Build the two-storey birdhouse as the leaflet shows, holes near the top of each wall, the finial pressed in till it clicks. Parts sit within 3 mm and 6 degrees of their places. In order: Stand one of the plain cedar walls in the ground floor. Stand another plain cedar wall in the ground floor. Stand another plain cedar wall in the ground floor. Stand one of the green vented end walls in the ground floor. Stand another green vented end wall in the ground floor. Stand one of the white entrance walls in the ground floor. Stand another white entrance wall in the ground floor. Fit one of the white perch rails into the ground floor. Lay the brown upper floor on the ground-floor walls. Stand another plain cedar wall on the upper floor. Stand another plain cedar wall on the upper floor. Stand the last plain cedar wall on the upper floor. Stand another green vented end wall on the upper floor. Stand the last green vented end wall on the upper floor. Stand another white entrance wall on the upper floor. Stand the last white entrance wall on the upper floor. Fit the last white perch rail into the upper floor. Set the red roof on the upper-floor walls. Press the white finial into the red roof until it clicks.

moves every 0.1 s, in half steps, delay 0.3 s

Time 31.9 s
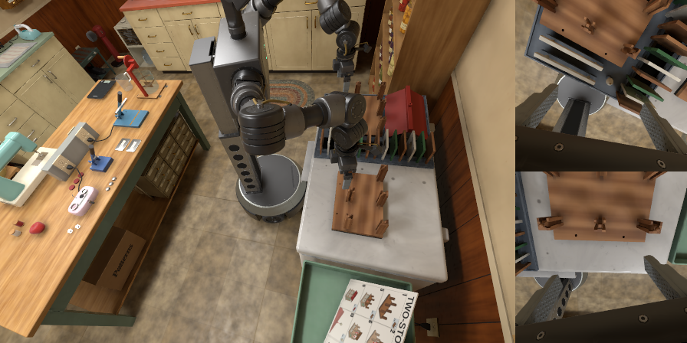C555 R537692367500600500501500400110e483602347 L555686473500600500501500400110e529589527

hold
R500496500 L500496500
R500486500e500486500 L500486500e500486500
R500472500e500472500 L498474501e500472500
R499460503e500462500 L498462501e500462500
R499452503e498456501 L499452503e498456501
R500448500e498452501 L501446502e496452501
R500450500e498454501 L500450500e498454501
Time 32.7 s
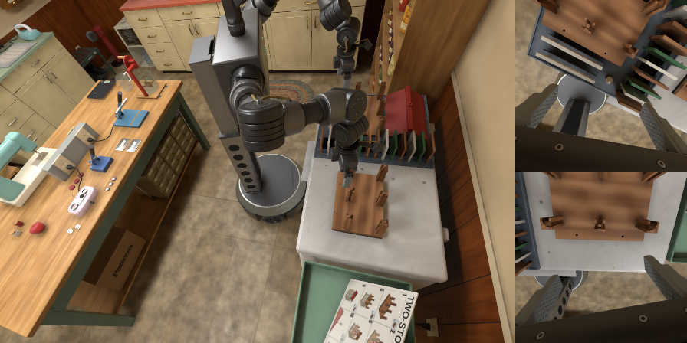C555 R538688367500600500501500400110e482599347 L555683473500600500501500400110e529586527

R500454500e500456500 L500454500e500456500
R500458500e500456500 L500458500e500456500
R500458500e500456500 L500458500e500458500
R499458503e500458500 L500458500e500458500
R499458503e500458500 L498458501e500458500
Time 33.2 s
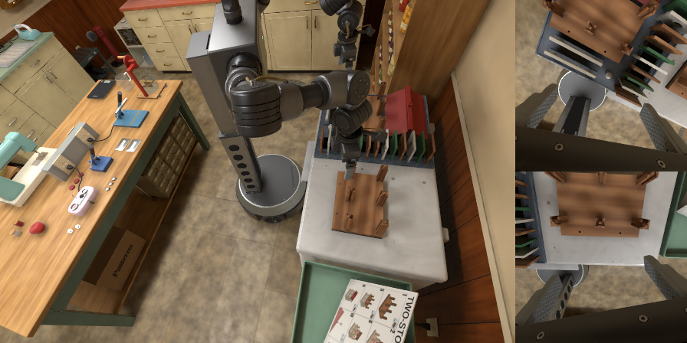C555 R538674367500600500501500400110e482587347 L555669473500600500501500400110e528574527

R498460501e500460500 L499460503e500460500
R500458500e500460500 L501460502e500460500
R500458500e500458500 L500460500e500458500
R501458502e500458500 L500458500e500458500
R500460500e502460499 L500460500e500460500
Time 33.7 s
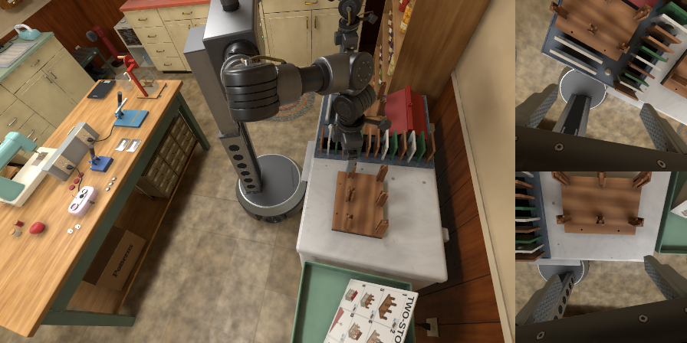C555 R537663367500600500501500400110e482576347 L555658473500600500501500400110e528563527

R500466500e504464499 L500466500e504464499
R500478500e503472497 L498478501e506472498
hold
hold
hold
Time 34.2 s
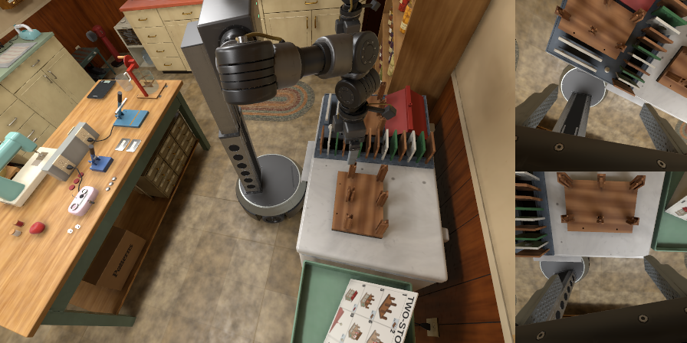C555 R538653367500600500501500400110e482565347 L555648473500600500501500400110e529552527

hold
L501498502
hold
Le513512506
L500500500e522522513
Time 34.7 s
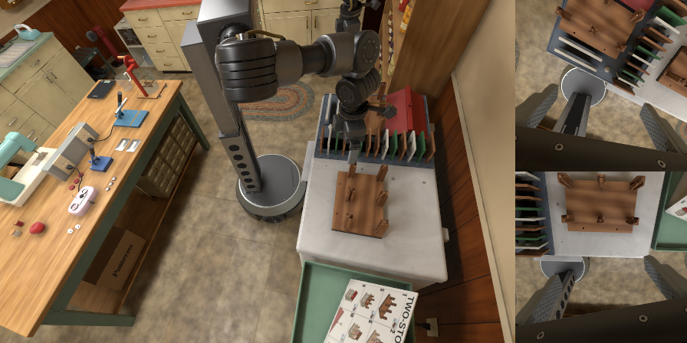C555 R538653367500600500501500400110e483564347 L555647473500600500501500400110e529550527

R501500502 Le524526512
hold
hold
hold
hold
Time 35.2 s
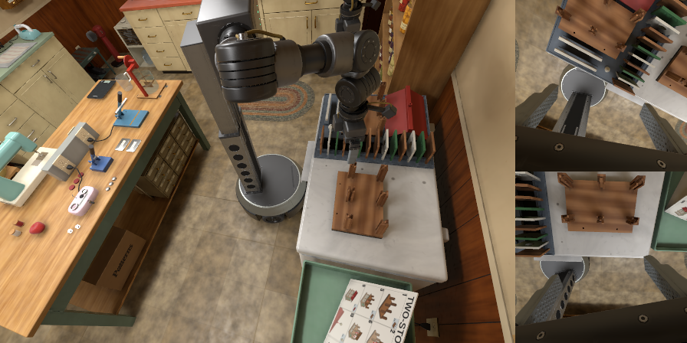C555 R538653367500600500501500400110e483564347 L555647473500600500501500400110e533554529

B500500499
B500500494
B500500488
B500500481
B500500475
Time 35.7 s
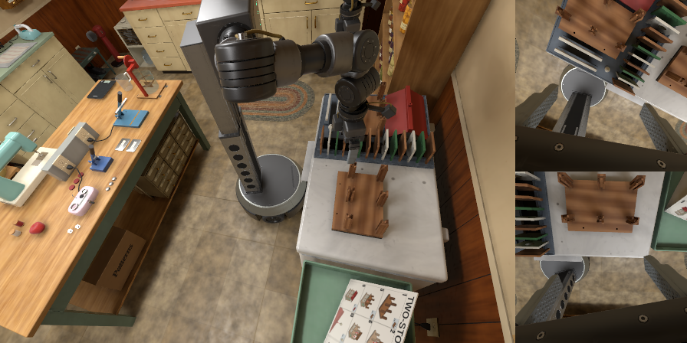C555 R537653367500600500501500400110e482564347 L555647473500600500501500400110e533554529

R497500497 B500500469
R497500497 B500500463
L497500499 B500500457
B500500452
R498498501 B500500446
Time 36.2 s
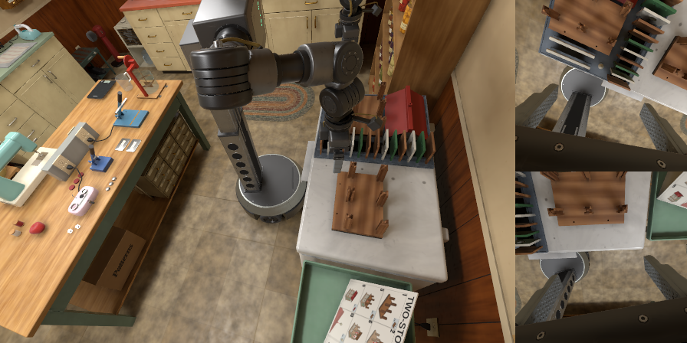C555 R526653359500600500492500400110e471564344 L553647463500600500492500400110e536554522

L499498498 B500500442
B500500437
B500500432
R497500499 L498500501 B500500429
R498500501 B500500425
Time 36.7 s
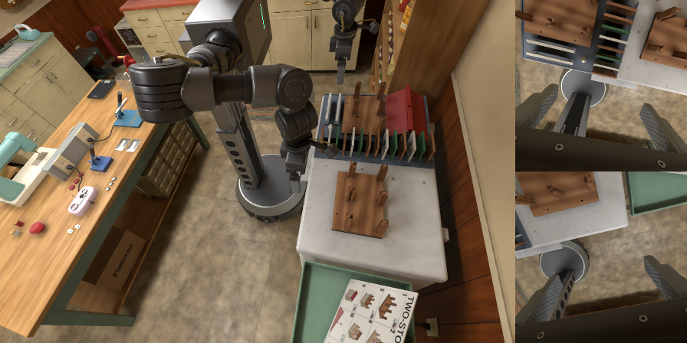C555 R498653345500600500473500404110e443564342 L545647442500600500473500404110e539554505

B500500422
B500500420
B500500418
B500500416
R499498503 B500500414
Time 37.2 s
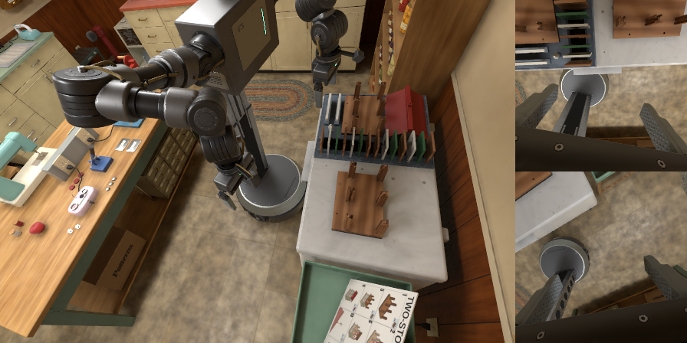C555 R455653336500600500448500415110e402564347 L527648416500600500448500415110e538555478

B500500413
B500500413
B500500412
B500500414
B500500413
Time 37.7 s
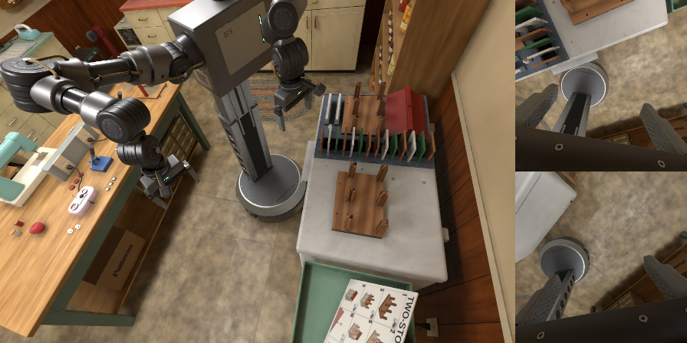C555 R406653340500600500424500435110e359564367 L499648394500600500424500435110e529555450

B500500417
B500500419
B500500421
B500500423
B500500427
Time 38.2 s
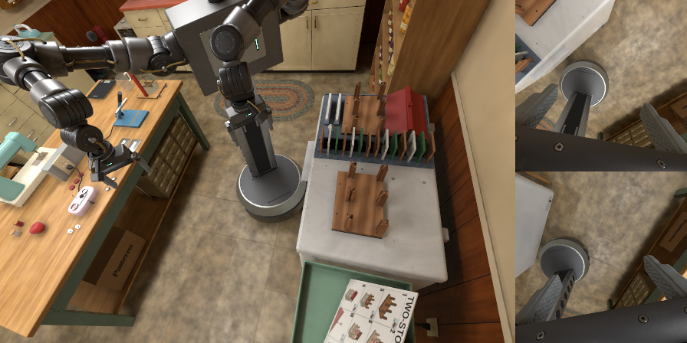C555 R359653359500600500407500462110e323564400 L464647381500600500407500462110e511555425

B500500430
B500500435
B500500438
R502500499 B500500444
B500500449
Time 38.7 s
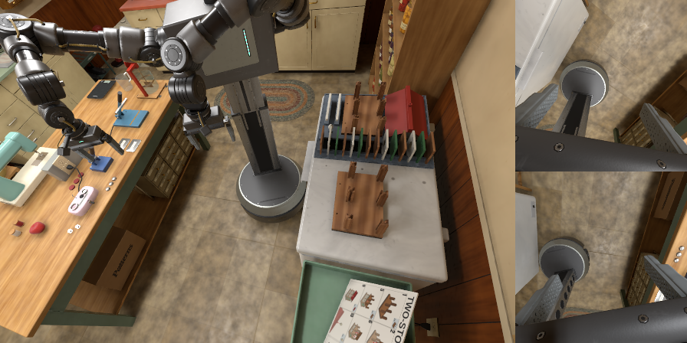C555 R326653387500600500401500489110e302564436 L433647380500600500401500489110e489555409

B500500454
B500500460
R504498499 B500500466
B500500472
L504500499 B500500478
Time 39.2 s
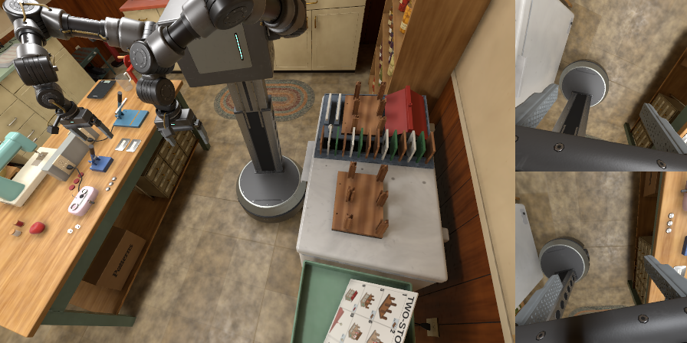C555 R307653412500600500400500508110e294564466 L411647384500600500400500508110e471555401

B500500484
R501500497 L504500499 B500500491
B502500497
B509500500
B522500501
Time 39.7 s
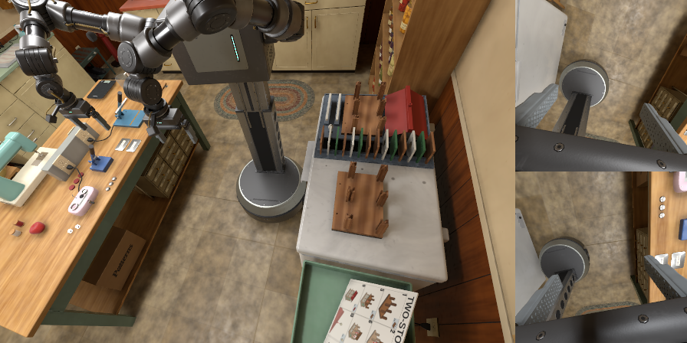C555 R301653424500600500401500517110e292564481 L402647387500600500401500517110e462554399

B536500501
R499504487 B548500501
B555500501
B561500501
B562500500
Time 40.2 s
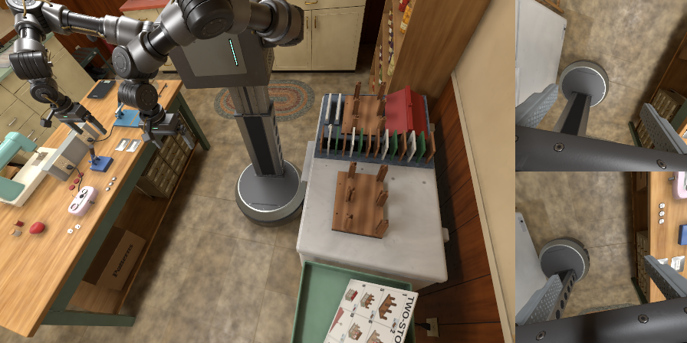C555 R300652414500600499401500517110e290564473 L401647378500600499401500517110e460554390

B560500500
B554500500
B546500500
B535500500
B522500501
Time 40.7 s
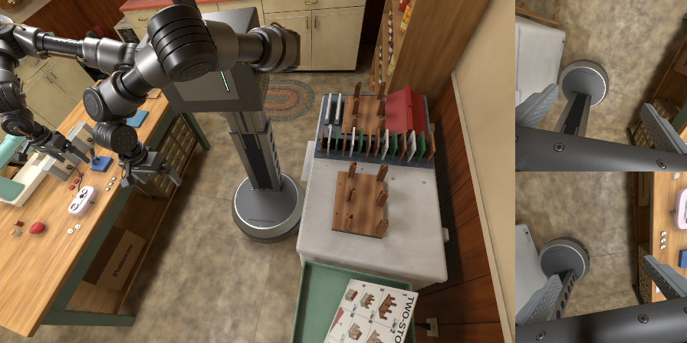C555 R294653381500600500401500517110e285564442 L395648344500600500401500517110e455554359

B508500502
B501500507
B499500517
B499500530
R503500492 L503502492 B499500542
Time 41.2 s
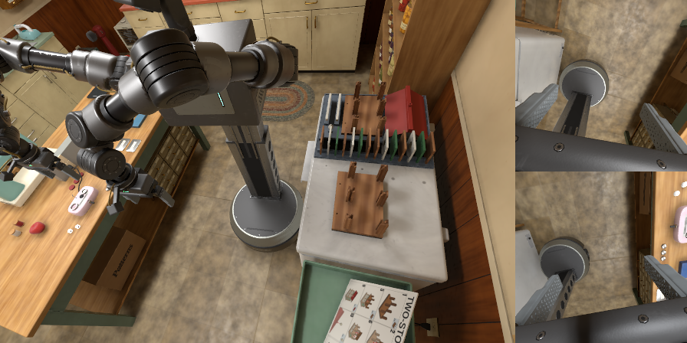C555 R292654366500600501401500516110e282564425 L393648330500600501401500516110e453555344

R503502486 L506504487 B500500552
B501500560
R504498499 B500500567
R504496505 B500500573
B500500576
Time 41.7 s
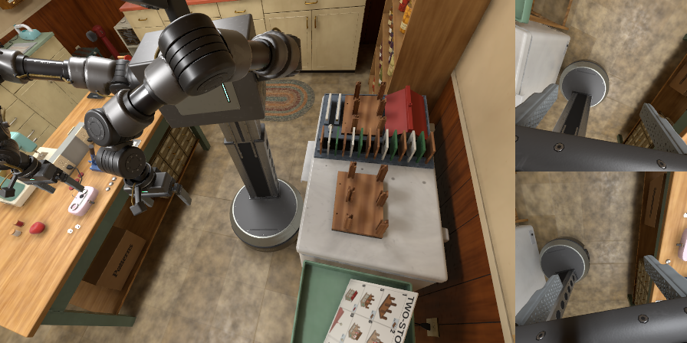C555 R303653348500600500400500502110e285564408 L409648327500600500400500502110e464554347

B500500579
B500500580
B500500579
R502500499 B500500576
L501498504 B500500572
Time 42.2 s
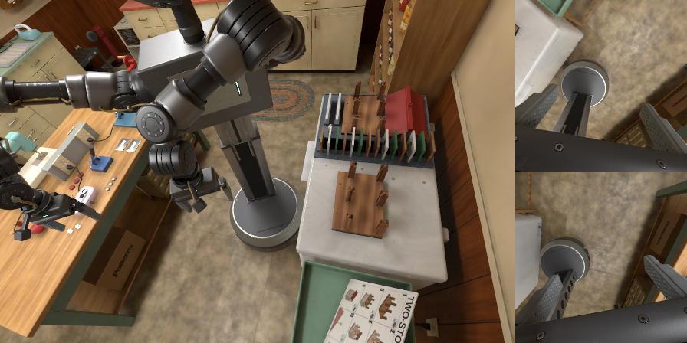C555 R334653316500600500403500475110e299564369 L441647325500600500403500475110e488554358

B500500565
B500500558
B500500548
R496500500 L496500500 B500500539
B500500528
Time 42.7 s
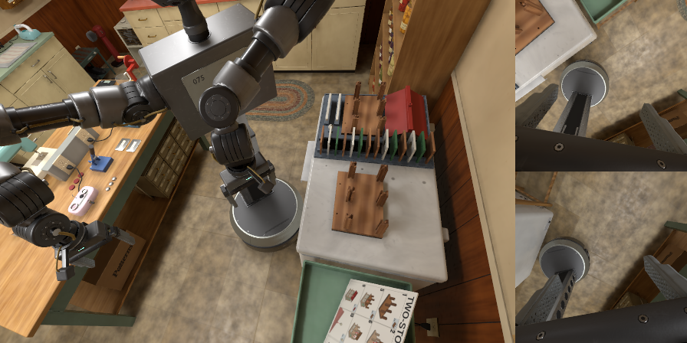C555 R370653294500600500413500450110e324563335 L471647331500600500413500450110e508554376

R496500501 L496500500 B500500516
R495500504
hold
hold
hold
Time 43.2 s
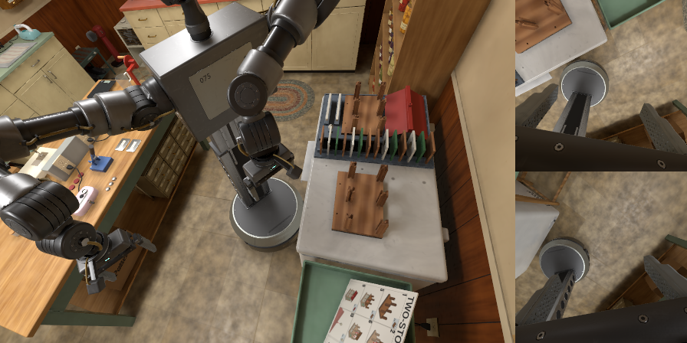C555 R386653288500600500419500441110e338564321 L482648335500600500419500441110e515554386

R502500499
L502500499
hold
hold
hold
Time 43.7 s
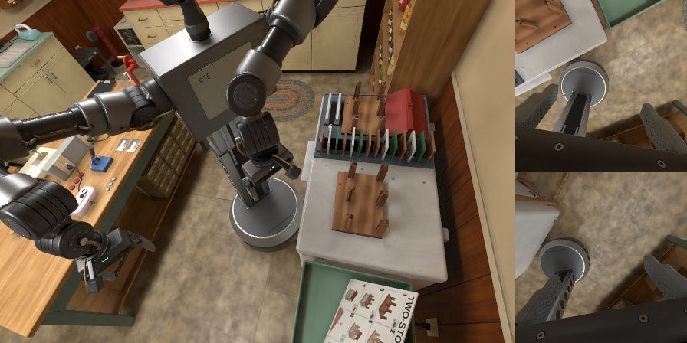C555 R385653288500600500419500441110e337564322 L482647335500600500419500441110e515554386

hold
L504500499500496500500
L509498494499490503500
L516496492497482503500
L523496487497474503500
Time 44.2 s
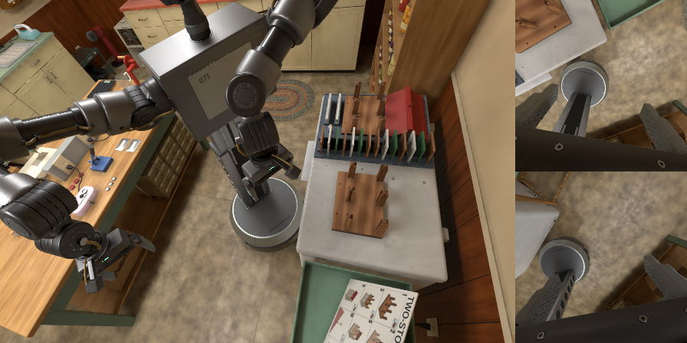C555 R385653288500600500419500441110e337564322 L482647335500600500419500441110e515554386

L530496484498464505500
L538494481498456507500e532506505
L547494477497448508500e535506508
L557496475497440508500e542510509
L565498474497432510500e549516509
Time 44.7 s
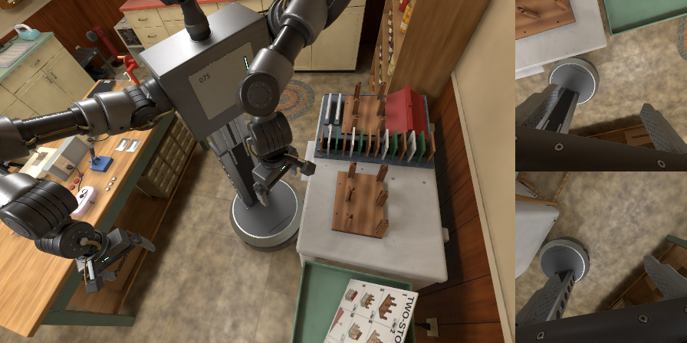C555 R385653288500600500419500441110e337564322 L487647332498600498433497426110e520556386

L574498475498426512500e556520510
L583502476499420513500e560522515
L595506480499412513500e563524518
L604508485501406514500e564526520
L612514490504402516500e567532523
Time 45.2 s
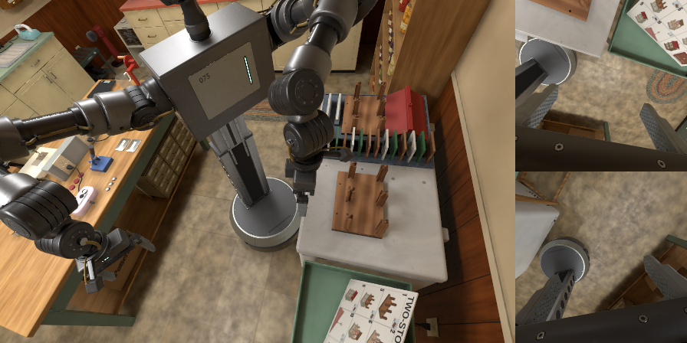C555 R385653288500600500419500441110e337564322 L502646326492599493485491402110e531559389

L619520496505398517500e566534526
L628526503507394517500e568538531
L634532514507390519500e567538534
L639538525509386518500e567542538
L639544538509386518500e565544541
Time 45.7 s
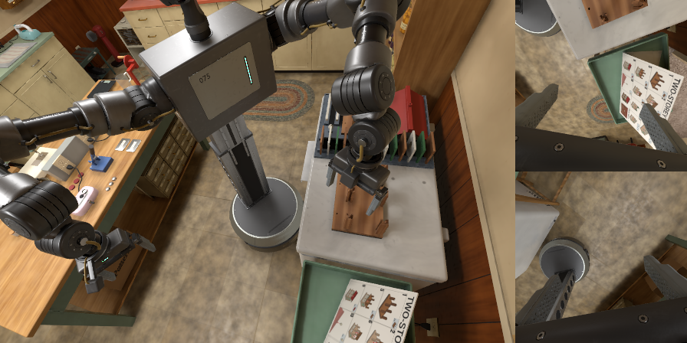C555 R385653288500600500419500441110e337564322 L533650322487598485574499433110e549567394

L639550548512386519500e563546546
L637552560512386519500e558544548
L636556571513386516500e555546552
L631558582512388515500e551544553
L624560591514390514500e546546553
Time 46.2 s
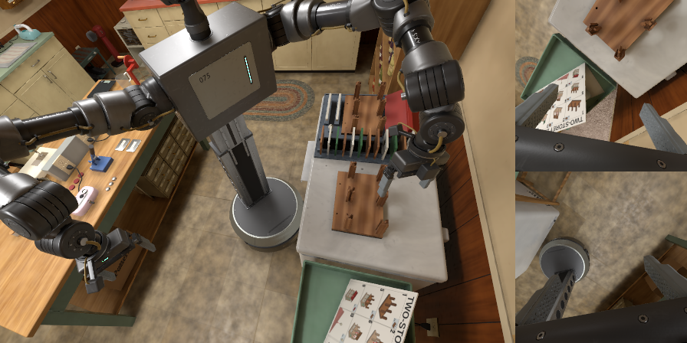C555 R385653288500600500419500441110e337564322 L570661331488597481593518531110e566579405

L619560599514392514500e541542555
L610558605513394512500e537538556
L600556611513398510500e532538554
L590554613514404508500e530538555
L579550613513410506500e525534553
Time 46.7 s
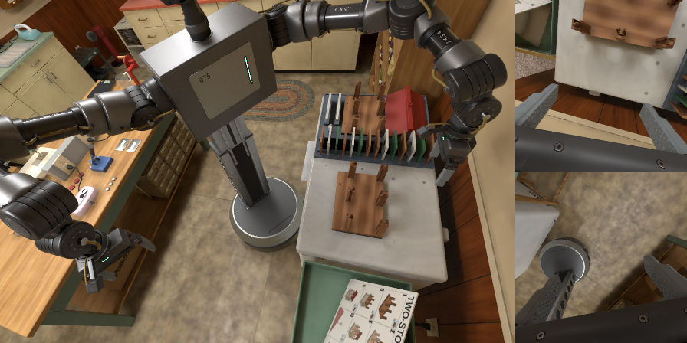C555 R385653288500600500419500441110e337564322 L604677355493598484518517597110e579591419

L571546610512416504500e521532548
L561542605510424505500e521528548
L553536602510430503500e516524545
L543530593509438501500e510520541
L534524581509446501500e508518531
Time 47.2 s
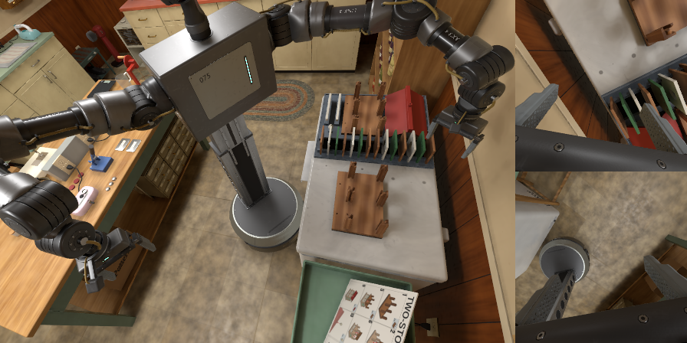C555 R385653288500600500419500441110e337564322 L626690385498600491438506578110e586600433

L528522571508454499500e507514528
L521518558506462500500e505510524
L515510544504472499500
L511508532504482499500
L505504517502490499500
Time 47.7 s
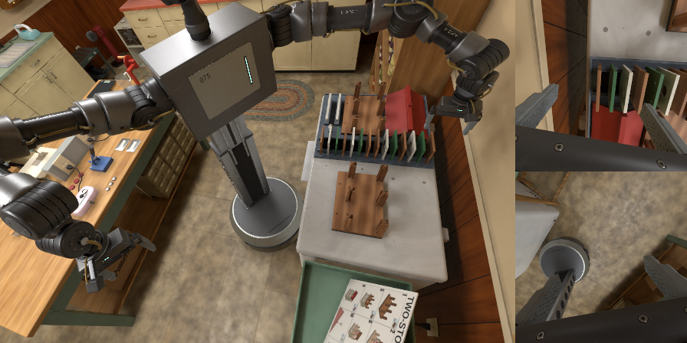C555 R385653288500600500419500441110e337564322 L636698407500600498407500537110e589606443

hold
hold
L500502500500500500460
L501514502500500500460
L501528502502500499460
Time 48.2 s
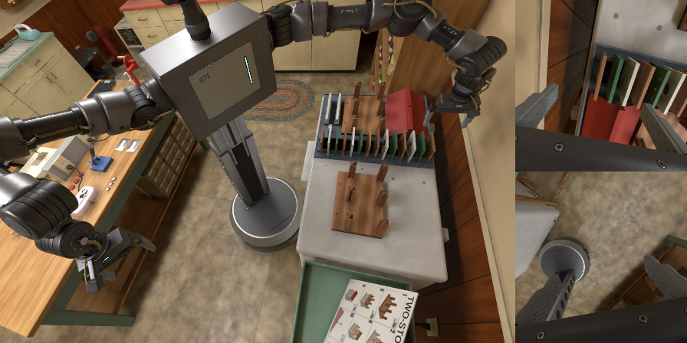C555 R385653288500600500419500441110e337564322 L637699413500600500403500526110e590607447

L501536502502500499460
L501538504500500500460
L503536501500500500460
L501538502500500500463
L501538502
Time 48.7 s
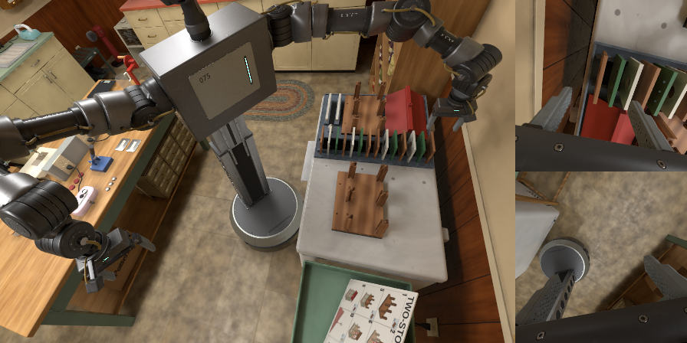C555 R385653288500600500419500441110e337564322 L638705413500600501403500525068e590610445

L501538504
L501538504
L501538504
L501538502
L502538499
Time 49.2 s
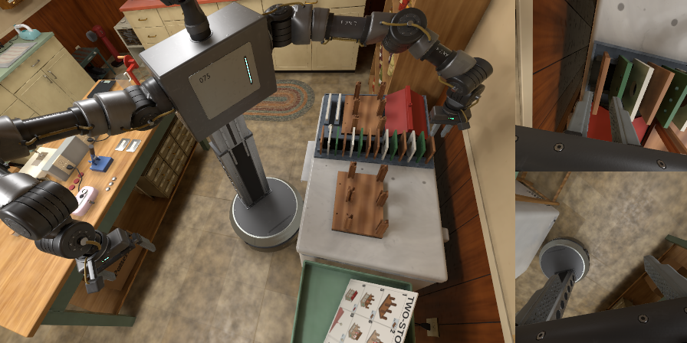C555 R385653288500600500419500441110e337564322 L638716414500600501403500525024e589618442

L500538500
L501536502500500500500
L501530502
L500524500
L500514500
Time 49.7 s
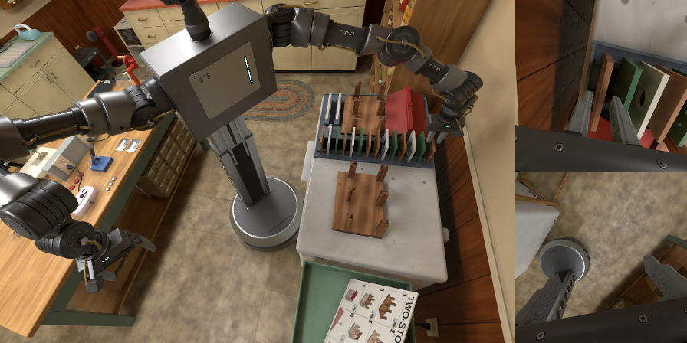C555 R385653288500600500419500441110e337564322 L638726414500600500403500525024e586627438

L500506500
L500502500
hold
hold
L500500500500500500476
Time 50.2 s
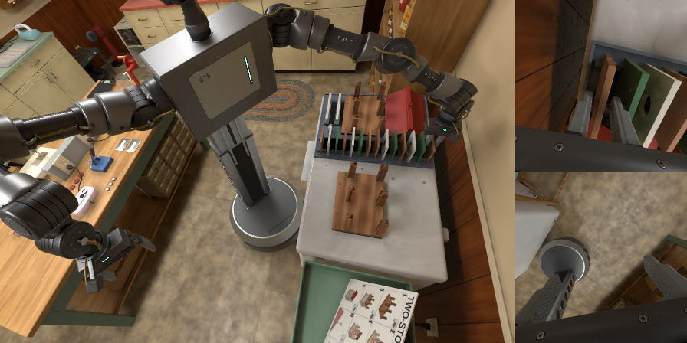C555 R385653288500600500419500441110e337564322 L638730414500600500403500525024e583633435

hold
hold
hold
hold
hold
L500496500
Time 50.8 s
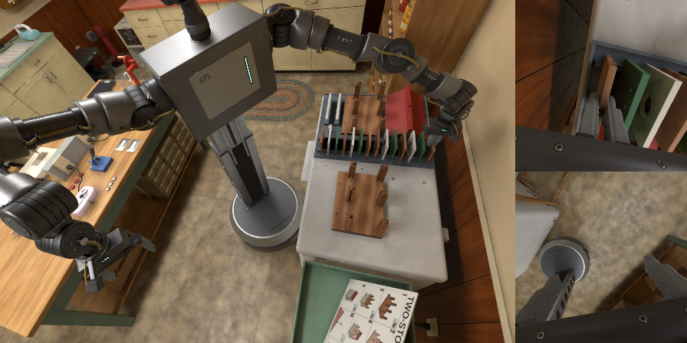C555 R385653288500600500419500441110e337564322 L638730414500600500403500525007e583633434

L500476500
L500452500
L500422500
L498402501
L493396498501506502500
L484406491501516502500e512418530
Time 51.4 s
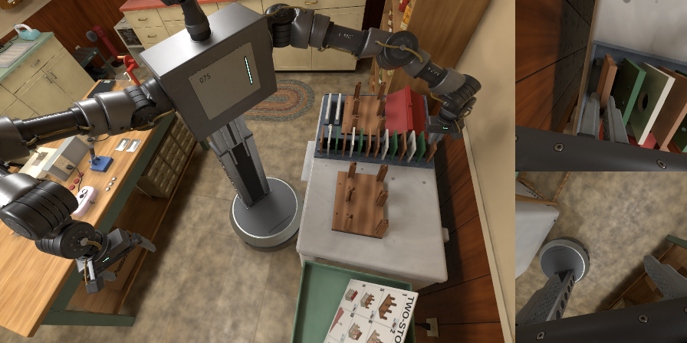C555 R385653288500600500419500441110e337564322 L638726414500600500403500525007e585628437

L468428478500526500500e509430529
L450450466500534500500e503450525
L438472458501538502500e503470512
L434482453501540502500e501478502
L432484452501540502500e499478496
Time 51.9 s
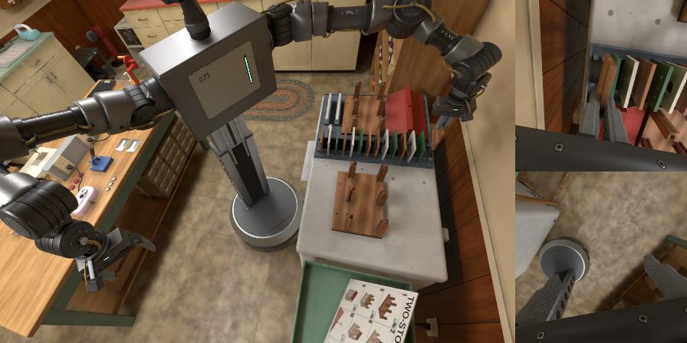C555 R385653288500600500419500441110e337563321 L636703413500600500406500533007e590607448

L432484452501538502500
L429488455501538502500
L429486451498540501500
L432488452498540501500
L432490452500540500500
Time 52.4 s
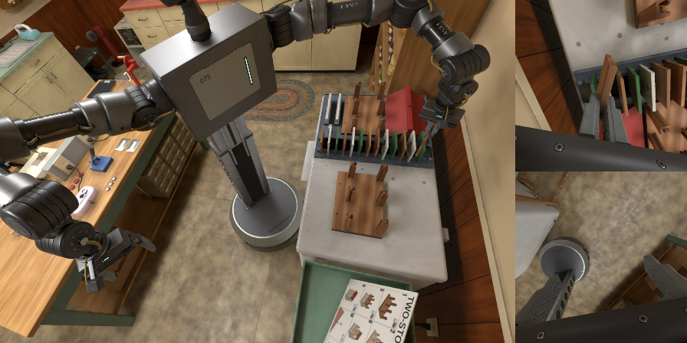C555 R385653288500600500419500441110e337564322 L618696400500600501425500566007e590601448

L432494454501538502500
L430496452501538502500e488484459
L430498452500538500500
L430498452500538500500
L430500452500538500500
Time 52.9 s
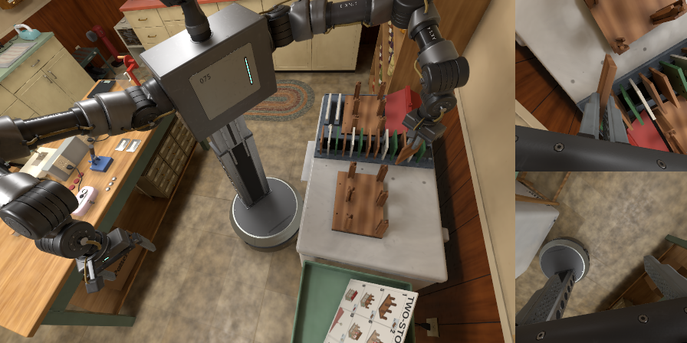C555 R385653288500600500419500441110e337564322 L599693387500600500454500589007e588597441

L432500452499540503500
L430500452499540503500
L430500454500538500500
L430504454500538500500e470494441
L435510455500538500500
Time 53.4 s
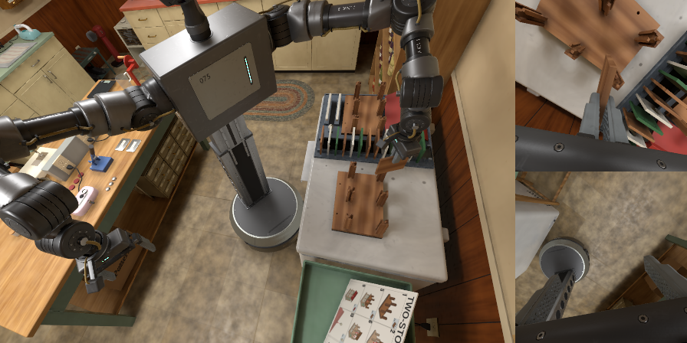C555 R385653288500600500419500441110e337564322 L581693374500600501488499599007e584595428

L452522465500530500500
L470530479498518501500
L488522492498508501500
hold
hold
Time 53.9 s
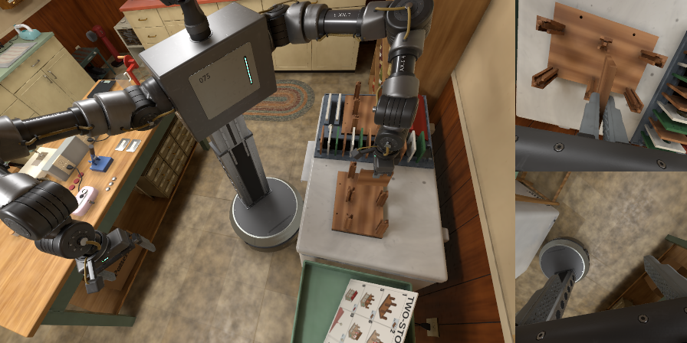C555 R385653288500600500419500441110e337564322 L565695363500600501519499598007e577596414

hold
hold
hold
L500506500
L500512500
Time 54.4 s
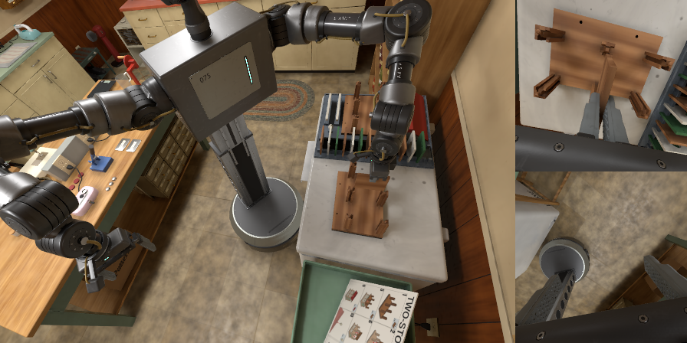C555 R385653289500600500419500441110e337564322 L563698362500600500525500597007e576598413

L500518500
L502522499
L500524500
L500524500
L500532500
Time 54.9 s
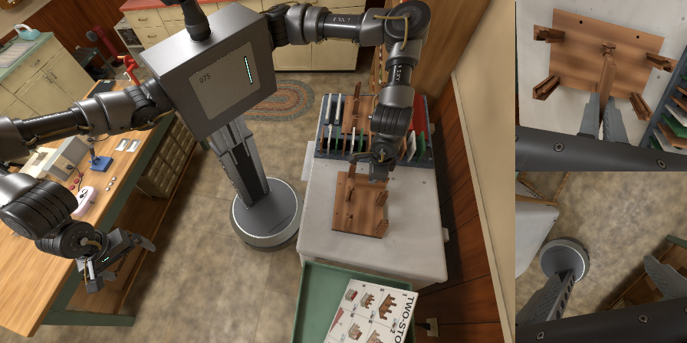C555 R385653288500600500419500441110e337564322 L563701362500600500525500597007e576599412

L501544502
L501554502
L501560502
L500562500
L498558501e486538482
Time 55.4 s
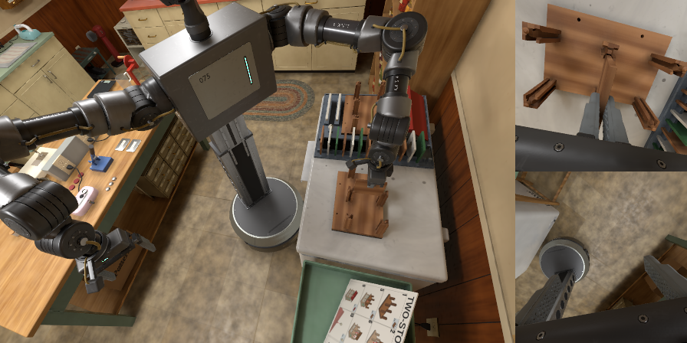C555 R385653288500600500419500441110e337564322 L563709361500600500525500597007e576605411

L499542503
L499526503
L501514502
L501508502
L501504502
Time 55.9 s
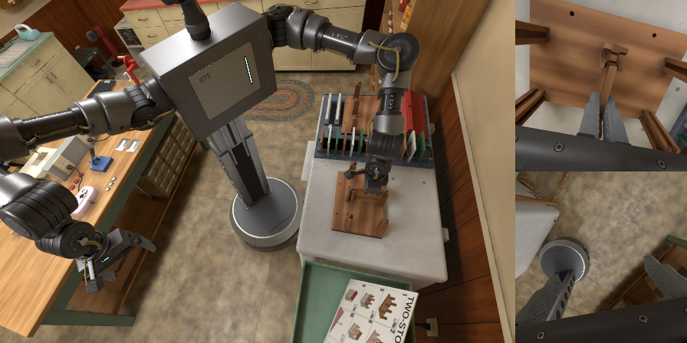C555 R385653288500600500419500441110e337564322 L563724361500600500525500597007e573615408

hold
hold
L500500500
hold
hold
hold
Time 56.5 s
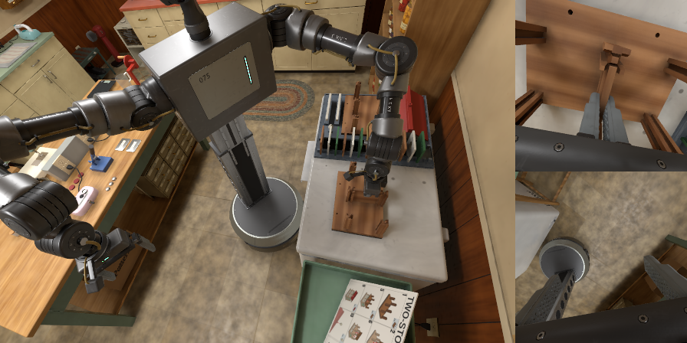C555 R385653288500600500419500441110e337564322 L563726361500600500525500597007e573617408

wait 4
L500500500500500500517
hold
hold
hold
L500494500
L499476503
L501456504500498500500
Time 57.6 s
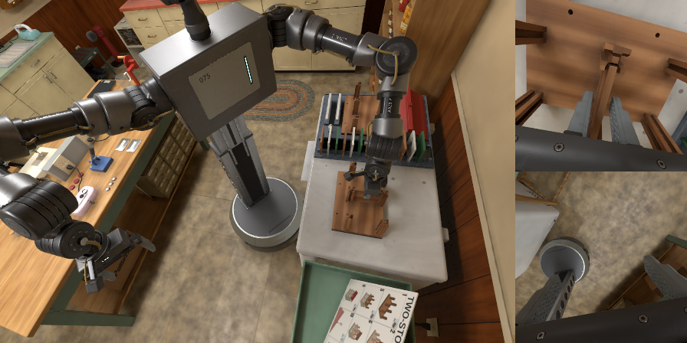C555 R385653288500600500419500441110e337564322 L563726361500600500525500597024e573617408

L505442507500488500500
L512438515500476500500
L524452529500468500500
L536472542501464502500
L543488550501462502500
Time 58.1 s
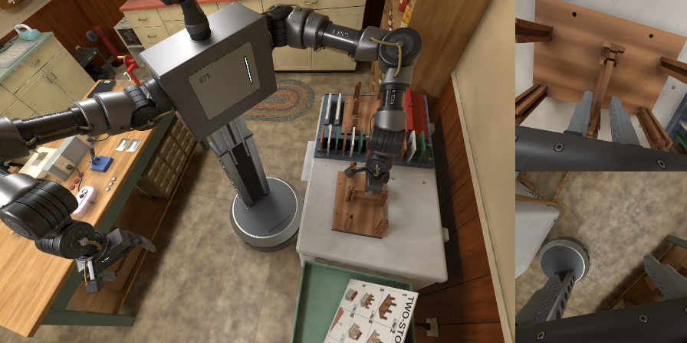C555 R385653288500600500419500441110e337564322 L563718362500600500521500598024e575611410

L546496553500462500500
Re498500501 L546500553502462499500e524496551
L544500552502462499500e521496548
L544500552500462500500e523500553
L545500553500462500500
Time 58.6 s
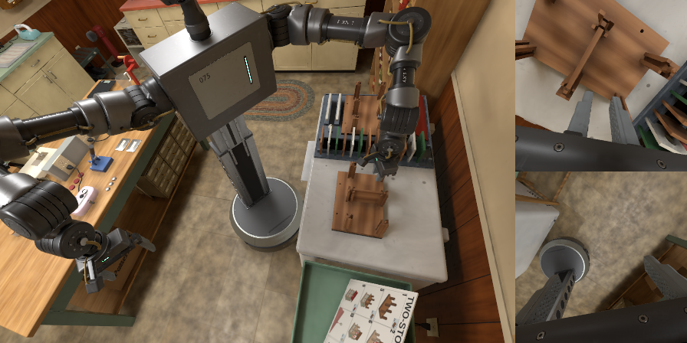C555 R385653288500600500419500441110e337564322 L572710373500600500489500599024e583608423

L545500553500462500500
L546500553500462500500
L546502553500462500500
L544504552500464500500
L543508550500464500500
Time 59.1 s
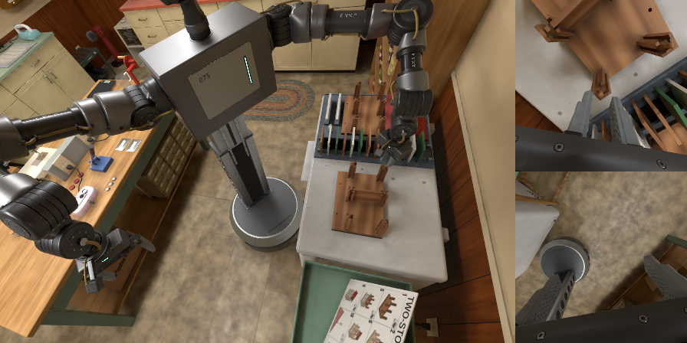C555 R385653288500600500419500441110e337564322 L584710386500600500455500589024e588608437

L543510550500462500500
L544512552500462500500e507506540
L544514552500462500500e506504536
L546514551500462500500
L543514550500462500500
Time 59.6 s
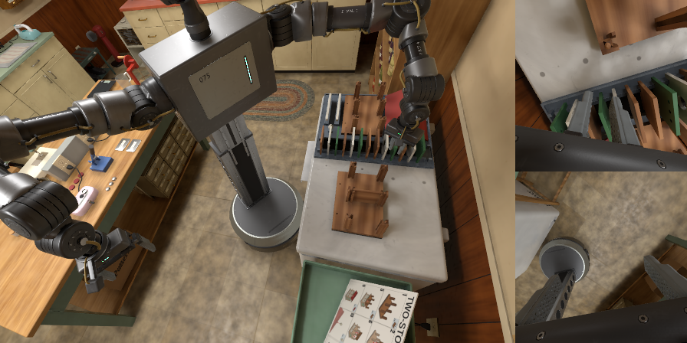C555 R385653288500600500419500441110e337564322 L596712400500600500427500568024e591610451

L543516550500462500500
L541516549502464499500
L537516544501472497500
L528516532499482498500
L515510518
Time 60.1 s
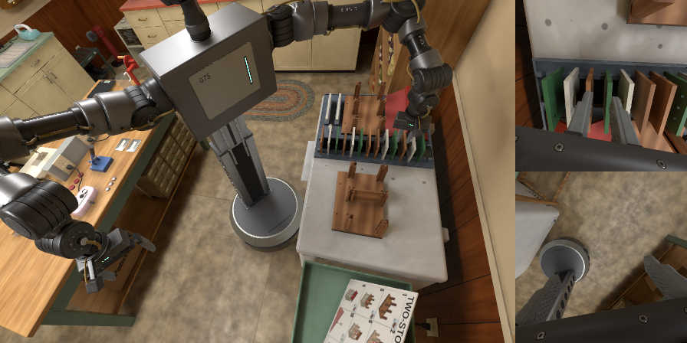C555 R385653288500600500419500441110e337564322 L607716414499600500408499539024e591612462

hold
hold
hold
L500502500
L500514500
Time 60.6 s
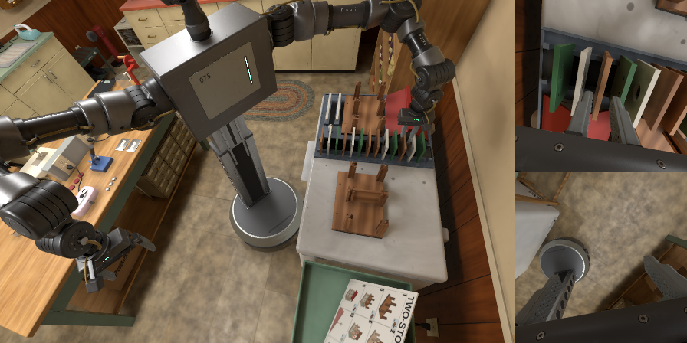C555 R385653288500600500419500441110e337564322 L614719421500600500403500525024e591614466

L500528500
L499540498
L502542499
L501534497
L499522498500500500500
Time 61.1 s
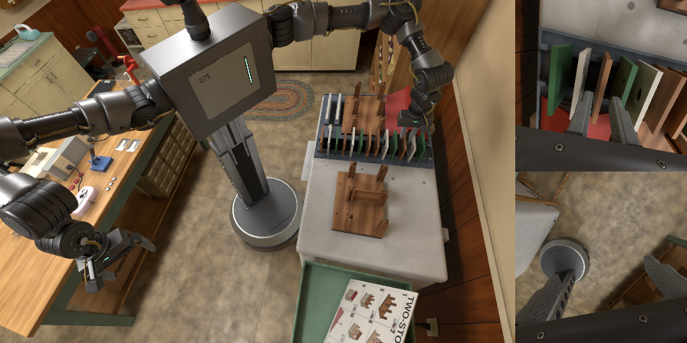C555 R385653288500600500419500441110e337564322 L613722421500600500403500525024e591616465

L498514501
hold
L500502500
L500500500500500500476
hold
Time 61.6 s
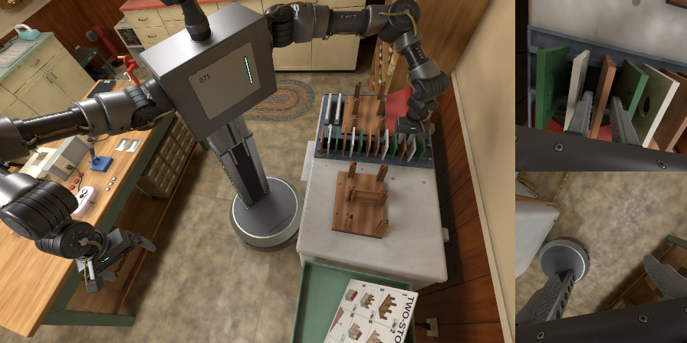C555 R385653288500600500419500441110e337564322 L613730420500600500403500525024e591621462

L500500500
hold
hold
hold
L500496500
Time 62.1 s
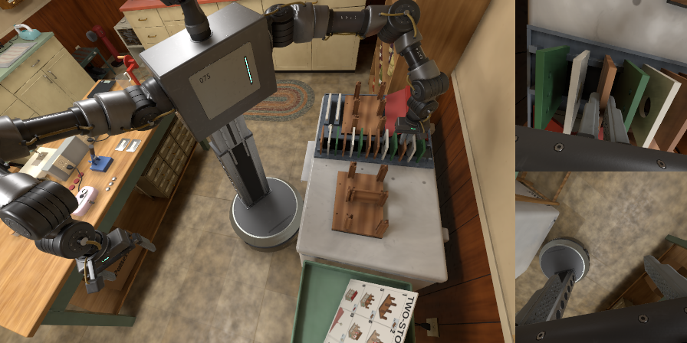C555 R385653288500600500419500441110e337564322 L614730420500600500403500525007e591621461

L500478500
L500454500e504466511
L500426500
L497406499
L491400488
L484406470
L470430441
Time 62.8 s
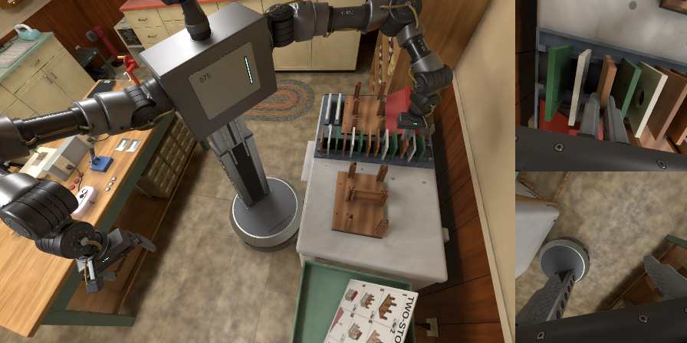C555 R385653288500600500419500441110e337564322 L614721420500600500403500525007e591615464

L456458416e499476438
L449476404
L447480403
L447482405
L447482405
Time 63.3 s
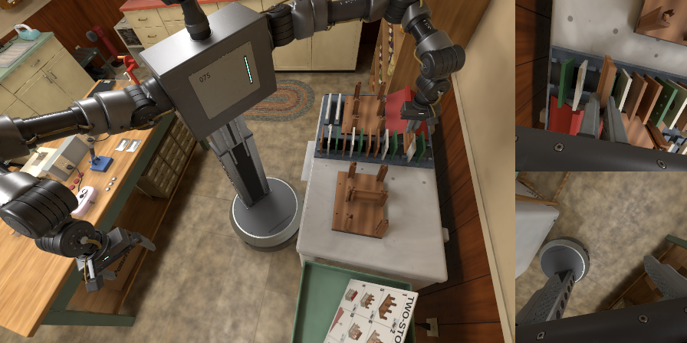C555 R385653289500600500419500441110e337564322 L609701412500600500403500525007e591605461

L447482405
L447482405e476488413
L447484403e468488407
L447488403
L447494405
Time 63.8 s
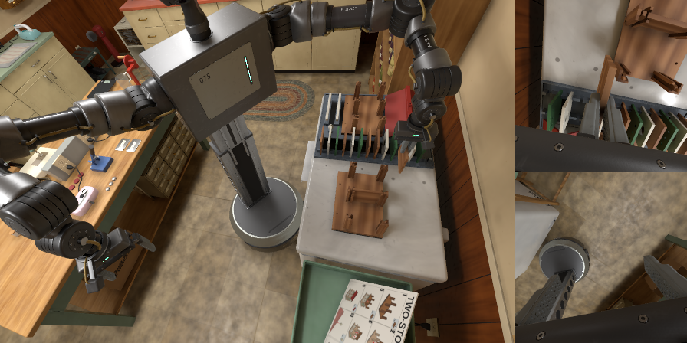C555 R385653289500600500419500441110e337564322 L594696383500600501403500525007e588603439

L447498405e448494406
L449504408e443494409
L456508414e442504418
L468522440
L483530468
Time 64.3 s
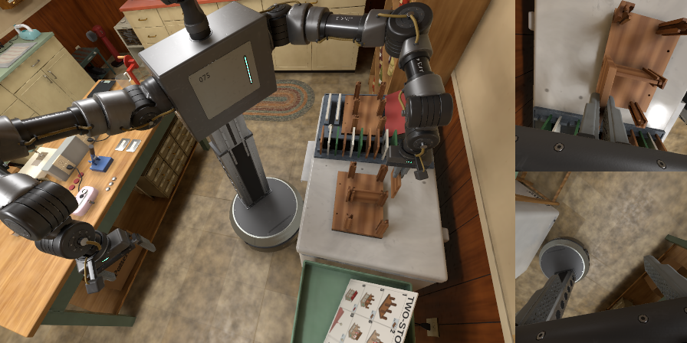C555 R385653288500600500419500441110e337563321 L580693358500600501403499525007e577602414

L494522490
hold
hold
L501500502
hold
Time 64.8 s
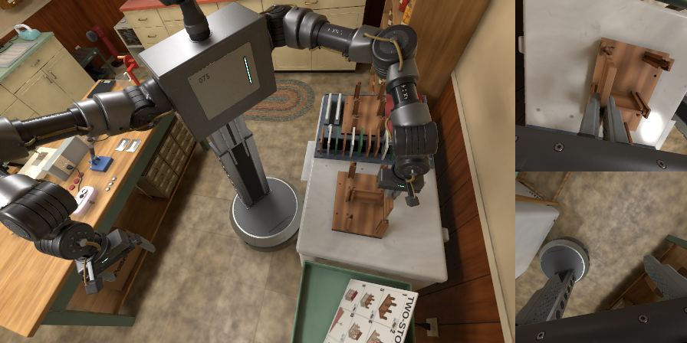C555 R385653288500600500419500441110e337564322 L572698344500600501403500525007e567605400

L502504499
L502510499
L503518501
L501522502
L501524502
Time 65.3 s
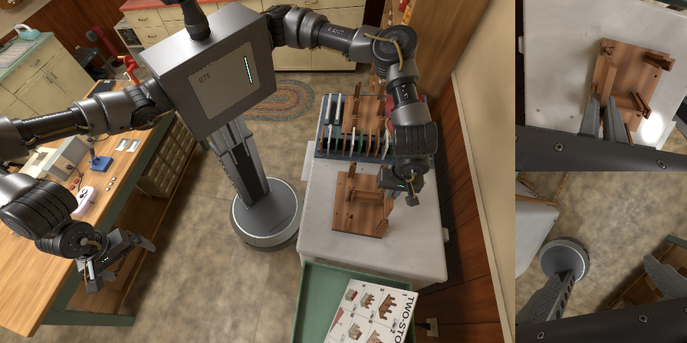C555 R385653288500600500419500441110e337564322 L573699344500600500403500525007e567606400

L500524500
L500532500
L500542500
L501554502
L501560502
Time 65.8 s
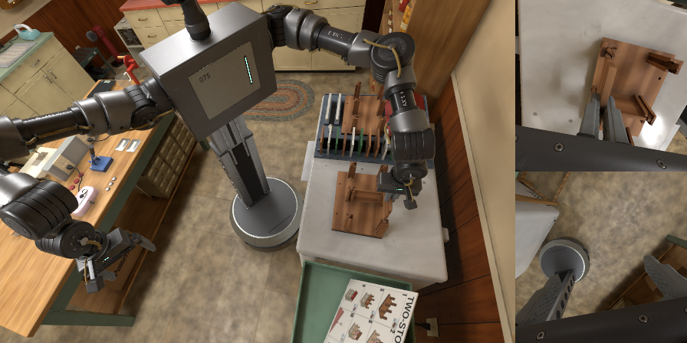C555 R385653288500600500419500441110e337564322 L573704344500600501403500525007e567610399

L500562500
L500558500
L500542500
L499526503
L501514502
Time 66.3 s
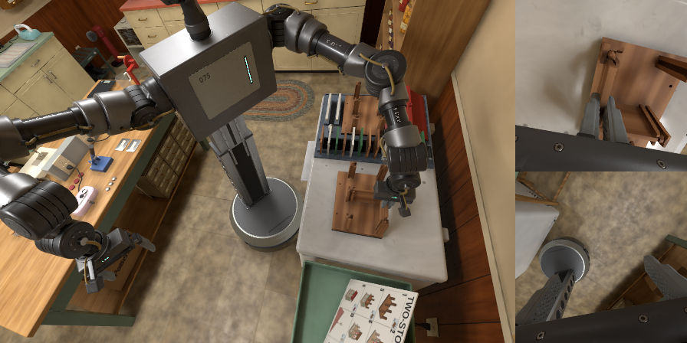C555 R385653288500600500419500441110e337564322 L573719344500600500403500525007e563620397

L501508502
hold
hold
L500502500500500500517
hold
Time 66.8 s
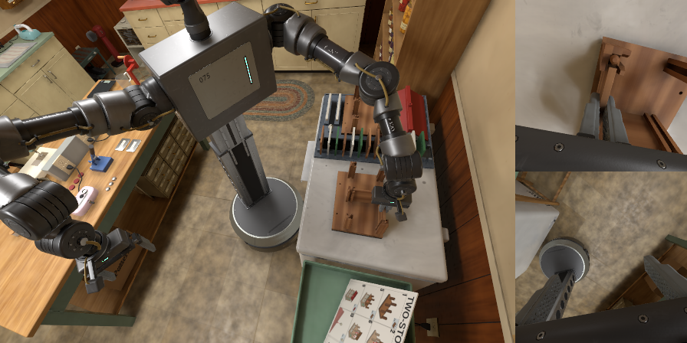C555 R385653288500600500419500441110e337564322 L573726344500600500403500525007e561625396

hold
hold
L500500500
hold
L500488500
L500468500
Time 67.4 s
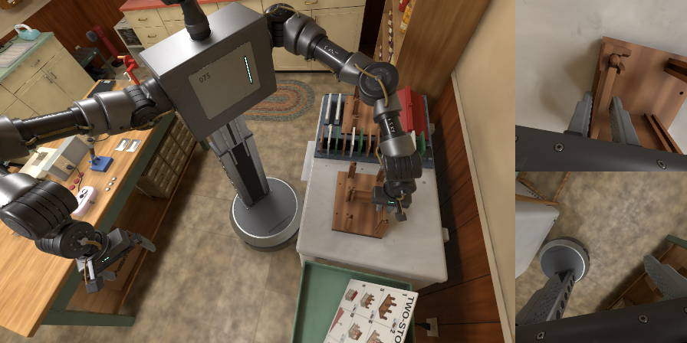C555 R385653288500600500419500441110e337564322 L573726344500600500403500525024e561626396

L501444508e527450515
L504426520
L509432544
L515462576
L520488600
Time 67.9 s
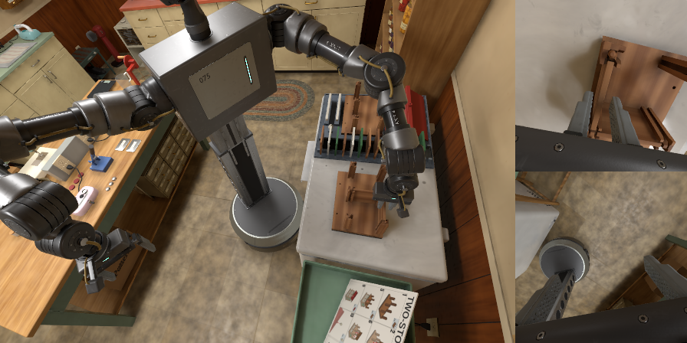C555 R385653288500600500419500441110e337564322 L573720344500600500403500525024e564620397

L523498607
L522500605
L519500604e545488592
L519500602e537484589
L519500602e532492593
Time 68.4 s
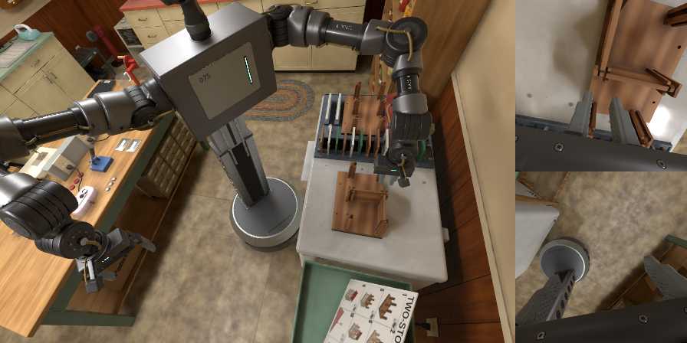C555 R385653288500600500419500441110e337564322 L577710367500600500403500525024e580611417

L520504606e528500599
L521508603e521500593
L521514603
L521520602
L520524600
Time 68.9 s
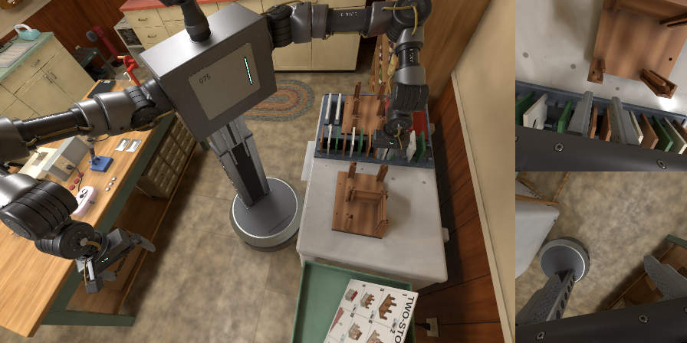C555 R385653288500600500419500441110e337564322 L582711394500600500403500525024e589609443

L518524594
L514524580
L510520558
L508514536
hold
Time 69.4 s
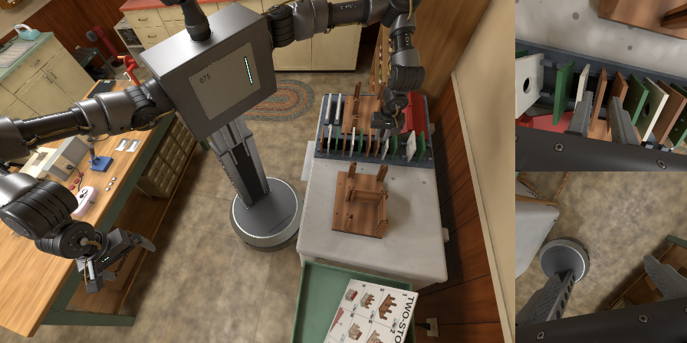C555 R385653288500600500419500441110e337564322 L588717421500600500403500525024e591611468

hold
hold
hold
L500514500
L501530502
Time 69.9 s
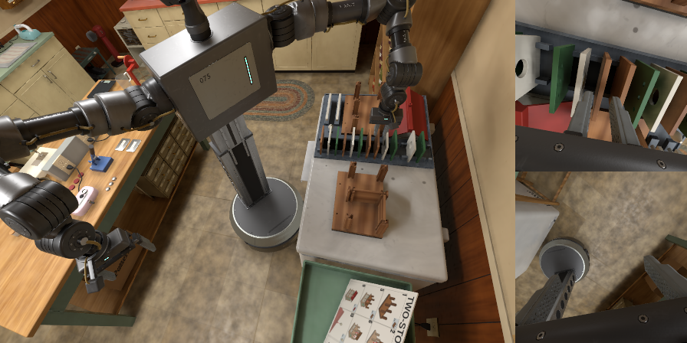C555 R385653288500600500419500441110e337564322 L589719427500600500403500525024e591613475

L501540502
L502542499
L499534498
L499522498
L500512500
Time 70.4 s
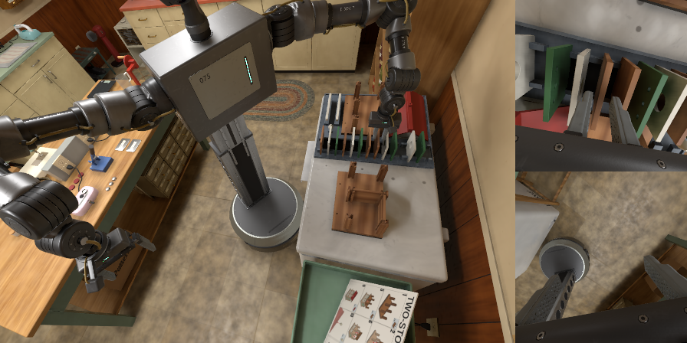C555 R385653288500600500419500441110e337564322 L589725427500600501403500525024e591615473

L501506502
hold
L500502500
L500500500500500500476
hold
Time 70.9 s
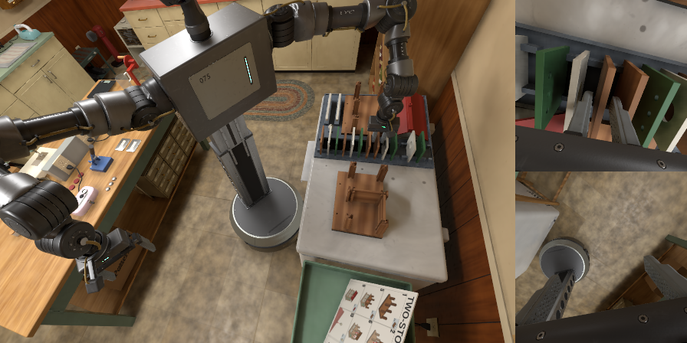C555 R385653288500600500419500441110e337564322 L589730427500600500403500525024e591618471

hold
L500500500
hold
hold
L500496500
L500480500
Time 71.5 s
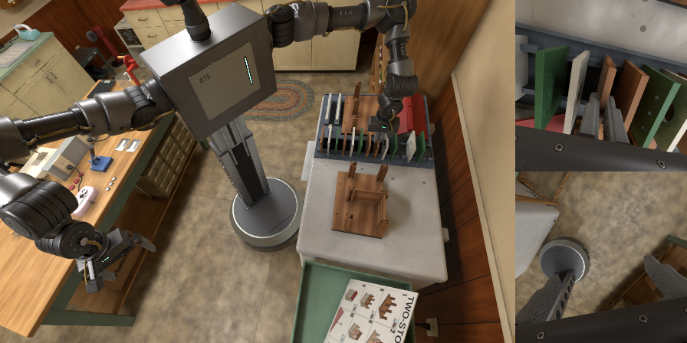C555 R385653288500600500419500441110e337564322 L589730427500600500403500525007e591619471

L500458500
L500432500
L497412499
L498402490
L496402480
L492416452
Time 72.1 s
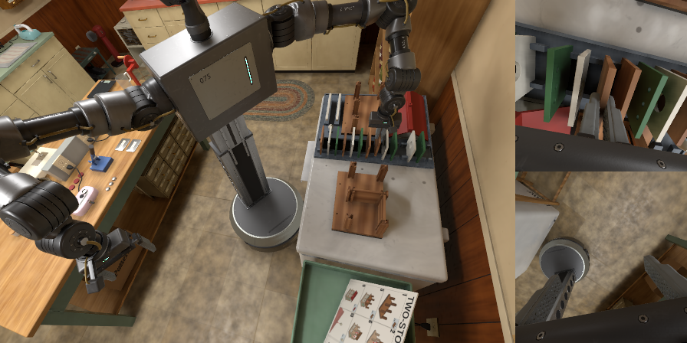C555 R385653288500600500419500441110e337564322 L589722427500600500403500525007e591614475

L489434427
L486450409
L483462401
L483476397
L481488398e493486400
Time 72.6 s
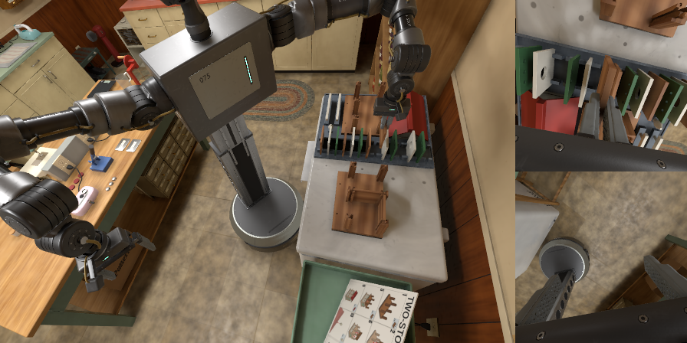C555 R385653289500600500419500441110e337564322 L587699417500600500403500525007e591605472

L482496400e486490398
L484500399
L483504401
L484508410
L490520442
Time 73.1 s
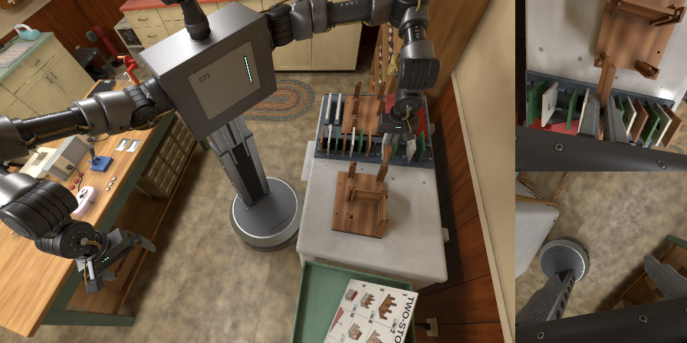C555 R385653288500600500419500441110e337563321 L583693391500600501403500525007e590601446

L496530474
L500524496
hold
hold
hold
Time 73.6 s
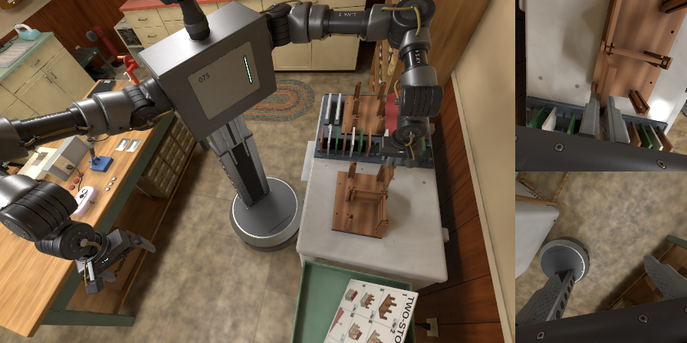C555 R385653288500600500419500441110e337563321 L580697372500600501403500525007e584604427

hold
hold
L500504500
L500510500
L500518500
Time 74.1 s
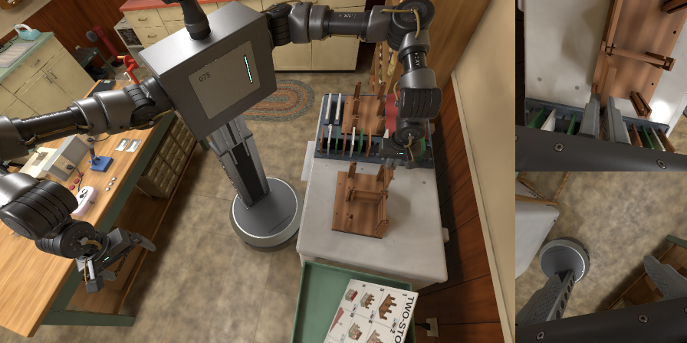C555 R385653288500600500419500441110e337563321 L580698372500600500403500525007e584605427

L500522500
L500524500
L500524500
L500532500
L500544500
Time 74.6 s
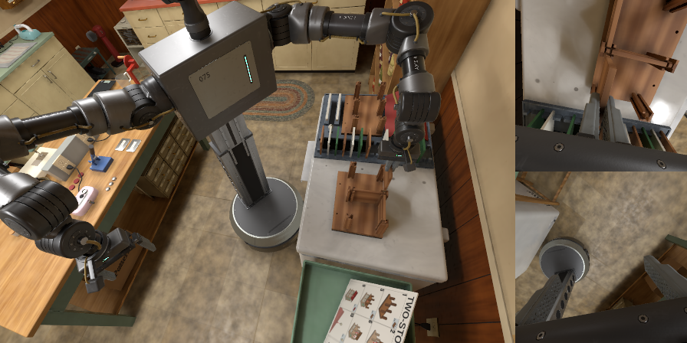C555 R385653288500600500419500441110e337563321 L580702372500600501403500525007e584607426

L500554500e494528490
L501562502
L500560500
L500556500
L500542500
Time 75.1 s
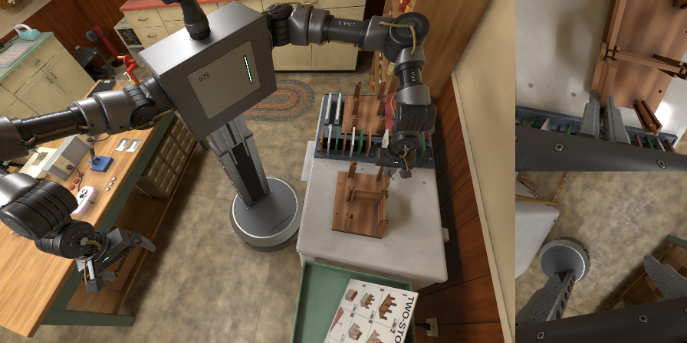C555 R385653288500600500419500441110e337564322 L580712372500600501403500525007e583613424

L499528503
L500514500
L500506500
hold
hold
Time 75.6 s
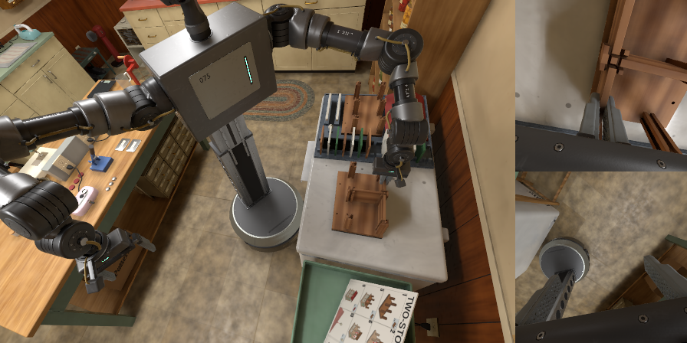C555 R385653288500600500419500441110e337564322 L580725372500600501403500525007e581622422

L501502502500498500517
hold
hold
hold
L498486501
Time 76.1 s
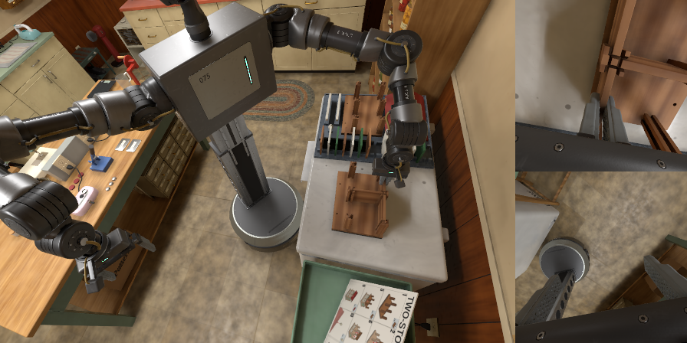C555 R385653288500600500419500441110e337564322 L580726371500600500403500525011e581622422

L497464499500502500500
L506440504
L518422512e517444528
L539434534e522452541
L563466557e524468555
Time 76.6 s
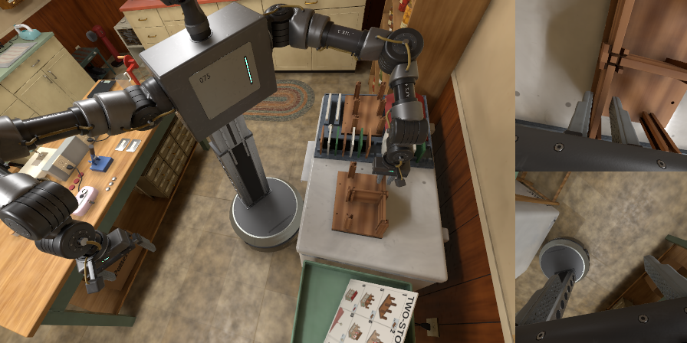C555 R385653288500600500419500441110e337564322 L580724372500600500403500525024e582620423

L580494572
L585508574
L588512575
L583514575
L582516573
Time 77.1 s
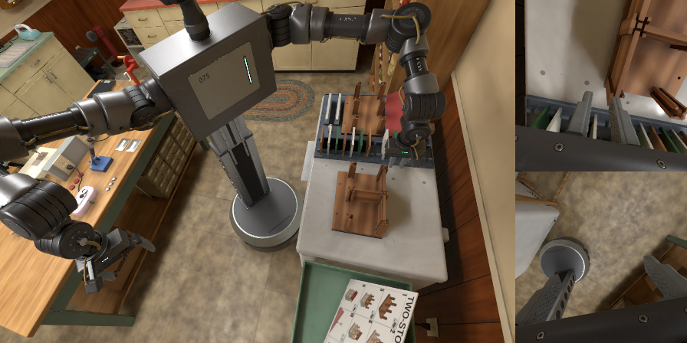C555 R385653288500600500419500441110e337564322 L592710382500600500403500525024e587611435

L580518572
L580518572e506506526
L579518570
L571516560
L552518544
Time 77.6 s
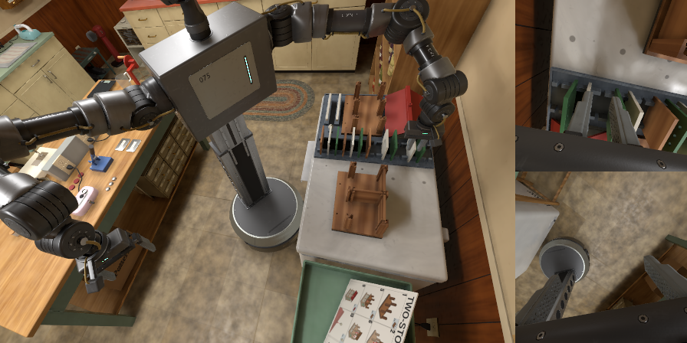C555 R385653288500600500419500441110e337564322 L614714402500600500403500525024e590613448

L529512525
L511506511
L501500502
hold
hold
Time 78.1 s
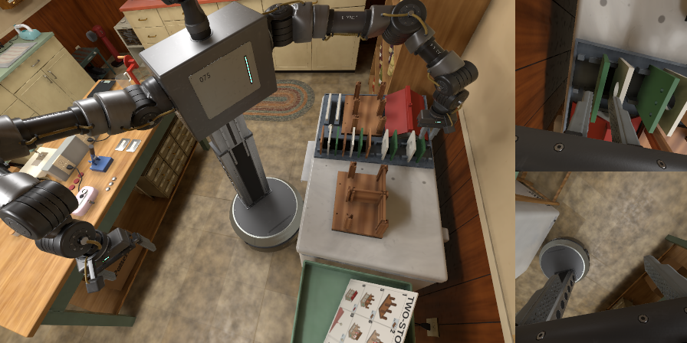C555 R385653289500600500419500441110e337564322 L630719416500600500403500525024e590616451

L500516500
L500532500
L500542500
L500540500
L500534500
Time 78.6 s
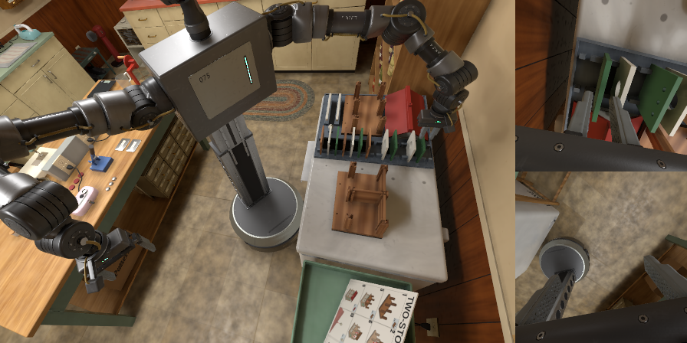C555 R385653288500600500419500441110e337564322 L630720416500600500403500525024e590617451

L500522500
L498514501
L500506500
hold
hold
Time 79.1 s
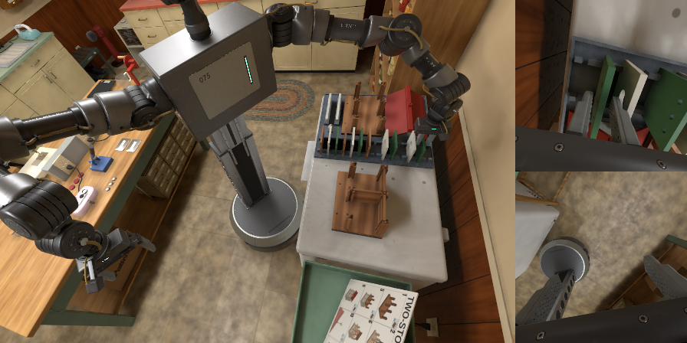C555 R385653288500600500419500441110e337564322 L630729416500600501403500525024e588624447

L500500500500500500476
hold
hold
hold
hold
hold
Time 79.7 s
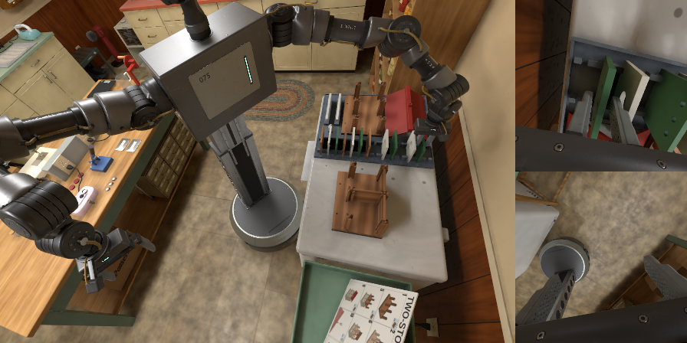C555 R385653288500600500419500441110e337564322 L630730416500600500403500525017e588625447

L500496500
L498480501
L500458500
L500430500
L499408503
L495400498501504502500e509428529
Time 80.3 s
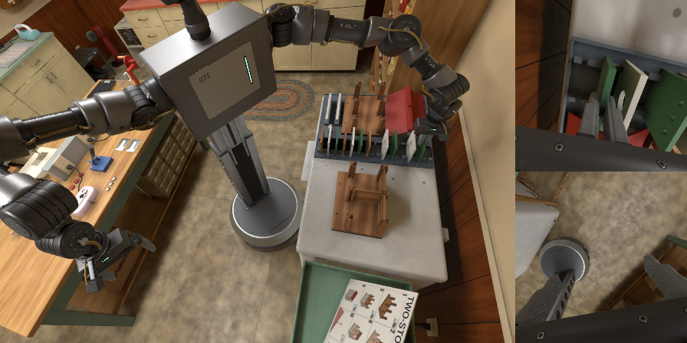C555 R385653288500600500419500441110e337564322 L630729416500600500403500525007e589624448

Re500500500 L490402491501512502500e505432519
L474420472501522502500e502448506
L457442450500530500500e498456490
L444470440500536500500
L441478431500538500500
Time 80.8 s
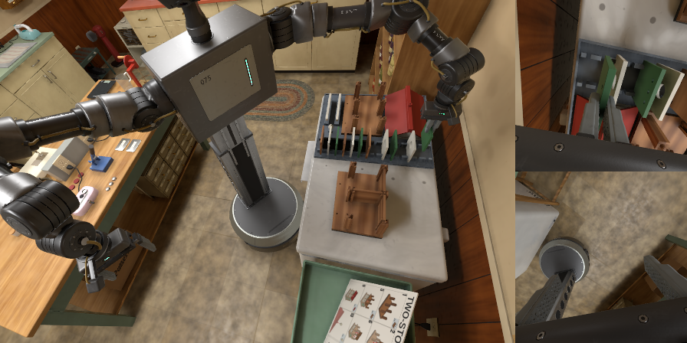C555 R385653289500600500419500441110e337565322 L629706415500600500404500529007e591608455

L435484429501536502500
L435484429501536502500
L436484431500536500500
L436486431500538500500
L436488431498536501500e484484442
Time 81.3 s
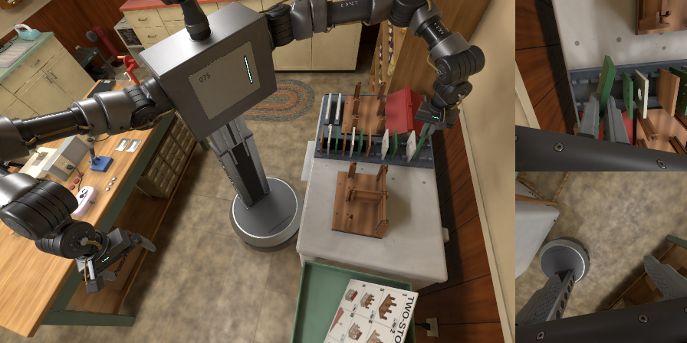C555 R385653288500600500419500441110e337564322 L615697399500600500418500557007e590601449

L435490429499536503500
L436494431500536500500
L436498431500536500500
L437500432500536500500
L438500430498536501500
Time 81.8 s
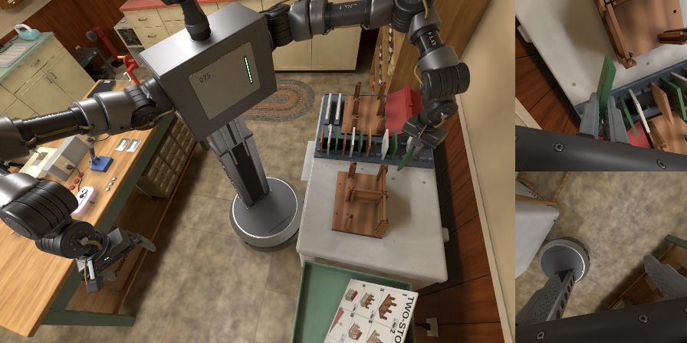C555 R385653288500600500419500441110e337564322 L598693381500600500441500581007e587597435

L435500429498538501500
L436500431500536500500e460494432
L436498431500536500500e455494430
L436498431500536500500e452494433
L437500432500536500500
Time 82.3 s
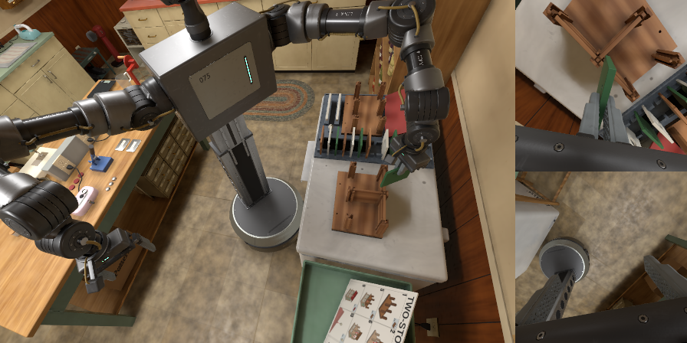C555 R385653288500600500419500441110e337564322 L581693362500600500472500596007e579597417

L439500432499536498500
L439504432498536501500
L443510437498534501500
L459522456500524500500
L478528476499514498500
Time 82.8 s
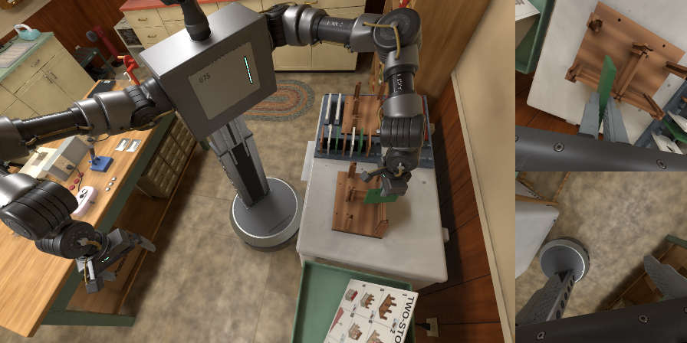C555 R385653288500600500419500441110e337564322 L564693343500600500505500600007e566596399

L493522492
L499508498498502501500
hold
L501498502
hold
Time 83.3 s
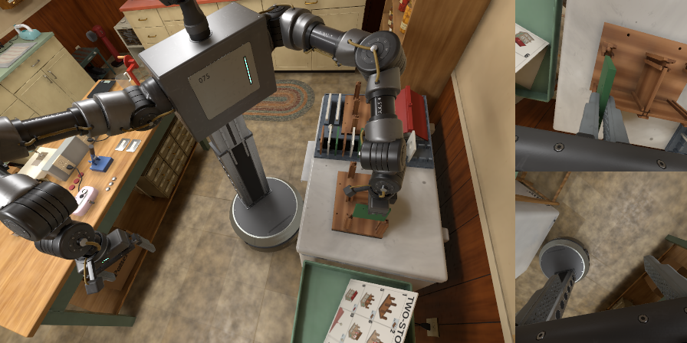C555 R385653288500600500419500441110e337564322 L555698333500600500524500597007e556601389

hold
L499504503502500499500
L500510504
L500518504
L501522502
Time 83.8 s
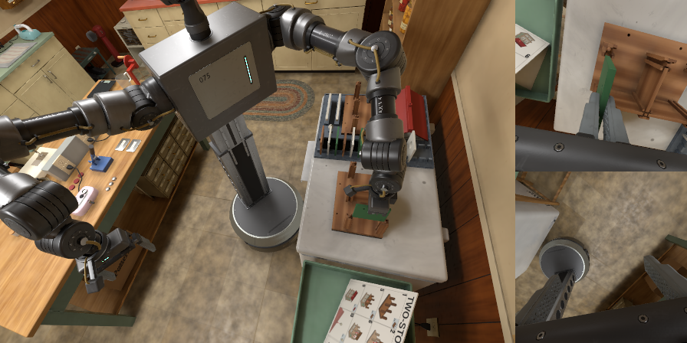C555 R385653288500600500419500441110e337564322 L555698333500600500525500597007e556601389

L500524500
L500524500
L498532501
L500542500
L500554500
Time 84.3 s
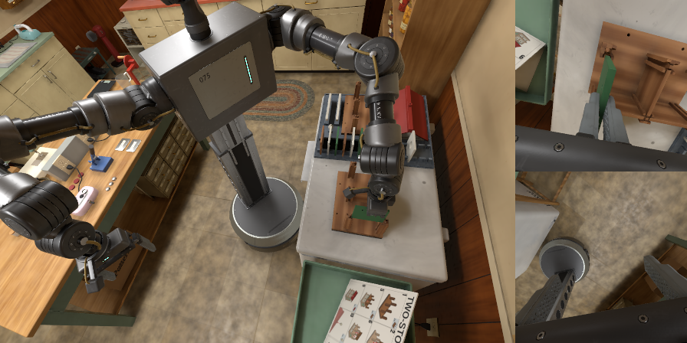C555 R385653288500600500419500441110e337564322 L555703334500600500525500597007e555604389

L501562502
L501562502
L501558502
L500542500
L498526501
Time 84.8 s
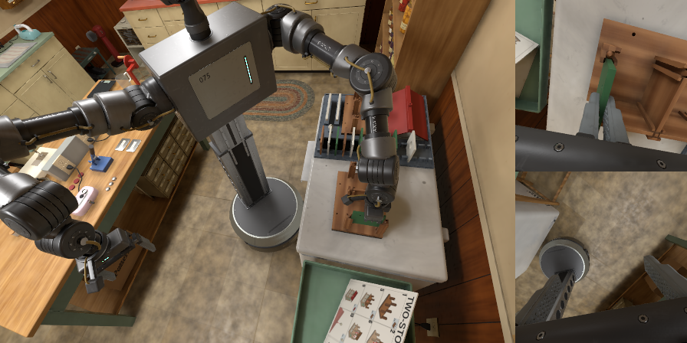C555 R385653288500600500419500441110e337564322 L555715334500600500525500597007e553613387

L498514501
L501508502
hold
hold
hold
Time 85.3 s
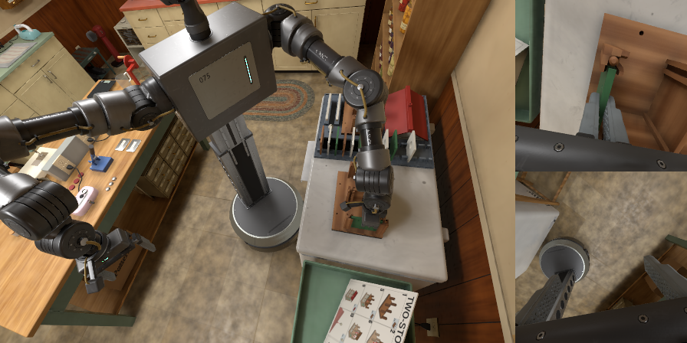C555 R385653288500600500419500441110e337564322 L555725334500600500525500597007e550622386

L500500500500500500517
hold
hold
hold
L500488500
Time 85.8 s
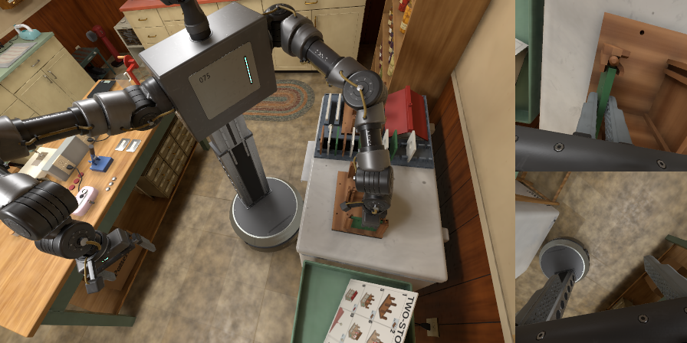C555 R385653288500600500419500441110e337564322 L555726334500600500525500597019e550622386

L500466500
L502444506500494500500
L509428518500482500500
L520436535500470500500
L533462558500464500500
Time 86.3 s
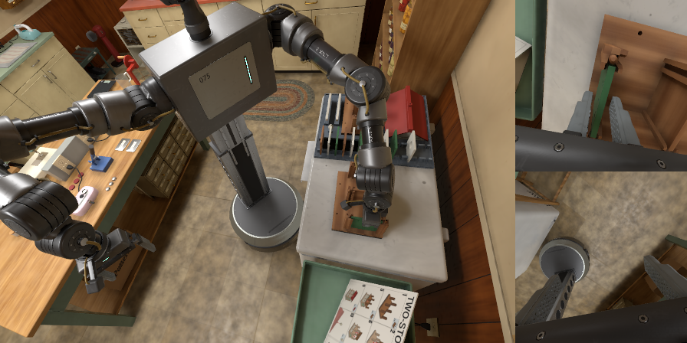C555 R385653288500600500419500441110e337564322 L555721334500600500524500597024e551620386

L542486574501462502500
L547496580501462502500
L547500580501462502500
L544502579500462500500
L543500578502462499500
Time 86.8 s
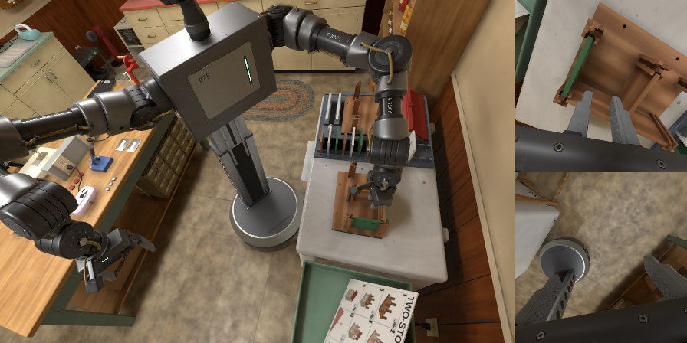C555 R385653288500600500419500441110e337564322 L561710345500600500499500600024e566610398

L543500578501462502500
L543500578501462502500
L544500579500462500500
L545500577500464500500
L546500579500462500500e529496573
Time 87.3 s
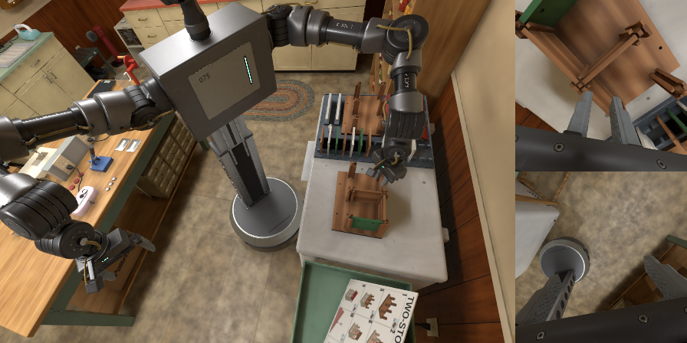C555 R385653288500600500419500441110e337564322 L574710368500600500461500592024e580610418

L543500578500462500500
L543500578500462500500
L543504578502462499500
L543510578503462501500
L543518576501462502500
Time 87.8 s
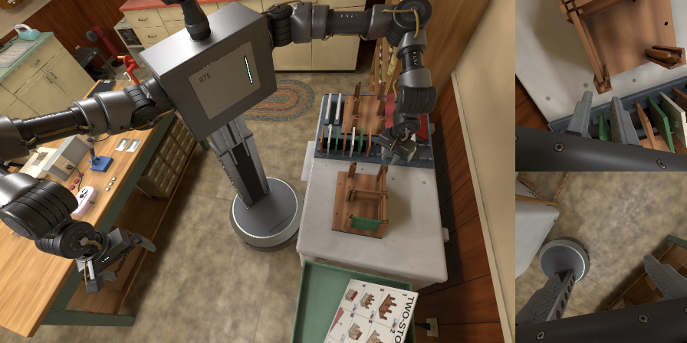C555 R385653288500600500419500441110e337564322 L586710388500600499432500573024e588610439

L543522576500462500500
L543522576500464500500
L542522574500464500500e500506560
L536522565500468500500e498504550
L531518550499478498500
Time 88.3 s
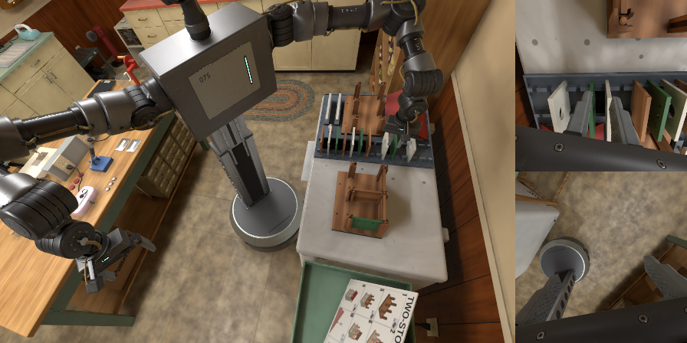C555 R385653288500600500419500441110e337564322 L597714409500600500411500545024e591613459

L519514531499488498500
L508506514
hold
hold
hold
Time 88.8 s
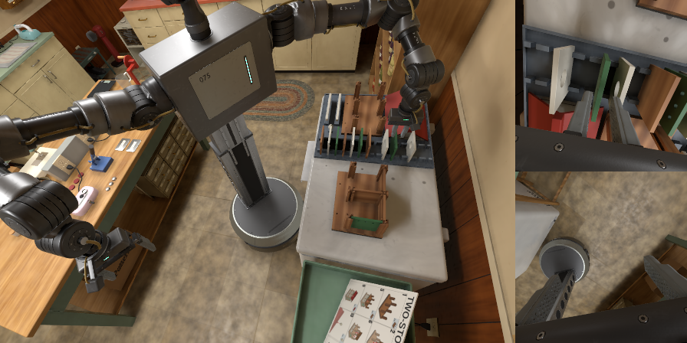C555 R385653289500600500419500441110e337564322 L605719422500600500403500525024e591615471

L500514500
L500530500
L501542502
L502542499
L499534498
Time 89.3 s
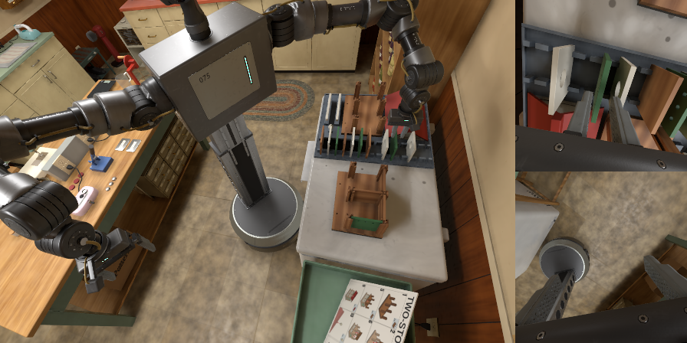C555 R385653288500600500419500441110e337564322 L605721422500600500403500525024e591615471

L499524498
L500514500
L500506500500500500500
hold
hold
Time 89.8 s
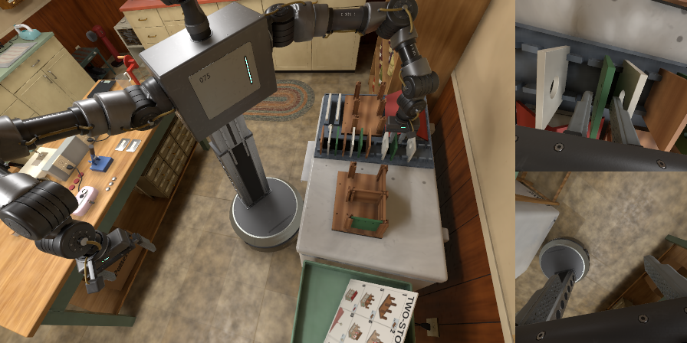C555 R385653288500600500419500441110e337564322 L605730422500600500403500525024e590620467

L500500500500500500476
hold
hold
hold
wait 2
L500496500
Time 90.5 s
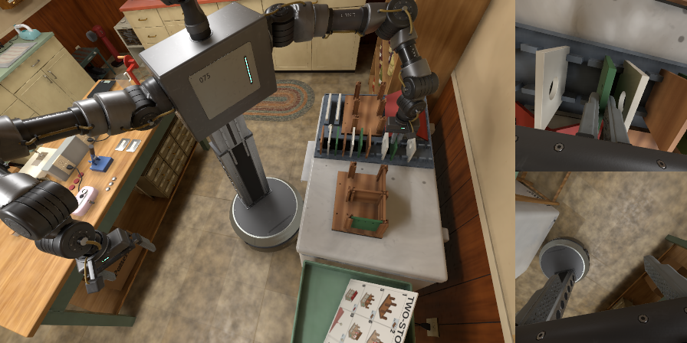C555 R385653288500600500419500441110e337564322 L605730422500600500403500525008e590621467

L500478500
L500456500
L500430500
L499412503e503452525
L498410501501502502500e502450521
L497422499501504502500
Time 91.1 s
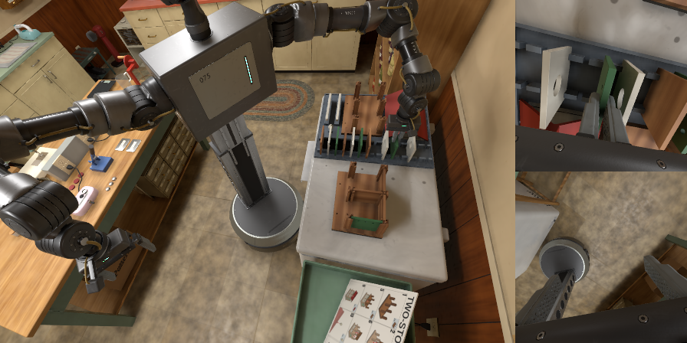C555 R385653288500600500419500441110e337564322 L605727422500600500403500525007e591619469

L495438493503516501500
L489452489502530499500
L482464481500536500500
L476472477500536500500
L471478475500536500500
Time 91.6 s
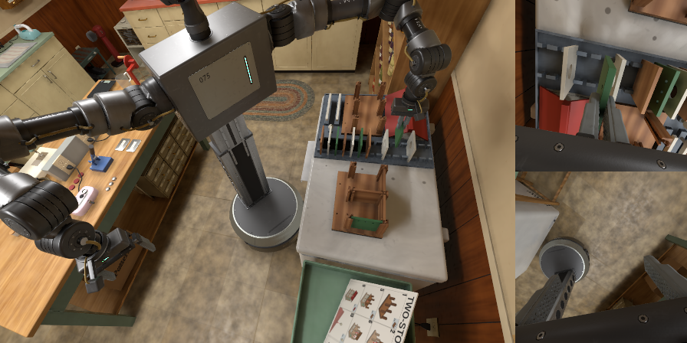C555 R385653288500600500419500441110e337564322 L605705422500600500405500530007e591608474

L467482472500536500500
L467486472501536502500
L467488470501538502500
L467488470500538500500e502484473
L467488470500536500500
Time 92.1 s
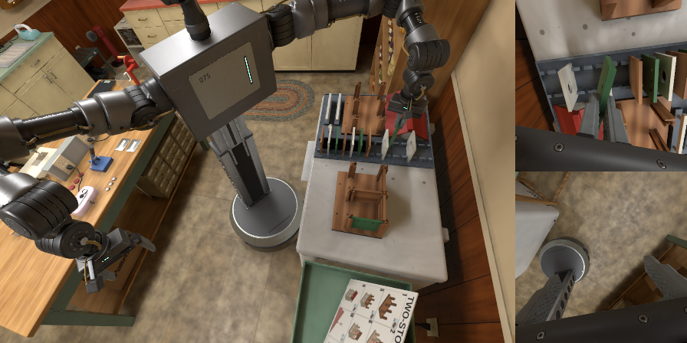C555 R385653288500600500419500441110e337564322 L598697416500600500420500560007e591605471

L467488470500536500500
L467490470500536500500
L469490469498536501500
L467492470500536500500
L467496470500536500500
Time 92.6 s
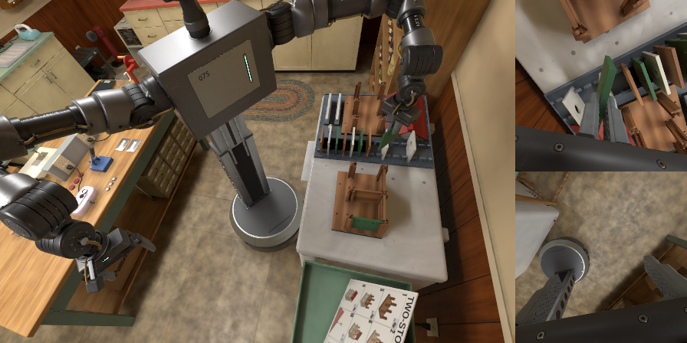C555 R385653288500600500419500441110e337563321 L590695409500600501442499582007e591602463

L467498470500536500500
L465500471501536502500
L465500471500536500500e494492462
L466500468498538501500e494488462
L467500470500538500500e494494464
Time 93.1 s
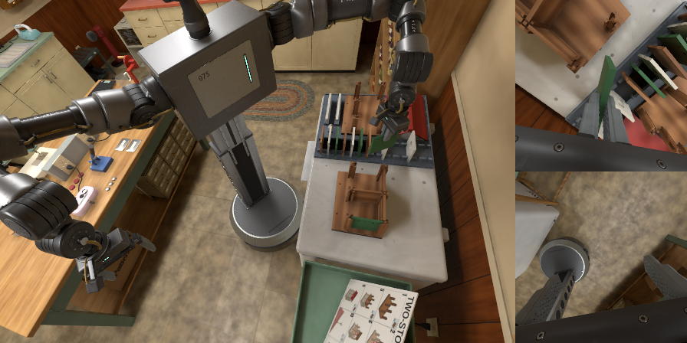C555 R385653288500600500419500441110e337563321 L581693401500600500472500596007e591601454

L467502472500536500500e490500459
L471512475500534500500
L483520483500526500500
L491530495500520500500
L498522501
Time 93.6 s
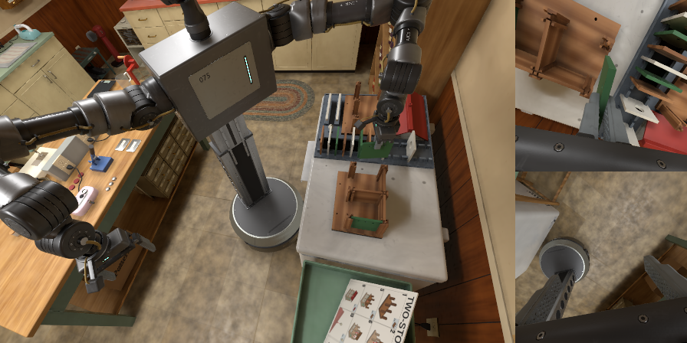C555 R385653288500600500419500441110e337564322 L572693392500600500510500600007e589599444

L501508502
hold
hold
L499504498
L501512497
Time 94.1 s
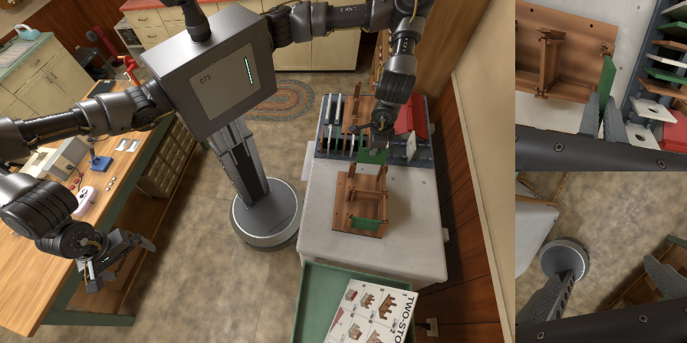C555 R385653288500600500419500441110e337564322 L569698390500600500525500597007e589602440

L502518499
L502522499
L500524500
L498526501
L498532501
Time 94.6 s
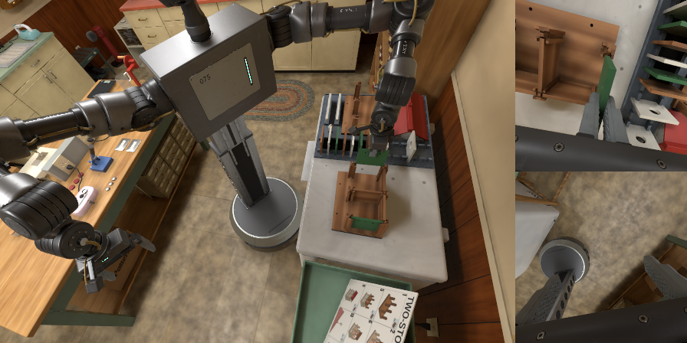C555 R385653288500600500419500441110e337564322 L569700389500600500524500597007e588604440

L500542500
L502554499
L501562502
L501562502e494536491
L501556502e493530488
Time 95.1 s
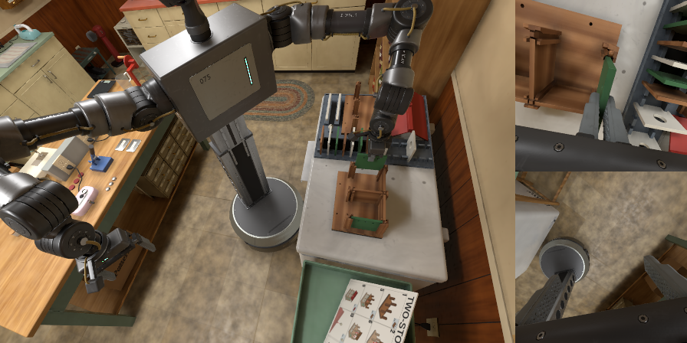C555 R385653288500600500419500441110e337564322 L569709389500600500524500597007e588609438

L500542500
L500528500500500500500
L500514500
L501508502
hold
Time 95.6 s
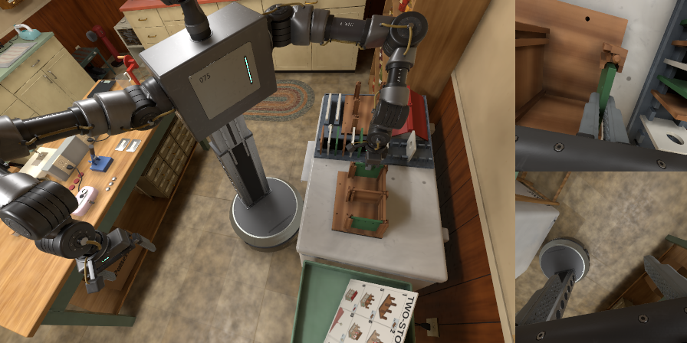C555 R385653288500600500419500441110e337564322 L569723389500600500525500597007e587618435

hold
hold
hold
L500502500500500500517
hold
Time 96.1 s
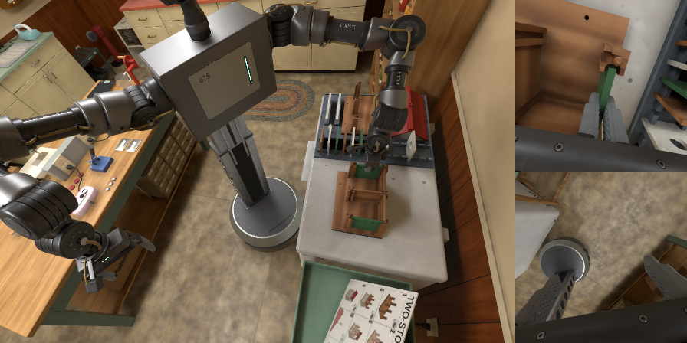C555 R385653288500600500419500441110e337564322 L569726389500600500525500597007e586620435

hold
hold
L500486500
L498464501
L500448500500494500500
L503442501500484500500
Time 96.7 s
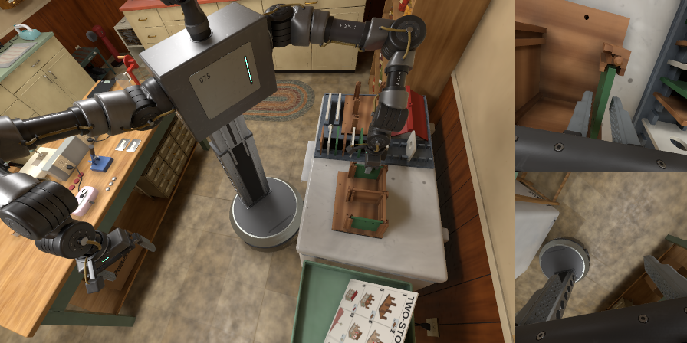C555 R385653288500600500419500441110e337564322 L569726389500600500525500597024e586620435

L511448506500474500500
L524460512500466500500
L535474518501462502500
L542488524503462501500
L546498525500462500500
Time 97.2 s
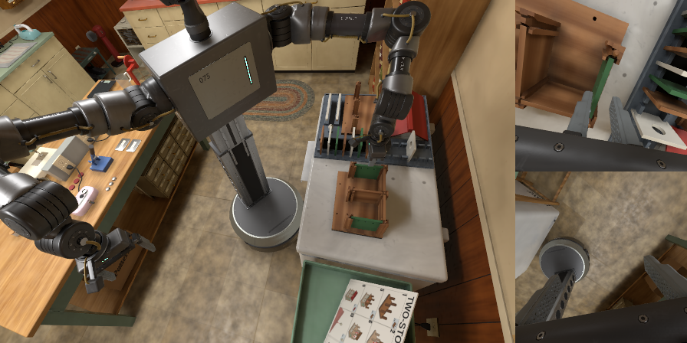C555 R385653288500600500419500441110e337564322 L571713390500600500511500599024e588613439

L548500524500462500500e506498532
L547502527500464500500e505498530
L547502527500464500500e505496528
L547504527500462500500
L546506525500462500500
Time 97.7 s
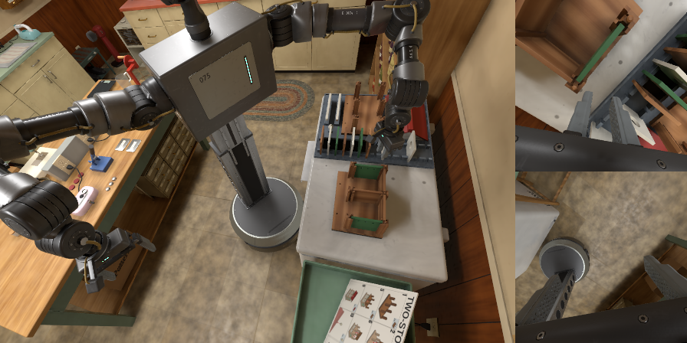C555 R385653288500600500419500441110e337564322 L583710396499600500476500597024e590611448

L547508527502462499500
L547510527501462497500
L546510525499462498500
L546510525500462500500
L546508525500462500500
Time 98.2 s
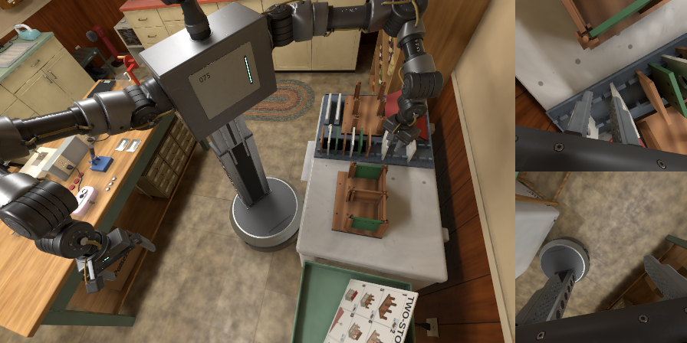C555 R385653288500600500419500441110e337564322 L595712403499600501444499583024e591612455

L547510527500462500500
L546510525500464500500
L546510525499464498500
L546510525499462498500
L544510526500462500500
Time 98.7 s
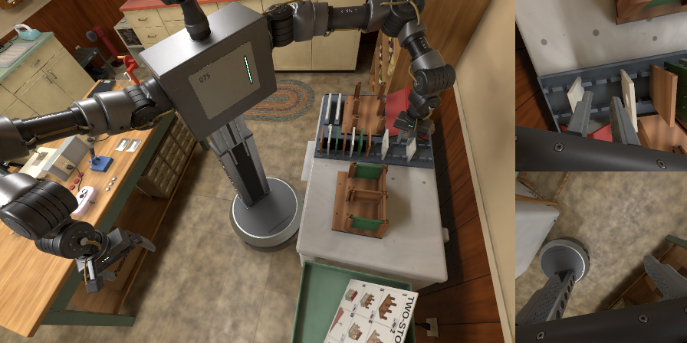C555 R385653288500600500419500441110e337564322 L607715410499600500419499558024e591614460

L544512524500468500500
L539514521500476500500
L527512515499484498500
L513506506
hold
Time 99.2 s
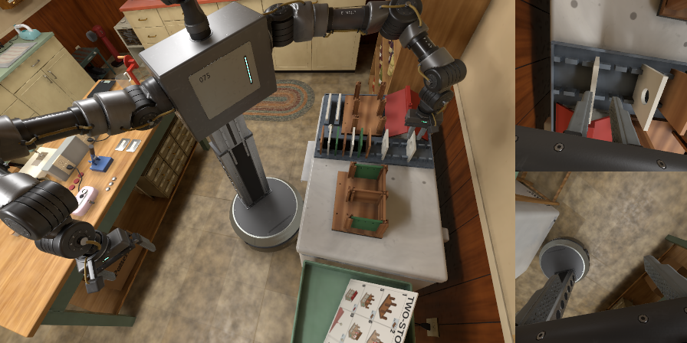C555 R385653288500600500419500441110e337564322 L619718417499600500405499530024e591617461

hold
hold
L500514500
L501530502
L500542500
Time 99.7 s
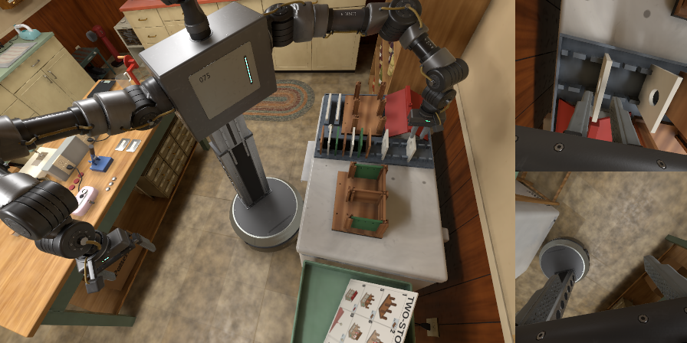C555 R385653288500600500419500441110e337564322 L622719418500600500403500525024e591618461

L500542500e497518482
L498534501
L498522501
L499514503
L501506502500500500500
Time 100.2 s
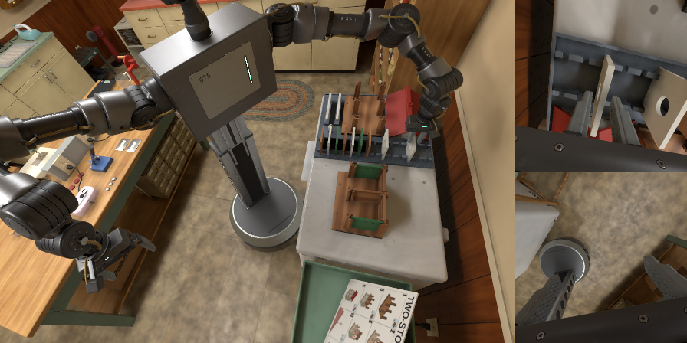C555 R385653288500600500419500441110e337564322 L622727418500600500403500525024e590623458

hold
L500500500
L500500500500500500476
hold
hold
hold
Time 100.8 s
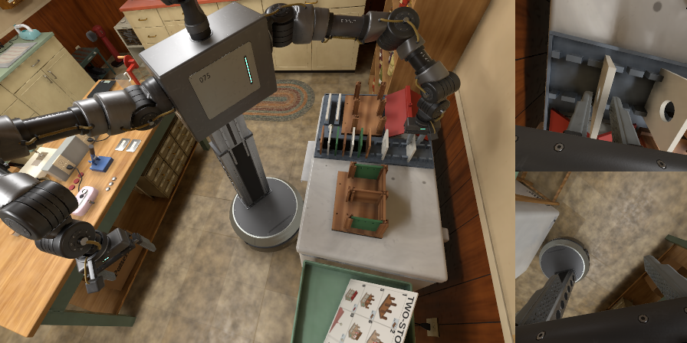C555 R385653288500600500419500441110e337564322 L622730418500600500403500525024e590624457

hold
hold
L500496500
L500478500
L500452500
L500422500
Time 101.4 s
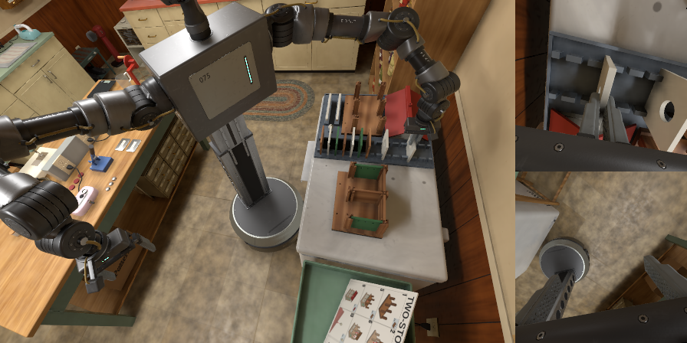C555 R385653288500600500419500441110e337564322 L622730418500600500403500525007e590624457

L497402497
L484396487
L469404476
L448428454
L428454436e502472471
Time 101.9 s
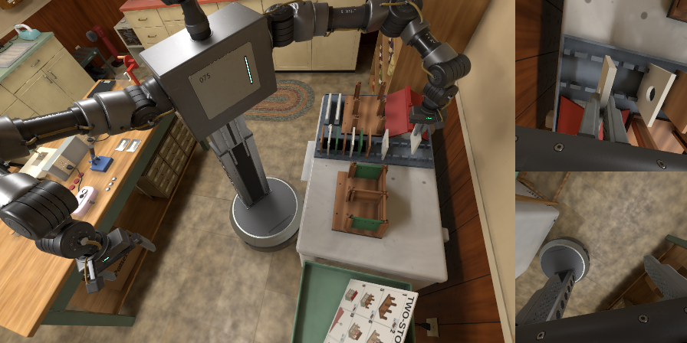C555 R385653288500600500419500441110e337564322 L621712418500600499403501525007e591616462

Re502500499 L418468427e499472453
Re502500499 L415470426e498472445
L415474426e492470436
L414480429e491470433
L413486427e489480429
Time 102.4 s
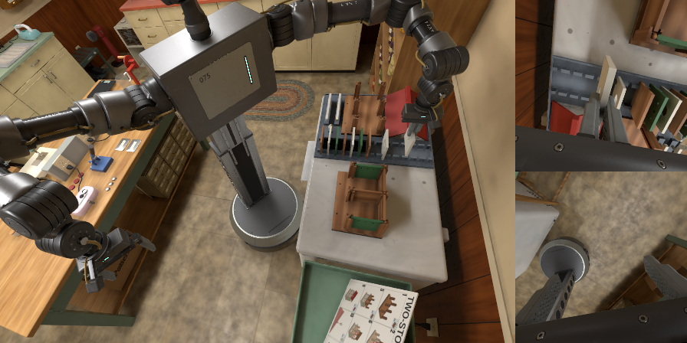C555 R385653288500600500419500441110e337564322 L605697403500600500403500525007e591606459

L413492427
L413500427501500502500
L414500424e473490414
L412500425e464480409
L413498427
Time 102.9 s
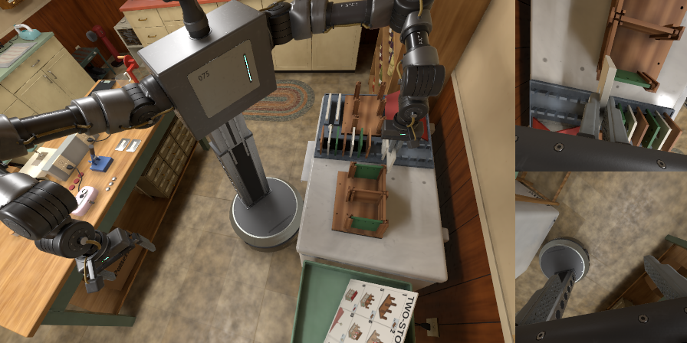C555 R385653288500600500419500441110e337563321 L584693386500600500403500525007e589601441

L411496427
L413498427
L418506429
L424512433
L448522454
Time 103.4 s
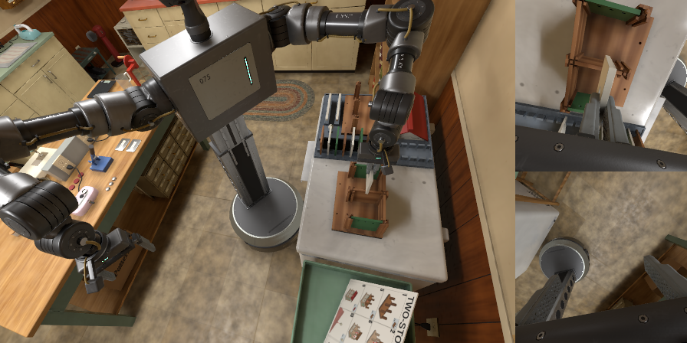C555 R385653288500600500419500441110e337564322 L561693366500600500403500525007e580599418

L469528476
L488520492e488506485
Le496496495
L503500501
hold
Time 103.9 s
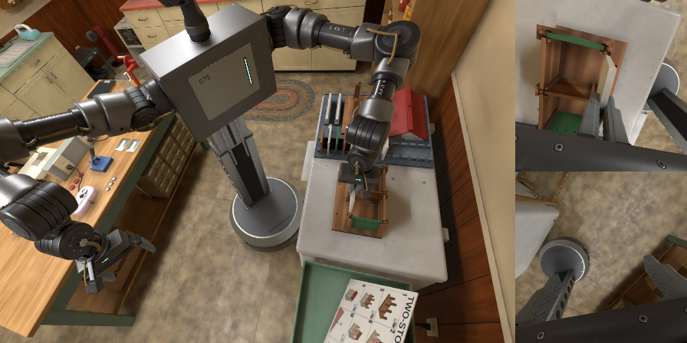C555 R385653288500600500419500441110e337564322 L545697351500600501403500525007e569604402

hold
L500500500
L502504499
L504508499
L502514499
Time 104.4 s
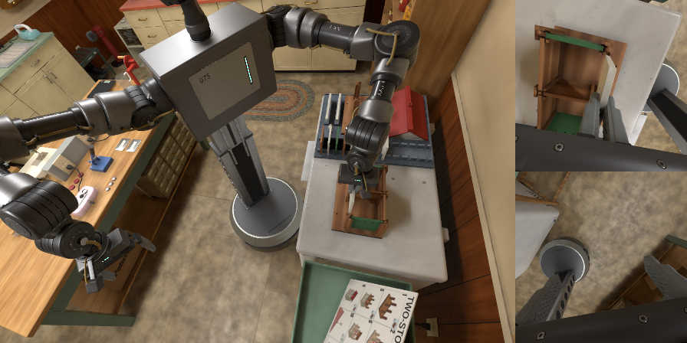C555 R385653288500600500419500441110e337564322 L544698351500600500403500525007e568603401

L500520500
L500522500
L500522500
L500528500
L500538500
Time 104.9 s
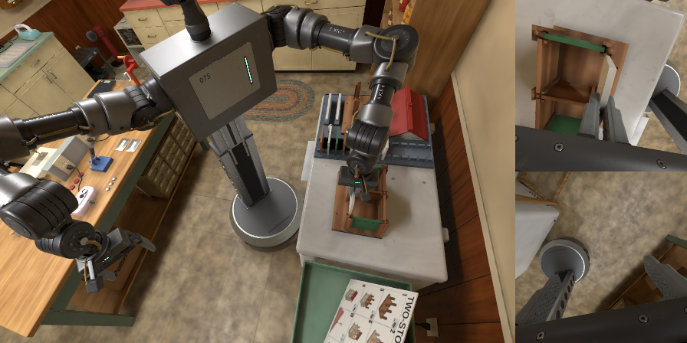C555 R385653288500600500419500441110e337564322 L545702351500600500403500525007e568606400

L500550500
L500558500
L501562502
L501560502
L501550502
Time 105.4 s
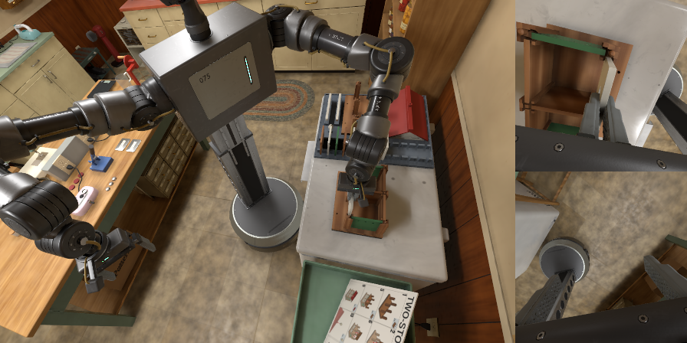C555 R385653288500600500419500441110e337564322 L545712351500600500403500525007e567612399

L500534500
L498520501
L500510500
L500504500
hold
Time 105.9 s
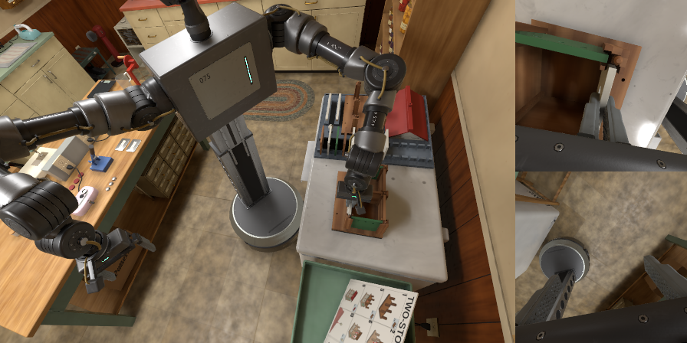C555 R385653288500600500419500441110e337564322 L545725351500600500403500525007e564622398

hold
L500502500500500500517
hold
hold
hold
L499488503
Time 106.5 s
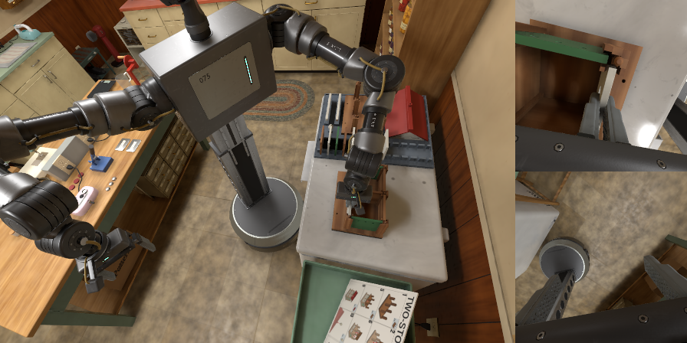C555 R385653288500600500419500441110e337564322 L545726351500600500403500525010e564623398

L499466503e506472500
L498442505500504500500e512452502
L495422515500510500500
L488432539500518500500
L477464572500522500500
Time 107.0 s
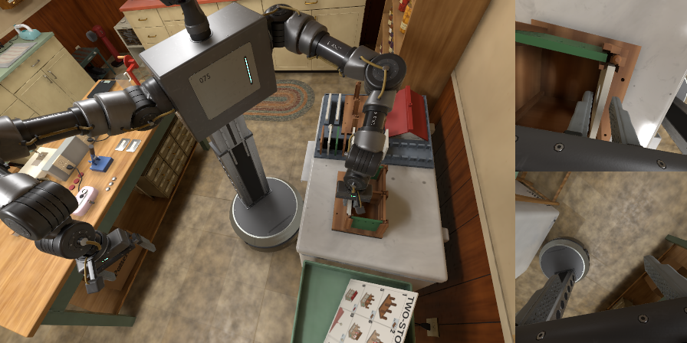C555 R385653288500600500419500441110e337564322 L545724351500600500403500525024e565621399

L469492596503524501500
L467500603503524501500
L466500606500524500500e529496540
L466500604500524500500
L466508595503524501500
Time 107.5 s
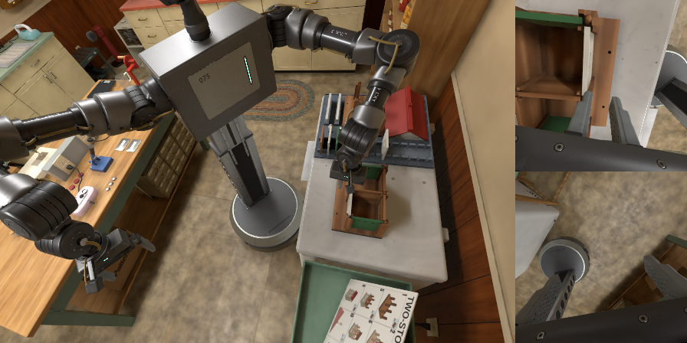C555 R385653288500600500419500441110e337564322 L540710364500600500408500540024e573612406

L470526583503524501500
L479538562500518500500
L489540537500512500500
L497532519
L498516507
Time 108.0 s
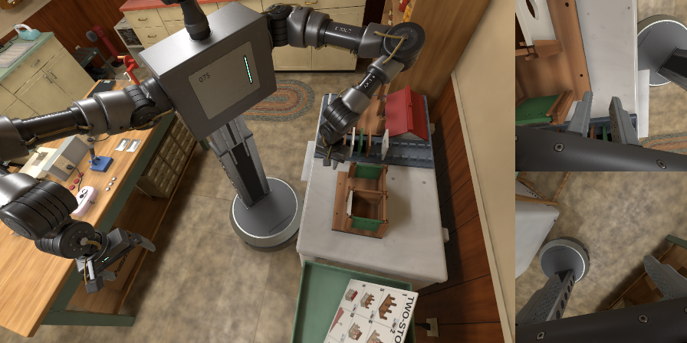C555 R385653288500600500419500441110e337564321 L532711388500600500418500558024e578614415

hold
hold
hold
B500500501
B500500508
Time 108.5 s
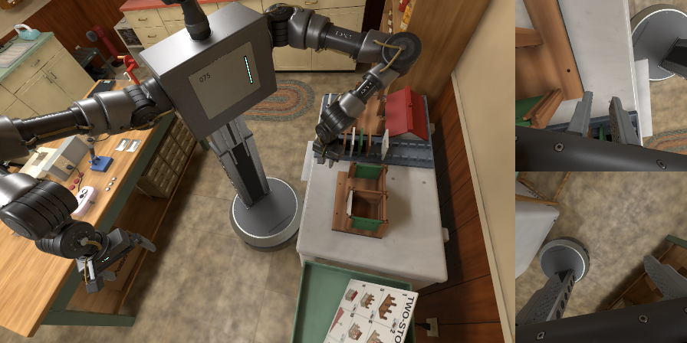C555 R385653288500600500419500441110e337564322 L530719395500600500423500564024e578620417

B500500523
B500500539
R506498500 L503502503 B500500553
B500500563
R505498502 B500500570
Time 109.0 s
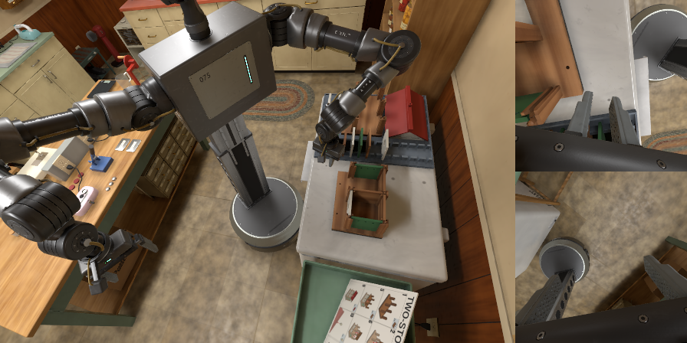C555 R389653287500600500421500439110e340564319 L531719397500600500421500561024e579620421

L501500502 B500500572
R501500502 L499498503 B500500570
B500500564
B500500553
R497500499 L499500498 B500500540
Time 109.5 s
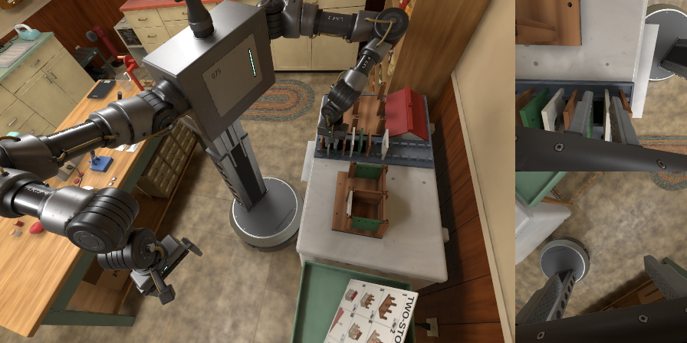C555 R422653281500600500435500424110e371563301 L538719418500600500410500544024e579620454

R496500500 B500500524
R495500498 B500500510
R493500498 L499498496
R495500498
hold
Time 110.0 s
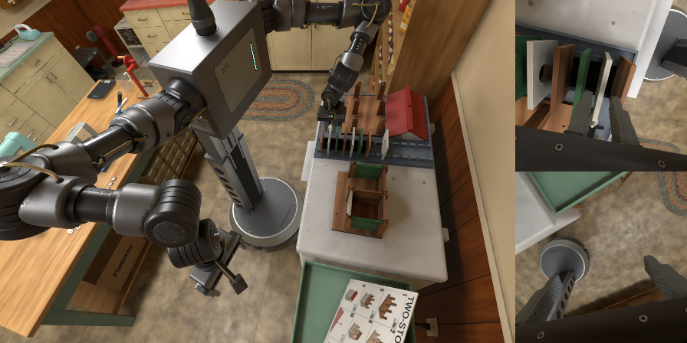C555 R453653282500600500451500413110e396563292 L540719439500600500403500526024e574620480

hold
hold
L502516499
L501530497
L501540497
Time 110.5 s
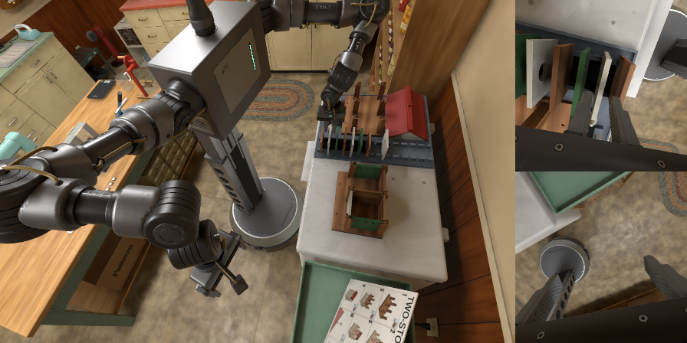C555 R453653282500600500452500412110e396564292 L539719440500600500403500525024e574620480

L502542499
L500538500
L500526500
L501514502
hold
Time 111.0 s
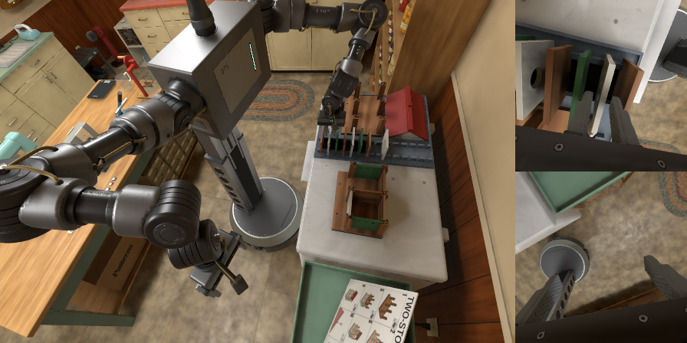C555 R453653282500600500452500413110e396564292 L540727439500600500403500525024e573626480

L498502501
hold
L500500500500500500476
hold
hold
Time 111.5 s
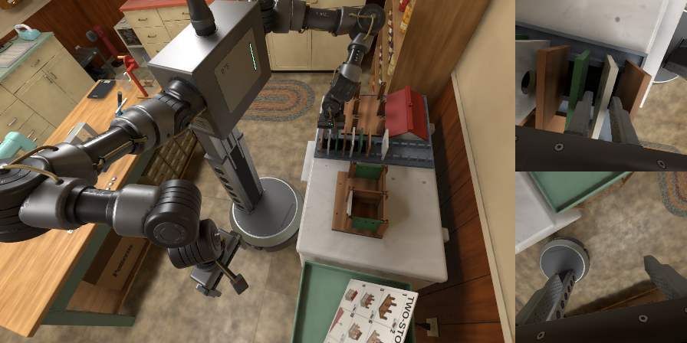C555 R454653282500600500452500413110e396564292 L540730439500600500403500525024e572629480

hold
hold
hold
hold
hold
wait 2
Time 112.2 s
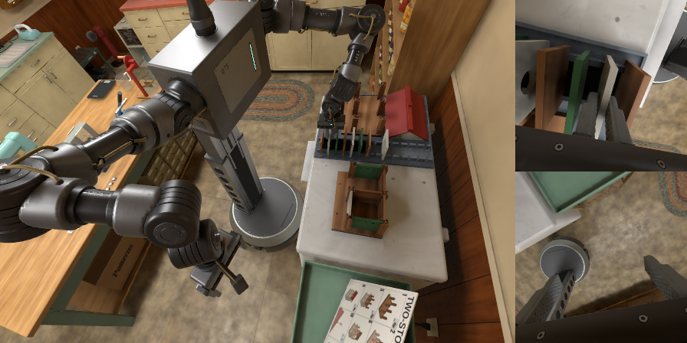C555 R454653282500600500452500412110e396564292 L540730439500600500403500525008e572629480

L500488500
L500468500
L500440500
L500414500e511432496
L502400493e511416489
L503398480e509412484
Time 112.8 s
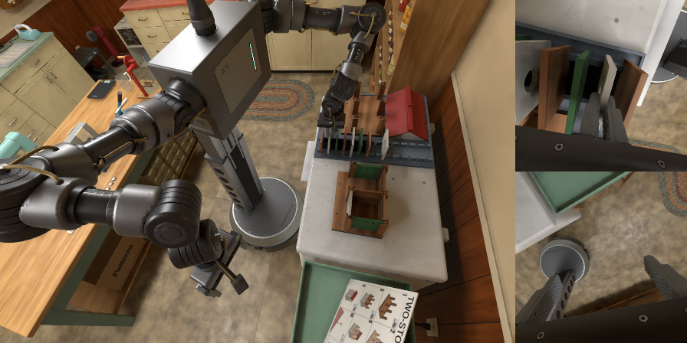C555 R454653282500600500452500413110e396564292 L540729439500600500403500525007e573627480

L508408456e501420465
L515428428e494434446
L519448407
L522460397
L523470394
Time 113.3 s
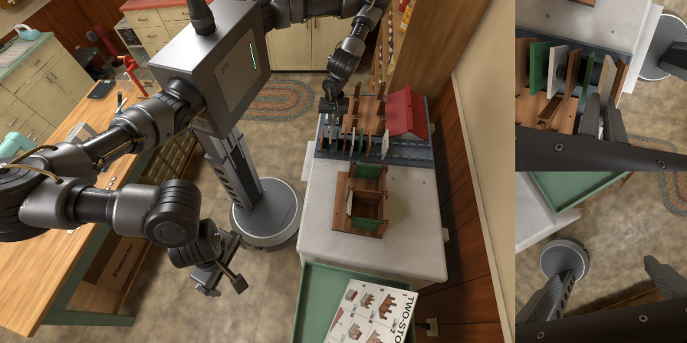C555 R454653282500600500452500412110e396563292 L541703435500600500403500525007e575607477

L520484393
L521494391
L522498392
L523502394e465500421
L522508397e457502418
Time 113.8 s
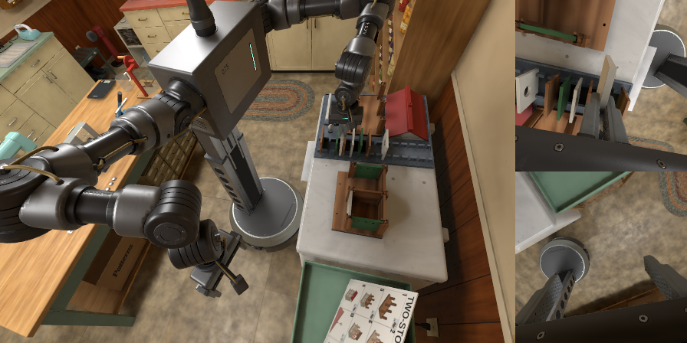C555 R454653282500600500452500413110e396564292 L546693408500600501403500525007e570599457

L517518418
L510528449
L508528477
L504516494
hold
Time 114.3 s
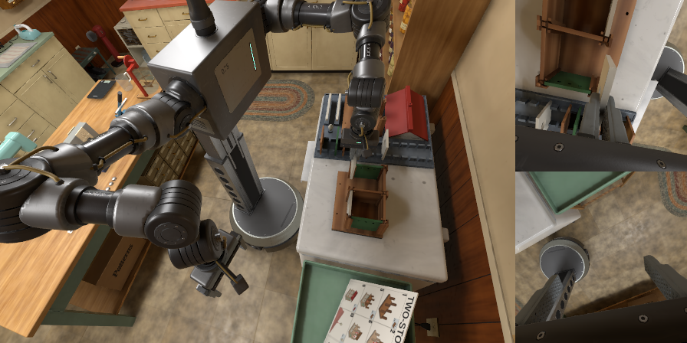C555 R454653282500600500452500413110e396564292 L552695381499600501403499525007e560601436

hold
hold
L499506503
L498512505
L498518505
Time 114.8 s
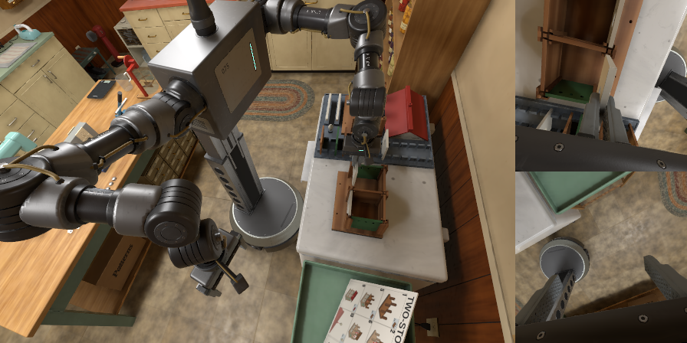C555 R454653282500600500452500412110e396564292 L553698378500600500403500525007e558603433

L500522504
L501524502
L500524500
L499532498
L500542500
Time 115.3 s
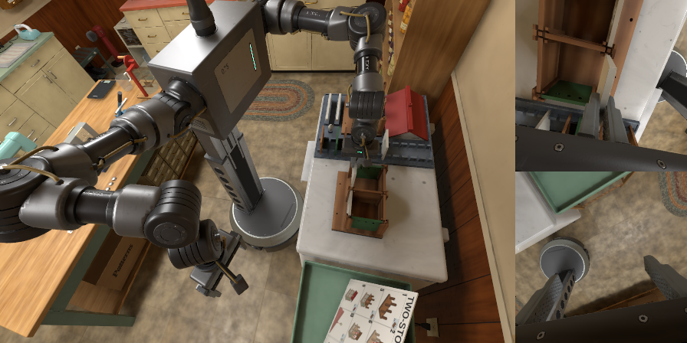C555 R454653282500600500452500413110e396564292 L552702379500600500403500525007e558606433

L500554500
L501560502
L501562502
L500558500
L500542500
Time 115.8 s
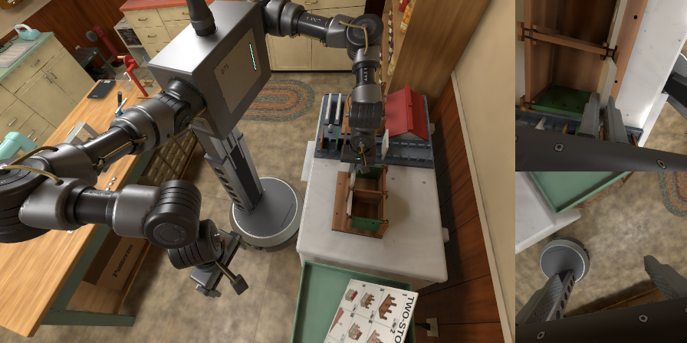C555 R453653282500600500452500413110e396564292 L552712379500600501403500525007e557614432

L500526500
L501514502
L501508502
hold
hold
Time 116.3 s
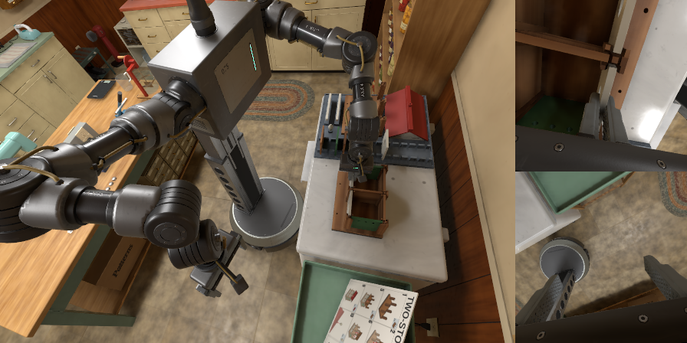C555 R454653282500600500452500413110e396564292 L552725379500600500403500525007e555623430

hold
hold
hold
L501500502
hold
hold
L501502502500500500517
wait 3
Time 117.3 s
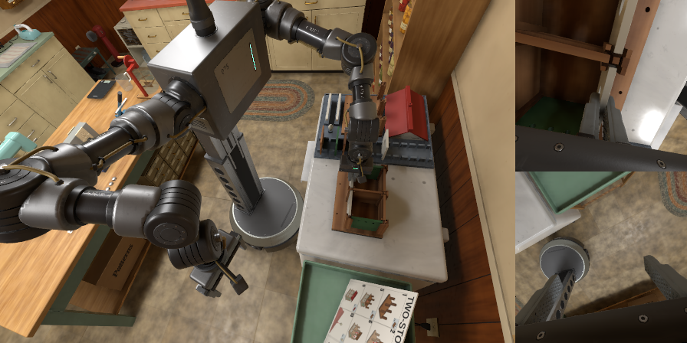C555 R453653282500600500452500413110e396564292 L552726379500600500403500525007e554624431

L500488500e503482501
L500468500
L499444509500500500504
L498428522
L499434548
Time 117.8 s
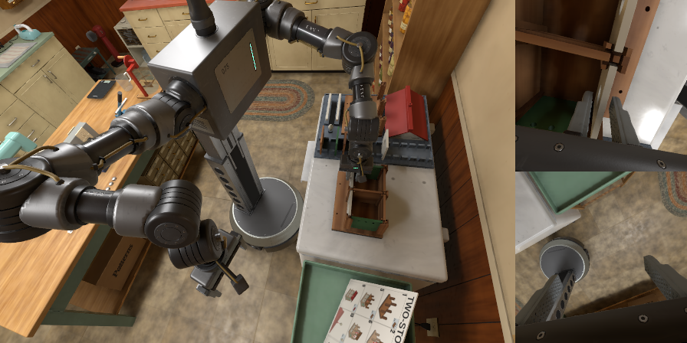C555 R454653282500600500452500412110e396564292 L552725379500600500403500525024e555623431

L498460578
L497484602
L498498608e543488588
L497502607
L496502605
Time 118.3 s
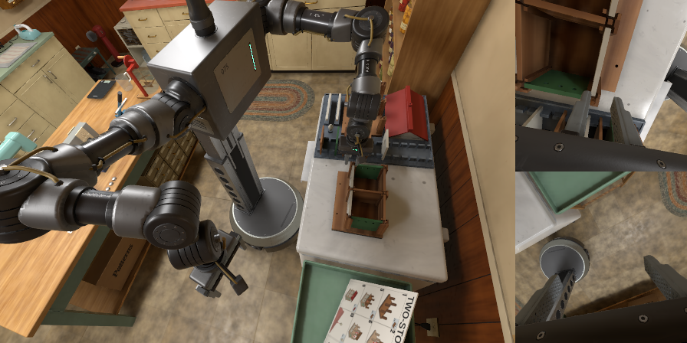C555 R453653282500600500452500413110e396564292 L552711391501600500403501525028e563612441

L495500607
L495500607
L496502605e519494591
L497504607e512496592
L497502607e508498596
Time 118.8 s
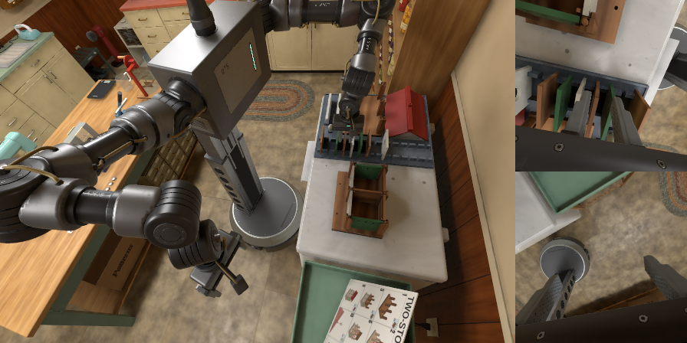C555 R454653282500600500452500413110e396564292 L551711420500600500403500525028e573611465

L496502605e503500602
L494504605e498500604
L494504605
L496508605
L496516605e470524621
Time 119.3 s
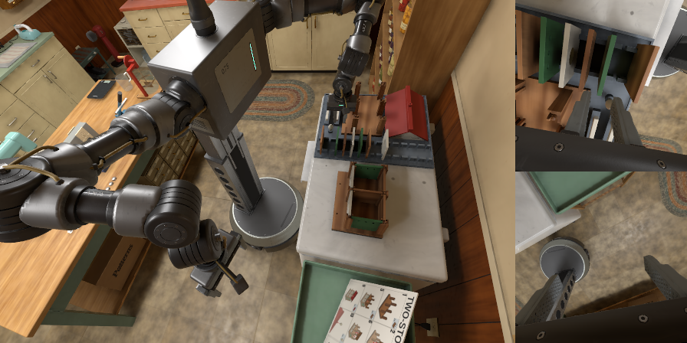C555 R454653282500600500452500413110e396564292 L550711448500600500403500525028e575610490

L496522605e459530626
L498526604e451522620
L496526600e446510609
L496524594e441508603
L495520581e440512592
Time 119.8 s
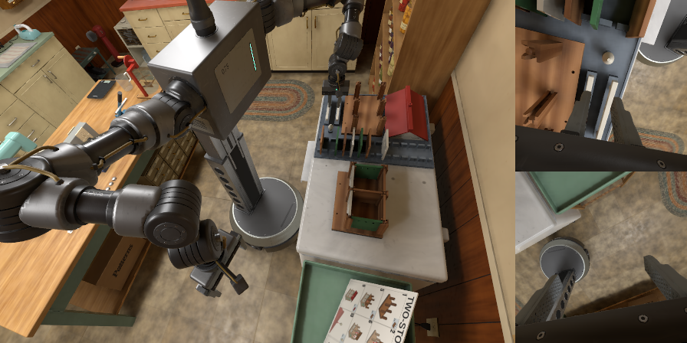C555 R454653282500600500452500413110e396564292 L549715476500600500403500525028e569614522

L498514561e451508567
L499510537
L501504514
hold
hold
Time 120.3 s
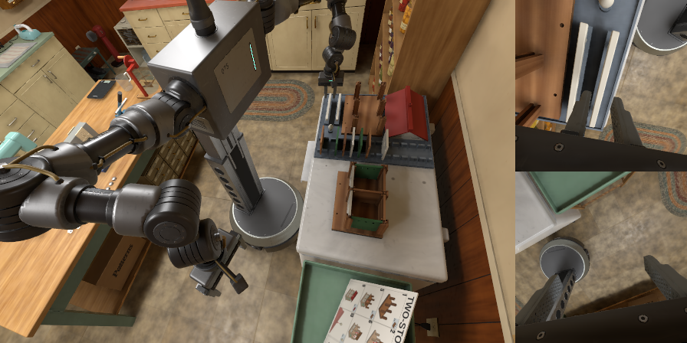C555 R453653282500600500452500413110e396564292 L548720497500600500403500525028e554617547

hold
hold
hold
hold
L499500498
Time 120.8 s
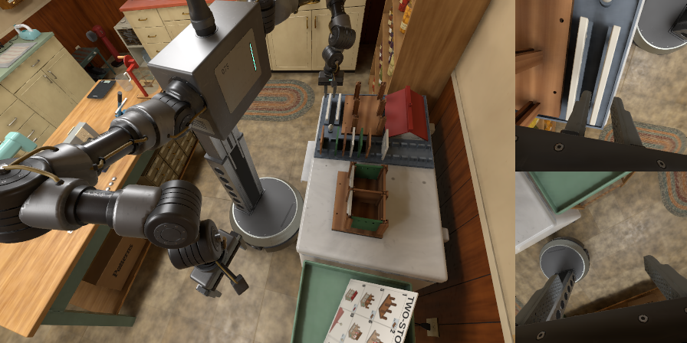C555 R454653282500600500452500413110e396564292 L548721497500600500403500525028e552617548

hold
hold
hold
L500516500
L501534502
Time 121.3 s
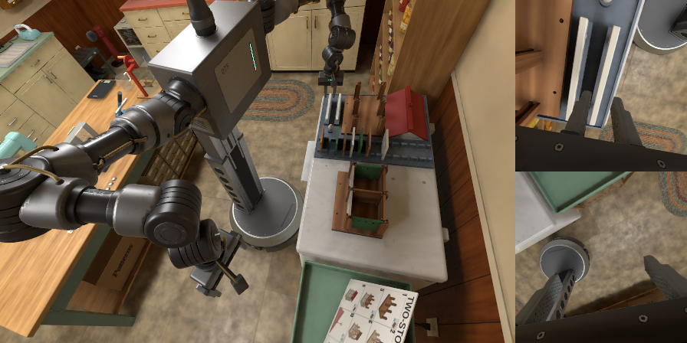C555 R454653282500600500452500412110e396564292 L548721497500600500403500525028e553617548

L501548502
L500556500
L498556501
L498550501
L497540499
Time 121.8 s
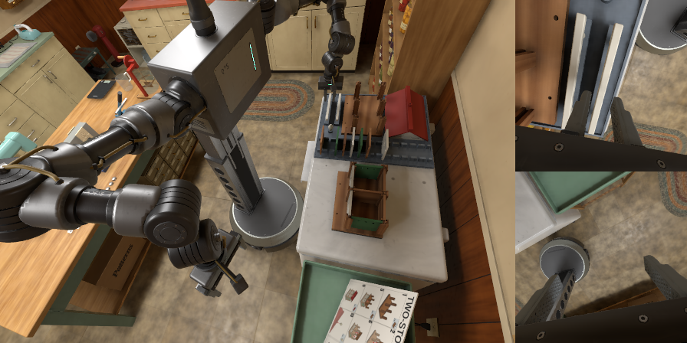C555 R454653282500600500452500413110e396564292 L548729497500600500403500525028e554620547

L499526498
L500514500
L500506500
hold
hold
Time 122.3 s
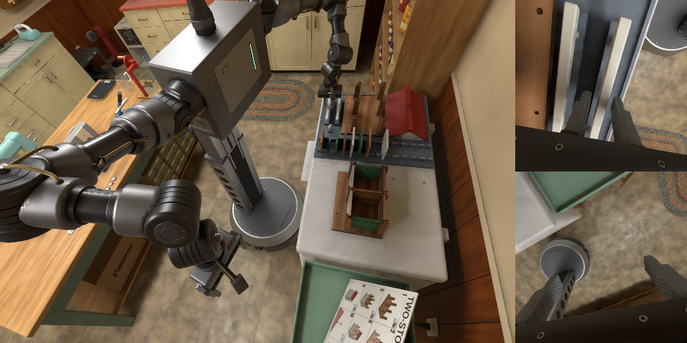C555 R454653282500600500452500413110e396564292 L547739497500600500403500525028e555627543

L500500500500502500472
hold
hold
hold
hold
hold
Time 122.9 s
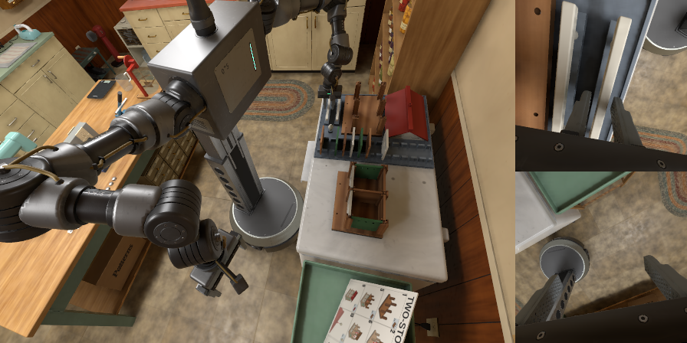C555 R454653282500600500452500413110e396564292 L547740497500600500403500526022e555627543

L500496500
L500478500
L499454498
L499428486e505460507
L496412467
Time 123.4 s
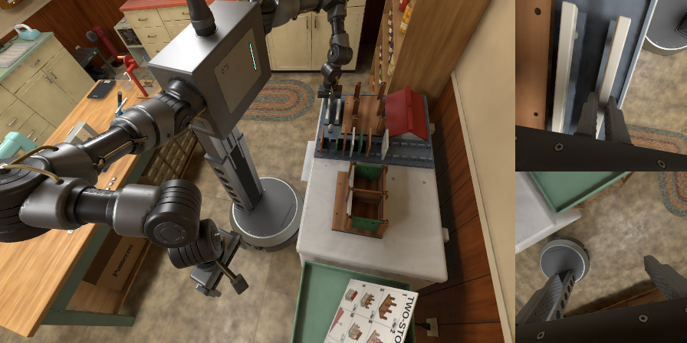C555 R454653282500600500452500413110e396564292 L547739497500600500403500526011e555627543

L496416439
L495432416
L494448402
L492458392
L491472390e557486366
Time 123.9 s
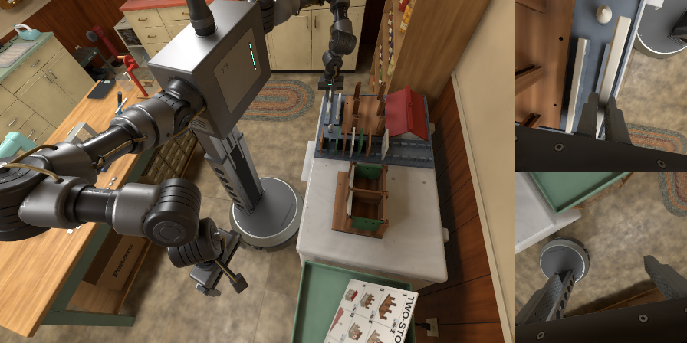C555 R453653282500600500452500413110e396563292 L547720488500600500403500526011e558619541

L491482385
L492488387
L490488388
L490488388
L492488387e501492382
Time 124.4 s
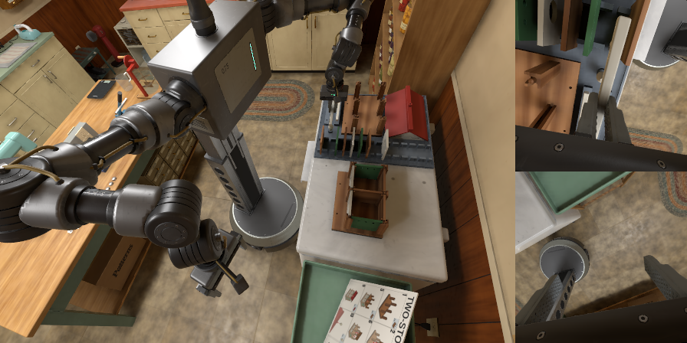C555 R454653282500600500452500413110e396563292 L545712459500600500403500526011e572616509

L492488387e494488386
L493486389e489486397
L490486388e481492398
L492488387497500499500e477492404
L493492389
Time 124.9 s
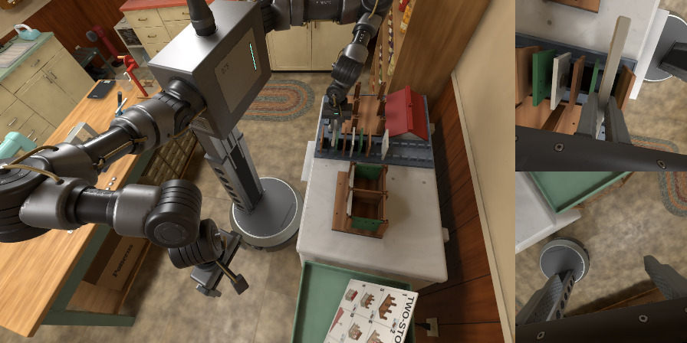C555 R454653282500600500452500412110e396563292 L543708429500600501403500526011e574614477

L492496387
L492498387
L490500388
L491500385
L492504392e440498412
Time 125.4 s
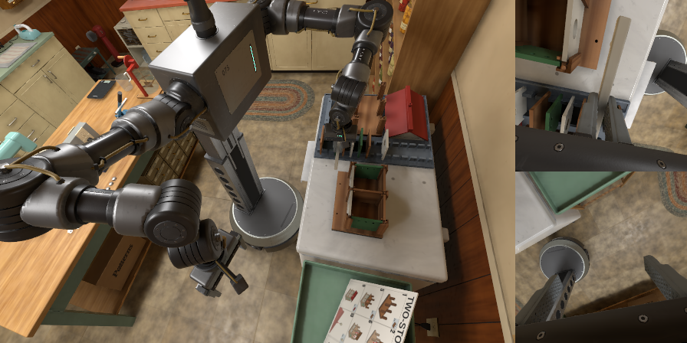C555 R454653282500600500452500413110e396564292 L541706399500600500403500526011e568613450

L493528406
L495558422
L498588458
L503594486
L503582501
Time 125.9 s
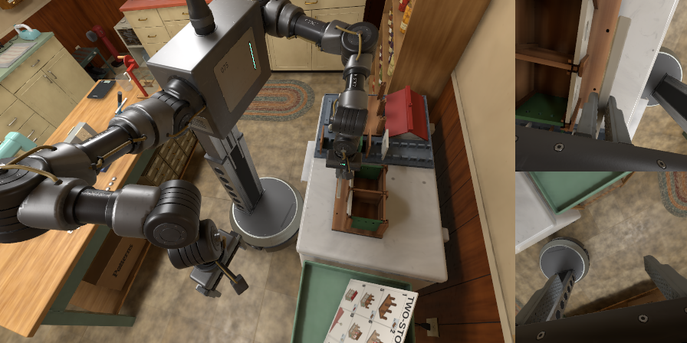C555 R453653282500600500452500412110e396563291 L538710371500600500403499526011e553614427

L501560504
L501532504
hold
L501502502
hold
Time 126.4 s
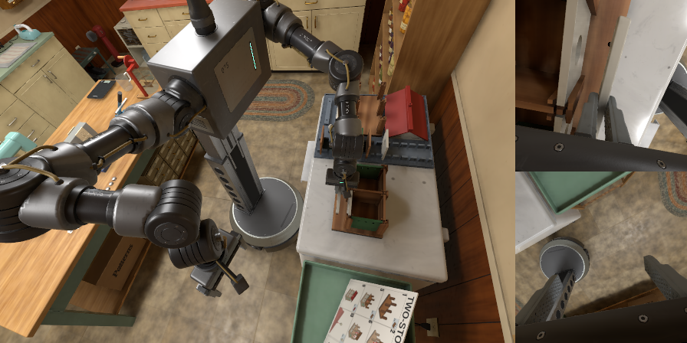C555 R454653282500600500452500412110e396563291 L538730367500600500403500526011e543629420

hold
hold
hold
L503498501
hold
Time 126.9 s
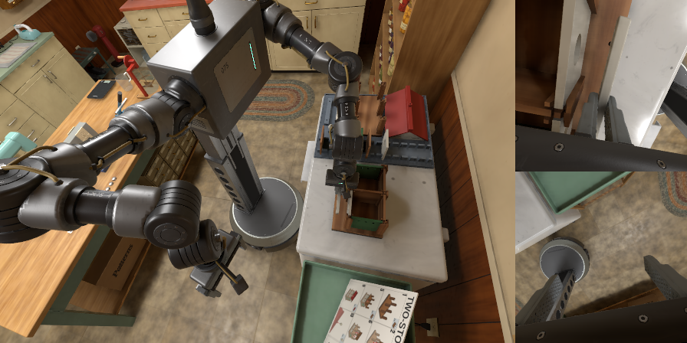C555 R454653282500600500452500413110e396563291 L538730367500600500403500526011e543630420

hold
hold
L500510500
L500520500
L498526501
L500526500
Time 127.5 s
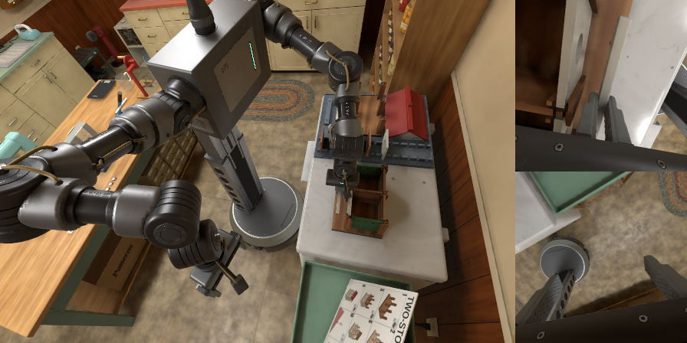C555 R454653282500600500452500413110e396563291 L539730367500600500403500526011e543630420

L500522500
L500516500
L501510502
L501508502
L501508502
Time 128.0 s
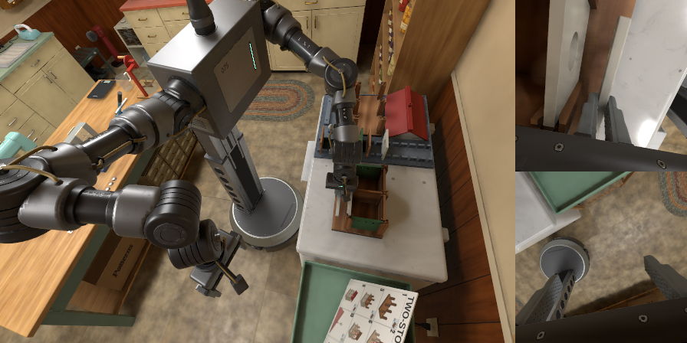C555 R454653282500600500452500413110e396563291 L539736367500600500403500526011e540634420

L500508500
L500506500
hold
L500500500500500500500
hold
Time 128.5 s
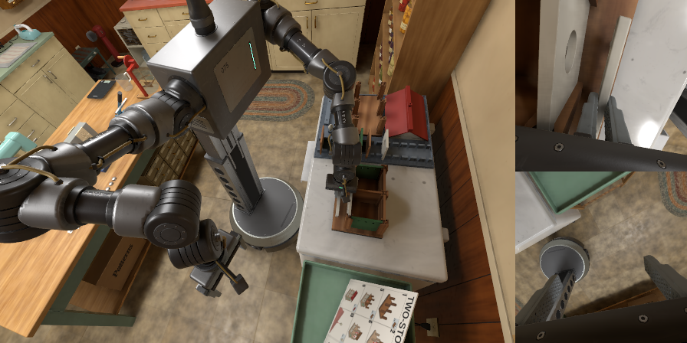C555 R454653282500600500452500413110e396563291 L539739368500600500403500525011e539636419

hold
L500500500500500500510
L500500500500500500508
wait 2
L501496502
L501478502
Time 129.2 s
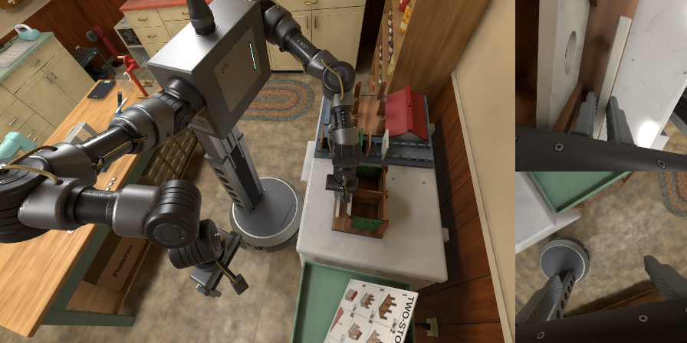C555 R454653282500600500452500413110e396563291 L539739367500600500403500525015e538637419

L501454502e526462505
L501426502
L500404504500500500531
L504394511
L508404527
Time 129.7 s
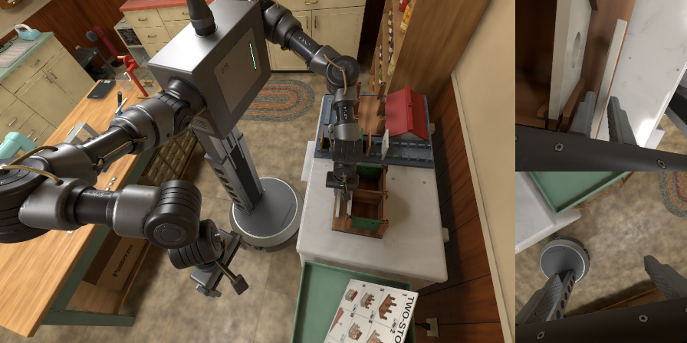C555 R454653282500600500452500413110e396563291 L539734368500600500403500525019e541633420

L520436561e557450551
L531472591
L538494608
L539500609
L537502610
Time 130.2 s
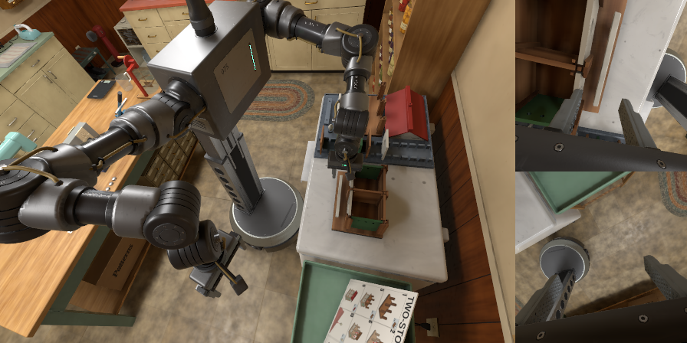C555 R453653282500600500452500413110e396564292 L542711376501600499403501525050e554616428

L534500607e544492595
L533500605e537486595
L534502603
L537502606
L538500608
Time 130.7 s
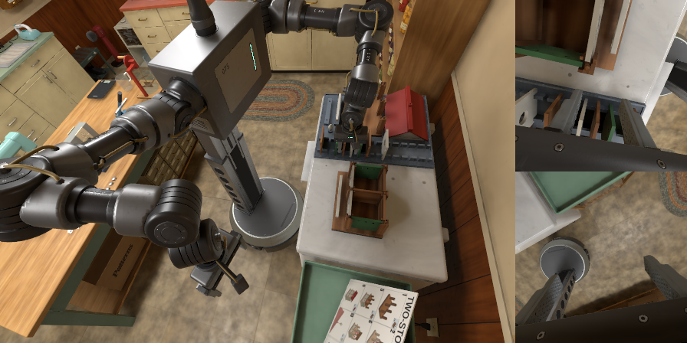C555 R454653282500600500452500412110e396564292 L551710405501600499403501525050e569614454

L536502608
L535502606
L535502606e500488610
L535500605
L535500605
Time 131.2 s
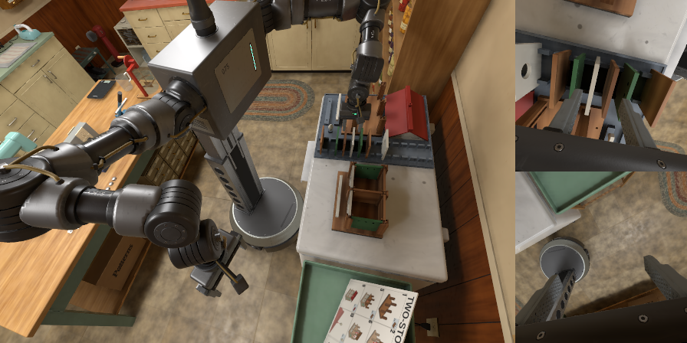C555 R454653282500600500452500412110e396564292 L561711433500600499403500525050e575613482

L537502606
L537502606
L536502608e469490596
L535504605
L532506593
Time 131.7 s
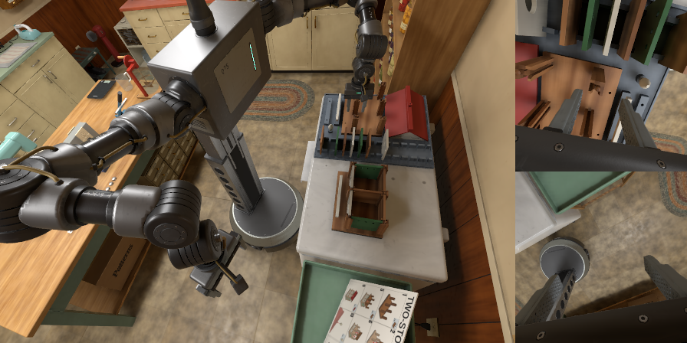C555 R454653282500600500452500413110e396564292 L570711461500600499403500525050e572611511

L523516568
L514524540
L507518517
hold
L500500500
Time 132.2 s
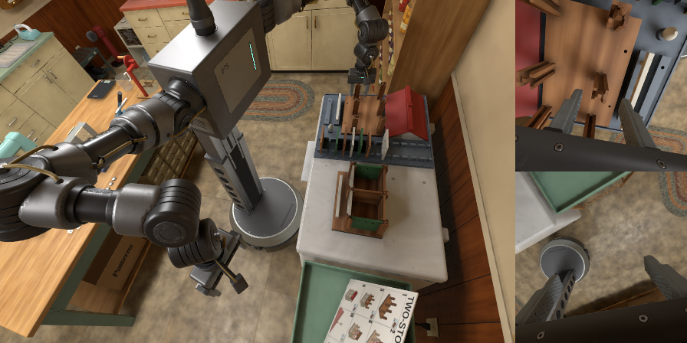C555 R453653282500600500452500412110e396564292 L578713483500600499403500525050e564610533

hold
hold
hold
hold
L499500498
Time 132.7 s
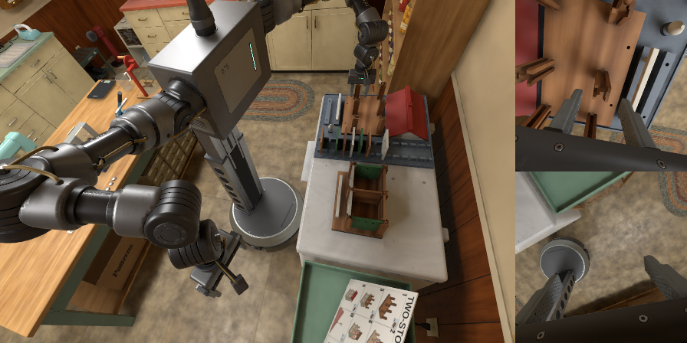C555 R454653282500600500452500413110e396564292 L578715485500600500403500525050e563611534

hold
hold
hold
L500514500
L500530500
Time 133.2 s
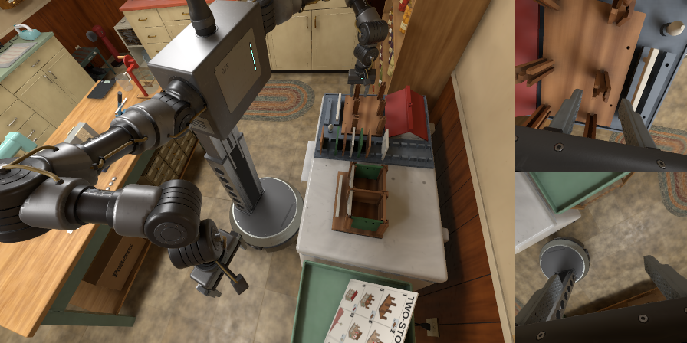C555 R454653282500600500452500412110e396564292 L578715485500600500403500525050e563611534

L501544502
L500550500
L500550500e507524480
L498544501
L498534501500500500500
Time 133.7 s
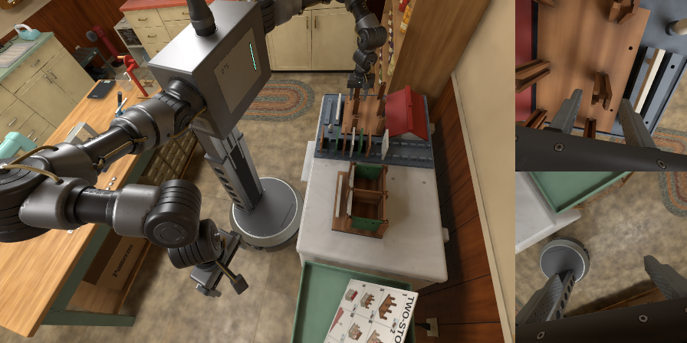C555 R454653282500600500452500413110e396564292 L578721485500600500403500525050e564614532

L498522501
L500512500
hold
L500502500
L500500500500500500460
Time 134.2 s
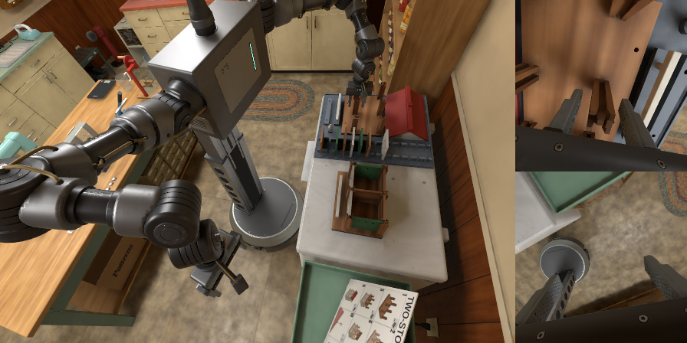C555 R454653282500600500452500412110e396563292 L578732485500600500403500525050e565620529

L500500500500500500460
L500500500500500500460
L500500500500500500462
hold
hold
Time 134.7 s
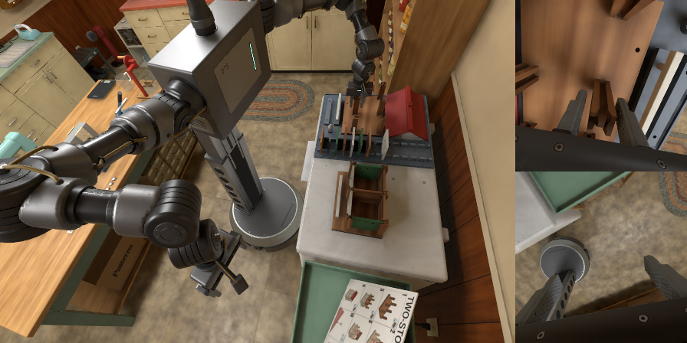C555 R454653282500600500452500413110e396563292 L578732485500600500403500525031e565620528

L500496500
L500478500
L499454498
L499424492
L494402485
L492394473e500446506
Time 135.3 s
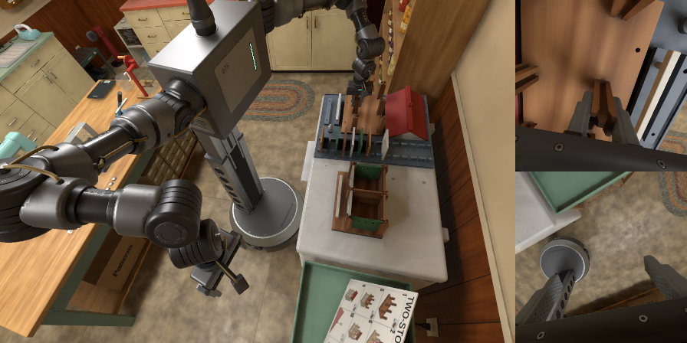C555 R454653282500600500452500413110e396564292 L578729486499600500403499525024e565619529

Re500498500 L491402461e507448491
L485422435e518456465
L479444414
L476464400
L476476395
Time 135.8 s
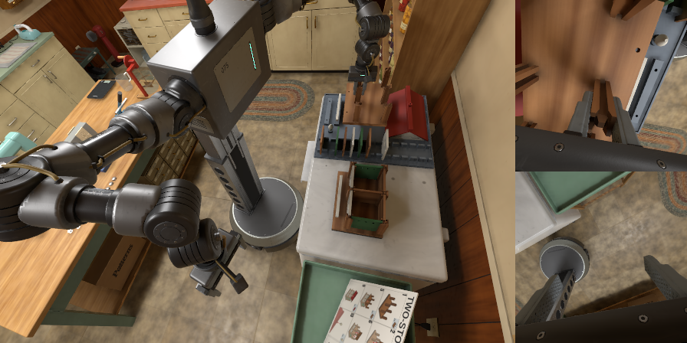C555 R453653282500600500452500413110e396563292 L576705479500600500403500525024e565607531

L473480393
L472482395e522486397
L472482395
L474482394
L474486394
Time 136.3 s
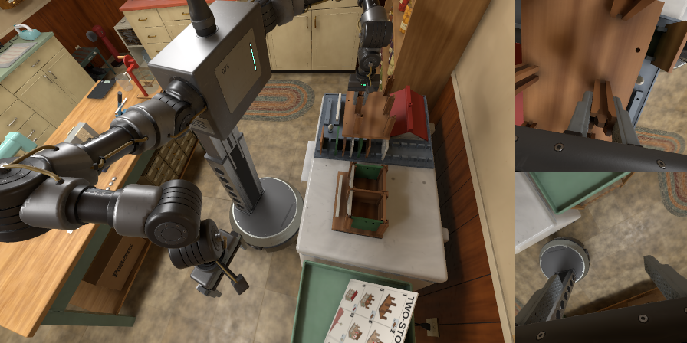C555 R454653282500600500452500413110e396563292 L570698452499600501403499525024e573603509

L474490394
L474492394e492496398
L474494394e485498396
L474496394e479500398
L472496395e469490394
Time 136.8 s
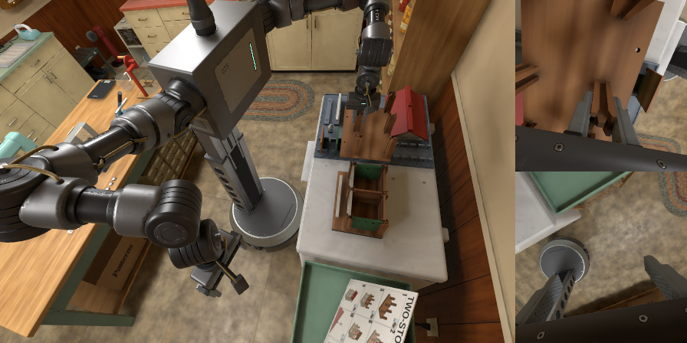C555 R454653282500600500452500412110e396563292 L563695424499600501403499525024e575602481

L474496394e463480394
L474496394e459490400
L474496394e454500404
L472498397e446506405
L475496398e441504409
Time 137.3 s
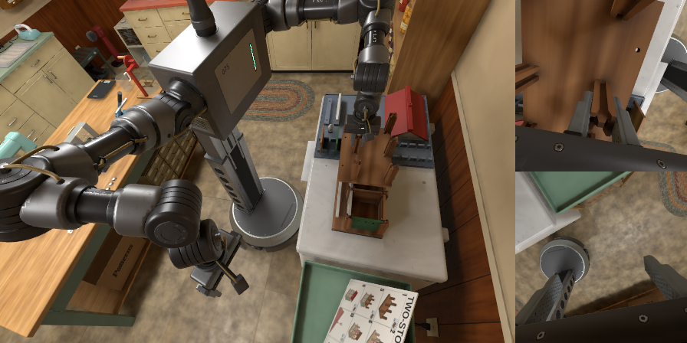C555 R454653282500600500452500412110e396564292 L556695396499600501403499525024e568600452

L478498406
L482504427
L487510451
L496508478
hold
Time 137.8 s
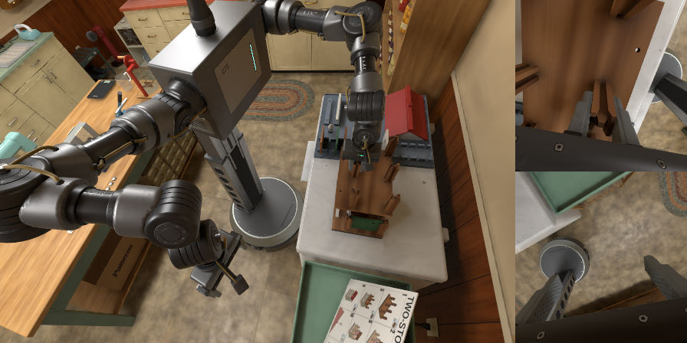C555 R454653282500600500452500413110e396563292 L550695369499600501403499525024e554601427

hold
hold
hold
L497496499499500498500
L500500500
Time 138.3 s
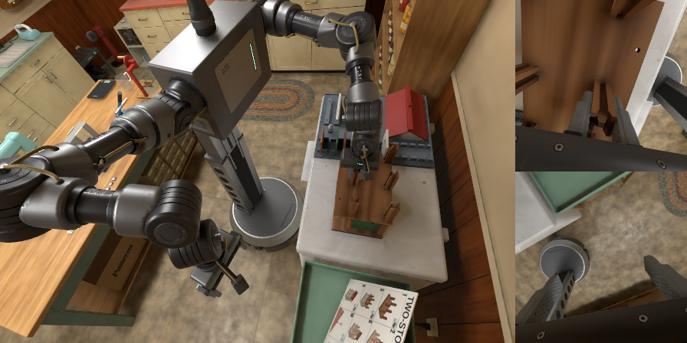C555 R454653282500600500452500412110e396563292 L549697365499600500403499525024e548604421

L501506502
L501514504
L501518502
L500516500
L498512501
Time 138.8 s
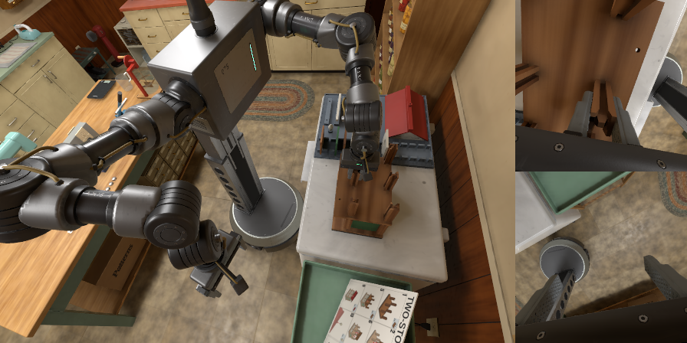C555 R454653282500600500452500413110e396563292 L548698365500600500403500525024e549604421

L498508501
L501506502
L501506502
L501506502
L500504500
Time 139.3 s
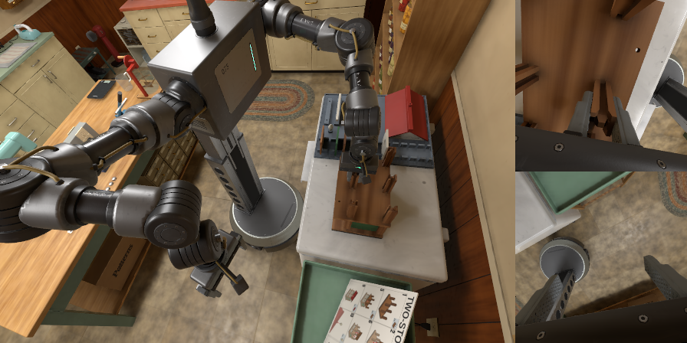C555 R454653282500600500452500413110e396563292 L548702365500600500403500525024e548608421

hold
hold
hold
L500500500500500500516
hold
hold
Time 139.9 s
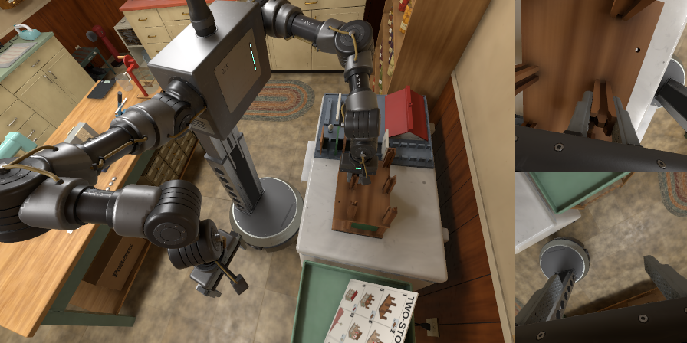C555 R454653282500600500452500412110e396563292 L549704365500600500403500525024e548609421

hold
hold
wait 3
L499498503
L499478503
L500452500500500500484
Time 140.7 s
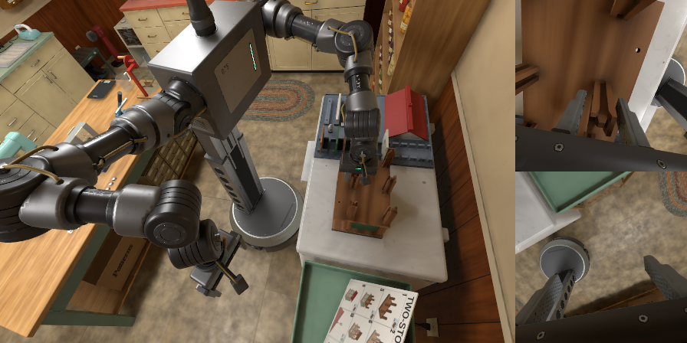C555 R454653282500600500452500413110e396563292 L549704365500600500403500525040e548609421

L501424502
L500412511e511432517
L504424543
L508448576e548444567
L512476603e557458585
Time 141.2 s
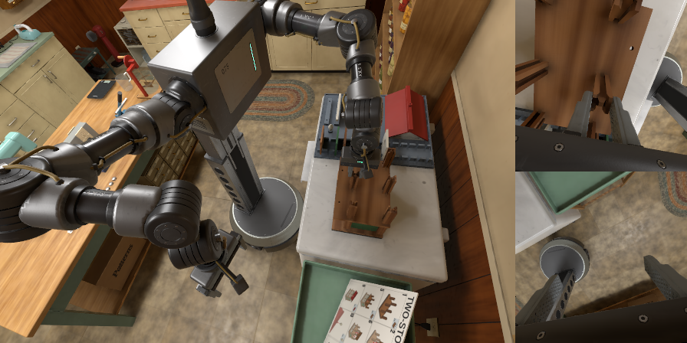C555 R454653282500600500452500413110e396563292 L549692365500600500403500525024e549603422

L514494613e555472590
L513504615
L512508611
L511526603
L508548598
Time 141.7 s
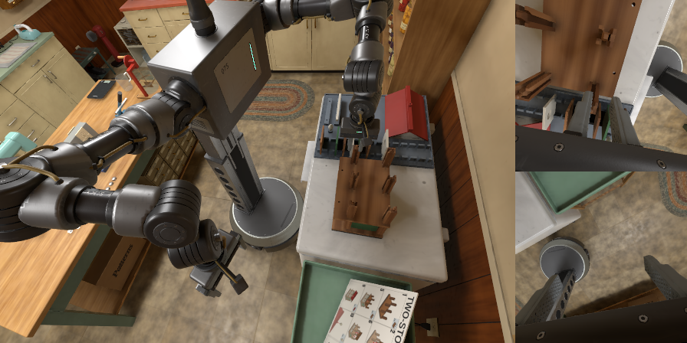C555 R454653282500600500452500413110e396563292 L551683388501600500403501525024e561589440

L508566587
L509578578
L508584574
L508584574
L507580572
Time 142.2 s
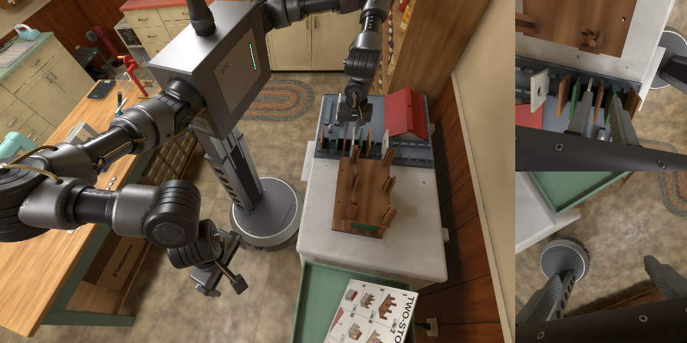C555 R453653282500600500452500413110e396563292 L553694413500600500403500525024e571595462

L507574566
L506558554
L504540537
L501520519
hold
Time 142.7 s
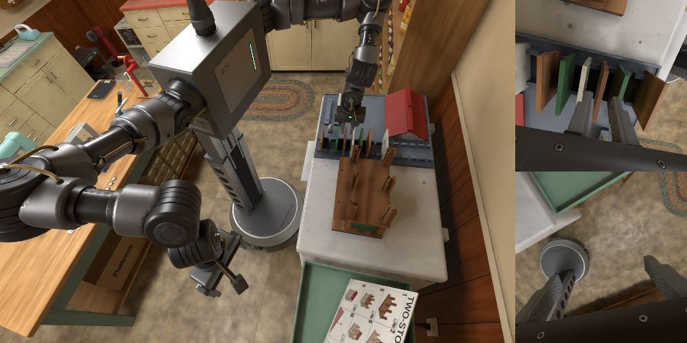C555 R454653282500600500452500412110e396563292 L555714430500600500403500525024e575611477

L500500500
hold
L500502500
L500516500
L500530500
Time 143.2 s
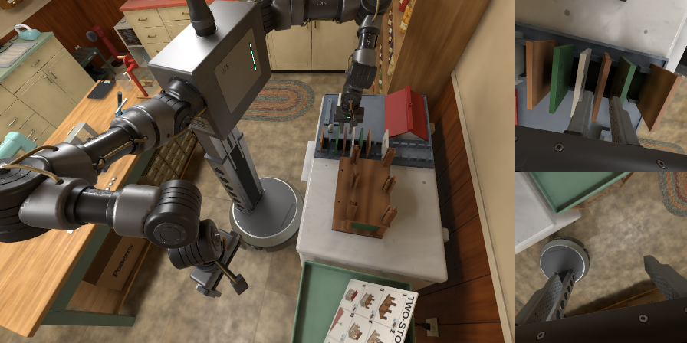C555 R454653282500600500452500413110e396563292 L556719435500600500403500525024e575615482

L500538500
L500540500
L500534500
L500524500
L502514499
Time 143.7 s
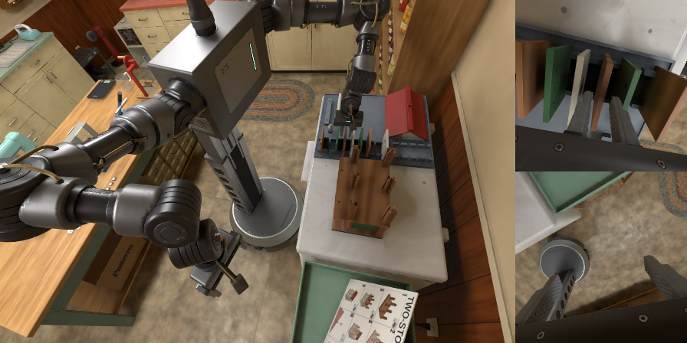C555 R454653282500600500452500412110e396563292 L556726435500600500403500525024e574619481

L500508500
hold
hold
L500498500500500500476
hold
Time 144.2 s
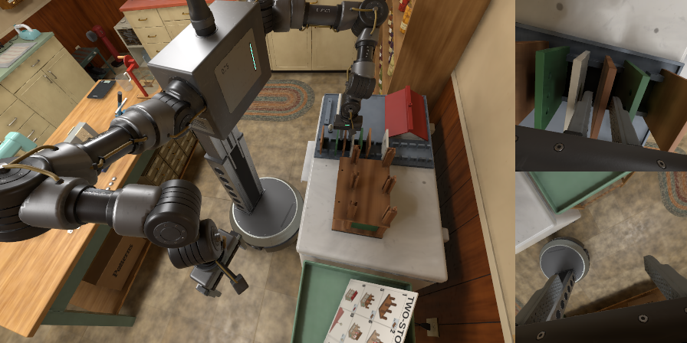C555 R454653282500600500452500413110e396563292 L556730435500600500403500525024e574624481

hold
hold
L500496500
L500478500e504478499
L500454500
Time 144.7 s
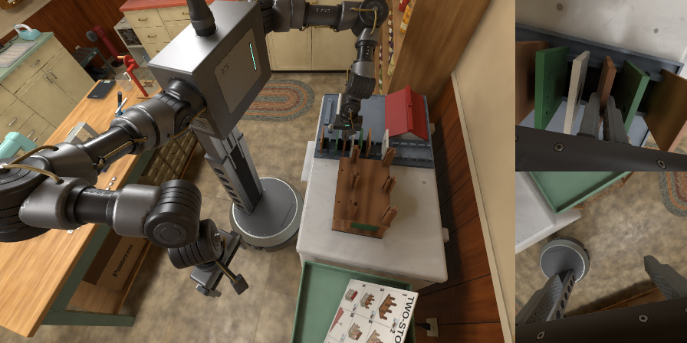C555 R454653282500600500452500413110e396563292 L556730435500600500403500525007e574624481

L500426500
L500406500
L502392493e506418504
L505392485e501414497
L511394468
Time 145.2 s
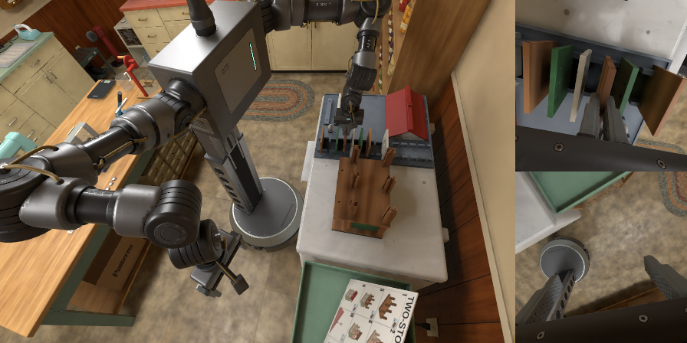C555 R454653282500600500452500412110e396563292 L556719435500600500403500525007e575617482

L517402455
L520404443
L522408440
L523408439e483432462
L523410439e478430459
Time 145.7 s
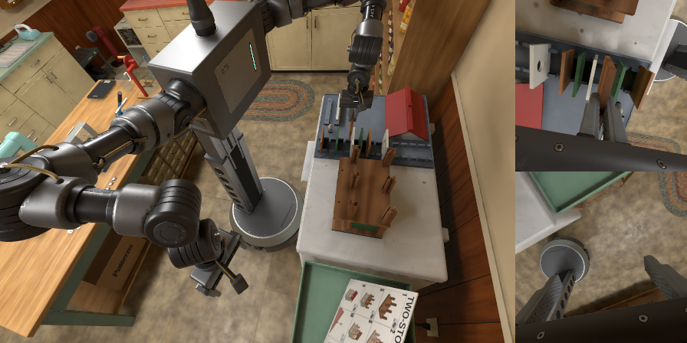C555 R454653282500600500452500413110e396563292 L559691427500600500403500525007e575596480

L526422430e470430445
L530442417e468448431
L535464404e469476416
L540488398e468500407
L543500395
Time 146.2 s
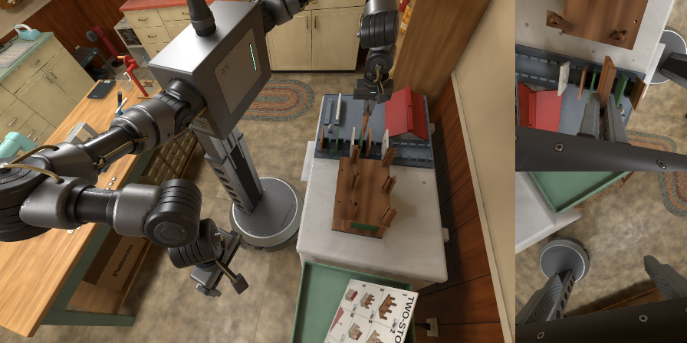C555 R454653282500600500452500413110e396564292 L565669410500600500403500525007e569579469

L541502396
L538504399
L535510409
L523522437
L513534467
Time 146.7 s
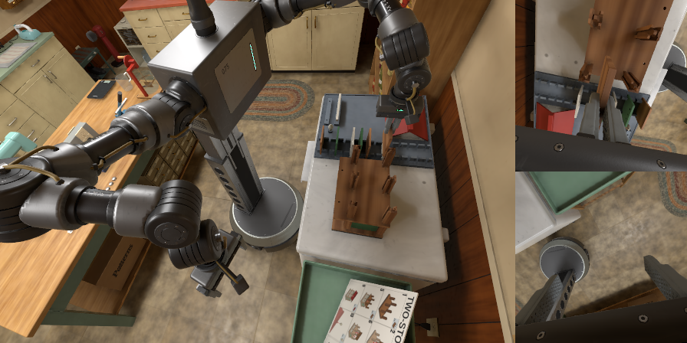C555 R454653282500600500452500413110e396563292 L576666383499600501403499525007e559578443

L507526491
hold
hold
hold
L496506501
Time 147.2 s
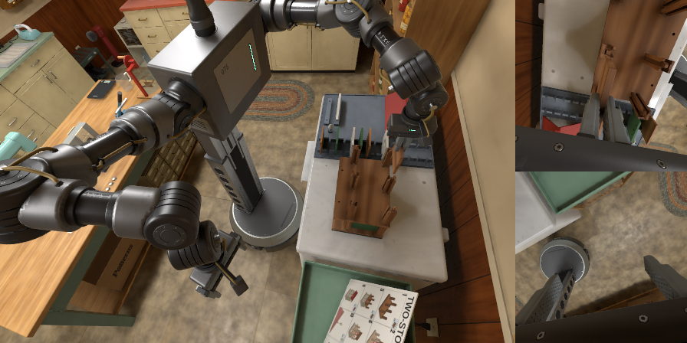C555 R454653282500600500452500413110e396563292 L580671371500600500403500525007e549587425

L496512501
L499520503500498500500
L501522504
L501524502
L500524500
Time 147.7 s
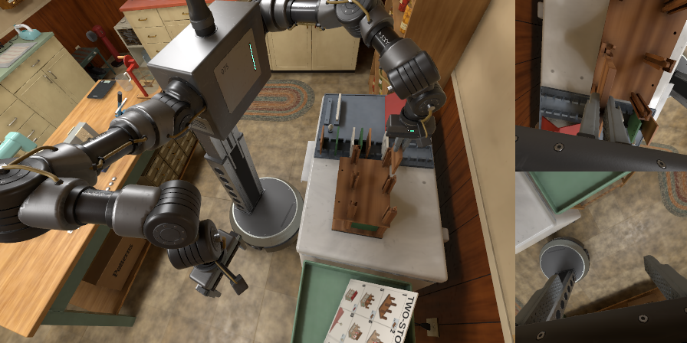C555 R453653282500600500452500413110e396563292 L580673371500600500403500525007e550588425

L498532501
L500542500
L500554500
L501560502
L501562502
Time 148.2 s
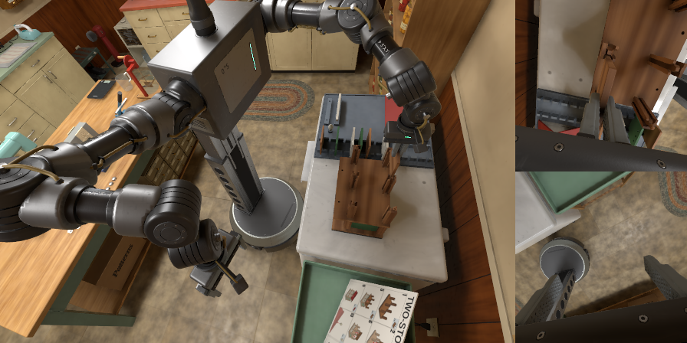C555 R453653282500600500452500413110e396563292 L580680372500600500403500524007e551593425

L501556502
L498544501
L501526502
L501514502
L501508502
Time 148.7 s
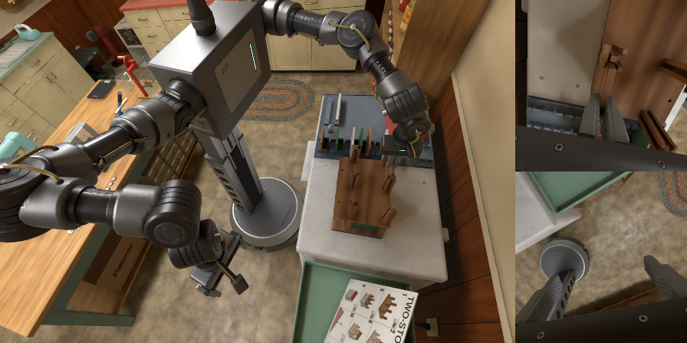C555 R454653282500600500452500413110e396563292 L580696372500600500403500524007e551604424

hold
hold
L500500500500500500517
hold
hold
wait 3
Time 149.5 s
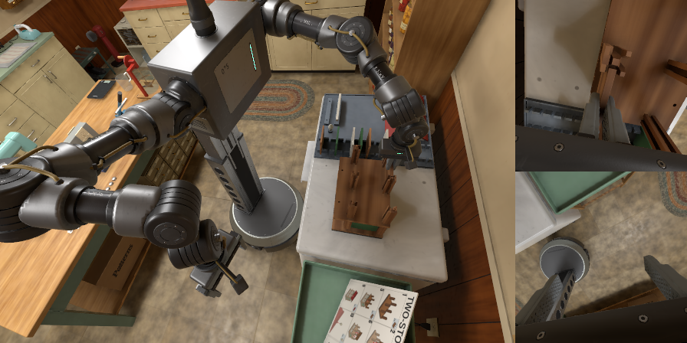C555 R454653282500600500452500412110e396563292 L580699372500600500403500524007e550607423

hold
hold
L499496503
L498480501
L499458503
L495434510
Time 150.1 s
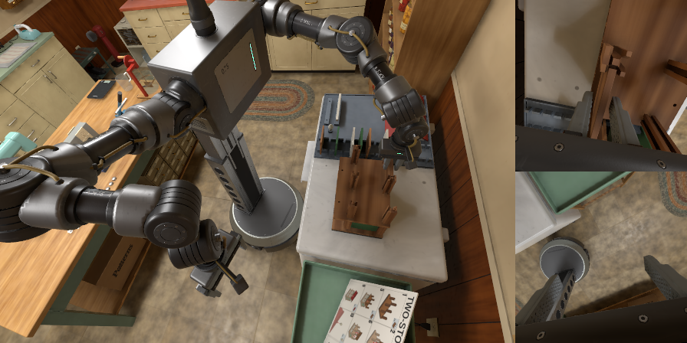C555 R454653282500600500452500412110e396563292 L580699372500600500403500524024e550607423

L484424526
L466446550e547438572
L448474576e554450588
L441494590e554474593
L439500591e545486588
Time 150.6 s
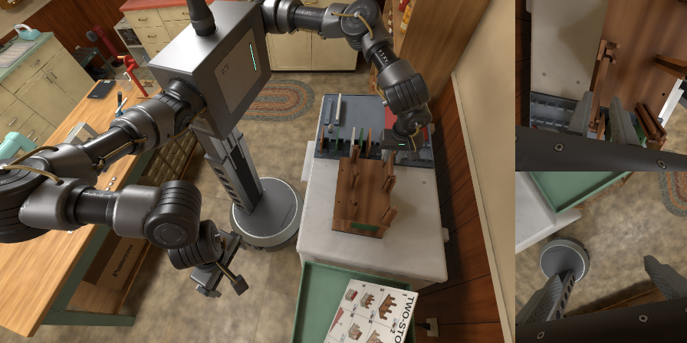C555 R454653282500600500452500413110e396563292 L578686374500600500403500524024e554597428

L440504588e534490577
L439512586
L442526581
L443544580
L448558576
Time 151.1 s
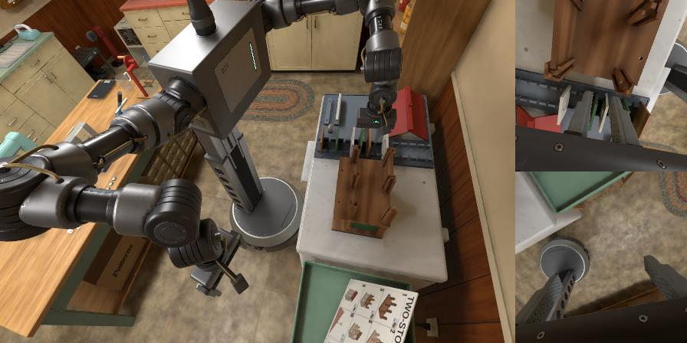C555 R454653282500600500452500413110e396563292 L563683395501600500403501524024e566589451

L453564572
L454564570
L452564568e511548528
L450564569e508550520
L452564568
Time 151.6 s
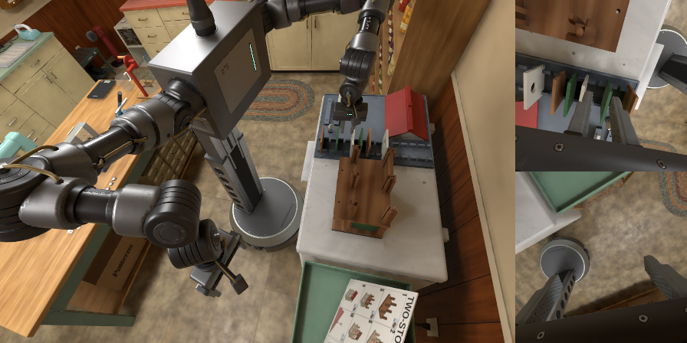C555 R453653282500600500452500413110e396563292 L550693414501600500403501524024e572597464

L455560565
L458556562
L468544549
L477532535
L488516518500502500500
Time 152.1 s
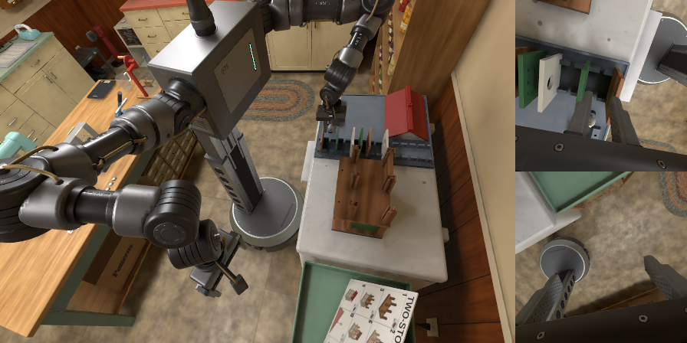C555 R453653282500600500452500413110e396563292 L536712434500600500403500524024e574612471

hold
hold
hold
hold
hold
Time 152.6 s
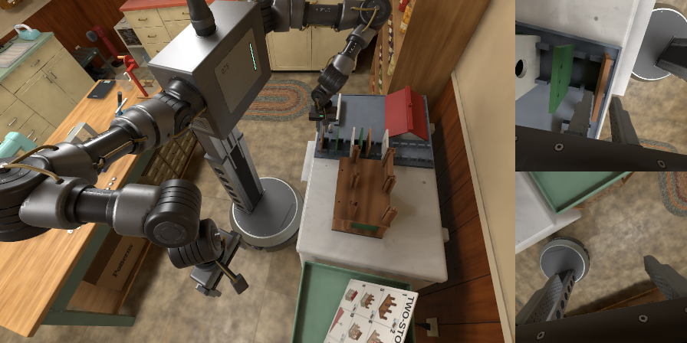C555 R454653282500600500452500413110e396563292 L531719441500600500403500525024e573620474

L500514500
L500530500
L500540500
L500542500
L501536502
L501524502
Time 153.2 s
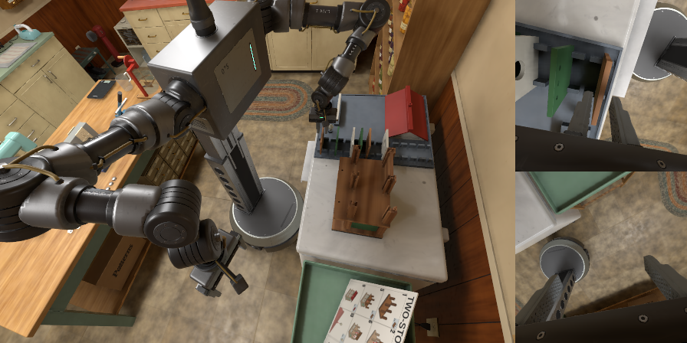C555 R453653282500600500452500412110e396563292 L531722441500600500403500525024e573623474

L500512500e499504498
L500506500
hold
hold
L500500500500500500476
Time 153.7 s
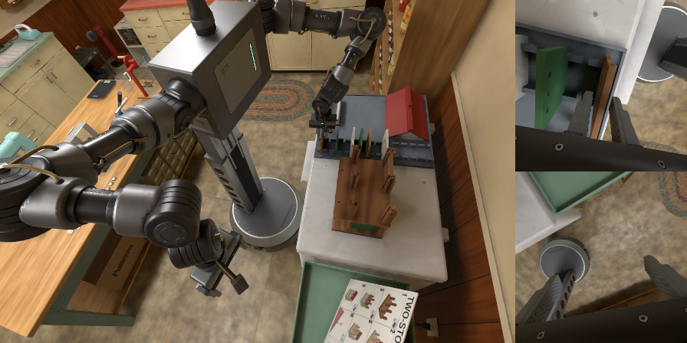C555 R454653282500600500452500412110e396563292 L531730441500600500403500525024e572629475

hold
hold
hold
L500496500
L500478500
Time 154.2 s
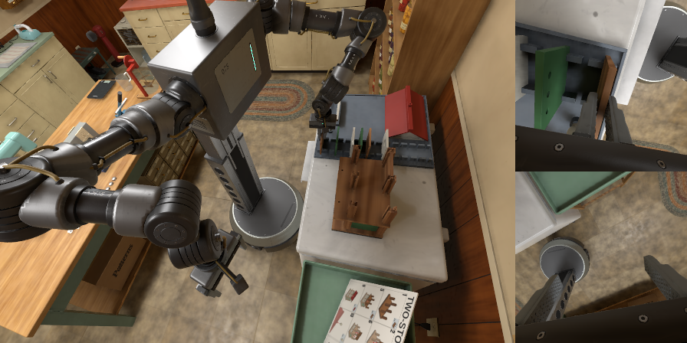C555 R454653282500600500452500413110e396563292 L531730441500600500403500525008e572629475

L500456500
L500430500
L500412500
L503406497501504502500e505412490
L509408490501510502500
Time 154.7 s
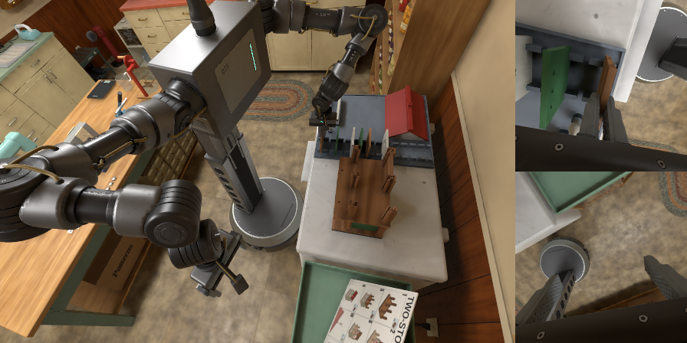C555 R454653282500600500452500413110e396563292 L531726441500600500403500525007e573625475

L519420482500520500500
L530436473502530499500
L538448466502536499500
L542452460500538500500
L544454459500536500500
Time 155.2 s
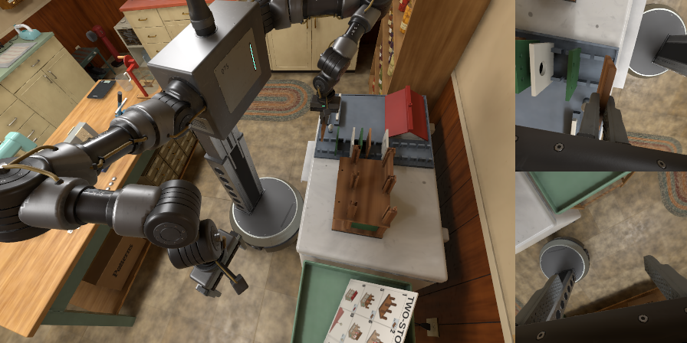C555 R453653282500600500452500413110e396563292 L533703439500600499405500533007e574604474

L545454456500536500500
L545454456500536500500
L544454459498536501500
L544454459497536499500e491460493
L544454459499536498500e488458485
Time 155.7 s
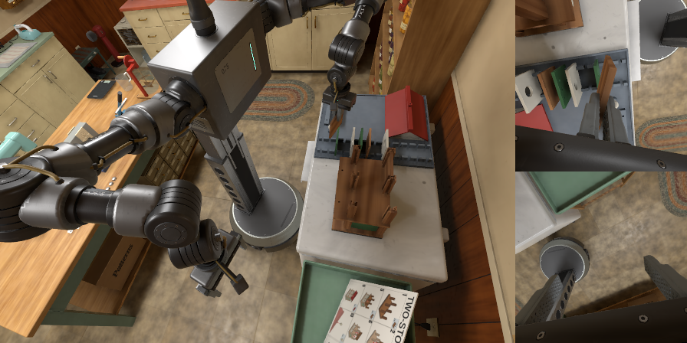C555 R454653282500600500452500412110e396563292 L544690429500600500421500562007e573592474

L544454459499536498500e486462482
L543454457500536500500
L545454456500538500500
L546458458499538498500
L548462458499536498500
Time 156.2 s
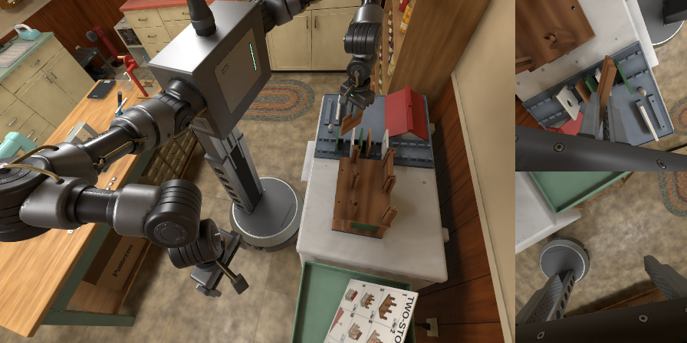C555 R454653282500600500452500413110e396564292 L556678418500600500446500584007e571582471

L549468455500536500500
L552480452500536500500
L552494452499534498500
L542512460499526498500
L527522475499516498500
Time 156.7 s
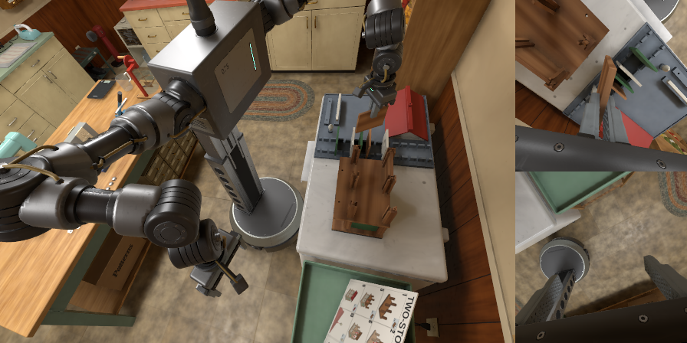C555 R454653282500600500452500413110e396563292 L569667406500600500478500598007e567575464

L513516489499508498500
hold
hold
L499500503
B500500499
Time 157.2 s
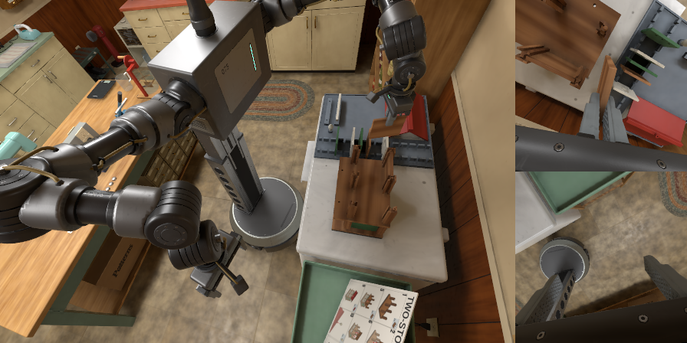C555 R454653282500600500452500413110e396563292 L578669397500600500498500600007e564577454

B500500490
B500500473
R496500500 L497500497501502502500 B500500455
B500500443
L493496494 B500500438
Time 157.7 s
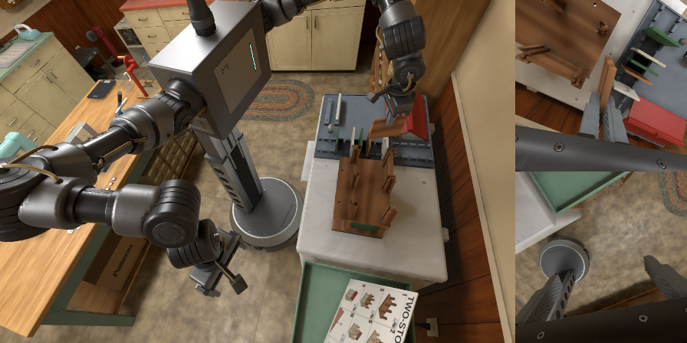C555 R452653282500600500451500413110e395563292 L578669396500600500499500600007e565577453

B500500441
B500500451
B500500468
L507502506
R508496503 L507502508
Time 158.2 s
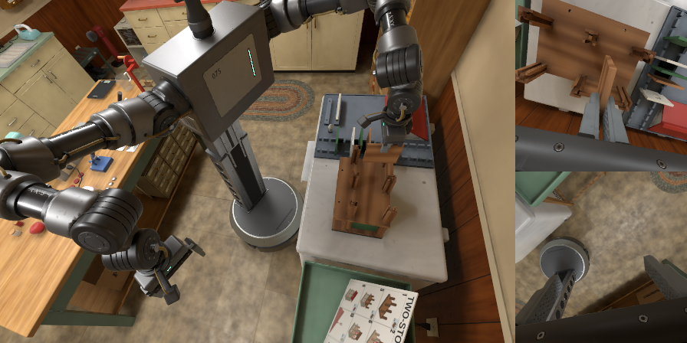C555 R420653281500600500435500424110e367564303 L566669368500600500520500598007e565578427

R507498502
hold
hold
hold
hold
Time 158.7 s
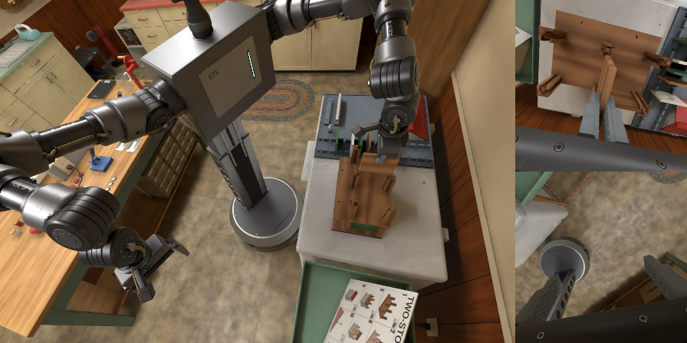C555 R412653282500600500431500428110e359563307 L563669362500600500525500597007e564578420

hold
hold
L503514501
L501528502
L501530502
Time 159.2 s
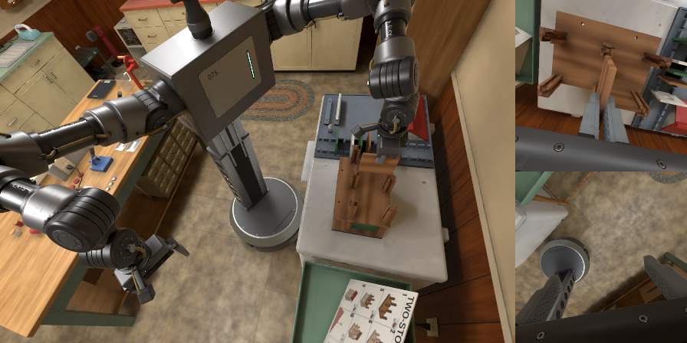C555 R412653282500600500431500428110e359563307 L562669362500600500525500597007e564578420

L500526500
L500524500
L501526502
L501532502
L501542502
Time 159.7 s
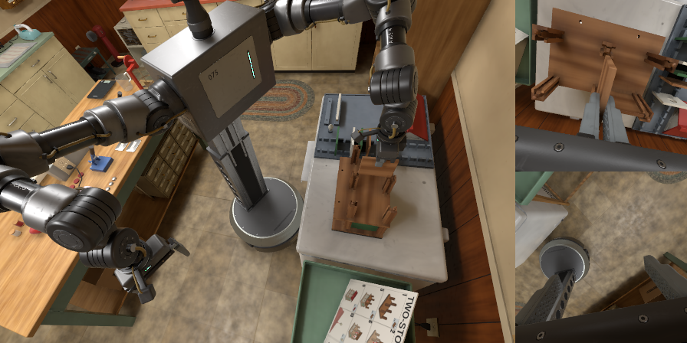C555 R412653282500600500431500428110e359563306 L563675362500600500525500597007e565581419

L503554501
L501562502
L501564502
L501558502
L501542502
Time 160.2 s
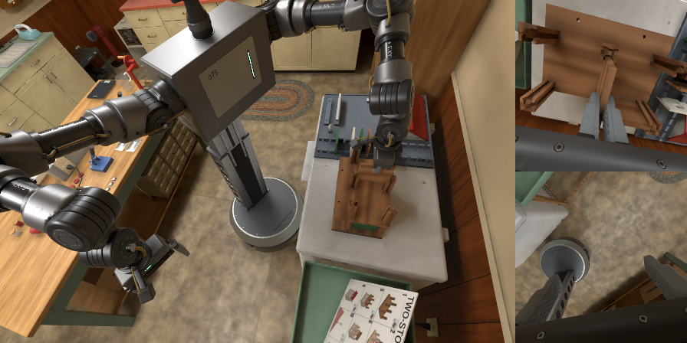C555 R412653282500600500431500428110e359563307 L562685362499600500525501597007e566588418

L501528502
L501514502
L501508502
hold
hold
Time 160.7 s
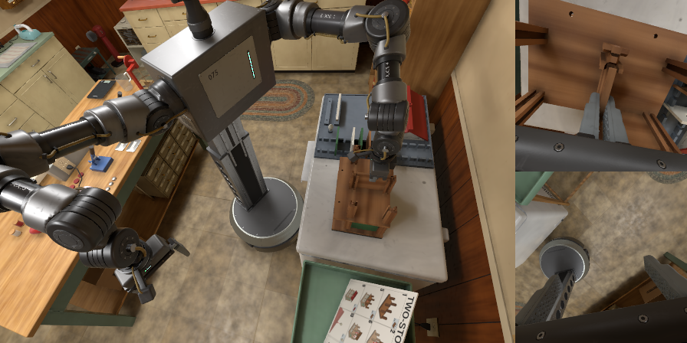C555 R412653282500600500431500428110e359563307 L562698362500600500525500597007e566598416

hold
L501500502500500500517
hold
hold
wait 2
L500500500
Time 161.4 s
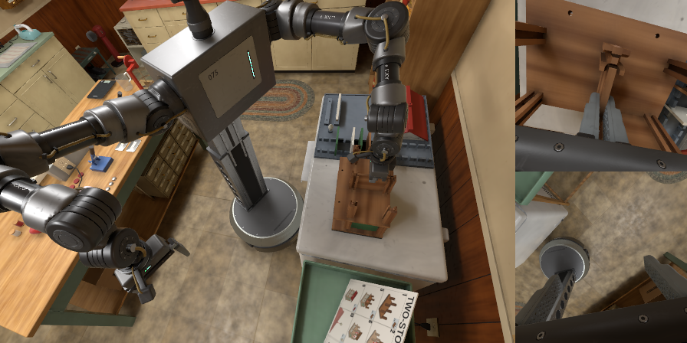C555 R412653282500600500431500428110e359563307 L562699362500600500525500597008e566599415

L500488500
L500468500
L501446504500494500500e502460510
L504432509500482500500e505450517
L506438526500472500500e515458533
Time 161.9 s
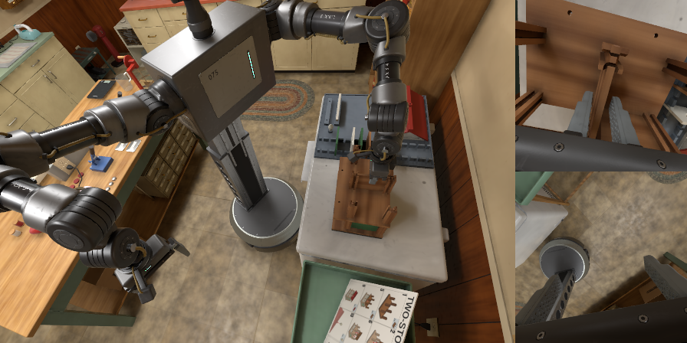C555 R412653282500600500431500428110e359563306 L563697362500600500525500597024e566598416

L512460547500466500500e528474549
L519482565501462502500e537490561
L522494573501462502500e540498568
L523500575501462502500e535498568
L520500574500462500500e530498566
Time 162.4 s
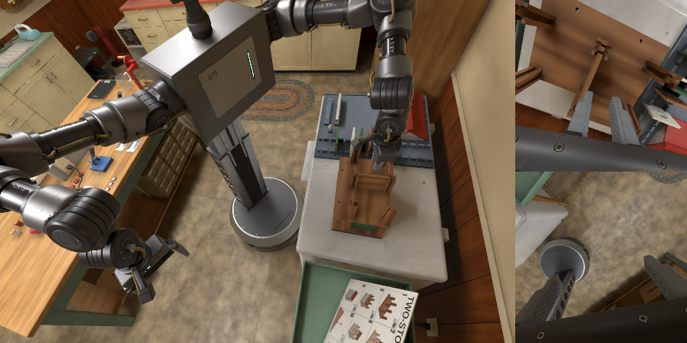C555 R412653282500600500431500428110e359564307 L564684369500600500503500600024e569588423

L520500572500462500500e529502568
L518500573502464499500
L520500574503462501500
L520500574501462502500
L519512570500462500500
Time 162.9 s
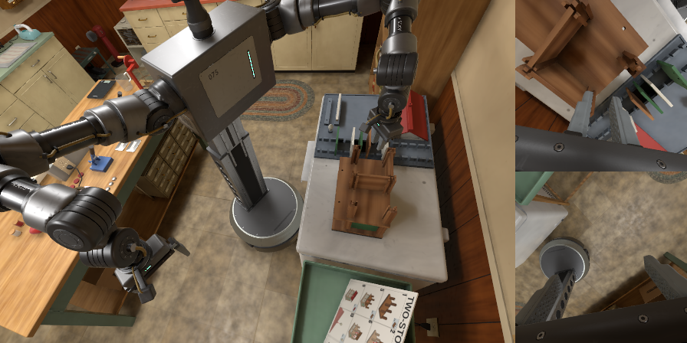C555 R412653282500600500431500428110e359563306 L570683388500600499468501595024e579588442

L518532562500462500500
L514550552500462500500
L511558545500464500500
L511562543502464499500
L513562544502462499500
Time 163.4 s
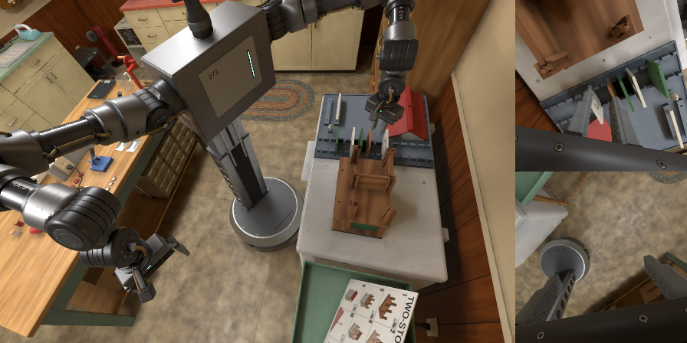C555 R412653282500600500431500428110e359563306 L575688407500600499437500578024e584591460

L512560542500462500500e504538533
L511562545500462500500e504534531
L512560542500462500500
L512560542500462500500
L510558541500468500500
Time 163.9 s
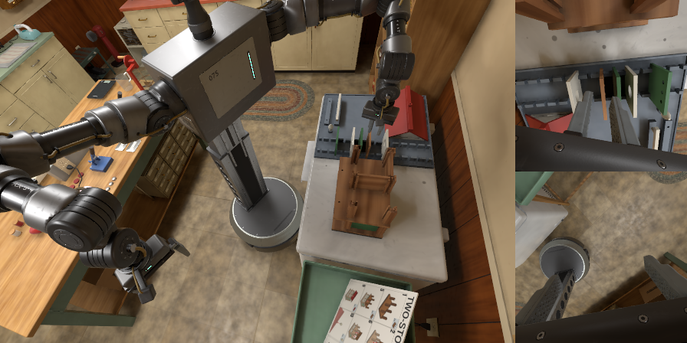C555 R412653282500600500431500428110e359564307 L578702417500600500416500555024e586602469

L509546533500478500500
L506530521500488500500
L504514509499494498500
hold
hold
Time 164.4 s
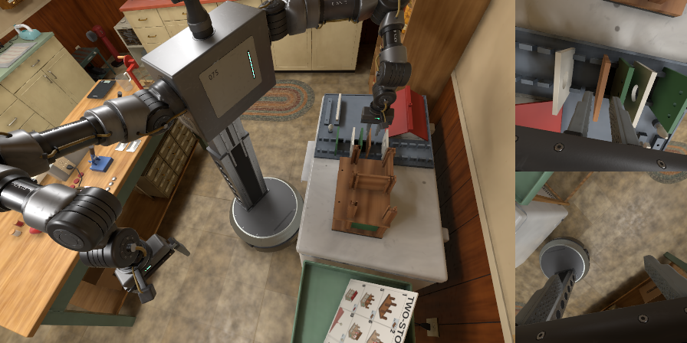C555 R412653282500600500431500428110e359564307 L581718428500600500404499526024e586612476

hold
hold
L501514502
L499530503
L498540501
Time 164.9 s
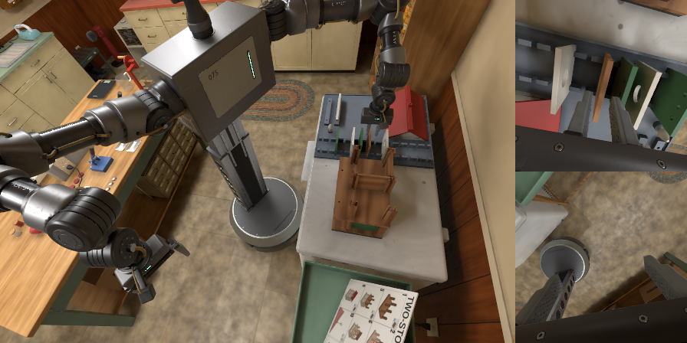C555 R412653282500600500431500428110e359564307 L581719429500600500403500525024e586613477

L498542501
L500534500
L500524500
L498512501498500501500
L498506501
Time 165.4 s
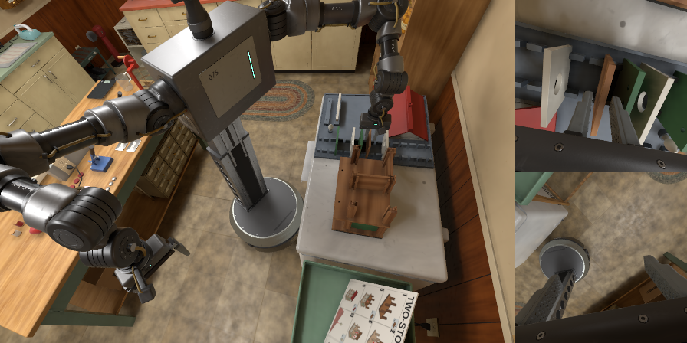C555 R412653282500600500431500428110e359564307 L581728429500600500403500525024e586618476

hold
hold
L500500500500500500476
hold
hold
hold
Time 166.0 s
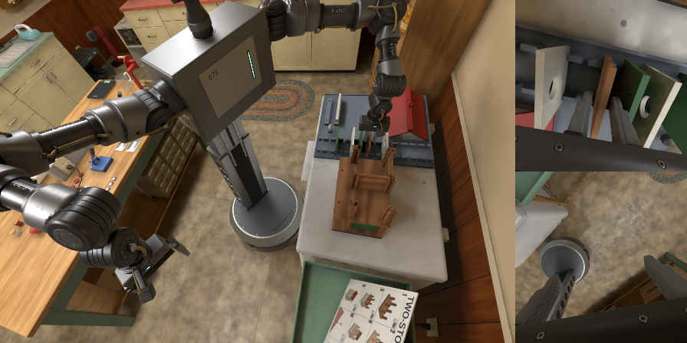C555 R412653282500600500431500428110e359564307 L581730429500600500403500525024e585621475

hold
hold
L500496500
L500478500e503480501
L500456500
L500430500
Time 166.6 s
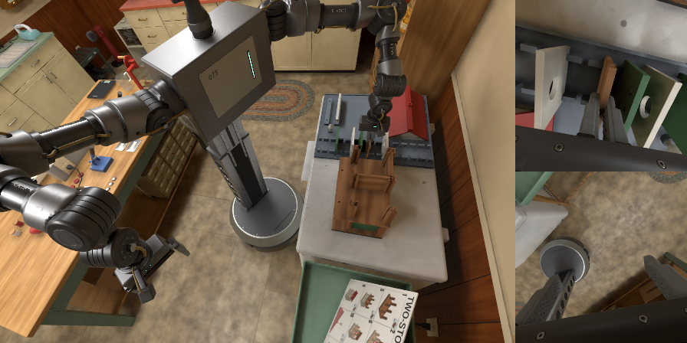C555 R412653282500600500431500428110e359564307 L581730429500600500403500525007e585621475

L500408500
L500396496
Re500500500 L497396488e500436504
L497398475e498436490
L497402460e498440477
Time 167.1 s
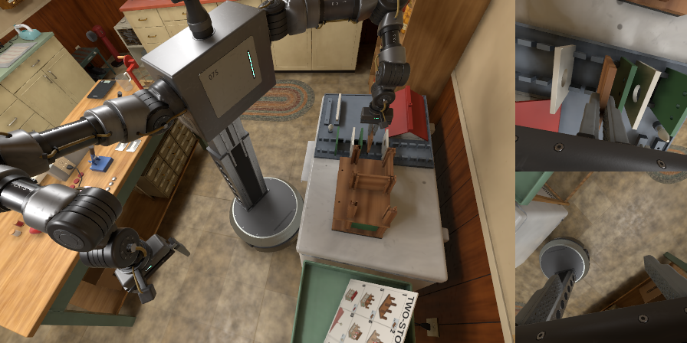C555 R412653282500600500431500428110e359563306 L581716429500600499403500525007e586612479

L496404452503500501500e496446463
L494404446e495442459
L493408445e489430455
L495410444e484424453
L493420434e482436443
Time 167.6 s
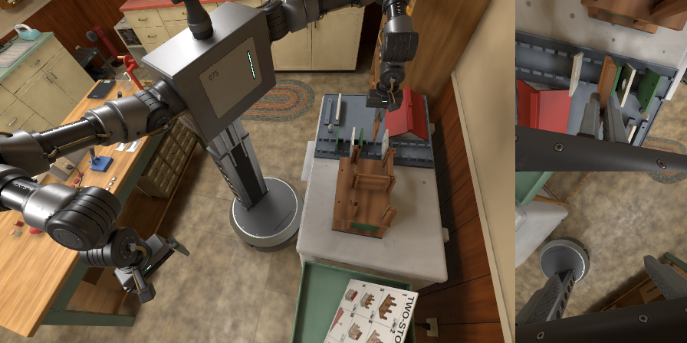C555 R412653282500600500431500428110e359563307 L580689421500600500403500525007e586596477

L492436419e478446427
L491464407e472458408
L491484396e471478400
L490496392e471496398
L490500392e467504399
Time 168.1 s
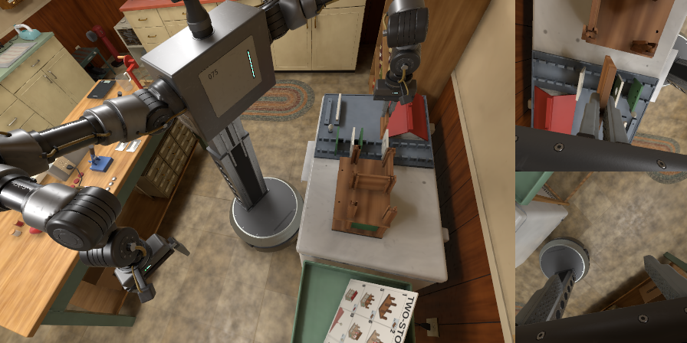C555 R412653282500600500431500428110e359563306 L579669407500600500403500525007e581579462

L489500395e461508401
L489500395e452510401
L489500395
L489500395
L489506397
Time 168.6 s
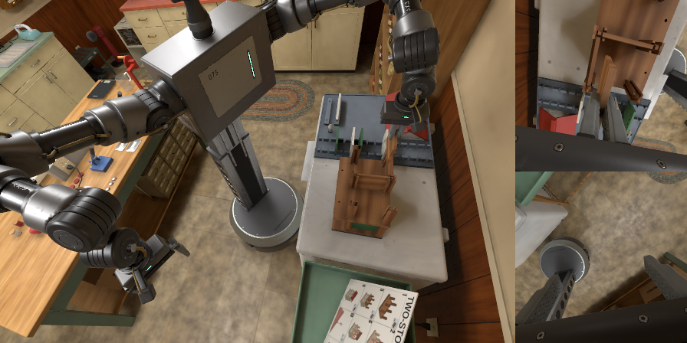C555 R412653282500600500431500428110e359563306 L576666376499600501403499525007e572577434

L493512406
L494522436
L498528467
L503522490
hold
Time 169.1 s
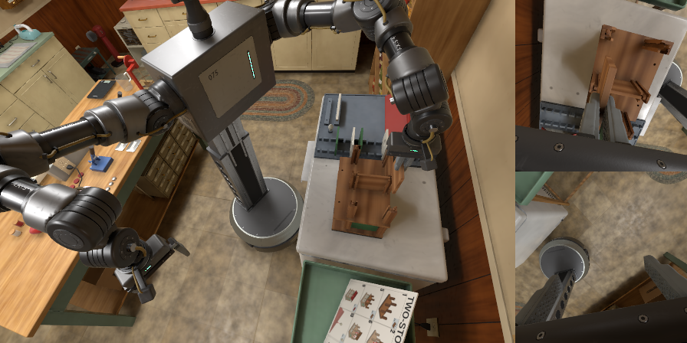C555 R412653282500600500431500428110e359563307 L573667349499600501403499525007e555583407

hold
hold
L499504498
L499510498
L500518500
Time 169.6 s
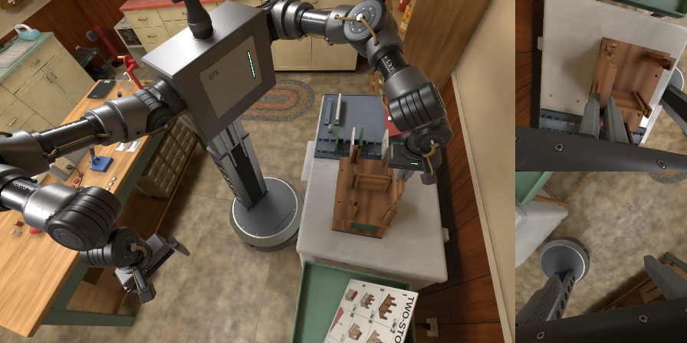C555 R413653282500600500431500428110e359564307 L573671345500600500403500525007e551588402

L503522501498498501500
L503524501
L501524502
L498532501
L498544501
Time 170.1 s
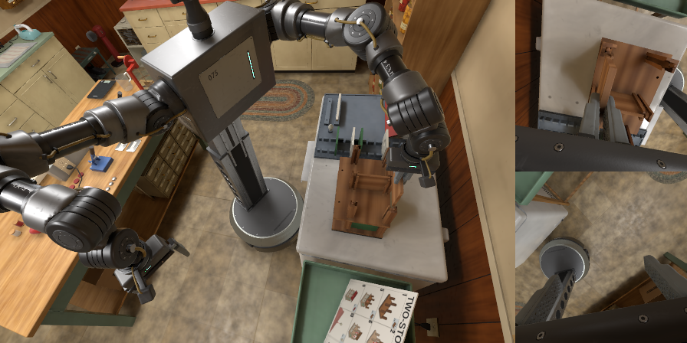C555 R412653282500600500431500428110e359564307 L573674344500600500403500524007e551590402

L501556502
L501560502
L501562502
L501558502
L501542502
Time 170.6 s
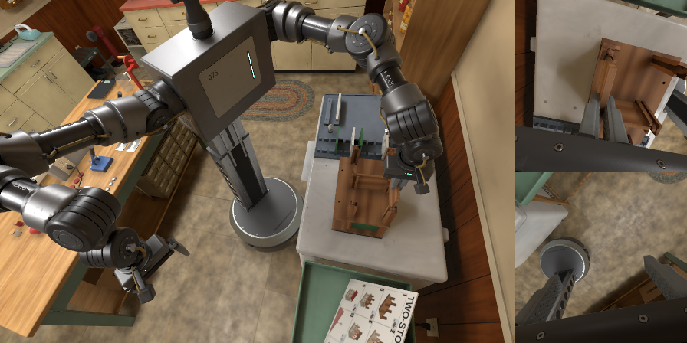C555 R412653282500600500431500428110e359564307 L573685344499600499403500524007e552597401

L501528502
L501516502
L501508502
hold
hold
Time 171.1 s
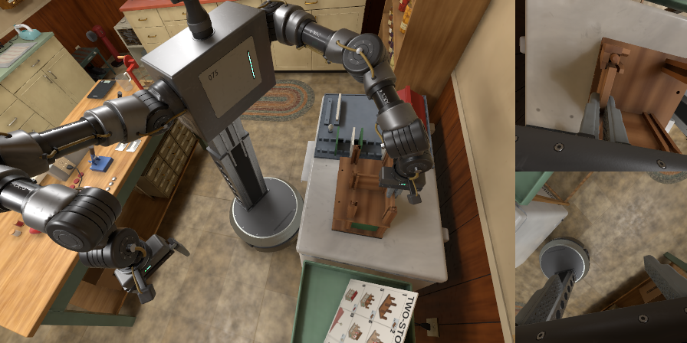C555 R412653282500600500431500428110e359564307 L573697344499600499403499524007e551607400

hold
L501500502500500500517
hold
hold
hold
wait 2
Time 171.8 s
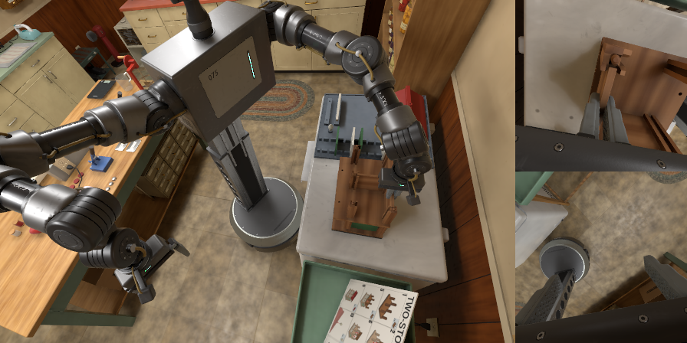C555 R412653282500600500431500428110e359564307 L573699344499600500403500524008e550608399

L500488500
L500466500
L501442508
L499424524
L500434554
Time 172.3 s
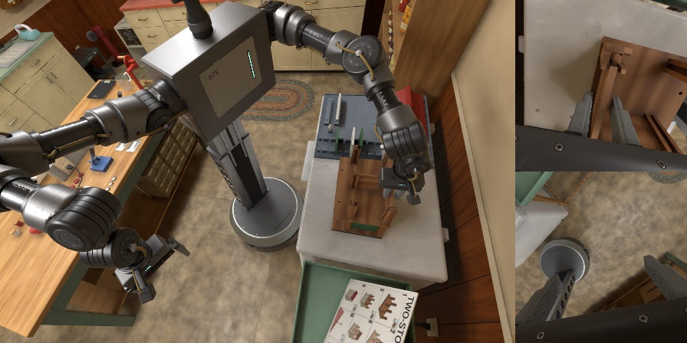C555 R412653282500600500431500428110e359564307 L573698344499600500403500524024e551607400

L501464585e575446587
L501488607e578460600
L500498616
L499500612
L499500612
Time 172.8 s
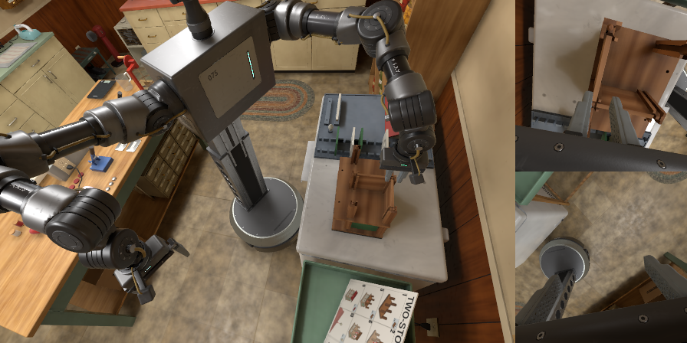C555 R412653282500600500431500428110e359564307 L573684352500600499403500524024e562593412

L498502610
L499502612
L499514608
L500540599e524520577
L500564588e518532562
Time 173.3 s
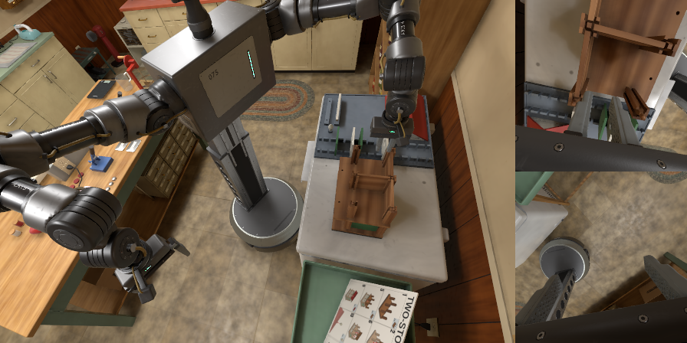C555 R412653282500600500431500428110e359563306 L573683384500600499403500524024e578589440

L500576577
L499580574
L499580574
L500580575
Re502500499 L501578573e503562557
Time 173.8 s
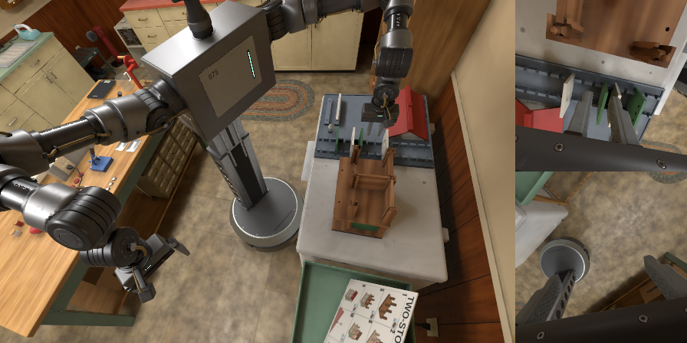C555 R412653282500600500431500428110e359564307 L573695409500600499403500524024e585595461

L501566562502502499500e501554551
L500550545
L499530526
hold
hold
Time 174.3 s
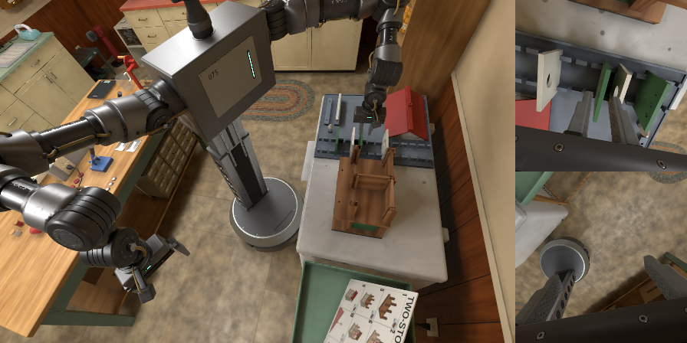C555 R412653282500600500431500428110e359563307 L573715428499600500403499525024e586610475

hold
L500500500
L501508502
L500522500
L500534500
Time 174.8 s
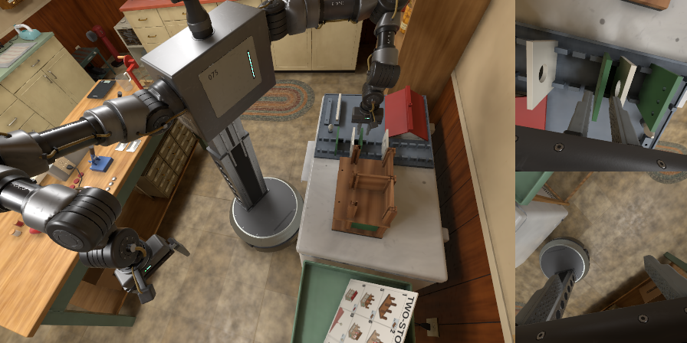C555 R412653282500600500431500428110e359563306 L572719431500600500403500525024e586613478

L500542500
L500538500
L500530500
L500518500
L500510500
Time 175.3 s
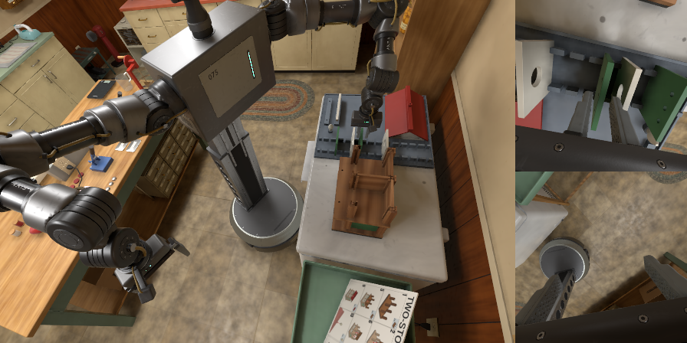C555 R412653282500600500431500428110e359563306 L573725431500600500403500525024e586617477

hold
hold
L498500501500500500476
hold
L500500500
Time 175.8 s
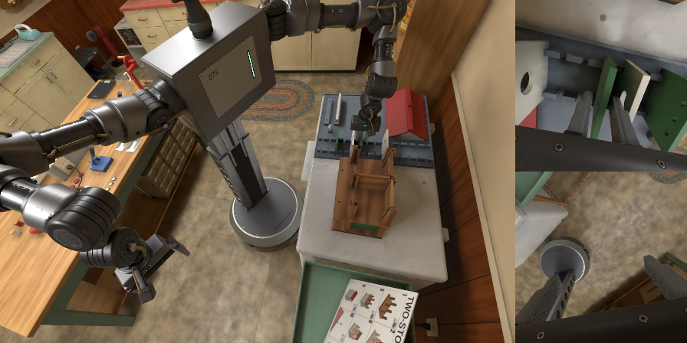C555 R412653282500600500431500428110e359563306 L573730431500600500403500525024e585621475

hold
L500496500
L500480500
L500456500
L500430500e505454517
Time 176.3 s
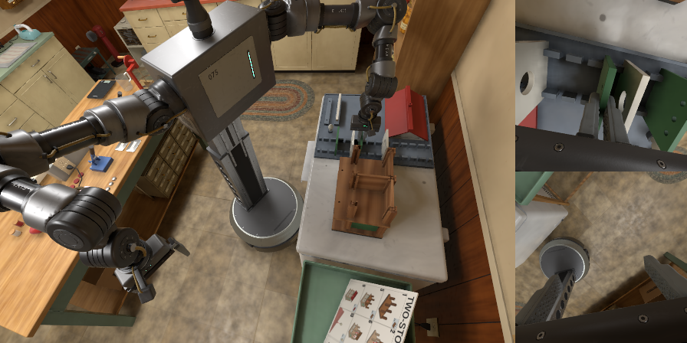C555 R412653282500600500431500428110e359563306 L572730431500600500403500525007e585621475

L498410501500500500500e505438517
L499400498500504500500e503434518
L498398494500512500500e499434513
L497398482500522500500
L495406470503532501500
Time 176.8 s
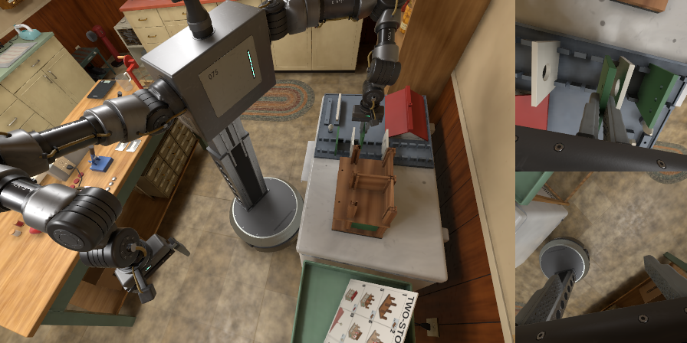C555 R412653282500600500431500428110e359563306 L572714431500600500403500526007e586612479

L493410455503536501500
L490414448500536500500
L490414446500536500500
L490414446500538500500e486434454
L491416443500538500500e480422450
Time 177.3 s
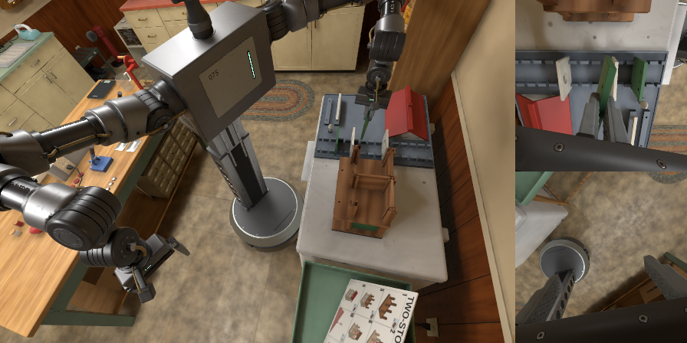C555 R412653282500600500431500428110e359564307 L571688423500600500412500548007e586595478

L489424440500536500500e477428447
L486450426500536500500e477452432
L485478412500536500500e477476414
L483496403500536500500
L482500400500538500500
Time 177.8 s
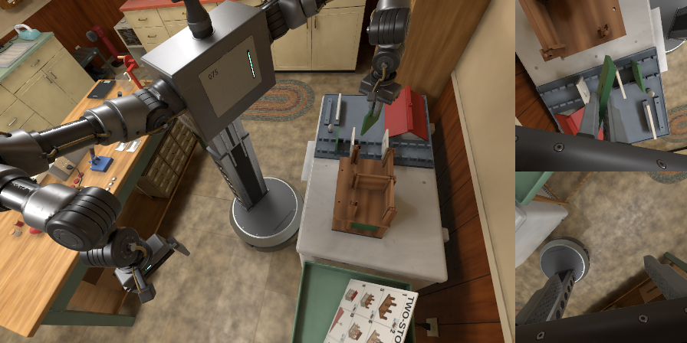C555 R412653282500600500431500428110e359563306 L568667408500600500434500575007e582578466

L482500400498538501500
L482500400498536501500
L483498401499536498500
L483498403499536498500e450496410
L483500401497536499500e449508413
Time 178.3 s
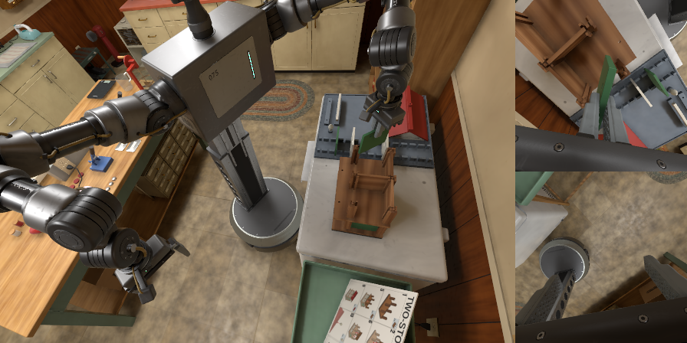C555 R412653282500600500431500428110e359564307 L564666382499600500463499593007e575575441

L482500400497536499500
L483500401499536498500
L483500401499536498500
L482506406500536500500
L484512416498532501500
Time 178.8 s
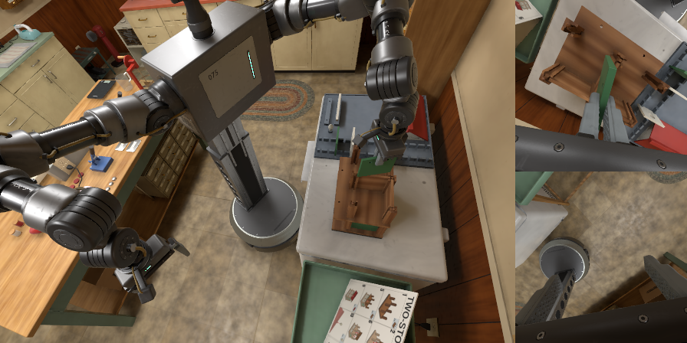C555 R412653282500600500431500428110e359564307 L559666355500600500496500600007e561576417

L488520438497524499500
L495528465499514498500
L502520488
hold
hold
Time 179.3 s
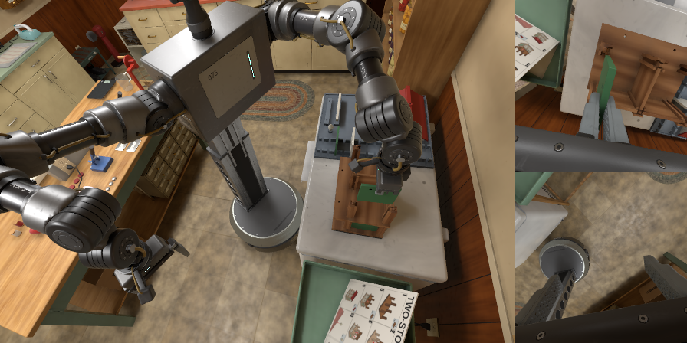C555 R412653282500600500431500428110e359563307 L555669334500600500523500597007e541584396

hold
L499506503
L499512503
L501518502
L501520502
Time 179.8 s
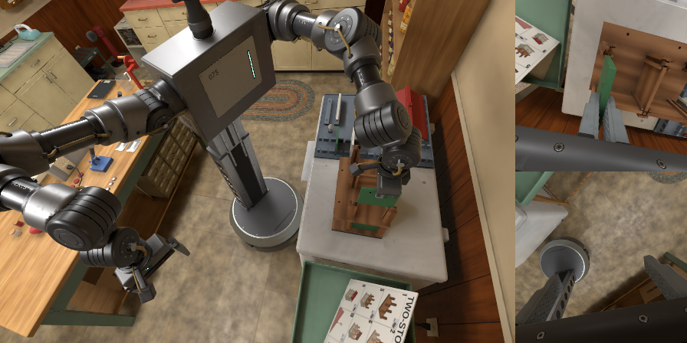C555 R412653282500600500431500428110e359563307 L556671334500600500524500597007e539587394

L501524502
L501526502
L500532500
L499542503
L501556502
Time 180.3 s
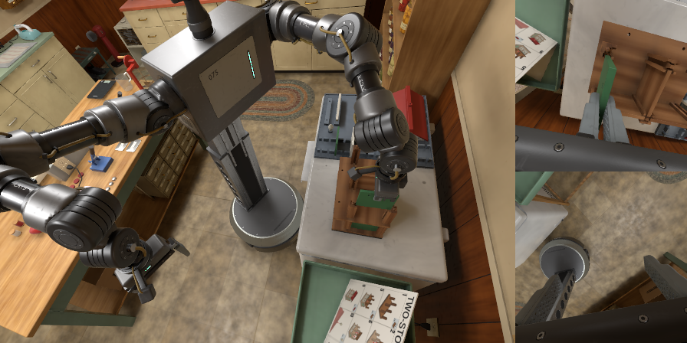C555 R412653282500600500431500428110e359564307 L555676334500600500524500597007e540589394

L503562501500500500500
L501562502
L501556502e493552494
L501542502e491548495
L501528502
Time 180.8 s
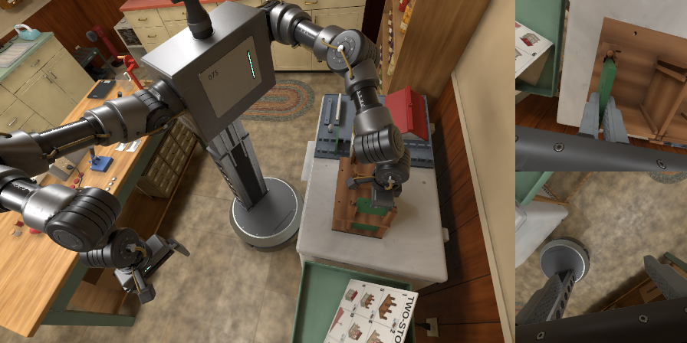C555 R412653282500600500431500428110e359564307 L555688334500600500525500597007e540598393

L501516502
L501508502
hold
hold
hold
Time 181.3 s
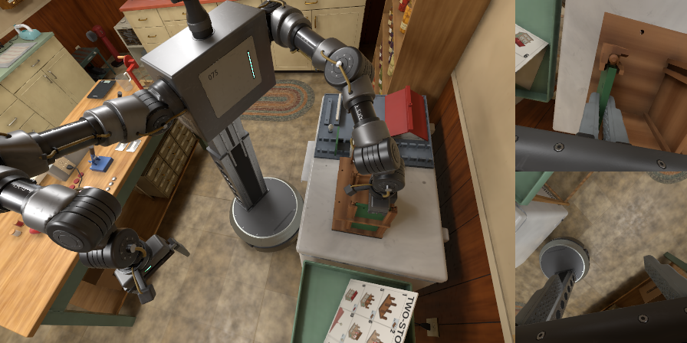C555 R412653282500600500431500428110e359563306 L555698334500600500525500597007e539608391

L501500502500500500517
hold
hold
hold
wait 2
L500488500
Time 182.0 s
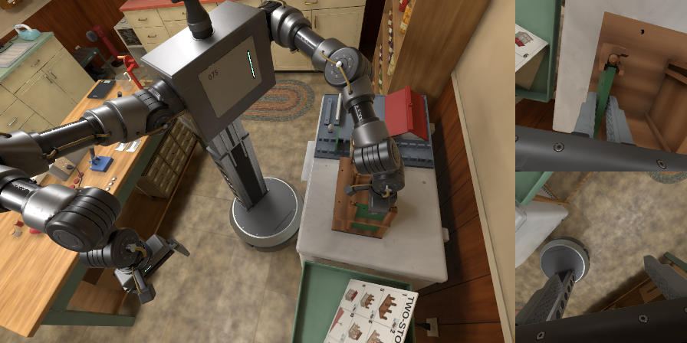C555 R412653282500600500431500428110e359563306 L555698334500600500524500597022e539608392

L500466500
L499442509500494500500
L496424523500482500500
L495434552500472500500
L492464585501466502500
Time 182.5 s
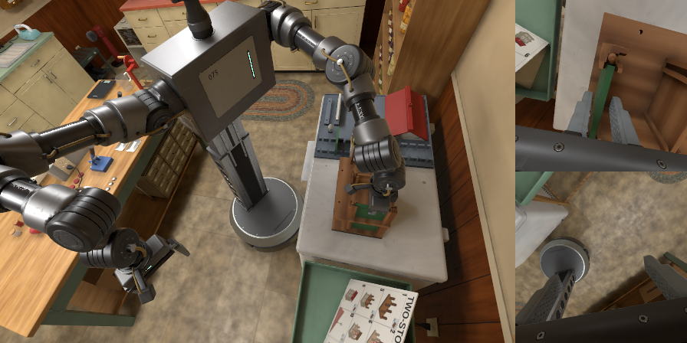C555 R412653282500600500431500428110e359563306 L556695334500600500524500597024e539606392

L492488604501462502500
L491498609500462500500e585482591
L489500610501462502500e568476585
L486502611501462502500e561488584
L483502610501462502500e553498580
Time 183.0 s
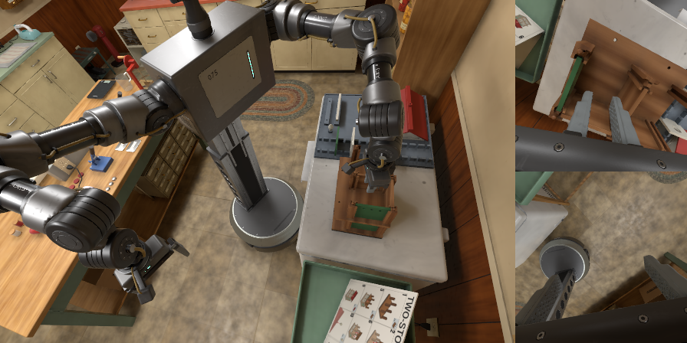C555 R412653282500600500431500428110e359564306 L554683350500600500499500600024e558594408

L485502609501462502500e543490576
L487502610503462501500e535480572
L488502612503462503500e534486577
L487502615503460503500e533500579
L488502612503460501500e528500577
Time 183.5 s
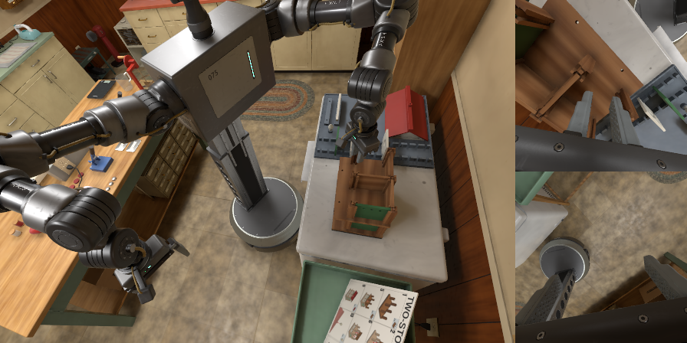C555 R412653282500600500431500428110e359564307 L551683375501600499469502595024e574590430

L489522597503462501500
L491558570501462502500
L493588548501460502500
L498602533503462501500
L499604524502464499500
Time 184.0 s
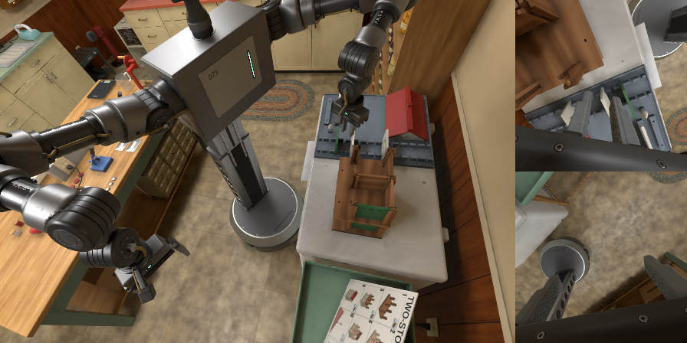C555 R412653282500600500431500428110e359563306 L547684406500600499435501576024e581589449

L497602525500464500500
L496586523500470500500
L498564518500480500500
L499538509500490500500
L500516504
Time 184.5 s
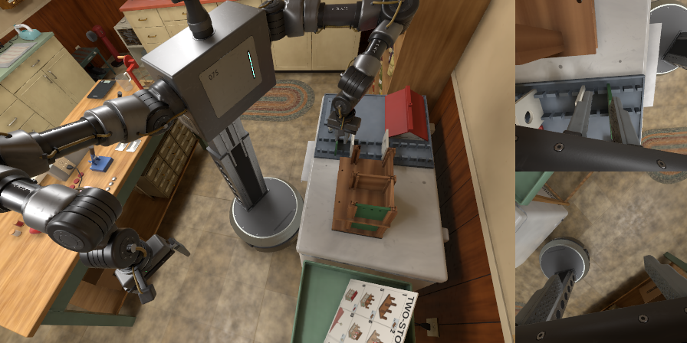C555 R413653282500600500431500428110e359563307 L546710415500600500413500550024e584611453

hold
hold
hold
hold
B500500501
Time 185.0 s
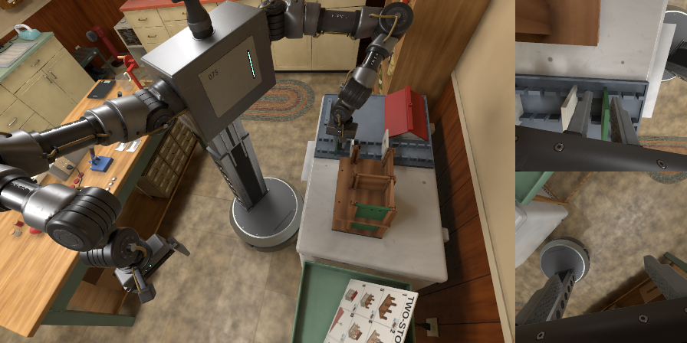C555 R412653282500600500431500428110e359563306 L546719418500600500409500541024e583619454

L500500500 B500500511
B500500529
R504500500 L501502502 B500500546
L504502505 B500500552
B500500547
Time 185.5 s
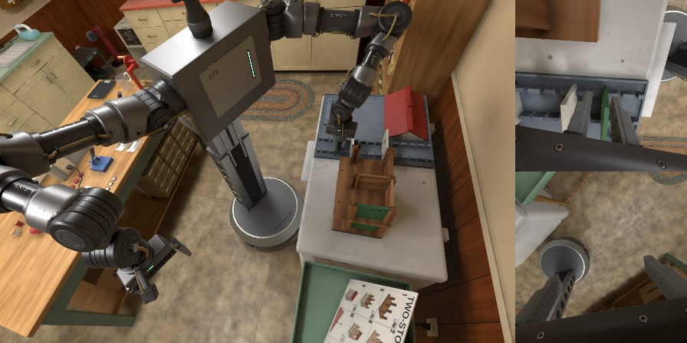C555 R415653282500600500432500427110e361563306 L546719420500600500408500539024e583619456

L501500502 B500500533
hold
R490502495 L493498494499500498500
hold
hold
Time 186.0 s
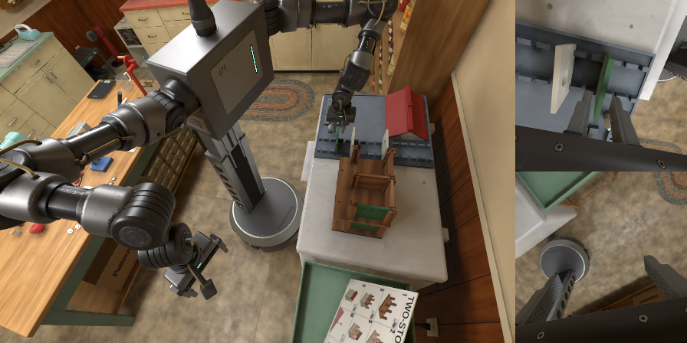C555 R441653281500600500444500417110e383563296 L548720438499600500403499525024e579619480

hold
hold
L503500503
hold
hold
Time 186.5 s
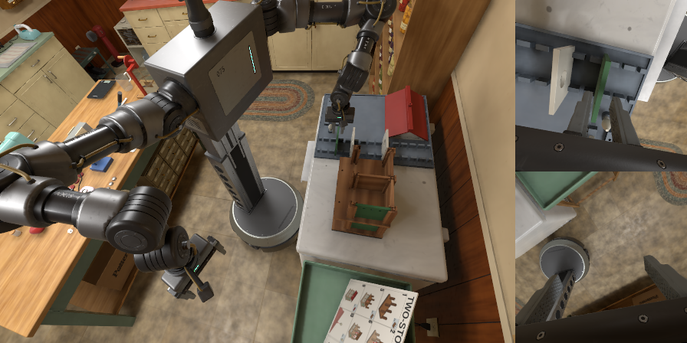C555 R439653281500600500444500417110e383564296 L548719437500600500403500525024e579619480

hold
L500514500
L501530502
L501542502
L500542500
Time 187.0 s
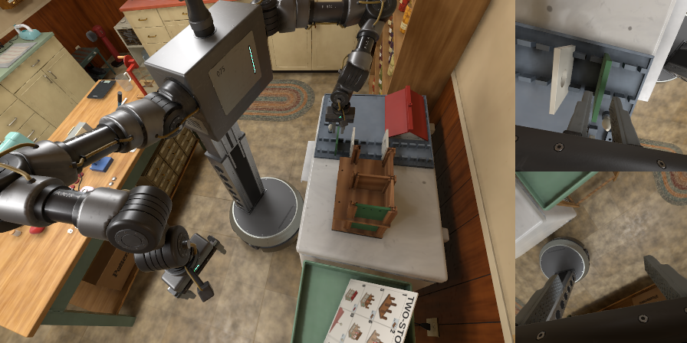C555 R439653281500600500444500417110e383563296 L548719437500600500403500525024e579619480

L498534501
L497522499
L500512500
L500506500
hold
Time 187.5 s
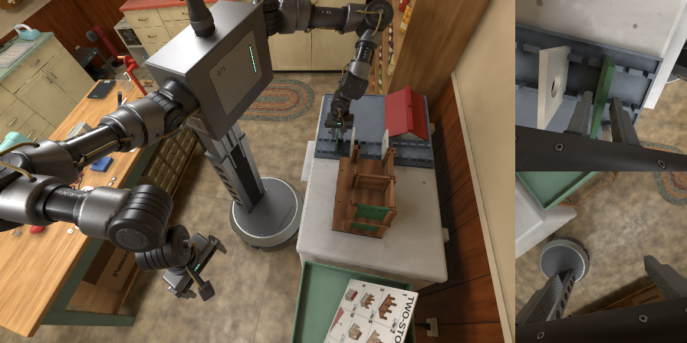C555 R439653281500600500444500417110e383564296 L548729437500600500403500525024e577626479

hold
L500500500500500500476
hold
hold
hold
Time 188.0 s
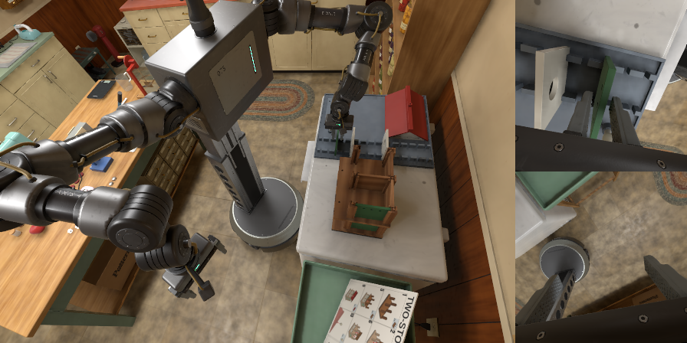C555 R439653281500600500444500417110e383564296 L548730437500600500403500525024e577627479

L500496500
L500478500
L500452500
L500424500e511440500
L500404500
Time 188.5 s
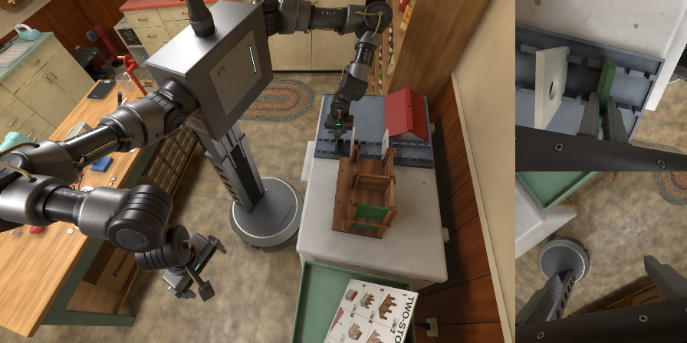C555 R439653281500600500444500417110e383564296 L548730437500600500403500525007e577627479

L501404497503506501500
L503414492503514501500
L509426484500524500500
L512436476500534500500
L512444470501540502500
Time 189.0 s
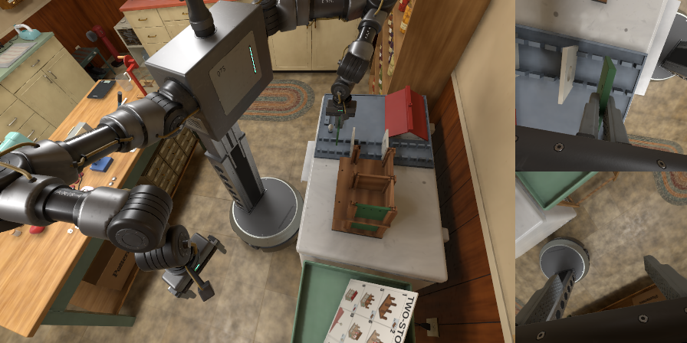C555 R439653281500600500444500417110e383564296 L548708436500600500404500528007e579613480

L515446466500540500500e493450477
L516446464500538500500
L516446464500538500500
L516448464500538500500
L518448463500540500500
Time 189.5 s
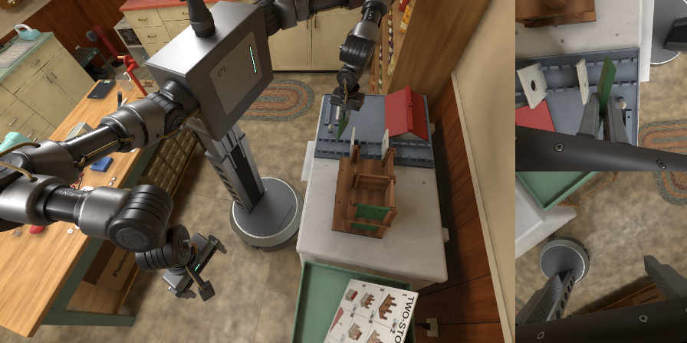C555 R439653281500600500444500417110e383564296 L551692429500600500418500557007e579599477

L518448463500540500500e486440475
L518448465500538500500e482432475
L516448464500538500500
L516450464500538500500
L519452460499538498500
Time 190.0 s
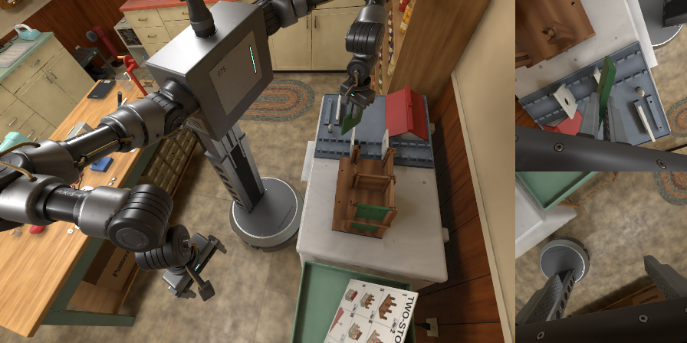C555 R439653281500600500444500417110e383564296 L556678419500600500444500583007e576586472

L522460457499538498500
L523478450500540500500
L525492443500540500500
L526500440500538500500
L528500440499538498500
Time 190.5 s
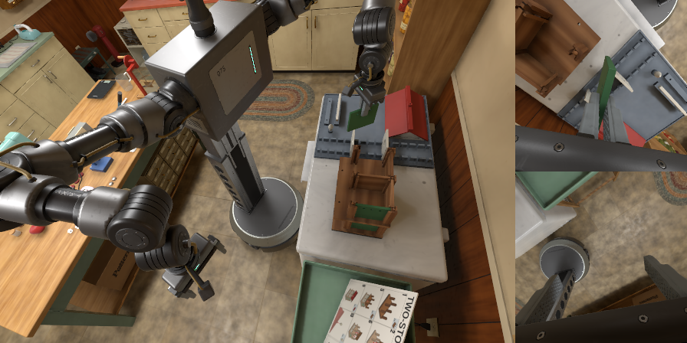C555 R439653281500600500444500417110e383564296 L561666409500600500476500597007e572575465

L528500440497538499500
L526504445498538501500
L517520466500530500500
L508536486499520498500
L502528499499510498500
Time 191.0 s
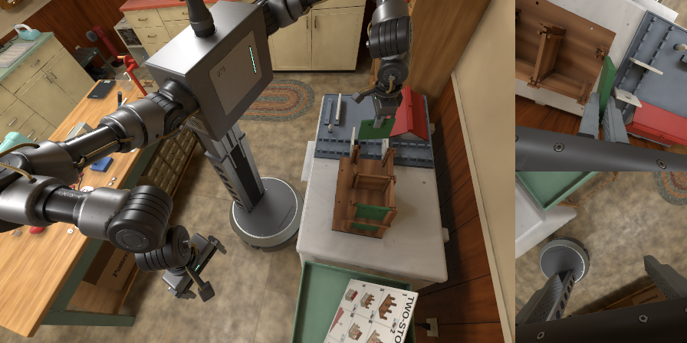C555 R439653281500600500444500417110e383564296 L568666393500600500512500599007e569575452

hold
hold
hold
L497504499
L497512499
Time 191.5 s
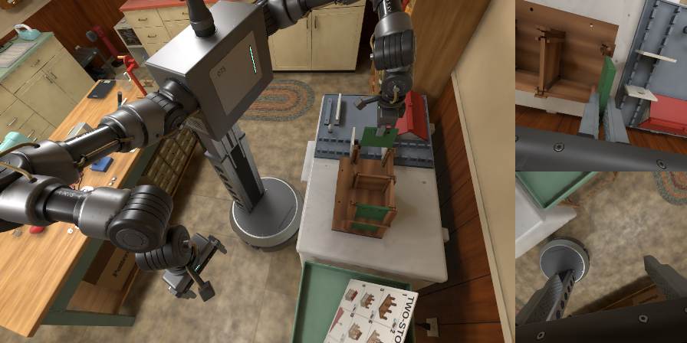C555 R439653281500600500444500417110e383564296 L570671390500600500525500597007e568578447

L499520498
L500522500
L501524502
L499526503
L501532502
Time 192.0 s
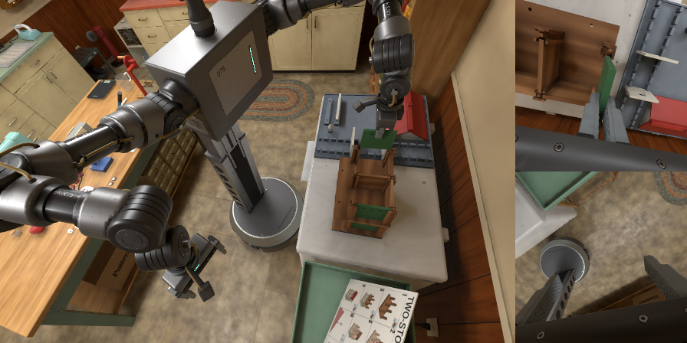C555 R439653281500600500444500417110e383564296 L569674389500600500524500597007e568580446

L500542500
L500554500
L500560500
L500562500
L500558500
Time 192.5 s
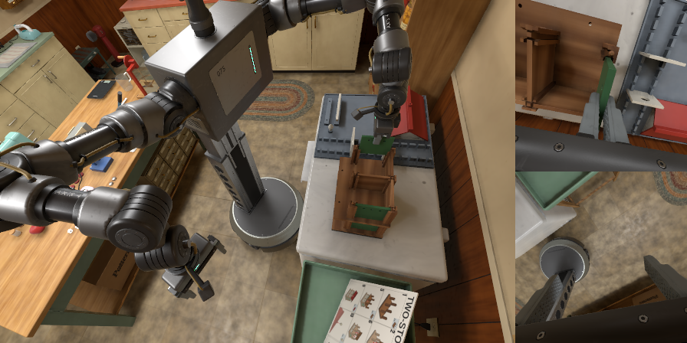C555 R439653281500600500444500417110e383564296 L569683390500600500524500597007e569586445

L500542500
L499526503
L499514503
L500508500
hold
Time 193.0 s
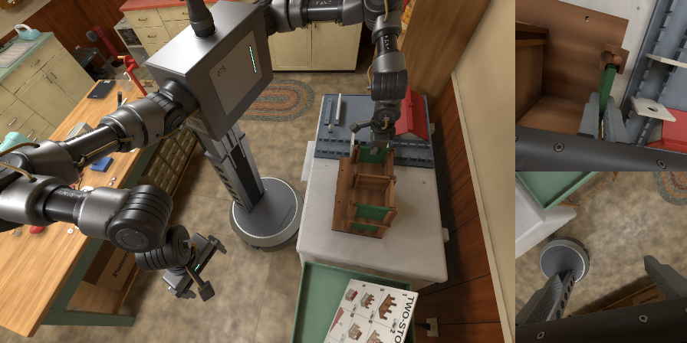C555 R439653281500600500444500417110e383564296 L569697389500600501524499597007e570596442

hold
hold
L500502500500500500517
hold
hold
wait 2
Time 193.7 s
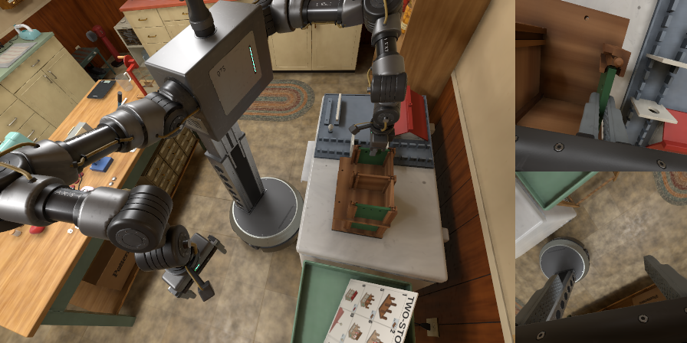C555 R439653281500600500444500417110e383564296 L569699389500600501524499597007e570598442

hold
L500486500
L500466500
L501448502500494500500
L501442504500484500500
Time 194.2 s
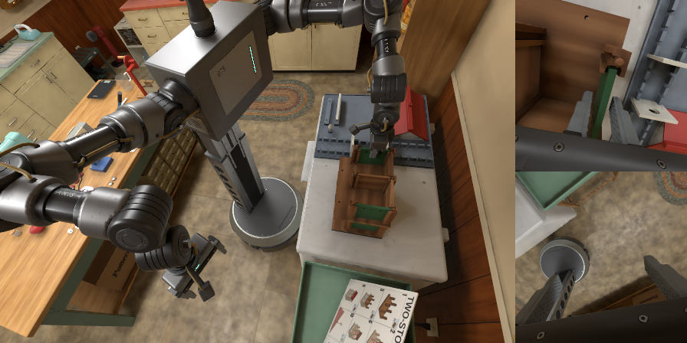C555 R439653281500600500444500417110e383564296 L569699389500600501524499597024e570598442

L506448509500474500500e503466518
L516458519500466500500e505470524
L524472529500462500500
L530488538501462502500
L534500543501462502500
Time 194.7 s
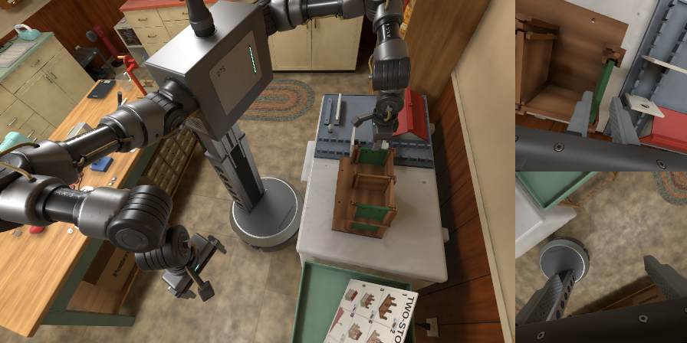C555 R439653281500600500444500417110e383563296 L570687390500600500514500599024e570590445

L535508544500462500500
L531514541500462500500
L527524537500464500500
L526534533500464500500
L524540527500462500500
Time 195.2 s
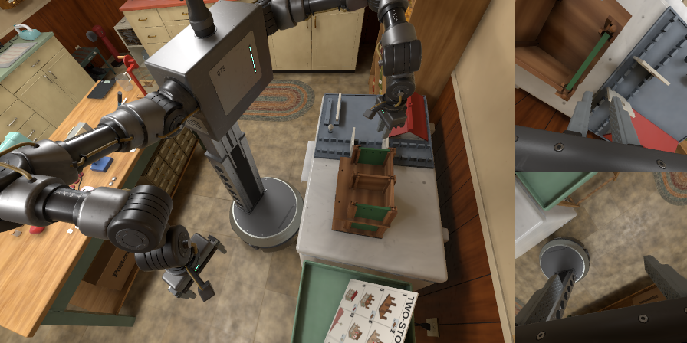C555 R439653281500600500444500417110e383563296 L578684400500600500479500598024e574589456

L523542525502462499500
L524542527502462499500
L522542528500462500500
L520544529499462498500
L519542527499462498500
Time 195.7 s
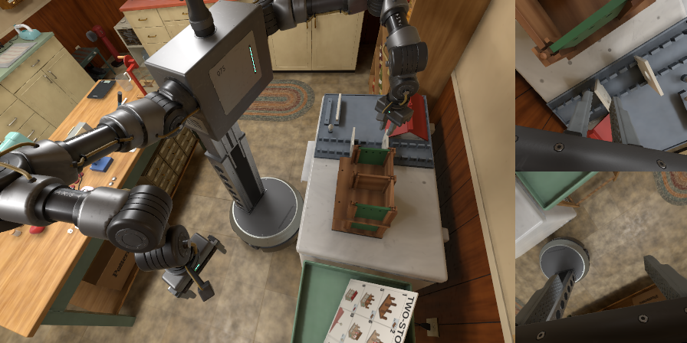C555 R439653281500600500444500417110e383563296 L584693408500600500447500585024e577597463

L520542524500462500500e505526513
L521544526500462500500
L523542525500464500500
L521542526500464500500
L522542528499462498500
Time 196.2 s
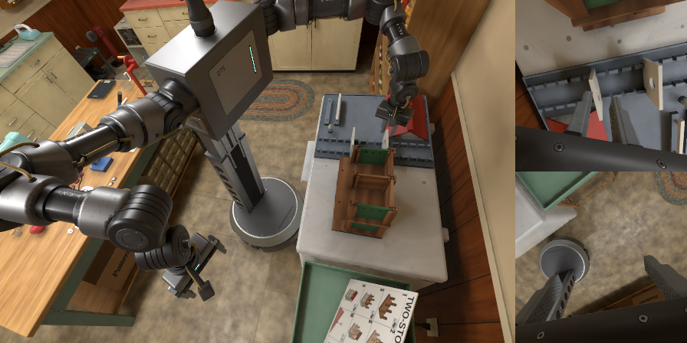C555 R439653281500600500444500417110e383564296 L590704415500600500421500561024e578606467

L519542527499466498500
L517536521500476500500
L515526516500486500500
hold
hold
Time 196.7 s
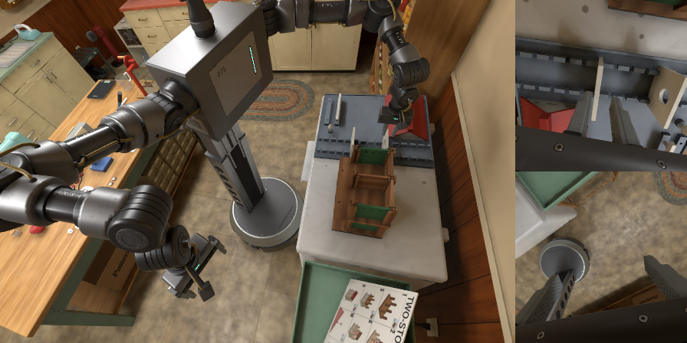C555 R439653281500600500444500417110e383564296 L595716422500600500405500531024e579615472

hold
hold
L500514500
L500530500
L498542501
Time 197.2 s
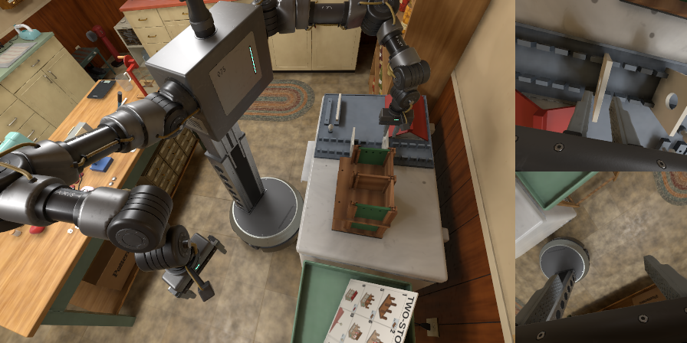C555 R439653281500600500444500417110e383564296 L597719424500600500403500525024e578617472

L500542500
L499534503
L500522500
L500514500
hold
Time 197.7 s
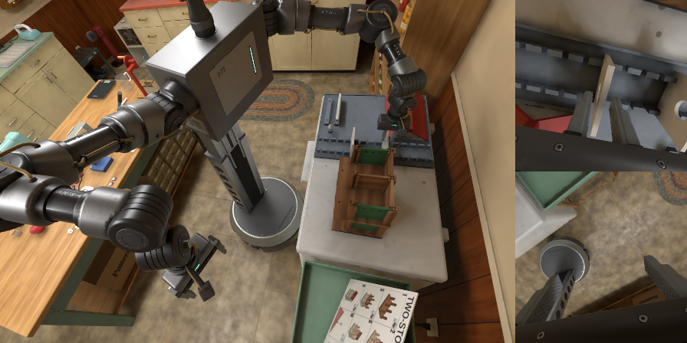C555 R439653281500600500444500417110e383564296 L597727424500600501403500525024e577623471

L501502502
L500500500498500501476
hold
hold
hold
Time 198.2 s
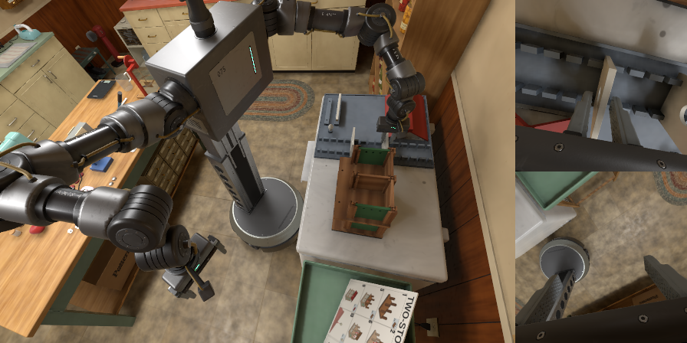C555 R439653281500600500444500417110e383564296 L597730424500600500403500525024e577625470

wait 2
L501496502
L501478502
L500454500e507464508
L498426501
L497404499
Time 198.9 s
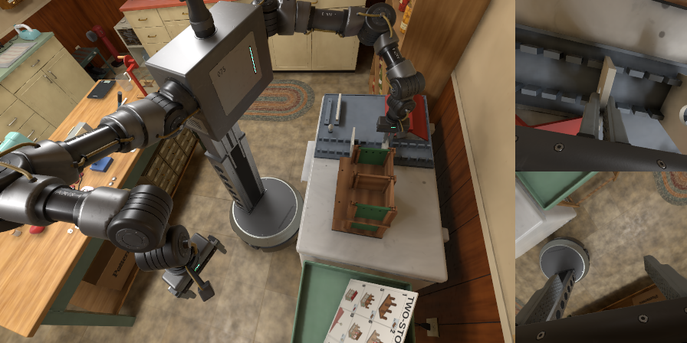C555 R439653281500600500444500417110e383564296 L597730424500600500403500525007e577625470

L496394495
L491392488
L482396477e501432497
L473400463e496432478
L467402455e491422465
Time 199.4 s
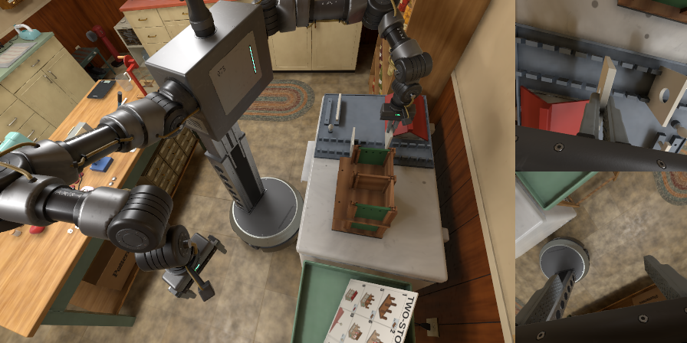C555 R439653281500600500444500417110e383564296 L597710424500600499403500525007e579612475

L465404454e487420466
L465404454e481418462
L464410452e477424458
L458424441e472430444
L448444428e470450434
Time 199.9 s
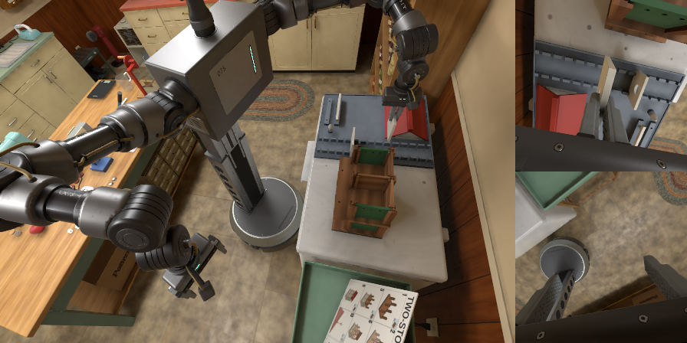C555 R439653281500600500444500417110e383563296 L590683415500600499403500525007e578592471

L442470418e470476424
L437490411500498500500
L434498410
L434500410500500500500
L435500412
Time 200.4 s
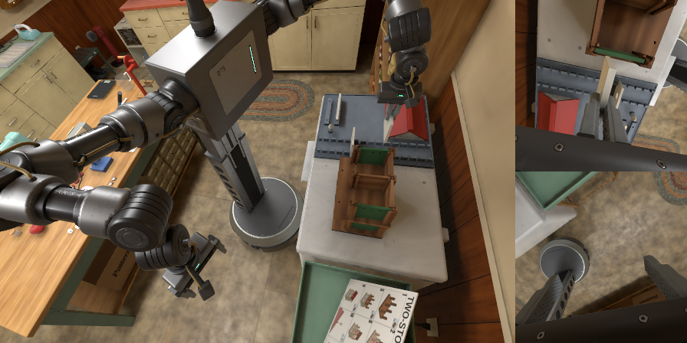C555 R439653281500600500444500417110e383564296 L578666398500600500403500525007e571577456

L435500412
L435500412e444504417
L434500410e435502416
L438504413
L443510421
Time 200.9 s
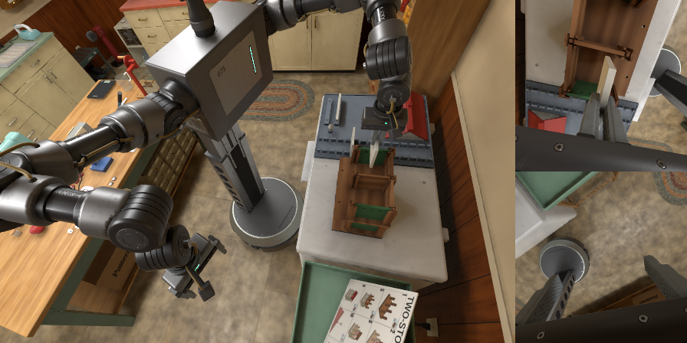C555 R439653281500600500444500417110e383564296 L561666374500600501403500524007e560579432

L462522446
L480530471
L494522490
L500508500
hold
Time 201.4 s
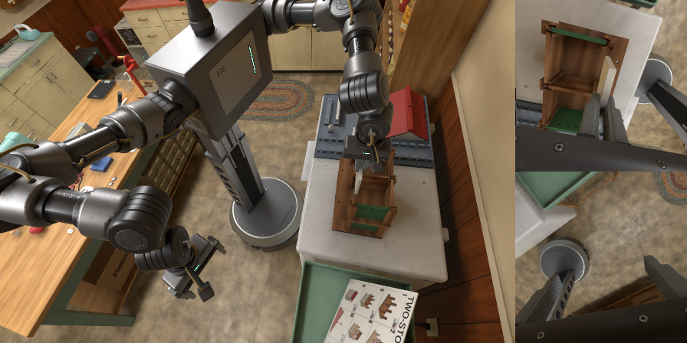C555 R439653280500600500444500417110e383563296 L545668353500600501403500525007e543583412

hold
L499504498
L500510496
L503518497
L502522499
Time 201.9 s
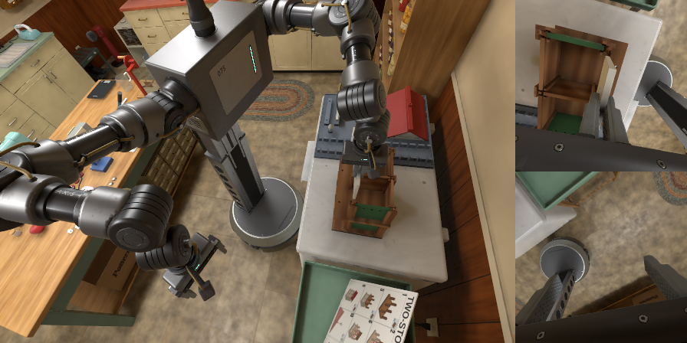C555 R439653281500600500444500417110e383564296 L545671351500600500403500525007e543585411

L501524502
L501524502
L501532502
L500542500
L500554500
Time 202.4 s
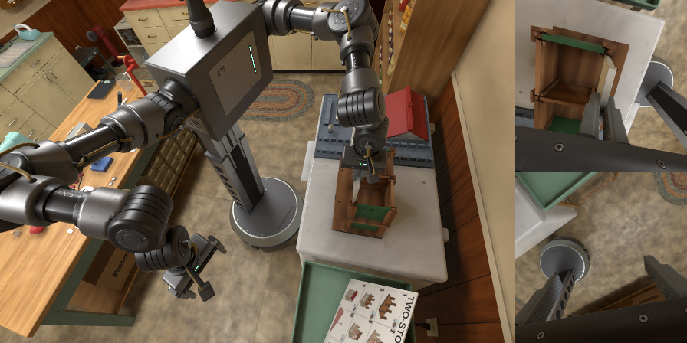C555 R439653281500600500444500417110e383564296 L545676351500600500403500525007e542589410

L500560500
L500562500
L500558500
L500542500
L501526502
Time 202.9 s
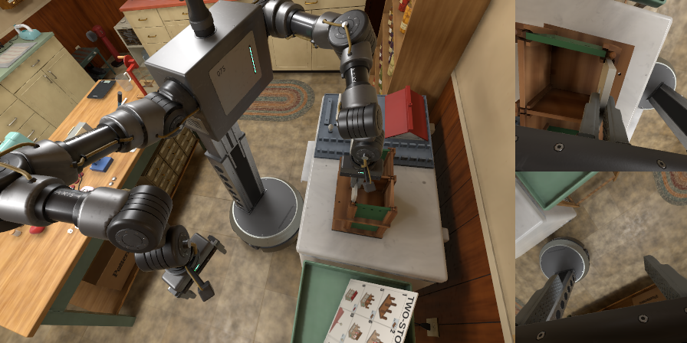C555 R439653281500600500444500417110e383564296 L545688351500600500403500525007e543597409

L501514502
L501508502
hold
L500502500
hold
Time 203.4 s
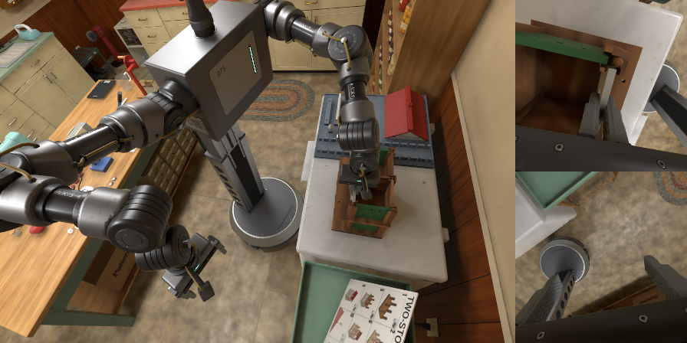C555 R439653281500600500444500417110e383564296 L545698351500600500403500525007e542605408

hold
L500502500500500500517
hold
hold
hold
hold
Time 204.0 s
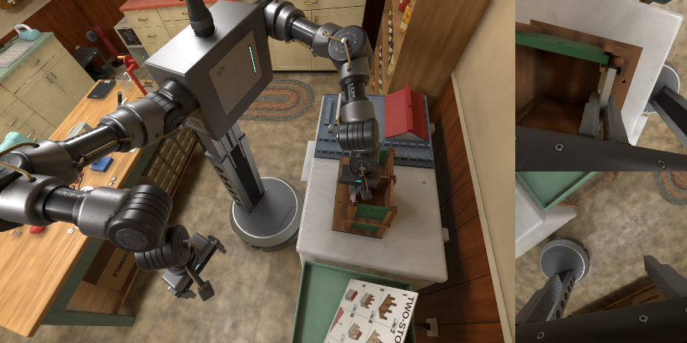C555 R439653281500600500444500417110e383564296 L545699351500600500403500525011e542605408

hold
L499486503
L500466500e503470503
L503442507e514450514
L505426524e526438528
L512432551
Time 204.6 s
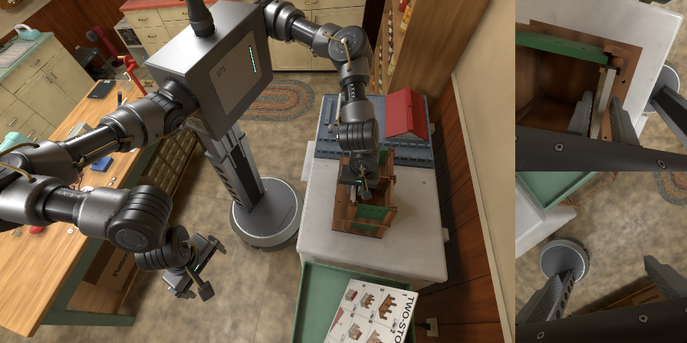C555 R439653281500600500444500417110e383564296 L545699351500600500403500525024e542604408

L519464581
L525488602
L527500607
L525502608e564486591
L525502606
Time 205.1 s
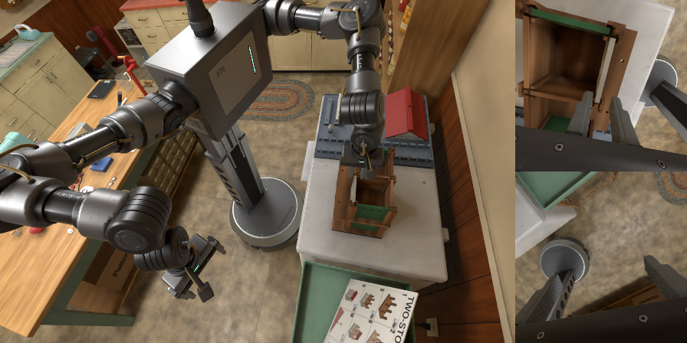C555 R439653280500600500444500417110e383564296 L547683360500600500403501525024e552591418

L523500607
L523500607
L522514601
L523540592e529518573
L521564582
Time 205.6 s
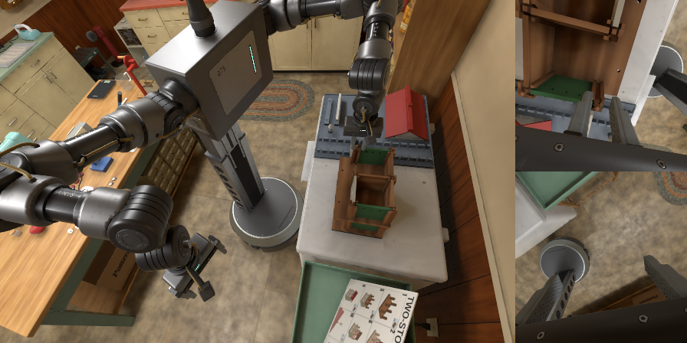C555 R439653281500600500444500417110e383564296 L554683389500600499403500525024e569588443

L518576573
L516580569
L514580570
L517578571
L516576569
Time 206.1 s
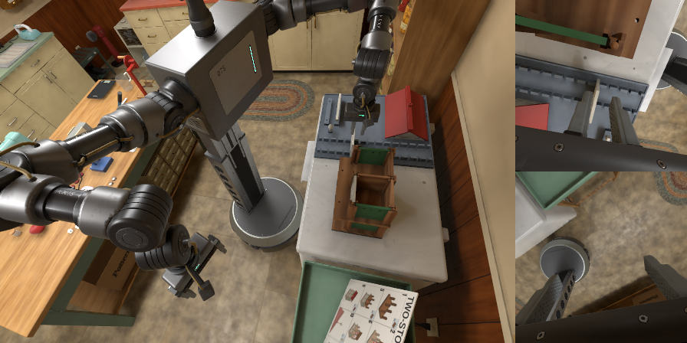C555 R439653281500600500444500417110e383564296 L559695412500600500403500525024e577595462

L515566559e504538543
L510548541e501528530
L505528524e500516517
L502512510e500510511
Le500504504
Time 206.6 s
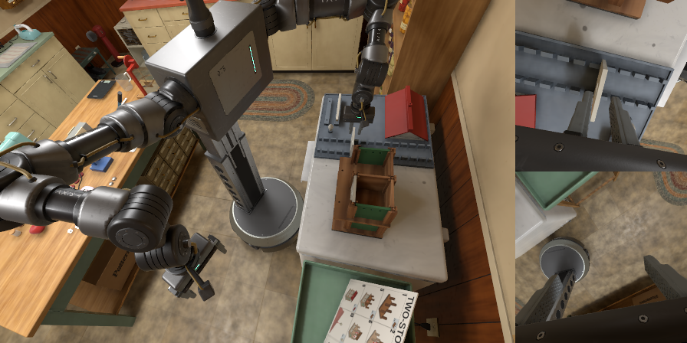C555 R439653281500600500444500417110e383564296 L563715430499600500403500525024e579610476

hold
hold
L500514500
L500530500
L500540500
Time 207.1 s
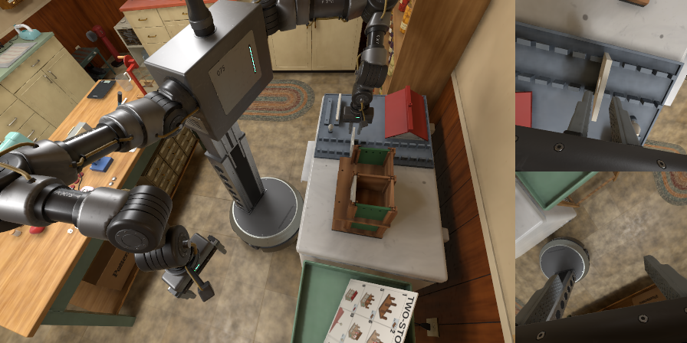C555 R439653281500600500444500417110e383563296 L564719433500600500403500525024e579612479

L500542500
L500536500
L499524498
L500512500e498520505
L500506500e498520512
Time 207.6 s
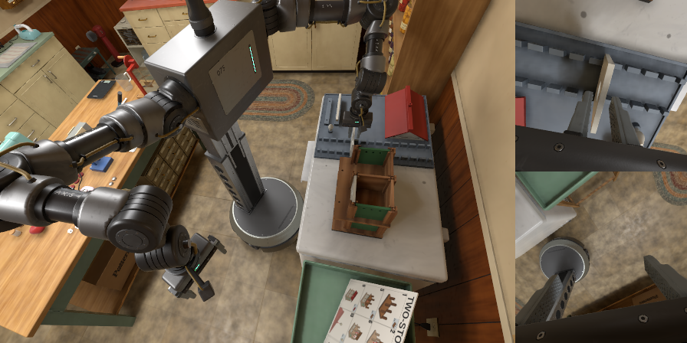C555 R439653281500600500444500417110e383563296 L564727433500600500403500525024e579618478

hold
hold
hold
L498500501500500500476
hold
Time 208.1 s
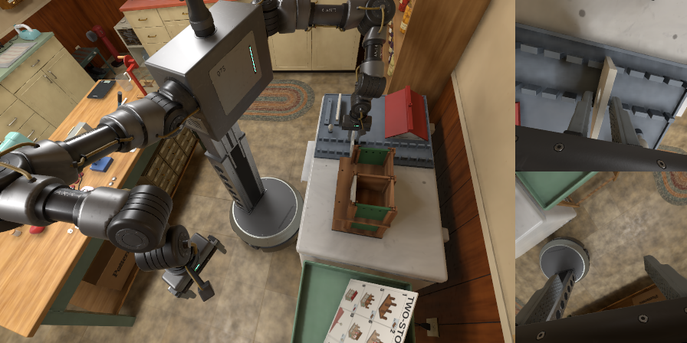C555 R439653281500600500444500417110e383564296 L564730433500600500403500525024e578622479

hold
hold
hold
hold
L501488502
L501466502
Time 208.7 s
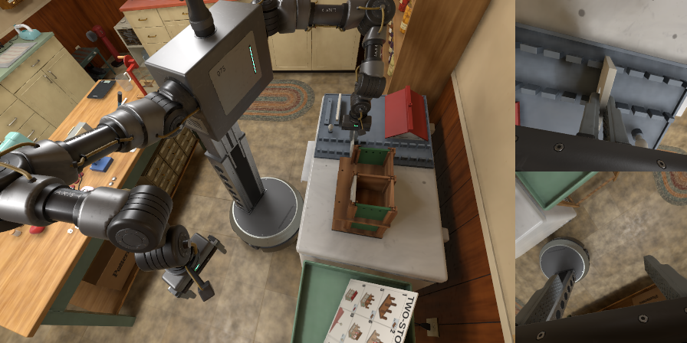C555 R439653281500600500444500417110e383564296 L564730433500600500403500525007e578622479

L500438500
L499412498
L498396494e506428509
Re500500500 L498390490e503420501
L496392478e499422492
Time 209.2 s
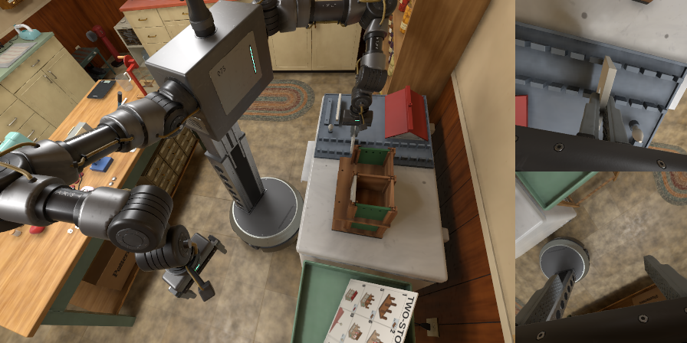C555 R439653281500600500444500417110e383564296 L564721433500600499403500525007e579618481

L491396465e494426474
L488400453
L488398447
L486402443e482426455
L485404441e474412450
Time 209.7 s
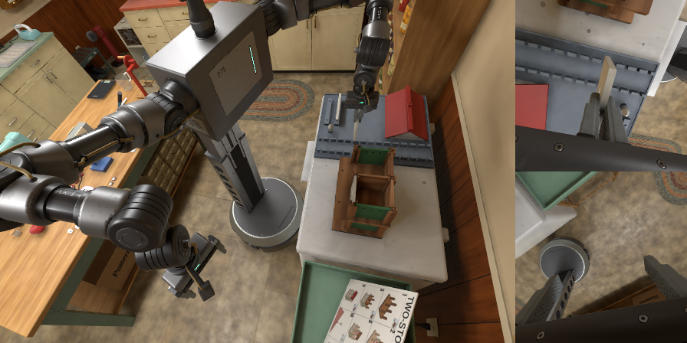C555 R439653281500600500444500417110e383564296 L563693427500600499403500525007e579598480

L484418433e470424441
L482440417e471450426
L479466403
L477486393
L475500392
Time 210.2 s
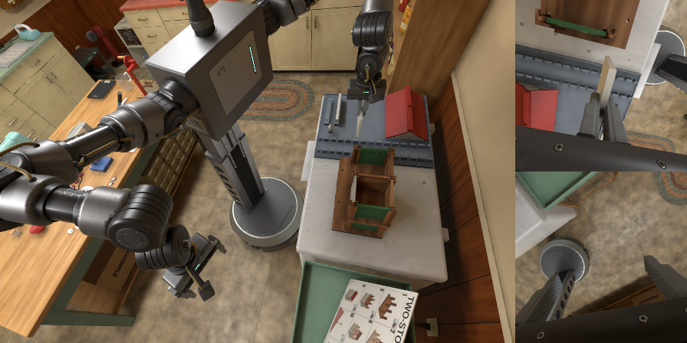C555 R439653281500600500444500417110e383563296 L559669411500600500403500525007e574578468

L476508395
L480516417
L487528451499500498500
L496528478e490516476
Le497506493
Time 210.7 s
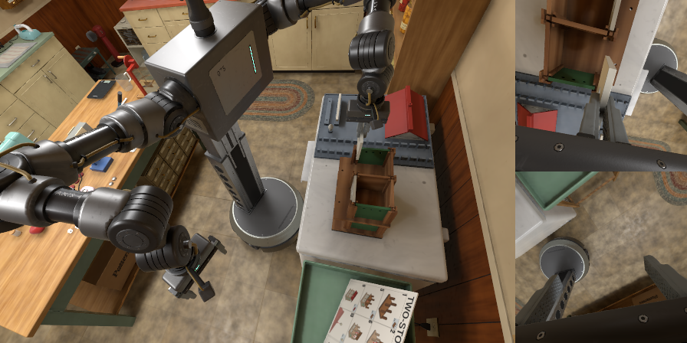C555 R439653280500600500444500417110e383563296 L553667383499600501403499525007e565577442

hold
hold
hold
L499506498
L500512500
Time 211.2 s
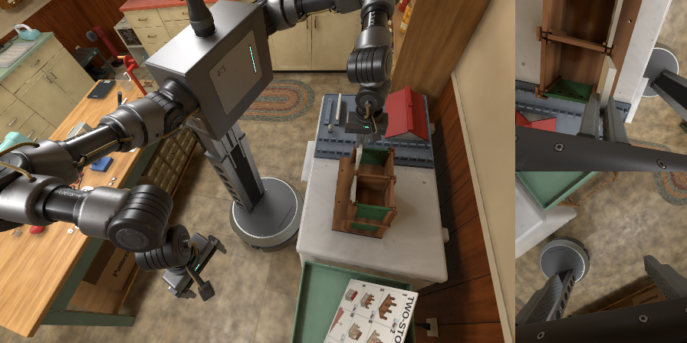C555 R439653281500600500444500417110e383563296 L552671379500600500403500525007e562580435

L500518500
L501522502
L501524502
L500524500
L500532500
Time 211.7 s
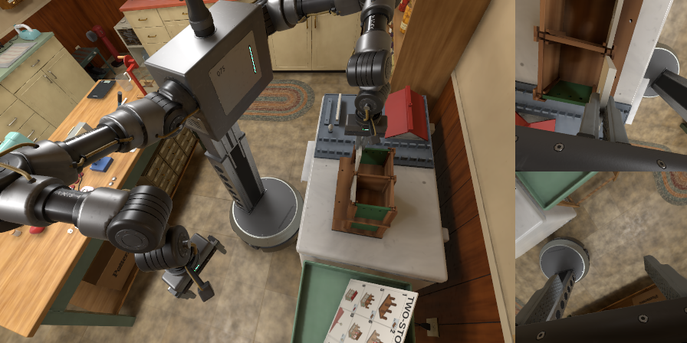C555 R439653281500600500444500417110e383563296 L552673378500600500403500525007e562582435

L500542500
L500554500
L500560500e500534489
L501564502
L501558502
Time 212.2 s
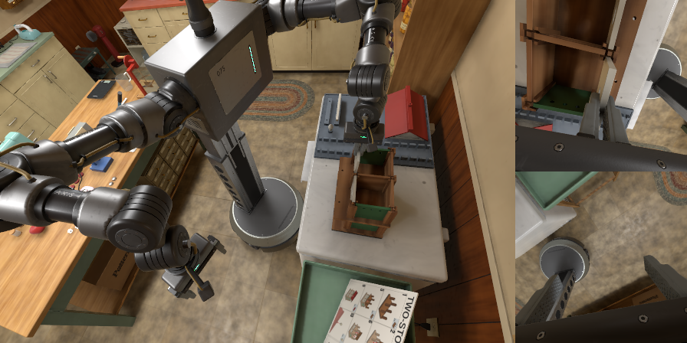C555 R439653281500600500444500417110e383563296 L552682379500600500403500525007e563588433

L500542500
L500526500
L500514500
L500508500
hold
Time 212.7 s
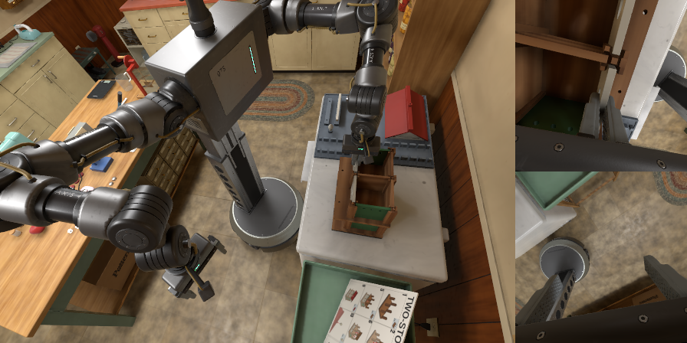C555 R439653281500600500444500417110e383564296 L552697378500600500403500525007e563598431

hold
L500502500500500500500
hold
L500500500
hold
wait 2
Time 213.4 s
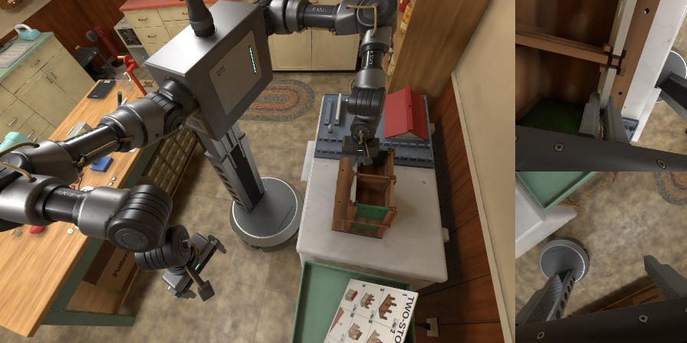C555 R439653281500600500444500417110e383564296 L552699379500600500403500525007e564599431

L500500500500500500517
hold
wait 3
L500482500
L499460503500500500504
L500438515
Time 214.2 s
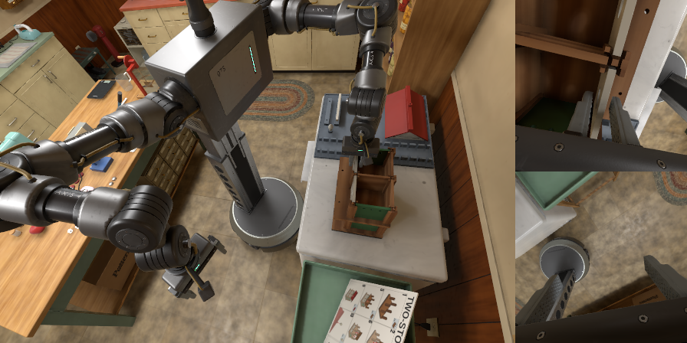C555 R439653281500600500444500417110e383564296 L552699378500600500403500525024e564599431

L501426534
L503442563
L508474591e535472579
L509496606e536484587
L508504608
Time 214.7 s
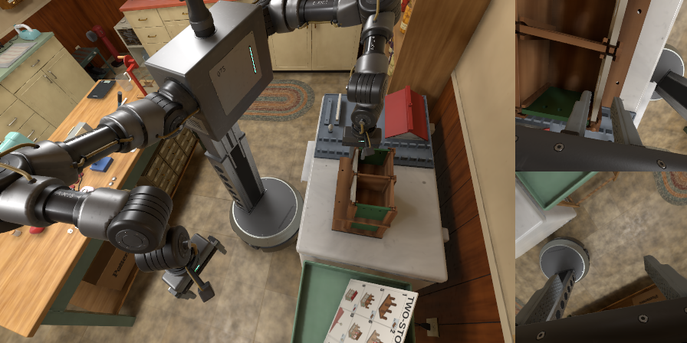C555 R439653280500600500444500417110e383564296 L552687381501600500403501525028e565591436

L508518607
L506532603
L505540601
L506540598e519524581
L505542601
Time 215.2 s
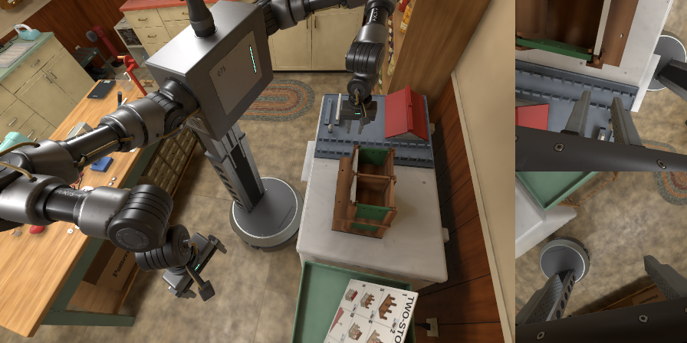C555 R439653281500600500444500417110e383564296 L554685408501600499403501525028e574588458

L506540598
L507542600
L507542600
L505542601e491548609
L505540601e484546612
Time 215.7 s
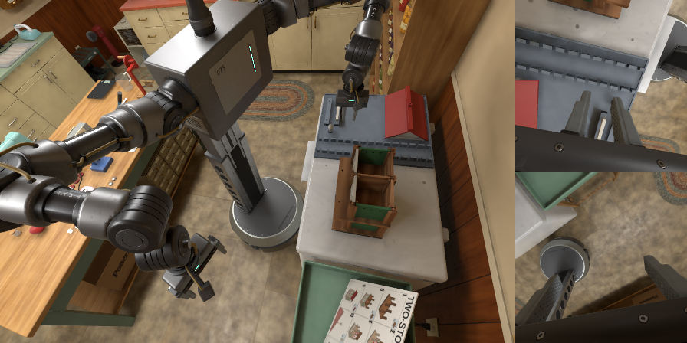C555 R439653281500600500444500417110e383563296 L556696434500600500403500525028e579596481

L507540600
L506540598
L506542598e455542616
L506540597
L506540597
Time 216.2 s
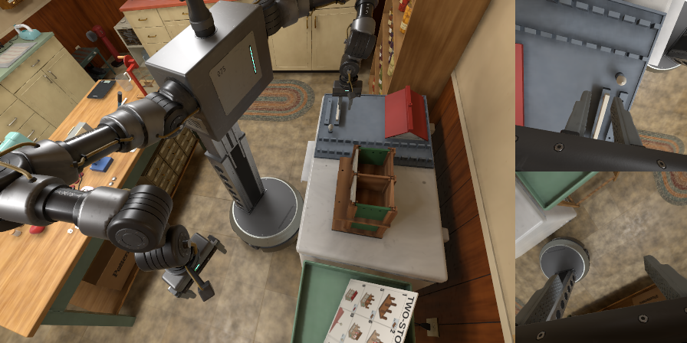C555 R439653281500600500444500417110e383564296 L557707461500600500403500525028e576606510

L506538592
L506530575
L503520552
L503512529
hold
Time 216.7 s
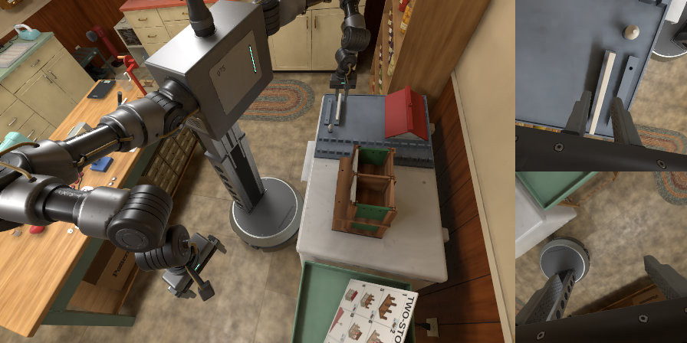C555 R439653281500600500444500417110e383563296 L559718487500600500403500525028e562614537

hold
hold
hold
hold
L500516500
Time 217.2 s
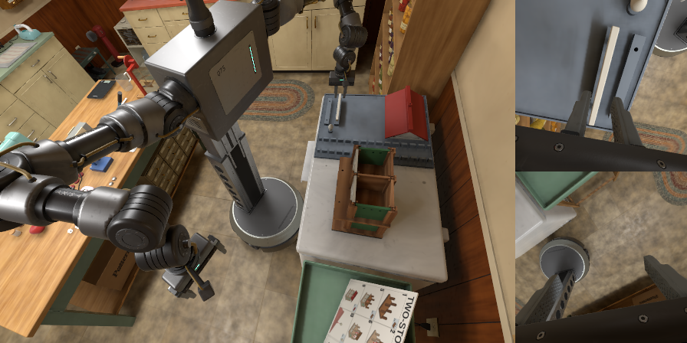C555 R439653281500600500444500417110e383563296 L559721494500600500403500525028e557614544

L500534500
L500548500
L500556500
L500558500
L499552503e503534486
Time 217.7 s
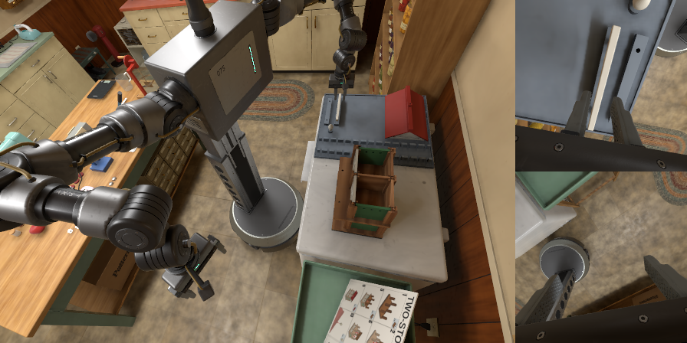C555 R439653281500600500444500417110e383563296 L559725494500600500403500525028e558616542

L499540503
L498526501
L501514497
L500508500
hold
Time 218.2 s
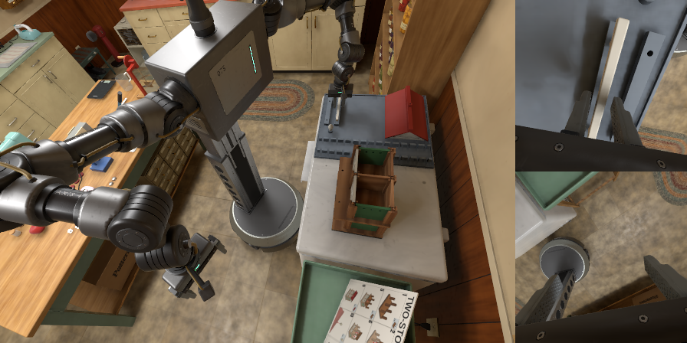C555 R439653281500600500444500417110e383563296 L559738494500600500403500525028e561623538

hold
L500500500500502500472
hold
L500500500500500500500
hold
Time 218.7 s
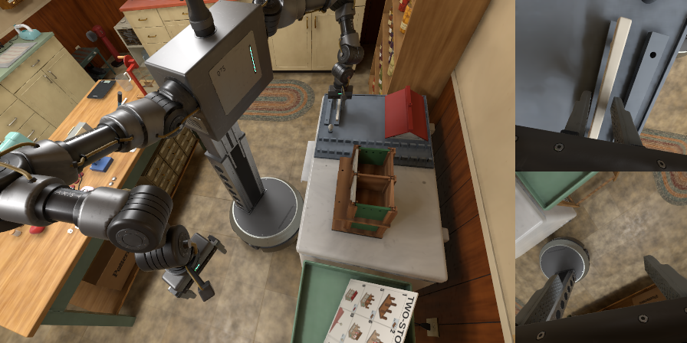C555 R439653281500600500444500417110e383563296 L559740494500600500403500525028e561625537

L500496500
L500476500
L499454498
L497430488
L495414470
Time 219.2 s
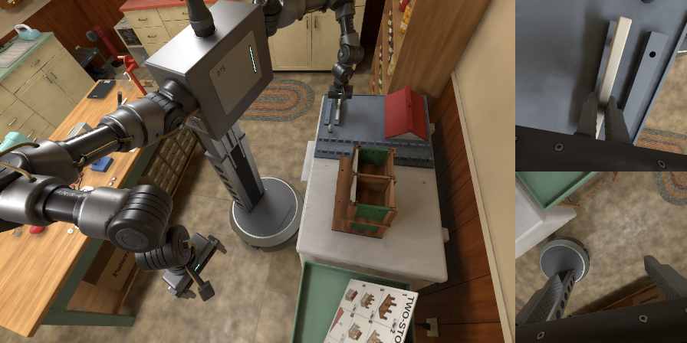C555 R439653281500600500444500417110e383563296 L559739494500600500403500525011e561624537

L491416445
L486426422
L484436410e554482423
L486438404
L485440407
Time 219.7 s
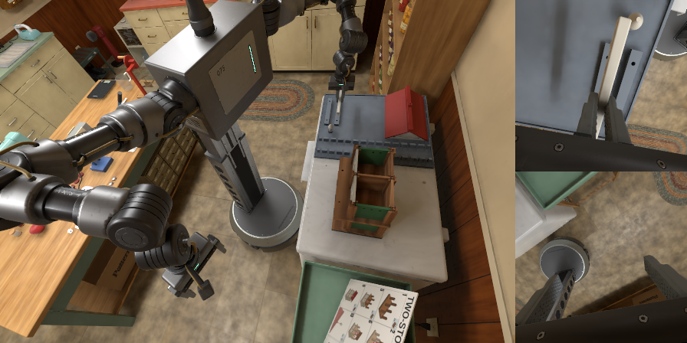C555 R439653281500600500444500417110e383563296 L558722488501600499403501525011e561617539

L483440408
Re500498500 L483440408e540454390
Re500498500 L483438408e532436384
L483438408e523436388
L485440407e511432392
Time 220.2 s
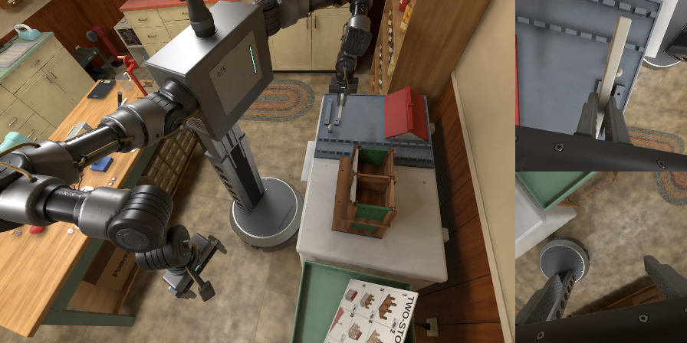C555 R439653281500600500444500417110e383564296 L554705464500600500403500525011e574612515

L485440407e499428395
L484440410e492436404
L482444406e487448406
L483456401
L483474397
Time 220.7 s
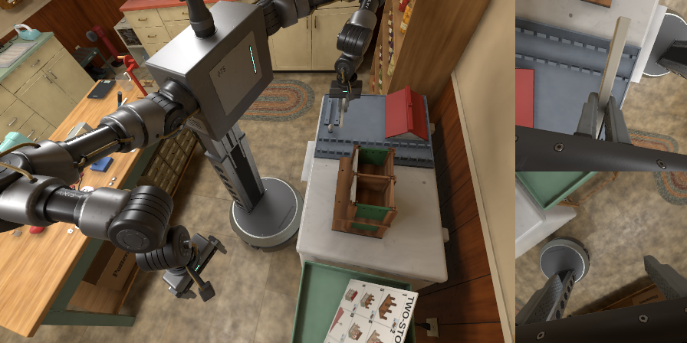C555 R439653281500600500444500417110e383564296 L550689439501600500403500525011e579594485

L484488393
L483496391
L482500389
L481500391e460498404
L481500391
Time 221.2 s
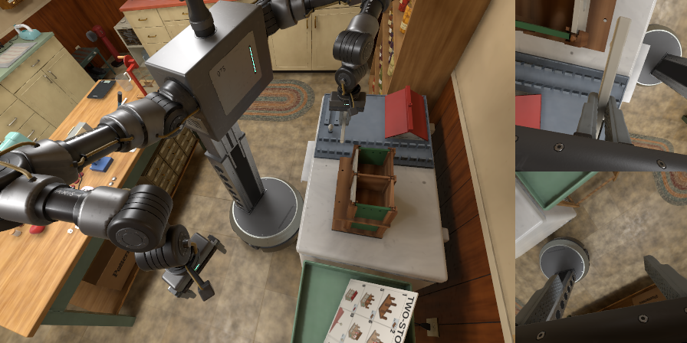C555 R439653281500600500444500417110e383563296 L545679409500600501403500525011e574586460

L483498391
L482506395
L485532407
L489562429
L495586461
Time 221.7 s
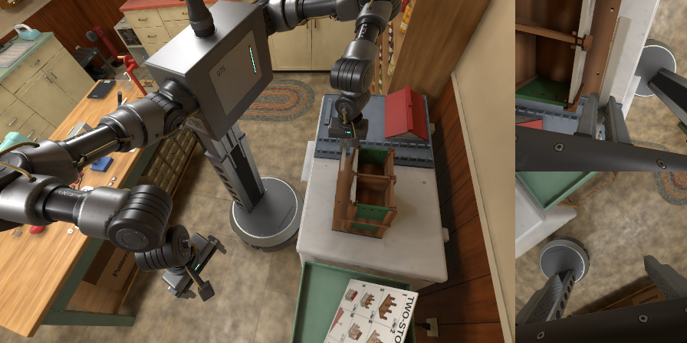C555 R439653281500600500444500417110e383563296 L541679380500600501403500525011e564587434

L502592488e489562478
L503580503e499552492
L502558506e499540496
L501530504e499518498
Le500504500
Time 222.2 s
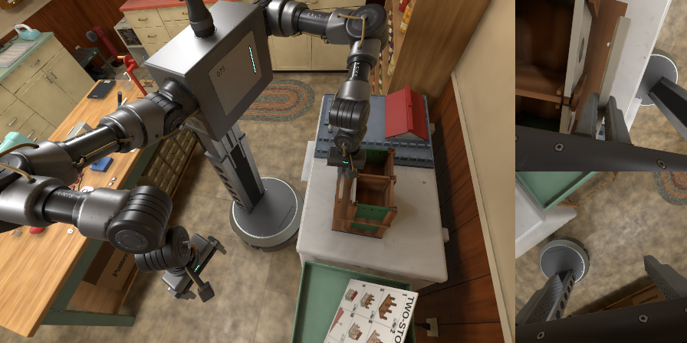C555 R439653280500600500444500417110e383563296 L539698367500600501403500525011e555600419

hold
hold
hold
hold
hold
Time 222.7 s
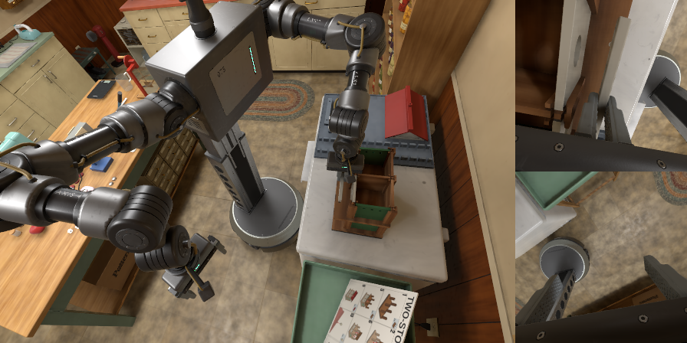C555 R439653281500600500444500417110e383564296 L539703367500600500403500525011e554605419

L501500502
hold
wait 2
L500508500500498500500
L500518500
L500526500
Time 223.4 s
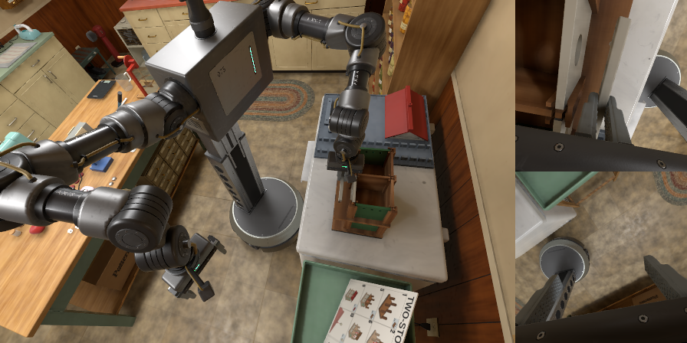C555 R439653281500600500444500417110e383564296 L539703367500600500403500525011e555605419

L500526500
L500522500
L500516500
L498510501
L498508501
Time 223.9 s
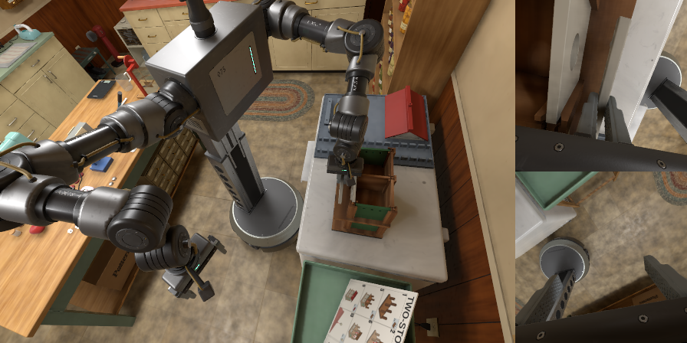C555 R439653281500600500444500417110e383564296 L539709367500600500403500524011e554608418

L500508500
L500508500
L500506500
hold
hold
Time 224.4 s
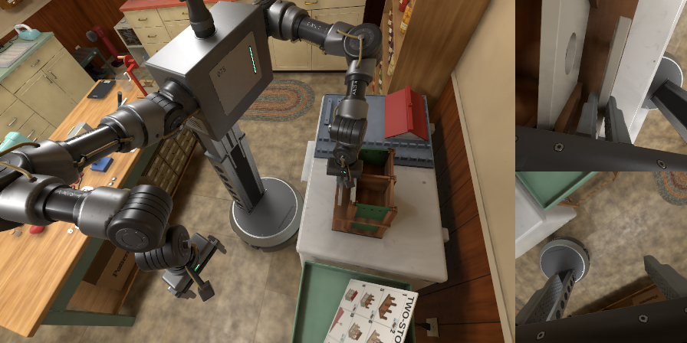C555 R439653281500600500444500417110e383564296 L539711367500600500403500524011e554611418

hold
hold
hold
L500498500
hold
hold
hold
L500500500500500500510
L500500500500500500508
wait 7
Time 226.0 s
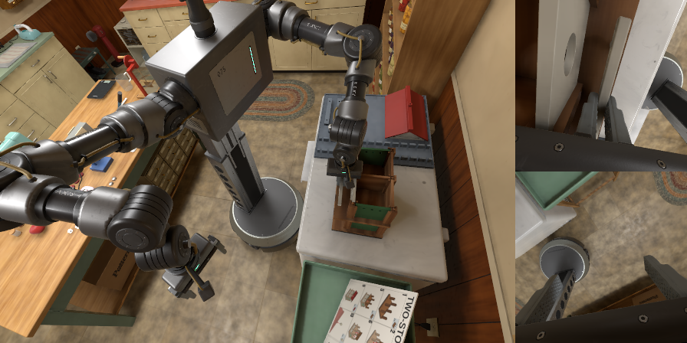C555 R439653281500600500444500417110e383564296 L539712367500600500403500524011e553611418

hold
L500488500
L500466500
L500438500
L499416503
L501400504500500500521e508424514
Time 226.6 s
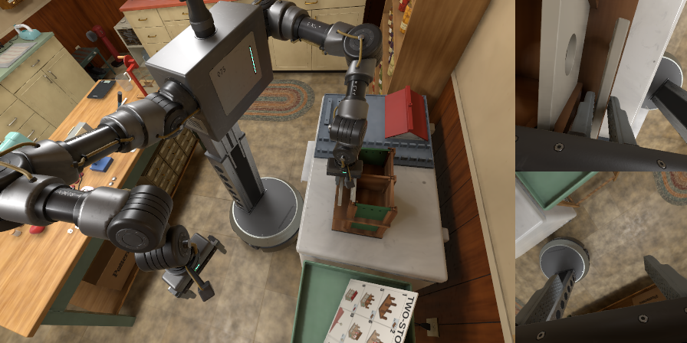C555 R439653281500600500444500417110e383564296 L539710367500600500403500524019e553611418

L508394510e507420519
L525416527e521436537
L550458556e541466559
L570486575e551484575
L580500583e552492583
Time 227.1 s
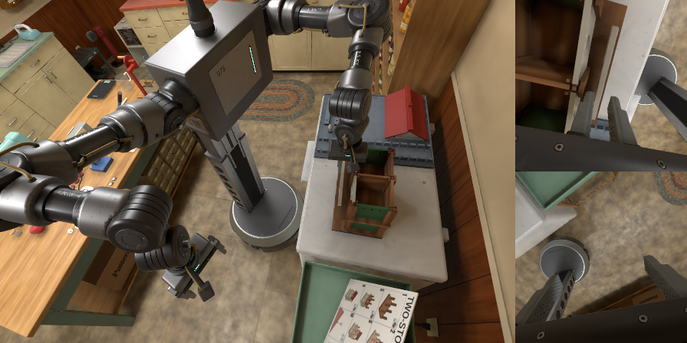C555 R439653281500600500444500417110e383563296 L540686368501600500403501524027e556594421

L578502583e549496586
L575502582e542496585
L572506579e536500580
L572512579e531504580
L572522579e526508578
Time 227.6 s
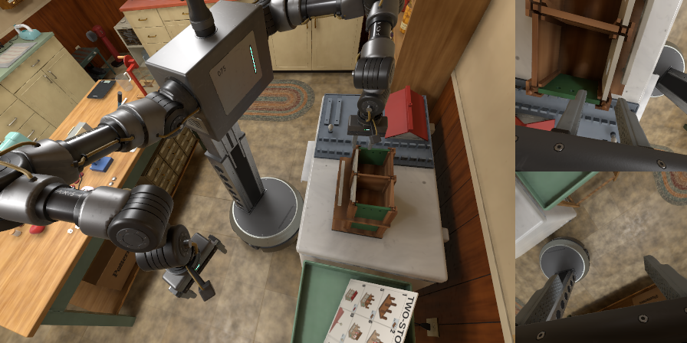C555 R440653281500600500444500417110e383563296 L558683388500600500403500524040e568589441

L572532579
L574538578
L570538575
L570538574
L568536574e509518557
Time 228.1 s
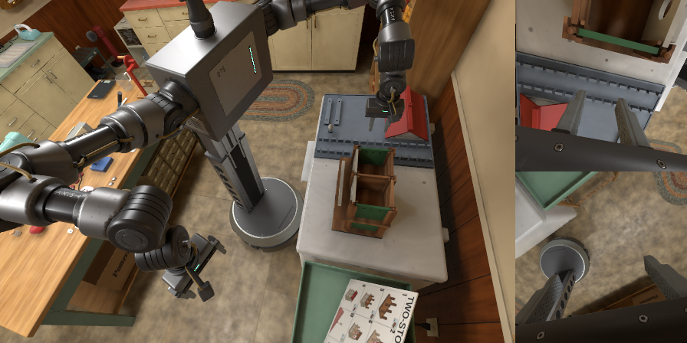C555 R439653281500600500444500417110e383564296 L577689409500600500403500524040e576591462

L569536576e506518549
L571538577e505518550
L570540575e505532550
L571538577e502540544
L571536577
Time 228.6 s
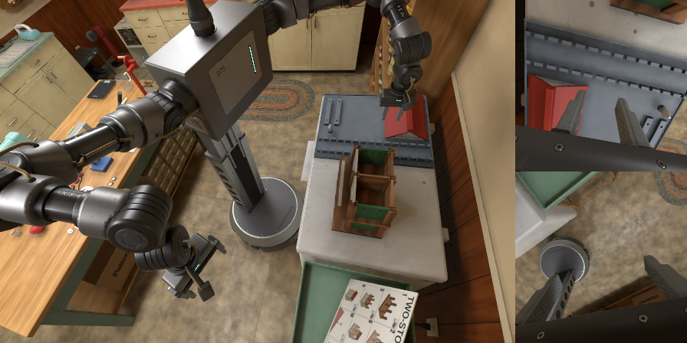C555 R439653281500600500444500417110e383563296 L596699429500600500403500524040e579597478

L570538575
L570538574e501542519
L570536575
L568536574
L567536572e496550489
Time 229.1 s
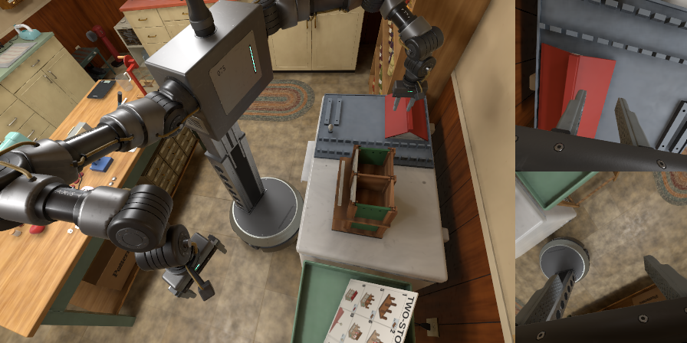C555 R439653281500600500444500417110e383563296 L615709450500600500403500524040e579606488

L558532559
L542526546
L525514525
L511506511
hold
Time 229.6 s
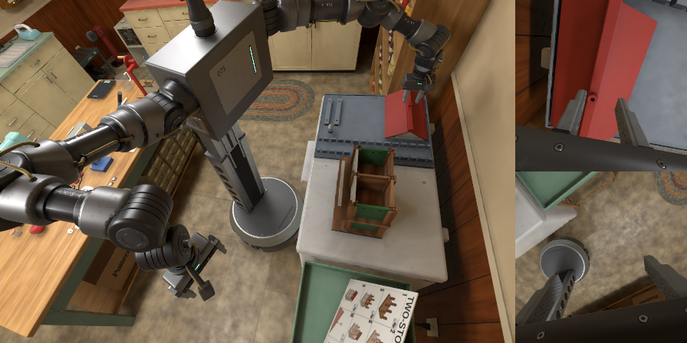C555 R439653281500600500444500417110e383563296 L630718467499600500403499524040e579618486

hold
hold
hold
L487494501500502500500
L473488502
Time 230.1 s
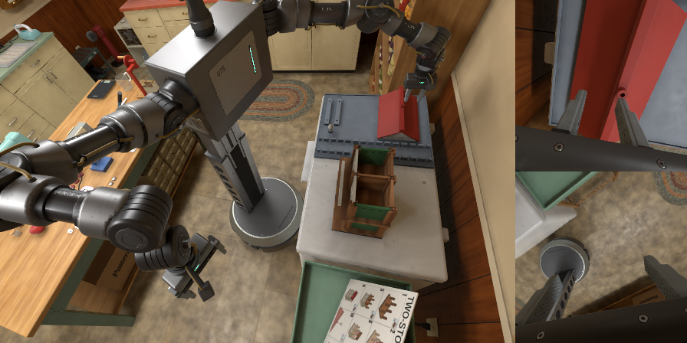C555 R439653281500600500444500417110e383563296 L634720470500600500403500524040e578622483

L454490503500504500500
L441496504500506500500
L448504503
L465510503
L483508500
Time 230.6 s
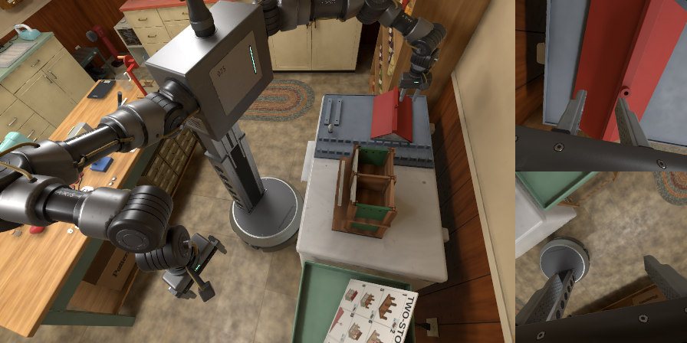C555 R439653281500600500444500417110e383563296 L629718471500600500403500526040e579618492

hold
hold
hold
hold
hold
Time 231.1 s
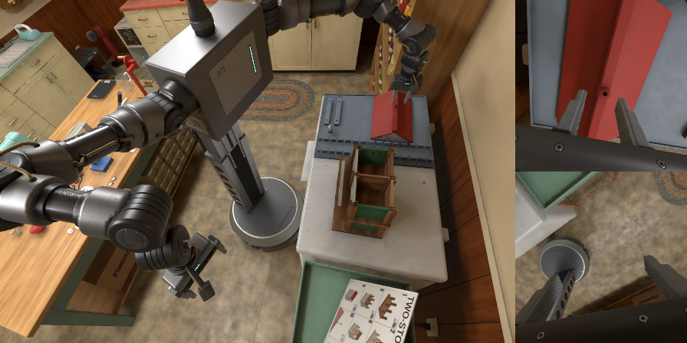C555 R439653281500600500444500417110e383563296 L621719471500600500404500528040e577616500

L498502501
hold
hold
hold
hold
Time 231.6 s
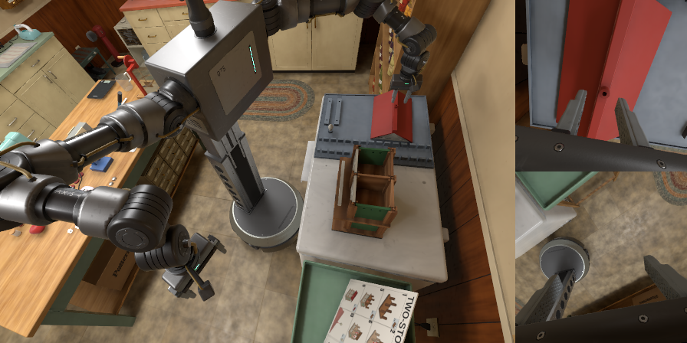C555 R439653281500600500444500417110e383563296 L620719471500600500404500528040e577616500

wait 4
L494514502
L490530502500502500500
L492544501
L497546499
L500538500
L500526500
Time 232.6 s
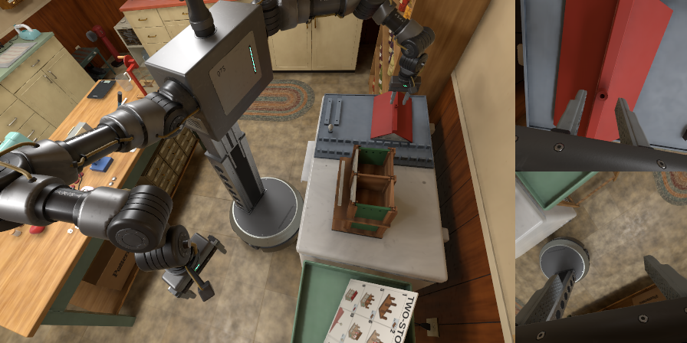C555 R439653281500600500444500417110e383563296 L619723471500600500404500528040e577618500

L500514500
L498508501
hold
hold
L500498500500500500460
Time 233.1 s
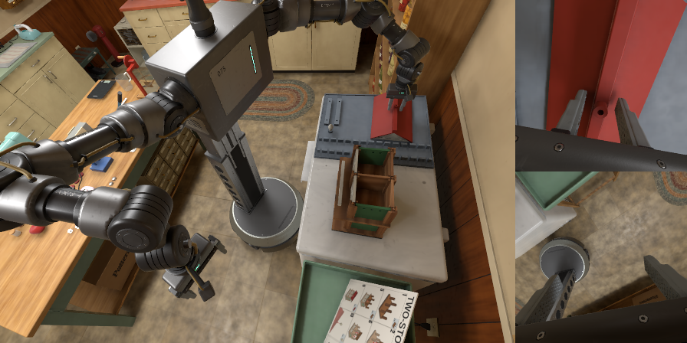C555 R439653281500600500444500417110e383563296 L619731471500600500404500529040e577624497

hold
L500500500
hold
hold
hold
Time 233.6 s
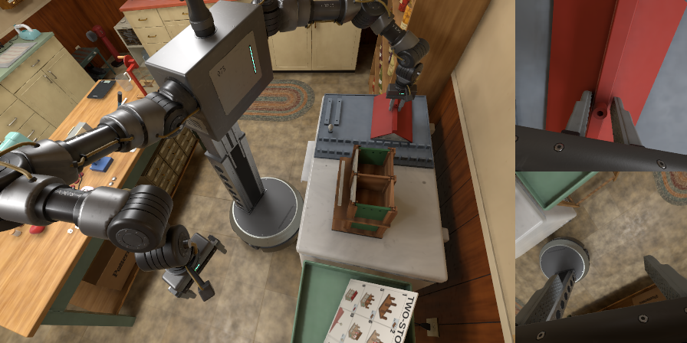C555 R439653281500600500444500417110e383563296 L619732471500600500404500529027e577624497

L500496500
L500480500
L499456498
L492426486e504444520
L485406472
L476404456
L468410442498498501500
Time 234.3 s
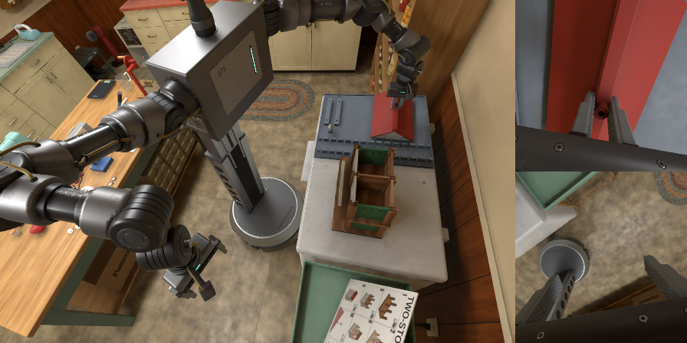C555 R440653281500600500444500417110e383563296 L619730471500600500404500529018e577622499

L466416436
L467416433
L465418432500500500500
L465418432e503454469
L465418432e501450465
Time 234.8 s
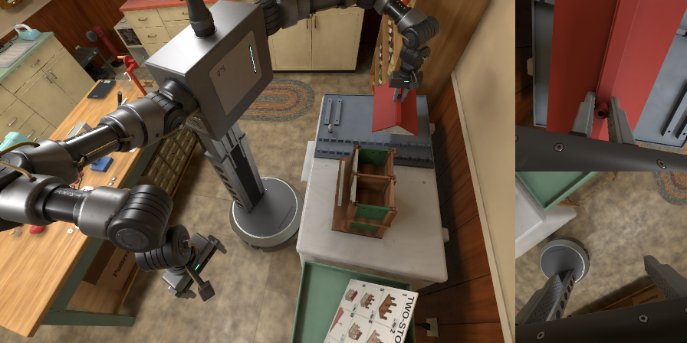C555 R439653281500600500444500417110e383563296 L613707461500600500404500528018e578607501

L464416430e498438458
L463418433e495434455
L463418433e491428450
L463424433500498500500e489438451
L463430427e485442441
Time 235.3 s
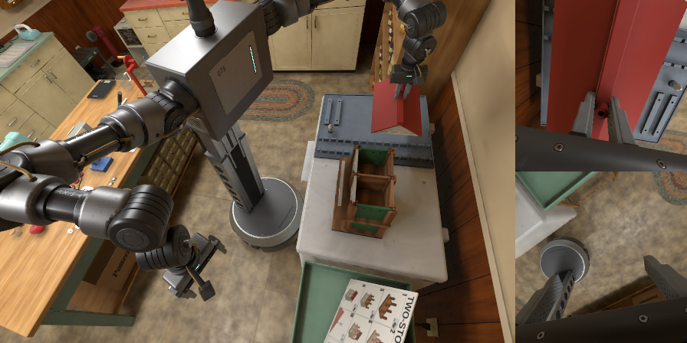C555 R439653281500600500444500417110e383563296 L604685442500600500404500527018e578595493

L457456418e486456430
L452482409e487476419
L449496402e488494415
L449496402e485500413
L450496406e481500413
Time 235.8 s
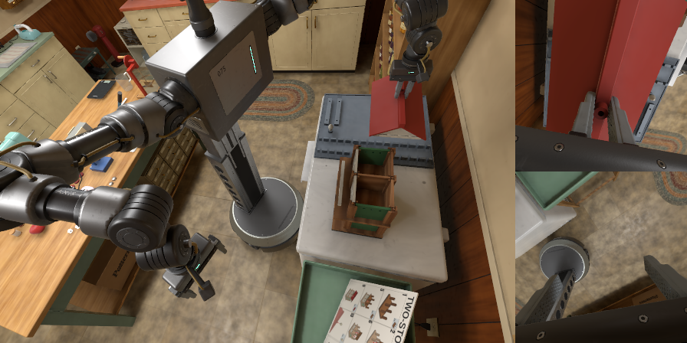C555 R439653281500600500444500417110e383563296 L594667423500600500403500526018e575579478

L450496406498498501500e476502413
L448496406e470502413
L448494406
L449494404
L449496404
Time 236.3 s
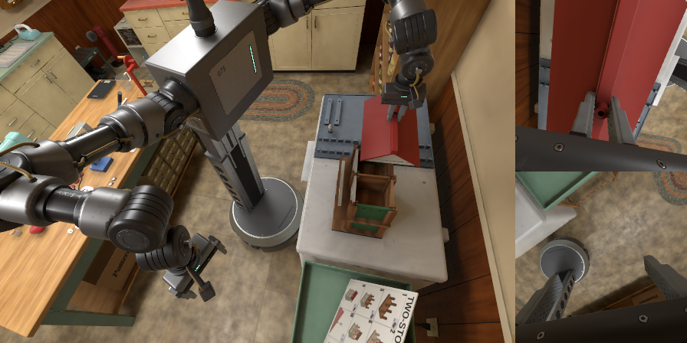C555 R439653281500600500444500417110e383563296 L581667397500600500403500525018e571579455

L451500408500500500500
L454500417
L464504437
L477508458
L488506481
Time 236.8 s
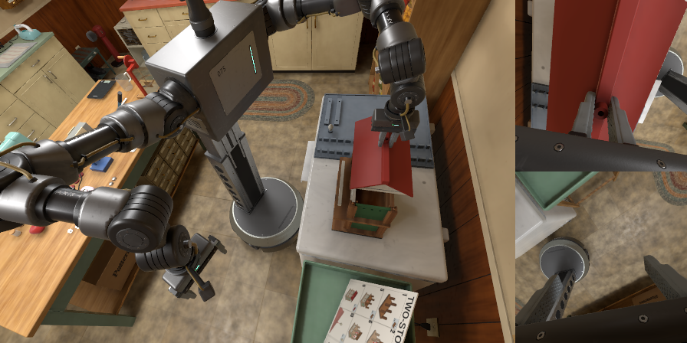C555 R439653281500600500444500417110e383563296 L568667372499600500403499525018e560581431

hold
hold
hold
hold
hold
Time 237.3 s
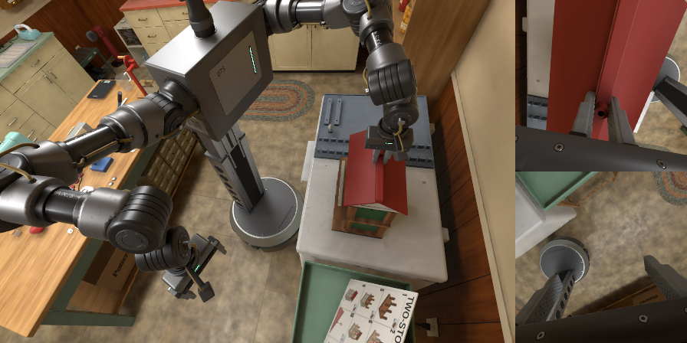C555 R439653280500600500444500417110e383563296 L562669361500600500403500525018e552585420

L498494501
hold
L500494500
hold
hold
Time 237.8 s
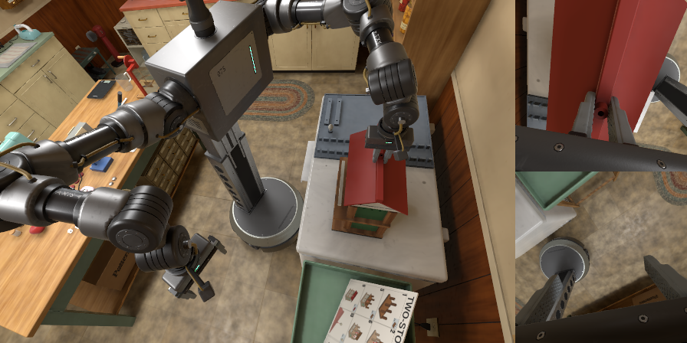C555 R439653281500600500444500417110e383563296 L562669361500600500403500525018e552584420

hold
L498504501
L499510503
L499516503
L499518503500498500500
L499514503
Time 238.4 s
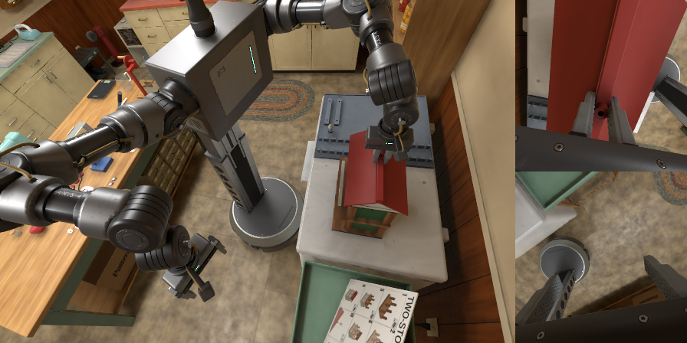C555 R439653281500600500444500417110e383563296 L562670361500600500403500525018e552585420

L498508501
L498504501
L498506501
L498508501500500500500
L498506501
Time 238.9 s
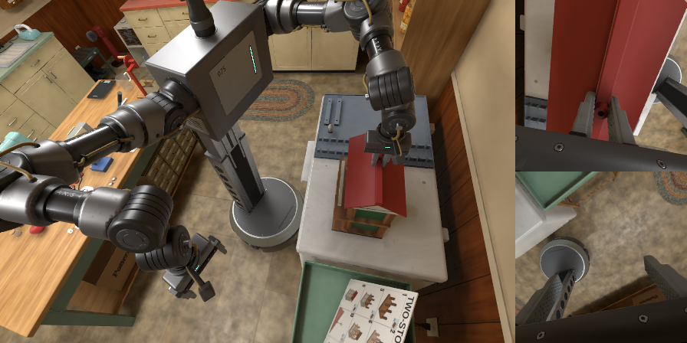C555 R439653281500600500444500417110e383563296 L562674361500600500403500524018e553588420

hold
L498498501
hold
hold
L500500500500500500517
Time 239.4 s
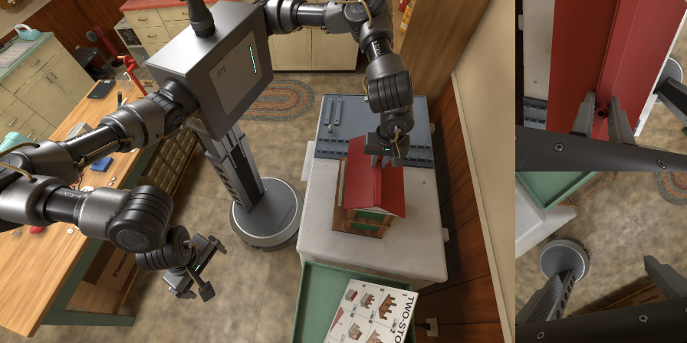C555 R439653281500600500444500417110e383563296 L562676361500600500403500524018e553589420

hold
hold
hold
hold
hold
L498496501e498490501
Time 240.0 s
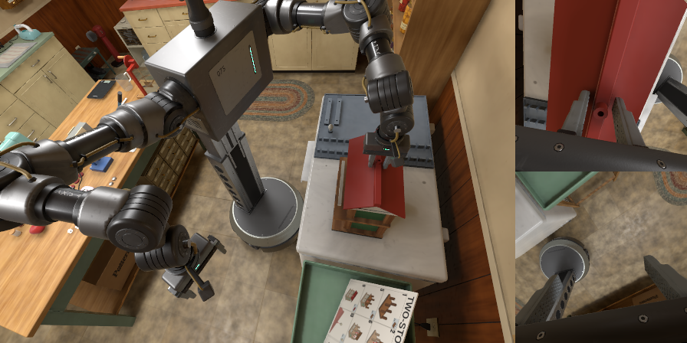C555 R439653281500600500444500417110e383563296 L562676361500600500403500524035e553589419

L498478501
L497456503500500500509
L497436514
L495430530501500502500e505434535
L492452561501500504500e526442561
L487482593501500504500e551466585
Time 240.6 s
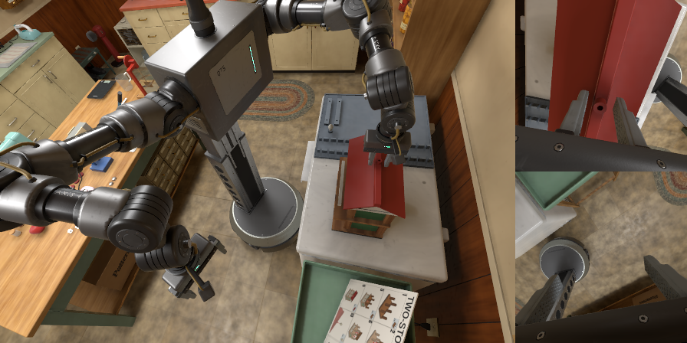C555 R439653281500600500444500417110e383563296 L562672361500600500403500525035e552585420

L487496608500500504500
L487498610500500504500
L485500609502500506500
L482502608
L484516601502500506500
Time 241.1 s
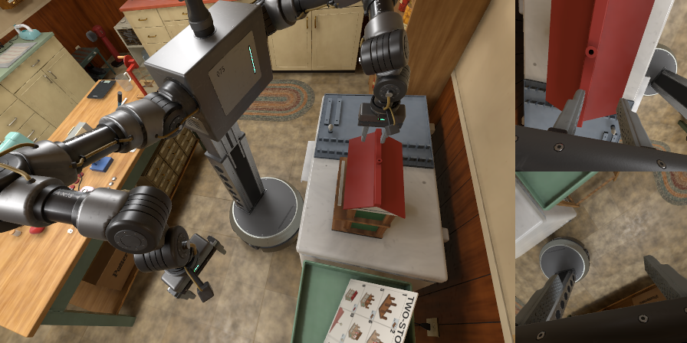C555 R439653281500600500444500417110e383563296 L559662379499600500403498525044e562574438

L485534592502500506500e529518574
L488558584e525532559
L489574575502500506500e527550552
L491582570e525558546
L491582570501500504500e520556546
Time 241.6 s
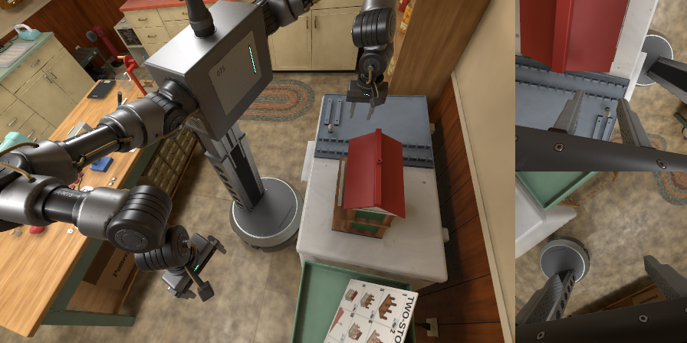C555 R439653281500600500444500417110e383563296 L555664403495600501403495525044e572575462

L488580569501500504500e518562547
L487578572501500504500e516572552
L489578571501500504500e512570553
L489582571501500504500e508566553
L490580568500500504500e501560551
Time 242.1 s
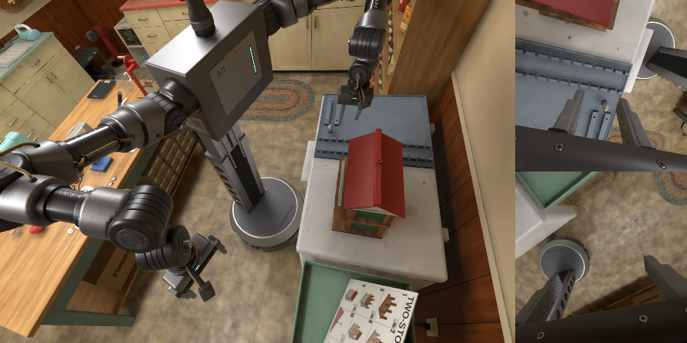C555 R439653281500600500444500417110e383563296 L552686425491600502403491524044e578590475

L489580571
L489580571501500502500
L488580569501500504500
L490576566
L491570564501500502500
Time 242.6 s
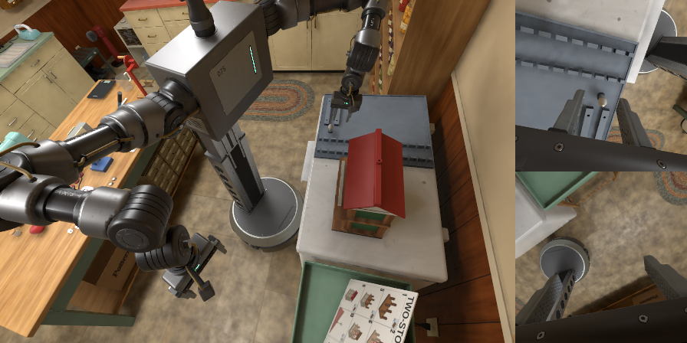C555 R439653281500600500444500417110e383563296 L549707444488599503404487524044e579607489

L494554550501500502500
L494540535
L498520516
L500506504
hold
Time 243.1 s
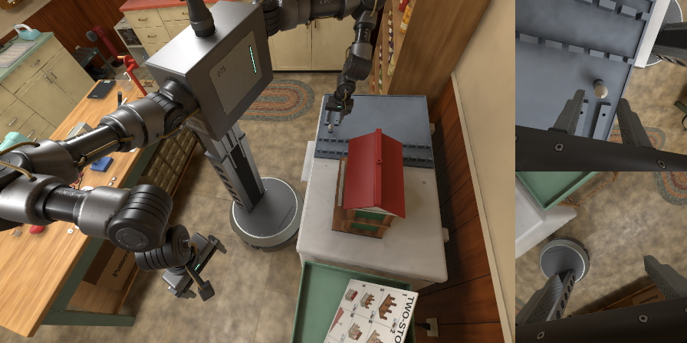C555 R439653281500600500444500417110e383563296 L547726460485599504404484524044e576621503

hold
hold
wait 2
L502500499
hold
hold
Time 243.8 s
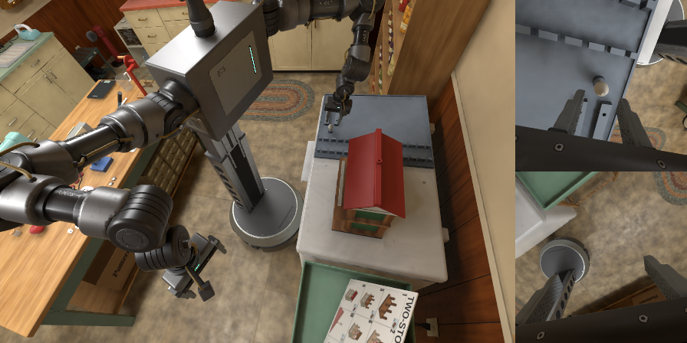C555 R439653281500600500444500417110e383563296 L546729462485599504404484524044e576623504

hold
L496516501
L493532503
L491546504
L493548503
L494540502
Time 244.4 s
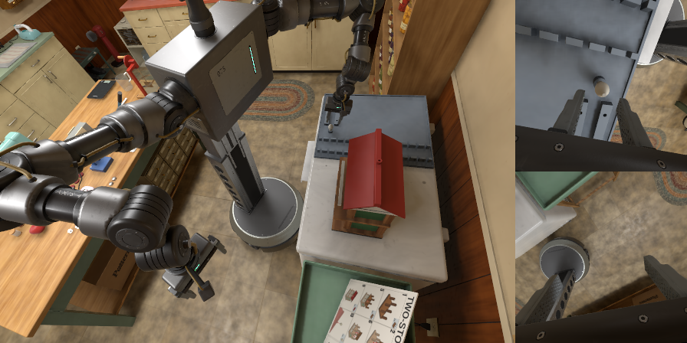C555 R439653281500600500444500417110e383563296 L546730462485599504404484524044e576624504

L496528500
L496516501
L498508501
hold
hold
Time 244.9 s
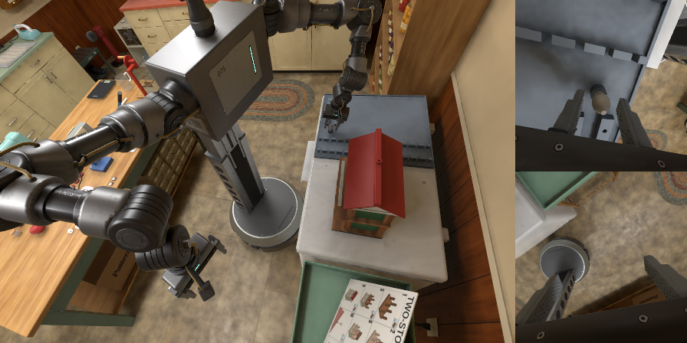C555 R439653281500600500444500417110e383563296 L545741463485599504404484524044e574631502

L500500500500500500460
L500500500500500500460
L500500500500500500460
L500500500500500500460
hold
hold
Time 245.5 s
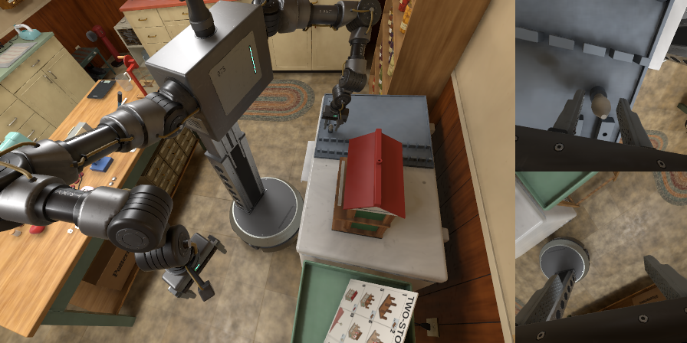C555 R439653281500600500444500417110e383563296 L544742463485599504404484524041e574632502

L500496500
L498478501
L500456500
L502430493
L503410480
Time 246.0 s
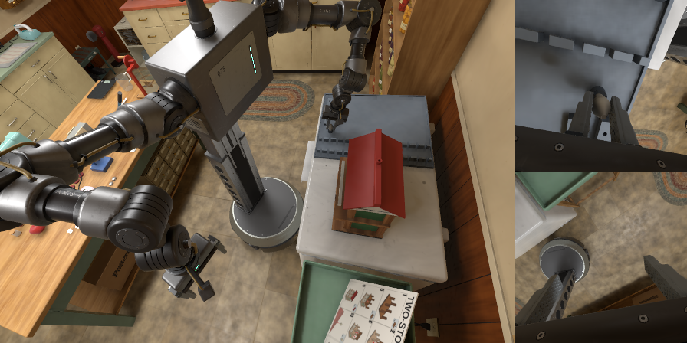C555 R439653281500600500444500417110e383563296 L544742463485599504404484524022e574632502

L506406461e516438476
L508410445501500502500e517436457
L510416434e516442447
L513416428e512442444
L511418429e509438441
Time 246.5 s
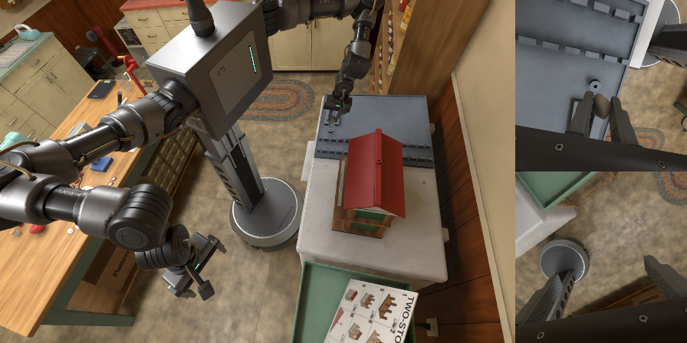C555 R439653281500600500444500417110e383563296 L545721457485599504404485524022e577621502

L512416431
L512418431
L511416429
L511418429
L513418428
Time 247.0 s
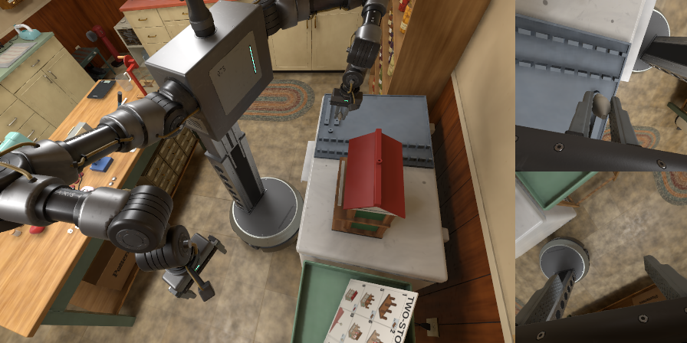C555 R439653281500600500444500417110e383563296 L549698439485599504404484524022e579604488

L512418431
L512418431e480426448
L512418431e472416446
L513420428e470428445
L513430419
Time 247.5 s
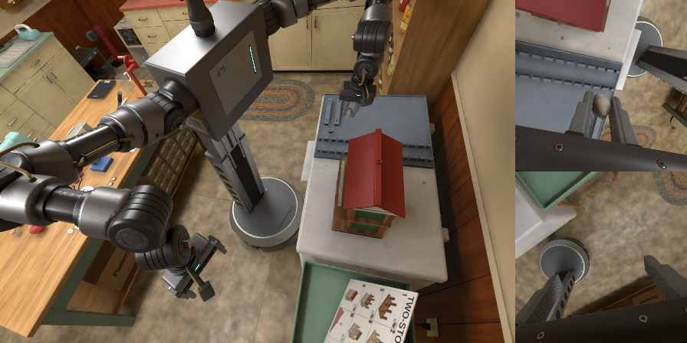C555 R439653281500600500444500417110e383563296 L552676420484599504404484524022e578589474

L515446412
L517470401e457464412
L519490396e452478401
L520498391e451500397
L518500392e448514396
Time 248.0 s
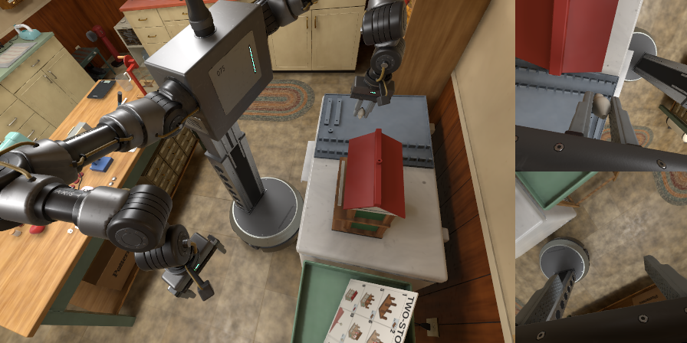C555 R439653281500600500444500417110e383563296 L555658399484599504404483524022e570573458

L519502396e439518395
L518506405
L514512426
L510514449
L506510476
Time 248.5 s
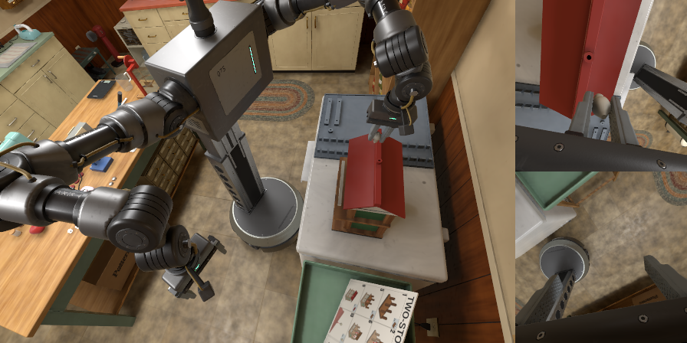C555 R439653281500600500444500417110e383563296 L560658371484599504404483524022e555572430

L502506495
hold
hold
hold
hold
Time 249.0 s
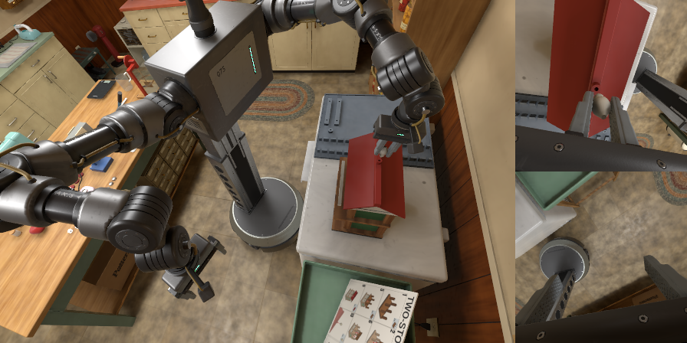C555 R439653280500600500444500417110e383563296 L562660361484599504404484524022e546578417

L499506498
L498514501
L499518503500502500500
L501520502
L501516502
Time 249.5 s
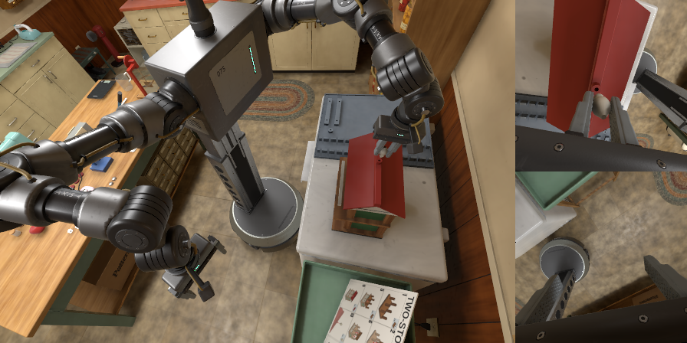C555 R439653281500600500444500417110e383563296 L562661361484599504404484524022e546578417

L500512500
L500508500
L500508500
hold
L500502500
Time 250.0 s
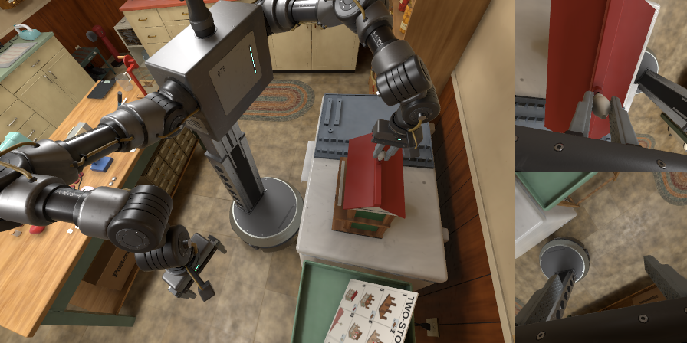C555 R439653281500600500444500417110e383563296 L562665361484599504405484525022e547581417

hold
hold
L500504500
L500506500
L499508503
L501508502
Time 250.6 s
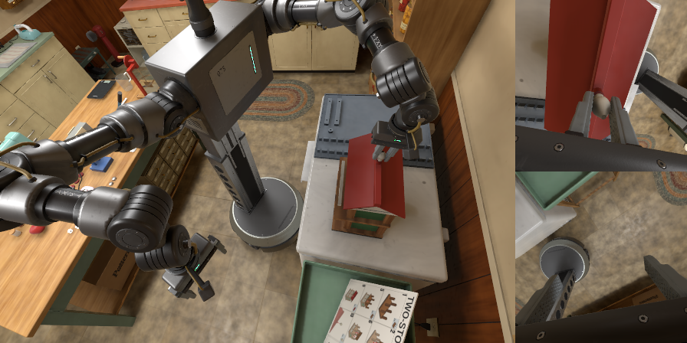C555 R439653281500600500444500417110e383563296 L562666361484599504405484525022e547582416

L501508502
L501510502
L501514502
hold
L500516500
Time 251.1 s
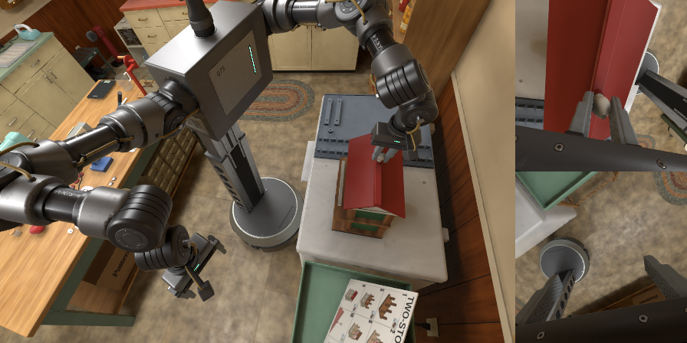C555 R439653281500600500444500417110e383563296 L562667361485599504405484525022e548583416

hold
hold
L500508500
L500502500
L500498500
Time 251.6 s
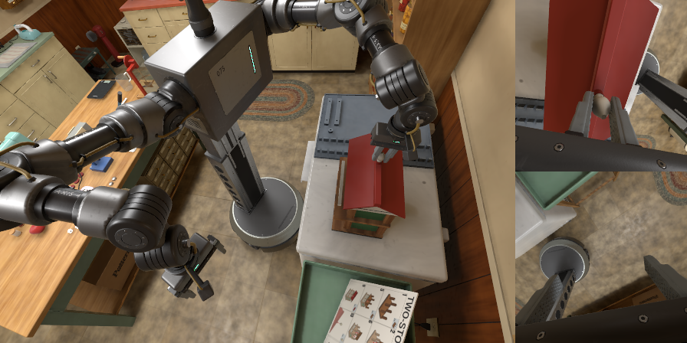C555 R439653281500600500444500417110e383563296 L562667361485599504404484525022e548583416

L500494500500500500500
hold
hold
hold
L498496501
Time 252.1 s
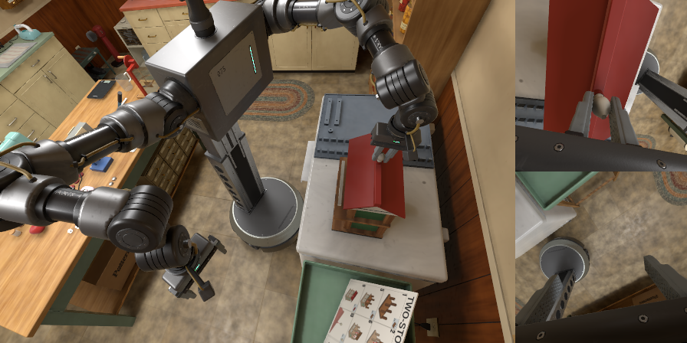C555 R439653281500600500444500417110e383563296 L562667361485599504404484525022e548583416

L499500503500500500528
hold
hold
hold
hold
hold
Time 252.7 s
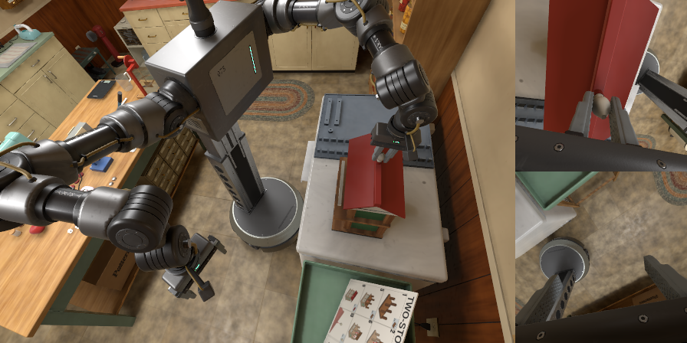C555 R439653281500600500444500417110e383563296 L562667361485599504404484525022e548583416

L500500500
hold
L500498500
L500484500
L500462500
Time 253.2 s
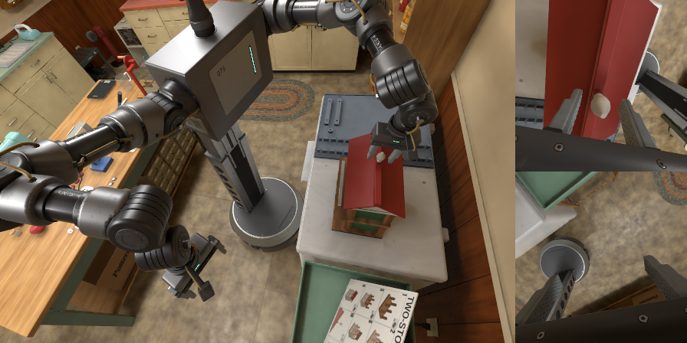C555 R439653281500600500444500417110e383563296 L562667361485599504404484525050e548583416

L499438503
L492424507
L468438521
L443458540
L428474552e540456568
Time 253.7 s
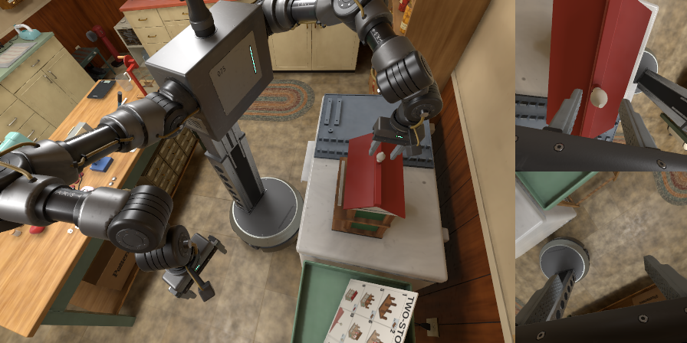C555 R439653281500600500444500417110e383563296 L562662361485599504404484525050e546578416

L425478555e529456564
L425484555e522464556
L429486549e518476545
L443488535
L460492524
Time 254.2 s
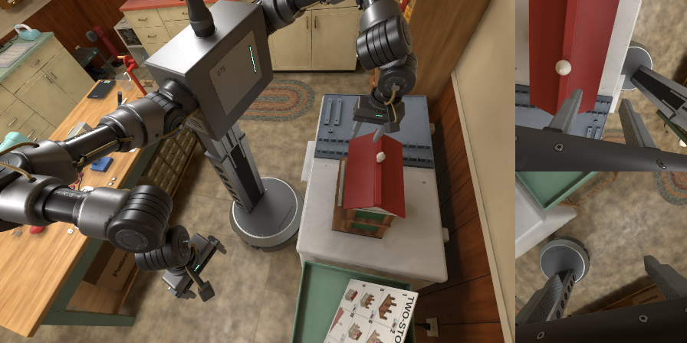C555 R439653281500600500444500417110e383563296 L548648371485599504404485525050e552566430

L482498514
hold
hold
L498500501
hold
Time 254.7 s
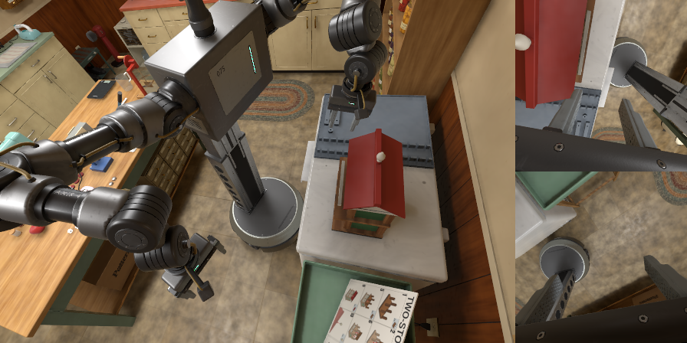C555 R439653281500600500444500417110e383563296 L535646379485599504404485525050e555562437

L498500501
hold
hold
hold
hold
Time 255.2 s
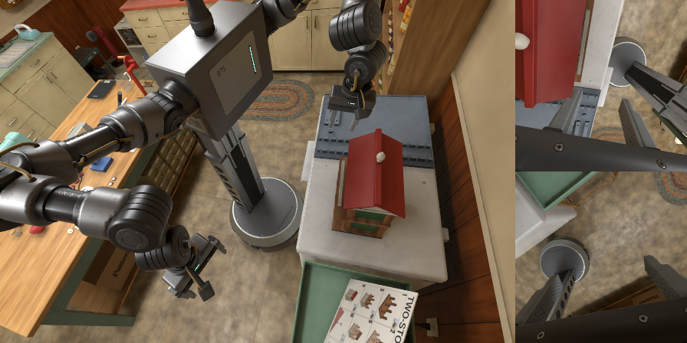C555 R439653281500600500444500417110e383563296 L535646379485599504404484525050e555562437

hold
hold
hold
hold
hold
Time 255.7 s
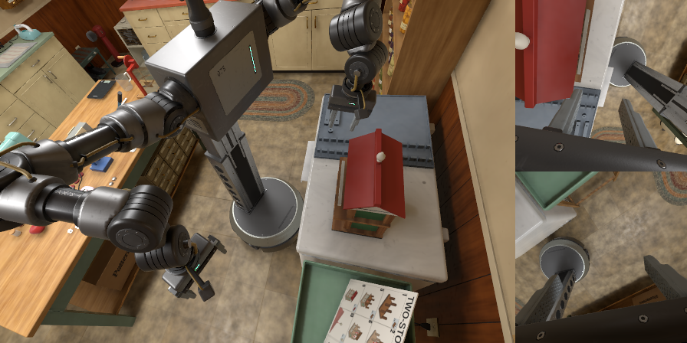C555 R439653281500600500444500417110e383563296 L535646379485599504404484525050e555562437

hold
hold
hold
hold
hold
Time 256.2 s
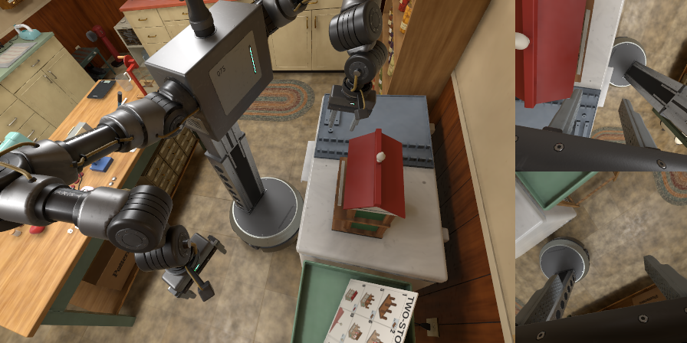C555 R439653281500600500444500417110e383563296 L535646379485599504404484525050e555562437

done
